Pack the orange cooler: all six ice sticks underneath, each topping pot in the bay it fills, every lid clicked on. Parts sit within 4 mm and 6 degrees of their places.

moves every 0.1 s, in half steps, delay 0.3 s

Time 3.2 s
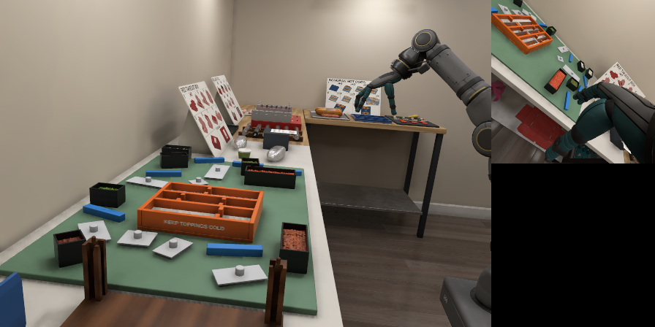C515 R598527527500600500402500522080t513490603i518589604m503590605e656533477

hold
R500496500
R500490500e500490500
R498478500e500478500
R498464502e502462498
R498452502e500452500
R498440502e493450509
R498432500e489452518
R498434500e492450514
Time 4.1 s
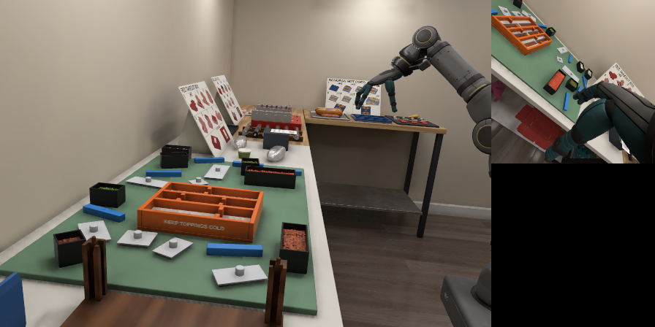C515 R598523527500600500402500522080t513490603i518589604m503590605e656529477

R500436500e494448511
R500442500e500444500
R500444500e500444500
R500446500e502444498
R498444500e498446502
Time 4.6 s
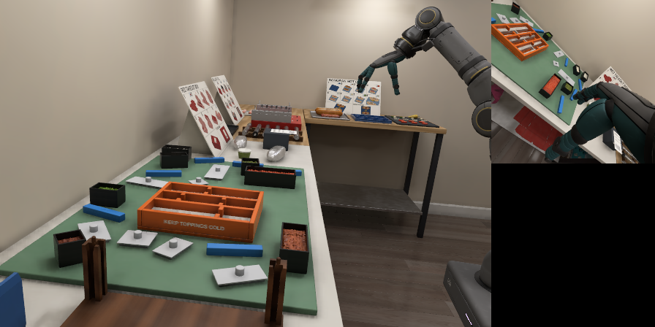C515 R598510527500600500402500522080t513490603i518589604m503590605e654518479

R498446502e500444498
R498444502e498444500
R500442500e500444500
R500444500e502442498
R500444500e502442498
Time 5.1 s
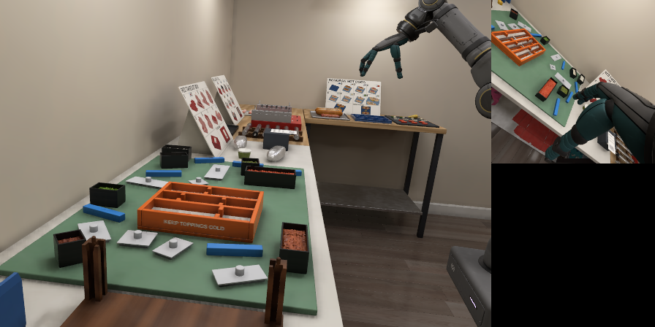C515 R598499527500600500402500522080t513490603i518589604m503590605e654507479

R498446500e502442498
R498442500e498446502
R498444502e500444500
R498442502e500444500
R498442500e500442500
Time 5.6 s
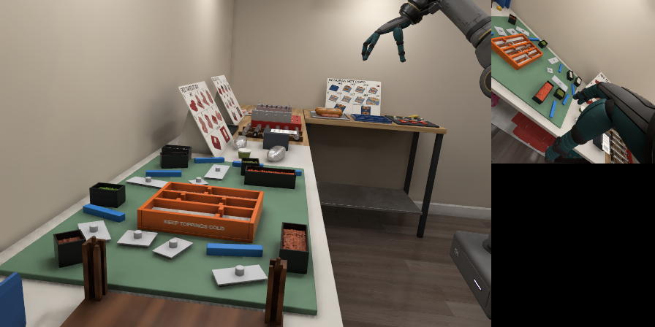C515 R598488527500600500402500522080t513490603i518589604m503590605e654496479

R500442500e500442500
R500448500e503440493
R500456500e511436484
R498468500e511446482
hold
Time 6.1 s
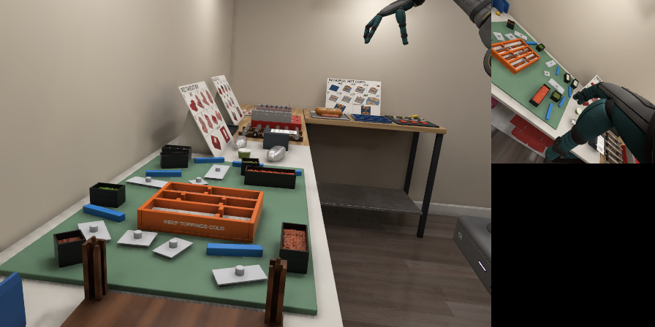C515 R598477527500600500402500522080t513490603i518589604m503590605e654485479

hold
hold
hold
R503524506502510500500
R506552511502520498500
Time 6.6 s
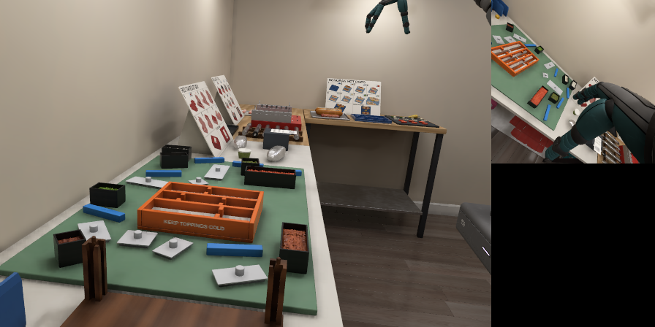C515 R598472527500600500402500522080t513490603i518589604m503590605e656478476

R511584516503534493500
R514604520504542489500t500502501i500498501m500497500
R514614522504546487500t500508501i500492501m500492500
R514618524504548485500t500511501i500489501m500488500
R512618524502548486500t500513500i500488500m500488500
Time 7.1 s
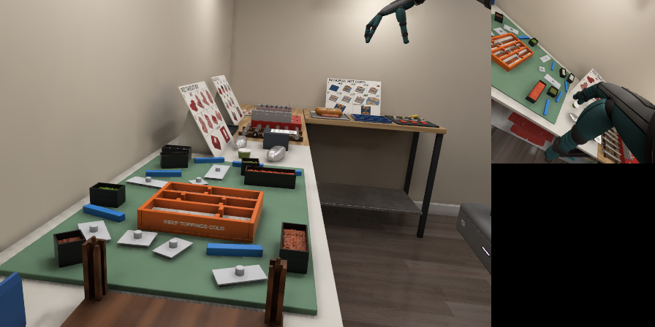C515 R599482529503600501407502537080t513490603i518589604m503589605e663474467

R513618526502548486500t500511500i500489500m500488500
R512622524502550486500t500512500i500489500m500488500
R514624524502550487500t500514500i500489500m500488500
R515630526505550491500t500504500i500496500m500495500
R517634528507550495500t500509499i500495499m500498499
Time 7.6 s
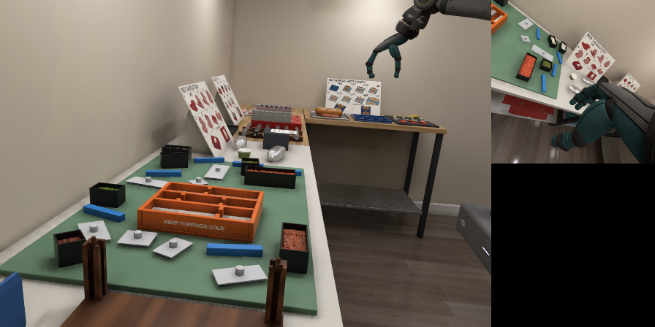C515 R602506534512599499425510565050t513507605i518570606m503571605e668473462

R517638526510550496500t500500499i500497500m500498500
R516642524512550498500t500503500i500495500m500495500
R516644524514548498500t500507499i500495499m500497499
R516644524516548497500t502520495i500487497m500494498
R516644524516548497500t500499500i500500501m500500501
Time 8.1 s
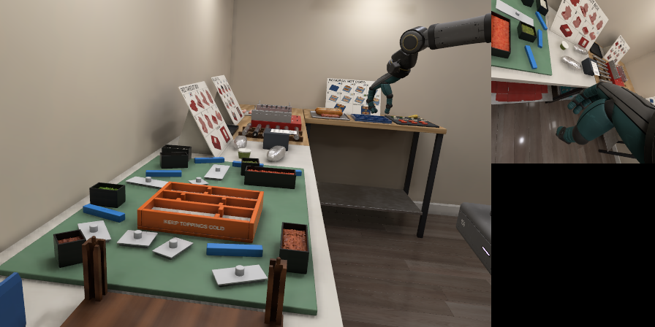C515 R606533539517599498453510588033t513516604i518562605m503563605e666473462

R514640524513548496500t500506499i500496499m500496500
R512624522511542496500t499491502i500506501m500501501
R512600520507536495500
R508564513506524497500
Rt500497501
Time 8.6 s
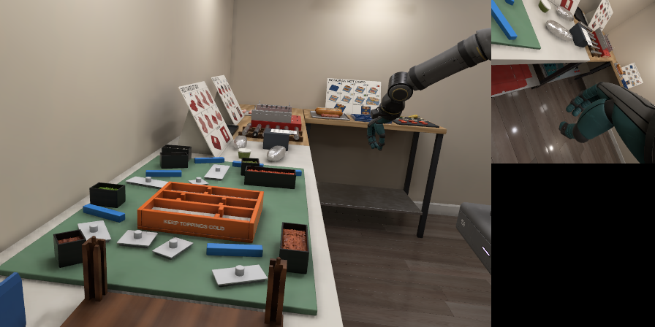C515 R609562544519598501484502599019t513525603i518555604m504558605e656476470

hold
hold
hold
R498500500
B503500501
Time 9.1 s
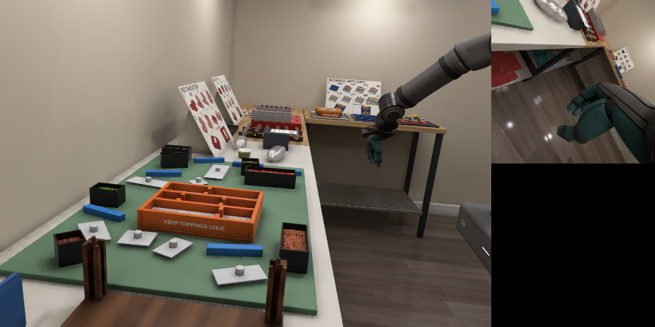C515 R610570545521598502494500600028t513519605i518560605m503560605e650479473

B511499502
B523498504
B535497507
B546497509
B555496511
B562496512
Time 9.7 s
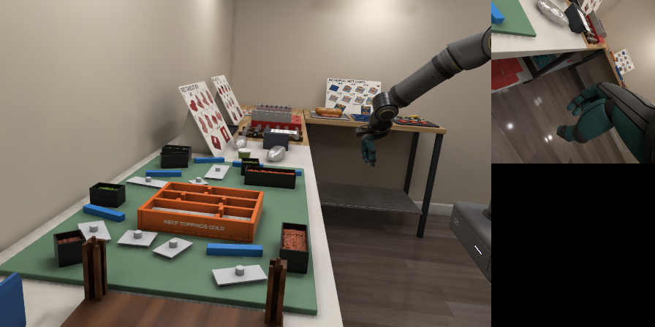C515 R601570547521598502493500600028t513519605i518560605m503560605e642479475

B566496513
B568496513
B567496513
B563496512
B557496511
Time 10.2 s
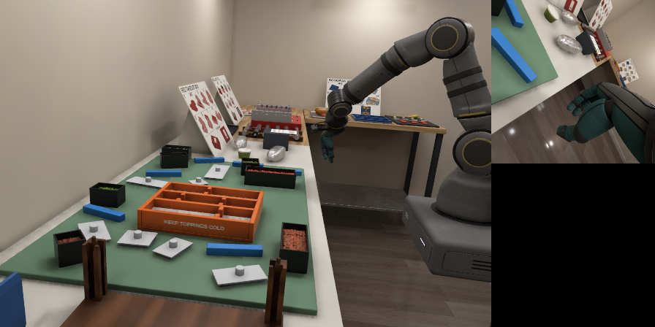C515 R566570552521598503489500599028t513519605i518560605m503560605e610479482

B550496510
B540497508
B528498505
B515499503
hold
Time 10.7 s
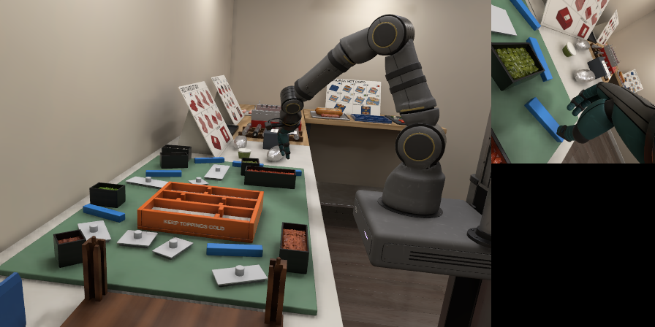C515 R535570555521598503485500599028t513519605i518560605m503560605e582479487

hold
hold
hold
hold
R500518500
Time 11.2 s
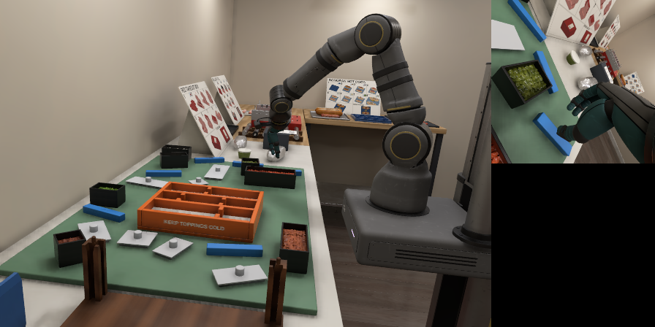C515 R532570555520598504484500599028t513519605i518560605m503560605e578479487

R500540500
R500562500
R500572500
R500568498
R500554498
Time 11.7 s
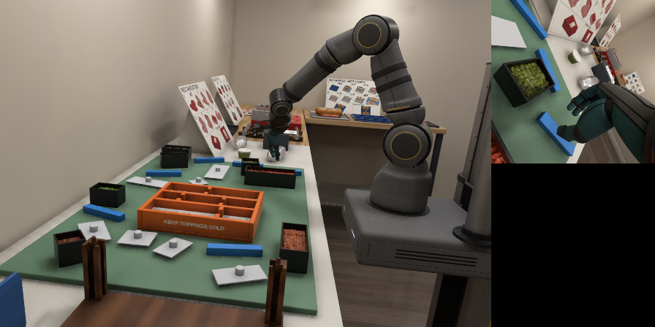C515 R532575555521598504484500599028t513519605i518560605m503560605e576480488

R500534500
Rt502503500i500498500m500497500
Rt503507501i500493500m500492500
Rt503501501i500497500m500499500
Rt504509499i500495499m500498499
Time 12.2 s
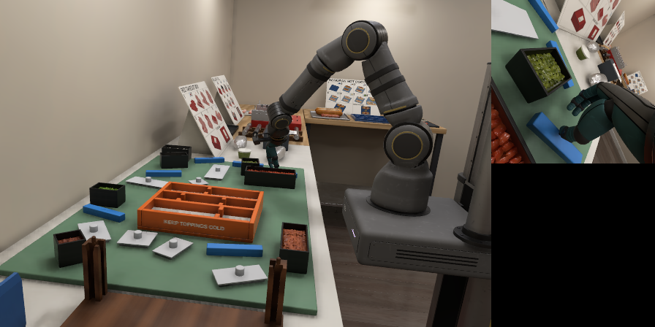C515 R531582555520598503484500599026t509520603i518560605m503559605e571482490

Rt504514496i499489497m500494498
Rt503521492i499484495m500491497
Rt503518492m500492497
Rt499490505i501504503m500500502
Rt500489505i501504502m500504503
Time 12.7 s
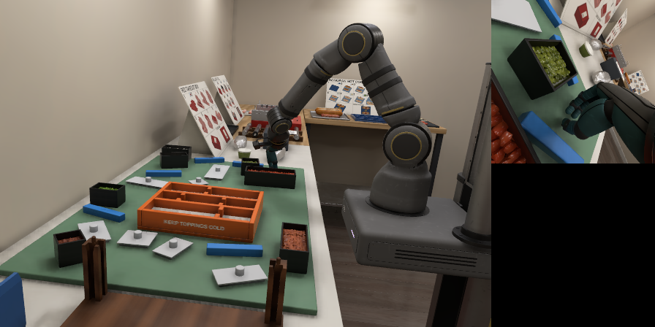C515 R532585555521598503484500599000t514538600i517547603m503551603e570483490

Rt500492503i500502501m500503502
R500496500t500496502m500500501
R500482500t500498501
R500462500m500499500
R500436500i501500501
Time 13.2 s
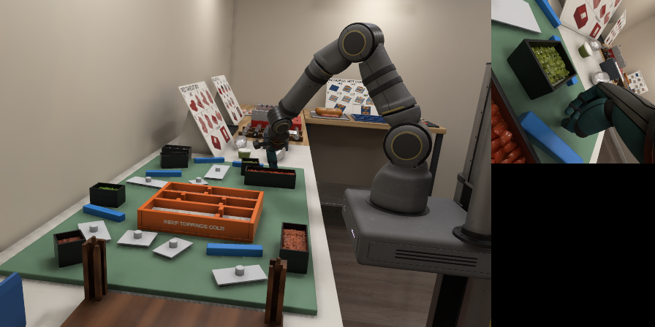C515 R532585555521598504484500599007t513531604i517550605m503551605e570483490

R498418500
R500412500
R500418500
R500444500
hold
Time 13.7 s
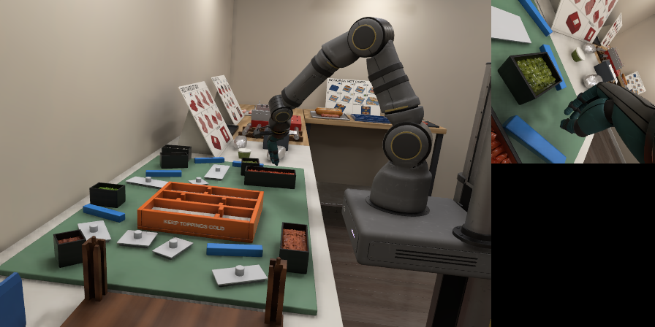C515 R532573555520598504484499599008t513529605i518550606m503550605e577479488

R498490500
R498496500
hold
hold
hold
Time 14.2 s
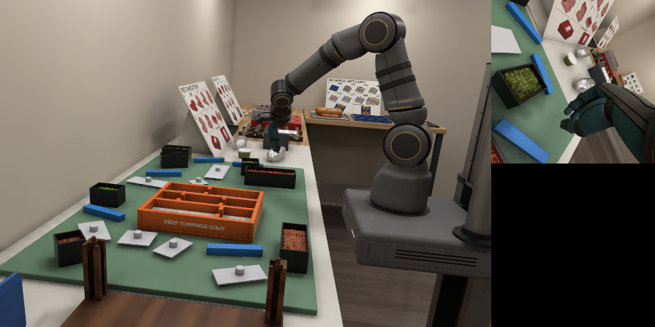C515 R532566555520598504484500599008t513529605i518550606m503550605e580478486

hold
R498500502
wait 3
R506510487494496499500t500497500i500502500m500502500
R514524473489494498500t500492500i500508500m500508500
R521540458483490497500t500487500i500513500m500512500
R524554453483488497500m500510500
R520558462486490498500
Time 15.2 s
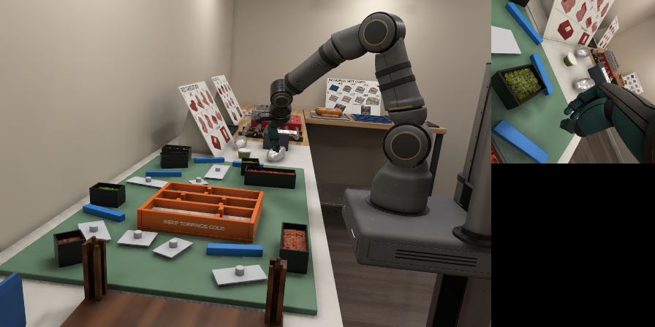C515 R532566554521598502483501599010t513528605i518551606m503551605e581477486

R512554476
R504538489496498499500
hold
hold
hold
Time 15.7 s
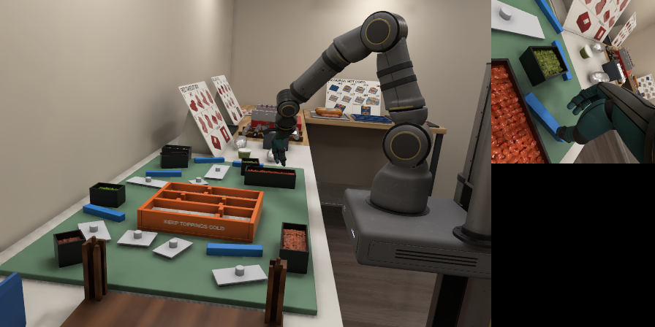C515 R536576547522597495478510597034t513516605i518563606m503562605e580478486

hold
R498512502
R499524504
R499534504
R498534502
R499524504
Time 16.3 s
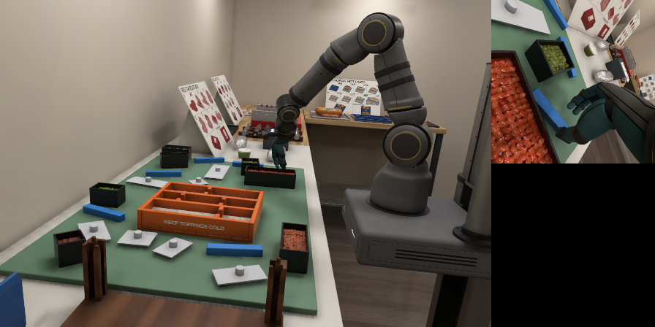C515 R536579547523597495478511597034t513516605i518563606m503562605e579478487

R497512509
R496500513
R496494515
R496490515
R497490517
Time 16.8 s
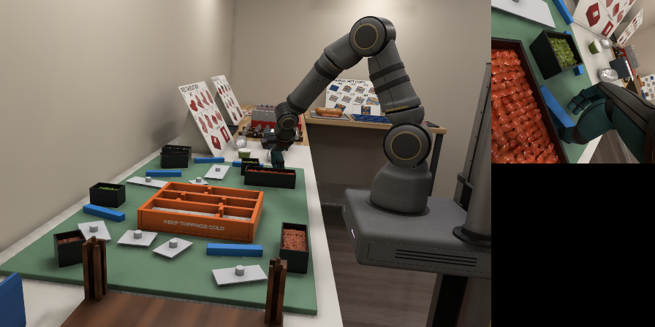C515 R536584548523597495478511597034t513516605i518563606m503562605e575480489

R495492517
R493492519
R493494519
R497494519
R508484511507500503500
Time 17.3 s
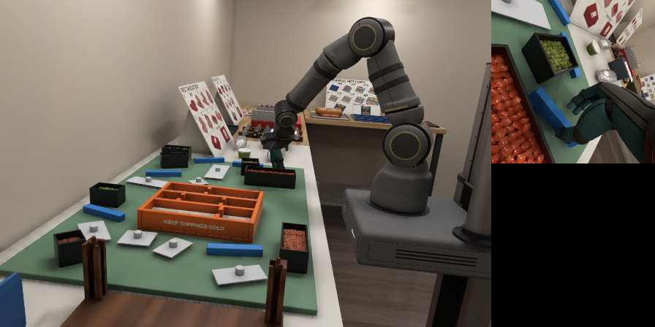C515 R535582551523597495478511597034t513516605i518563606m503562605e575480490

R523474502511498504500t500502500i500498500m500498500
R535476494517498503500t500505499i499495499m500499500
R539484491517496503500t500502500i500498500m500499500
R529494491
R515498495507498503500i500501500
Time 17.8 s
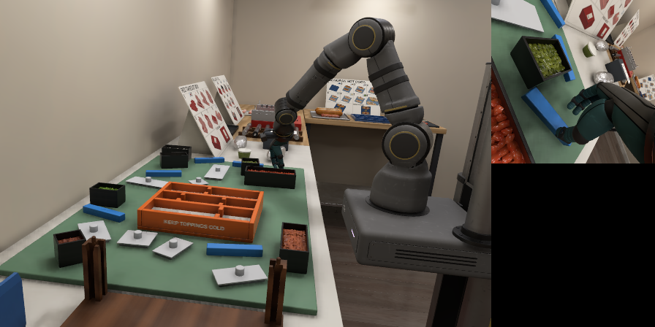C515 R536579553521598498477507597032t513517605i518562606m503561605e578479488

hold
hold
R498500500
hold
R498508498500500498500m500499500
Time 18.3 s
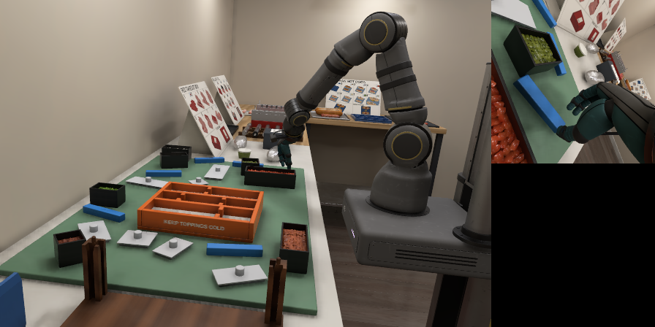C515 R541578552519598505476500597030t513518605i518560605m503561605e581477485

R499522496
R499534496500502498500
R500538498
R500530498
R500518500
hold
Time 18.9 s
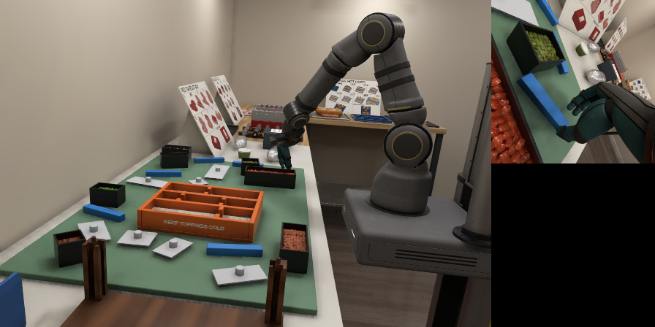C515 R541582552520598505476500597030t513518605i518561605m503560605e578479487

hold
Rt500506500i500494500m500495500
Rt500511500i500489500m500489500
Rt500507499i500496499m500498500
Rt500501500i500498500m500499500
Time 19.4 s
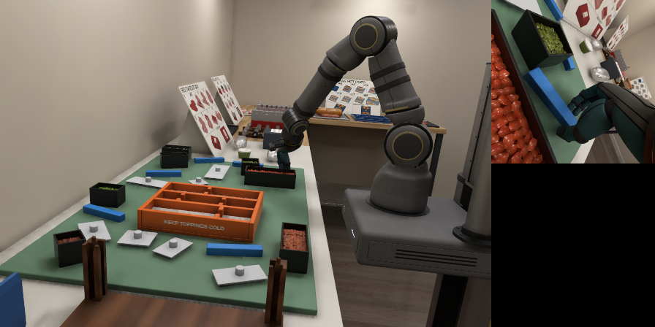C515 R541585552520598505477500597029t513518605i518560605m503560605e576480487

Rt501508498i500494499m500497499
Rt502517494i499487496m500493497
Rt503526489i499482493m500490496
hold
R498490500i499483493
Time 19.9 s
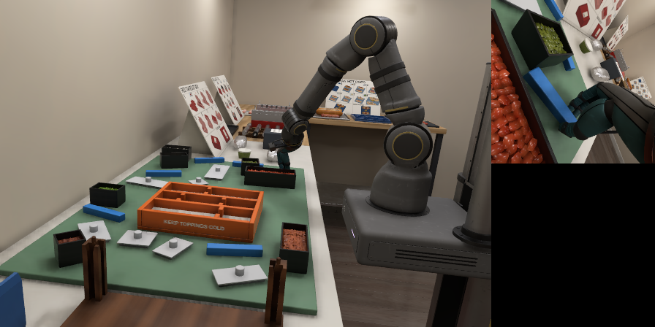C515 R541585552520598505477500597015t513525604i518553606m503554605e576480487

R498474500
R498448500
R500424500
R500410500
R500410500
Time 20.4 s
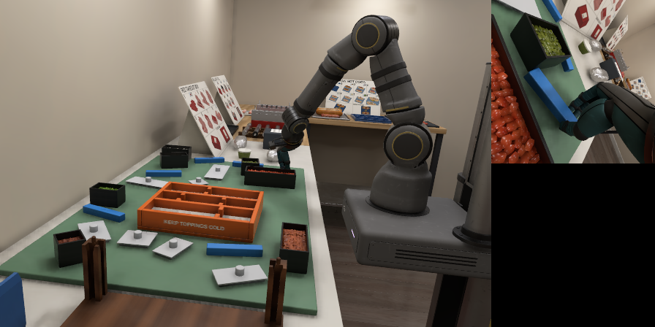C515 R541582552521598505476500597014t513526604i516553605m503553605e578478486

R500430500
R498458500
R500480500
Rt501524490i501482493m501492497
hold
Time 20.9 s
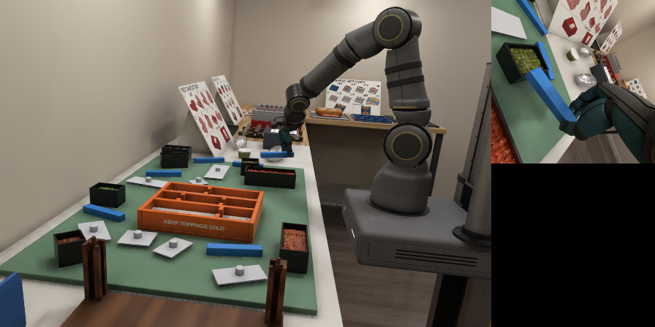C515 R541566552520598505476500597014t513526604i516553605m503553605e588475482

hold
R481498483502502498500
R459498462501506494500
R434496434503510491500
R420496412502514487500
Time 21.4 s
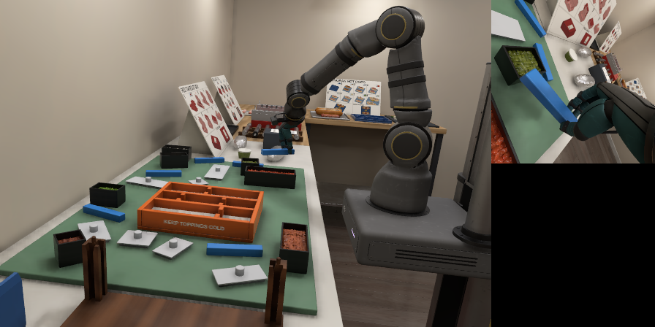C515 R540565551521598505477500597014t512526604i519552605m503554605e588475482

R415494397502516487500
R416494389502516487500t504525490i497484493
R421494384502516487500
R427496381502514487500
R434496375502514487500e443524487
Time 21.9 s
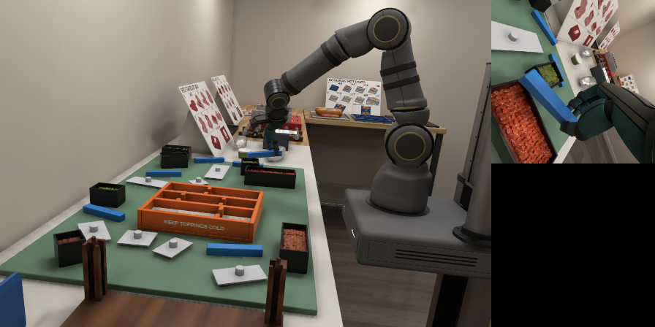C515 R526564535528596504485500599014t512526604i519552605m503554605e580477480

R441496372500516488500
R451494370500516486500
R459494367500516486500
R469494365500516486500
R477494364500518486500
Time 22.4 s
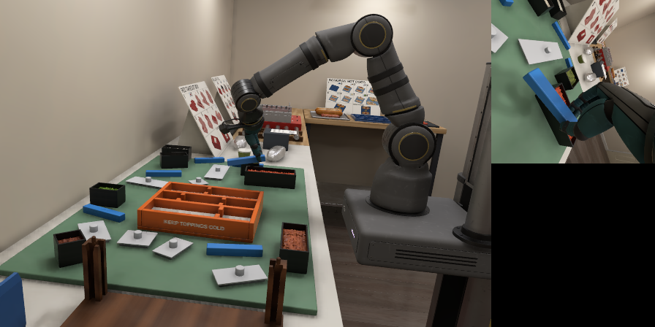C515 R513563510537593502496499600014t512526604i516553605m503553605e568482477

R485494365499518484500
R490496370497518484500
R495508391498516486500
R499520421498512490500
R500522455
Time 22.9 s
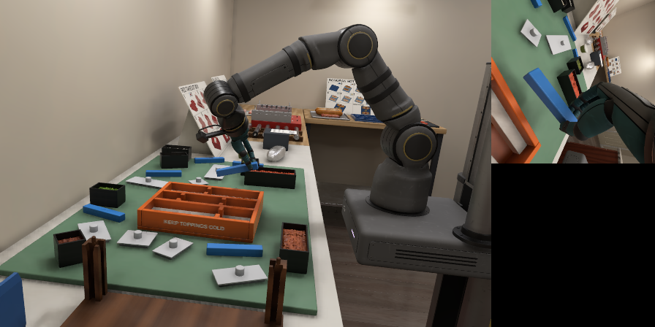C515 R508562483546589497508499600014t512526604i516553605m503553605e558489470

hold
hold
hold
hold
R497508505498500498500
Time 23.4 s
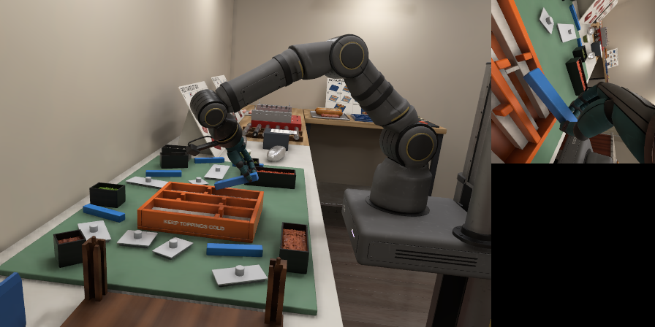C515 R508565472549587494513499599014t512526604i516553605m503553605e554493467

R493516507497502496500
R493526507
R497530505
R500534502
R500536502
R500534502
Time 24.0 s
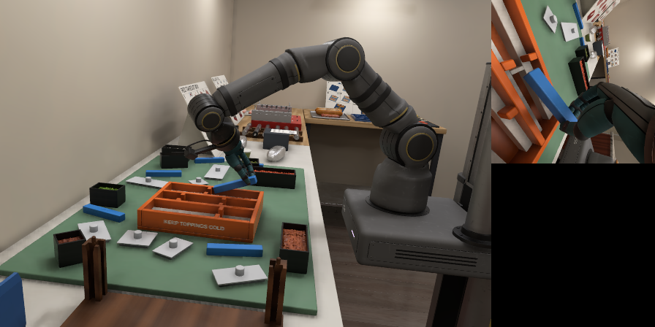C515 R507568473551586493514500599014t512526604i516553605m503553605e552495467

R500530502t502519493i501486495m500493497
R500520502t501507498i500495499m500498499
Rt500499500i500501500m500501500
Rt500499500i499501500m500501500
Rt500499500i499502500m500502500
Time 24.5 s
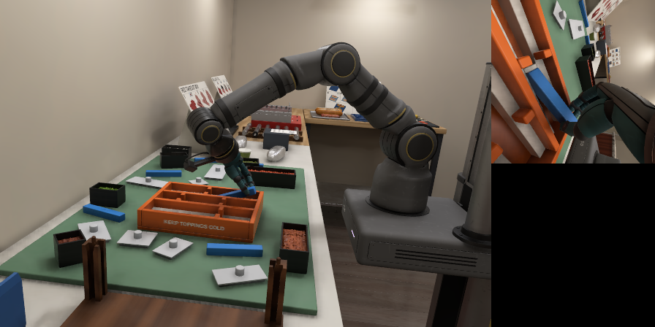C515 R508575473551586493514500599015t512525604i517553605m503553605e550497467

R500498500500500498500t500499500i499502500m500502500
R500498500t501498500i500503500m500503500
Rm500502500
Ri501501500
Rt500499500i501500500
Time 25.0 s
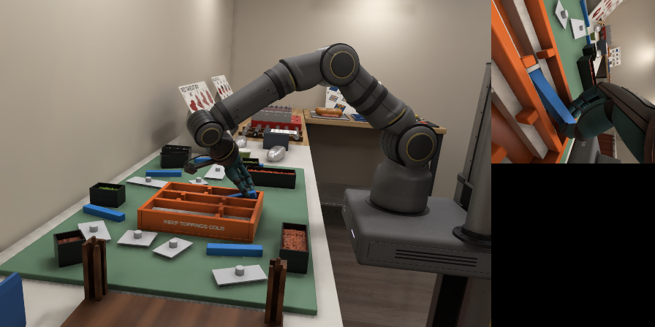C515 R508575473551586493514500599021t512523604i516556605m503556605e550498466

Ri501500500
Ri501500500
hold
Rm501500500
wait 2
R499478516500500502500
R498460533499500506500
R496458570500500512500
R495468600501500516500t500497500i500503500m500503500
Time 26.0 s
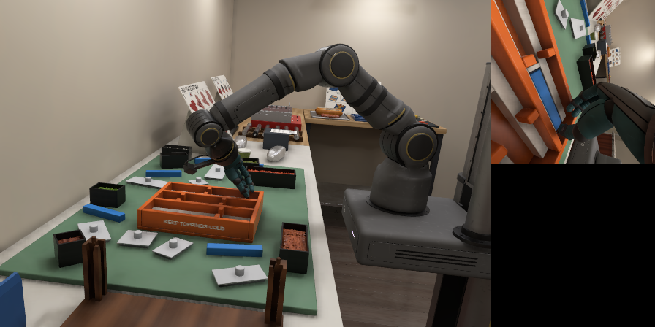C515 R508575473552585493514500599023t513521604i517557606m504558605e550498467

R493482625503500518500
R493490635503502520500
R494496641504502522500
R494498641504502522500e520484547
R494498641504500522500
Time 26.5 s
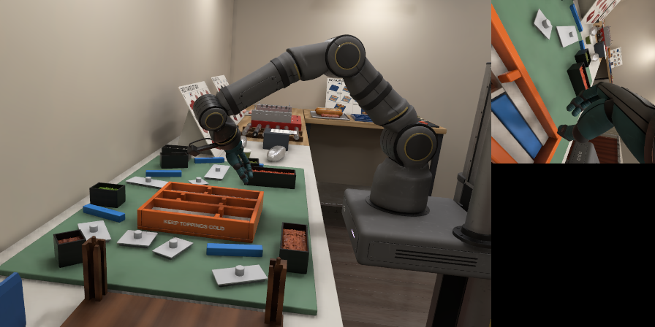C515 R506569489544590493514501599028t512519604i517560606m504560605e555491473

R492498641504500522500
R494500639504500522500
R494500639504500522500
R494500639504500522500
R492500641504500522500
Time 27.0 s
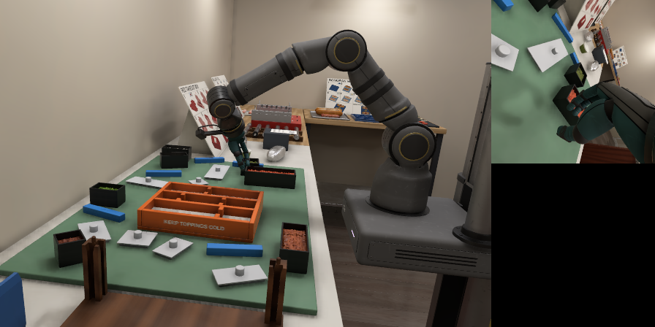C515 R504569517530595495515501599029t512518604i517560606m504560605e559489482

R492498641506502521500
R492500641506502523500
R494500639504502524500
R494502639504500524500
R493512633504500522500
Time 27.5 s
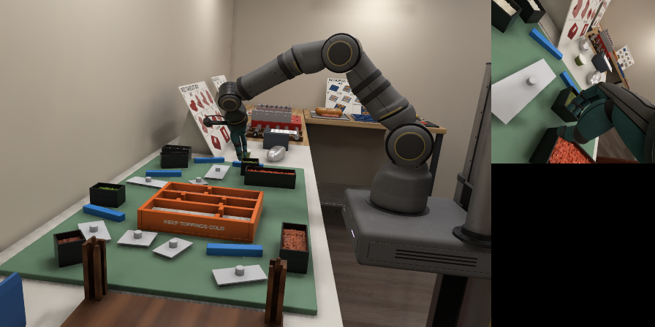C515 R503569545516599497515501599029t512518604i517560606m504560605e559491490

R493526623503500520500
R495546586
R496558549e490536534
R497548519
hold
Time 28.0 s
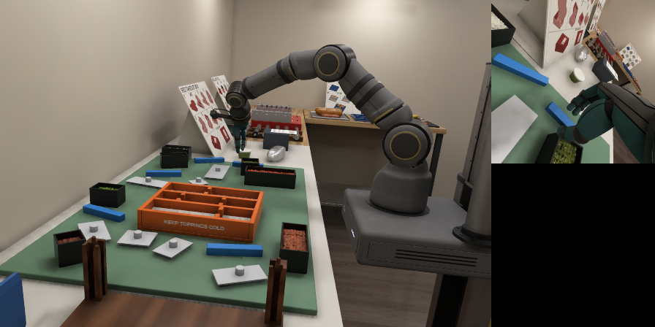C515 R501572571502600499516501599029t512518604i517560606m504561605e557499502

R500510500502500502500
hold
hold
R500500500
R500506500
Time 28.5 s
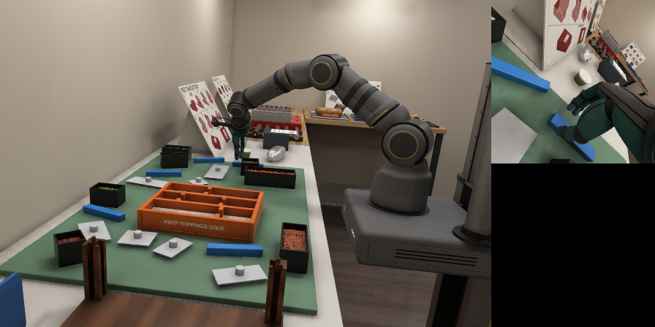C515 R501579575500600500516500599029t512518604i517560606m504561605e556502504

R502520498500502500500
R503528495
R503532495
R502526498
hold
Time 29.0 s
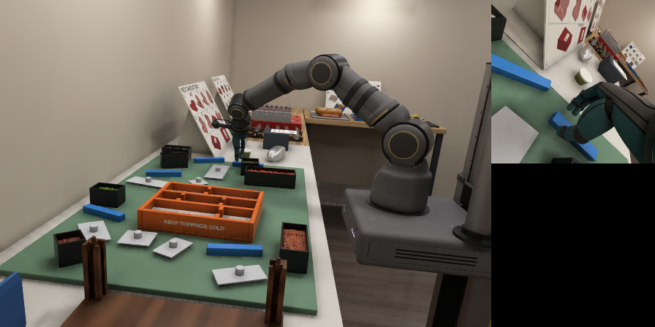C515 R501581575499600500517500599029t512518604i517560606m504561605e555502504

hold
hold
Rt500506500i500494500m500495500
Rt500511500m500489500
Rt500505500i500494500m500492500
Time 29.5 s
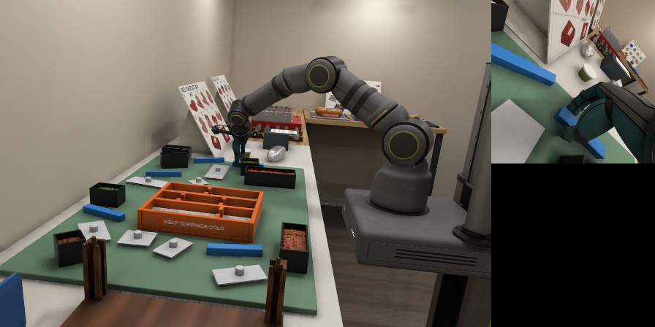C515 R501584575500600500517500599029t512518604i517560606m504561605e554503504

Rt500504500i500494500m500495500
Rt501505499i500496499m500498499
Rt502516495i500491497m500496498
Rt503525490i499485494m500492496
Rt503526489i499484494
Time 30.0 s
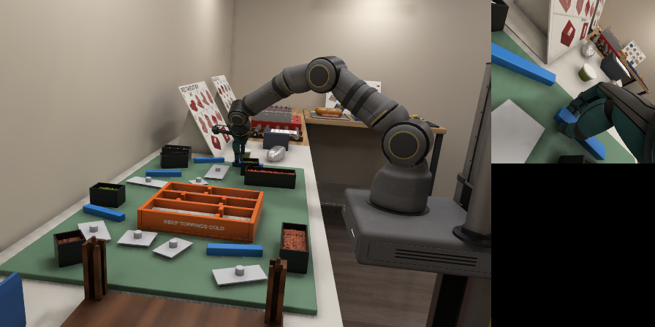C515 R501584575500600500517500599017t512524605i517553606m504553606e554503504

R500490500t503526489i499482493m500490496
R500474500
R500448500
R500424500
R500412500
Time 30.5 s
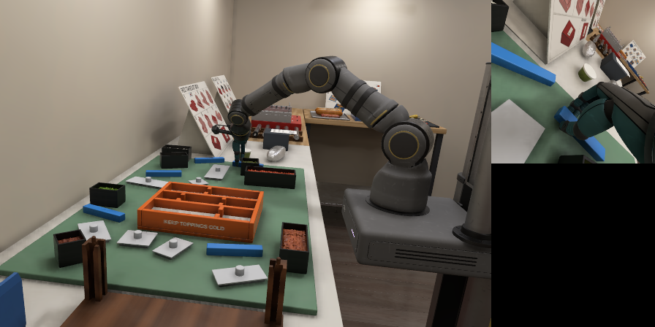C515 R501583575500600500517500599014t513526604i516553605m503553605e555503504

R500410500
R500428500
hold
R502480500
Rt501525489
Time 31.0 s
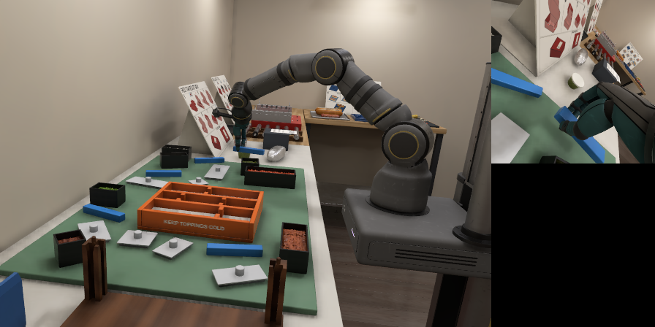C515 R501568575499600500517500599014t513526604i516553605m503553605e558497502

hold
hold
R490500475500500502500
R479498447503500504500
R466496410503498508500
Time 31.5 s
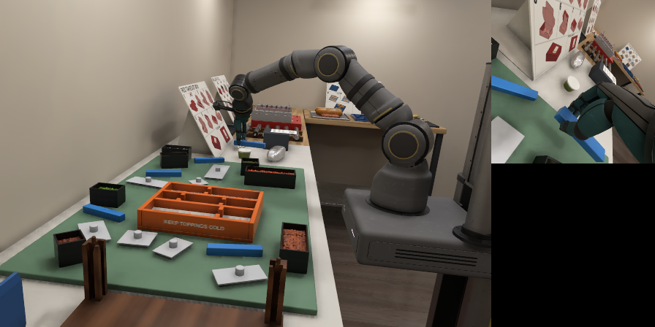C515 R501565575500600500517500599014t512526604i516553605m503553605e559497502

R458494387504498510500
R454494374504496510500
R451494366502496510500e505474446
R451494366502496512500e506480450
R451494366502498512500e504484453
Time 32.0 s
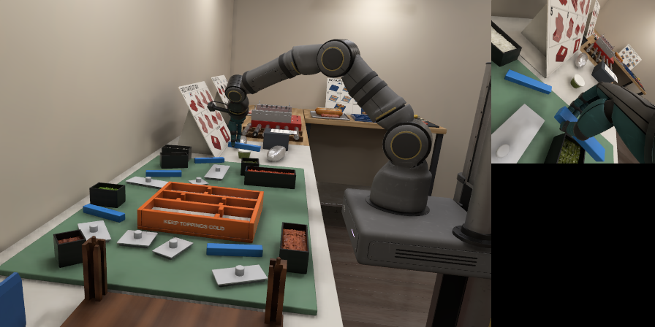C515 R495565558495600502516499599014t512526604i516553605m503553605e559492493

R451494366504498511500
R450494364504498511500
R451496366504496510500
R451496366502496512500
R451494366502496512500
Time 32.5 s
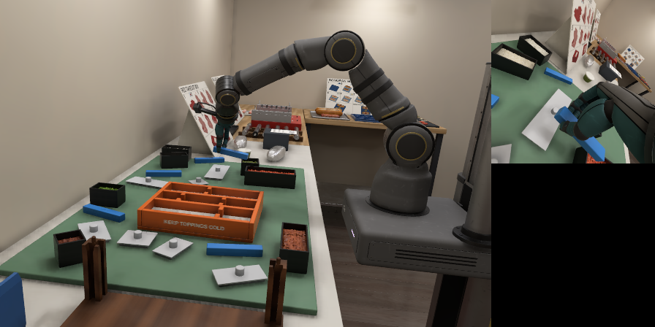C515 R484564532487599504514497599014t512526604i516553605m503553605e559489483

R450494364502496512500
R450494364502496512500
R451496366502498512500
R451496368502498512500
R454498372502498512500
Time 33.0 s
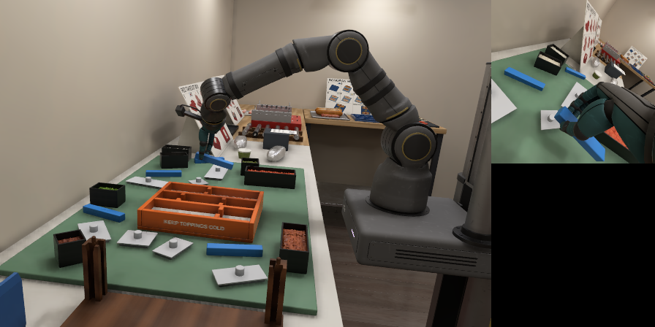C515 R474563505478597506511496599014t512526604i516553605m503553605e557490473

R462510395502496510500
R472522422
R484522456501498504500
R492514479
hold
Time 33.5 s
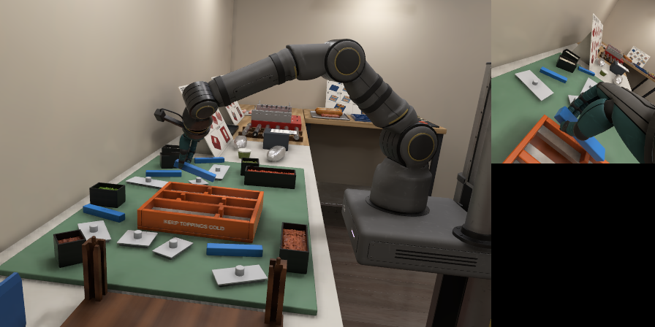C515 R465564481472596507510495599014t512526604i516553605m503553605e552496464

hold
Rt501525490i501482493
hold
R501502504500502500500
R503506506498504502500
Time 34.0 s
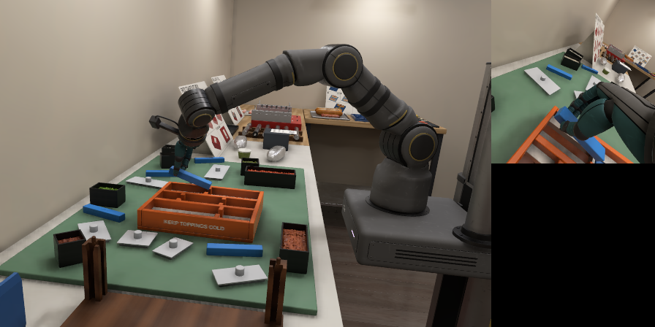C515 R464565478471595507510495599014t512526604i516553605m503553605e551498463

R503516506499506504500t502525490i499485494m501489495
R503524504
R502532502t503524490m500490495e491510506
R500536502e489512506
R500536502e491512506
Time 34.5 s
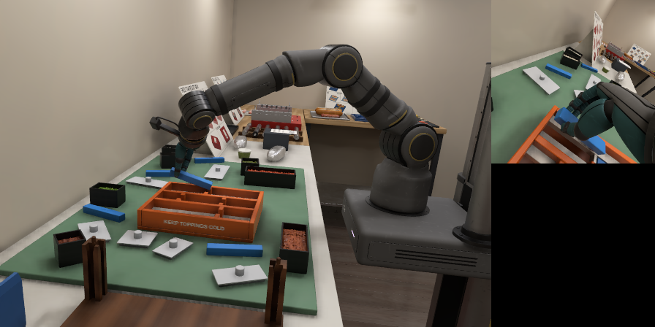C515 R464567479469595507512496599014t510526604i517552605m504553606e551498463

R500534502t505526490i500484494e492512499
R500528502t502514496i500492497m501495498
Rt499500500i499500500m500500501
Rt500499500i499501500m500501501
Rt500499500i499502500m500502500
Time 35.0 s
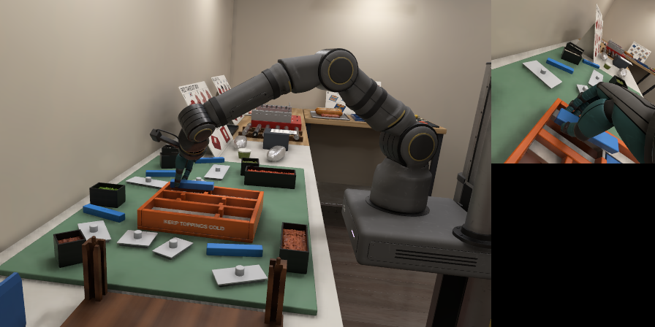C515 R464574479469595508513496599014t510525604i518552605m503553604e549500463

Rt500499500i500502500m500502500
Rt500498500i500503500m500503500
Rt500497500i500503500m500503500
Rt501498500m500502500
hold
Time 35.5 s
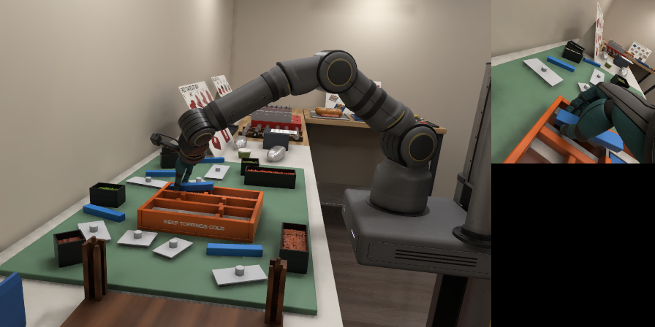C515 R464575479469595508513496599020t510522605i517555606m503556605e548501463

hold
hold
Rm500501500
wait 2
R499476506
R497456517498498500500
R490450550498494502500t501500500m500499500
R484466586498488502500t501498500i500503500m500502500
R480488617499484504500t502498500
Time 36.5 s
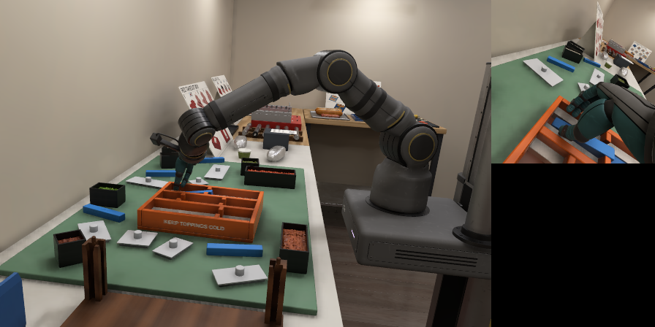C515 R464574479469595508513496599024t510521605i517557606m503558605e549500464

R478506630499480504500i501502500
R478514634497480505500
R479518636497480505500
R477518636497480505500
R477518636497480505500
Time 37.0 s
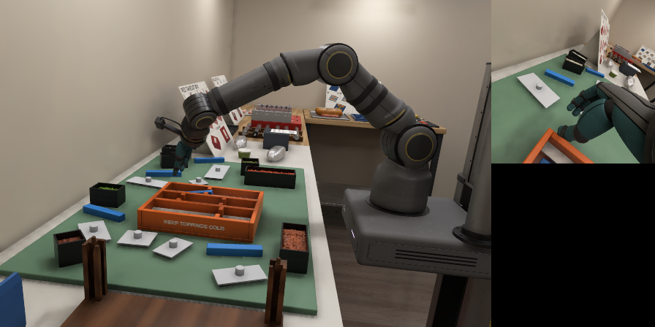C515 R461569498467594504503497600028t512519605i518560606m503560605e550497472

R476520634497480505500
R478520630497480505500
R482526609499484504500
R488530581499488504500
R492526548
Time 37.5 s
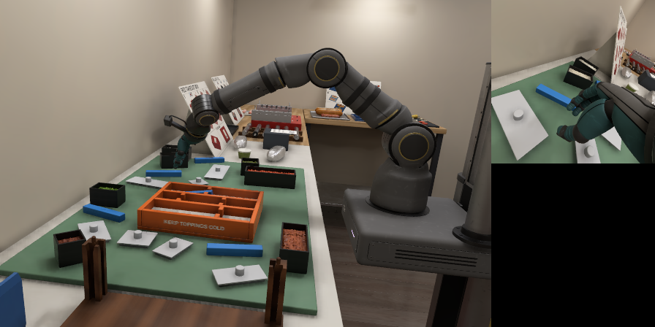C515 R456573524465593496490500599029t512519605i518560606m503560605e548501486

hold
hold
hold
hold
hold
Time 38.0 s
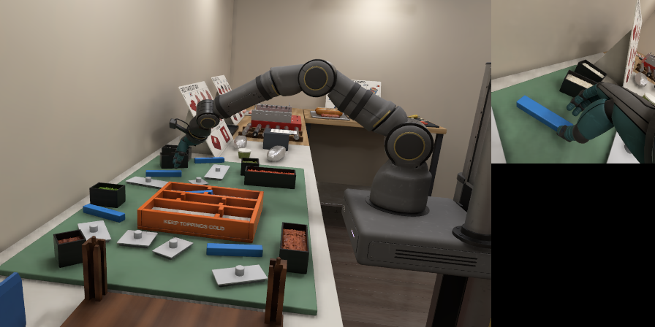C515 R454578537463593493483500599029t512519605i518560606m503560605e547506492

R500514498
R500530498
R500538498
R500536498502498500500e492516503
R500524500
hold
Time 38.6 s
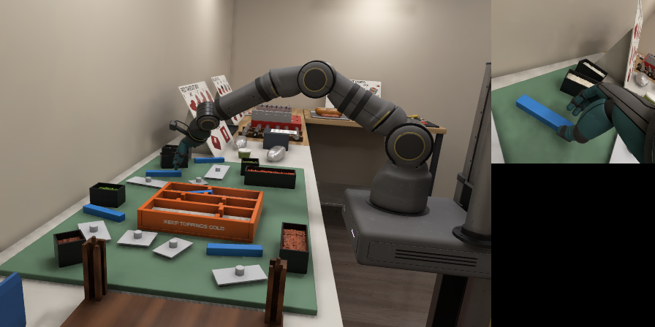C515 R454581537463593493483500599029t512519605i518560606m503560605e546507491

R500506500500500500500
Rt500504500i500496500m500498500
Rt500506500i500494500m500492501
Ri500494500m500490501
Rt500505500i500494500m500495500
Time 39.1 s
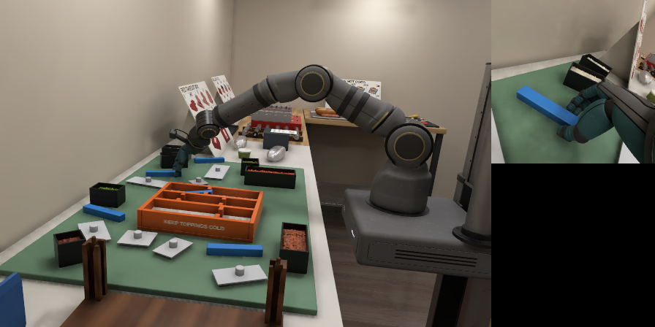C515 R454585537463593494482500598028t512519605i518560606m503560605e546509492

Rt500504500i500495500m500493499
Rt501505498i499495498m500496498
Rt502515495i499489496m500493498
Rt503525490i499483493m500491496
R500498498t503526489i499483493
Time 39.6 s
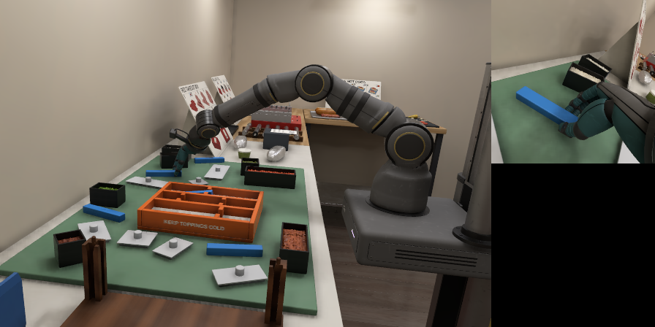C515 R454584537463593494482499598017t513524605i518553606m503554606e546509492

R500478498i499482492m501490496
R500454498
R500428500t501518494i499486495m500493498
R502418502i499487496
R502436502m500494498
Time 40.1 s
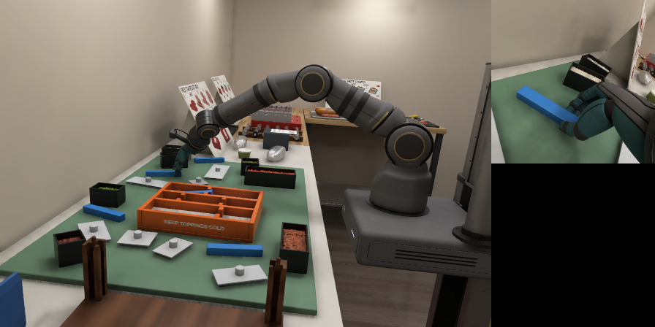C515 R454583536463593494482500598014t513526604i518552605m504553605e546508492

hold
hold
hold
hold
R508494474502504498500
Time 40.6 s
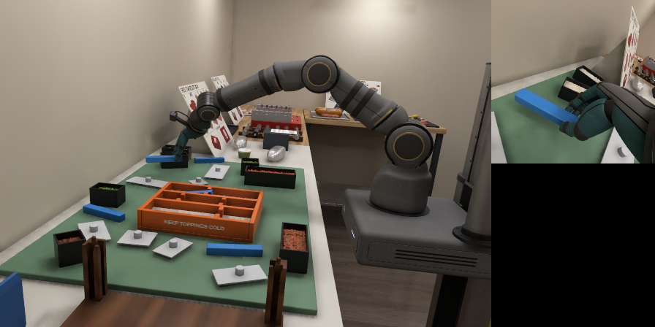C515 R454571536463593494482500598015t512525604i518552606m504553606e549503492

R517490444503508495500
R527484408507512491500
R535480386508516488500
R539478372508518486500t503522492i499486494m500493497
R542478365508518486500t504524490i498484493m500492496
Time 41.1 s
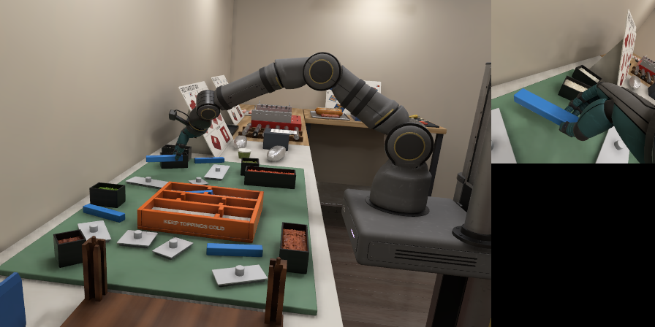C515 R456570530465594496486499599015t512525604i518552606m504553606e550500487

R543478363507518485500t504526489i498483492m500491496
R543478363507518485500e511486443
R543478363507518485500e507494446
R543476363507520485500e501502447
R543476361507520485500e497508446
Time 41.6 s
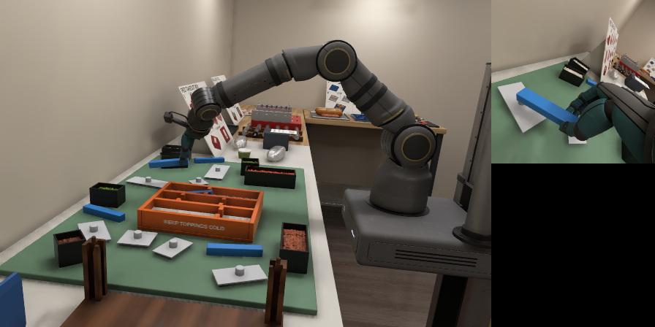C515 R464566504474596505497494600014t513525604i516552605m503552605e553494473

R543478361507520483500
R541480363507518483500
R540484367505518483500
R534502393504514487500
R526522425502510489500
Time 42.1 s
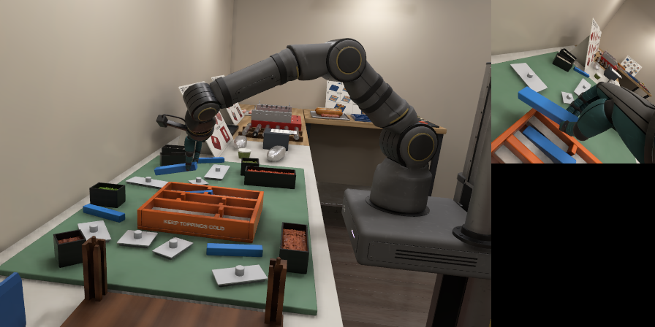C515 R473562477485598513509488599014t513526604i516552605m503552605e552496463

R513526459501506494500
R505518483t501519493i501486495m500495498
Rt501518494
hold
Ri500487495
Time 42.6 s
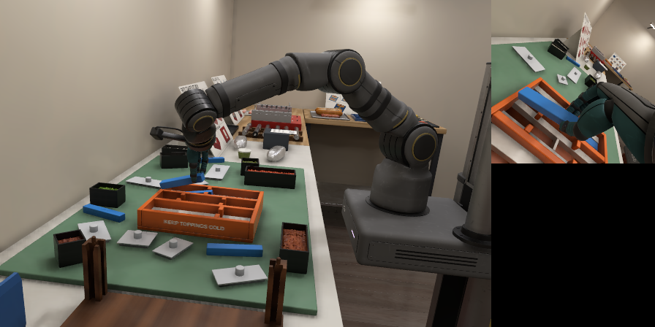C515 R477564462492598516515485598014t513525604i517552605m503552605e550501456

hold
R501500504500498498500
R499502504499492496500
R499506504499490496500
R499514504
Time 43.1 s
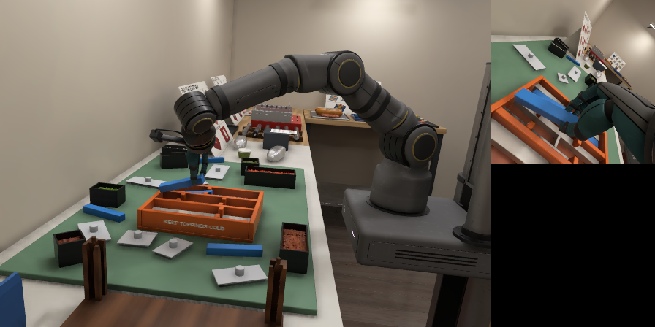C515 R477564461493598516515485598015t512525604i519551605m503553605e550501456

R501522504
R500528502
R500528502
R500526500
R500518500498500500500
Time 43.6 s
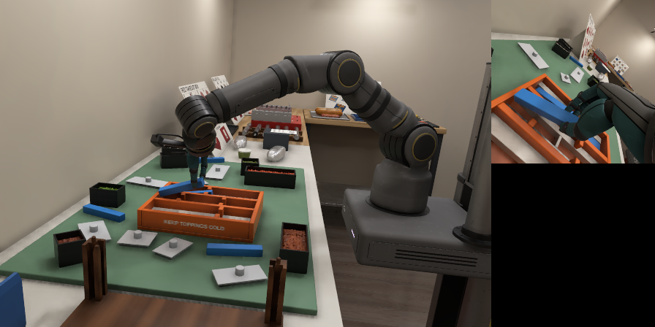C515 R477568462494599515511485598015t512525604i519551605m503553605e550501456

R500512498
R500510500492502501500
R501514504484506503500
R501516506478508504500
R499518508480508503500t503522492i498486495
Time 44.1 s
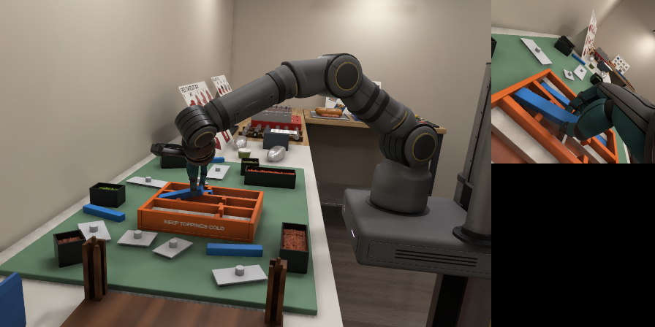C515 R477572461494599514511487598015t512525604i519552605m503553605e549503456

R499516506486504502500t501512497i499493498m500497499
Rt501500500i501500500m500499500
Rt501499500i501501500m500501500
Rt501499500i501502500m500502500
Rt500499500i500502500m500503500
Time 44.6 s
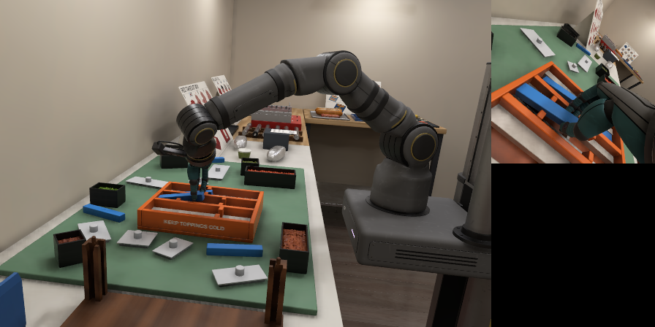C515 R478575462492600504515498599016t511524605i518552605m503553606e549501459

Rt500498500i500503500m500503500
Rt500497500
Rt500498500
Rm500502500
hold
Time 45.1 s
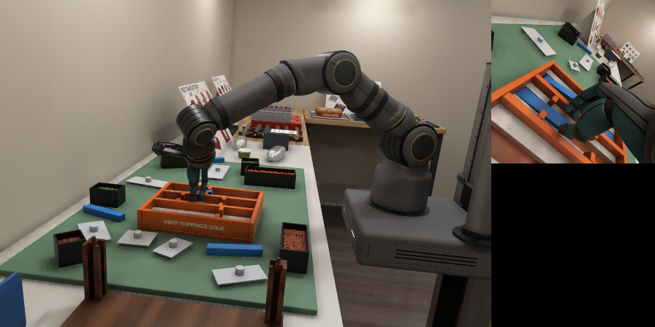C515 R477575462492600503515498599022t512521605i519556605m503556606e549501459

hold
Rm500502500
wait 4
R501500504m500502500
hold
hold
hold
R496478513499500496500m500502501
R491460530497500492500
R480456560495500483500
R470468586492500477500t501504500i499497500m501498500
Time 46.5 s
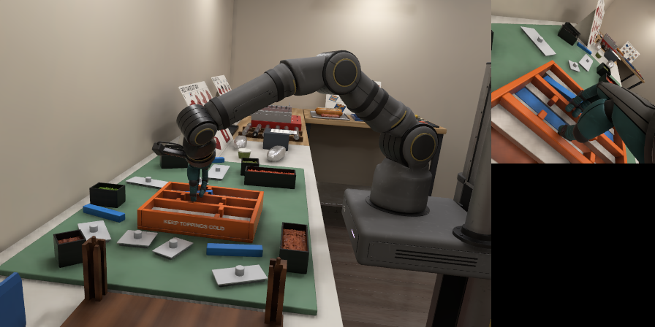C515 R477575462492600503515498599024t512520605i519556605m503558605e549501459

R470496586494500477500t501506500m501495500
R477518569495500483500t501505500i499497500m500495500
R489522541i499498500m500499500
Rt501510497i499493498m500497499
R497504507500500498500t500501500i500499500m500498500
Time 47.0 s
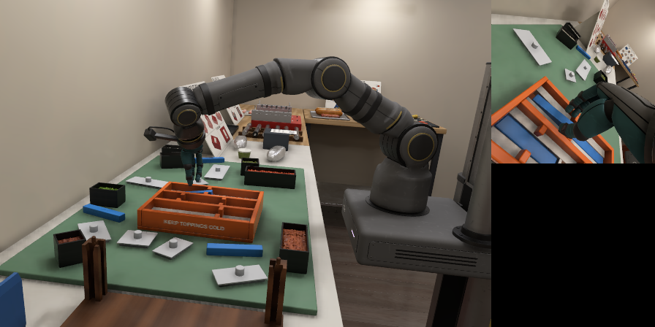C515 R473570476505600499515500599017t512525605i518554605m504555605e544506465

Rt500498500i500501500
hold
hold
Ri500501500
hold
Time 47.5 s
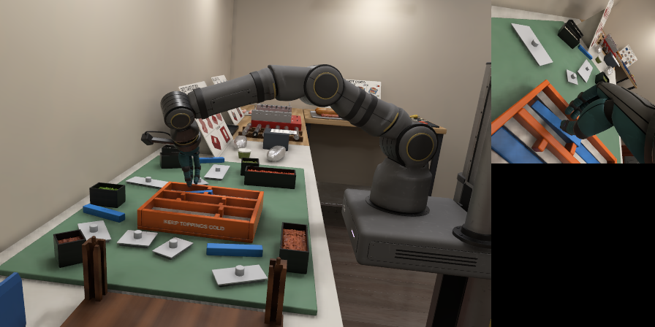C515 R472572478508600499515500599013t513527604i517552605m503553605e543509466

R500502502
R500512500500500502500
R502524498
R502530498
R500526500
R500518502
hold
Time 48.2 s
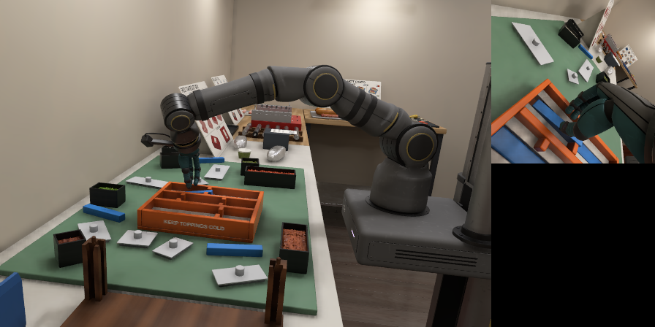C515 R472574478507600499515500599014t513526604i517553605m503553605e543509465

hold
Rt500501500i500498500m500498500
Rt500504500i500496500m500498500
Rt500502500i500499500m501500500
R500500500t501505499i500498499m500499500
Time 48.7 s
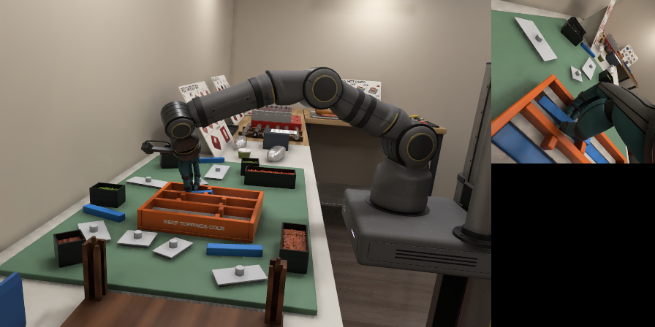C515 R472577477507600499515500599013t513526604i517552605m503551605e542510465

Rm500499499
R506500499t500505498i500497499m500497499
R514498500499500496500t500504499
R524496498499500494500
R530496497499500492500
R530496497498500490500
R528498497498500490500
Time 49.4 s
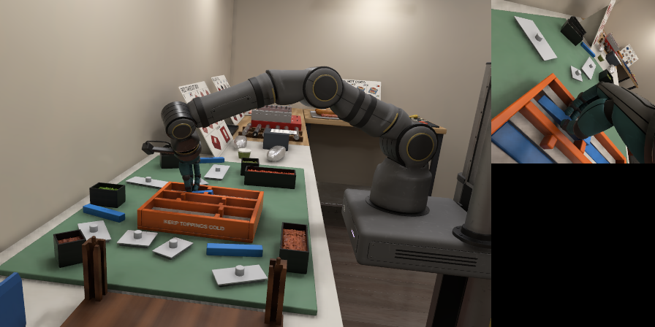C515 R473577477508600499515500599007t513529604i517549604m504550605e543509465

R518498499t500501500i500500501m500499500
R510496498t500499500i500501500m500501500
R504490499t500498500i500502500m500502500
R506480501t500497500i500503500m500503500
R520470499500500502500t500496500i500503500m500504500e518470509
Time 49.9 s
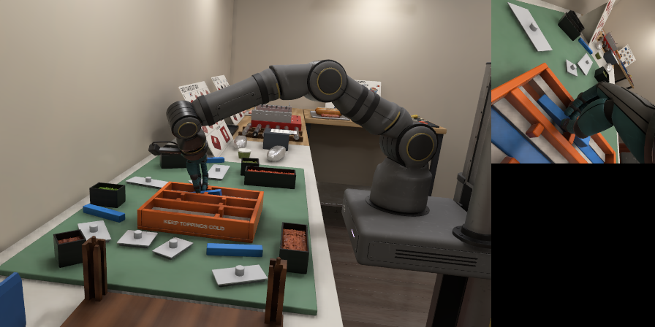C515 R478576477513599498515500599006t513530604i517548605m504550605e545506465

R538466497t500496500i500504500m500505500
R554472495499500506500t500495500i500505500m500505500
R560482494501500506500i500504501
R546490496t500497501i500503501
Ri500502501
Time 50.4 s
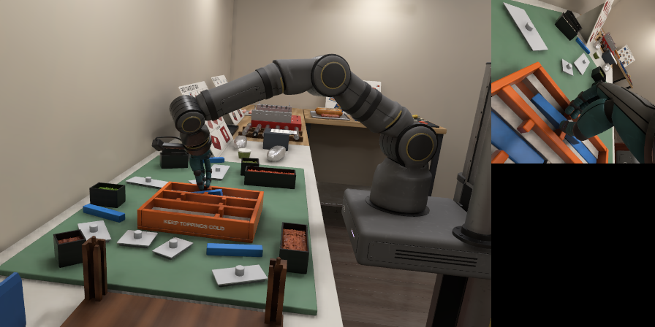C515 R482572476513599498515500599016t513525604i518553604m504555605e549499466

R510498500
Rt500499500i500501500
hold
hold
R498512500500504502500
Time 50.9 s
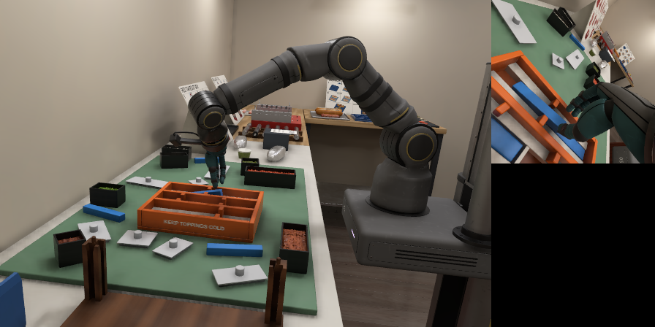C515 R489571475510599499515500599023t513521605i518557606m504557605e554494467

R498526500501508504500
R498532498501508504500
R498530500500506502500
hold
R500510502
hold
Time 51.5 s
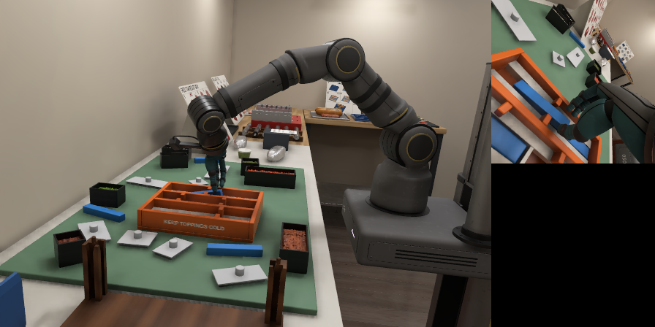C515 R489574475509600499518500598024t513521604i518557605m504557605e552496466

Rt500502500i500497500m499498500
R500500500t500504500i500495500m499496500
Ri500495500
Rt500504500i500495500m500496500
Ri500496500m500496500
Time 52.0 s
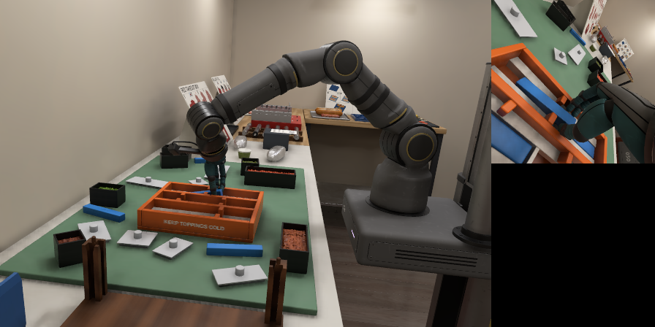C515 R489576475508600499519500598021t513522604i518556605m503556605e551496466

Rt500499500i500500499m500496500
Rt500509497i500493497m500499499
Rt501519493i499487495m501497498
R500496502t502526489i499483494m501494497
R500482502
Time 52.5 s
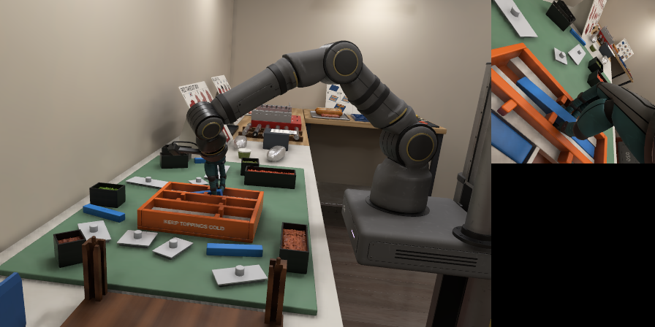C515 R489576475508600499519500598015t513524605i518552605m503551605e551496466

R500464502501500504500i499483493m500492497
R502448502502498512500
R504440501502496522500
R504444501503496528500
R504452501503496528500
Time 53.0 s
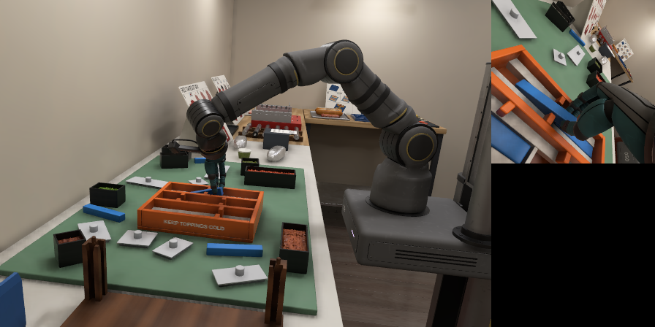C515 R489573475508600499519500598011t513527603i516551605m503552605e553494466

R502470500503498520500
R502484500
hold
hold
hold
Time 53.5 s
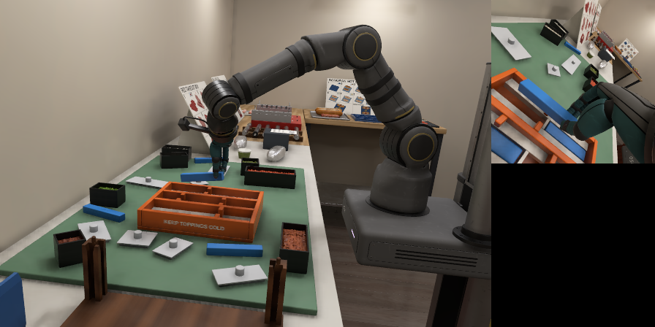C515 R489564475491600501516501599011t513527604i514551605m503551604e561487466

R512502520502498502500
R526506542505496505500t503523490i502482492m501494497
R545510571506494511500
R556514590509492515500
R563532597509490515500
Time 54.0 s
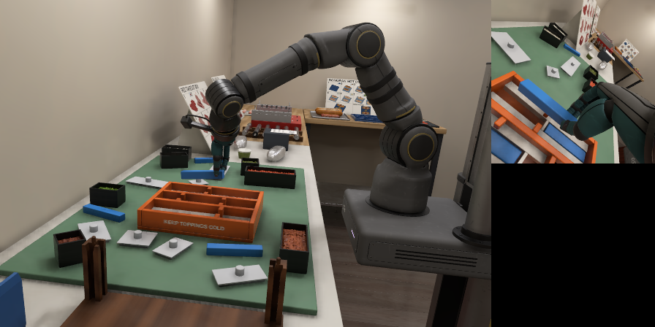C515 R490564477490599502516499599011t513527604i514551605m503551604e563486467

R561552593511490514500
R547574571
R532584545505496507500
R516580524
R508564509t501518493i503485494m500496498
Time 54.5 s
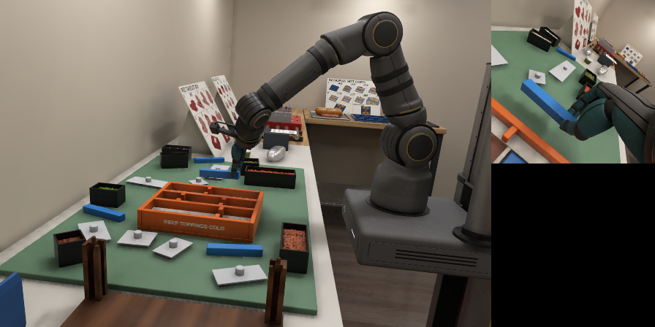C515 R501571494480598507510494599011t513527604i513551605m504551604e572480470

R503540504t500506499i501495499m500499500
Rt500499500i499500500m500501500
Rt500499500i498501500m500501500
Rt500499500i499502500m500502500
Rt501499500i499502500m500502500
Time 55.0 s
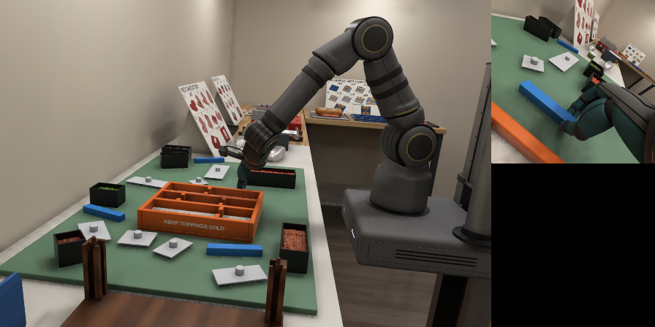C515 R503583497478597508509493599013t513525604i514552605m504551604e567483470

Rt501496500i500505500m500504500
Rt500496500i501505500m500504501
Ri502504500m500504501
Ri503502500
R496500503498500498500t500498500i503502500m500503500
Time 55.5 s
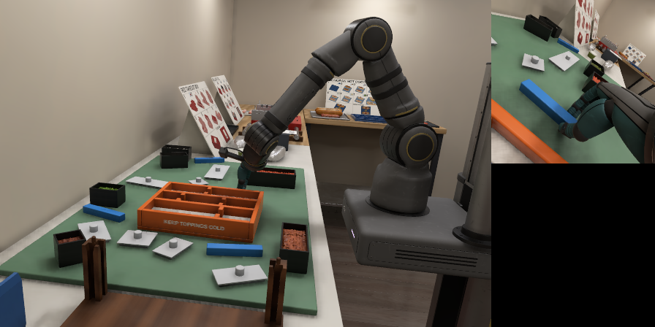C515 R503583497478597508509493599022t513522604i513556605m503556605e567483470

R485500507496502490500t500495500i502505500m500505500
R471498511493506481500
R460498515489510471500i501503500
R454498516486510468500
R462500517487508474500
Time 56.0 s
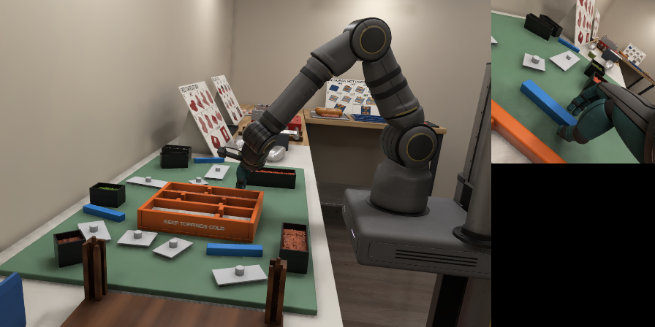C515 R501583498482598507510494599032t513517604i517562605m503562605e565484470

R472500517491506481500
R487496518494504489500
R495492517
R499490518
R501490518
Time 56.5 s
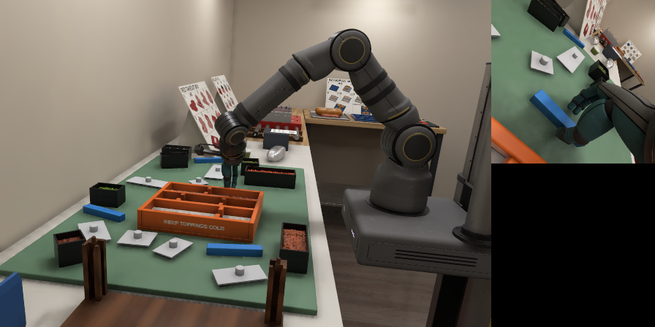C515 R495583501499600501515500599034t513516604i518563605m503563605e557490474

R501490520
R503492520
R504494522
R499494520
R482486513
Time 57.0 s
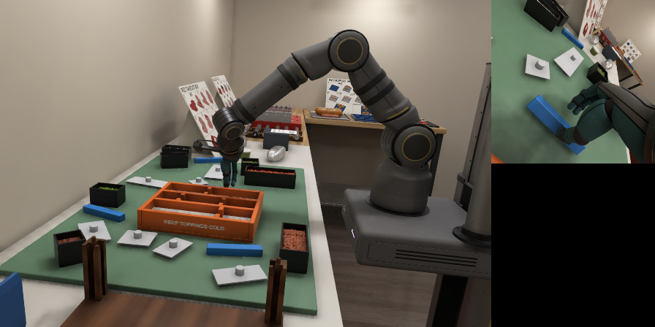C515 R495581504500600500516500599034t513516604i518563605m503563605e558489475

R460478503t500502500i500498500m500498500e485514509
R442482494t500506499i500496499
R438490492t500502500i500498500
R454498494t500506499i500496499m500498499
Rt500499501i500501501m500499500
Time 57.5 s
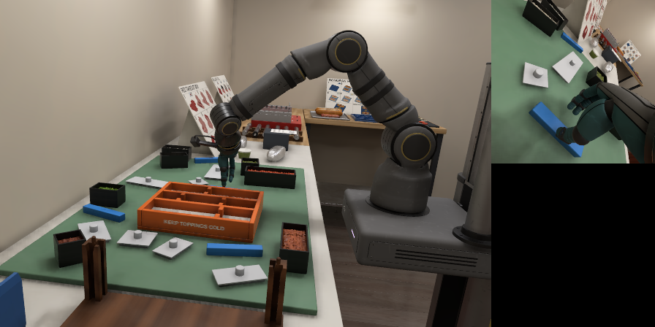C515 R491579506500600500516500599031t513518604i518561605m503561605e556491476

hold
Rm500501501
R498500500
hold
hold
hold
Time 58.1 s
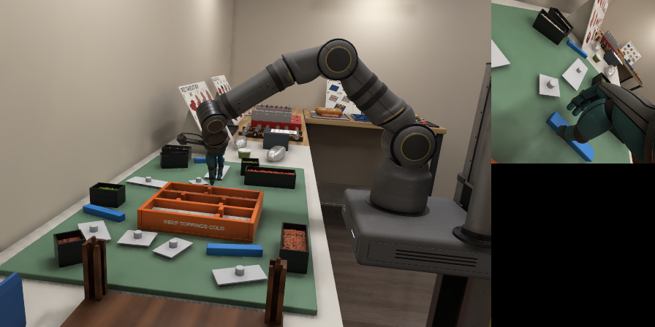C515 R485578505500600500516500599030t513518605i518561606m503561606e553494476

hold
R502514500500502500500i500499500m500499500
R504526499500504500500
R504534499
R502532500500504500500
hold
R500512500
hold
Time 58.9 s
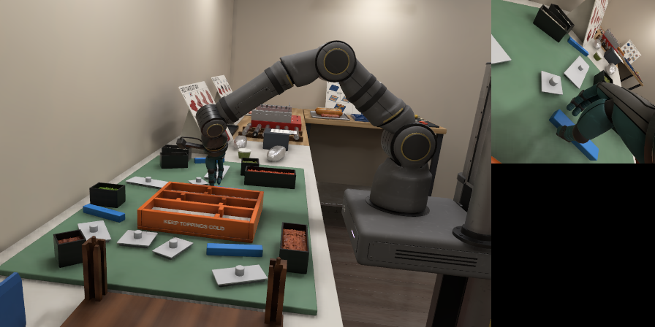C515 R485582505500600500517500598029t513518605i518560606m503560606e551496476

Rt500504500i500495500m500496500
Rt500509500i500493500m500494500
Rt500506500i500493500m500494500
Rt500505500i500494500m500494500
Rt500504499i500495499m500498499
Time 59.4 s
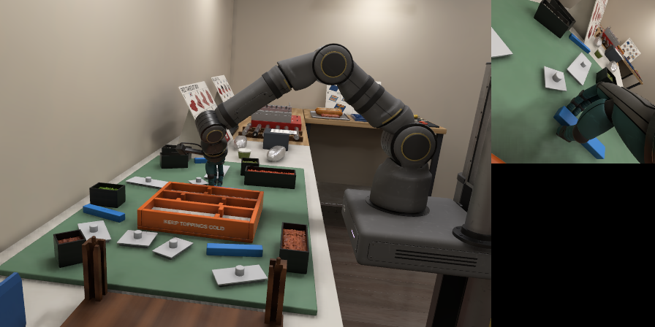C515 R485585505500600500518500598025t513520605i518557606m503558606e550497476

Rt501515495i499490496m500496498
Rt503525490i499485493m500493496
Rt503527488i499483492m501492496
R500494502t503526489i499482493m501491496
R500472502
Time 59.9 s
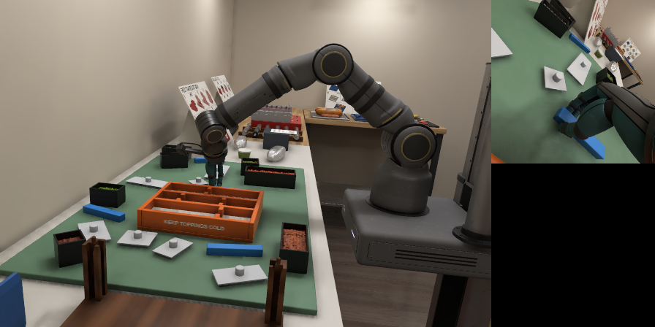C515 R485584505500600500518500598015t512525605i517552606m503553605e550497476

R500446502
R500422502
R502412500
R502430500
hold
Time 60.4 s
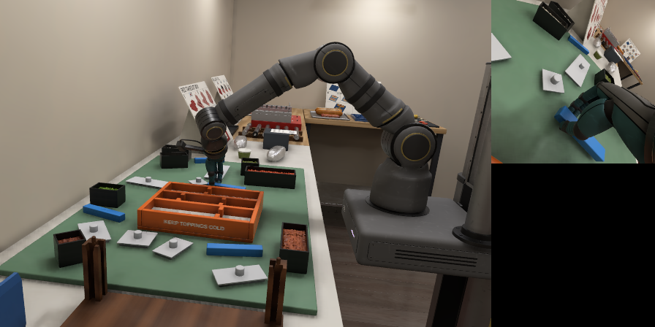C515 R485580505500600500518500598014t513526604i515553605m504553605e553494476

R500484500500500500500
hold
hold
hold
R485488482499498508500
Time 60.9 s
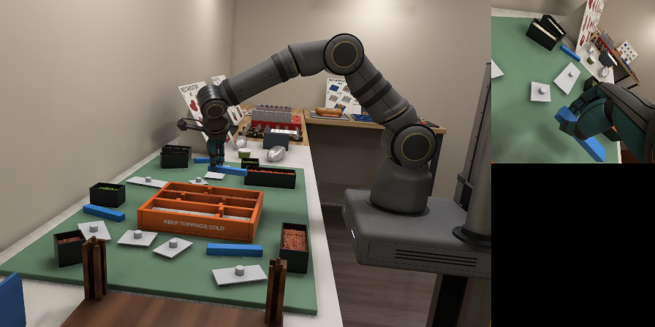C515 R485569505500600500518500598014t513526604i515553605m504553605e555491476

R469478461499496516500
R446470432497492527500
R432468412494490536500
R422466400493488540500t502525489i501481492
R422470398493488540500
R432488414494490534500
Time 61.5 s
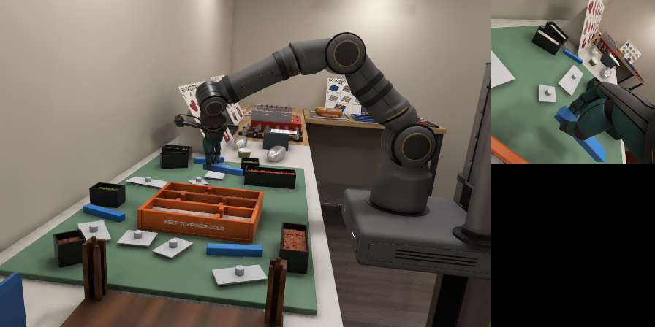C515 R480566498491600499516502599014t513526604i515553605m504553605e556491473

R450508436494492525500e487512486
R471516462496494515500
hold
hold
hold
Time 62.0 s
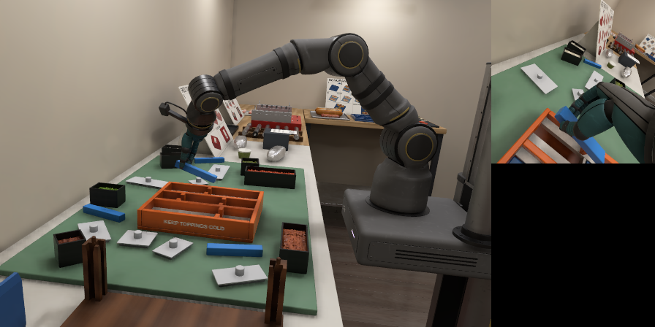C515 R466563480468595494507509599014t513526604i514553605m504553605e554493469

hold
Rt501525489i502480492m500492497
R501506504
R499518504500496500500
R499528504502496500500
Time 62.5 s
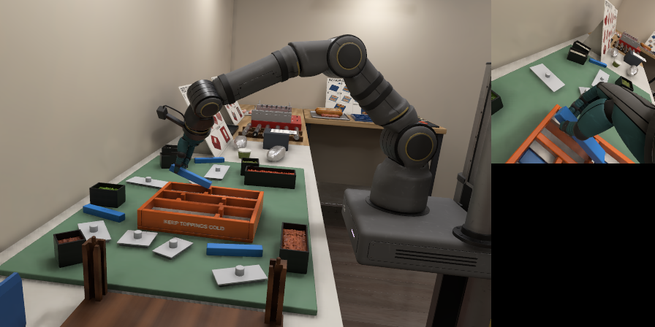C515 R464564479467594493506510599014t512526604i514553605m503553605e554493469

R499532504
R500530502
R500526502
R500520502
R501514504
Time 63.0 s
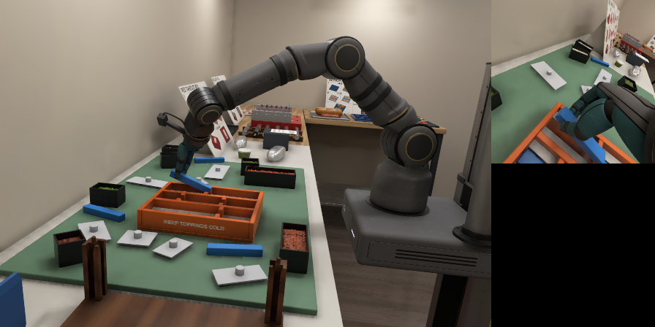C515 R464569480467594493504509600014t511526604i513552605m503552605e553494468

R500510502506502499500
R500512498516506497500
R499516496522508496500t501526489i503479491m500493497
R499518496520508497500
R500516498514504498500t499514496i499489497m500496499
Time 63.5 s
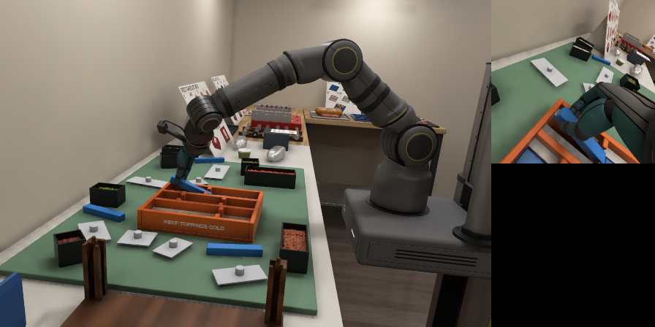C515 R464573480467594496505506600014t511526604i513552605m503552605e552496467

Rt497502500i490501500m500501501
Rt497501499i490503500m500502500
Rt499500499i496503499m500503499
Rt500499499i499502499m500503499
Rt500499500i499503500m500503500
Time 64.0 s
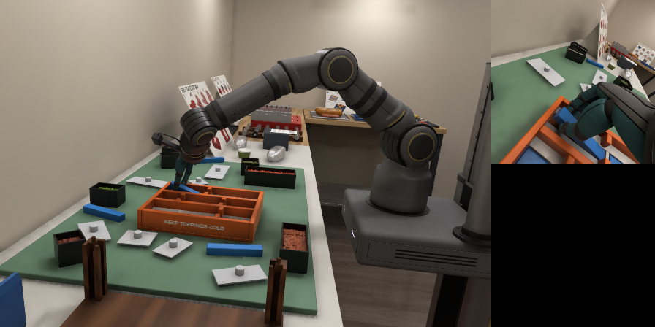C515 R464575479469595506509497600017t511523605i515553606m502553605e549500464

Rt500498500i498503500
Ri499502500m500502501
Ri499500500
R500500502m501502501
hold
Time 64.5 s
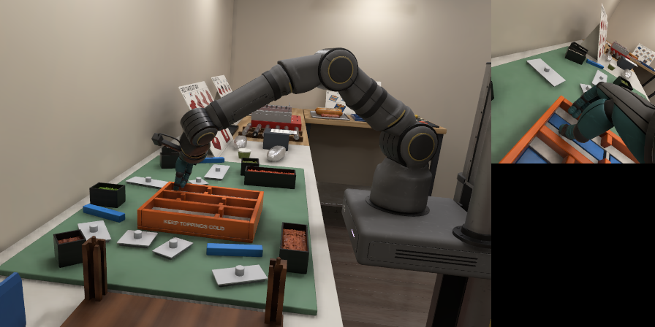C515 R464575479469595506508496600023t511521604i512557605m503556605e549500464

hold
R502478512
R505458528500498498500
R511454563499494496500t501500500i501501500
R517466597499490492500t501497500i503503500m500503500
R521486622498486490500i504504501
R523500636498484488500
R526506640498484488500i502501500
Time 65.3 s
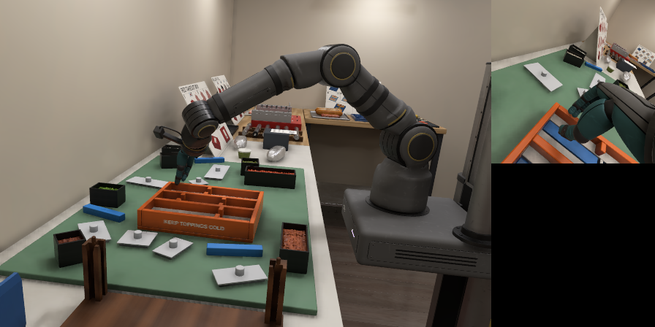C515 R465570485470595505507496600024t512521604i513557605m503558605e552495467

R526508642498484488500
R526510640498484488500i501500500e511496563
R524510640500484488500e509502563
R524510640500484488500e507508564
R524510640500486488500e505512564
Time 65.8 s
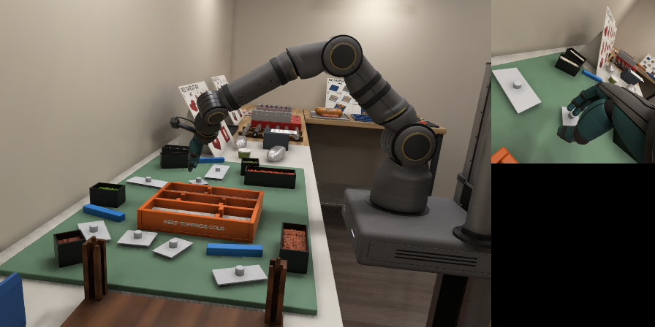C515 R470570511477597501496498600029t512518604i517560605m503560605e555492478

R526510640500486488500
R526510640502484489500
R526510640502484489500
R524510640502484489500
R524510640502484489500
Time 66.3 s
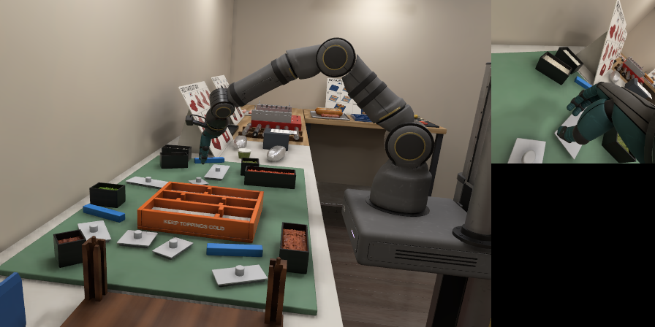C515 R475573539486599499485499599029t512518604i518560606m503560605e556494492

R524510640502484489500
R526510640502484489500
R525512634502486489500
R521518612503488491500
R517524586503490493500
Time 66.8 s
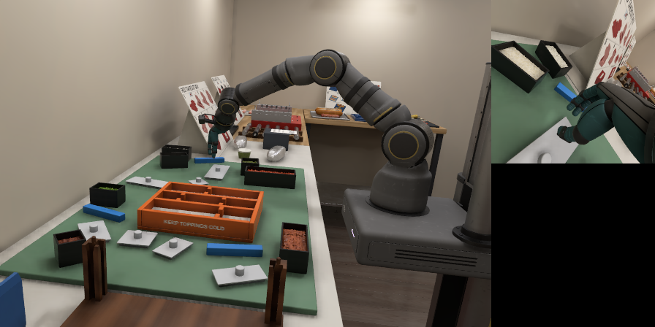C515 R480575566494600499474500596029t512518604i518560606m503560605e556503506

R511520551
hold
R501504508
hold
hold
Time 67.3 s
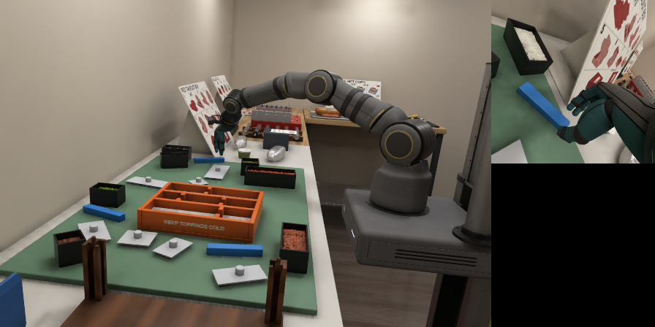C515 R484578585500600500467500594029t512518604i518560606m503560605e556514515

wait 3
R498498498
hold
hold
R500500498
hold
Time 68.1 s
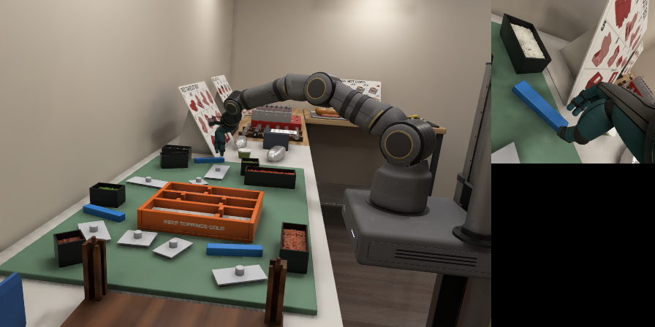C515 R484579586499600500467500594029t512518604i518560606m503560605e556514515

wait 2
R500512498500500498500
R498524498
R498532498
R498530500
R500522500
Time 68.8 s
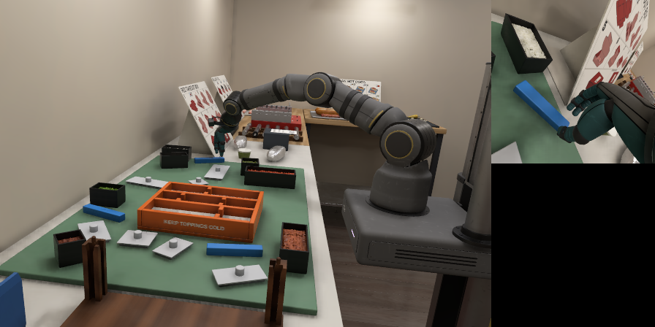C515 R484580585500600500467500594029t512518604i518560606m503560605e556515515

hold
hold
Rt501502501i500496500m500497500
Rt501507501i500494500m500491500
Rt501511500i500494500m500494500
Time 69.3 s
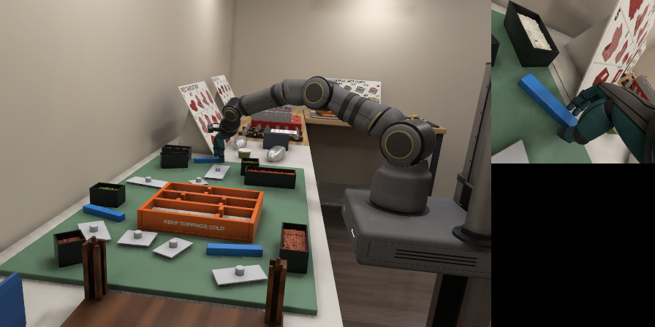C515 R484584585500600500467500594029t512518604i518560606m503560605e555517515

Rt500506500i500493500m500494500
Rt500501499i500498499m500499499
Rt501510497i500493497m501495498
Rt502521492i499487495m501493497
Rt503527489i499484494m501491497
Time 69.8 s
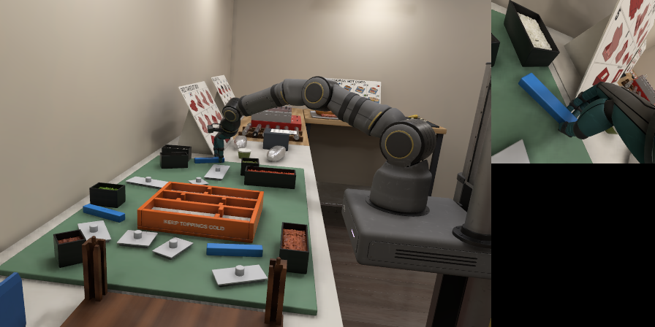C515 R484584585500600500467500594017t513523605i518553606m503554606e555517515

R500494500m500491496
R500476500i500483494
R500452500
R500428500
R500418500
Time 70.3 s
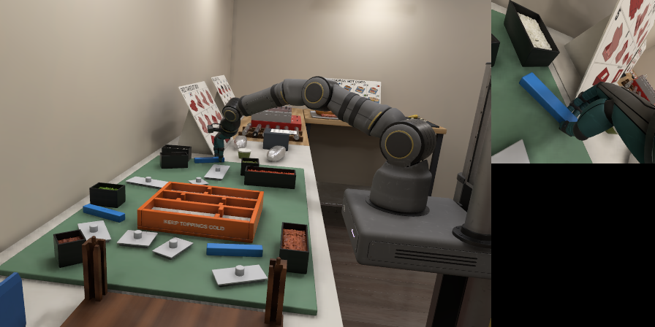C515 R484584585500600500466500594014t513526604i518553605m503553605e555517515

R500436500
hold
hold
hold
hold
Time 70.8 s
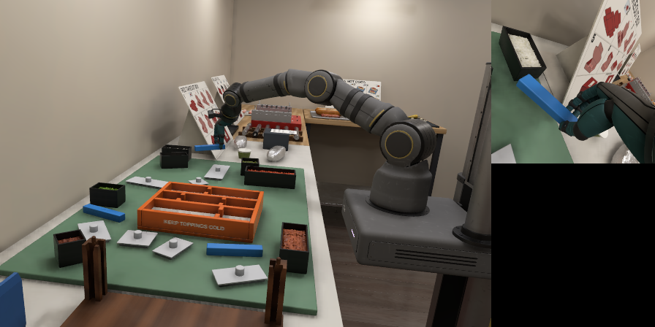C515 R484571585500600500467500594014t513526604i519552605m503553605e557513514

hold
R505496471500502498500e508472490
R510494439499506496500
R516490402499512494500
R521488377501514492500
R525486362500516490500
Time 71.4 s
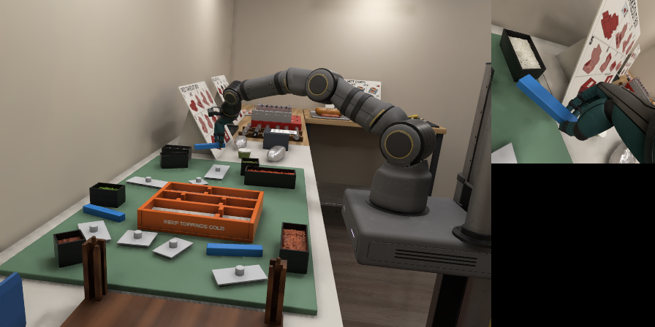C515 R484571582501600500468501595014t513526604i519552605m503553605e557509513

R528484355500518488500
R527484353498518488500
R527486353498518488500
R527486353498518488500
R525486354498518488500
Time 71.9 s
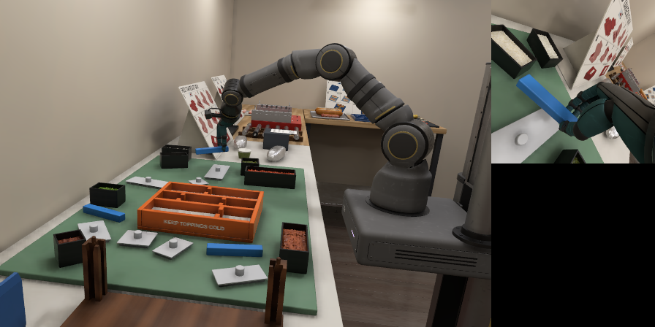C515 R489568556507600500478502598014t513526604i519552605m503553605e560494498

R525486352498518488500e514472451
R525486354496518489500
R525486354496518489500
R525486354496518489500
R525486352496518487500
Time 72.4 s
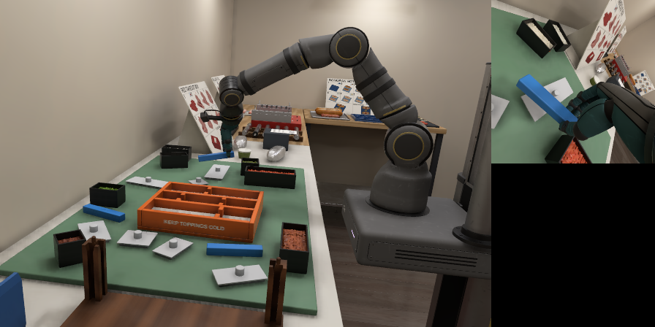C515 R494565526513599497490504599014t513526604i519552605m503553605e563486486

R525488352496518487500
R525486352496518489500
R525486354496518489500
R525486354494518489500t504525489
R525486354494518489500
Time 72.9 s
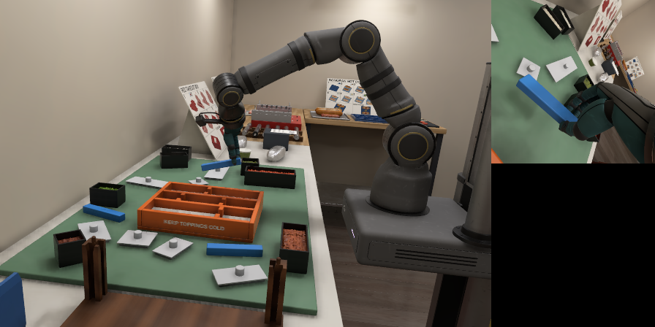C515 R500563497520598493503506600014t513526604i519552605m503553605e564484477

R525486354494518489500
R525490360494516489500
R519508385494514491500i497483492
R515526420
R509528456497506496500
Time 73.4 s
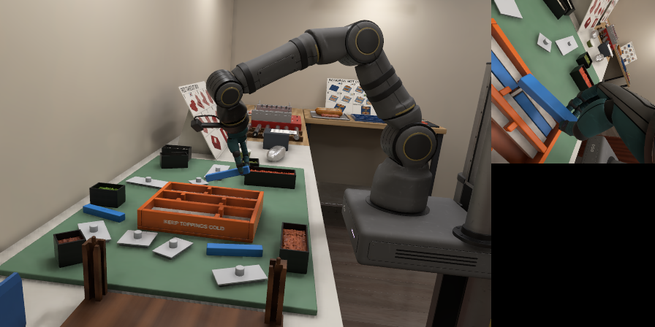C515 R505560468525596488515509598014t514526604i519552605m503553605e562486469

hold
R501506494
Rt500524490i502483493m501493497e497504507
hold
hold
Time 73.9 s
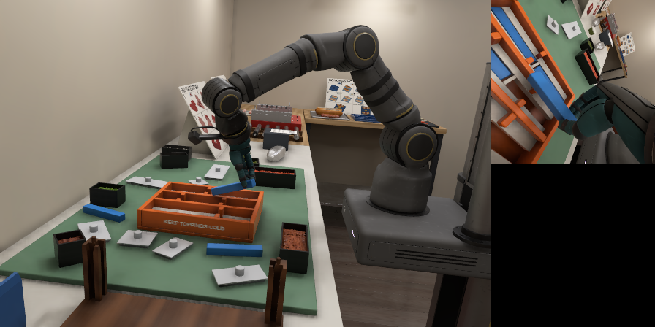C515 R507564457527595485520510597013t516526604i514553605m503551604e559489466

hold
Rt498524490i501482493
R500500502498496500500
R498500502496492501500
R499498504494484503500
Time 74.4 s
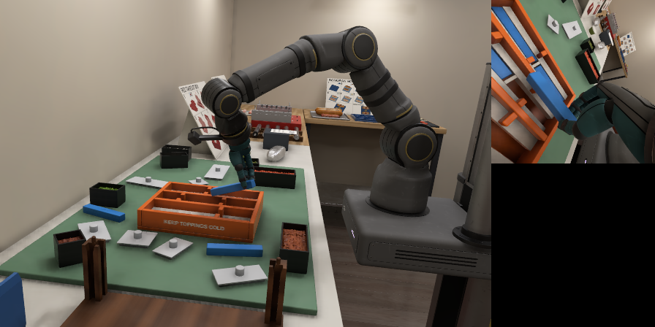C515 R507564457527595485520510597013t516526604i515553605m504551604e559489467

R497498505490476504500
R497498507489474504500
R497498505489474504500
R499498504492482503500
hold
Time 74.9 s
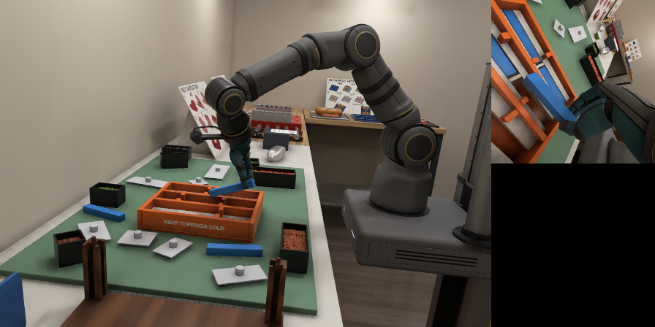C515 R506564457528595484509514599014t514526604i515553605m504552605e561487468

R500498502498496500500
R500500502498498500500t499524490
hold
hold
hold
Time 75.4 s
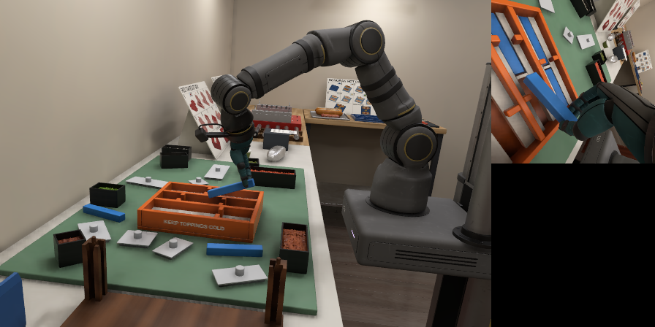C515 R506564458528594483501518598014t514526604i515553605m504552605e563486469

hold
hold
hold
R501498504
hold
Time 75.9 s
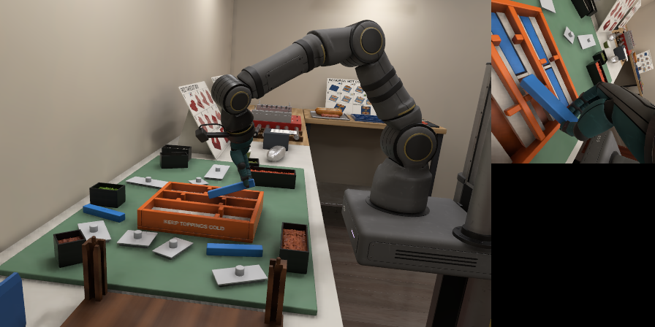C515 R506564458528594482500518598014t512526604i515553605m504553605e563486469

hold
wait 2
R498500500502504500500
R498500500504510497500
R496500501506518497500
R496500501507522495500
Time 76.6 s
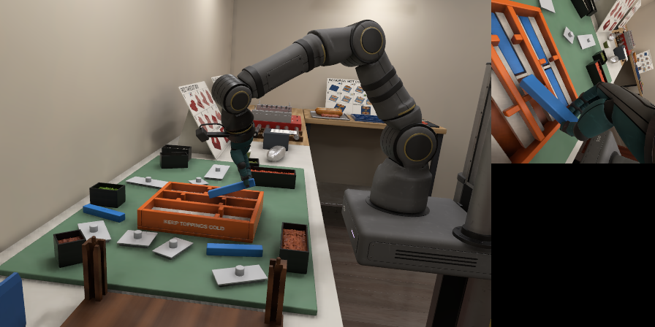C515 R506564458528594482501518598014t512526604i515553605m504553605e563485469

R496500501507522495500
R498500500505518495500
R500500500504512497500
hold
hold
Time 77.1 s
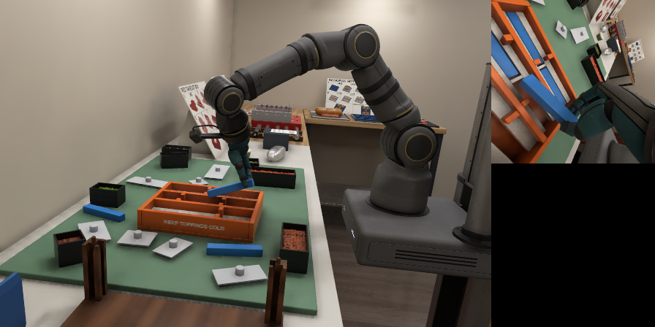C515 R506564458529594483514514598014t512526604i515553605m504553605e559488468

hold
R500510502
R500520502500502500500
R500530502
R500532502
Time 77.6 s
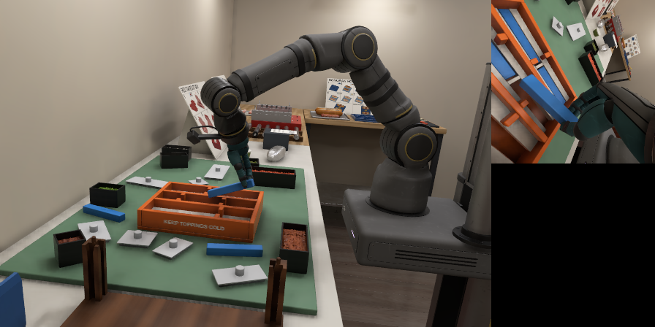C515 R506564458528594483517513598014t512526604i515553605m504553605e559489468

R500528502
R500522502
R498516502
R499510504502498500500
R498510502510496498500
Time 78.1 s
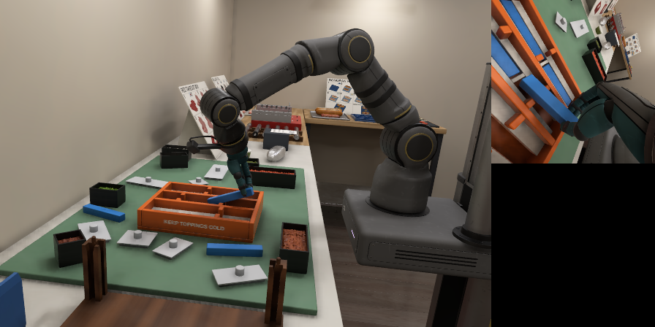C515 R506570458528594483518513598014t512526604i515553605m504553605e557491467

R500514498520492497500
R499518496520492497500
R499520496516494497500t501519494i501486495m500493498
R500512498510496498500t500506498i501495498m500498499
Rt500499500i500501500m500501500
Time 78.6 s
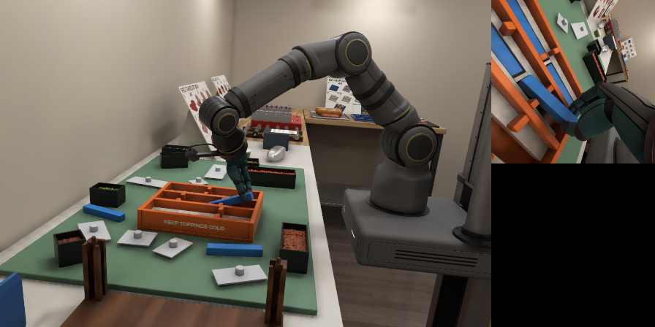C515 R505573458530595491515505599014t511526604i515553605m504553605e555493465

Ri499502500
Rt500499500i499502500m500502500
Rt500499500i499502500m500502500
R500500502t500498500i500502500m500503500
Rm500502500
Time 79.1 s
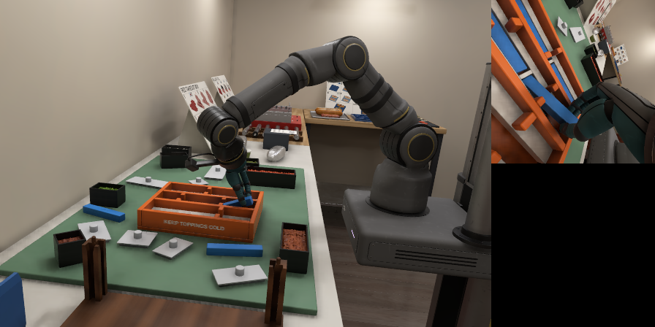C515 R505575458531595495513501599019t511524604i515555605m503555605e554494463

Rt501498500i501501500
Ri502500500
Ri502500500
hold
Ri501501500
hold
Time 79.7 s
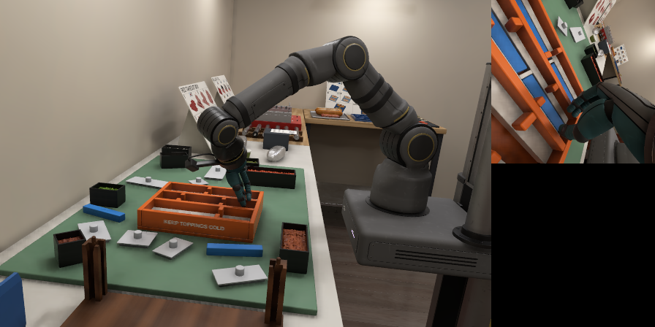C515 R505575458531595495513501599023t512521604i517557605m503557605e554494463

hold
R494478501500494500500
R488460500500486500500
R477458496500472498500
R469472495500462498500t501497500i500502500m500503500
R461486495499454496500
R457494495500452498500
R457498495502450498500
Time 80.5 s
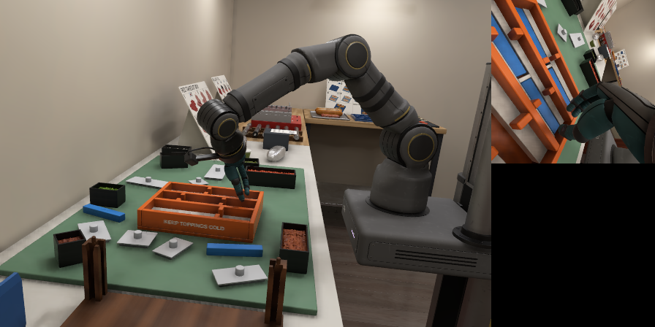C515 R503570457532595498504501600024t512521604i518558605m503558605e555493463

R457498495502450498500
R458500493502450498500e494504501
R458500493502450498500
R459500495502450498500
R459500495502450498500
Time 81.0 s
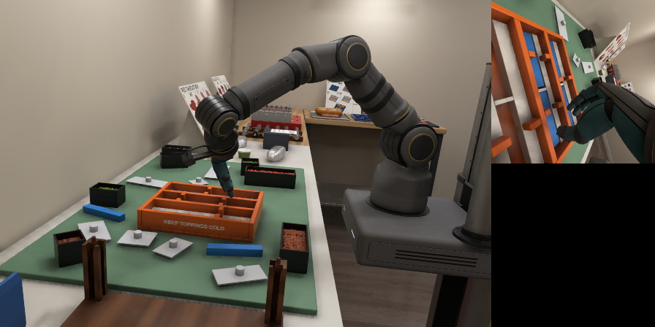C515 R495569456533594509471500596029t513518604i518560605m503560605e554494462

R459498495502450498500
R459498495502450498500
R459498495502450498500
R459498495502450500500
R459500495504448499500
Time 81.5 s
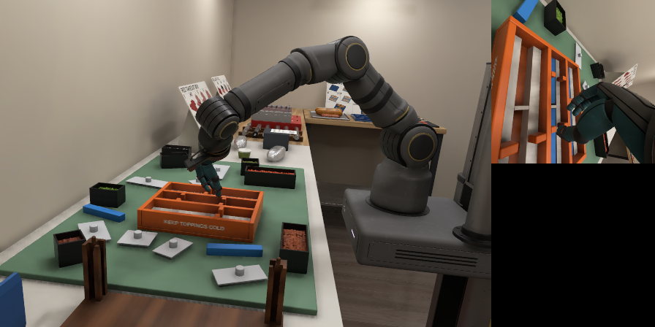C515 R486569455529593522440500580029t513518604i518560605m503560605e554495462

R459498495504448499500
R459500495504450499500
R459498495502450500500
R459498495502450500500
R459498495502450500500
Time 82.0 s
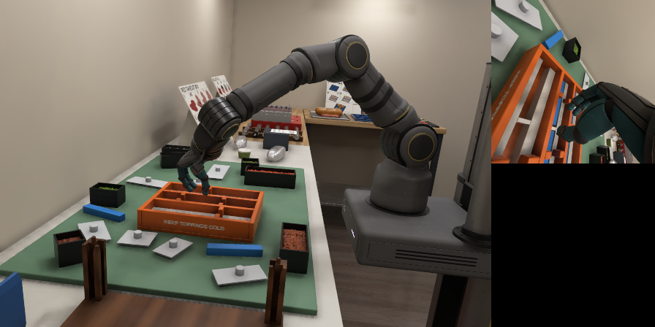C515 R478569454521592533416500554029t513518604i518560605m503560605e554494463

R461498497504450499500
R461500497504450499500
R461500497504450499500
R459500497502450502500
R459498497502450502500
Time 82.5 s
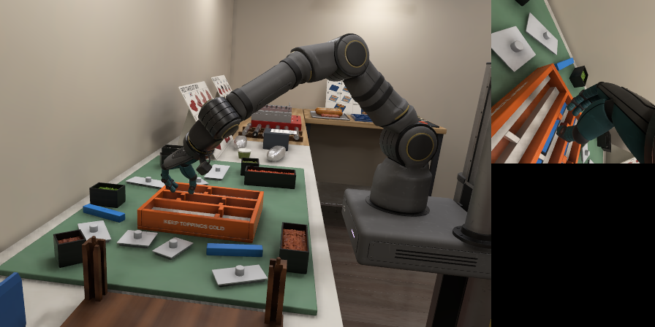C515 R469569453509591540403500523029t513518604i518560605m503560605e554493466

R459498497502450502500
R461498497502450502500e491508532
R461498497502450502500
R459498499502450502500
R459498499502450502500
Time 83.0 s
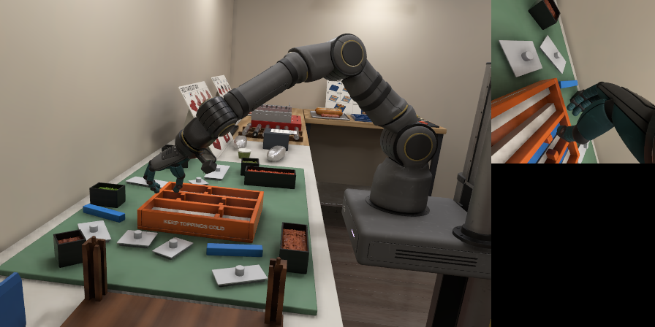C515 R460569452495590543401500488029t513518604i518560605m503560605e553494470

R459498499503450504500
R459500499503450504500
R459500499503448504500
R459500499502448502500
R459498499503450504500
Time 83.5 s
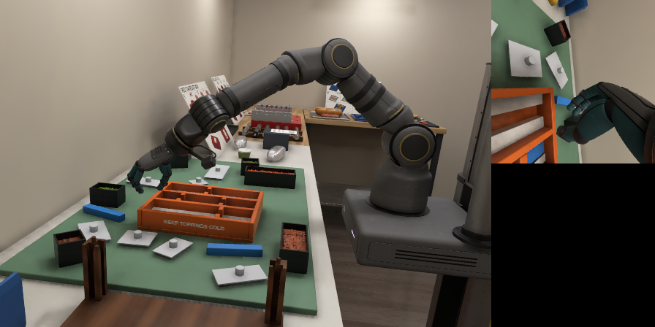C515 R452569451479589541411500455029t513518604i518560605m503560605e550497477

R460498501503450504500
R460498501503450504500
R460498501503450504500
R458506501501450504500
R462520503501452504500
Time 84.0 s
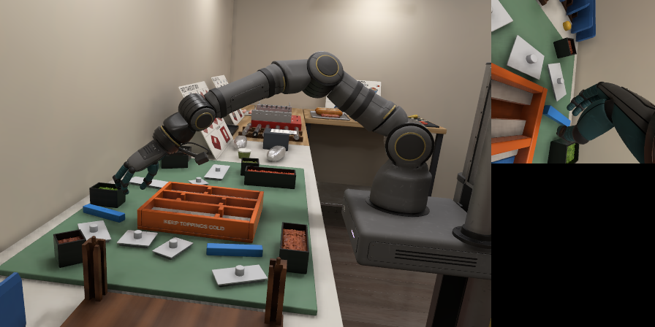C515 R443569450465588533432500427029t513518604i518560605m503560605e545508487

R472544503501464504500
R485560505
R494550501
R498530500
hold
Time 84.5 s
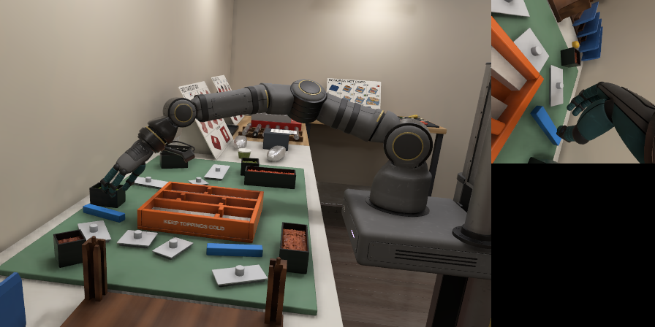C515 R436573450455587521457500410029t513518604i518560605m503560605e539524490

hold
hold
hold
R500516502
R502532502500500498500
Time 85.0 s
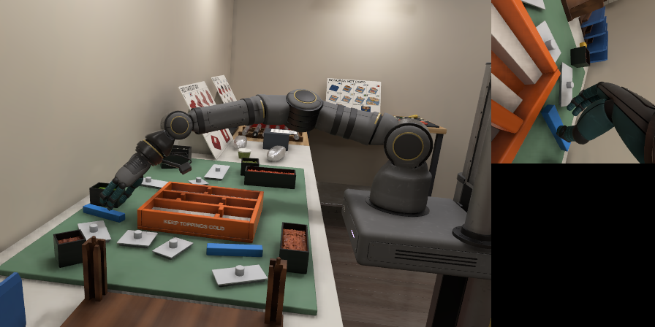C515 R435578450454586521459500409029t513518604i518560605m503560605e539526490

R502542502
R502540500
R500528500
hold
hold
Rt500503500i500498500m500497500
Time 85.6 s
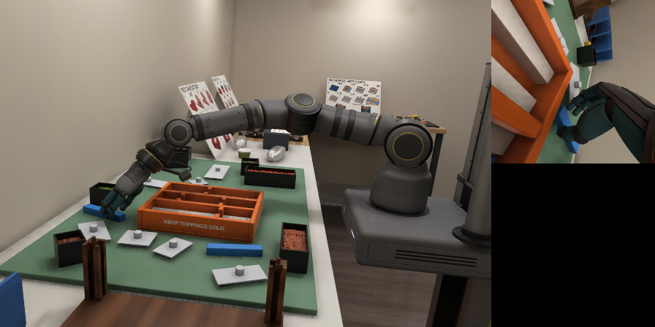C515 R435584450455587520459500409029t513518604i518560605m503560605e538529490

Rt500508500i500493500m500492500
Rt500503500i500497500m500498500
Rt500510498i500493499m500497499
Rt501519494i500487496m500495498
Rt502525490i499483494m500491497
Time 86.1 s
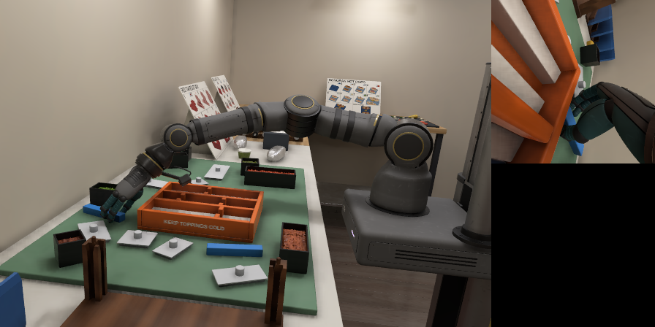C515 R435585450455587520459500409021t513523604i518557605m503556605e538529490

R500498502t502519493i499485495m501492497
R500484502t503520492i499484495m501491497
R500466502t502514495i500489497m501494498
R500442500m500495498
R500426500t501514495
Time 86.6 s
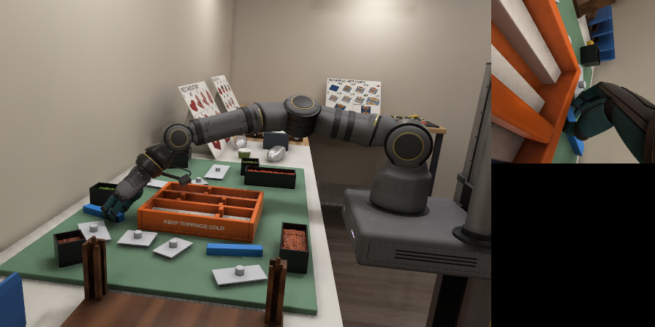C515 R435585450455587520459500409014t513527603i517554605m503555605e538529490

R500420500
R502426500
R502448500
hold
hold
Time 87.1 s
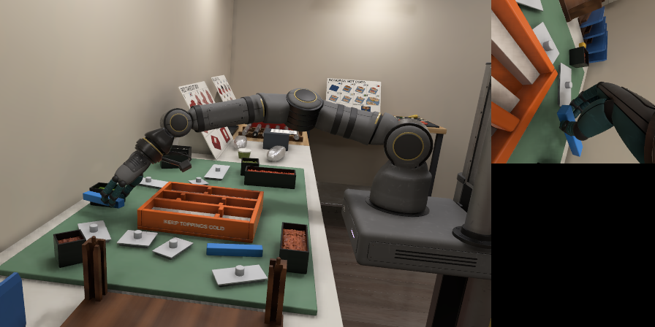C515 R435573450455587520459500409015t513527604i517554605m503555605e539523489

hold
hold
R500498502
R513496502498496498500
R536492500495492497500e515488542
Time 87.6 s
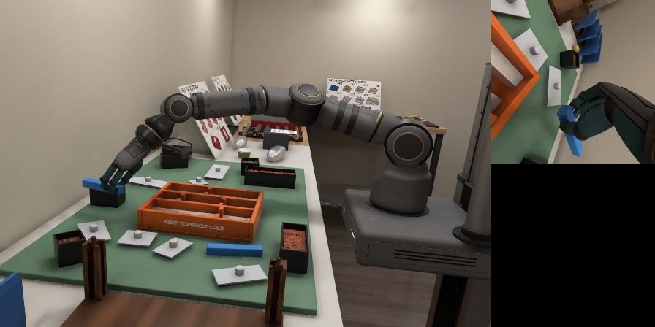C515 R435569450455587520459500409015t513527604i517554605m503555605e539522489

R567488499491486493500
R595482496486480488500
R615478494483476485500t501517494i500488496m500494498
R625478495483472483500t501519492i500486495m500493497
R629478494483472483500t501521491i500485494m500492497
R629480494482472481500
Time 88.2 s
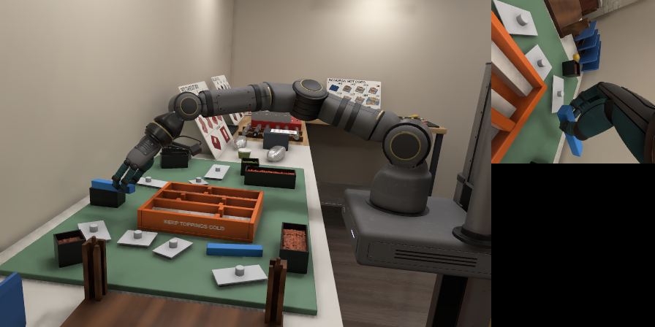C515 R446567449457589513466497406015t513527604i517554605m503555605e545517501

R615490494485474482500t502521491
R588506495487480486500
R556518496492486489500
R530516497
Rt502518493i499488496m501493497
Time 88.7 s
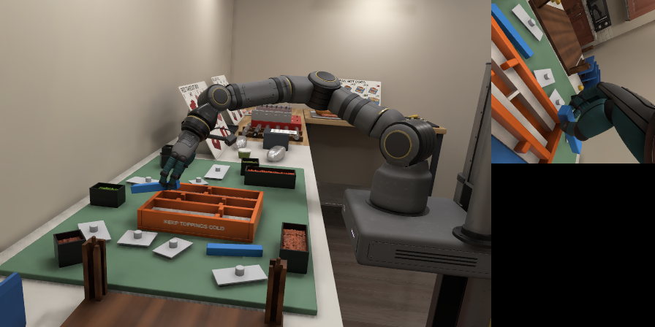C515 R470564447466594496482489402014t513527603i518554605m503555605e556515515

Rt502514495i499491497m501495498
hold
hold
R500502500496506499500
R500504498494512499500
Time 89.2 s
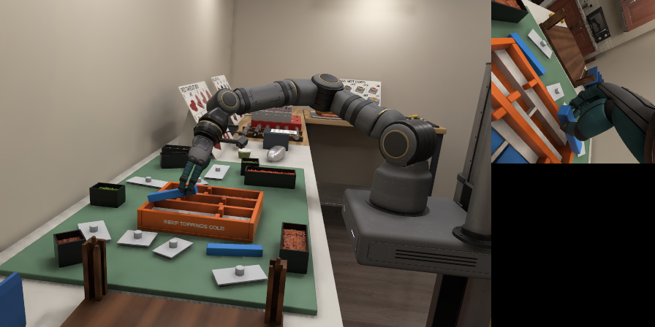C515 R476566446470595492486487402015t513527603i518554605m504555605e557516517

R500512498494514499500
R500518500
R500526500
R500528502e497518507
R500528502
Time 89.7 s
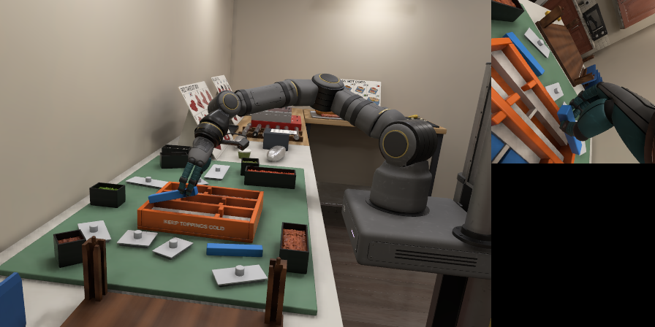C515 R476567446470595491481485403015t513527603i518554605m504555605e558516517

R500522502
R500516502
R500510502504498499500
R500510500512496498500
R500514498520494499500
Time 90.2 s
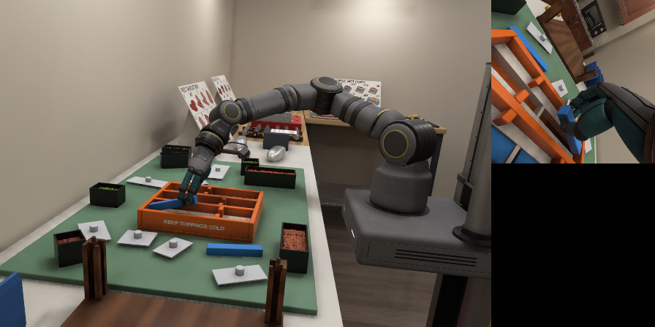C515 R476573446470595491480484403015t513527603i518554605m504555605e557519518

R499516496522494498500
R499518496518494497500t501511497i499493498m500496498
Rt500504499i500497499m500498499
Rt500499500i500501500m500501500
Rm500502500
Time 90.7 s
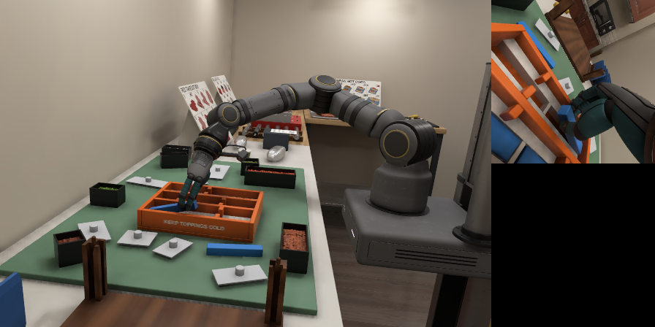C515 R476576446471596499483494402015t513527603i518554605m504555605e555516514

R500500500t500499500i500502500m500502500
hold
Rt500499500m500501500
hold
Rt500498500
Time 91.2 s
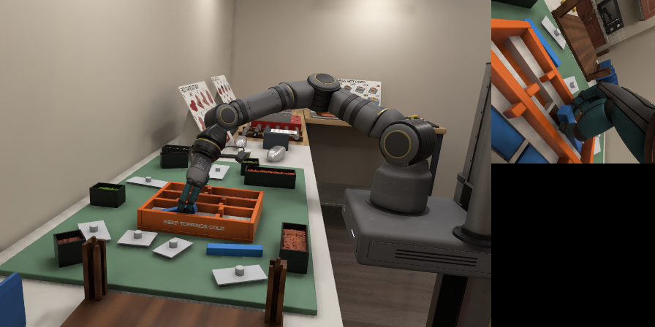C515 R476577446472596501484497401019t513525604i518556605m504557605e554516513

Rt500497500
Ri500501500
Rt500498501
hold
R504488497
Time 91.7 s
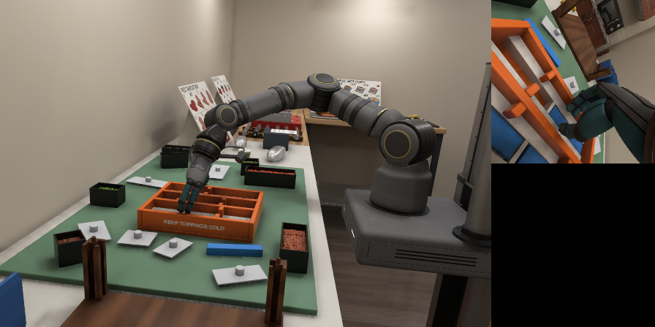C515 R476577446472596501484497401022t513522604i518557605m504558605e554516513

R506466489500498498500
R519454468501494492500
R536456437499486482500
R554470412500482474500t500498500i500502501m500502501
R563484394501478469500
R566500391502476467500t500498500m500502500
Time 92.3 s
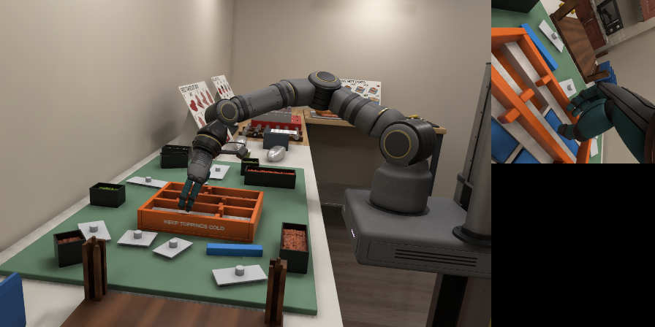C515 R477572443474597501486497401024t513521605i518558605m504558605e554513511

R563516394503476469500
R552534414502482475500
R533552446501488484500
R516552475e482532487
R507536493
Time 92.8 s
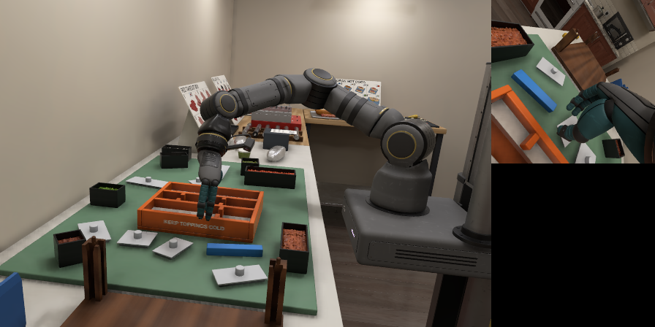C515 R490571423495600500500500400028t512519605i518560606m504560605e546514500

R502518500
hold
hold
hold
R498512502
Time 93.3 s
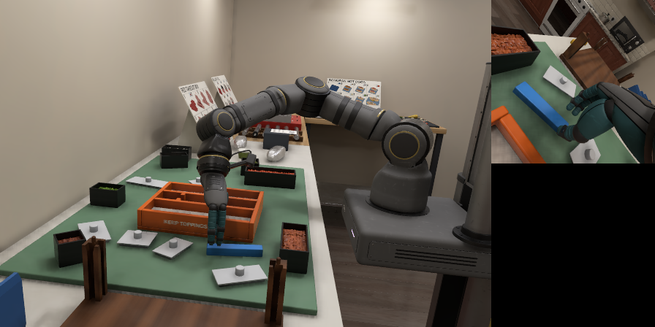C515 R493579418500600500504500400028t512519605i518560606m504560605e544518498

R498524502
R498532502
R500530502
R500520502
hold
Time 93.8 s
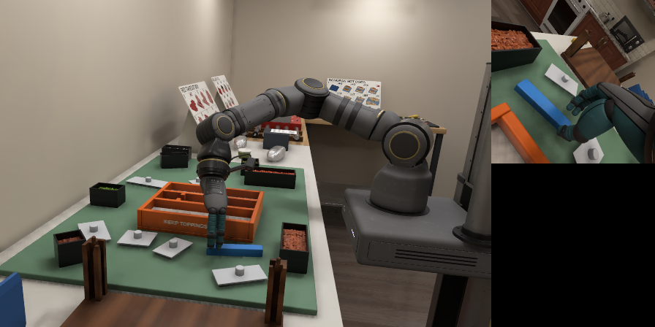C515 R493582418500600500504500400028t512519605i518560606m504560605e543520498

hold
Rt500504500i500495499m500498500
Rt500506500i500493499m500492500
Rt500506500m500490500
Rt500505500i500495500m500495500
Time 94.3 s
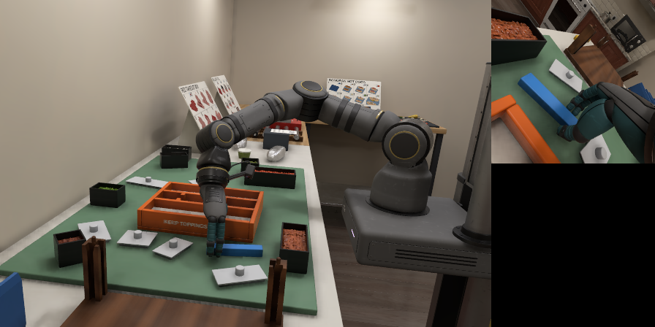C515 R493585418500600500504500400027t512520605i518559606m504560605e543521498

Rt500501500i499500500m499500500
Rt501511496i499495498m500498498
Rt502521492i499489496m500494497
Rt503526489i499484494m500491496
R500496500
R500482500m501490496
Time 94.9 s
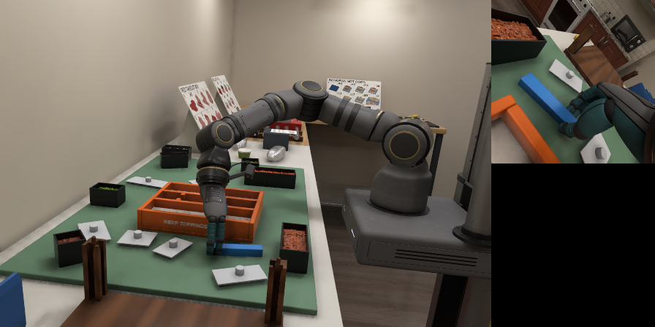C515 R493585418500600500504500400016t513525604i517553605m503554605e543521498

R500462500i500483493
R500434502
R500416502
R500410502
R500418502
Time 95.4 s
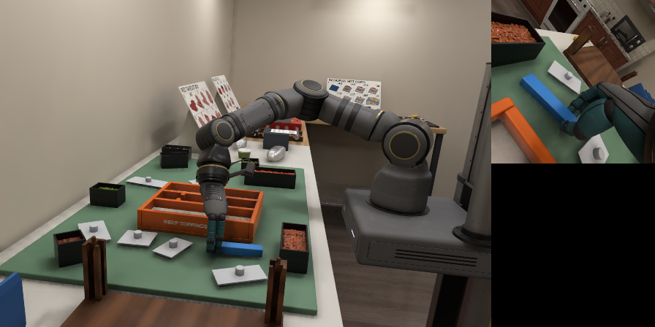C515 R493581418500600500504500400014t513527604i517553605m504553605e544518498

R500442502
hold
hold
hold
hold
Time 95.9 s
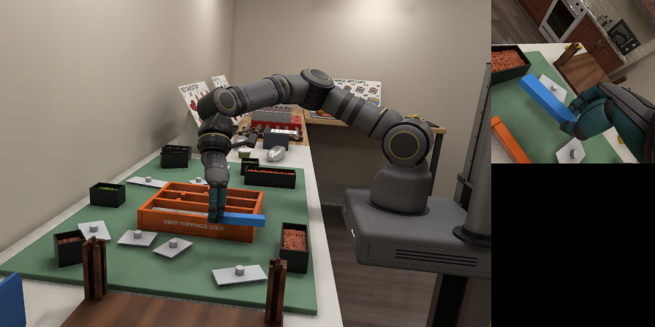C515 R493566418500600500504500400014t513526604i517553605m504553605e546512498

R497496521503504506500
R493492544504510511500
R488488573507516519500t502523490i500484494e541472548
R485486592510520523500
R483486604513522526500
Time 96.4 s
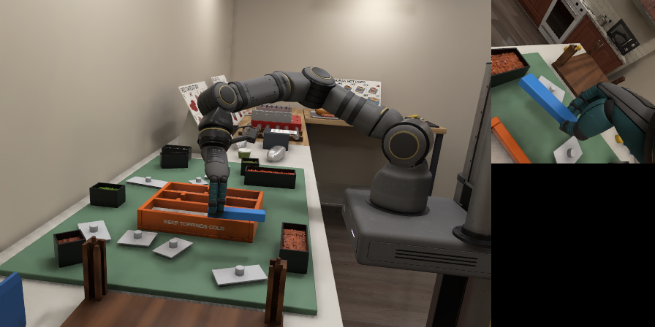C515 R492565420497600501502501400014t513526604i517553605m504553605e547511499

R483490604514522524500
R486504586512518520500
R492518560511512514500
R496520533
hold
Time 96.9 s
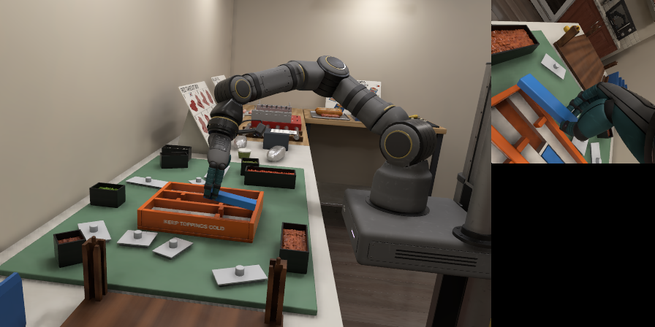C515 R489563439482598510487508401014t513526604i518553605m504553605e558504509

R499504506
hold
hold
hold
R500512502496504501500
R500524502494506501500
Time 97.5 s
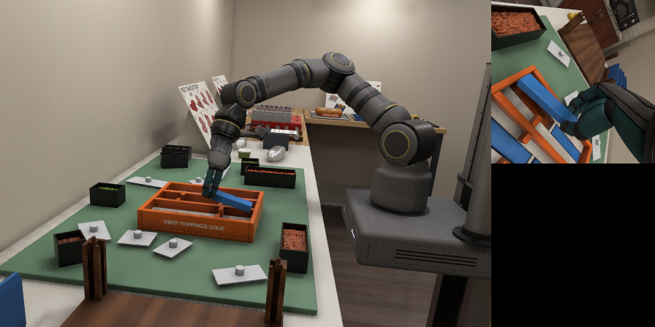C515 R488566444479597513484510402014t513526604i518553605m504553605e560502510

R500532502
R500532500496502503500
R500530500
R500524500
R498516498498500500500
R498510498496500501500
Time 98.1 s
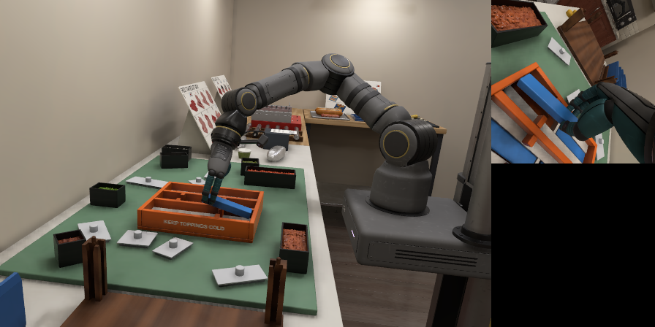C515 R488571444479597511482508402014t513526604i518553605m504553605e560504511

R500512500488498500500
R501514506480494501500
R501518508478494504500
R501518506482496503500t502518494i499488496m499493497
R501512504t500506498i500496499m500497499
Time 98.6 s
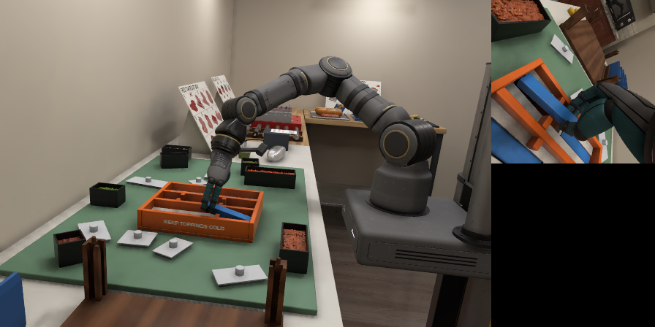C515 R488574443478597508482504402014t512526604i518553605m504553605e560507514

Rt500499500i500501500m500501500
Rt500499500i500501500
Rt500499500i500502500m500502500
Rt500499500i500502500m500502500
Rt500499500
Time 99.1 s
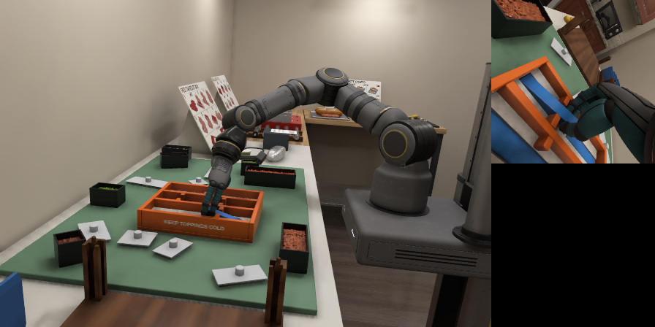C515 R488577444476597498485495401017t512524604i518554605m504555605e560512518

hold
Rt500498500m500501500
hold
Ri500501500
hold
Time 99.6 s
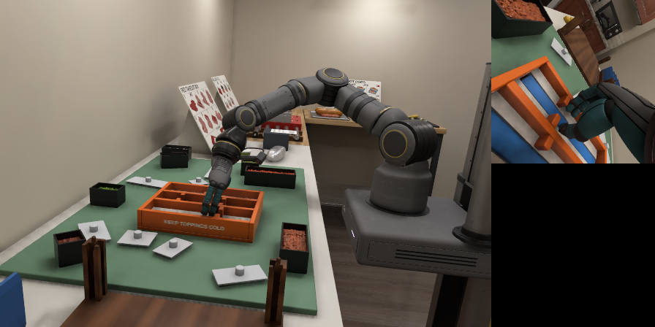C515 R488577444476597498485494401021t512523604i518556605m504557605e560512518

hold
R501476508500502500500
R504454522500506498500
R510448555499518496500
R517460586499532494500t501496500i499503500m499503500e568468531
R521476612499542494500t501491500i499509500m499509500
R523488624499546492500t500486500i500514500m500514500
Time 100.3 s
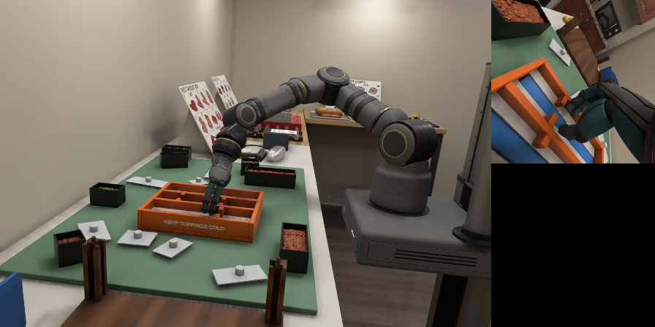C515 R489573446477597499483495402023t512521604i518557605m504557605e563510519

R524496628499548492500t500483500i500517500m500517500
R524500630498548490500t500484500i500516500m500515500
R524500630498548490500i500510500m500510500
R524500630498548490500
R524500630497548492500
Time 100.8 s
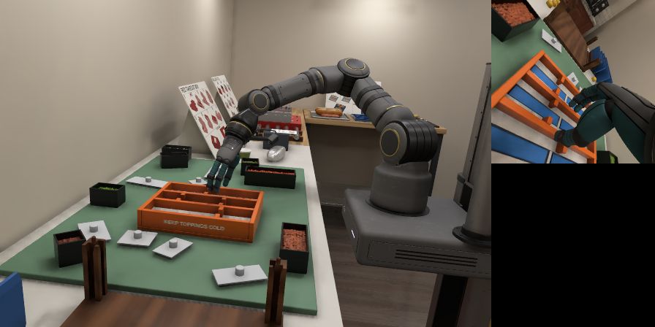C515 R493569468481598504455495411056t512506604i518574605m503574605e580503525

R524500630497546492500
R525500632497546492500
R525500632497548492500e555494503
R525500632497548492500e549496502
R525500632495548493500e542496499
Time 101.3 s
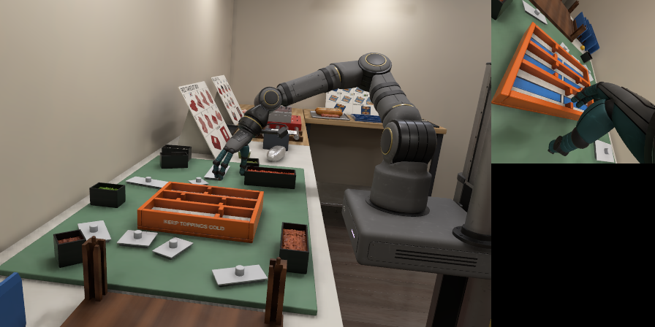C515 R498569494489599506429496430071t513498604i518581605m503581605e595500526

R525500632495548495500e536496498
R524500630495548495500
R525500632495548495500
R525500632493548495500
R524500630493548495500
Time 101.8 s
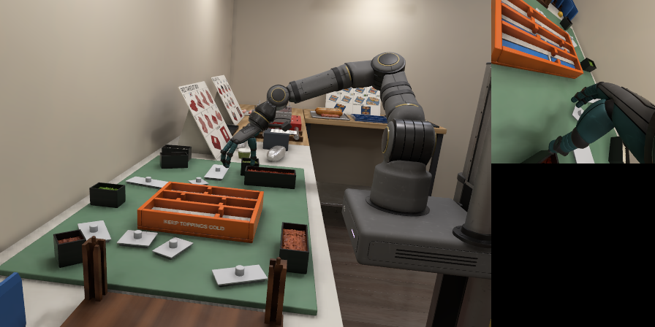C515 R503569520495600505410498457071t513498604i518581605m503581605e603500526

R524500626493546497500
R521498612495540497500
R518500592496534499500
R510500559
R505500530
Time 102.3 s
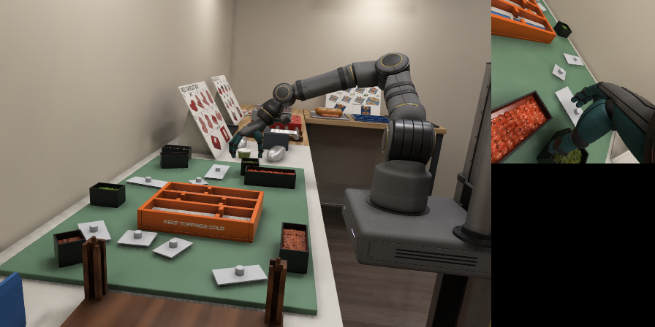C515 R509569546499600501401499489071t513498604i518581605m503581605e605500527

hold
hold
hold
hold
hold
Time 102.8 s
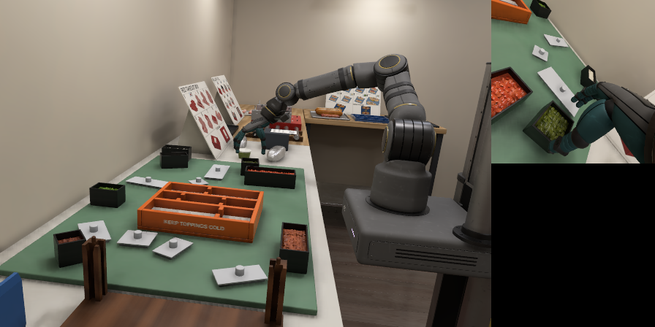C515 R511569556500600500400500501071t513498604i518581605m503581605e605501527

hold
R498500498
hold
hold
Rm500499500
Rt500498500i499503500m500488498
Rt500495500i497505499m500466485
Rt500493500i496506499m501461469
Rt500494499i496505499m502471461
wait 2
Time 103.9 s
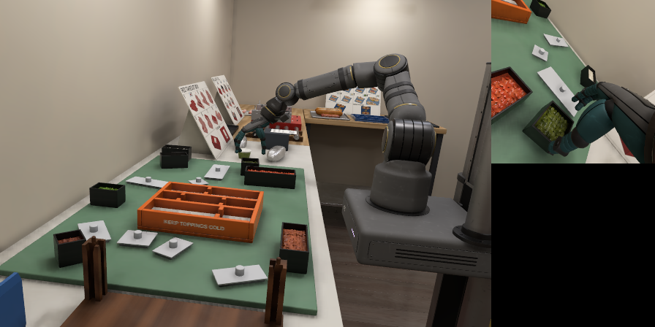C515 R510569556500600500400500501064t513494604i516585605m503556597e605501527

hold
Rm500500499
R500508500500502500500t500505501i500495501
R500520500
R502536500t500506501i500495501
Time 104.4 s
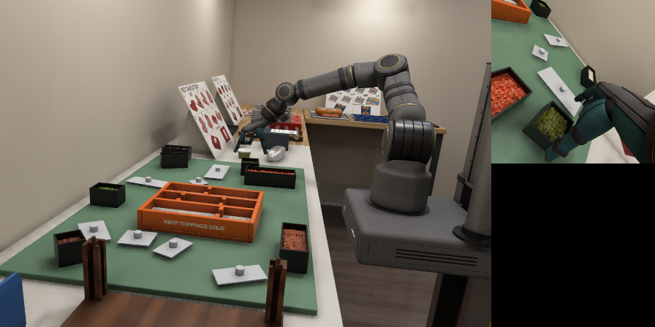C515 R510569556500600500400500501060t513489603i513588604m505536563e605501527

R502546498t500504501i500501500
R500548498t500508502i500498501m500500498
R500542498500500498500t500502500i500502499m500501500
R500530500t500503500i500501500m500500499
Rt500507501i500496501m500500498
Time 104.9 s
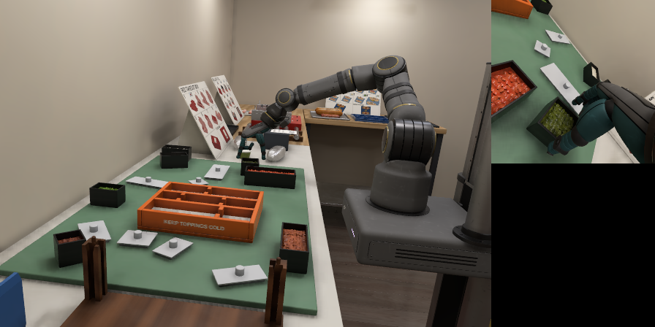C515 R511576555500600500400500501048t513498605i513580607m505536562e604502528

Rt500498499i500502499m500500501
Rt500502500i500497500m500500501
Rt500505500i500494500m500500498
Rt500510501i500491501
Rt500510501i500494500
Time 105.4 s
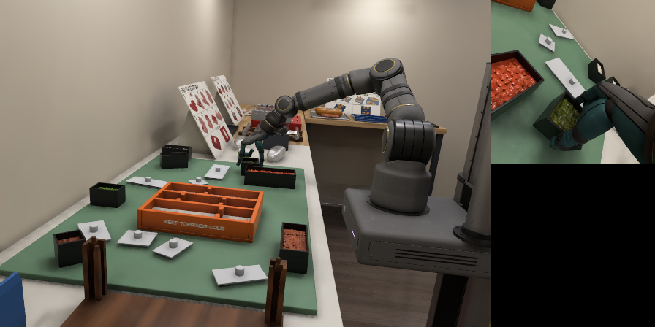C515 R511579555501600500400501501043t513501605i513578607m505537562e604504529

Rm500500497
R500492500
R498478500m500500497
R498456500
R498436500t501511500m500500498e512482486
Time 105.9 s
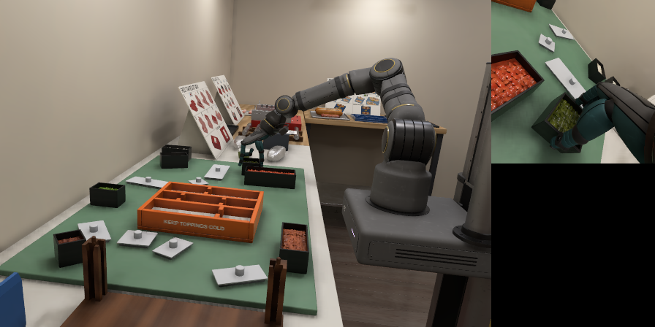C515 R511579555501600500400501501039t513502606i513572608m505537557e603504529

R500424500e513480483
R500424500m500500498
R498438498
R498462498
Rm500501499
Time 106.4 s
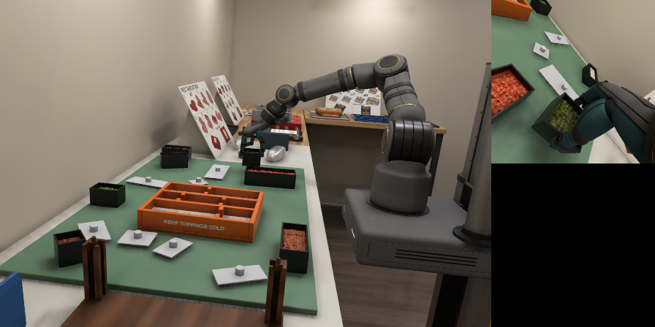C515 R511568556501600500400501501039t513503605i513572608m505537554e605500526

hold
hold
hold
R497498472500490500500
R494498442498480500500
R492498404498466500500
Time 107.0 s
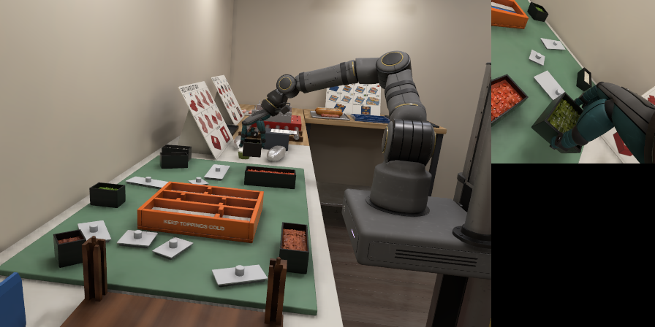C515 R511563555501600500400501501039t513503605i513572608m505538553e606499525

R489498380498458498500
R489498366498452498500
R488496358496450499500
R487496356496448499500e489508508
R487496356495448497500
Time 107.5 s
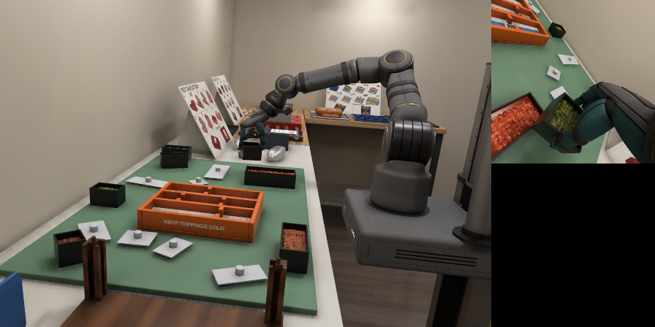C515 R509563538501600499402501480039t513503605i513572608m505538553e607498524

R487496356495448497500
R487496356495448497500
R487498356496448499500
R489498356498448498500
R489498356497448496500
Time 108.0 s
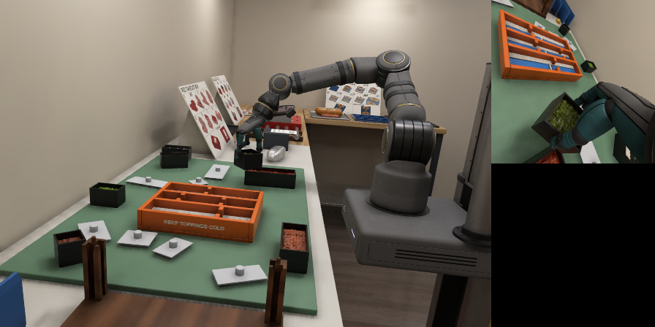C515 R507562509503600497415501447039t513503605i513572608m505538553e602499525

R487496356497448496500
R487496356497448496500
R487496356497448496500e409518487
R489496356497448496500
R487498356497450496500
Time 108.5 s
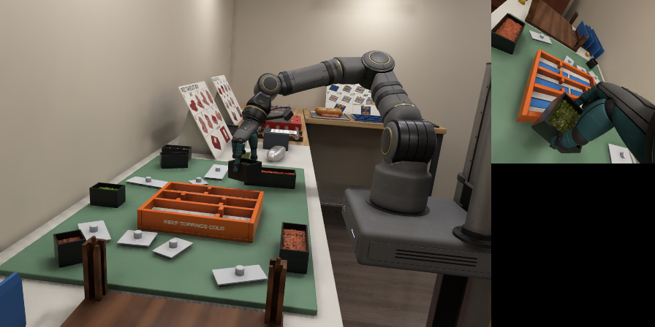C515 R504562480506600498439502420039t513503605i513572608m505538553e589500525

R487498356498450498500
R488500362500452498500
R492514386500460498500
R494528418500470498500
R498528454
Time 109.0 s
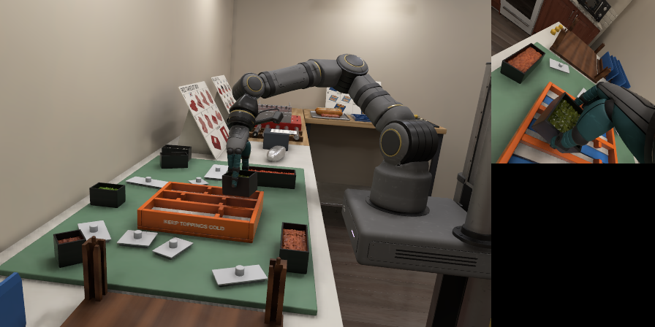C515 R502562452509600500471502404039t513503605i513572608m505538553e568503518

hold
R499506494
hold
hold
hold
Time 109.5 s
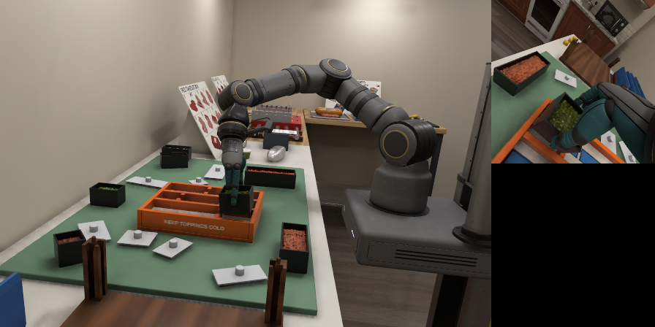C515 R501566441510599501484503401039t513503605i513572608m505538553e560506513

hold
hold
R502498502
hold
hold
R500498502
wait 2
R500504502
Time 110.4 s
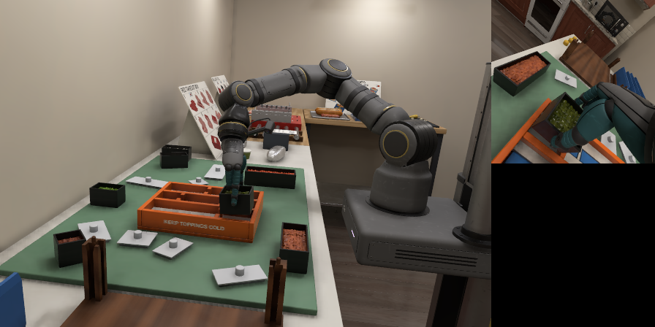C515 R501566441510599501484502401039t513503605i513572608m505538553e560506513

R500512502498498498500
R498518502
R498518502
R496512503500500502500
R498508502501500506500
R500506502502500512500
R506508499503500518500
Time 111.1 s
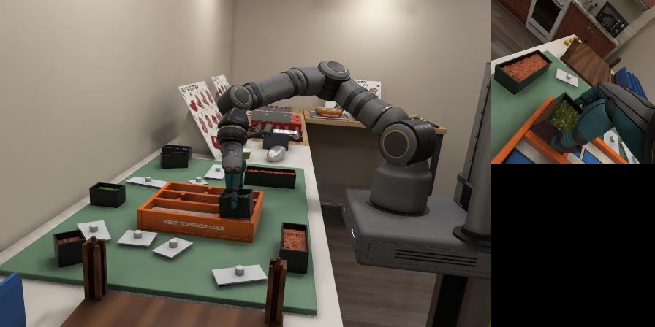C515 R501568441511599500485502401039t513503605i513572608m505538553e559508514

R508516499503500516500
R506524499t501507501i500497500
Rt500502500i500499500
Rt500499500i500501500
Ri500502500
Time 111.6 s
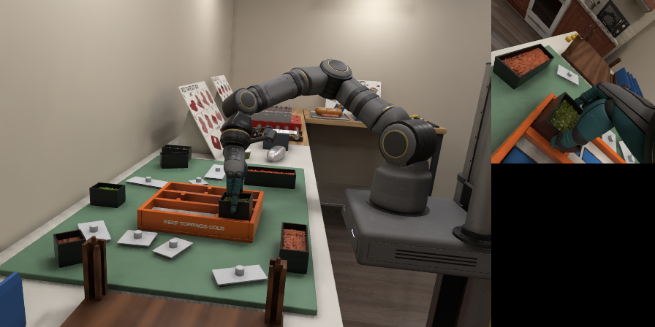C515 R502571441502600502484502401039t513503605i513572608m505538553e561506515

Rt500499500i500503499
Rt500498500i500503499
Rt500496500
hold
Ri500504499
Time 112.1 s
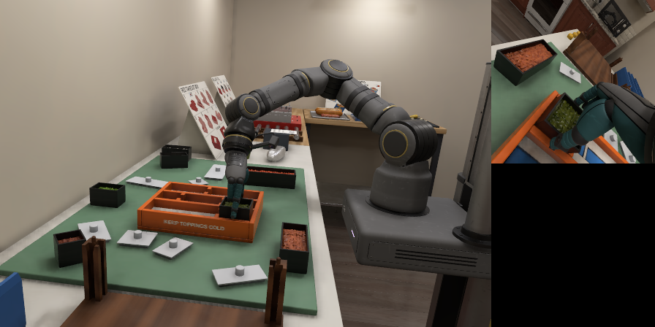C515 R502573441501600502484502401043t513500605i513573608m505538553e561507515

hold
Ri500505499
Ri500505499
hold
Rt500498499m500500501
Rt500495499i500508498m500499505
Rt500494499i500510498m500500505
Ri500510497m500500505
Ri500508498m500500505
Ri500506498
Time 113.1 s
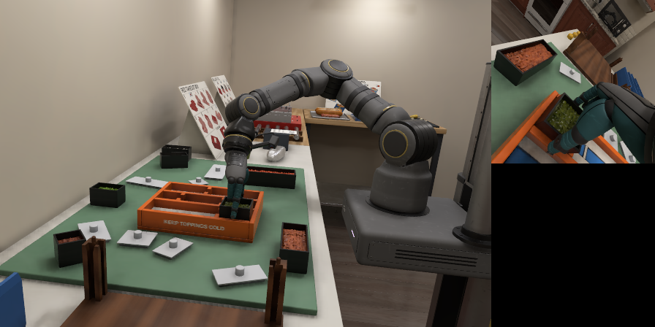C515 R502573441501600502484502401051t513494604i513578607m505537556e561507515

Rt500499500
Rm500500501
hold
hold
hold
hold
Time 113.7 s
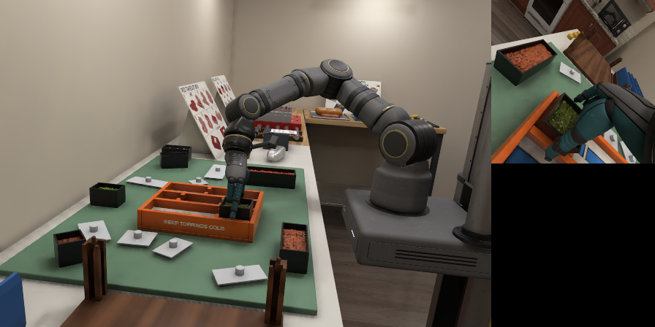C515 R502573441501600502484502401058t513490604i513586605m505537562e561507515

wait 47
R500468502e507496503
R496442503500502500500
R478434512498512498500
R455450520495524495500i500502499
R434474528492538491500t500499500i500503499
R421492534490544492500
R415500537490550492500
R413504537488550492500
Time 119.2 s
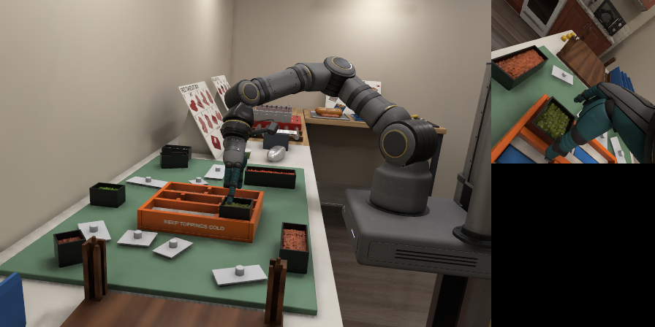C515 R498564443503600500477501403058t513490604i513585605m505537562e562505514

R411506540488550492500
R411506540489550494500
R411506540489552496500
R413506537487552496500
R413506537487552498500
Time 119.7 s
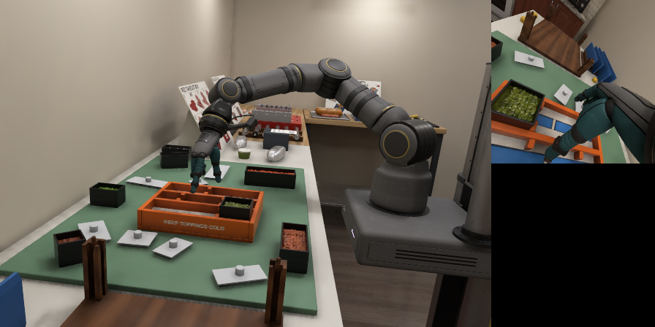C515 R481564450508599491446497416060t513489603i513588604m505537562e558507511

R413506539487550498500
R413506539487550498500
R413506539486550500500
R413506537486552500500
R413506537486552502500e471524475
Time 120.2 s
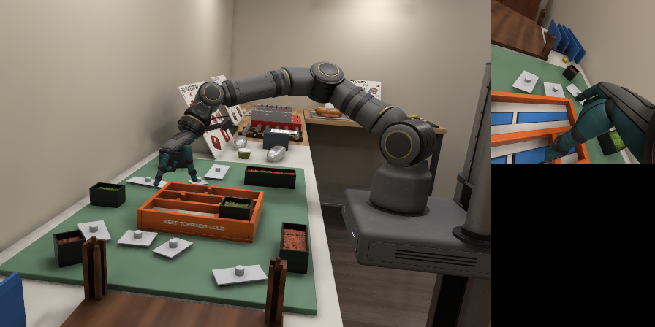C515 R463565457506598480420493440060t513490603i513588604m505537562e553510507

R415506537488552502500
R415506539489550504500
R415504537489550506500
R415506537489550506500
R415506537489552506500
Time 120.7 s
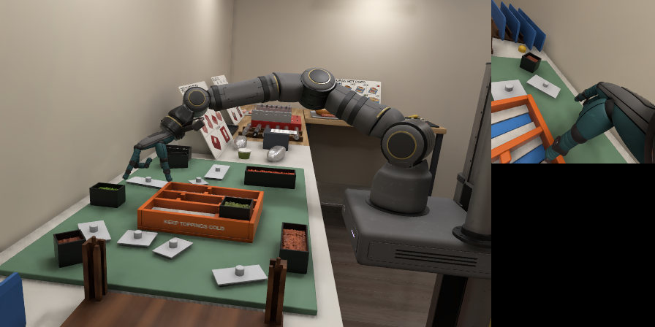C515 R446566464497595470405489472060t513490603i513588604m505537562e547515502

R417508535489550508500
R428512531491544508500
R443516522493534507500
R464516514495522505500
R483510507
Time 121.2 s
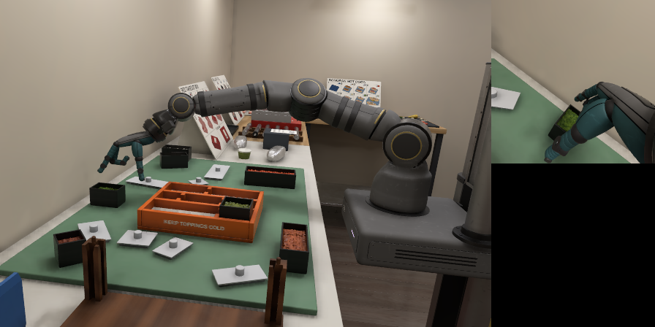C515 R429568471483592466401485507060t513490603i513588604m505537562e540523491

hold
hold
hold
R500512502502502500500
R500526502
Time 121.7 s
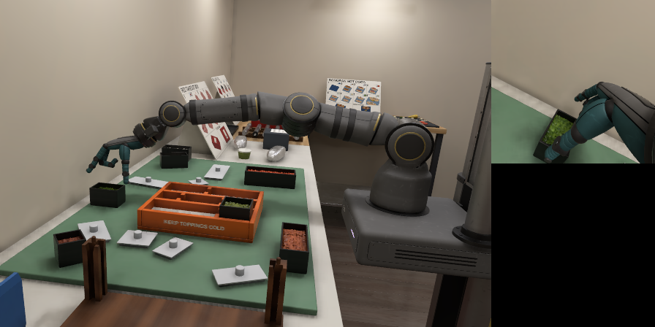C515 R423570474477591465403483520060t513490603i513588604m505537562e538528487

R500542502
R500548502
R500544502
R502536502
hold
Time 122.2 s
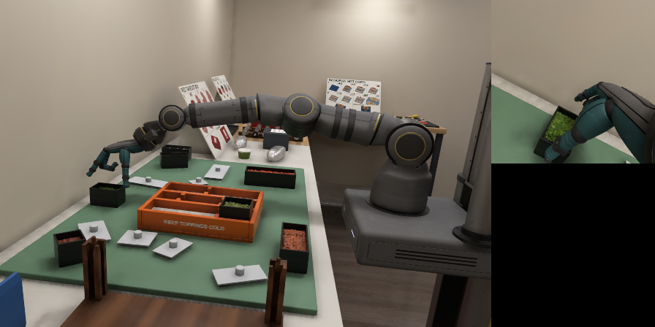C515 R423574474476591466404483520060t513490603i513588604m505537562e537530487

R500510502
hold
R500500500t500504501i500497501
Rt500510501i500492501
Rt500513501i500488501
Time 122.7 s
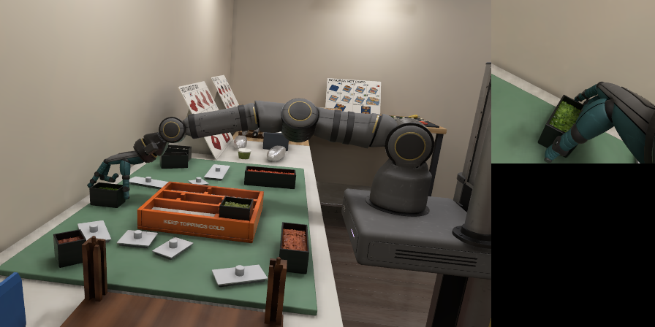C515 R423580474476591466404482520060t513490603i513588604m505537562e537532487

Rt500503501i500496501
Rt500507503i500494501m500500499
Rt500511504i500487503m500500497
R500496502t500512503i500486503
R500484502t500512502i500485502m500500497
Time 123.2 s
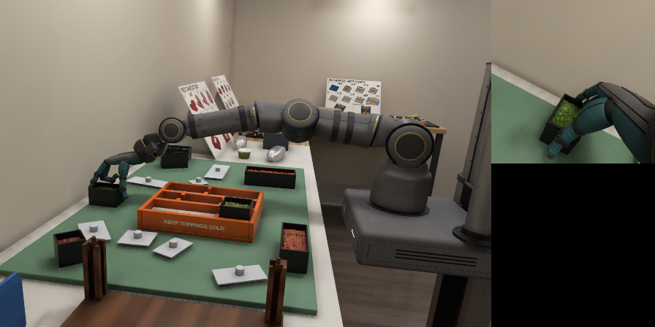C515 R423580474476591466404483520054t513494604i513585605m505537562e537532487

R502468500t500510502m500500497
R502444500
R502426500t500511502m500500497
R500420502
R500426500
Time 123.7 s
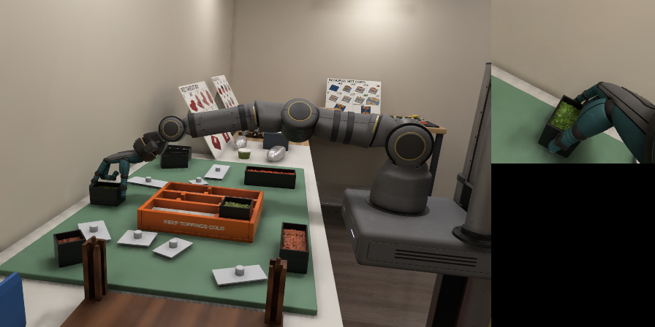C515 R423577474476591466404483520049t512497605i513580606m505537557e537530487

R500448500m500500498
hold
hold
hold
hold
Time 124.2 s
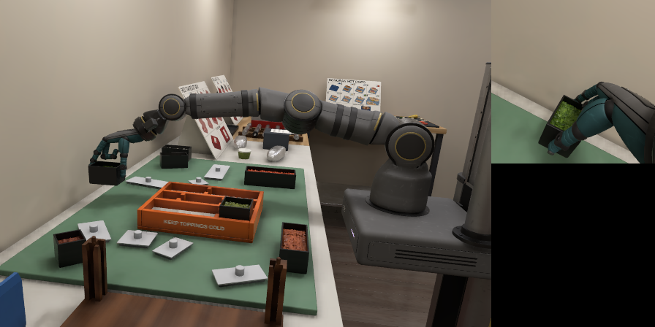C515 R422564474476591466404482520049t512497605i513580606m505537554e538526485

hold
B500495500
B500485500
B500473500
B500463500
B500454500
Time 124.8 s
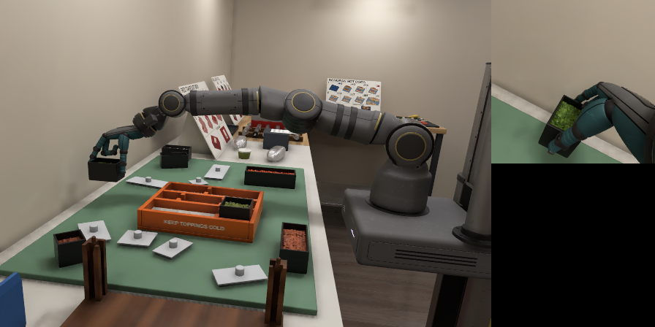C515 R423564474476591467404483520049t512497605i513581606m505537554e538526488

R502498502 B500446501
B500439501
B499434500
B499431500
B499430500
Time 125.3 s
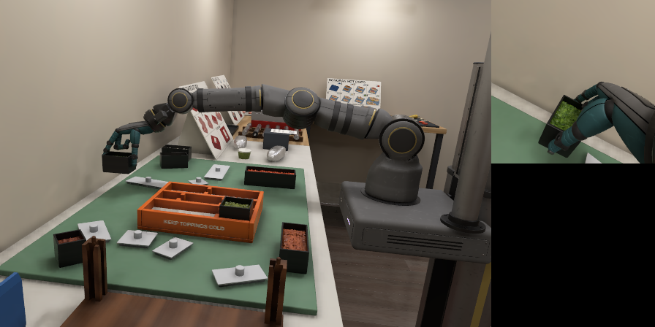C515 R425563497476591466404482520048t513498605i513581606m505537554e541526512

B500430500
B500432500
B500437501
B499443501
B499450500
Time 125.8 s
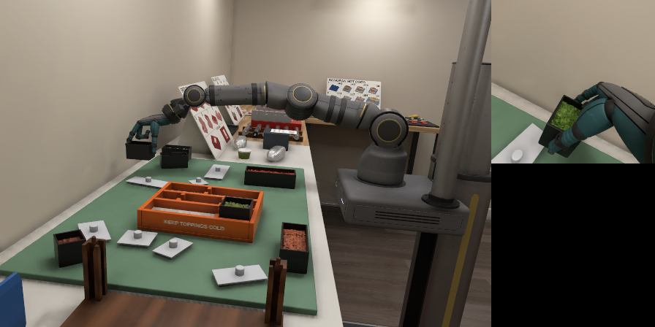C515 R430563533476591466404482520048t512498606i513581606m505537554e546526548

B500459500
B500469500
B500480500
B500491500
hold
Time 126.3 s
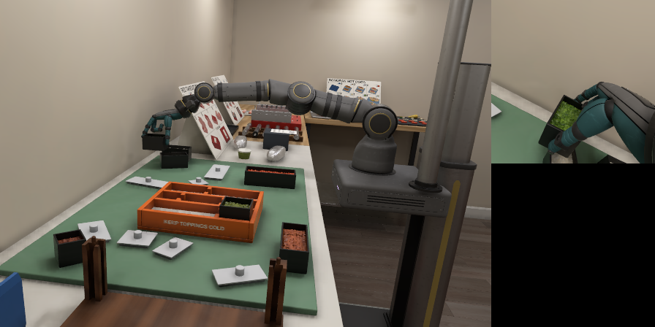C515 R434563559476591466404483520048t512498606i513581606m505537554e549526572

hold
hold
hold
hold
hold
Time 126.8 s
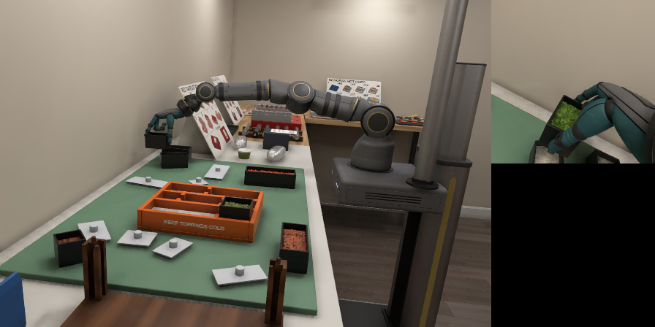C515 R434564562477591466404483520048t512498606i513581606m505537554e549526574

R506496475
R513494445502500500500
R521492409
R529490387504500499500
R535490374
R540490367
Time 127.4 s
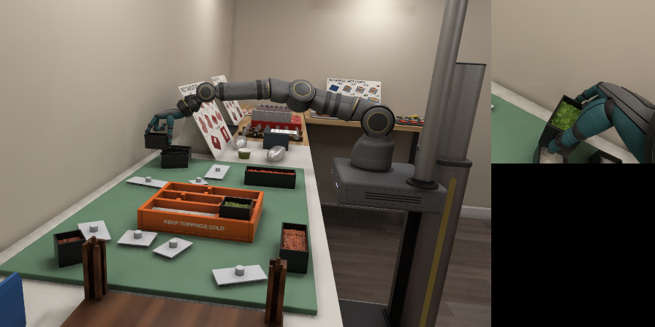C515 R435563557477591467404483520048t512498606i513581606m505537554e550521573

R544490367502502500500
R548490368504502499500
R553490369
R559490372504500501500
R564490375
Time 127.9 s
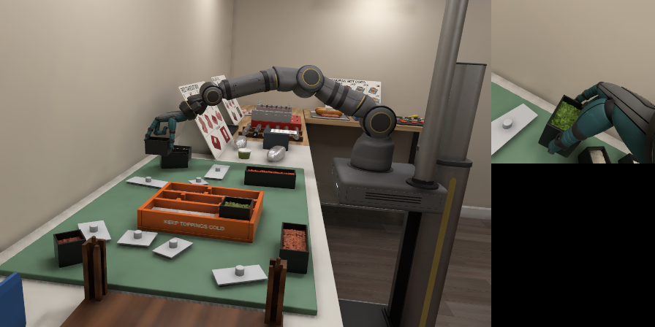C515 R442562532476592469404482520048t512498606i513580606m505537554e554509561

R570490378504500499500
R575490382
R580490385
R584490388504500499500e550474439
R589490391e553474442
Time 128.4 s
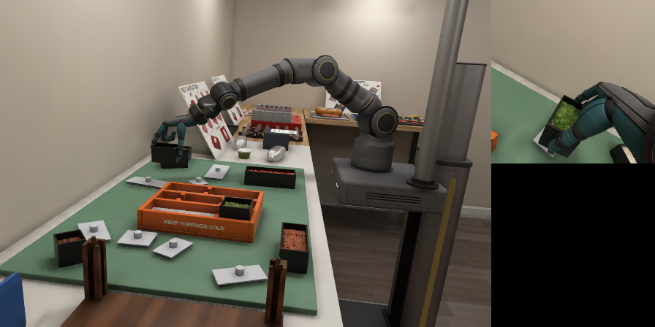C515 R454560506476593471404481520048t512498606i513580606m505537554e562501545

R596490396504502501500e556476448
R598490400
R603490405
R606490409502500500500t501510502m500501499
R611492414504500499500
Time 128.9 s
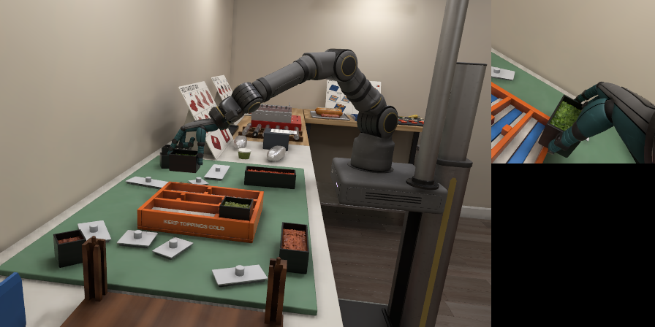C515 R471559484476593473404481520048t512498606i513580606m505537554e572496533

R611494416
R610504422504500499500
R602518430
R573540451
R540556475
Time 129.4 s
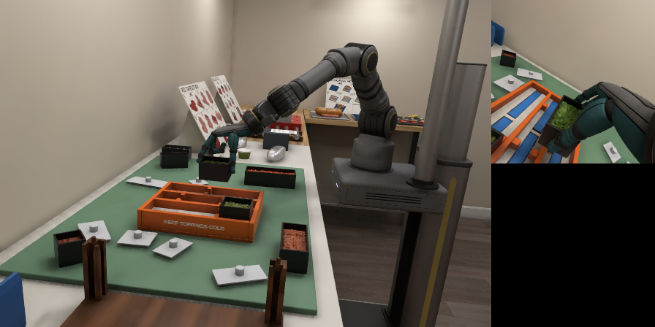C515 R493557465476594475404480520049t513497605i513580606m505538553e583492526

R515548491
hold
hold
hold
Rt499510501i501487501
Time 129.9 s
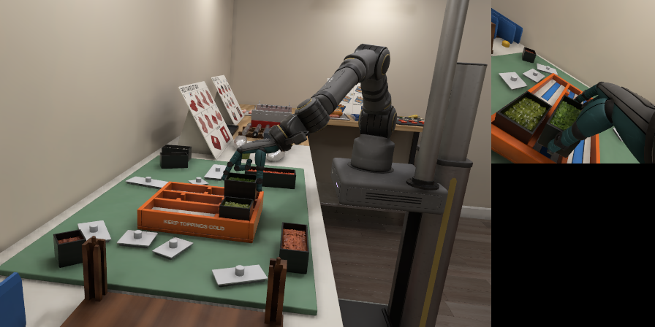C515 R504565457476594476404480520049t513497605i513580606m505538553e587495521

hold
hold
R497498505502502500500
R493498507t501512502i500491501
R493504507
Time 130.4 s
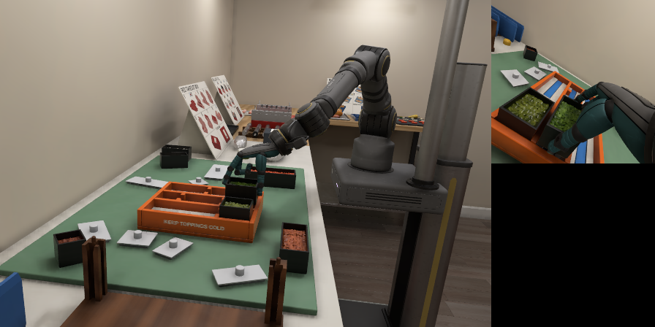C515 R504566457476594476404480520048t512497605i513578606m505538553e587495521

R495512505
R498516502
R500516502
R500512500
R500508500496500501500
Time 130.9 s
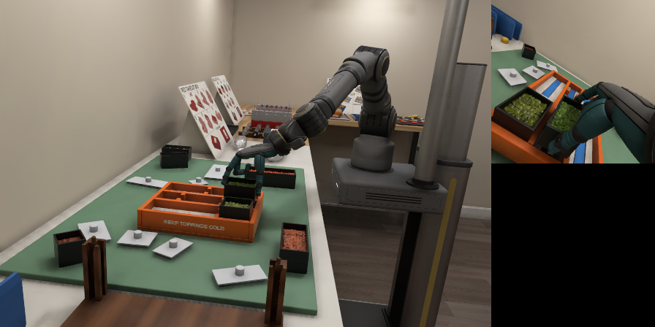C515 R503567458476594477404480520048t512497605i513578606m505538553e586496520

R499506504486500502500
R499508508478500504500
R502512510480500501500
R501516508t501508501i500492501
R501512506t500503501i500497501
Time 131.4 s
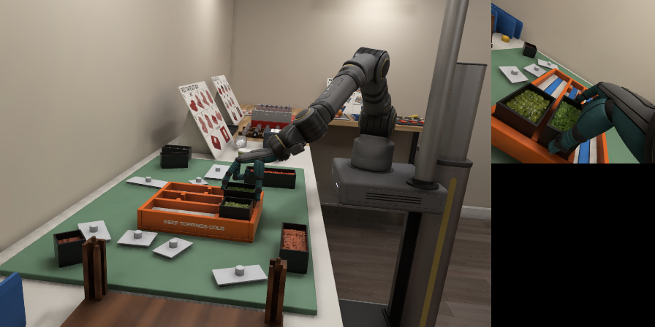C515 R503570458475593474404480521048t513497605i513578606m505538553e587496520

Rt500499500i500501500
Rt500499500i500501500
Rt500499500i500501500
Rt500499500i500501500
Rt500497499i500504499m500500501
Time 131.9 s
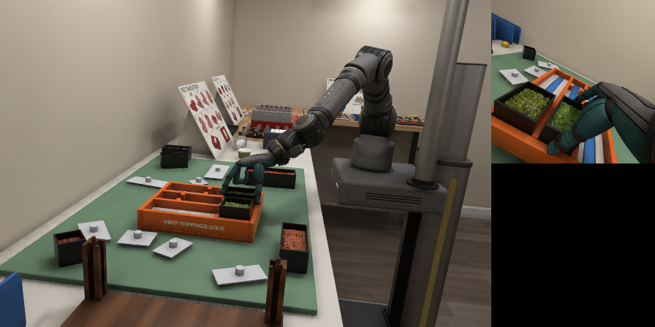C515 R503572458475591467404482522052t513495605i513581606m505538553e588495519

Rt500497499i500505499m500499505
Rt500496499i500505499m500500505
Ri500503499m500500505
Rm500500505
hold
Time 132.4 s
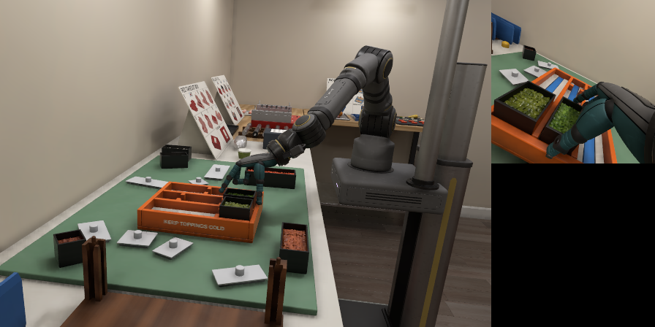C515 R503572458475591467404481522057t513492604i513586605m505537556e588495519

Ri500501500m500499503
hold
hold
hold
R500462502
R497430507500502500500
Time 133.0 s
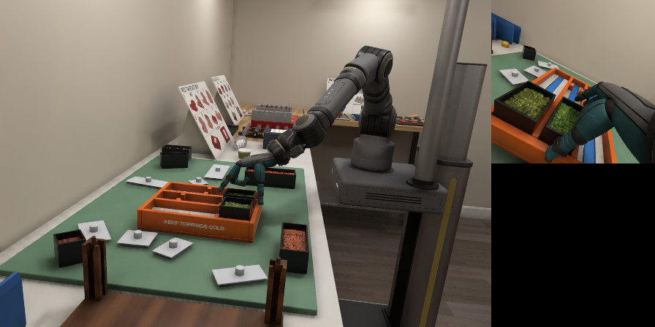C515 R503572458475591467404481522059t513490603i513588604m505536562e588495519

R485424533498510500500
R471444566498520498500t500502501i500497501
R456474599495530497500t500507501i500495501
R447492619495536497500t500510501i500495501
R443504630493540497500t500504501i500496500
R442506632495542497500t500502500i500499499
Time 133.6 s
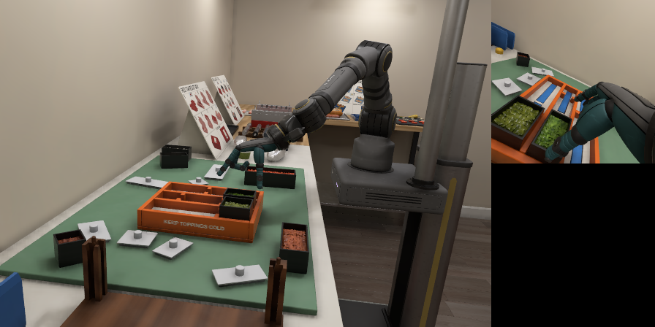C515 R501562464473591468406482528058t513491604i513586605m505536562e588490525

R442508634493542497500t500501500i500502499
R442510634493542497500i500503498
R442510634493542497500t500502499i500503498
R442510634493542497500i500503498
R442510634494542499500t500502500i500504499
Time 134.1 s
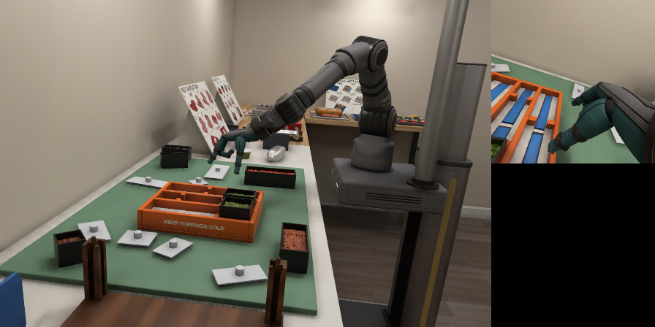C515 R490562489467590472417486554046t513498605i513577607m505536562e585488530

R442508634494542499500t500507501i500499500m500500498
R442508632494542499500t500501500i500504498m500500501
R440508632494542499500t500499500i500504498m500500501
R442510634494542501500i500506498
R442508634494540501500i500504498
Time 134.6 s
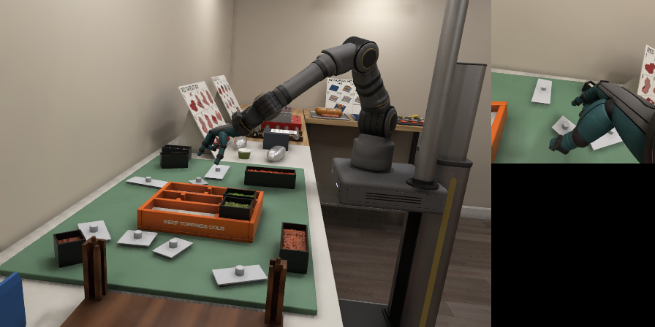C515 R478564516461589479436490576040t513503605i513575607m505536561e579490533

R442508632494540501500i500504498
R442510632492542501500i500504498
R442510632492542503500t500504500i500504499m500500499
R442510634492542503500t500509500i500498500m500500498
R442508632494540503500t500514500i500492501m500500497
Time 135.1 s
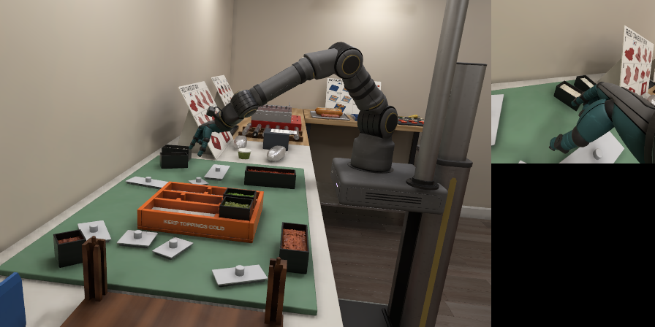C515 R466566542456589487460493591043t513501605i513577607m505536563e569496538

R442510632494540503500t500496500i500507498m500500501
R442508632495540505500i500509498
R443510628495540505500i500509497
R452514610497534505500i500505498
R464520585496528503500i500504498
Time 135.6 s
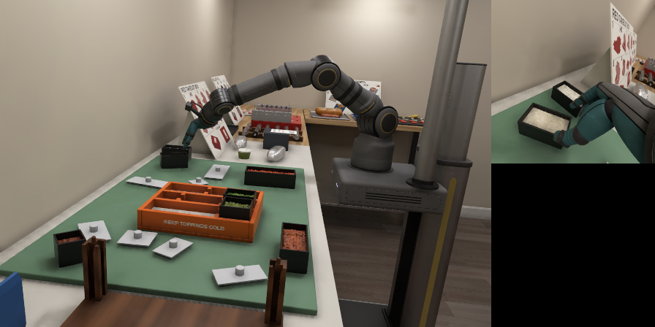C515 R454568569452588496487497599035t513507605i513574608m505536561e556509547

R479516554i500504498
R491508528498508502500i500506499
Rt500506501i500501500m500500498
Rt500512501i500494501m500500497
Rt500513500i500490501
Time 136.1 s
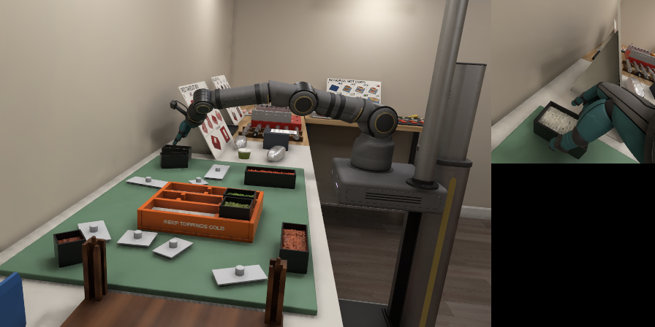C515 R446571587451587504508500600044t513500605i513577607m505536563e548528558

Rm500500497
Rt500506499i500495500m500500497
R500500500t500488499i500511497m500500503
R502510500i500509498
R502526498t500490499i500510498
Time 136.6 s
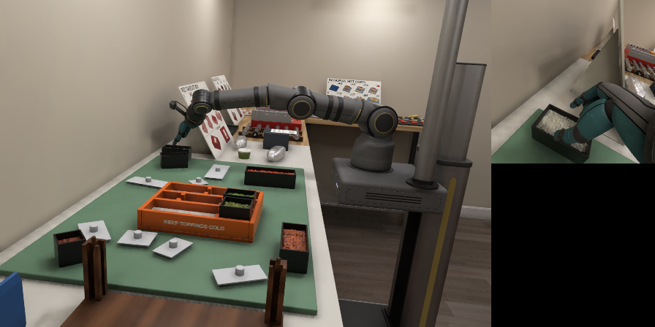C515 R446571588450587504508500600027t513514605i513569608m505537559e548528558

R504534497t500495499i500502499
R502536500t500497500
R502526502
R500516502
hold
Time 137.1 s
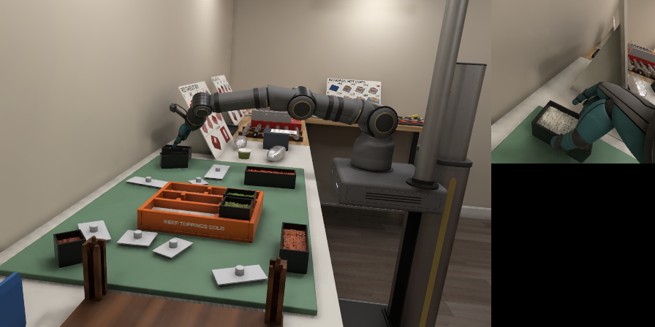C515 R446575587450587504508500600043t513502604i513579605m505536562e548529557

Rt500501500i500498500
Rt500507500i500492500
Rt500512500i500488500
Rt500511500i500494500
Rt500503500
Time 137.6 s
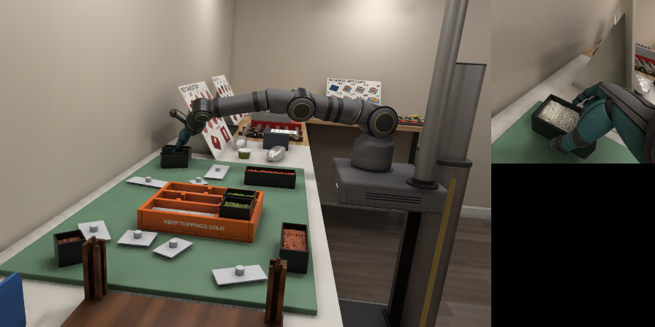C515 R446578588450587504508500600043t513501604i513577605m505536562e547530558

Ri500496500
Rt500506500i500489500m500500498
Rt501513499i501484498m500500497
Rt501514499i501485498
R502488500t501516498i501484497m500500497
R502474500i501485498
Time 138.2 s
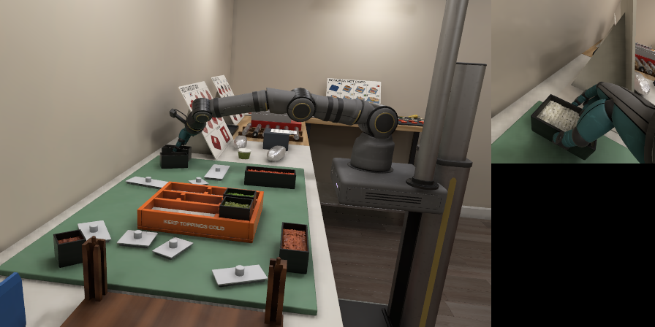C515 R446578588450587504508500600031t513508605i513568605m505537560e547530558

R502450500m500500497
R502432502
R502422502
R504424501i502484498m500500498
R502442502
R502466502
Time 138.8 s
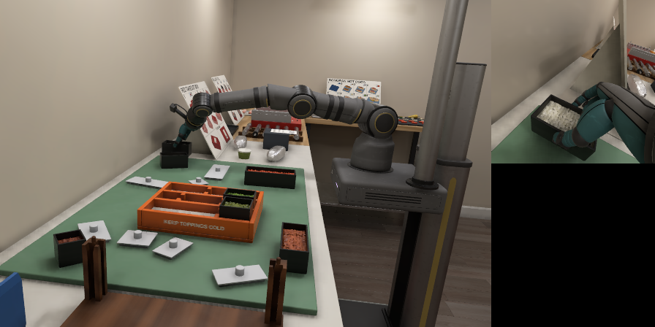C515 R446571587450587504508500600031t513508604i512568605m505537556e548526558

Rm500501498
hold
hold
hold
B500504500
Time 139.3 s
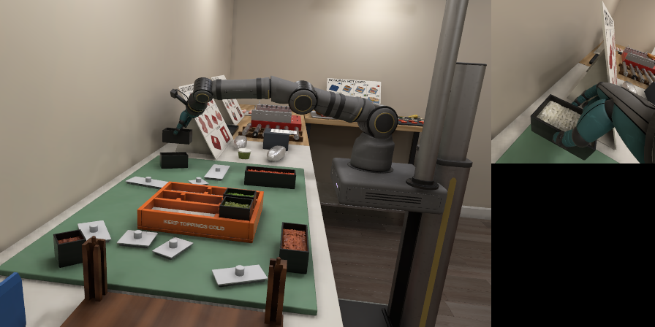C515 R446562588450587504508500600031t513509604i513568605m505537554e549524558

B500515500
B500529500
B500542500
B500552500
B500560500
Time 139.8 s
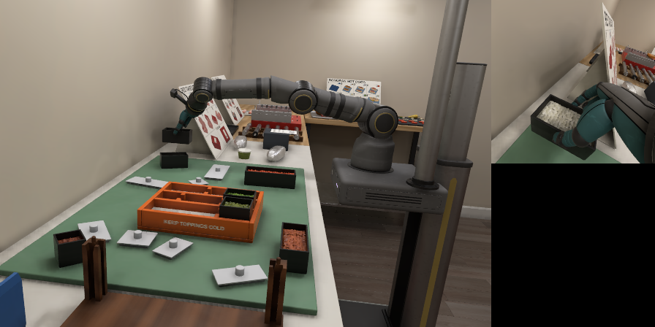C515 R446562584450587504508500600031t513509604i513568605m505538553e548524552

B500564501
B500565501
B500563500
B500558500
B500549500
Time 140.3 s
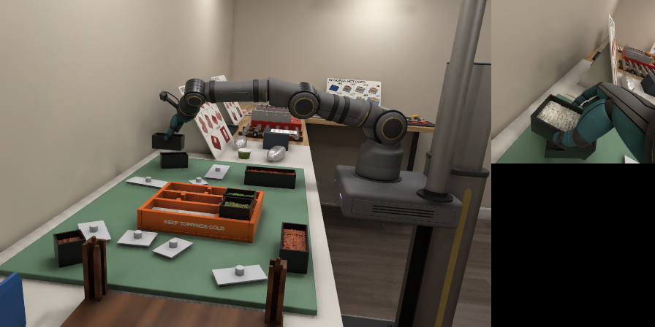C515 R442562554450587504508500600031t513509604i513568605m505538553e544524522

B500538500
B500524500
B500511500
hold
hold
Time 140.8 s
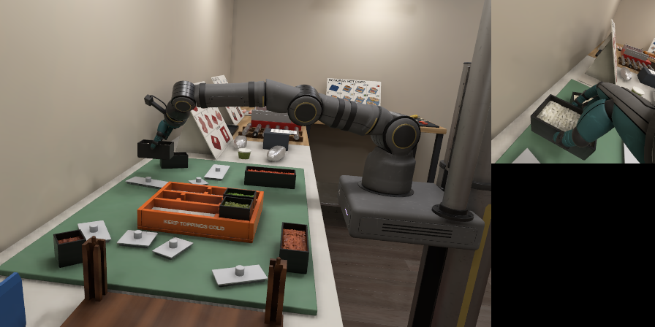C515 R439562529450587504508500600031t513509604i513568605m505538553e541524499

hold
hold
R516498477
R532496452500502498500
R555494417499504496500
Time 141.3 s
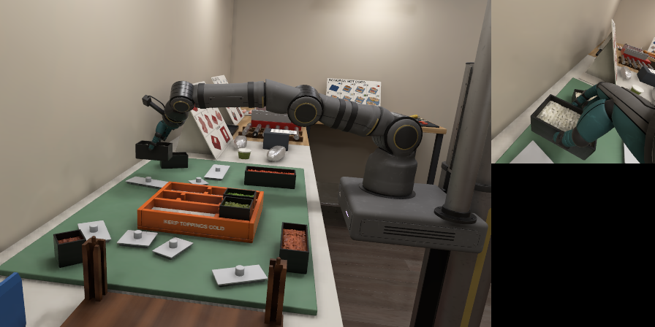C515 R439562528450587504508500600031t513509604i513568605m505538553e541524499

R567494397499506496500
R577494383499506494500
R581494379499506494500
R580494377499506494500
R580496377501506494500
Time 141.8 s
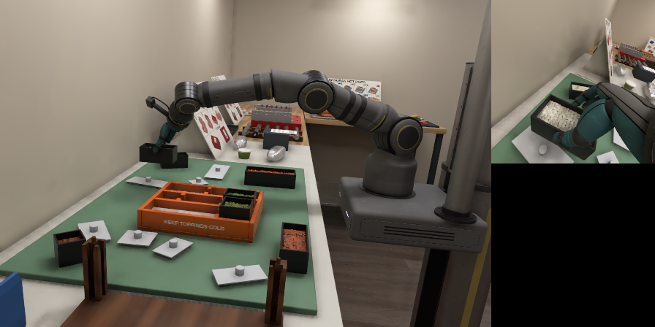C515 R447562515451587505510500600031t513509604i513568605m505538553e549510487

R580496377501506494500
R577498379499506494500
R564510400499504494500
R548522427
R529522456499502496500
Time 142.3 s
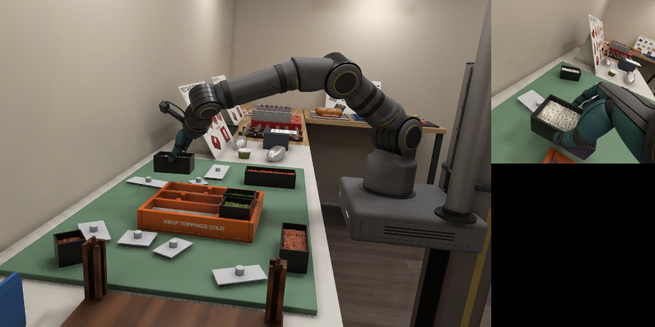C515 R463561490454589507514500599031t513509604i513568605m505538553e559501475

hold
hold
hold
hold
hold
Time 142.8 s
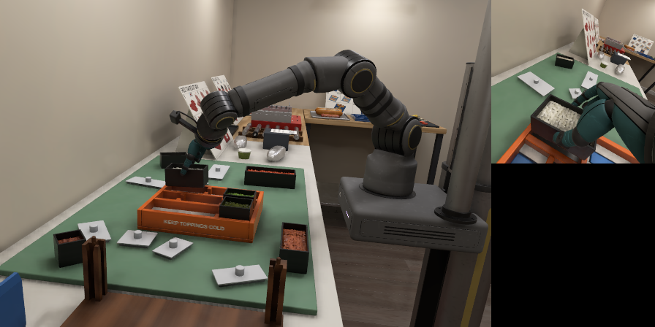C515 R471564478456590507515500599031t513509604i513568605m505538553e561502471

R499506504
R497514507500500498500
R497518507
R497518507
R497512505
R496508503501500504500
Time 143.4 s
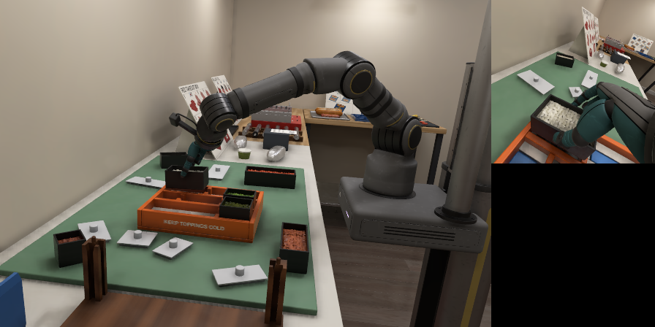C515 R470566478457590507515500599031t513509604i513568605m505538553e561502471

R500506502499500508500
R504510501500500512500
R506516501500500510500
R506524501t501512499i501488498
R504520501501500504500t500504500i500496500
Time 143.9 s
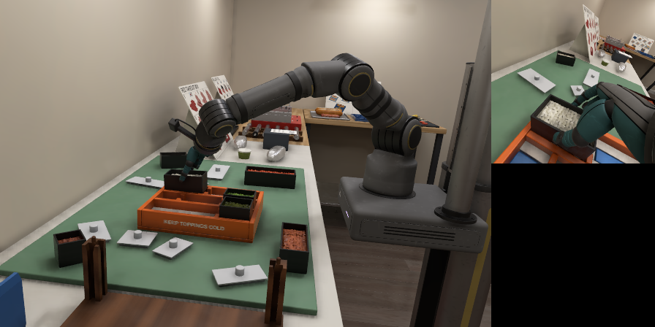C515 R470568479454589507515500599031t513509604i513568605m505538553e561503470

Rt500499500i500501500
Rt500499500i500501500
R500500502t500498500i500502500
Rt500498500i500502500
Rt500495500i500505500m500500501
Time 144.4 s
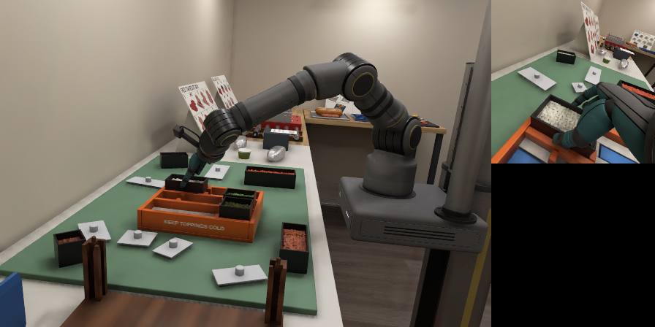C515 R470572478451587507515500599035t513506604i513570605m505538553e561503469

Rt500497500m500499505
Rt500499500m500500505
Rm500500505
Rm500500505
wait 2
R500472502
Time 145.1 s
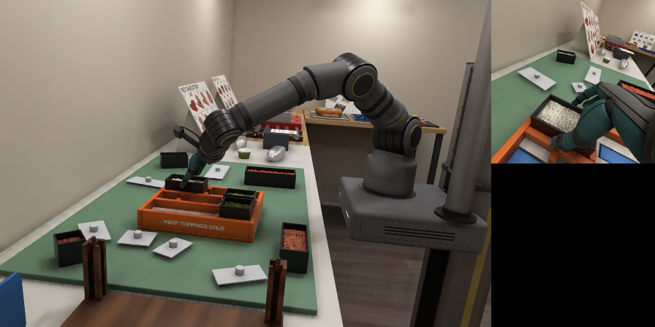C515 R470572478451587507515500599040t513503604i513575605m505537559e561503469

R497448507
R490438534500494498500
R482448570499488496500
R472470608499482494500
R466492632499480494500
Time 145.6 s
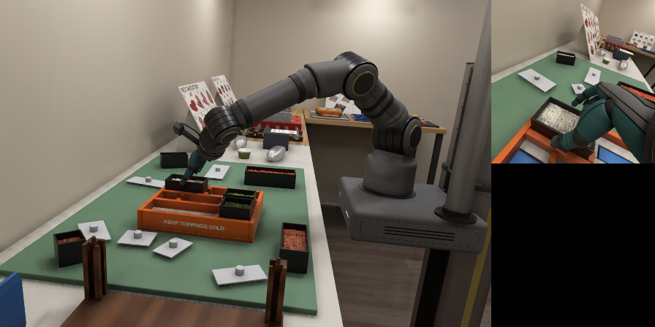C515 R470567479452587507515500599040t513503604i513575605m505537562e562501471

R462506645501478494500
R461512649501476494500
R459512649501476494500
R461514649499476494500
R459514649499476496500
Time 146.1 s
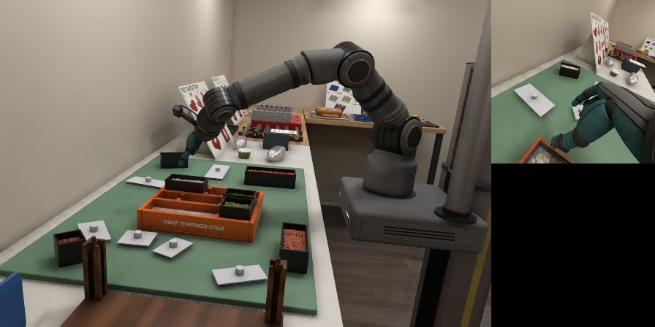C515 R464563501455589501503500600040t513503604i513575605m505537562e560496481

R459514651501476496500
R459514651501476496500
R459514651501476496500
R461514649501476496500
R460514645501476496500
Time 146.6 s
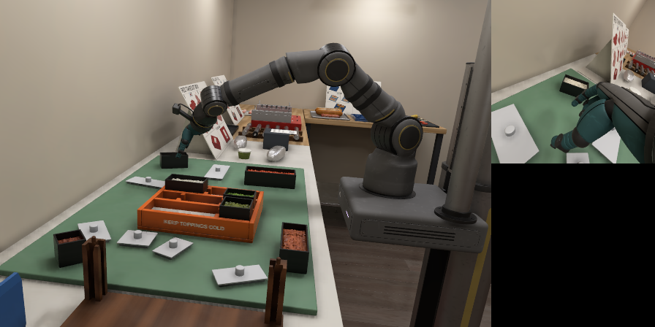C515 R456566530459591494486500599040t513503604i513575605m505537562e554499496

R467518625501480496500
R475522600500484498500
R485518564
hold
hold
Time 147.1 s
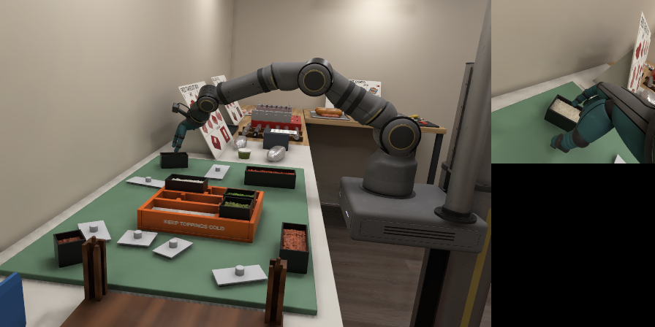C515 R449570557464593489471500596040t513503604i513575605m505537562e548510515

hold
R500500500
hold
hold
hold
R500500498
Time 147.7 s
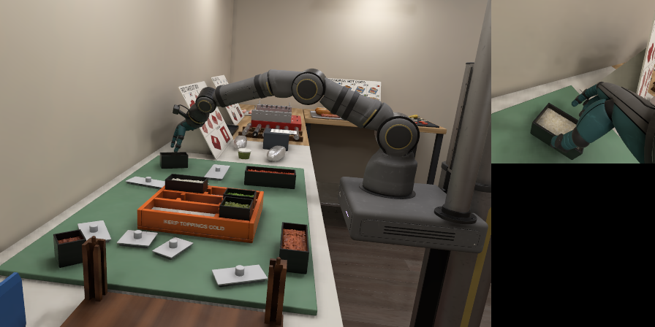C515 R448572563464593488468500595040t513503604i513575605m505537562e547513519

hold
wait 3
R502516500
R502532498502498500500
R502544498
R502542500
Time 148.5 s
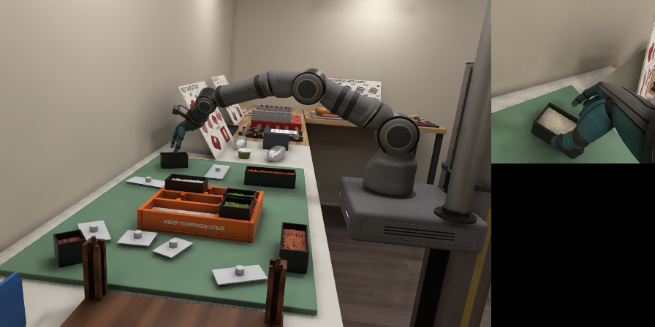C515 R447572563464593488468500595040t513503604i513575605m505537562e547513518

R502528502500500500500
hold
R500504500
Rt500502500i500498500
R500500500t500508500i500492500
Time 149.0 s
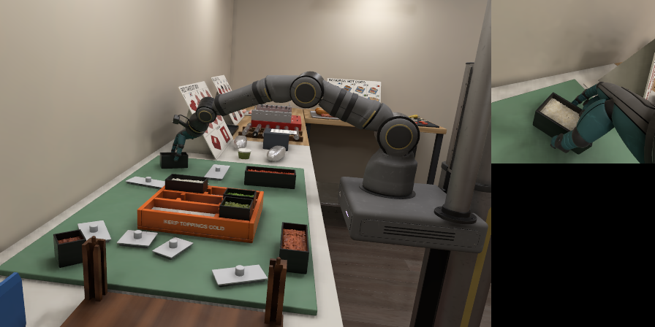C515 R448579563465593488467499595040t513503604i513575605m505537562e546515518

Rt500511500i500488500
Rt500502500i499497500
Rt500503500i500497500
Rt501508499i501492499m500500498
R500496500t501514498i501486498m500500497
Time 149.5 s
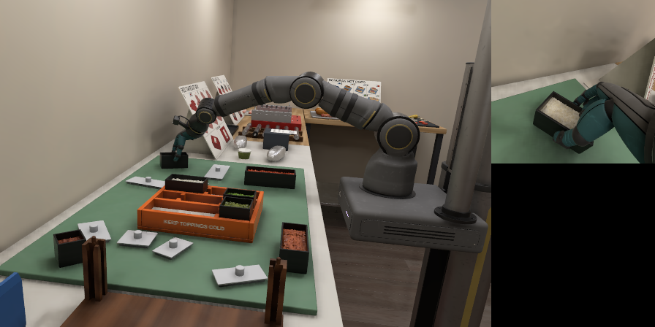C515 R448579563465593488467500595030t513510605i513568606m505537562e546515518

R500482500
R500462500t501516498i501484497m500500497
R500442502
R502436502i502484497m500500497
R502450502
R502470500
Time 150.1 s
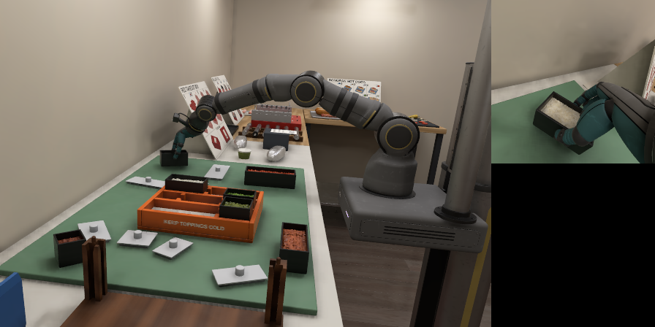C515 R448575562465593488467500595026t513512605i512566605m505537558e547513518

R500488500m500500498
hold
hold
Rm500501498
B500502500
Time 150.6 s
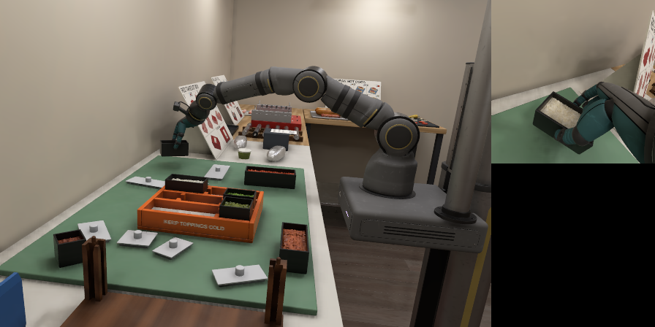C515 R448569563465593488467500595026t513512605i513566605m505537554e548511518

B500508500
B500517500
B500527500
B500536500
B500544500
B500551500
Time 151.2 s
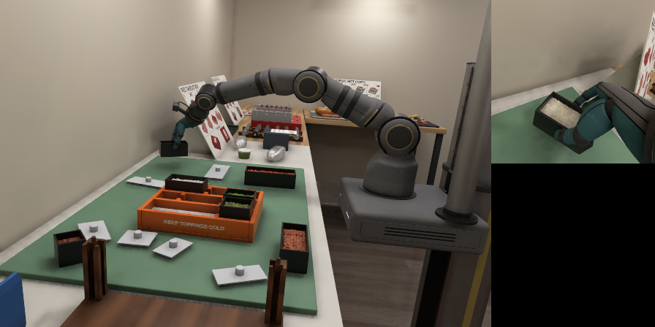C515 R447569558465593488467500595027t513512605i513566605m505538553e547511512

B500558500
B500563499
B500567499
B500571500
B500573500
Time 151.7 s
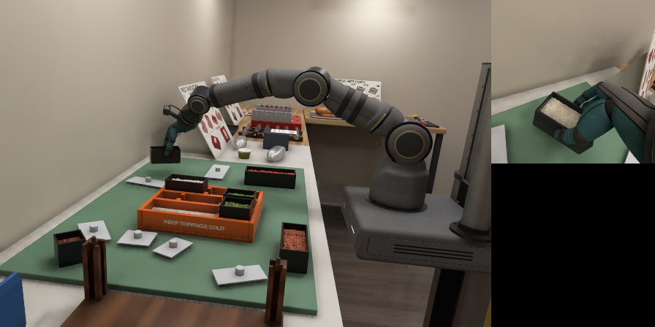C515 R444569533465593488467500595027t513512605i513566605m505538553e544511485

B500573500
B500572499
B500570499
B500567500
B500563500
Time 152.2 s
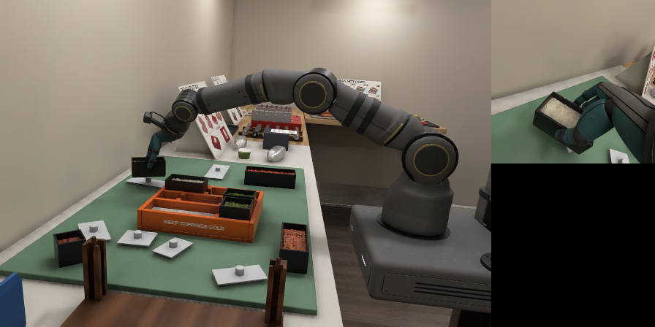C515 R440569496465593488468500595027t513512605i513566605m505538553e539511448

B500558500
B500551500
B500543500
B500535500
B500526500
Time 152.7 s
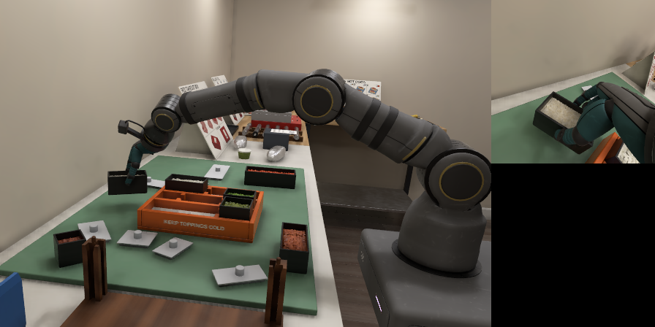C515 R436569463465593489468499595027t513512605i513566605m505538553e535511416

B500517500
hold
hold
hold
hold
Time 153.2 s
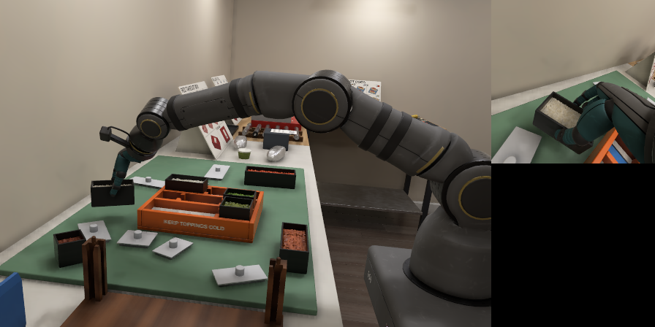C515 R434569449465593489468499595027t513512605i513566605m505538553e534511404

hold
R515476504500504500500
R532456509500508502500
R568446517498518502500
R602454525499528504500
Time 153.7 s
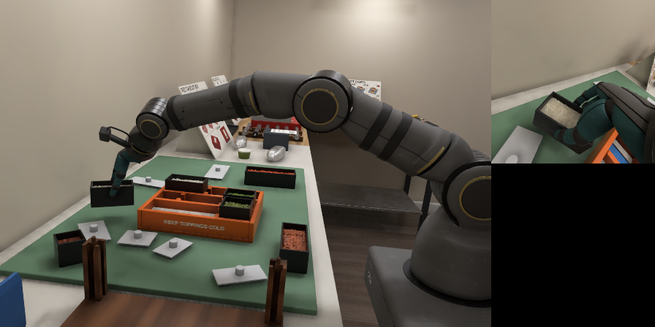C515 R434569449465593488468500595027t513512605i513566605m505538553e534511404

R627464529499536504500
R639472531499540504500
R644478532499540504500
R644482534499540504500
R642492532499540504500
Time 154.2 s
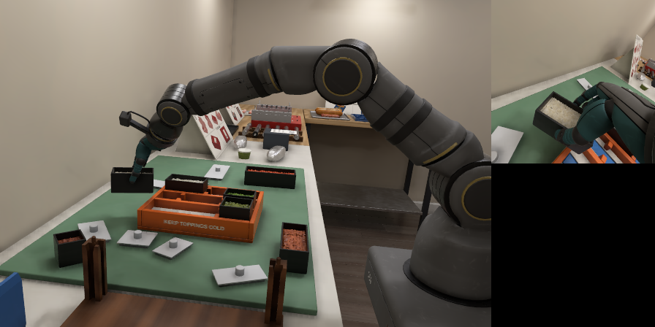C515 R450560453461592494483499599027t513512605i513566605m505538553e545493398

R631508530499538504500
R595534522498528502500
R555554513
R521550506
hold
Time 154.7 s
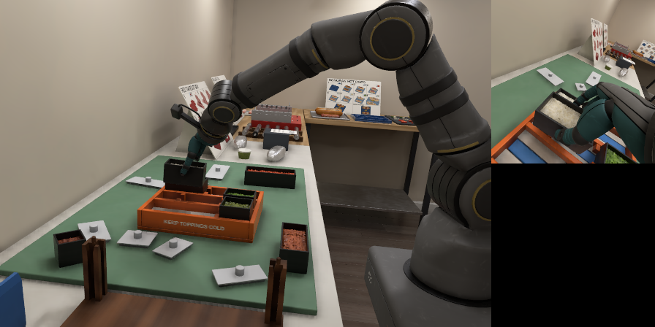C515 R478558460457590504509500600027t513512605i513566605m505538553e556483391

hold
hold
hold
R500506500
R500514500500498502500
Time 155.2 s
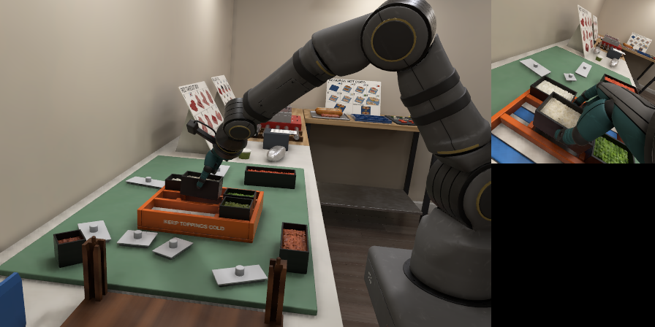C515 R482566461457590506514500599027t513512605i513566605m505538553e554485390

R500518500
R500518500
R502514500
R504510501500500498500
R502508502501500492500
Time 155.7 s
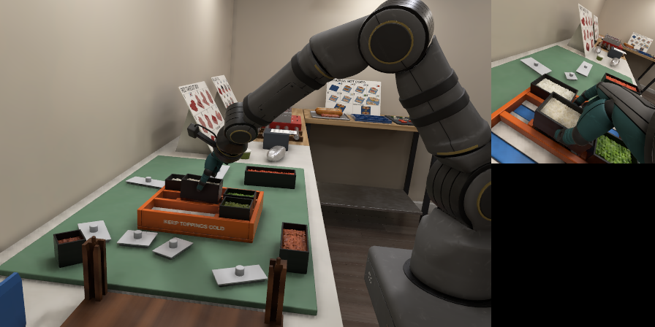C515 R482568461456590506513500599027t513512605i513566605m505538553e553486389

R498508502500500488500
R494516501498500488500
R494522501t500512498i501488498
R498520500t500504500i500496500
R498512500t500499500i500501500
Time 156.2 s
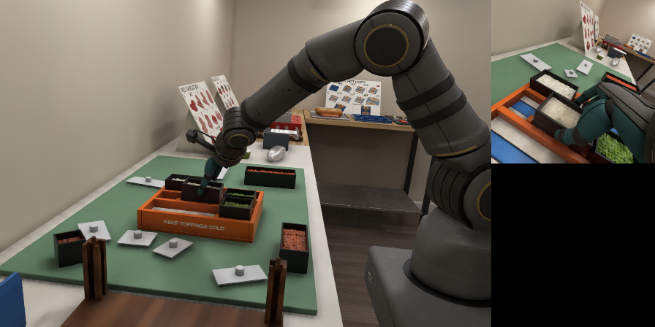C515 R482570461461592506513500599027t513512605i513566605m505538553e551487390

Rt500499500i500501500
Rt500498500i500502500
Rt500498500i500502500
Rt500495500i500505500m500500501
Rt500496500i500504500m500499505
Rt500498500m500500505
Rm500500505
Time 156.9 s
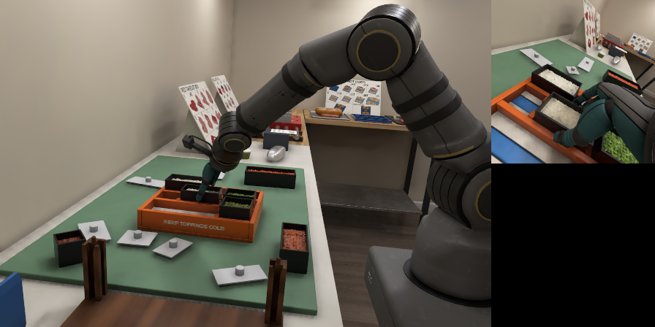C515 R482573461462592505513500599031t513509605i513569605m505538553e550488391

Rm500500505
Rm500499504
Rm500499503
hold
hold
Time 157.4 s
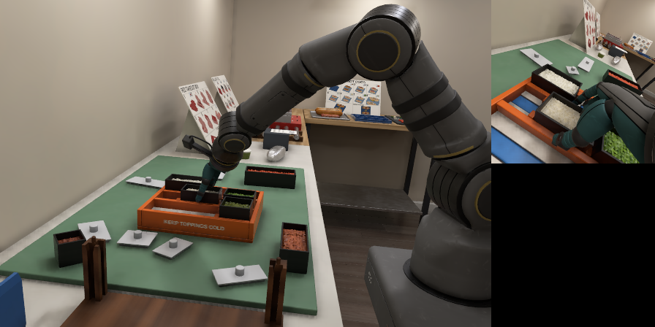C515 R482573461462592505513500599036t512506605i513572605m505537560e550488391

hold
hold
R500500502
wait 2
R500466502
R496436499e534474510
R480426481502494500500e538472508
R460442458502484500500t500497500i500503500e524482500
R436470434502476500500
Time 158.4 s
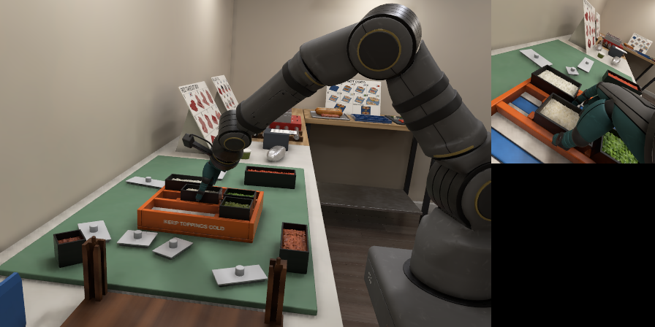C515 R482569461462592505513500599035t512506605i513572605m505536562e552487391

R419492417502470500500
R411506408502466500500
R409512406504464499500
R408514404504464499500
R408514404504464499500
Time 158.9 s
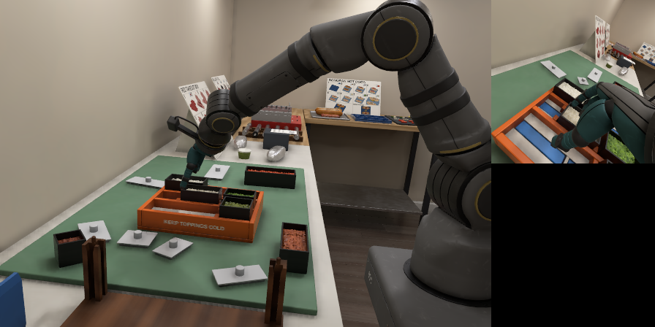C515 R470563449462592501498499600039t512504605i513575605m505536562e553486390

R408514404502464502500
R408514402502464502500
R408516404502464502500
R406516405502464502500
R409516406502466502500
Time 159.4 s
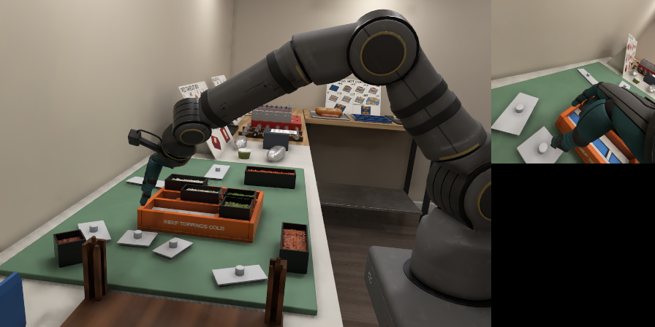C515 R451566429463593494473496596039t512504605i513575605m505536562e546491386

R411514410502466502500
R426518423502472502500
R443522443500478502500
R466518465500486502500
hold
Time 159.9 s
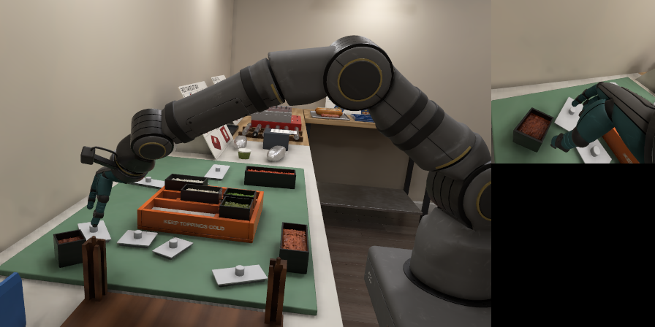C515 R433569410465593487452494587039t512504605i513575605m505536562e538501385

hold
hold
hold
hold
R502520502500500502500
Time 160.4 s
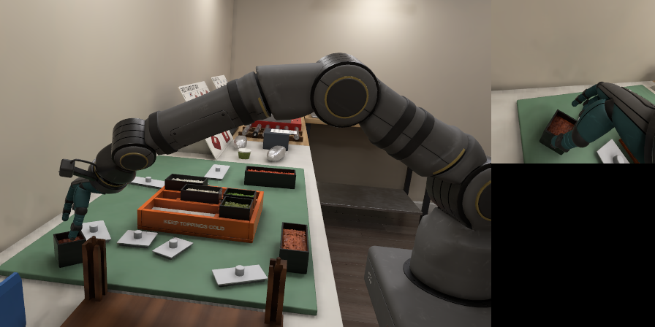C515 R429571406466593485446494584039t512504605i513575605m505536562e535505385

R504538501
R504550501
R502546502
R500532500
R500518502
hold
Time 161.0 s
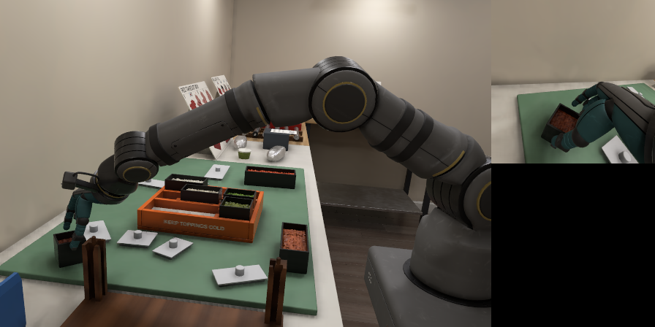C515 R429578406465592485446493584039t512504605i513575605m505536562e534507384

Rt500502500i500498500
Rt500507500i500492500
Rt500511500i500488500
Rt500506500i500494500
Rt500503500i500497500
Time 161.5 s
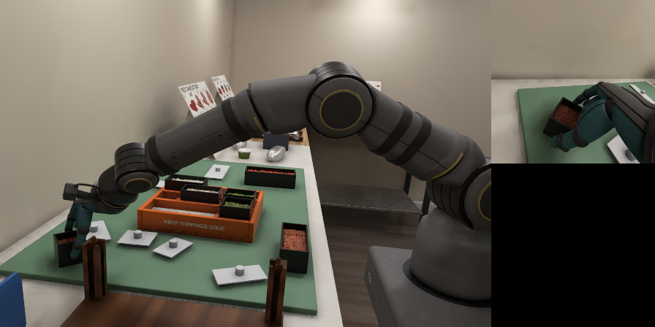C515 R429580406465592485447493584036t512506605i513572605m505536562e534508383

Rt501507499i501493499m500500498
R500496500t501511498i501489498m500500497
R500480500
R500462500t501514498i501487498m500500497
R500444502
R500436502m500500497
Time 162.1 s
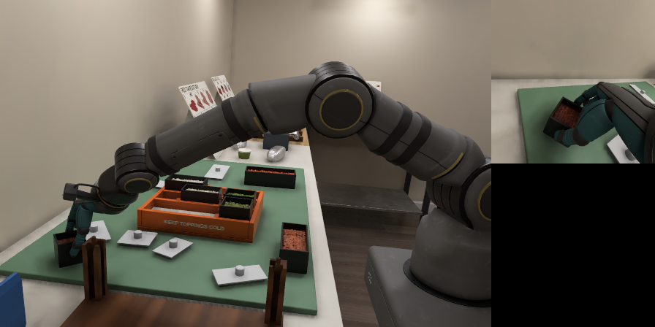C515 R429580406465592485447493584027t513511604i513565605m505536560e534508383

R500450502
hold
Rm500500498
hold
hold
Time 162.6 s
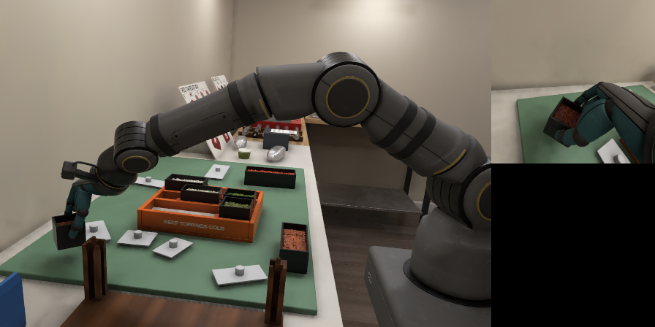C515 R429570406465592485447493584026t513512604i513565605m505536556e536504385

R512488520498508500500m500501498
R526480542498516502500
R543474572497526505500
R556476592497532505500e526462512
R563476605497538505500e527464514
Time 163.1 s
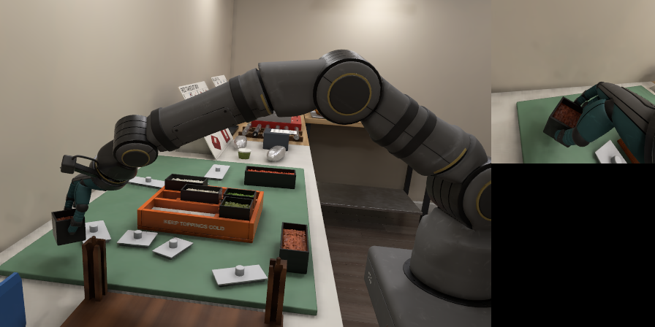C515 R430569407464592486448493585027t513512604i513565605m505537554e537502385

R566476610497540505500
R566476614499542504500
R566476614499542504500
R566478614499542504500
R566478614499542506500
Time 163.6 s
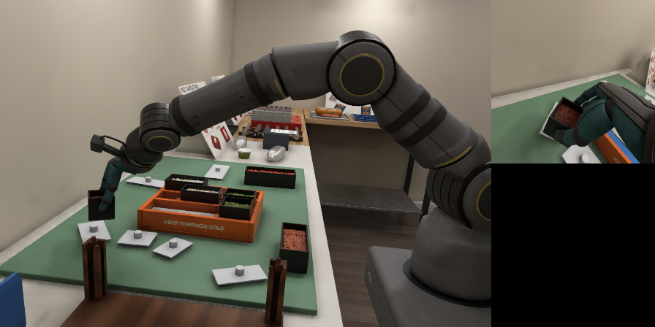C515 R441564426459591493469494595027t513512604i513565605m505537553e542496387

R566478614499542506500
R566478612499542506500
R563494607499540504500
R557514596501536504500
R540538566500526502500
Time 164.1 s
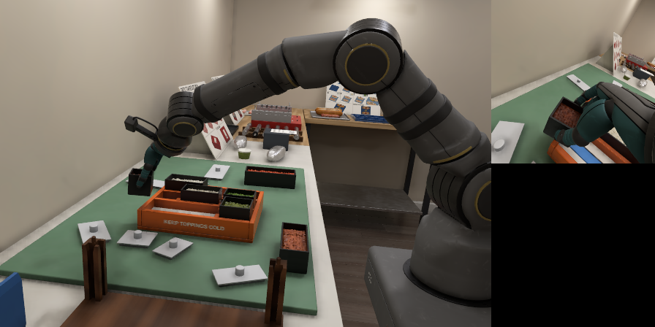C515 R454560449454589504498494600027t513512604i513565605m505537553e545493390

R523552537
R508544513
hold
hold
hold
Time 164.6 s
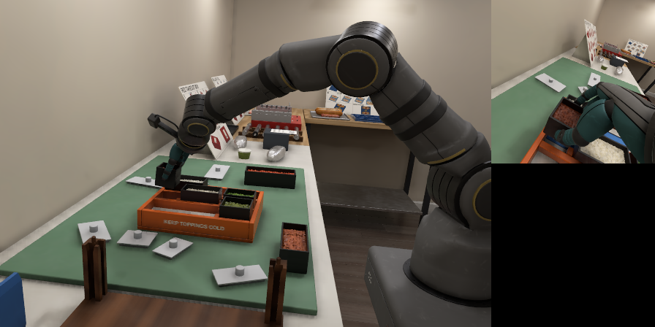C515 R463565464454588513518495598027t513512604i513565605m505537553e542496392

hold
R500506500502500502500
R500512500503500504500
R500518500
R500518500502500502500
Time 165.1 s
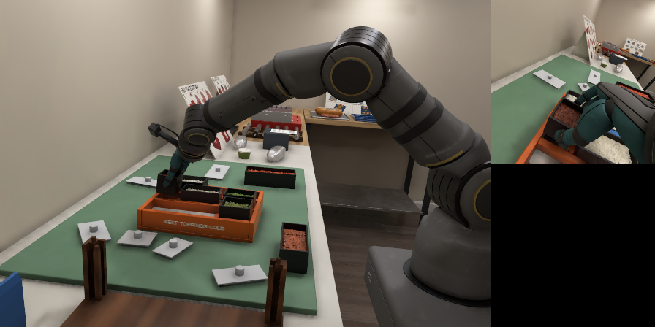C515 R463567464454588513518494598027t513512604i513565605m505537553e541496391

R500514500502500498500
R502508500499500494500
R498504500498500486500
R496506501497500480500
R494512501497500482500
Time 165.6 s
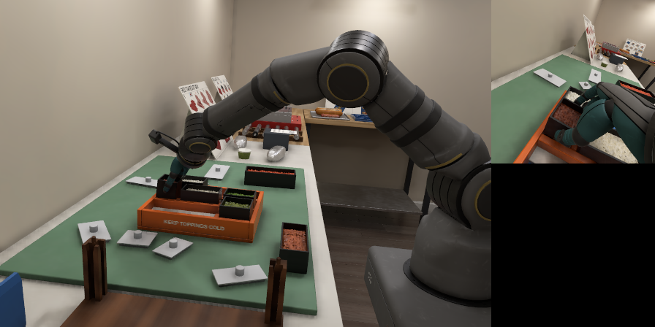C515 R463570464454588515518493598027t513512604i513565605m505537553e540498390

R494518501498500488500t500510499i501490499
R496516501t500503500i500497500
Rt500499500i500501500
Rt500499500
Rt500498500i500502500
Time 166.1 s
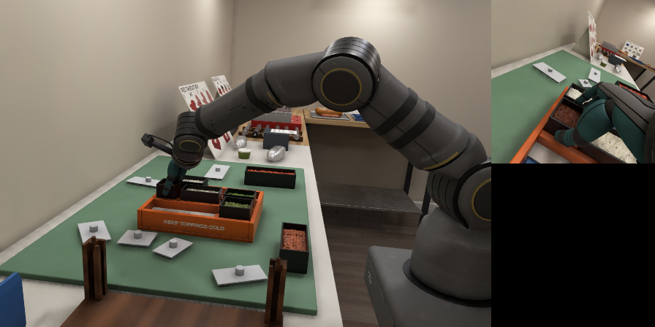C515 R462572464463592513517493598027t512511604i513565605m505537553e538500393

R501504504i500503500
Rt500499500
hold
Ri500504500
hold
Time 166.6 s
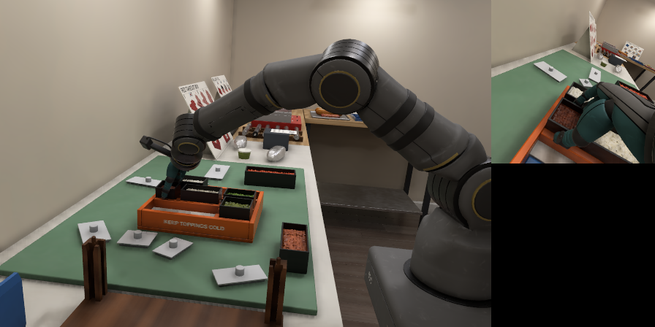C515 R462573464463592514517492598030t512509604i513566605m505537553e538501393

Ri500505500
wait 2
R501486506i499505499
R501468506i499506499
R501444506
R503432495500498500500t500498500i500506500
R512442463500488498500t500493500i500509500m500499504e539454493
R522466427497478494500t500492500i500506500m500499506e550444475
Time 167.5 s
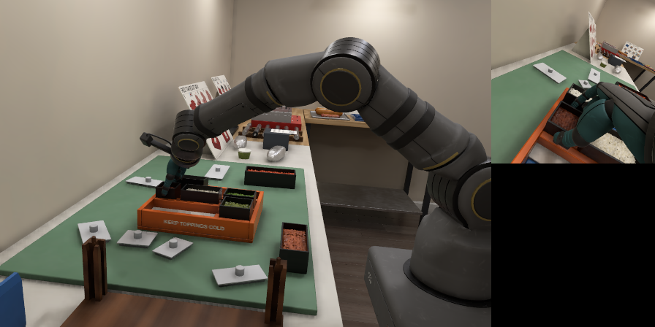C515 R462569464463592513517493598033t512509604i512571605m505537553e539499393

R532488393497468492500m500499506e561438463
R537498376496462490500i500500501m500500505
R540502367498458490500
R540504367498458488500m500500502
R536504380498464490500
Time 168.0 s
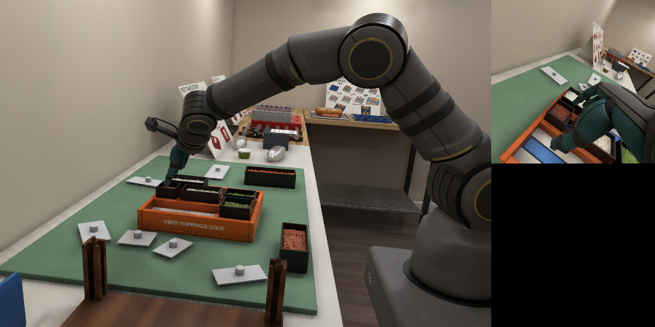C515 R467562450464593507503493600044t512501604i512579605m505536560e549489388

R530502402499470492500m500500501
R519502436499480494500
hold
hold
hold
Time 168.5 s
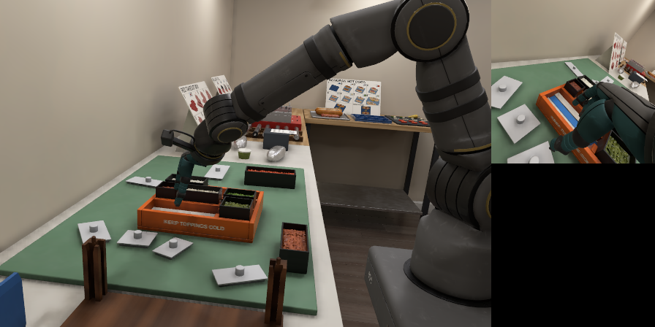C515 R473562427469595499478494597044t512500604i512578606m505536562e561481383

hold
hold
B500498500
B500492500
B500483500
B500472500
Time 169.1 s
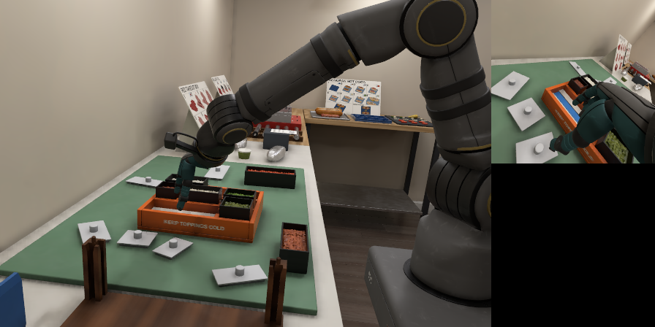C515 R474563426470595498477495597044t512500604i512578606m505536562e562481383

B500463500
B500455500
B500448500
B500441500
B500436500
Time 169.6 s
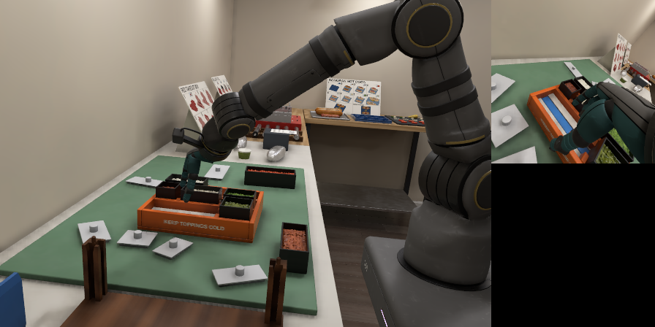C515 R476563441470595498477495597044t512500604i512578606m505536562e563481399

B500432500
B500429500
B500427500
B500427500
B500428500
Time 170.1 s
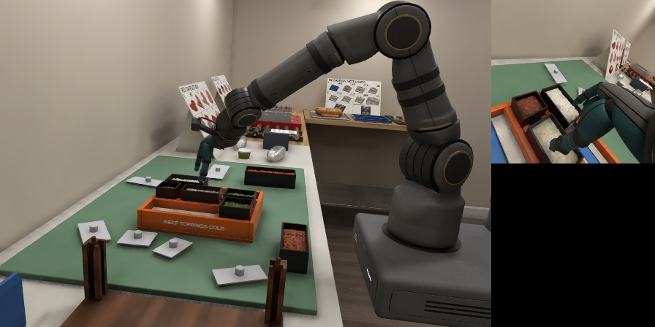C515 R480563474470595498477495597044t512500604i512578606m505536562e567481432

B500431500
B500435500
B500440500
B500446500
B500453500
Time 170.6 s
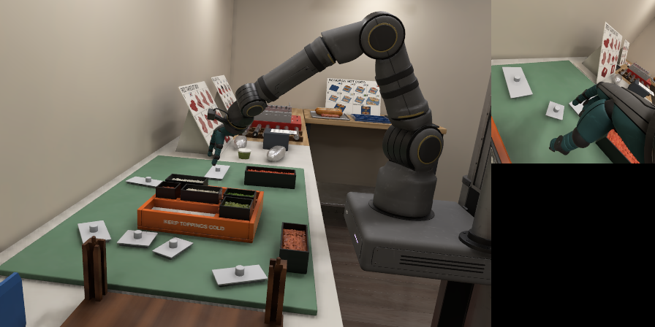C515 R484563511470595498477495597044t512500604i512578606m505536562e572481468

B500461500
B500470500
B500480500
B500489500
hold
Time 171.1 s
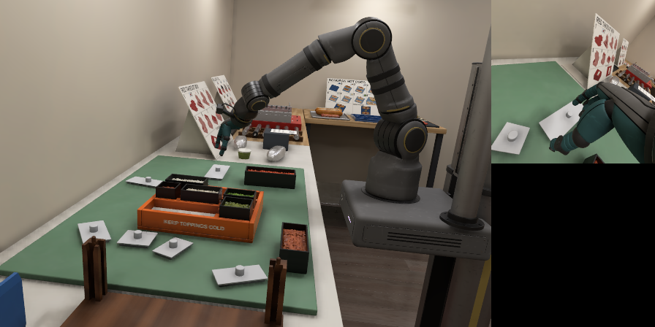C515 R487563534470595498477495597044t512500604i512578606m505536562e575481491

hold
R501500496500498500500
R510500474500492498500
R519500446499484496500
R531500411501474494500
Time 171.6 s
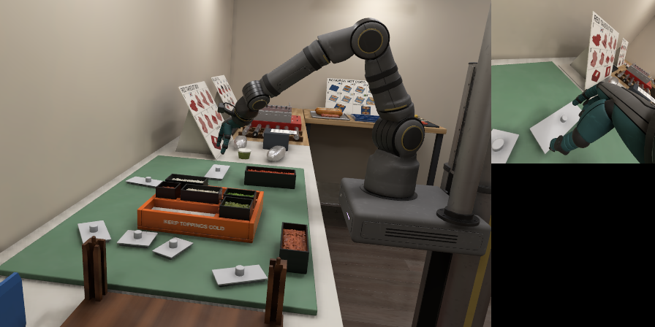C515 R487563536470595498476495597044t512500604i512578606m505536562e575481493

R541498387503466491500
R547500372502462489500
R550500366502460489500
R550500364502460489500
R550500364502460489500
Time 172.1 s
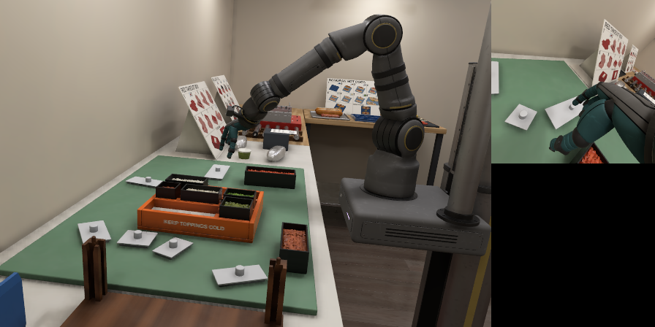C515 R493563519475597494460495592044t512500604i512578606m505536562e584477493

R550500364504460489500
R550500364504460489500
R549500362505460491500
R549502362505460491500
R549500362505458491500
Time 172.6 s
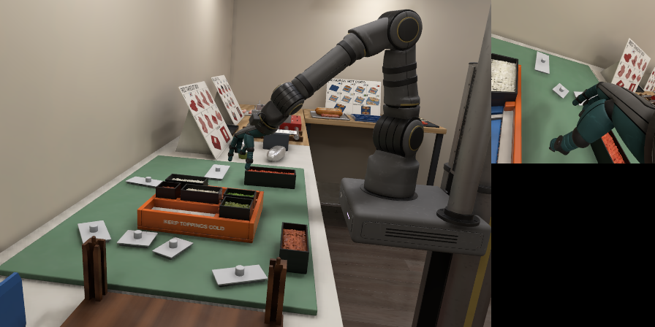C515 R503563491483598491436496577044t512500604i512578606m505536562e593474494

R550500364507458491500
R550500364507458491500
R550500364507460493500
R549500362507460493500
R549500362507460493500
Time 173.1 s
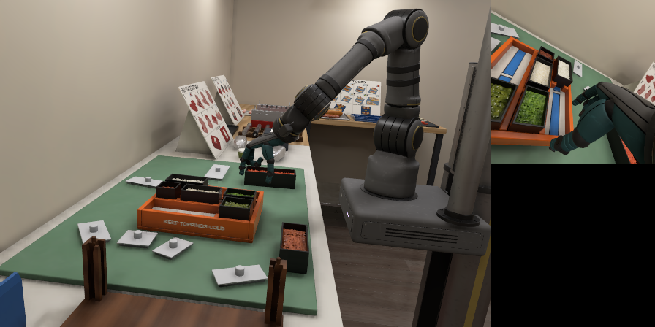C515 R514563463492599492417497556044t512500604i512578606m505536562e595474492

R551500361507460493500
R551502361507460495500
R550506364507460495500
R547516372508462497500
R535538407506472497500
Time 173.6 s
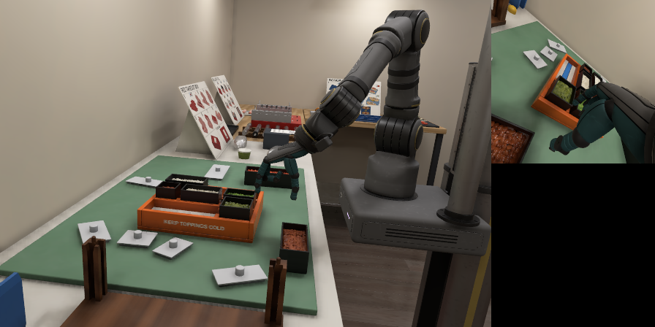C515 R524563436498600496405499531044t512500604i512578606m505536562e593476484

R521554446504482497500
R508548478
R503528493
hold
hold
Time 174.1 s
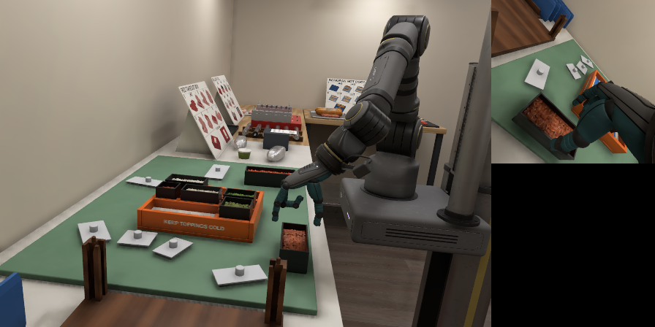C515 R530570418500600501401500513044t512500604i512578606m505536562e589480474

hold
hold
hold
R499498504
R497498505
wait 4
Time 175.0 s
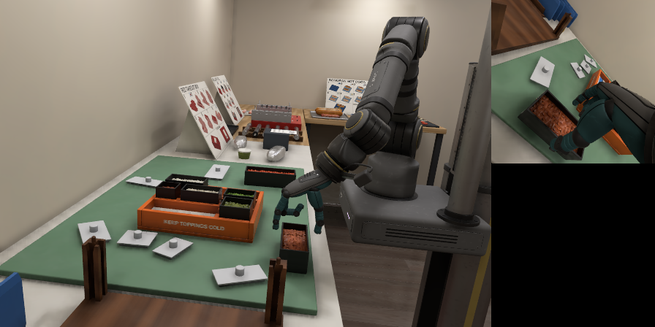C515 R530572418500600500401500513044t512500604i512578606m505536562e589481473

R499516508
R500532510498500502500
R500544510
R501540508
R501528504
hold
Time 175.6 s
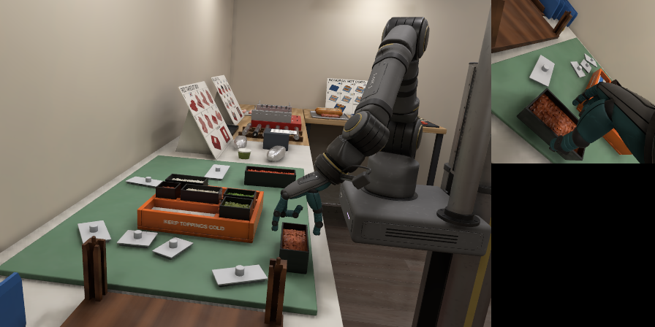C515 R530574418500600500401500513044t512500604i512578606m505536562e589481472

hold
Rt500503500
Rt500508500i500494499
Rt500512500i500490499
Ri500490500
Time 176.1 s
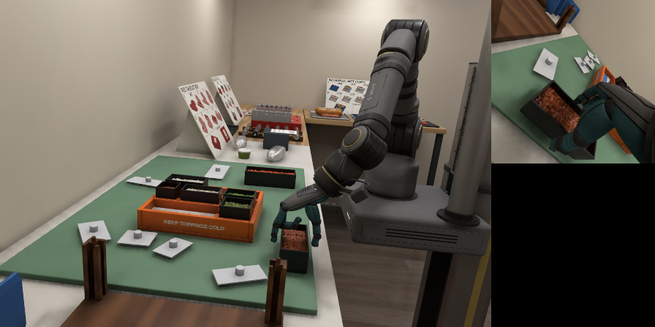C515 R530579419499600500401499513044t512501604i512578606m505536562e588482471

Rt500503500i500495500
Ri501496500
Rt501508499i501489499m500500498
Rt501515498i502483498m500500497
R500496502t501517498i502482498
R498478502t501519497i502481497m500500497
R498454502
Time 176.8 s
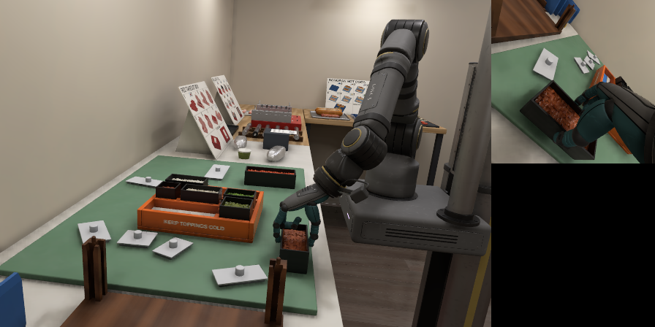C515 R530579419499600500401499513031t513509604i513569605m505536561e588482471

R498422502m500500497
R500398502i501481497
R500392502
R501400504m500500498
R500430502
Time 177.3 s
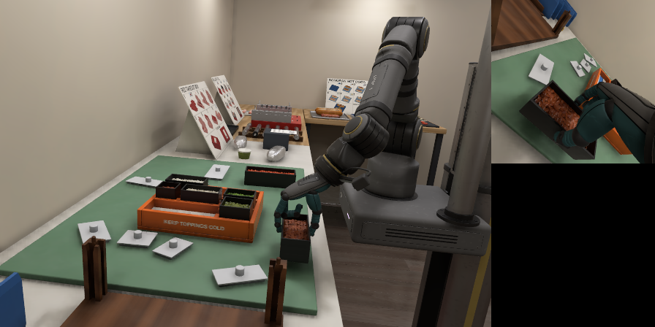C515 R530569419499600499401499513030t513510604i513568605m505536556e590479475

hold
Rm500501498
hold
hold
hold
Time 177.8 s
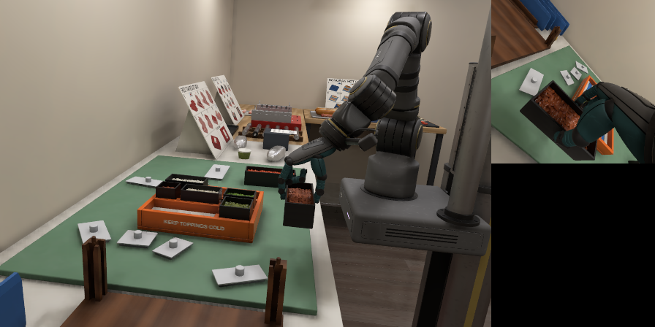C515 R531556419499600500401499513030t513509604i512568605m505537554e593477480

B500504500
B501515500
B501527500
R497500496 B502530500
B501522500
hold
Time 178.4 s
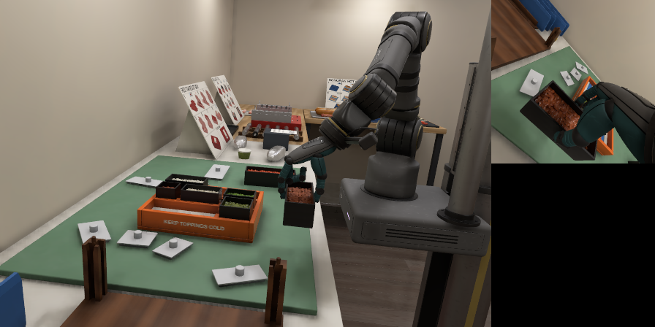C515 R530556416499600499401499513031t513509604i512568605m505537553e592477475

hold
hold
hold
hold
hold
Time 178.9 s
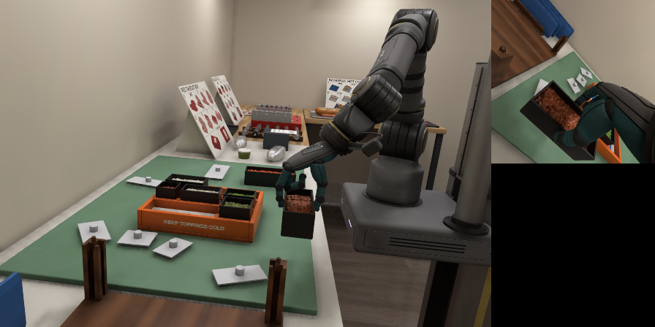C515 R529556409499600500401499513031t513509604i512568605m505537553e591477470

hold
R485498507500490500500
R470498513498478500500
R449498523498466500500
R436496531498456500500
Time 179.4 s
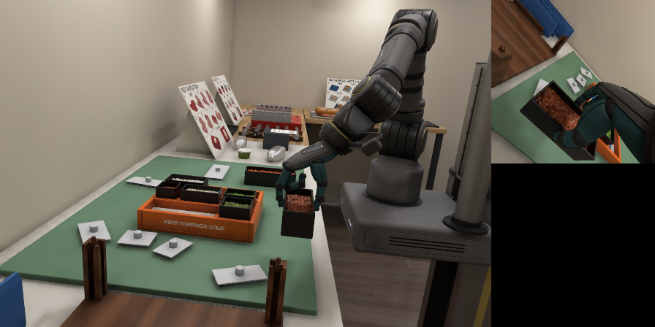C515 R528556408499600500401499512031t513509604i512568605m505537553e591477470

R428498539498450500500
R423496548498448498500
R420496556496448499500
R420496567496448501500
R420496579496448501500
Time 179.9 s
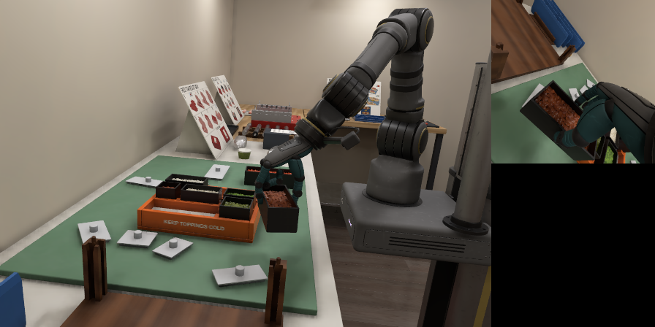C515 R517556414500600499401500483031t513509604i512568605m505537553e590476474

R426496588498448502500
R431496597498446502500
R440496602498446502500
R451496606496446501500
R462496608496446501500
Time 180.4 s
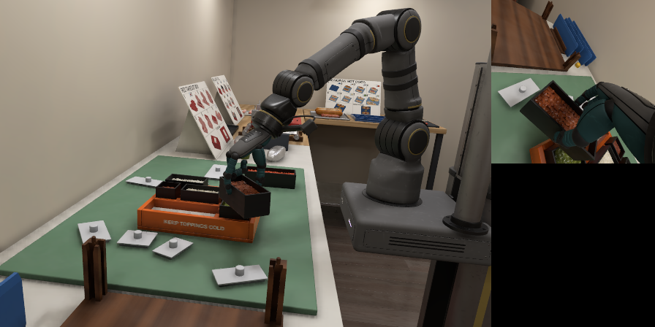C515 R502556429502600498414501450031t513509604i512568605m505537553e584476481

R474494606496446501500
R485494604496446501500
R497496600498446498500
R505498599498446498500
R512498593498446498500
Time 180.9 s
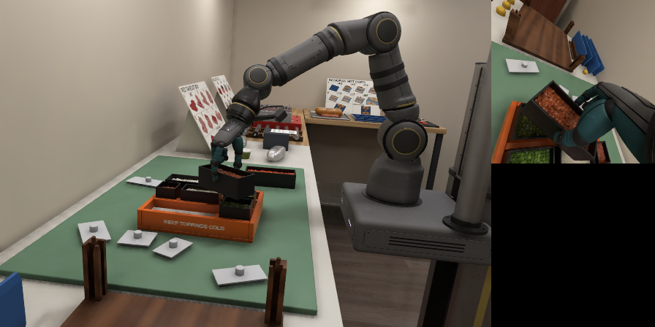C515 R494556449503600497437499422031t513509604i512568605m505537553e577479491

R517500588498446498500
R522508581500448498500
R525522573500450498500
R519544552500464498500
R511560531
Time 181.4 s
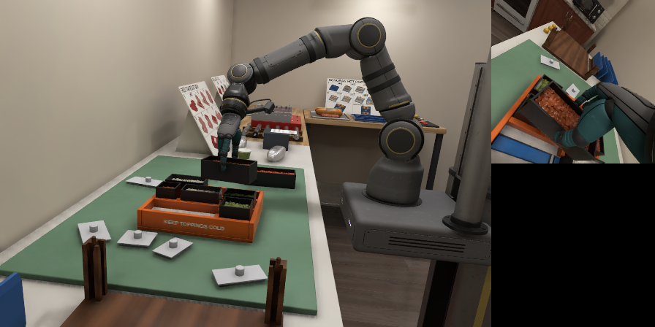C515 R497556468505600497470498405031t513509604i512568605m505537553e572482499

R504552513
R501532506502498500500
hold
hold
R500498500
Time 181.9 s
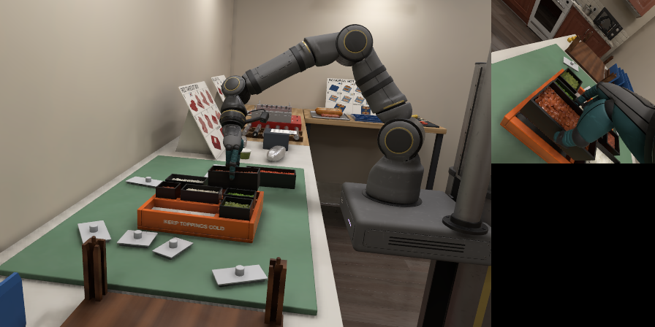C515 R499565474506600497485498401031t513509604i512568605m505537553e568485503

hold
hold
R500498500
R502498498
hold
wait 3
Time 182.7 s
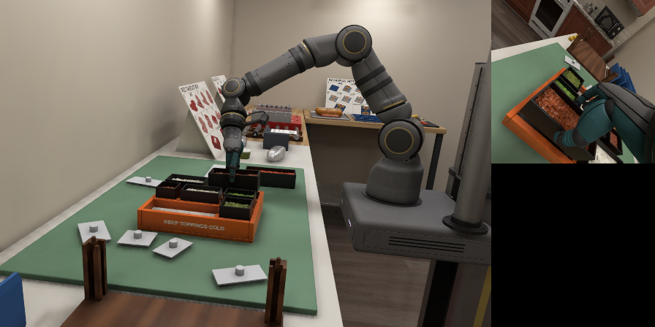C515 R499565474506600498485499401031t513509604i512568605m505537553e568485503

R500506500
R500512500498498498500
R500518498
R498516500
R496512501500500500500
R496508501500500502500
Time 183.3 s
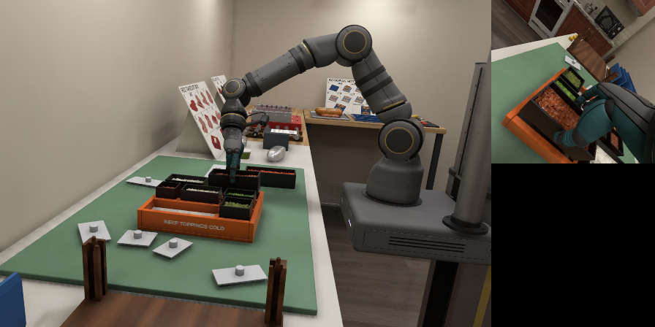C515 R500567474506600498486499401031t513509604i512568605m505537553e567486503

R498506500501500506500
R502508502502500510500t500519498
R504514501502500510500
R504520501t500514498i502486498
R502518500t500505500i501495500
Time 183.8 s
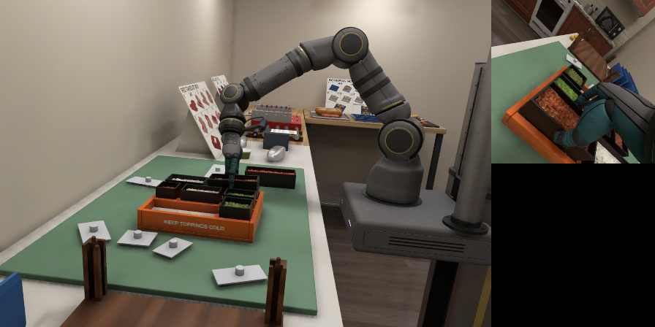C515 R499569474505600498486498401031t513509604i512568605m505537553e566486504

Rt500499500i500501500
hold
Rt500499500i499502500
Rt500499500i500503500
Rt500498500i500504500
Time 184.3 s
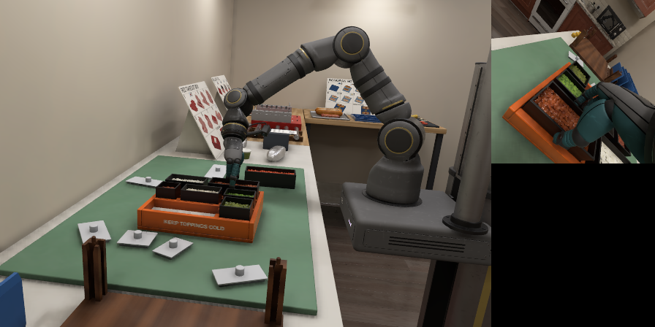C515 R499572474501600498486498401033t512507605i512569605m505537553e567486504

Ri500505500
hold
Ri500506499
R500502498
Ri499506499
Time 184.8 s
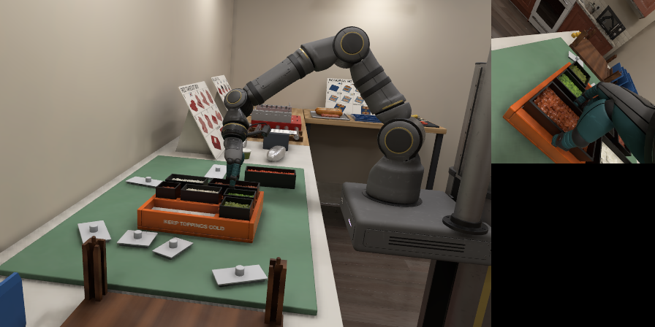C515 R499572474501600498486498401036t512505605i512570606m505537553e567486504

hold
Ri499507500
hold
R499492496
R499478496i500507499
R499460496
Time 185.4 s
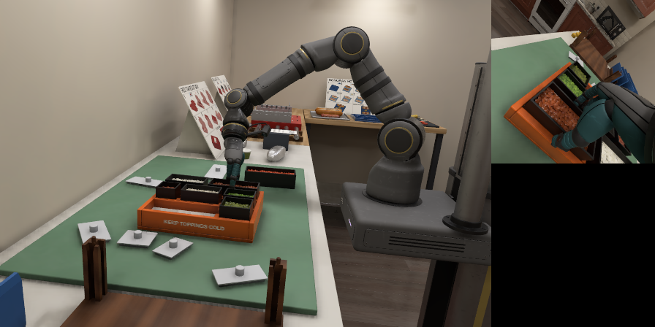C515 R500572474501600498486498401037t512505605i512572606m505537553e567486504

R500444498
R507442517t500493500i500511499m500499504
R523454549i501511499m500500505
R539476585500498500500i501503500m500500505
R552498611i501496501m500500505
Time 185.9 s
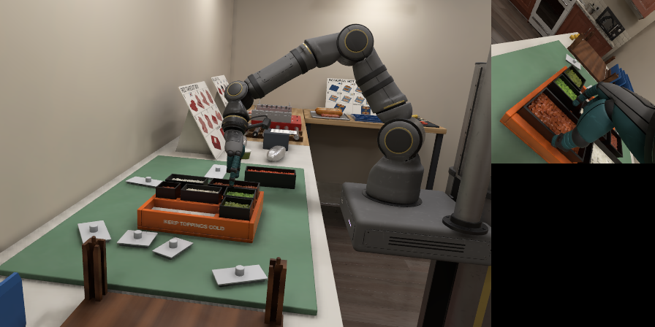C515 R500565474501600498487499401043t512503605i512580605m505537554e570484503

R558514626502496500500m500500504
R561520632502496500500m500500503
R564524633502496500500
R564524633502496500500
R564524633502496500500
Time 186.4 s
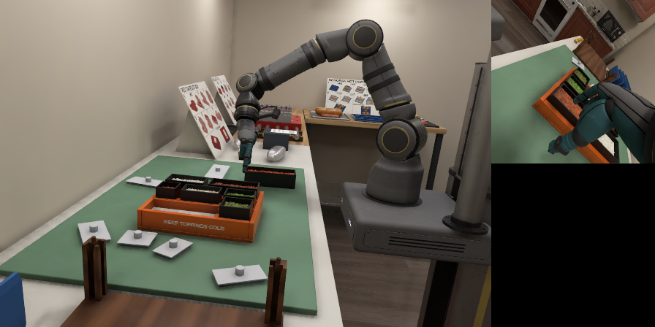C515 R509563494501600499488499401049t512498605i513582605m505537561e577481506

R564524633502496500500
R557526620
R548528599502498500500
R532526570
hold
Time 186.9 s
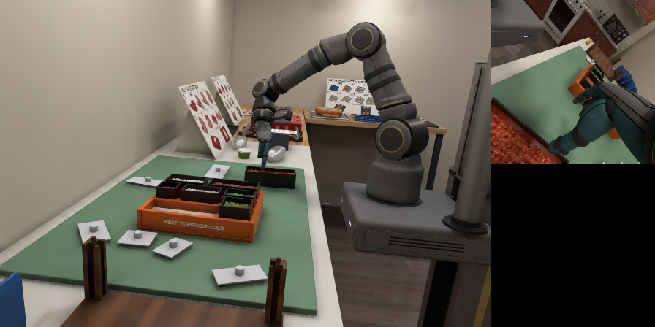C515 R522568520500600500490500400049t512498605i513581605m505537562e580483513

R507508517
hold
hold
R500500500
R500502500
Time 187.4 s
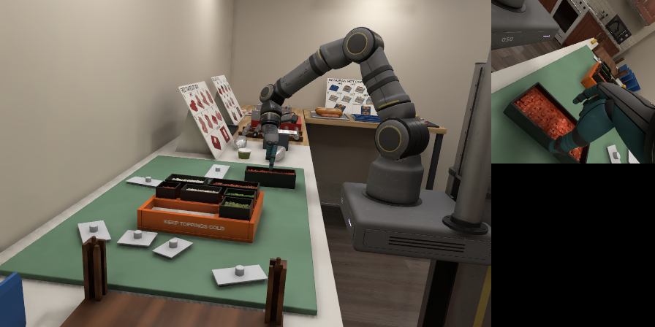C515 R526572529500600500491500400049t512498605i513581605m505537562e579484517

R500518502500498500500
R498534502
R498544502
R498542502
R500528500
hold
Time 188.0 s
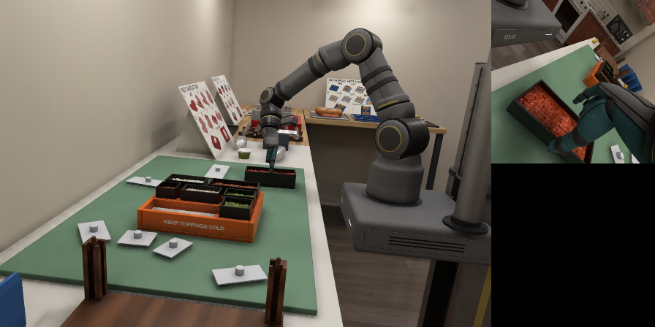C515 R526576530500600500492500400049t512498605i513581605m505537562e578486519

hold
Rt501502500i500497500
Rt501508500i500492500
Rt500511500i500488500
Rt500503500i500498500
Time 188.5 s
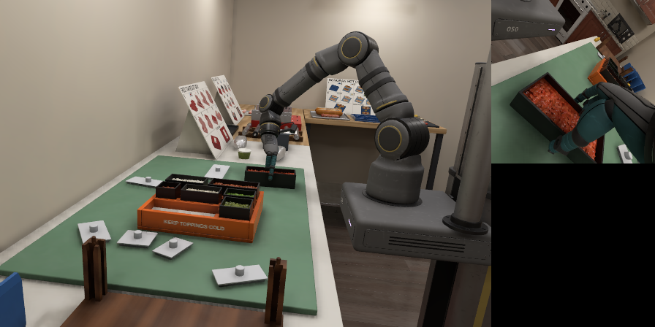C515 R526579530500600500492500400048t513498605i513581605m505537562e577487520

Rt500509500i500492500m500500499
Rt501516499i501485499m500500497
R500498500t501521498i501480498
R500484500m500500497
R500466500t501522497i502479497m500500497
R498446500t501521497i502479497
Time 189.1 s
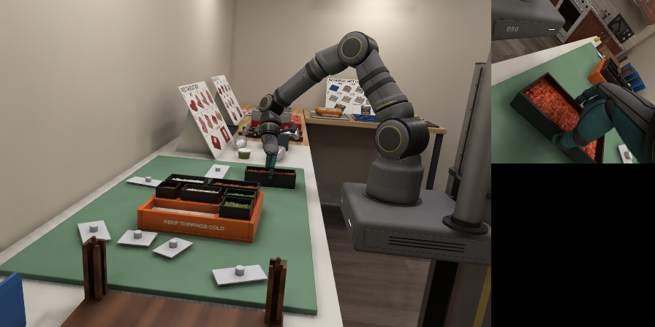C515 R526579530500600500492500400035t513506605i513572605m505537560e577487520

R498438500m500500497
R500450500
hold
Rm500500498
hold
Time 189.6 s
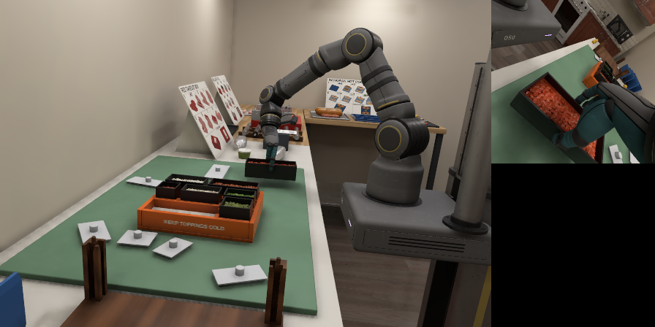C515 R526571530500600500492500400035t513507605i513571605m505537555e580484517

hold
hold
hold
R498500500
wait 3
R500472500
R497446496
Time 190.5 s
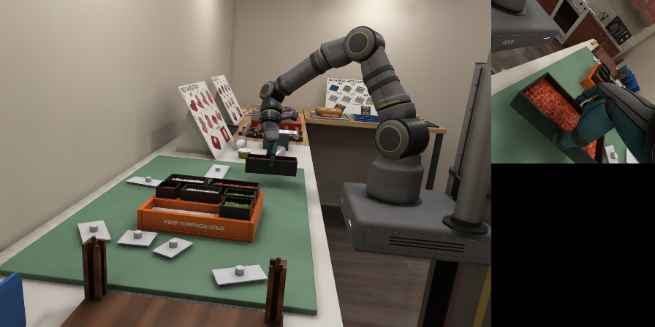C515 R526570530500600500492500400035t513507604i513571605m505537553e580484516

R481426471
R462428442500502500500
R442448411
R433470394
R425486385498502498500
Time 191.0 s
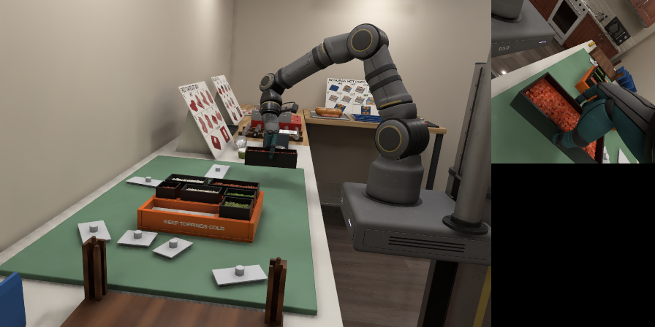C515 R524560526500600501492501400035t513507604i513571605m505537553e582482513

R424492379498504498500
R422494377
R422494377500504498500
R422496379
R422496379500504500500
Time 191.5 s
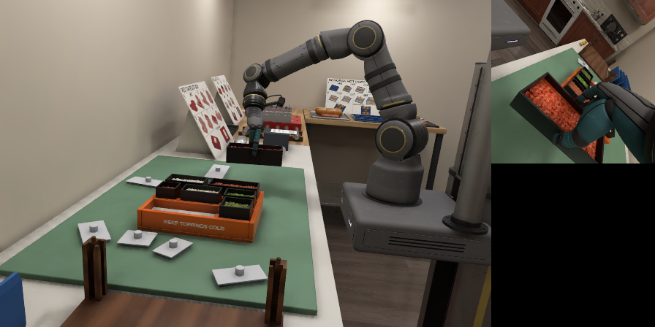C515 R509557504502600500490500401035t513507604i513571605m505537553e577481508

R422496379498504500500
R424496379498504500500
R422496379
R422496379498504500500
R422496379
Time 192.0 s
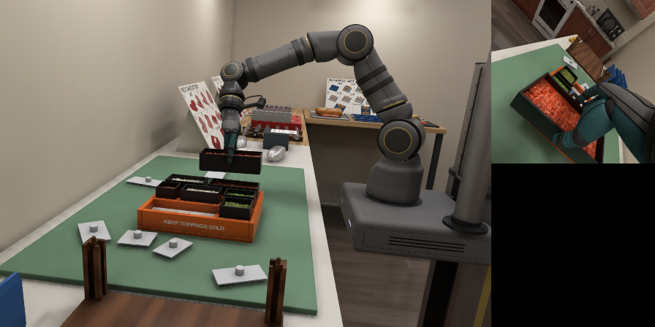C515 R494556480503600500488500401035t513507604i513571605m505537553e567486504

R422498379498504500500
R425512385500504500500
R433528396
R453550429
R473560462
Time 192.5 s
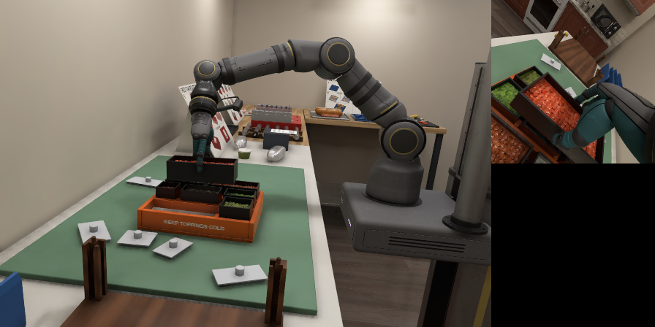C515 R478556455504600499486500401035t513507604i513571605m505537553e553497495

R490550488
hold
hold
Rt502521497m500501499
hold
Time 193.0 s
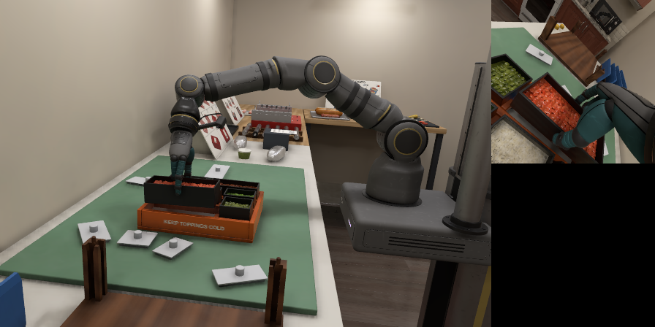C515 R472565446504600499485500401035t513507604i513571605m505537553e546506490

hold
R500498502
hold
R501498504
hold
hold
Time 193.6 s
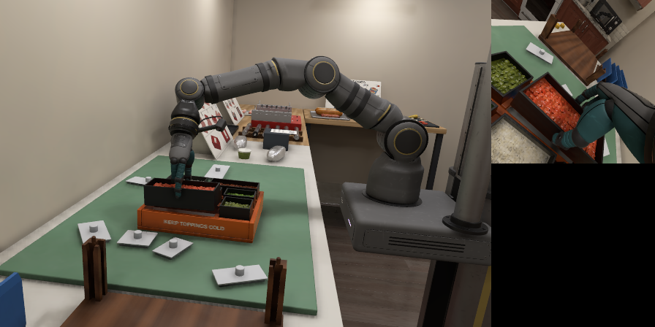C515 R472566446503600499485500401035t513507604i513571605m505538553e546506490

hold
R502502502500500498500
R502508502498498498500
R502514502
R500514502
R498512502
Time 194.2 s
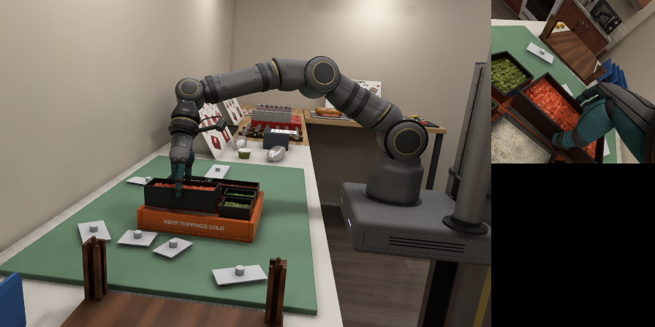C515 R472566446504600499485500401035t513507604i513571605m505538553e546506491

R496508503500500502500
R498506502501500506500
R502506502501500508500
R504512501
R504516501t501516499i501484499
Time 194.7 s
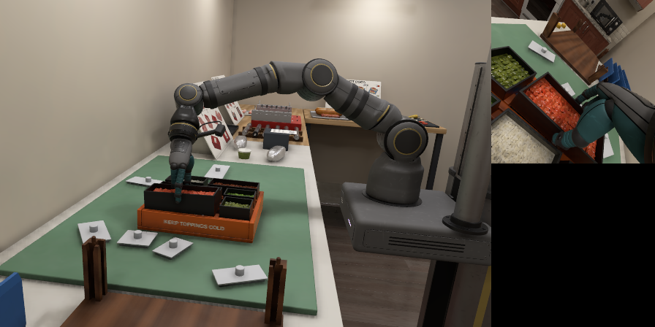C515 R472569446504600499486499401035t513507604i513571605m505538553e546507491

R502516500t500505500i500495500
Rt500499500i500501500
Rt500499500i500501500
Rt500498500i500501500
R501498504t500497500i500502500
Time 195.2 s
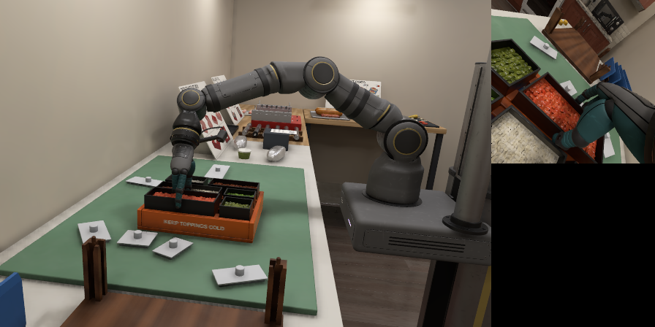C515 R472572446501600499486499401037t513506604i513573605m505538553e546506491

hold
Rt500497500
Rt500496499i501500500
Rt501496499i500499500
hold
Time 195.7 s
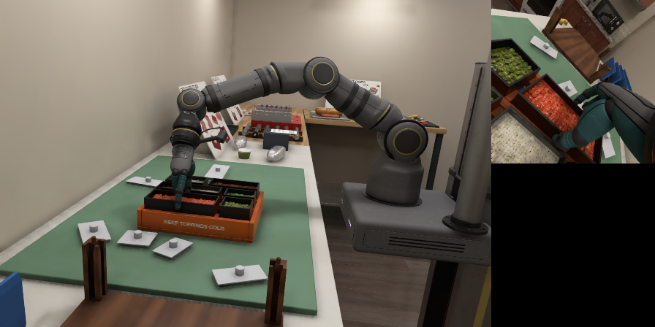C515 R472572446501600499486499401039t513505605i513575605m505538553e546506491

Rt501495500
hold
R501492504t501494500
R501478504
R501460504t501495499
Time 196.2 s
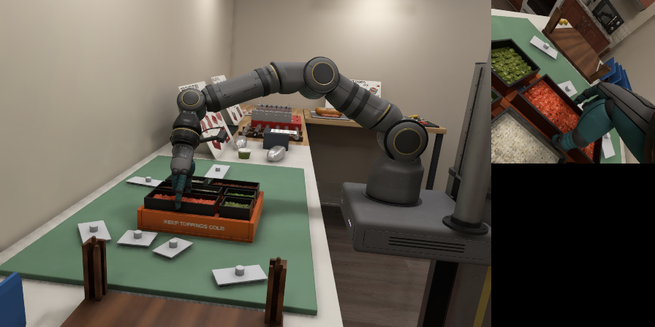C515 R472572446501600499486500401039t513504604i513575605m505538553e546506491

R500444502
R512446486t500495499i500503500m500499504
R529464456500502500500t499498500m500500505
R550486426t499508501i500494500m500499509
R565498406500504500500t499515501i500489500
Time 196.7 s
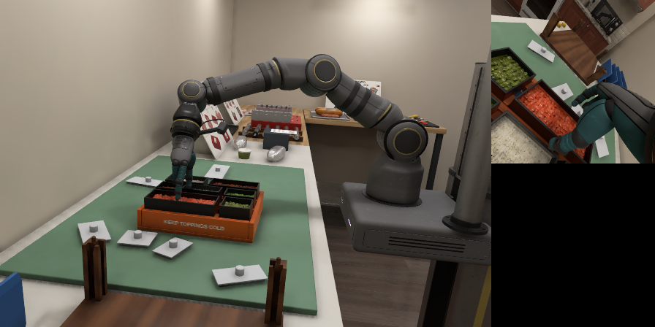C515 R473565446501600499485499401045t514498604i513575605m505538553e548504491

R573502394500504500500i500489500
R574504390500506500500t500510500i500489500
R576504387t500508500i500495500
R576506387500504502500t500508500i500494500
R576504389500504502500t500499500
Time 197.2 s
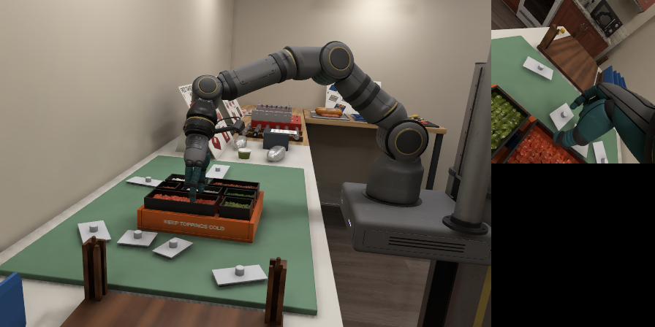C515 R484563428500600500483500401026t513512605i513564606m505536562e554495486

R576504389500506502500t500506499i501488498m500500499
R569518397t500504500i500498500m500500501
R560544413500504500500t500506499i500495499m500500499
R544566438t501512497i501491497m500500498
R524576465t499500500i499503500m500500501
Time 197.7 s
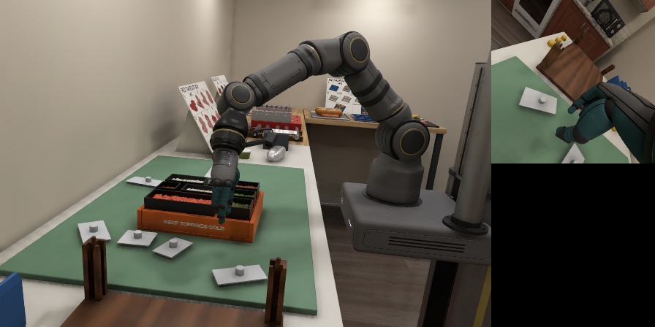C515 R499565406500600500479500402013t513519604i514554605m505536562e560491477

R512562486t499497501m500500501
R504540497
hold
hold
hold
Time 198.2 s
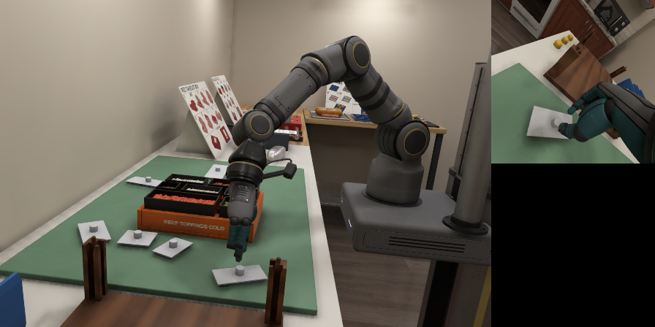C515 R505577397500600500479500402012t513522604i513557605m505536562e557495472

hold
R498510502
R498522502
R498528500
R498526502
R500518502
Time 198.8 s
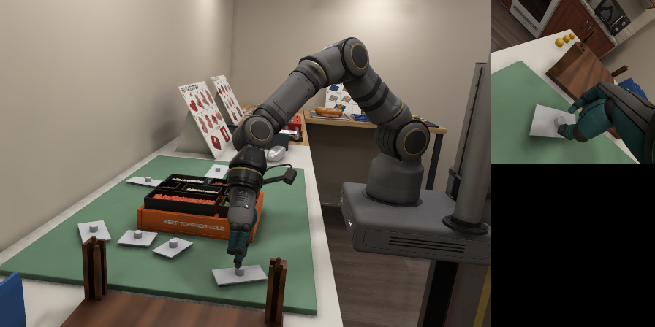C515 R505579397500600500479500402013t512521605i513557605m505536562e556496472

hold
hold
Rt500504500i500498500
Rt500506500i500496500
Rt500506500i500496500
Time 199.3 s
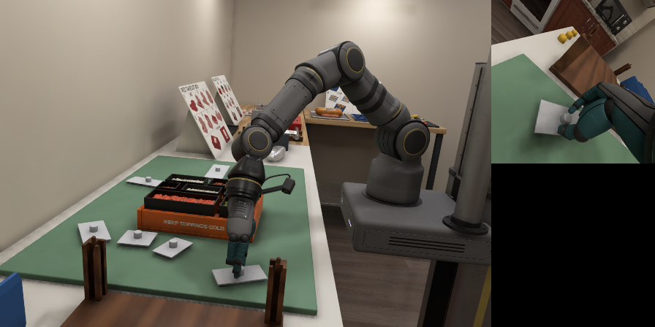C515 R504583397500600500479500402013t512521605i513557605m505536562e555497472

Rt500505500i500496500
Rt500505500i500496500
Rt500505500i500495500
Rt500503499i500498499
Rt501506498i501494498m500500499
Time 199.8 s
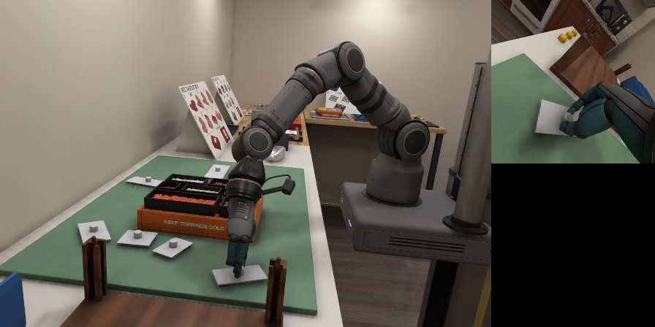C515 R505583397500600500479500402005t512527605i513553605m505536562e555497472

Rt501510496i501490496m500500497
Rt501511496i502490497
R498494502i502489497m500500497
R498476502t501511497m500500497
R498454502
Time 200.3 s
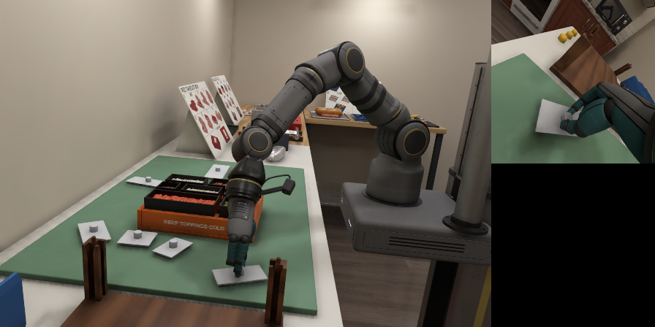C515 R505583397500600500479500402003t513529604i513552605m505537560e555497472

R500422502m500500497
R500400502
R500392502
R500400502m500500498
R500430502
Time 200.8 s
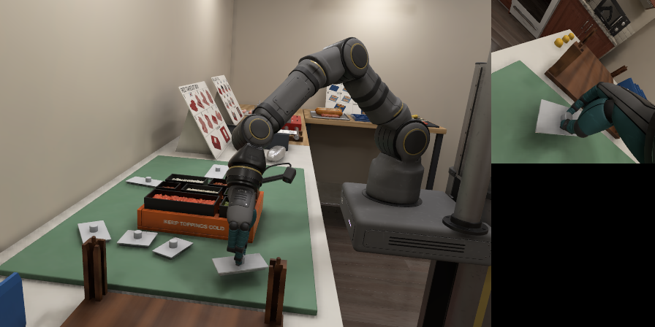C515 R504573397500600500479500402003t513529605i513552605m506537556e558493473

hold
Rm500501498
hold
hold
R491498528498506498500
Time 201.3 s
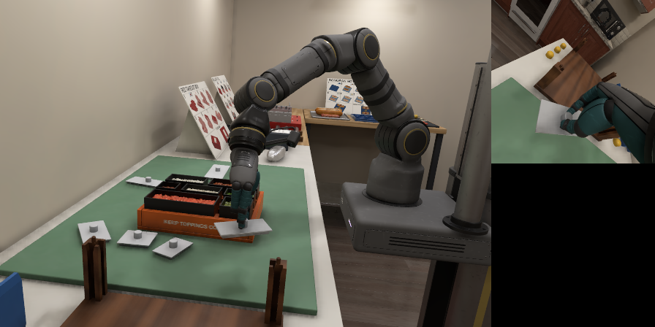C515 R504560397500600500479500402003t513529605i513552605m506537554e562489474

R479498556497512496500
R467498591495520497500e515480538
R459498615495524497500
R453498630495528497500
R450496636495528497500
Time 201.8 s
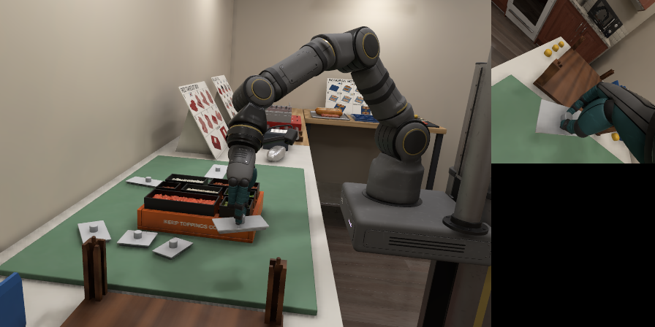C515 R502560404501600499474499404003t513529605i513552605m506538552e563488477

R451498638495528497500
R451498638493528497500
R451498638493530497500
R451498638493530497500
R452496636493530497500
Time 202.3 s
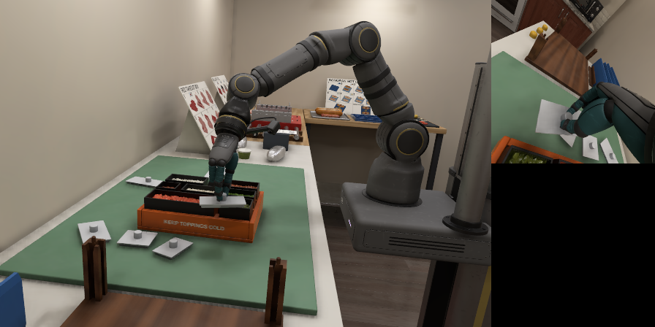C515 R493560430502600495456496410003t513529605i513552605m506538552e566484487

R454500632493528497500
R462514608495522497500
R471526580498516498500
R485526545
R494516523
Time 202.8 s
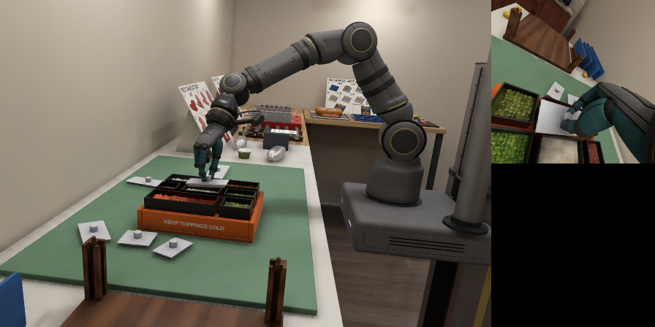C515 R483560456503599490439493421003t513529605i513552605m506538552e567485496

R499506508500502500500
hold
hold
hold
R498504500498500502500
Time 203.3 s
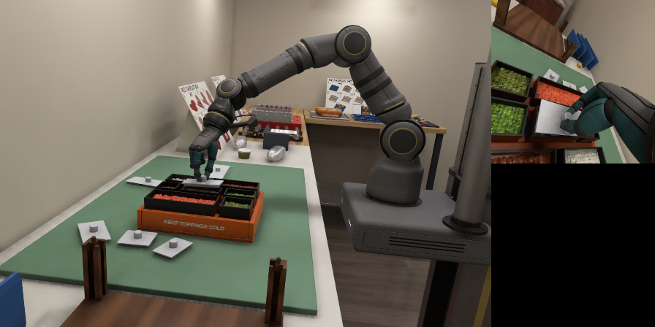C515 R482564462503599489436493424003t513529605i513552605m506538552e565486498

R498508500
R498512500
R498510502
R497508505t502511496
R495504507500500502500
R496504503509500505500
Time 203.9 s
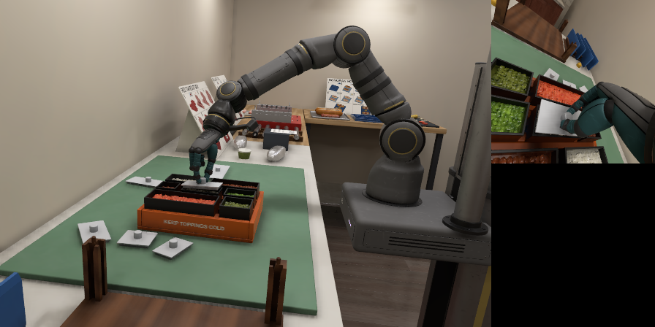C515 R481565462502599488436492424003t513529605i513552605m506538552e565487498

R499506496517500507500
R503510493517500507500
R503514495
R504520497
R502526500502500500500
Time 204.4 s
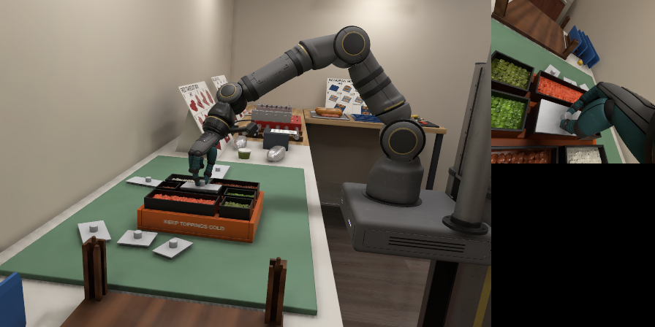C515 R481567462499600495436495423003t513529604i513552605m506538552e565486497

R502526500
R500522500
R500506498
R500488500
R500484500
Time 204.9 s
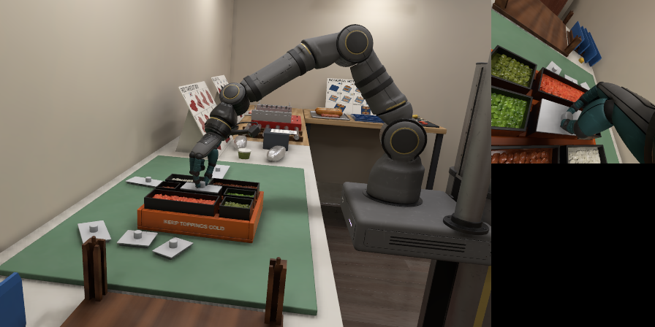C515 R481567462497600497436496423003t513530604i513552606m506538552e565486496

R500484500500500500500
hold
hold
hold
hold
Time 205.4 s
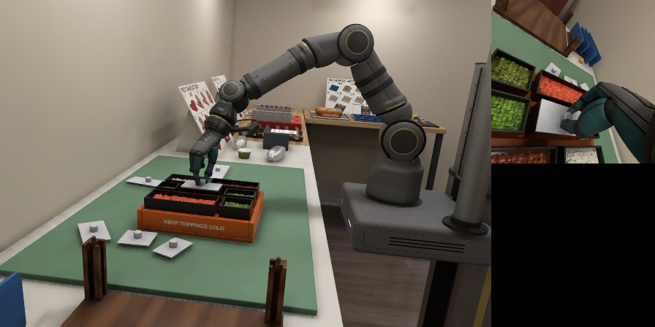C515 R481565461498600498436497423003t513529604i513552605m506538552e566485496

R500506502
R502512502t500508498i501492498
Rt500503499i500497499
R500504500t500499500i500501500
Ri500501500
Rt500498500i500502500
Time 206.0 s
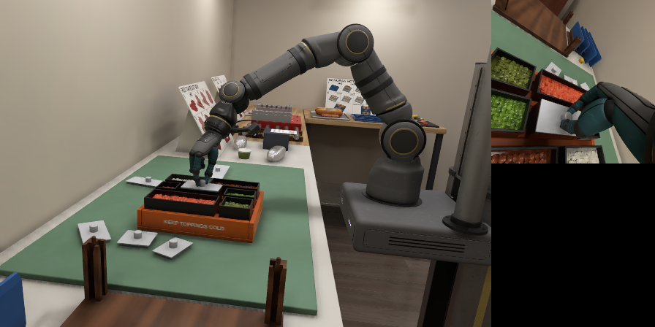C515 R481567462498600498436497423004t513529604i513552606m506538552e566485496

Rt500498500i500502500
Rt500496500i500504500
Ri500503500m500499502
Rt500497500m500499506
R500488502m500499507
R500470502m500499506
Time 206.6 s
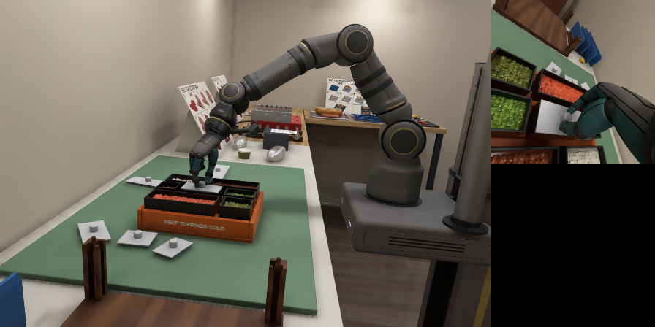C515 R481567461498600498436497423010t513524604i513557606m506538552e566485496

R498452514500498500500t500499500m500500504
R494446538500496500500
R490458569500492500500t500499500
R486484598502490498500t500499500m500500501
R484510616502488498500
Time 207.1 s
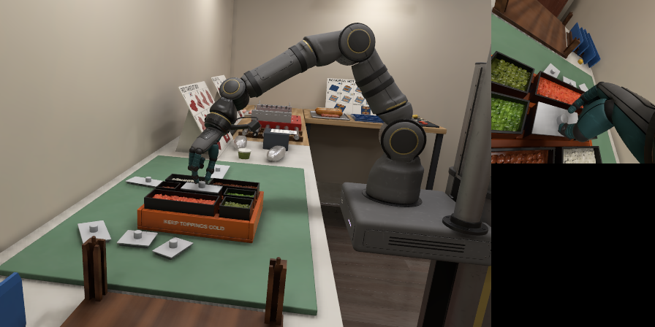C515 R481562462498600498436497423012t512522604i513558606m506536561e567484496

R481524627502488498500
R482530631502486498500
R482532631502486500500
R482534631502486500500
R480534631502486500500
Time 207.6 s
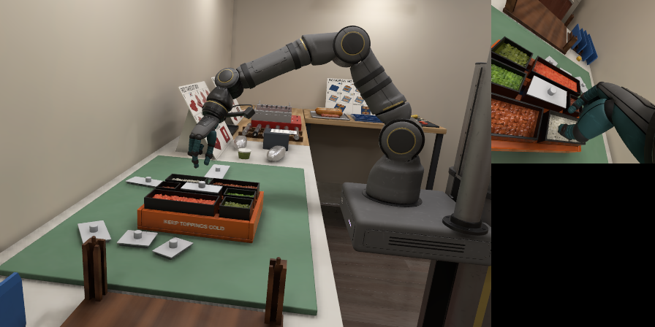C515 R478561482499600498442498419013t512521604i513558606m506536562e564488504

R482538631502488500500
R483542625502488500500
R487550604502490500500
R492560568
R496556535
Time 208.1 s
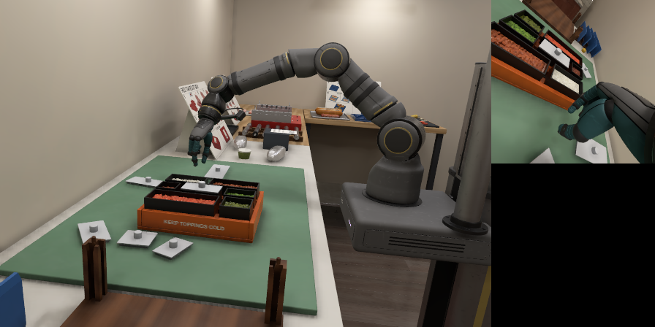C515 R474567508500600499450499413013t512521604i513558606m506536562e557500514

hold
R499516504
R500504500500500500500
hold
hold
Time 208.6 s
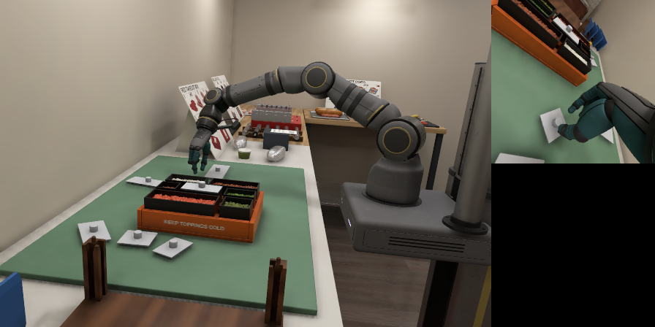C515 R473577519500600500454500411013t512521604i513558606m506536562e553509519

R500512498
R499526496
R499534496
R500532498
R500522500
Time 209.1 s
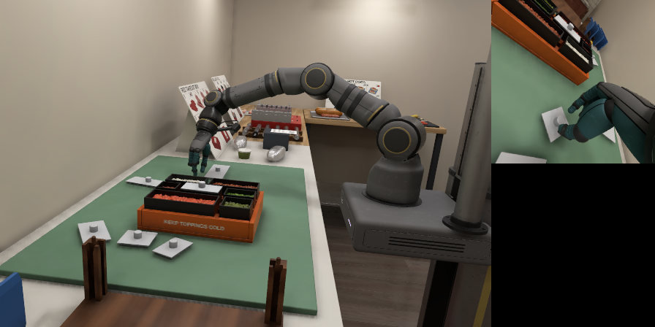C515 R473579519500600500454500411013t512521604i513558606m506536562e553509519

hold
hold
Rt500502500i499496499
Rt501505500i500494500
Rt500504500
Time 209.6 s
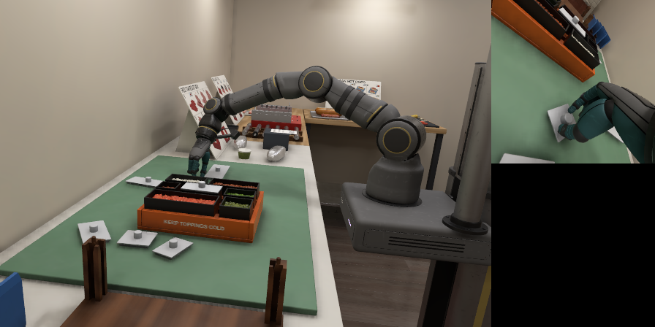C515 R473583519500600500454500411013t512521604i513558606m506536562e552511519

Rt500504500i500495500
Rt500501500i501493499
Rt500499500i501493499
Rt500500499i500497500
Rt501505499i501496499
Rt501510497i501493497m500500498
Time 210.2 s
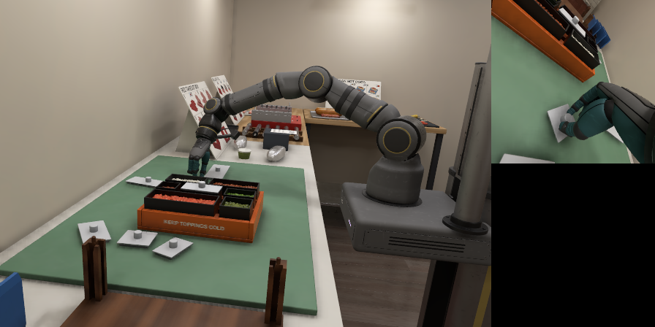C515 R473583519500600500454500411006t513525604i513551606m506536562e552511519

Rt501512497i502490496m500500497
R500496500
R500478500m500500497
R500454500m500500497
R500422500
R500400500m500500497
R500394500
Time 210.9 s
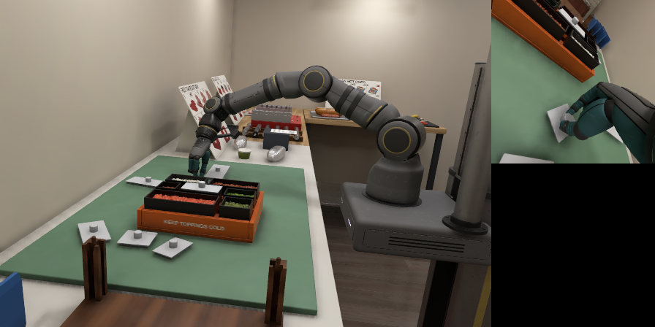C515 R473581519500600500454500411004t513527604i514550605m506536558e553510519

R500402500
R500432500m500501498
hold
hold
R500496500
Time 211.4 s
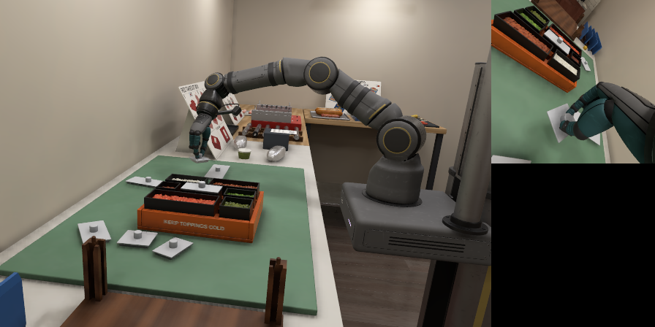C515 R473562519500600500453500411004t513527604i514550605m506537554e555504517

hold
hold
R496498478500508498500
R490496453499518496500
R484492422499530496500e511456456
R479490400497538494500
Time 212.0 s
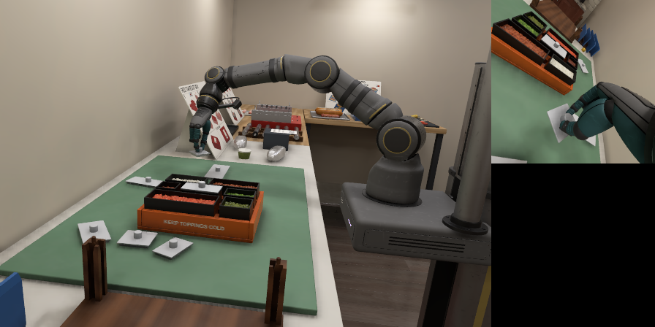C515 R473561518500600500453500412004t513527604i514550605m506537553e555504516

R477490388497544494500
R476490382497548494500
R475490380497548494500
R475488380495548497500
R475490380495548497500
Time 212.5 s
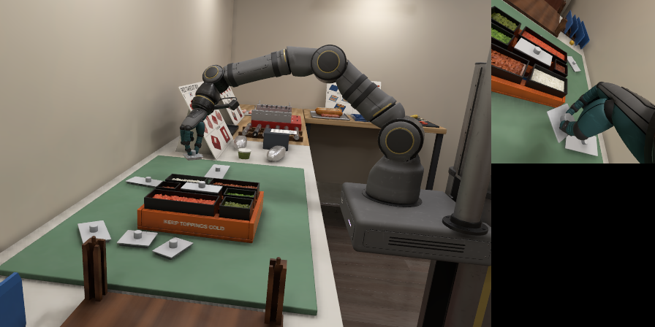C515 R469559500504600498432501426004t513527604i514550605m506537553e557496506

R475490380493548497500
R475494380493546497500
R476502386493544497500
R483522416496534499500
R491542449498522498500
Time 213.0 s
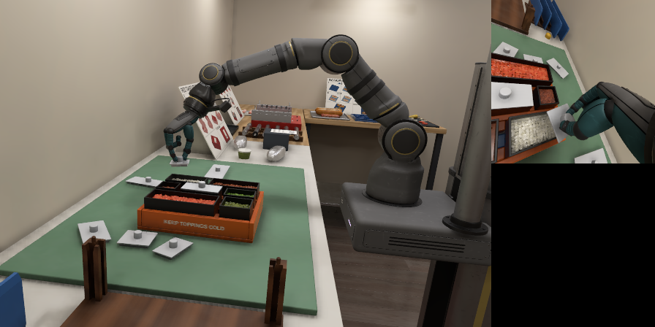C515 R464557475506600493412502452004t513527604i514550605m506537553e558491493

R496540478
hold
hold
Rt502510497m500500499
hold
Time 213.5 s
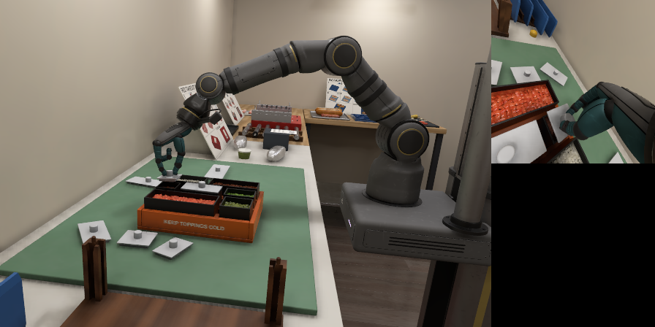C515 R461563464506599490406502467004t513527604i514550605m506537553e557492487

hold
R498504502498500500500
R497510505496500499500
R497512505
R497512505
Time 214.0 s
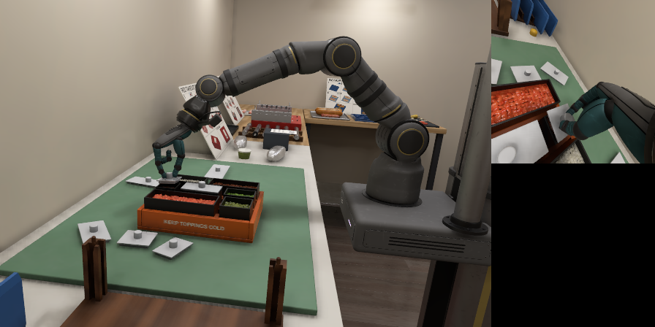C515 R461564464506599490406502467004t514527604i514550605m506537553e557493487

R497508505
R497506507502500502500
R498504502512500508500
R504506497521500515500
R505508495519500515500
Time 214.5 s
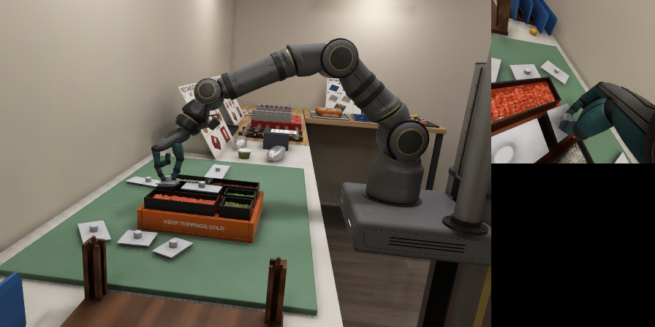C515 R461566465506599489406502467004t514527604i514550605m506537553e555494488

R505514495
R502520498
R500526500
R500528500
R500522500t500510498i501490497
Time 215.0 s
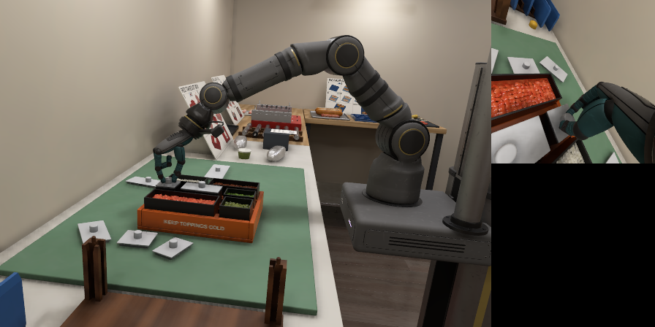C515 R461567464498600498406498467004t514527604i514550605m506537553e558492485

R500506500
R500490500
R500486502
R500486502
hold
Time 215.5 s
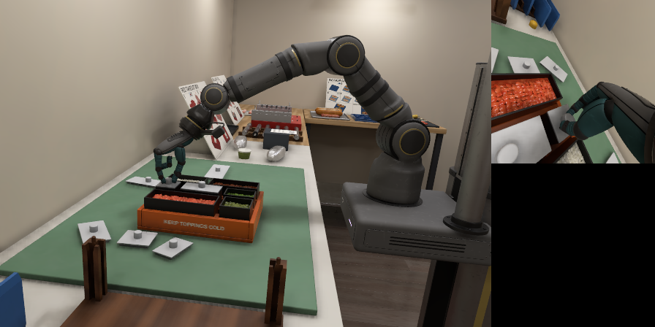C515 R461567464499600499406498467004t513527604i513550605m506537552e558492484

hold
hold
hold
R498504500
R498508500500500498500t501507498i501492497
Rt500503499i500497499
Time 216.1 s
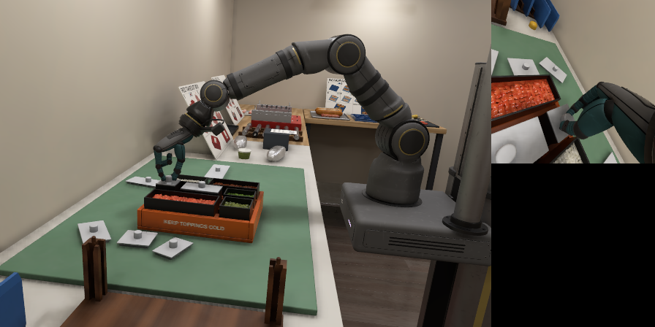C515 R461565464499600499406498467004t513527604i513550605m506537552e558491484

Rt500499500i500501500
Rt500499500i500501500
Rt500498500i500502500
Rt500498500i500502500
Rt500495500i500506500m500500502
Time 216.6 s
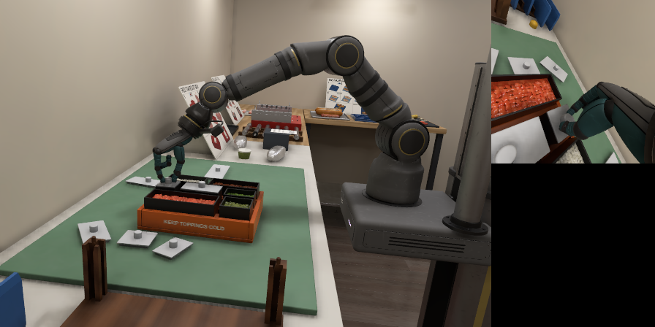C515 R461567464500600499406499467007t513525605i513551606m506537552e557492484

Rt500497500
Rt500499500m500500505
R500490502m500500505
R500470502m499500505
R505456515500496500500m499500505
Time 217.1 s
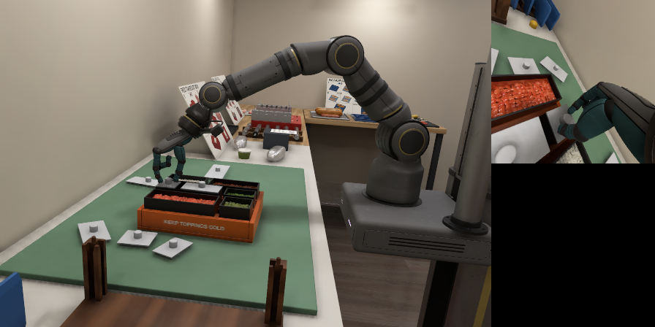C515 R461566464500600499406499467013t512521605i513557606m506537555e557492484

R511450543500492500500m500500502
R521464576500486500500t500499500m500500502
R529488607502480500500
R533508622502476500500
R537522630500474500500
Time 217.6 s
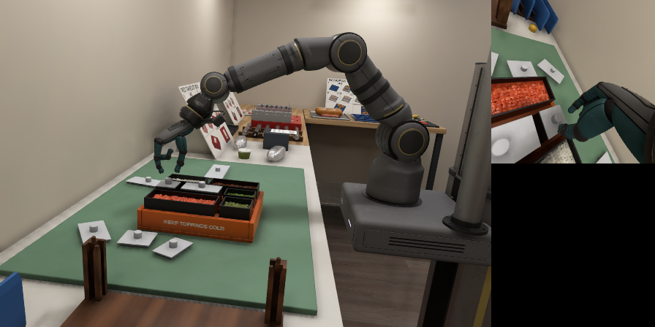C515 R462560469500600499407499464013t512522605i513558606m505537561e560489487

R537526634500474500500
R537528634500474500500
R537528634500474500500e503516562
R537528634500474500500
R538528636500474500500
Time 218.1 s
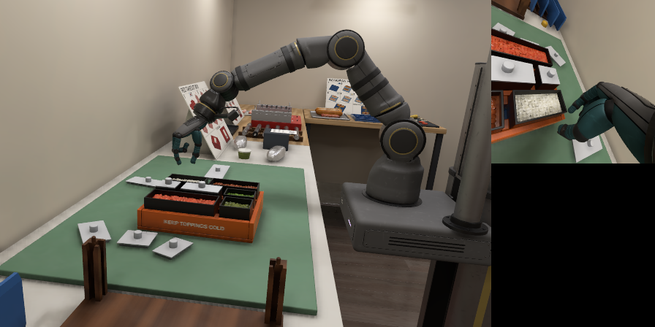C515 R469563494500600500414499448014t512521605i513558606m505537562e563489502

R538528636500474500500
R537528634502474500500
R537528634502474500500
R537528634502476500500
R537528634500476500500
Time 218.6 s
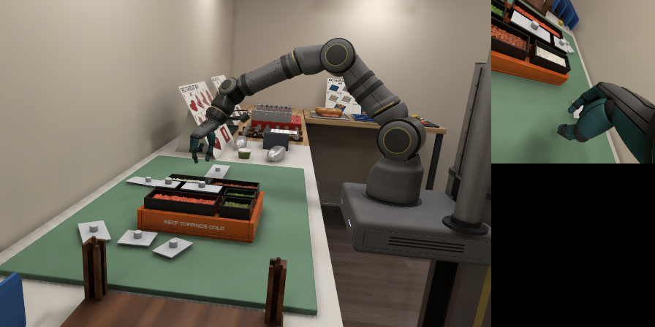C515 R477569521500600500425499434014t512521605i513558606m505537562e563494515

R535530620500478500500
R529532597500482500500
R519530566502486500500
R510520537
hold
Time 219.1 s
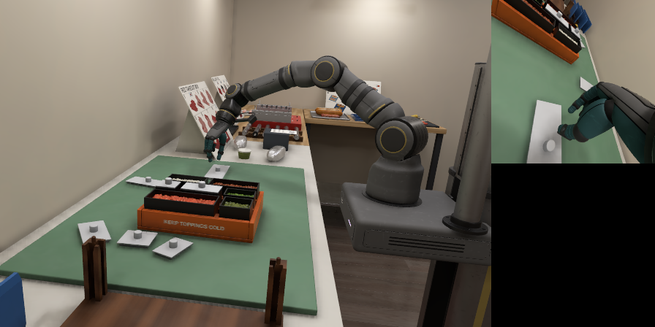C515 R484574546499600500437500422014t512521605i513558606m505537562e561506527

hold
hold
hold
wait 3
R500498498
hold
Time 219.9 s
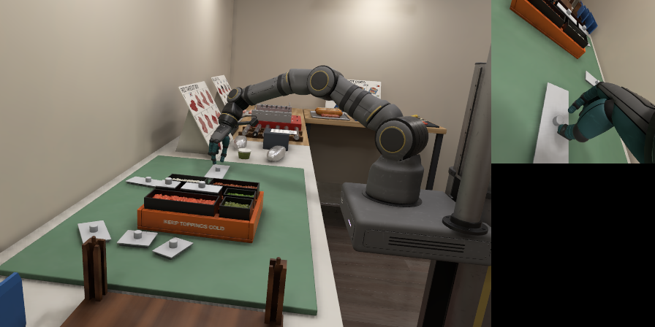C515 R485577550500600501440500420014t512521605i513558606m505537562e560510529

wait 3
R498514498498500498500
R497528496
R499538496
R500534498
R500524500
R500512500
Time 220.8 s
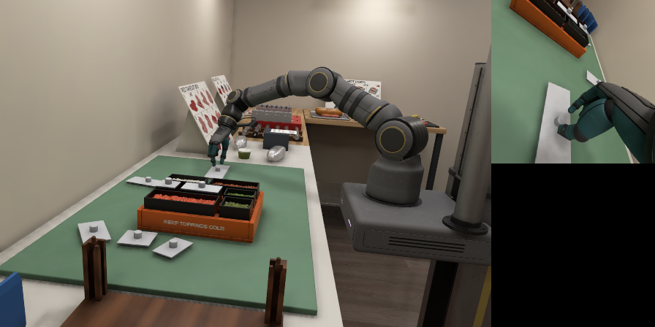C515 R485580550500600500440500420014t512521605i513558606m505537562e559512529

hold
Rt500503500i499496500
Rt500506500i500494500
Ri500494500
Rt500505500i501493500
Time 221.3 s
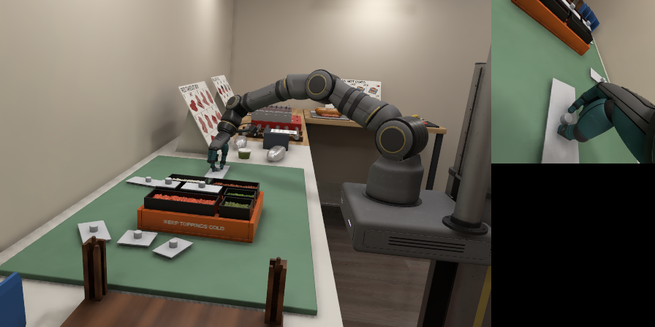C515 R485583550500600500440500420013t512521605i513557606m505537562e559513530

Rt501500500i501493500
Ri501492499
Ri501491499
Rt500505499i501494498
Rt500510498i501491497m500500499
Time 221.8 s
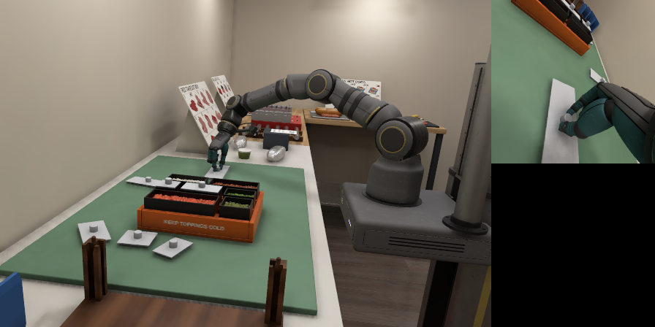C515 R485583549500600500440500420006t513525605i513551606m505537562e559513530

Rt501514496i502489495m500500497
R500498502t501514496i502487495
R500486500t501513496m500500497
R500468500t501512496m500500497
R500444500
R500426500
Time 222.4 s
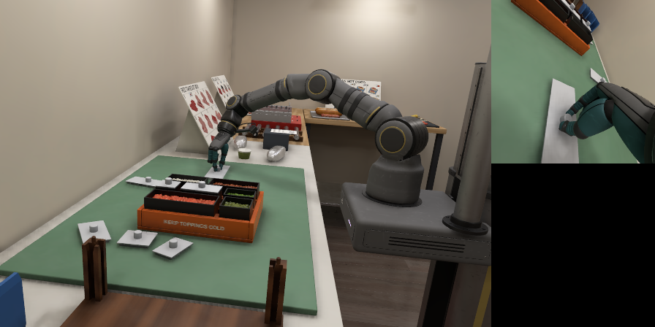C515 R485583550500600500440500420004t513526605i513549606m505537559e559513530

R500422500m500500498
R500428500
R500450500
Rm500500498
hold
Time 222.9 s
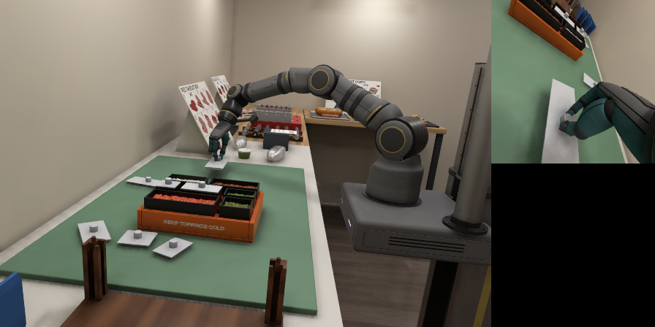C515 R485572550500600500440500420004t513526604i513549606m505537556e561508528

hold
hold
hold
R489496484500510500500
R479490463500520498500
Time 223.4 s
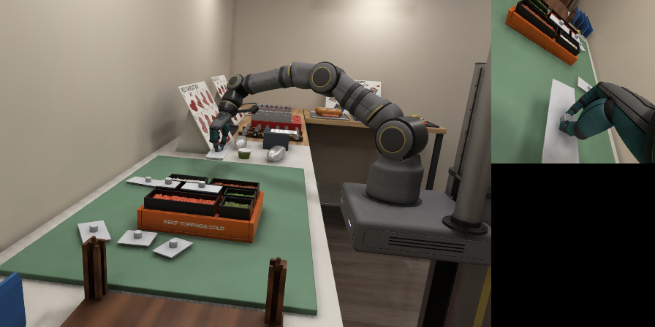C515 R485567550500600500440500420004t513526604i513549606m505537554e561508528

R467484439501534496500
R458480422501542496500
R452478409503548493500
R450476401503550493500
R451474395503550491500
R453474390503550491500
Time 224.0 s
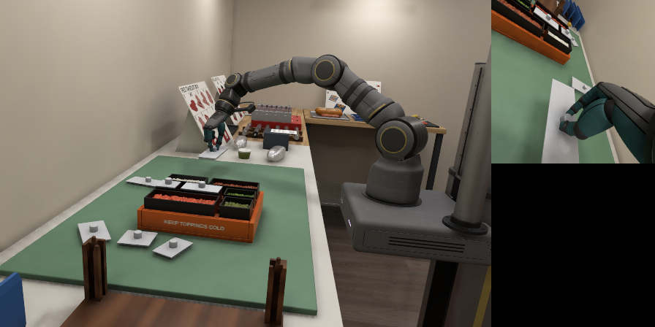C515 R480565540502600500426502432004t513526604i513549606m505537554e562499521

R456474386502550489500
R462474383502550489500
R467474378501550492500
R470476375499550494500
R478478372497550496500
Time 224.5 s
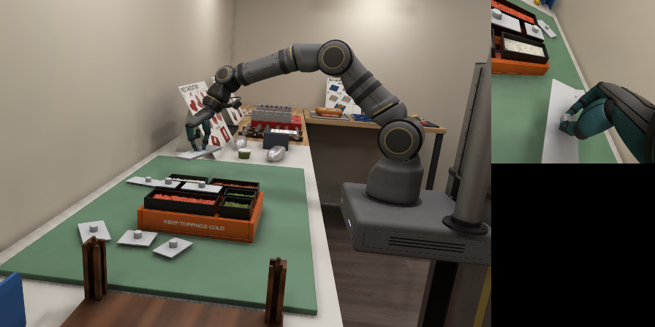C515 R470560519509600500408509462004t513526604i513549606m505537554e560492506

R483480369498552498500
R492480370498552502500
R500484370499552504500
R507484373499550508500
R511488376498550511500
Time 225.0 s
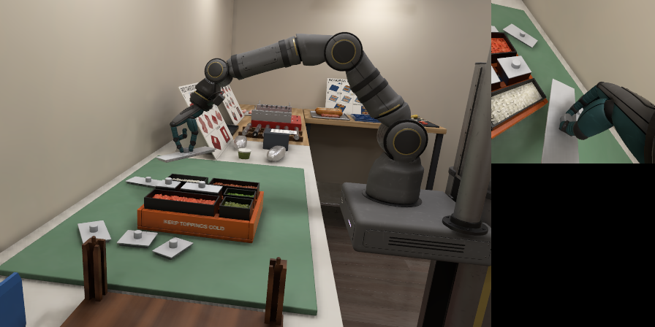C515 R465556493513599496401512495004t513526604i513549606m505537554e561488489

R516488380500550510500
R521488385500550512500
R523488388502550512500e529510410
R526492394502550512500
R526508402502548510500
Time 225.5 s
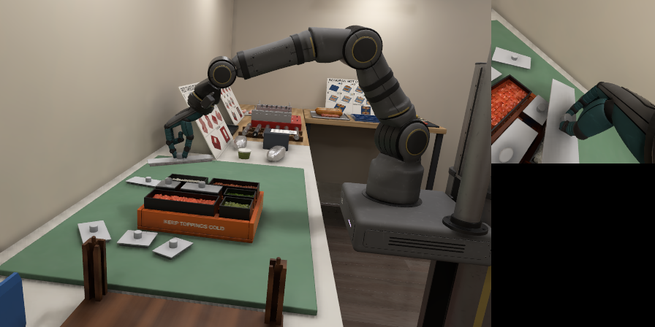C515 R466553468505600492405507529004t513526604i513549606m505537554e567487472

R522532417501542508500
R515556445501530506500
R509568470
R505554491
R502532500500502500500
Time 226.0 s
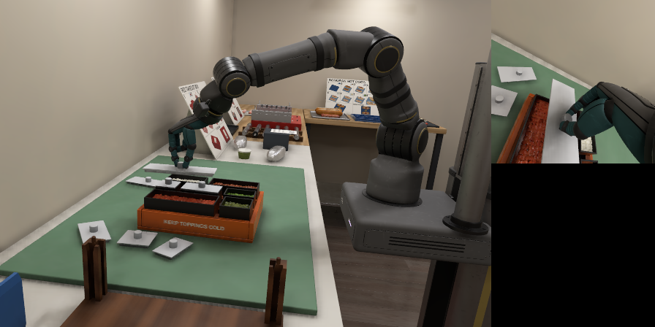C515 R471555448496600493419500558004t513526604i513549606m505537554e570492457

hold
hold
hold
hold
hold
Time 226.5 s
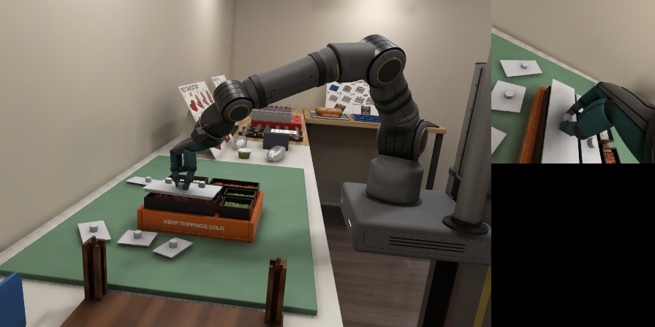C515 R472563446494600494422499562004t513526604i513549606m505537554e569494454

hold
R501498504
R501498506
hold
hold
R498498502
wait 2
R501504504
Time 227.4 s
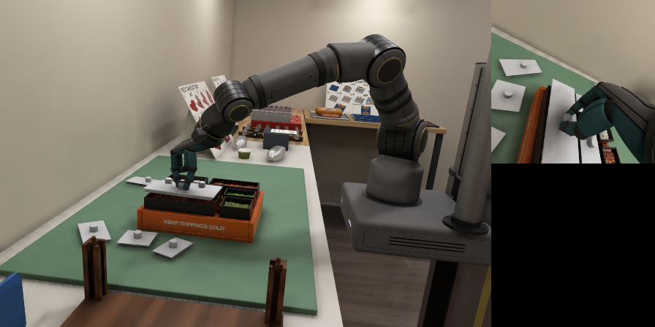C515 R472563446494600494422499562004t513526604i513549606m505537554e569494454

R503508504
R503512504500500502500
R501510504
R503508506
R505504505
R505504503507500495500
R502506498513500492500
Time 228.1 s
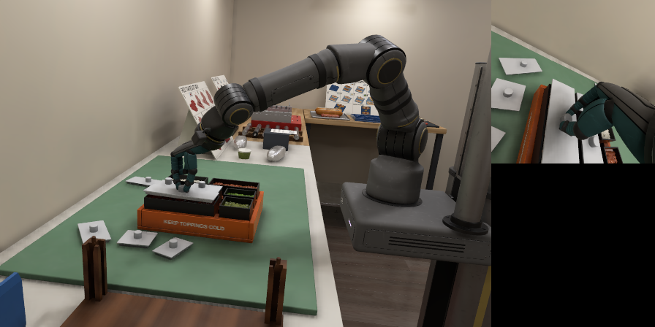C515 R472565447494600494422499562004t513526604i513549606m505537554e569494454

R497512496515500491500
R495516497
R498520500
R498526500
R498526502
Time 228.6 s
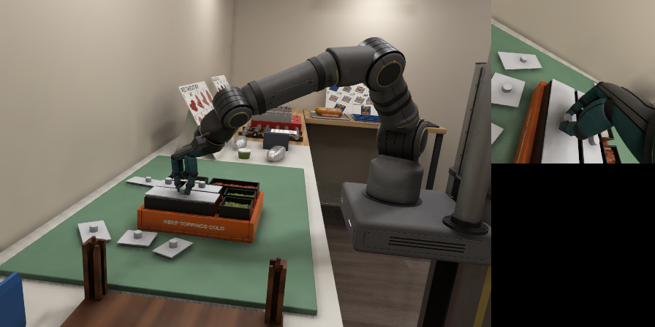C515 R472567446497600500422498562004t513526604i513549606m505537554e568497452

R498524502
R498506500
R500488500
R500484500
hold
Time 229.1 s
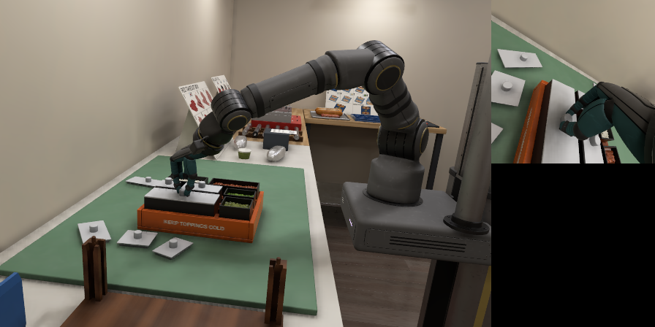C515 R472567447497600501421497562004t513526604i513549606m505537554e568497452

hold
hold
hold
hold
R501504504498500500500
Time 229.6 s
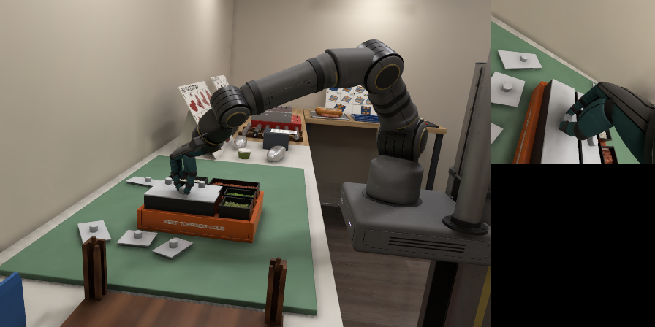C515 R472565446498600501421497562004t513526604i513549606m505537554e568497452

R501508504t501509498i502490497m500500499
R501508504t500503499i500497499
Rt500499500i500501500m500500501
Rt500499500i500501500m500500501
Rt500498500i500502500
Rt500498500i500502500
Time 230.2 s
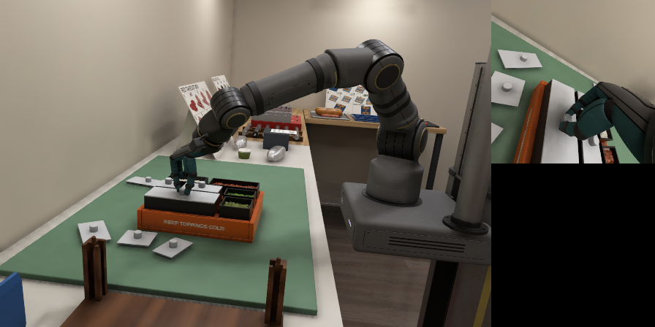C515 R472566446498600500422498562006t513525604i513549606m505537553e568497452

Rt500495500i499507499m500500501
Rt500497500m500500502
Rt500499500m500498504
R498498502t500501500i500502500m500499504
R498482502m500500502
R499464504m500500502
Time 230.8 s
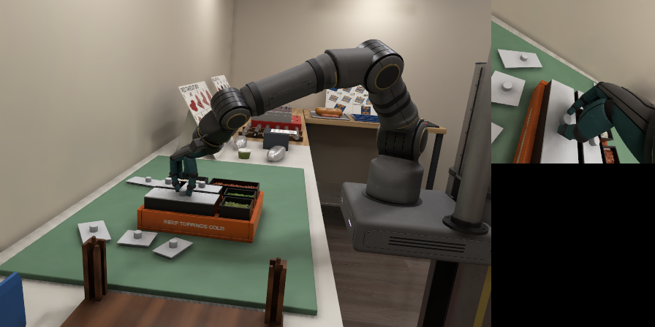C515 R472566446497600500421498562014t512520605i513556605m505537556e568497452

R488456524502492500500m500500502
R475458553504480497500
R455472583507468495500m500500502
R445484605509462492500m500500502
R438494614511458494500
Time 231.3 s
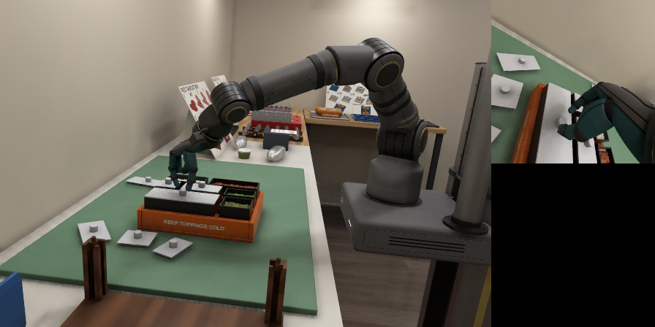C515 R471562448498600501420498560013t512521605i513558605m505536560e568495455

R438496620511456494500m500501501
R438498622511454496500
R438498622511454496500
R438500622511454496500
R438498622512454498500
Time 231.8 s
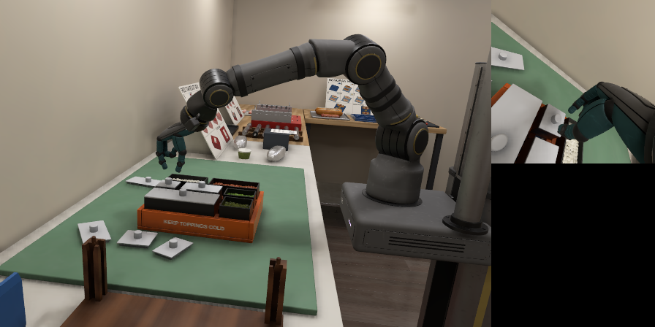C515 R460559469502600508407499537013t512521605i513558605m505536562e560494468

R438498622512454498500
R438498622512454500500
R440504620514454500500
R441514618513456502500
R454544595511464502500
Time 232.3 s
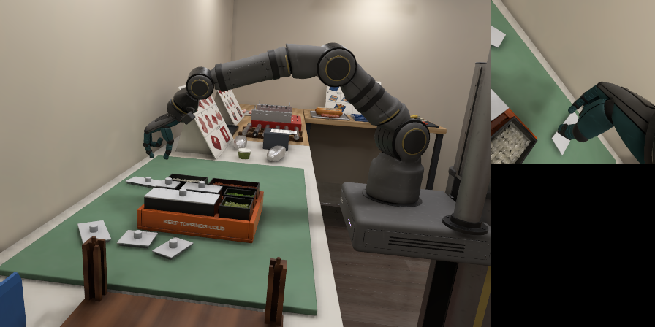C515 R448559493501599516400500506013t512521605i513558605m505537562e550500485

R469580568507476503500
R484596535
R493592515
R497564505
R500536502
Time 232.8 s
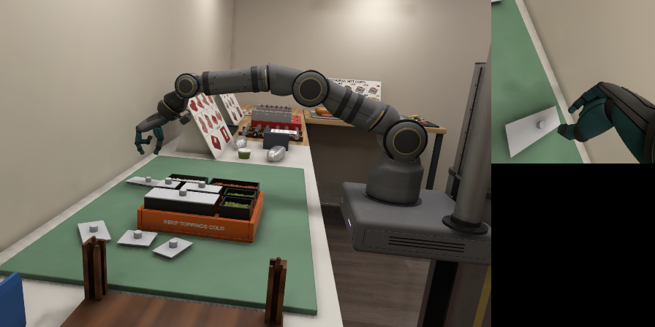C515 R438567512496597523402500481013t512521605i513558605m505537562e542516498

hold
hold
hold
hold
hold
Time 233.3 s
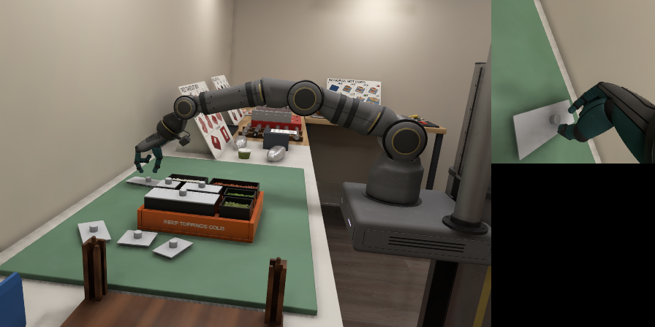C515 R438577513495597524402500480013t512521605i513558605m505537562e542518499

hold
R500498500
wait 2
R502514498
R502526498
R502534498
R502532500
R502522500500498498500
hold
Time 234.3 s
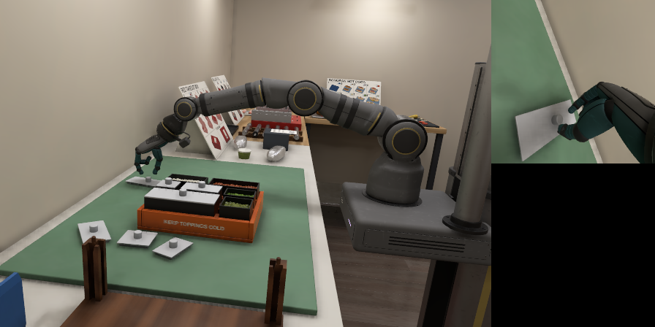C515 R438580513495597524402500480013t512521605i513558605m505537562e541519499

hold
R500500500500500500500t500503500i500497500
Rt500505500i500495500
Rt500505500i500495500
Rt500505500i500494500
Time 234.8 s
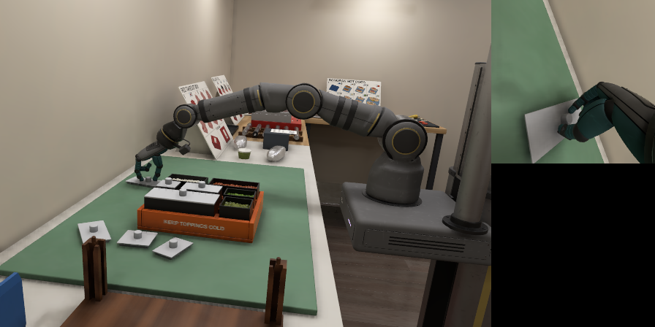C515 R438583513495597523402500479013t512521605i513558605m505537562e541521499

Rt500505500i501494500
Rt500499500i501493500
Ri501492500
Rt501505498i501495498
Rt501511497i501492496m500500498
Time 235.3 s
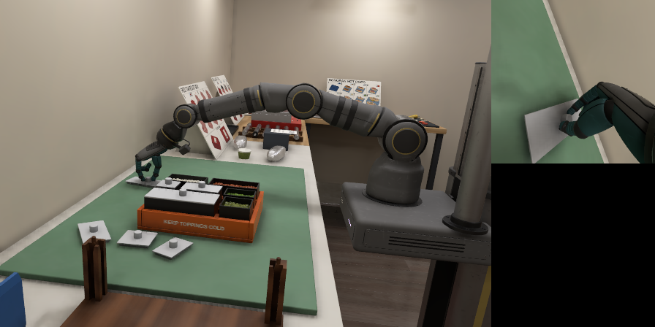C515 R438583512495597524402500479005t513526605i513552606m505537562e541521499

R502502502t501515496i502489495m500500497
R502498502
R500480502m500500497
R500456502t501510497i502490497
R500422502t500507498i501493498m500500497
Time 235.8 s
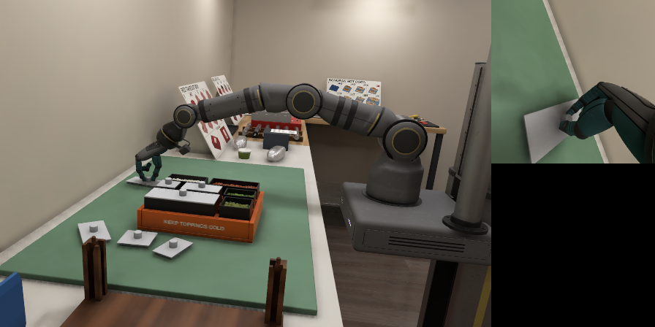C515 R438583513495597524402500479004t513527604i513550606m506537560e541520499

R500398500t501506498i501494498
R500390500m500500498
R500400500t501506499
R502432502
R502464502
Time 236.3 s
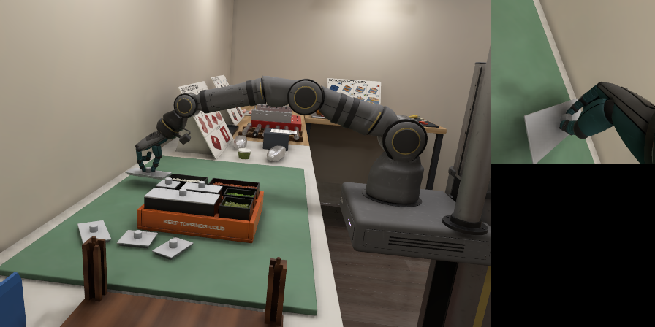C515 R438571513495597524402500479004t513527604i513551606m506537556e542516498

hold
hold
hold
R500498500
hold
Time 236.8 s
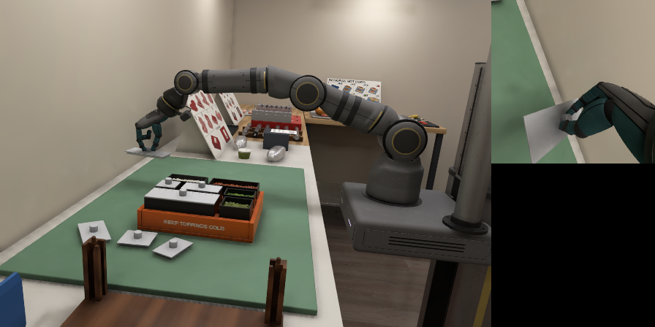C515 R438561513495597524402500479004t513527605i513551606m506537556e543515498

hold
B500502500
B500510500
B500521500
B500532500
B500541500
B500550500
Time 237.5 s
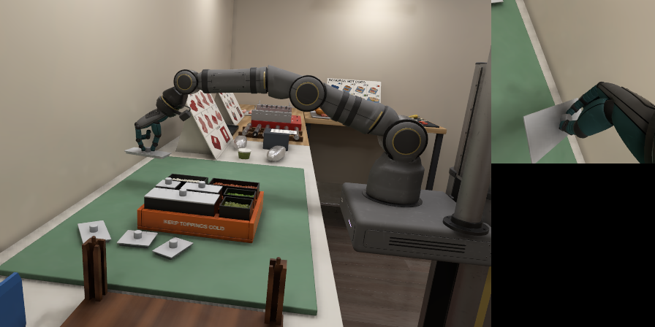C515 R437561509495597523402500479004t513527605i513551606m506537556e542516494

B500558500
B499564500
B499568500
B500570501
B500570501
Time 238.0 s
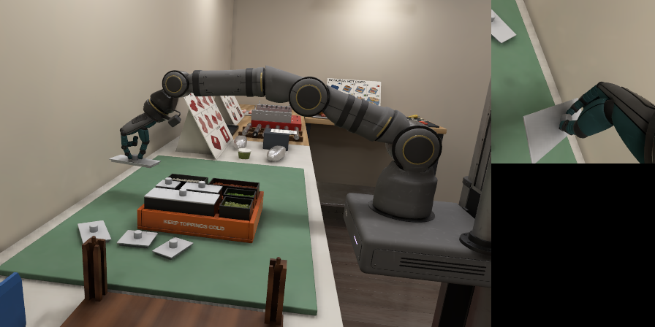C515 R434561482495597523402500479004t513527605i513551606m506537556e539516468

B500569500
B500566500
B500561500
B500554500
B500545500
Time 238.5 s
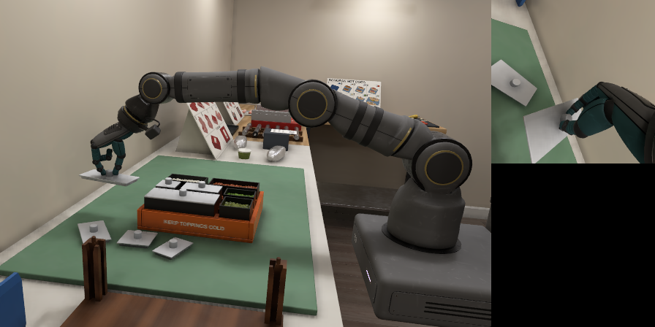C515 R430560446495597524402500479004t513527605i513551606m506537556e535515432

B500536500
B500526500
B500515500
hold
hold
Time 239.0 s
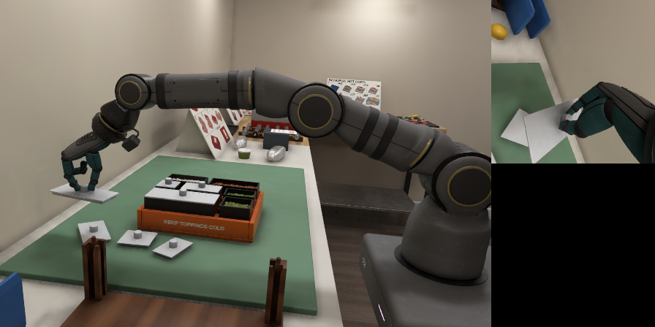C515 R427561424495597524402500479004t513527605i513551606m506537556e532516410

hold
hold
R516482511
R535466526498498500500
R565462550498496500500
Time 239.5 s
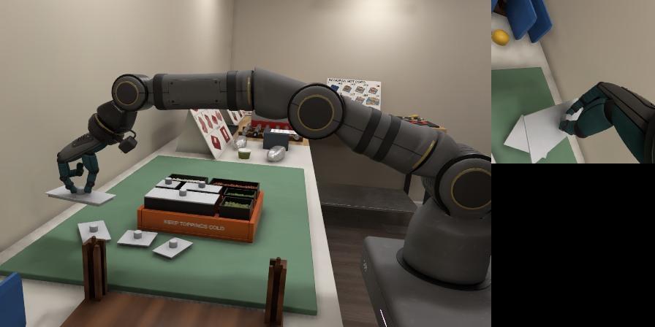C515 R427561423495597524402500479004t513527605i513551606m506537556e532516409

R592474565496494499500
R613486578496494499500t501508498m500500501
R621494581495494497500t501509497i501493498m499500500
R624496582495494497500t501510497i501492497m500500499
R624498584495492497500t501510497i501490497m500500498
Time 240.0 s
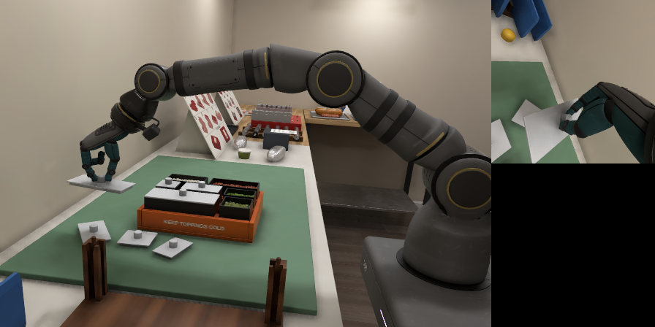C515 R440556432495597522403500476004t513527605i513551606m506537556e543499414

R622498586495492497500t501511497i501489497
R622500586495492497500t501512496i502488496m500501498
R622500586495492497500
R622500586493494497500
R622498586493494497500
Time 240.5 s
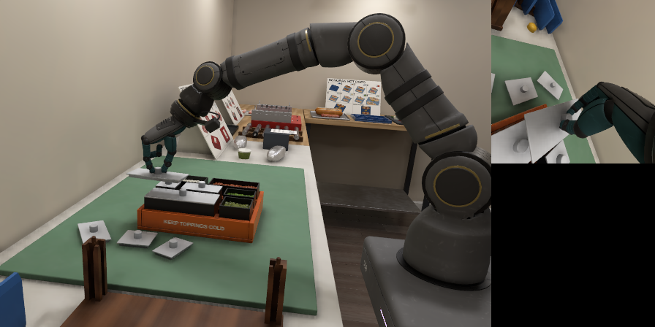C515 R464555449495598519404500472003t513528605i513551606m505537554e561486423

R620498587493494497500
R620502585496492499500
R613512580496492499500
R585532560
R553550538
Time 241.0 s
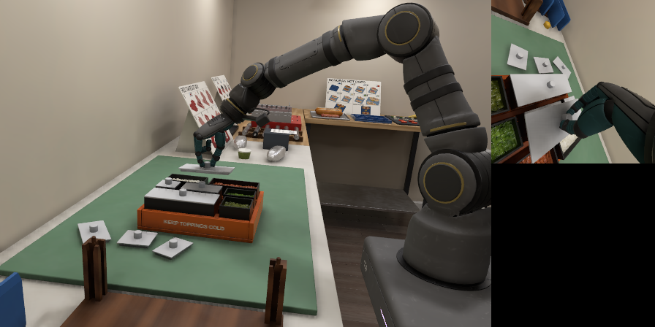C515 R489555466495599515405500468004t513528604i513551606m505538553e574482427

R523546518t501508498i501491498
R507528507500500498500t501505499i501494499
Ri501494498m500499502
hold
Rm500499502
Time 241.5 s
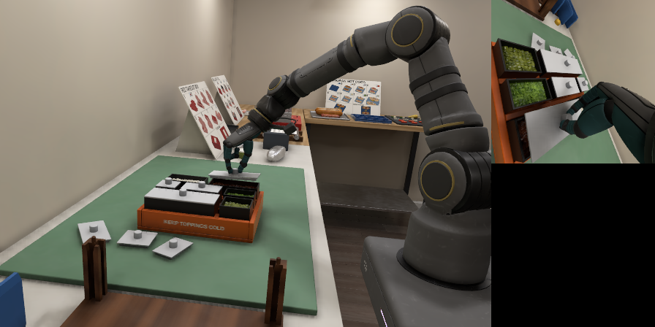C515 R500563474495599514406500465004t513527605i513551606m505538553e577483431

hold
hold
hold
R498500498
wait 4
R500500500498494500500
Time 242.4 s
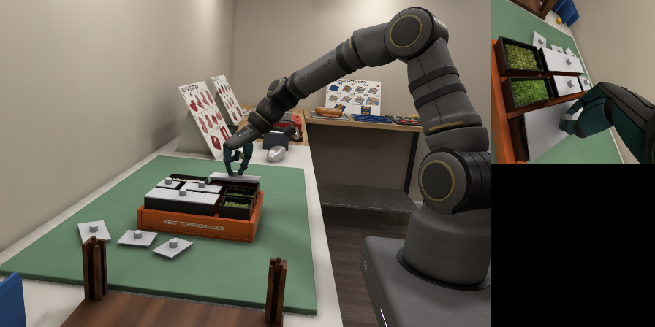C515 R500563474496599514406501465004t513527605i513551606m505537555e577483431

R502502500498490500500t500507498m500500501
R502506500498490500500
R500510500
R500512500
R498512502
R497508505
R495506505502500500500
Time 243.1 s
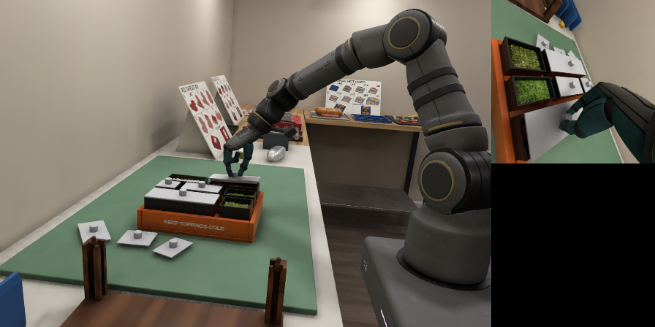C515 R500564473495599513408500461004t513527605i513551606m506537556e577484432

R496506501511500502500
R499508496519500503500
R501512494519500503500
R501514496
R502520498504500501500
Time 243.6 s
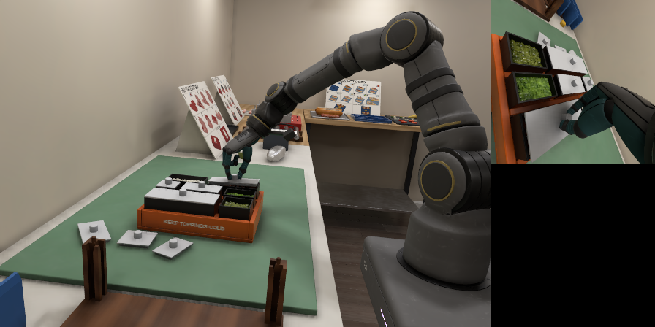C515 R499566474494599515408501460004t513527605i513551606m506537556e577484432

R502526498t499507498i501493498
R500528500t499508498i501492498m500500499
R500522500t500509498i501491498
R500506500t501510497i502490497m500501498
R500490500t501511497i502489497
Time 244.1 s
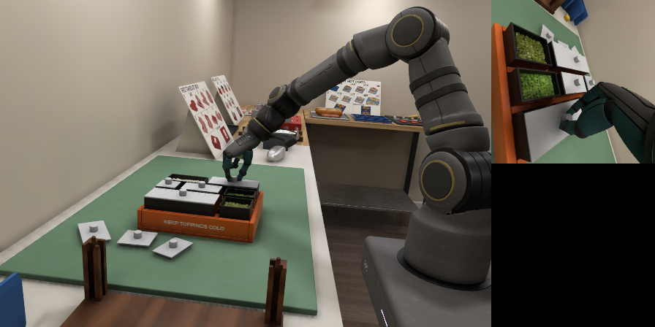C515 R500567473492597522408501461004t513527605i513551605m506537556e578483431

R500486500t501512496i502488496m500501498
R500486500
Rt500509497i501491497
Rt500505499i501494498
Rm500499502
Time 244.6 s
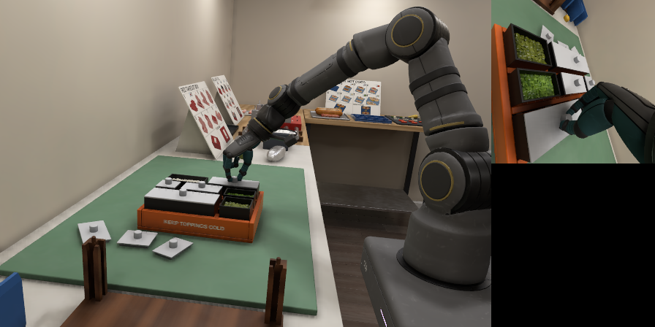C515 R500566473493597522408502461004t513527605i513550606m506538553e578483430

hold
Rm500499502
hold
hold
R500504500
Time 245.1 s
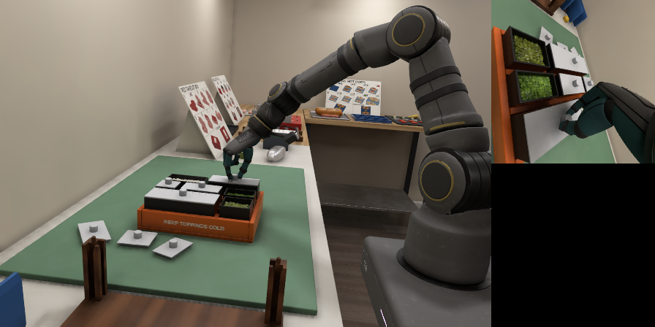C515 R500565473493597522408502461004t513526605i513550606m506537555e578483430

R500510502i500495499m500500501
Rt500502500i500498500
Rt500499500i500501500m500500499
Rt500498500m500500499
Rt500498500i500501500
Rt500497500i500502500
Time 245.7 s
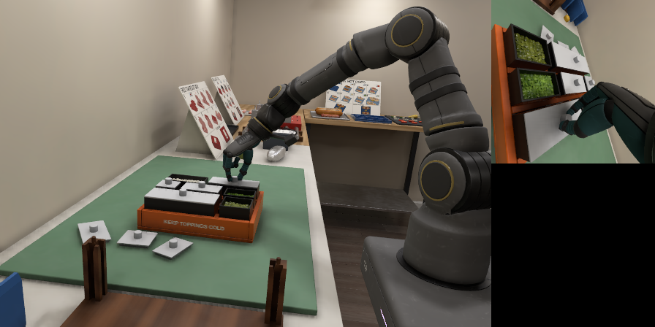C515 R500566474493597522408502461005t513526605i513552606m506537556e578483431

Rt500495500i500505500m500500501
Rt500496499i500505499m500500502
Rt500498499i500503499
Rm500498504
R498490498t500501500m500500505
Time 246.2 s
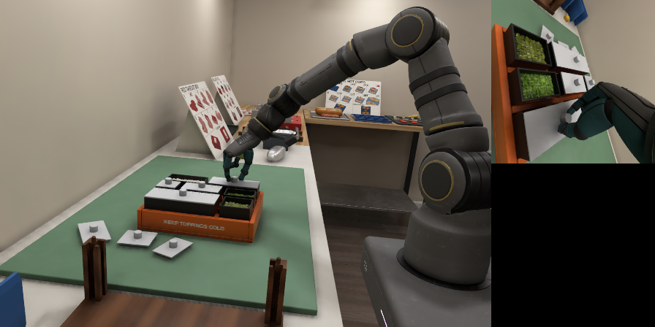C515 R500567474493597522408502461012t513521605i513556606m506537556e578483431

R498472498
R484458491502502500500m500501503
R459458475502506500500
R427468454500512500500t500499500
R400482436500518502500
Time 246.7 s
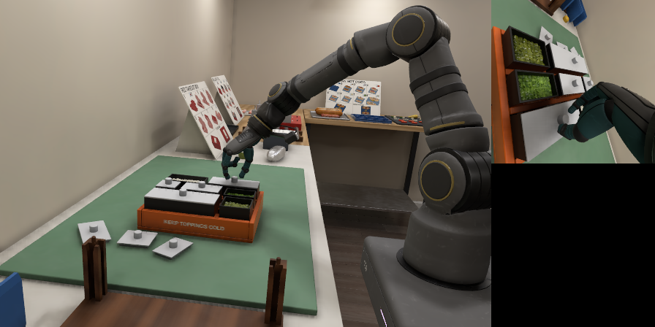C515 R499563473493597522408502461012t513522604i513557605m506536561e578482429

R384492429500520502500
R377498422500522502500
R375498420500522502500
R375500420500522502500
R375500420500522502500
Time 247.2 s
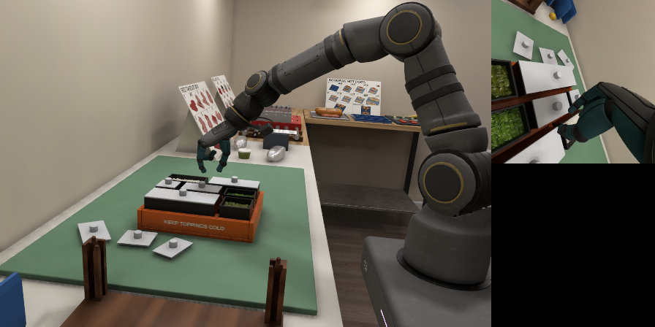C515 R481559462495597523404502471013t513521604i513557605m506536562e570483425

R373500420502522502500
R373500420502522502500
R373500420503522504500
R375502422503522504500
R375504422503522504500
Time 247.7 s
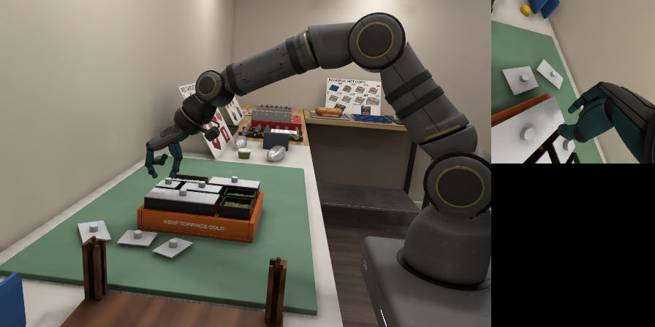C515 R456559446499597523401502486013t513521604i513557605m506536562e553489417

R390526430502520502500
R416564446502516502500
R447594464
R475602484
R491584495500502502500
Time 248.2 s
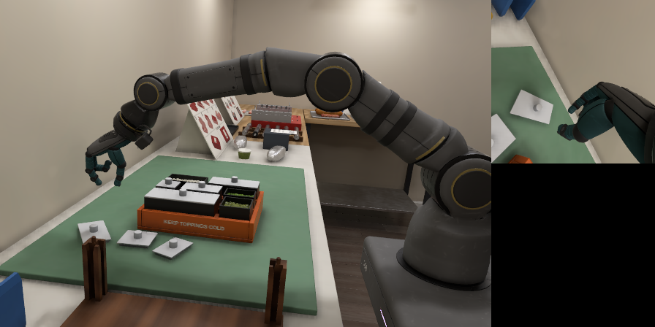C515 R433563432501597524400501501013t513521604i513557605m506536562e535508408

R498552500
hold
hold
hold
hold
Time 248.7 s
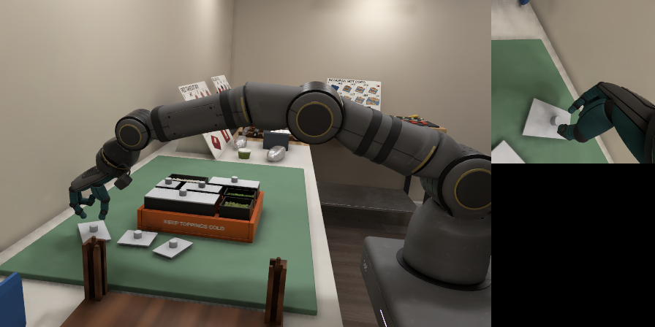C515 R430578430501597525400500503013t513521604i513557605m506536562e531516406

hold
hold
hold
R502498502
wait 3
R500512502
R500524502498500500500
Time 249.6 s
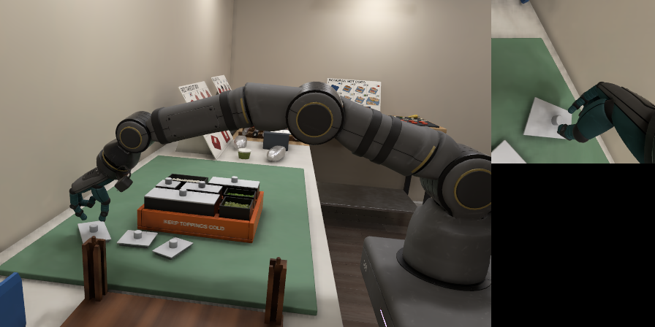C515 R430578430501597525400500503013t513521604i513557605m506536562e531516406

R500532502
R500530502
R500520502
hold
hold
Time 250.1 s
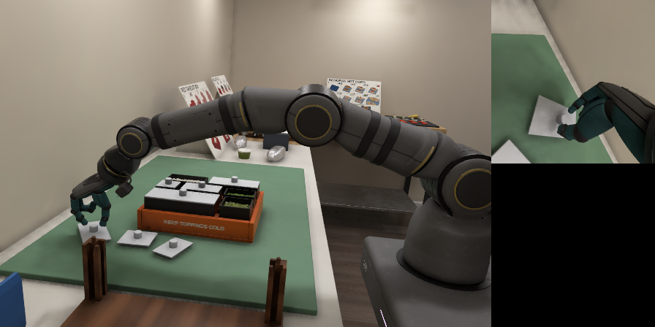C515 R430582430501597524400500503013t513521604i513557605m506536562e531518406

Rt500503500i500499500
Rt500505500i500496500
Rt500505500
Rt500505500i500496500
Rt500505500i500496500
Rt500505500i500496500
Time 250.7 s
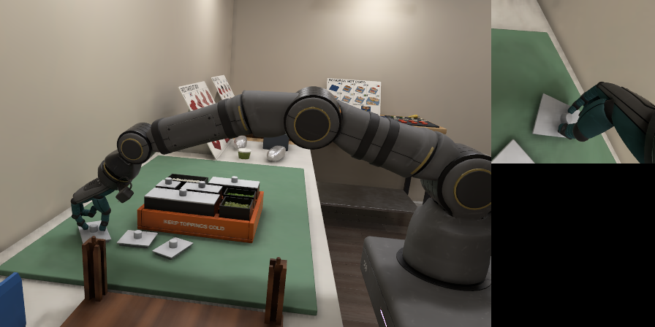C515 R430583430501597524400500503009t512524605i513555605m506536562e531518407

Rt500505500i500497500
Rt501503499
Rt501507498i501494498m500500498
Rt502511496i502490496m500500497
R500496500t501511496i502490496
R500476500t501512496i501489496m500500497
R500446500i501489497
R500408502m500500497
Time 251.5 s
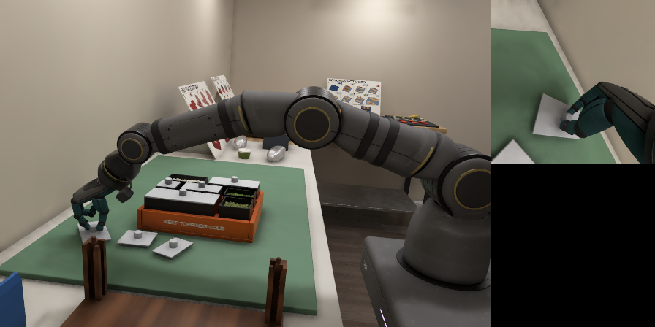C515 R430583430501597524400500503003t512528605i513551605m506536560e531518407

R502382502t501508498i501492498
R502374502t501505499i501495499m500500497
R502384502
R502420502m500501499
R500456502
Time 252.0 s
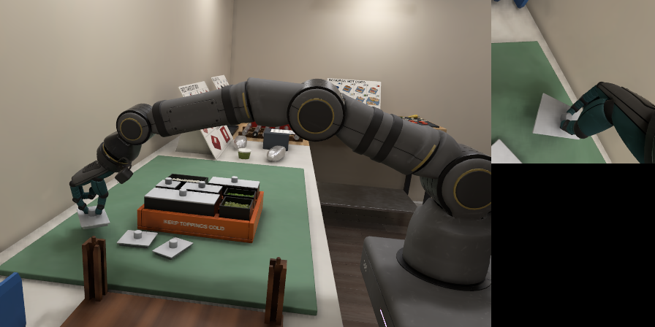C515 R430569430500597524400500503003t512528604i513551605m506537557e533513407

hold
hold
hold
Rm500500501
R508500511500494500500
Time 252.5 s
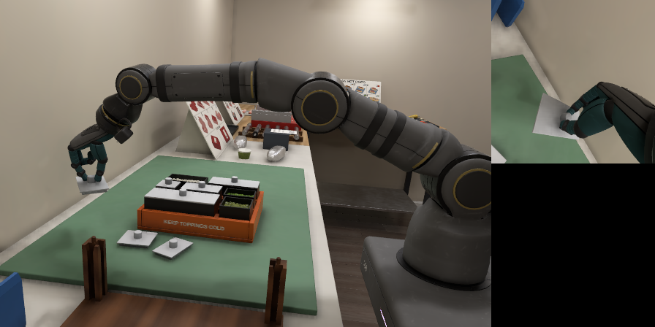C515 R430556430501597524400500503004t513528605i513552606m506537555e533512407

R523498527502486500500
R541498550502474500500
R558496567502462500500
R569496580504454499500t500506498i501494498
R576494586504450499500
R576492588504450499500t500507498i501493498
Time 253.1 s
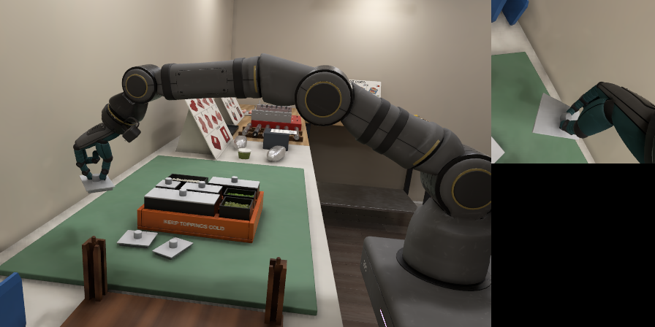C515 R434557435499597525400500494004t513528605i513552606m506537556e537505412

R576494590504448499500t500508498i501492498m500500499
R576494590504448499500t501509497i501491497m500500498
R576494590504448499500t501510497i501490496
R577494592504448499500t501511497i501489496m500500498
R577496592504448501500
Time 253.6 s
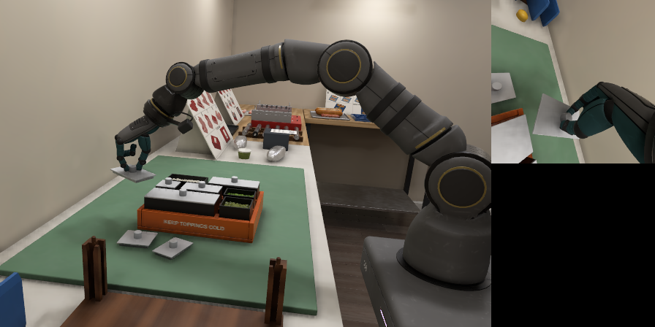C515 R448556452491596526408502461004t512528604i513551606m506537555e549498427

R577500592502448502500t501512497
R578506590502450502500
R566522576502458500500
R546546553502472500500
R523554527502484500500
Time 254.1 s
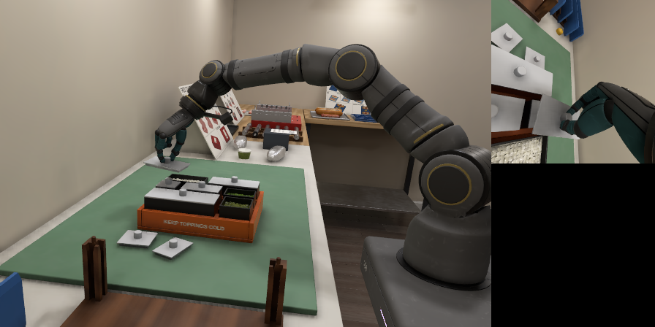C515 R463555470481595524427503431003t512528605i513551605m506538553e556502440

Rt501508498i501492498
R502518502t501505499i501495499
R500506500m499500502
hold
hold
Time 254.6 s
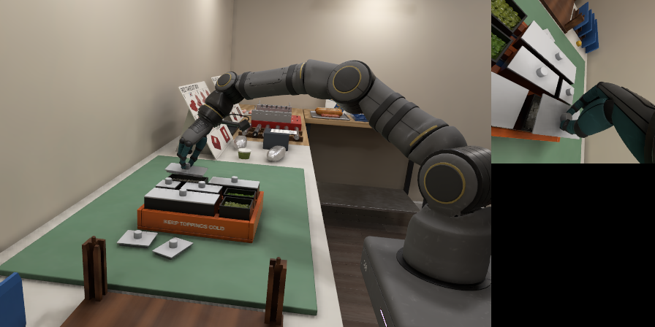C515 R470562478477595521440503420004t512528605i513551605m506537553e557508445

hold
hold
hold
R500500498
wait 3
R500504498502502500500
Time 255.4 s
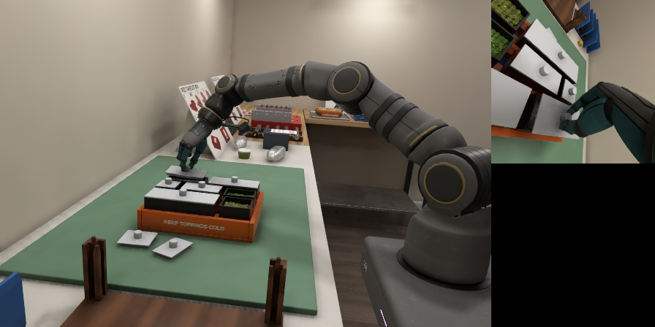C515 R470563478477595521440504420004t513528605i513552606m505537555e557508445

R500508498504504499500
R500510498
R500510498
R501508496502500500500
R503506493500500498500
R502504498491500495500
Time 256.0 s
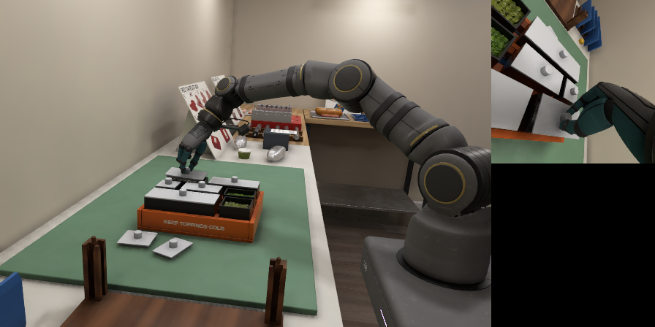C515 R470565478478595523438505421004t513528605i513552606m505537555e557507445

R501506504481500493500
R497510507
R497516505487500496500
R498520502
R500524500t500506498m500500501
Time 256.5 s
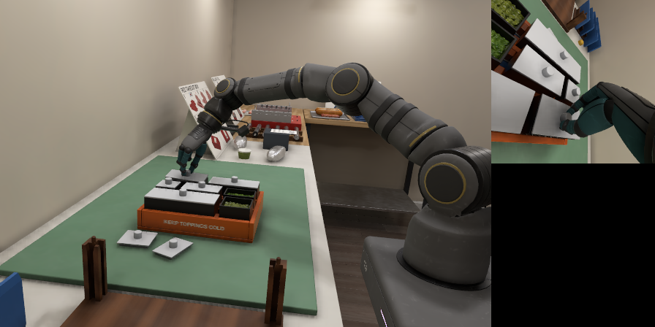C515 R470566478481597517438501421004t513527605i513552606m505537555e555511446

R500526500t501507498i501493498
R500522500t501508497i501492497m501500500
R498504500t501510497i501491497m500500498
R498486502t502511497i502490497
R498482502t502512497i502489497
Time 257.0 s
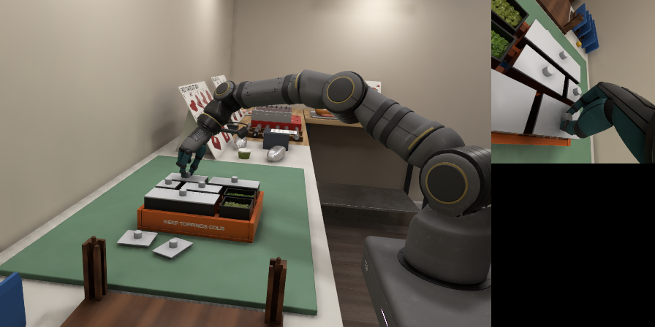C515 R470567478481597515438500421004t512527605i513551605m505537556e554513446

Rm500500499
hold
Rt501508497i501492497
Rt500505498i500495498
Rm500500502
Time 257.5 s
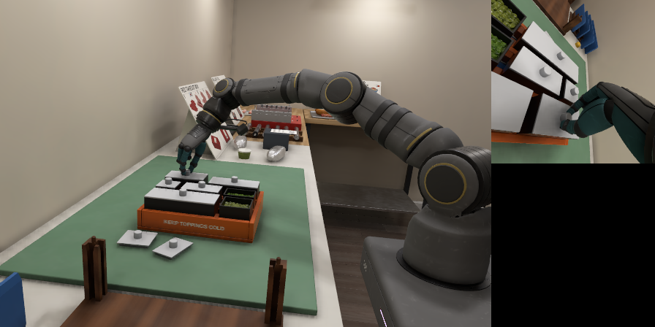C515 R470565478481597514438500421003t512528605i513551606m505537553e554513446

R502502498
R502508498502500500500m500500502
R502510498t500503499i500497499m500500501
Rt500499500i500499500m500500499
Ri500501500
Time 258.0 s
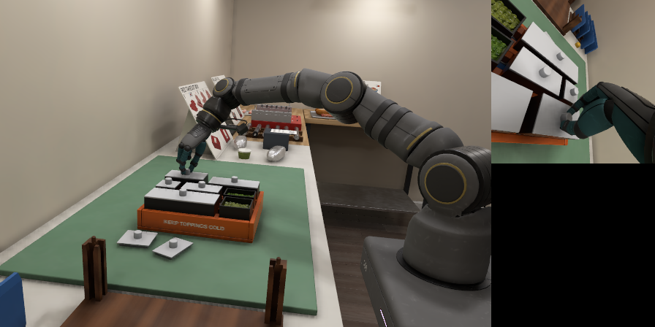C515 R470565478482597515438500421004t512528604i513552605m505537555e554513446

R500498500t500498500i500502500
Rt500498500i500502500
Rt500497500i500503500
Rt501496500i500503500m500499502
R500500500m500498503
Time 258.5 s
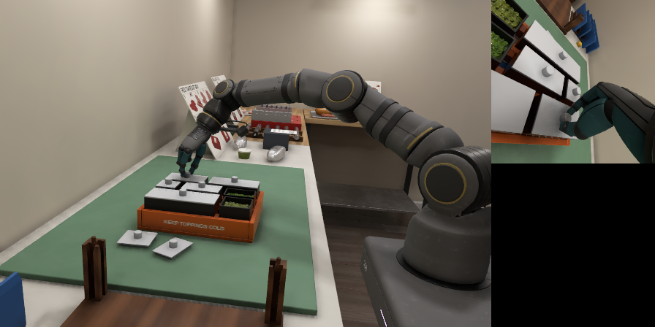C515 R470566478482597515438501421007t512525604i513554605m505537554e554512446

R500498500m500500506
R500482500m500500505
R499466494500500498500
R489458469497498496500m500500502
R479462437495498493500i500501500m500500502
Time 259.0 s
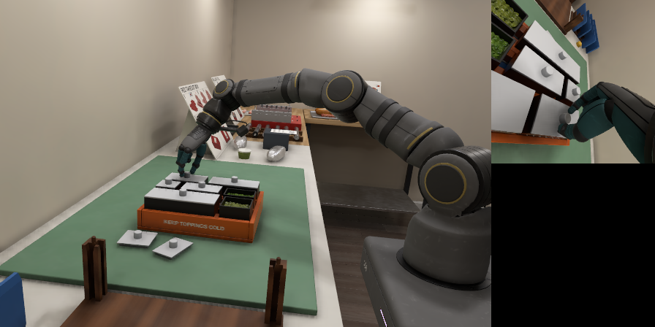C515 R470566478482597515438501421012t513521604i513557605m505536559e554512446

R467474404492496489500
R462486385490496488500
R458496373489496486500m500501501
R457498369489496486500
R457500367489496486500
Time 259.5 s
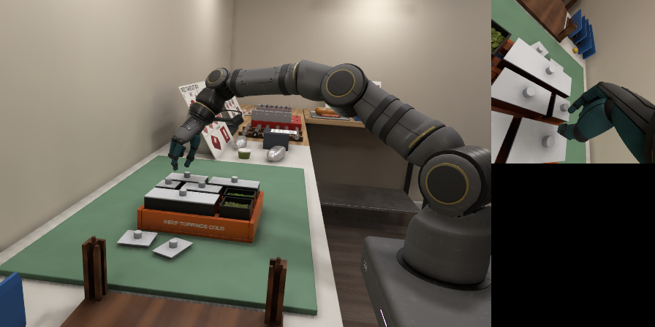C515 R466559465486598512440501420013t513521604i513558605m505536562e552508441

R457500367489496486500
R457506369490496488500
R459516377490498488500
R467550404490498490500
R479584437
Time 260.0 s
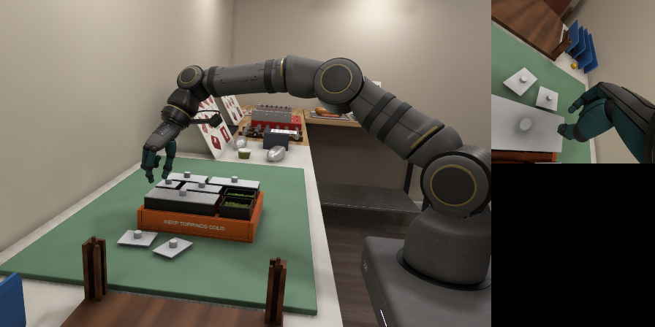C515 R458560439496600504442501419013t513521604i513558605m506537563e545507432

R491598469
R498590486
R499560496
hold
hold
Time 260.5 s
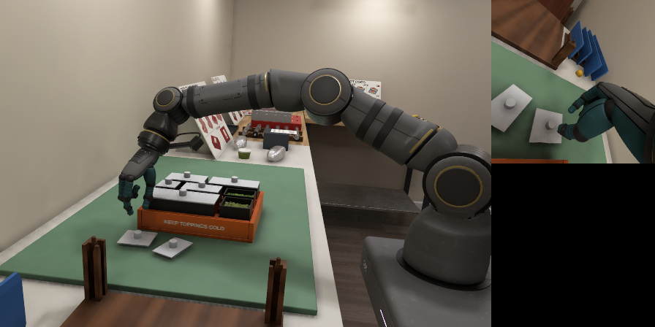C515 R454574426501600500443501418013t513521604i513558605m506537563e540513429

hold
hold
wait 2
R500512502
R500524502
R500532502
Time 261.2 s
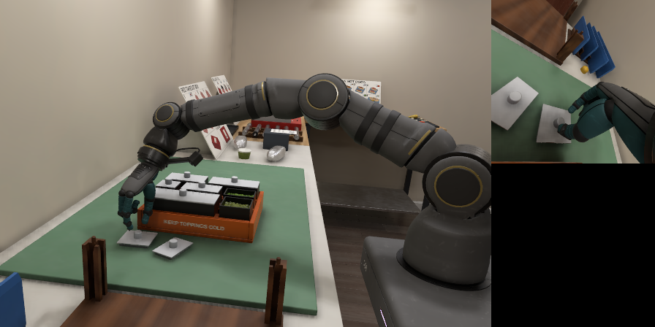C515 R453578426501600500443500418013t513521604i513558605m506537563e540514430

R500530502
R500522502
hold
hold
R500500500t500503500i500497500
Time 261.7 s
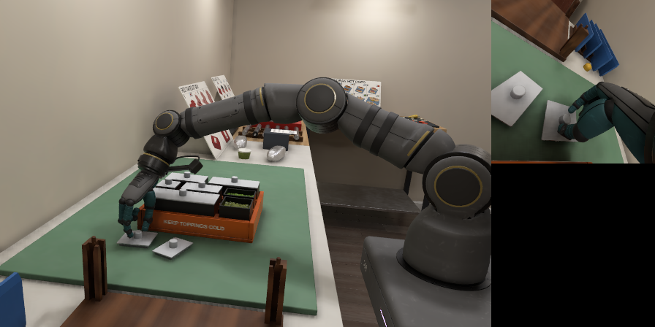C515 R453583426501600500443500418013t513521604i513558605m506537563e539516430

Rt500505500i500495500
Ri500495500
Rt500504500i500494500
Rt500504500i501494500
Rt499500500i501493500
Ri501495500
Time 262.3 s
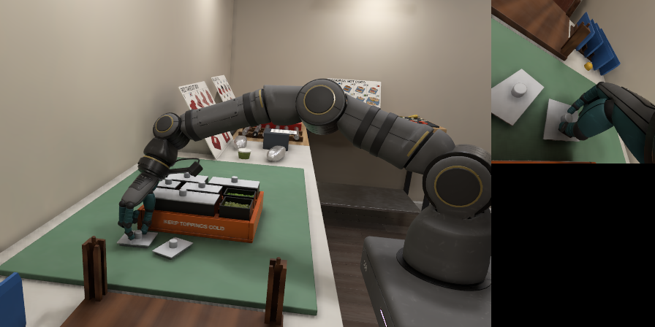C515 R453583426500600500443500418007t513526604i513554606m506537563e539517430

Rt500505499i500494498m500500499
Rt501510497i501491496m500500497
Rt502513496i502489495
R500496502t501512496m500500497
R500474500i502488496m500500497
R500446500
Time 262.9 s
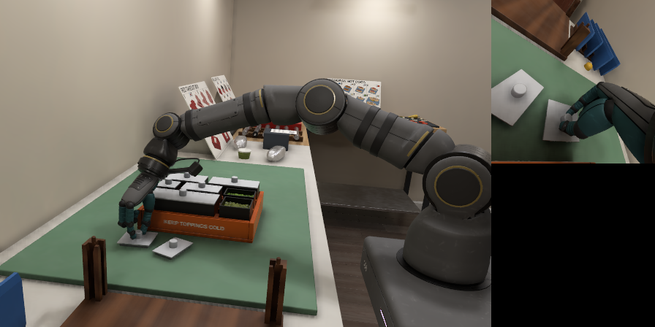C515 R453583426500600500443500418004t513527604i513550606m506537561e539517430

R500408500t501511497m500500497
R500382500
R500374500
R502386500m500500498
R502420500
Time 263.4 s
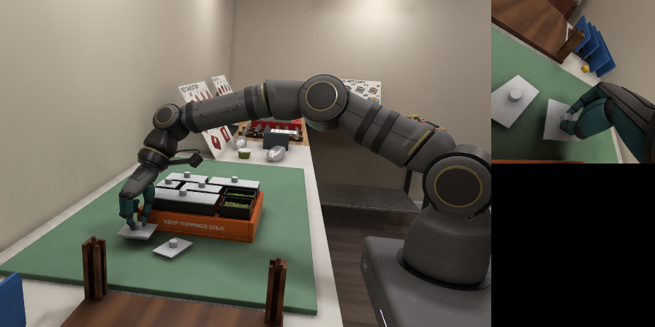C515 R453574426500600500443500418004t513527604i513550605m506537557e540512429

hold
Rm500500498
hold
hold
hold
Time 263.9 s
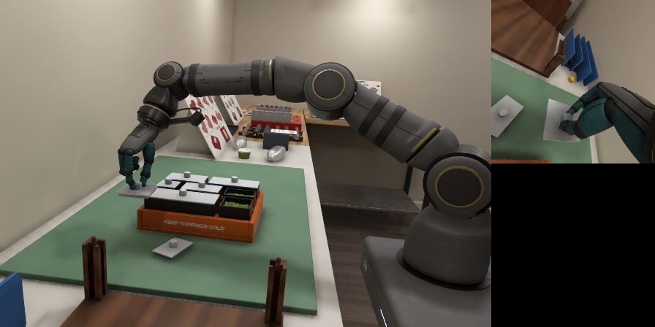C515 R454557426500600500443500418004t513527604i513550605m506537555e541509427

R524498510
R550498520498502498500
R584496530495502497500
R608496536493504495500
R623496542493504495500
R629496545493504493500
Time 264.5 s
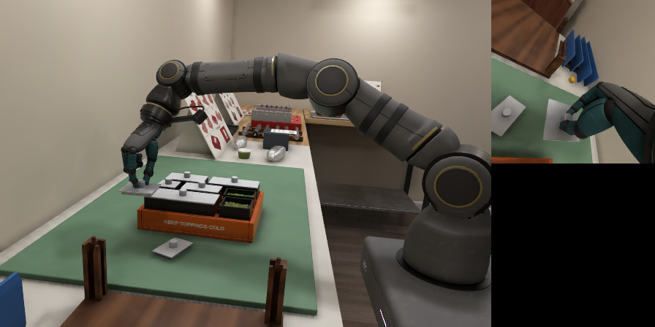C515 R458556428501600500442500418004t513527604i513550605m506537553e546503429

R631496544493504493500
R631498544493504493500
R629504545493504493500
R621512542495504493500
R588532529
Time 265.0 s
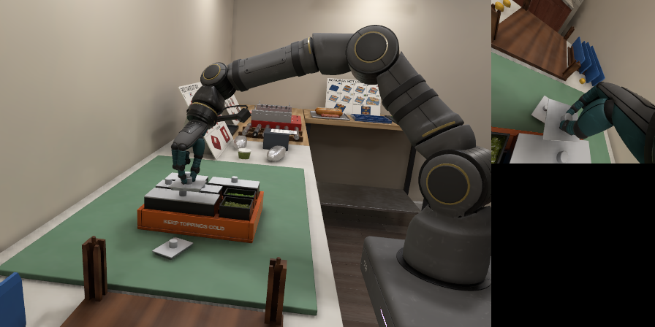C515 R482556436504600495440498420004t513527604i513550605m506537553e565489432

R554548517
R521544506498500498500
R507528503
hold
R500502502500500498500
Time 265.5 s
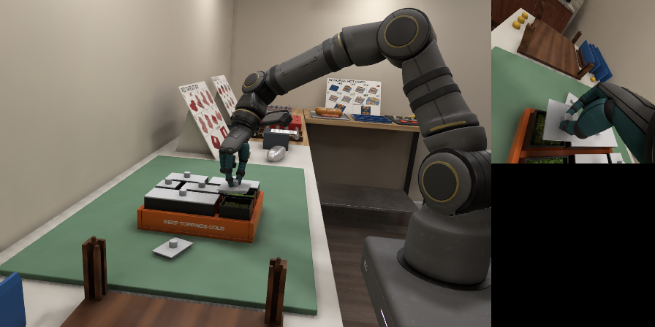C515 R501561442506599492438498422004t513527604i513550605m506537553e573485431

hold
hold
hold
R500504498498500500500
R500508498
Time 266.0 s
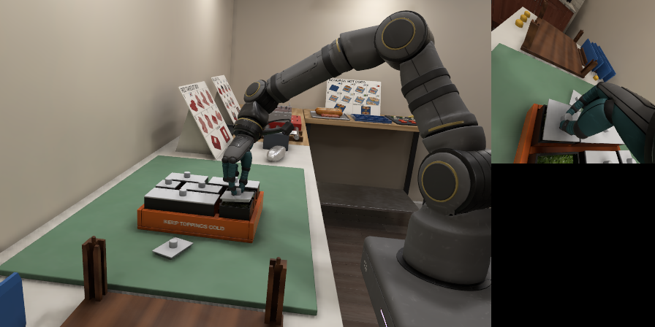C515 R502563442507599491438498422004t513527604i513550605m506537553e573485432

R500512500t502512496i502489496m500501500
R500512500498500502500
R497508505
R495506505500500502500
R498506502509500507500
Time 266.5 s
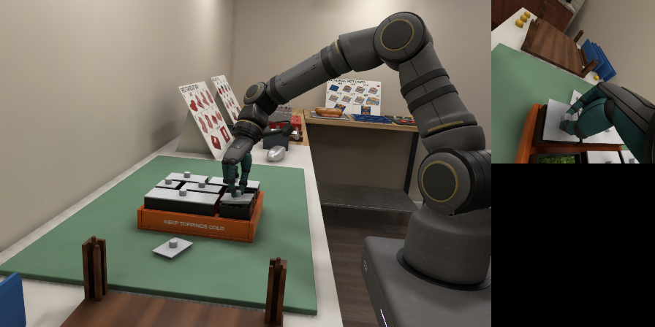C515 R502565442507599490438497422004t513528604i513550605m506538553e572486432

R502508498518500511500
R505510495518500511500
R503514495
R502520498
R500524498
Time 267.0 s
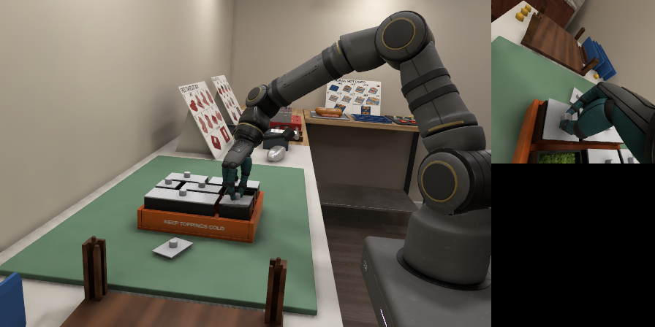C515 R502567442502600497438499422004t514528604i514550605m506538553e574484431

R500526498
R500522500t500511497i501488496
R500504500
R500488500
R500484500
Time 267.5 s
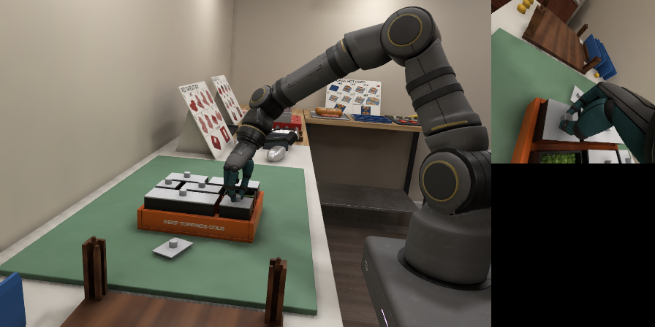C515 R502567442500600499438499422004t513527604i513550605m506538553e574484430

hold
hold
hold
hold
hold
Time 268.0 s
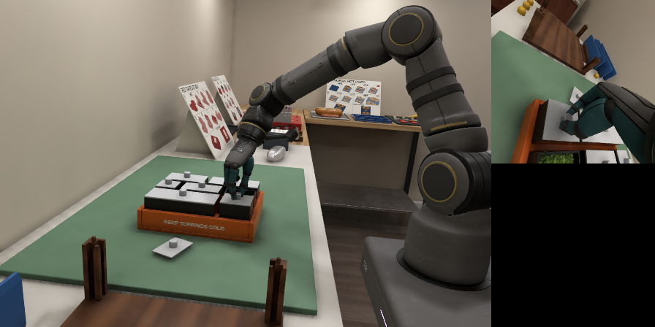C515 R502565442501600499438500421004t513527604i513550605m506538553e575483429

R498504500
R498510500t501509497i502491497
Rt500503499i500497499
Rt500499500i500501500
R498500500t500499500i500501500
Rt500498500i500502500
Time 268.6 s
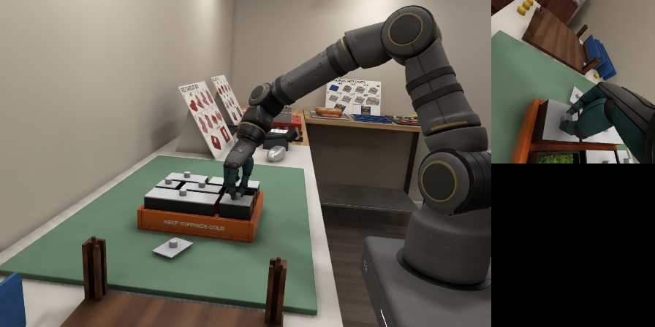C515 R502566442501600499438500421005t513527604i513550605m506538553e574483430

Rt500498500i500502500
Rt500496500i500505500m500500501
Rt500497500m500501503
Rm500499504
Rm499500505
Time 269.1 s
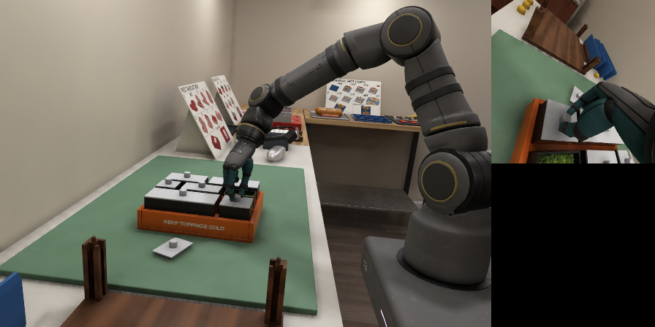C515 R501566442501600499438500421010t513523605i513554606m506538553e574483430

Rm499500504
Rm500500503
Rm500500502
hold
Rm500500501
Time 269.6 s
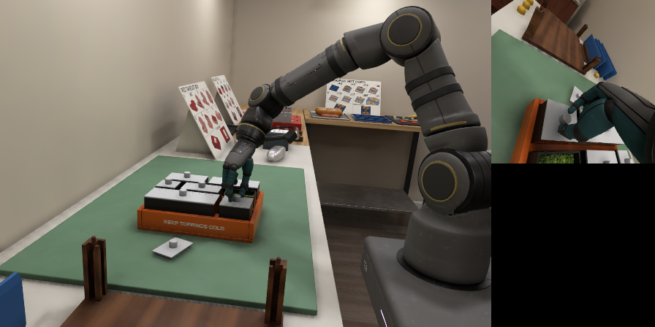C515 R501566442501600499438500421013t513522604i513557606m505538560e574483430

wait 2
R500482500m500499501
R496464499500498500500
R477456484497490496500
R453460465494480491500m500500501
R430476445491470485500m500500501
R413488434489464484500
R407496429489462482500
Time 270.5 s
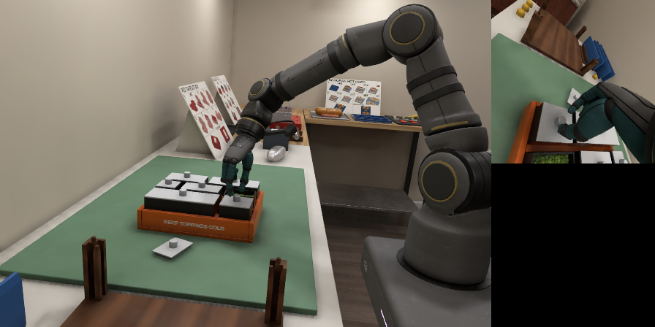C515 R500561441502600499440500420013t513522604i513557606m505537562e573483429

R404502425491460481500
R404510425493460481500
R409524429495462483500
R432556445496472487500
R457586465498482490500
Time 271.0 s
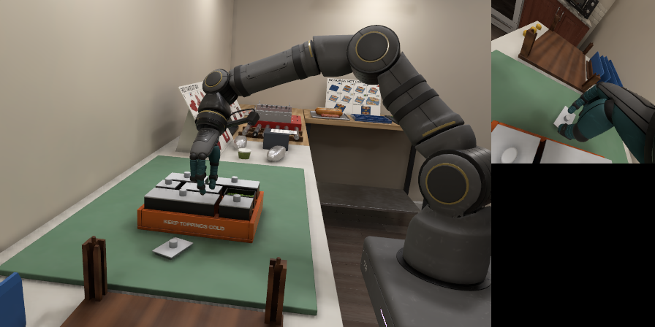C515 R483559427515599494462500407013t513522604i513557606m505537562e553498432

R479596483499492496500
R491586495
R498556498
R500530500
hold
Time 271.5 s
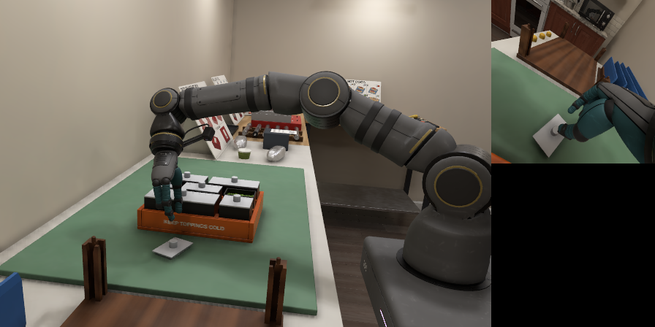C515 R472572418524597495478500402013t513522604i513557606m505537562e538516429

hold
hold
hold
hold
R500510502
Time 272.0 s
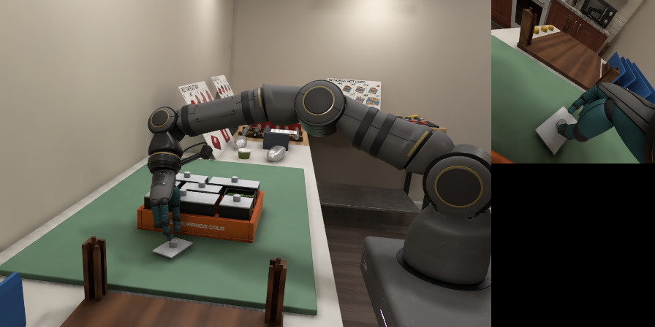C515 R472578418524597495478500402013t513522604i513557606m505537562e538517429

R500524502
R500532502
R500530500
R500520500
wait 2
Rt500503500i499497500
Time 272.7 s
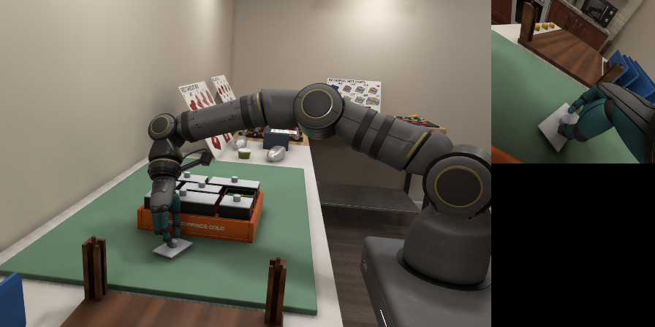C515 R472582418524597495478500402013t513522604i513557606m505537562e538519430

Rt500505500i500494500
Rt500505500i500494500
Rt500505500i501494500
Rt500504500i501494500
Rt500502499i500496499
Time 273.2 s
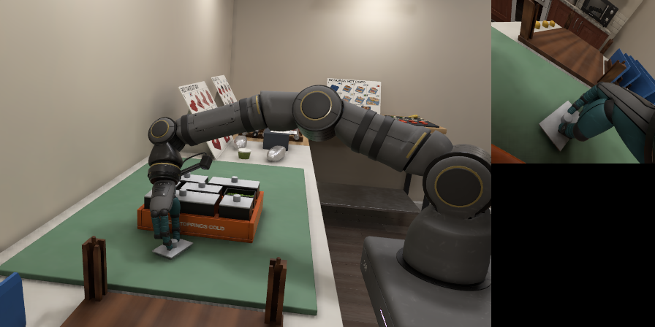C515 R472583418524597495478500402008t513525604i513554606m505537562e538520430

Rt501506498i501492497m500500499
Rt501510497i502489496m500500497
R500496500t501512496i502490496
R500474500t501513496i502489496m500500497
R500446500m500500497
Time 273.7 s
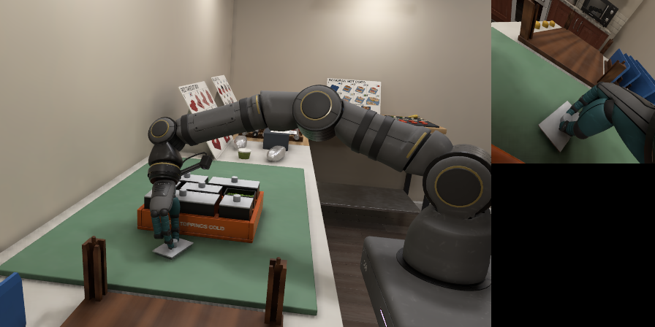C515 R472583418524597495478500402005t513526605i513550606m505537562e538520430

R500408500t501511497
R500382500m500500497
R500374500
R502386500
R502422500m500500498
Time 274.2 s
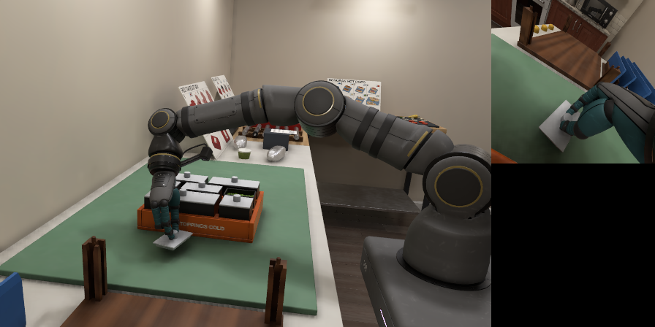C515 R472574418524597495478500403004t512527604i514550605m505537557e539515429

R502458500
hold
Rt502511496m500501498
hold
hold
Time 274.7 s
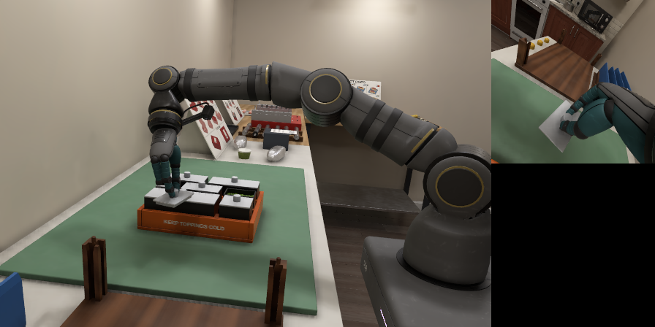C515 R472557418524597495478500403004t512527604i514550605m505537554e539512427

R508498511500510500500
R516498522500520498500
R527498536500532498500
R534498545500540498500
R539498550501546496500
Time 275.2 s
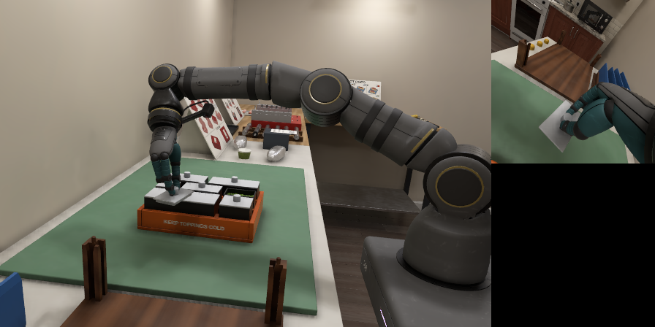C515 R472556419524597494476500403004t513527604i514550605m505538553e541510428

R541498552501548496500
R542498554501550496500
R542498554499550496500t503511497
R542498554499550496500
R542498554499550496500
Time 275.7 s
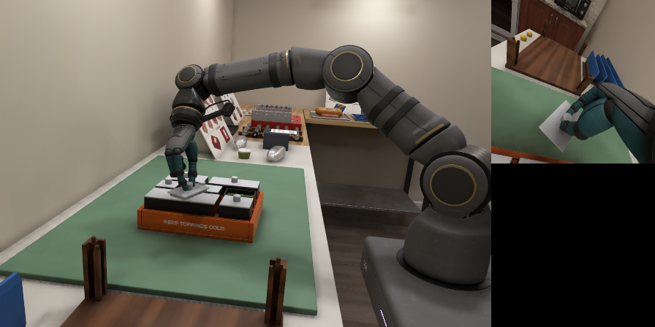C515 R479556428523597488449501414004t513527604i514550605m505538553e553498433

R542498554499548496500
R542498554499548496500
R541498552499548496500
R541498552497548496500
R541500552497550496500
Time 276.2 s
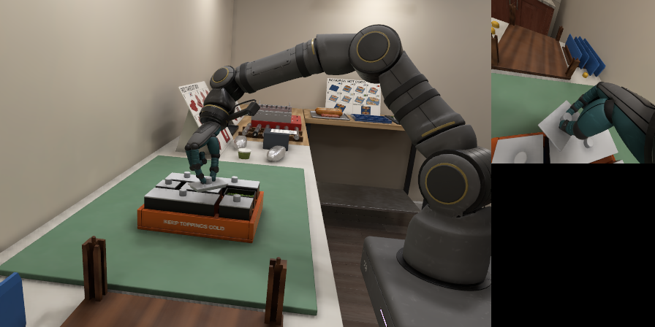C515 R488556438520596480423503436004t514527604i514550605m505538553e565489433

R542500554497550496500
R539498552497550496500
R542498554497548496500
R541504552497548496500
R539512550497546496500
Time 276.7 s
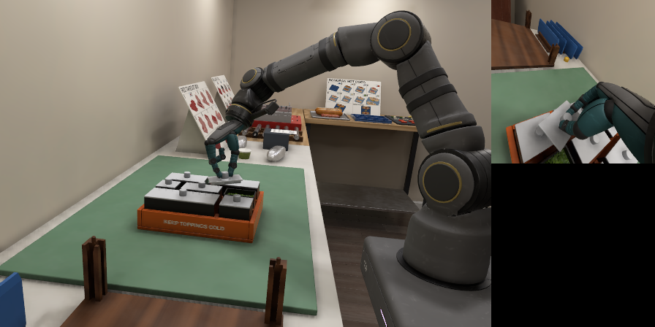C515 R496556448514595473406504466004t514527604i514550605m505538553e573484429

R528534536497534496500
R518550523500522498500
R508546509
R503530504
hold
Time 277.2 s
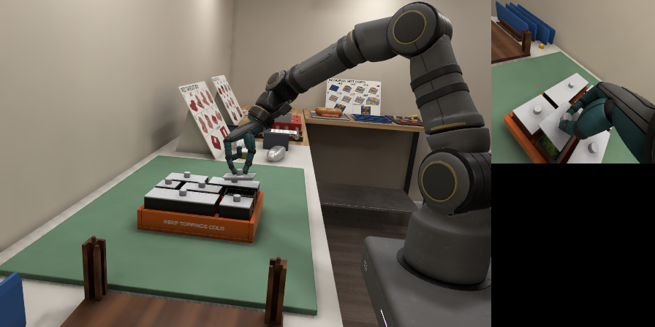C515 R503558457507594467400506495004t514527604i514550605m505538553e577482428

hold
hold
hold
R498498500500494502500
R498498502499490504500
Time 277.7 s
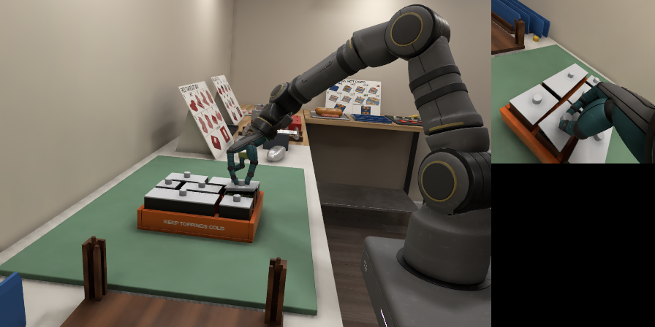C515 R504563458506594468400506498004t514527604i514550605m505538553e577482429

R496498503499488506500
R496500503497488509500
R498506500499490506500
R498510500
R500512500
R498512500t500511497
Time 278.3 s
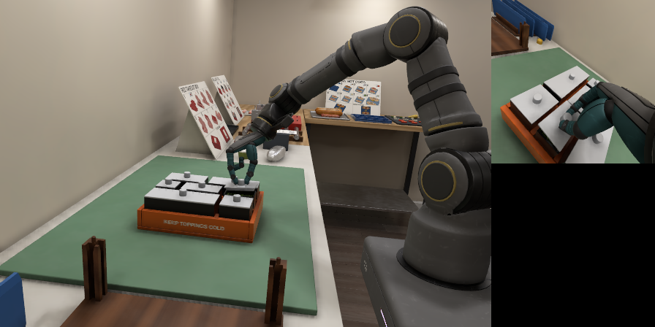C515 R503563458505594467400502492004t514527604i514550605m505538553e577483431

R496510503
R495506505502500500500
R496504503511500506500
R500506498518500511500
R503510493518500511500
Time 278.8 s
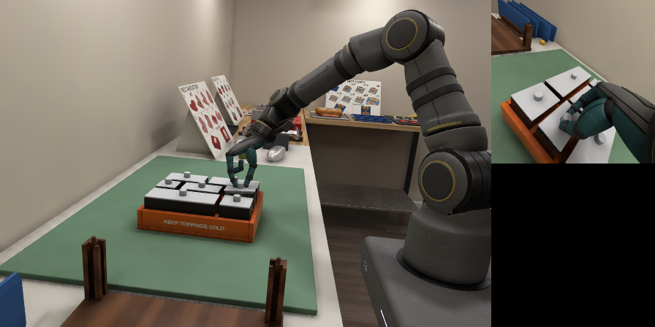C515 R503566458505594467401501490004t513527604i514550605m505538553e576484432

R503514495
R502520498
R500526498502500500500
R500526498
R498522498
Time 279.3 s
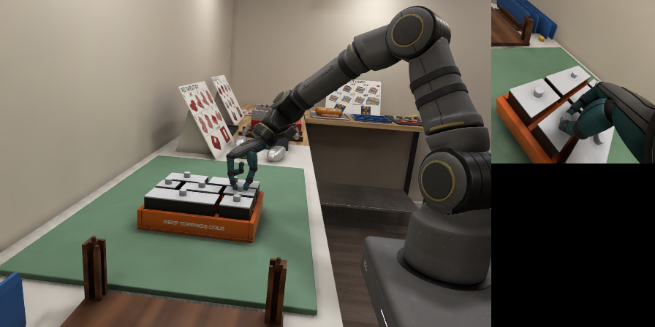C515 R503567458499597476401497490004t514527604i514550605m505538553e578482430

R498506498
R498488498
R498484498
hold
hold
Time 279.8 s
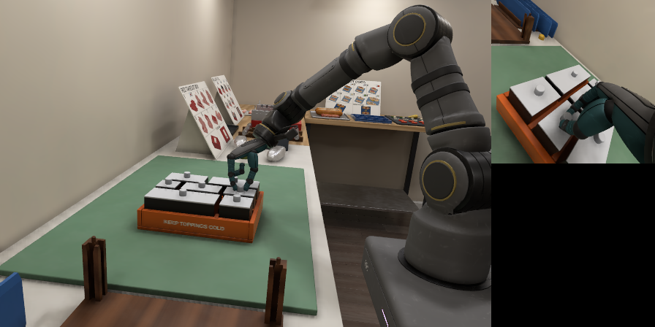C515 R503567459500597477401497490004t514527604i514550606m505538553e578482430

hold
hold
hold
R500506500
R500512500t501508498i501491497
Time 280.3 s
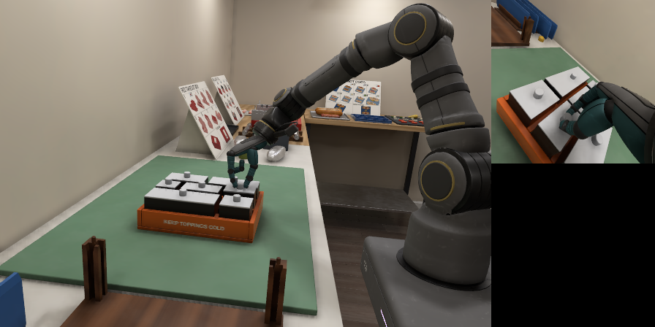C515 R503565458500597477401497490004t514527604i514550605m505538553e578482429

Rt500503499i500497499
Rt500499500i500501500
Rt500499500i500501500
Rt500498500i500502500
Rt500498500i500502500
Rt500496500i500505500m500500501
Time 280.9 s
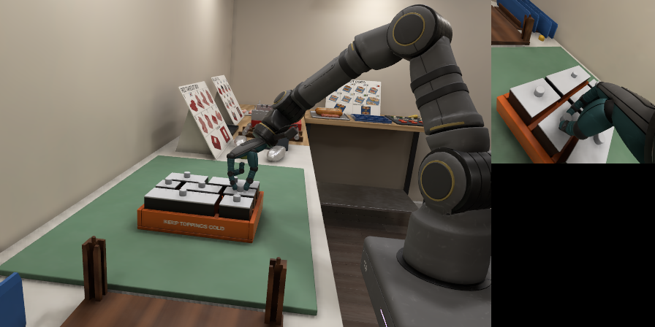C515 R503567458500597477401497490006t513526604i514552606m505538553e578482429

Rt500497500m500501503
Ri499503500m500498506
R498486500m500498506
R498462500
R505432507t500495500i500505500m500499503
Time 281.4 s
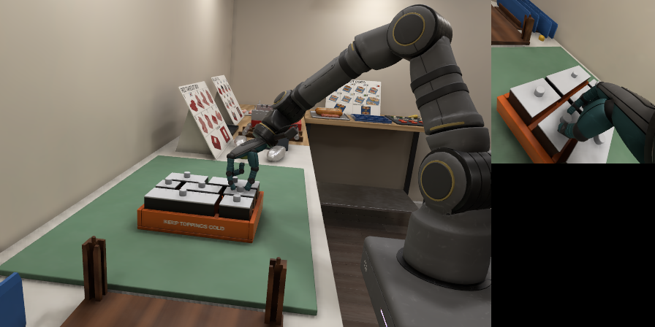C515 R503567458500597477401497490013t513522604i514556606m505538555e578482429

R520406519t500490500i500510500m500500502
R539396536t500485500i500515500m500500502
R558400555m500501502
R568416563
R565434562
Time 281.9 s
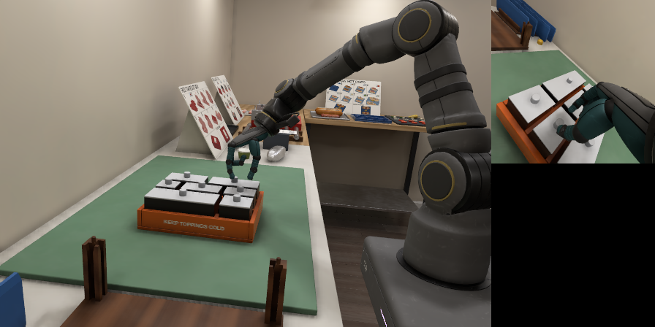C515 R505556460500597477401497490022t513515604i513564606m506536561e580479424

R549454546
R529474527
R512490512
hold
hold
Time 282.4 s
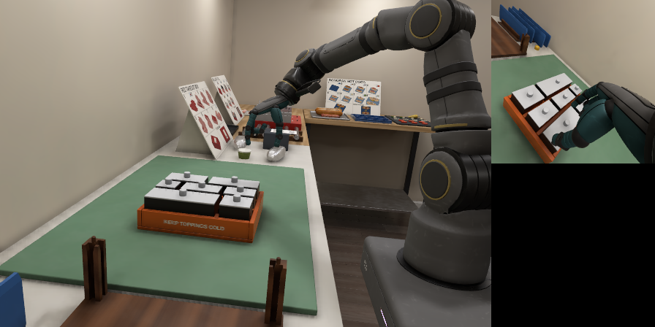C515 R516541471499597477401497490036t513506604i513573606m506537562e584478424

hold
hold
hold
hold
hold
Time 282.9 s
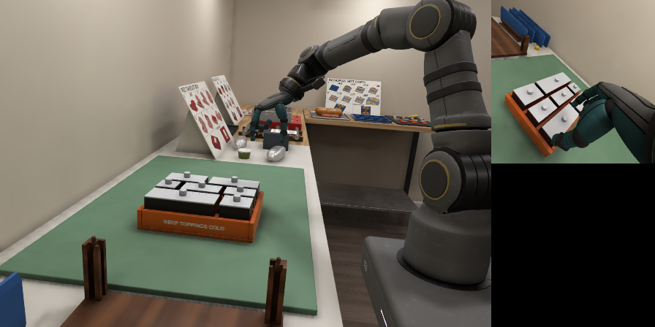C515 R517541472500597477401497490036t513506604i513573606m506537562e584478424

hold
hold
hold
hold
hold
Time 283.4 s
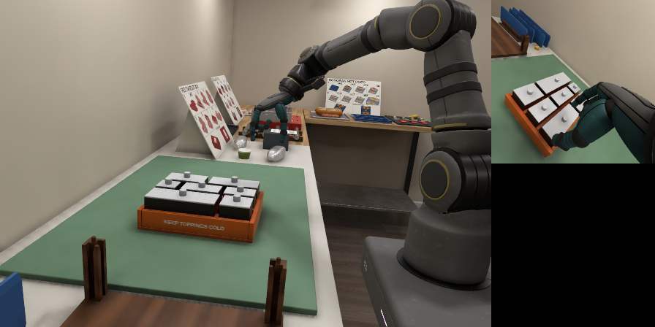C515 R517541472500597477401497490036t513506604i513573606m506537562e584478424

done
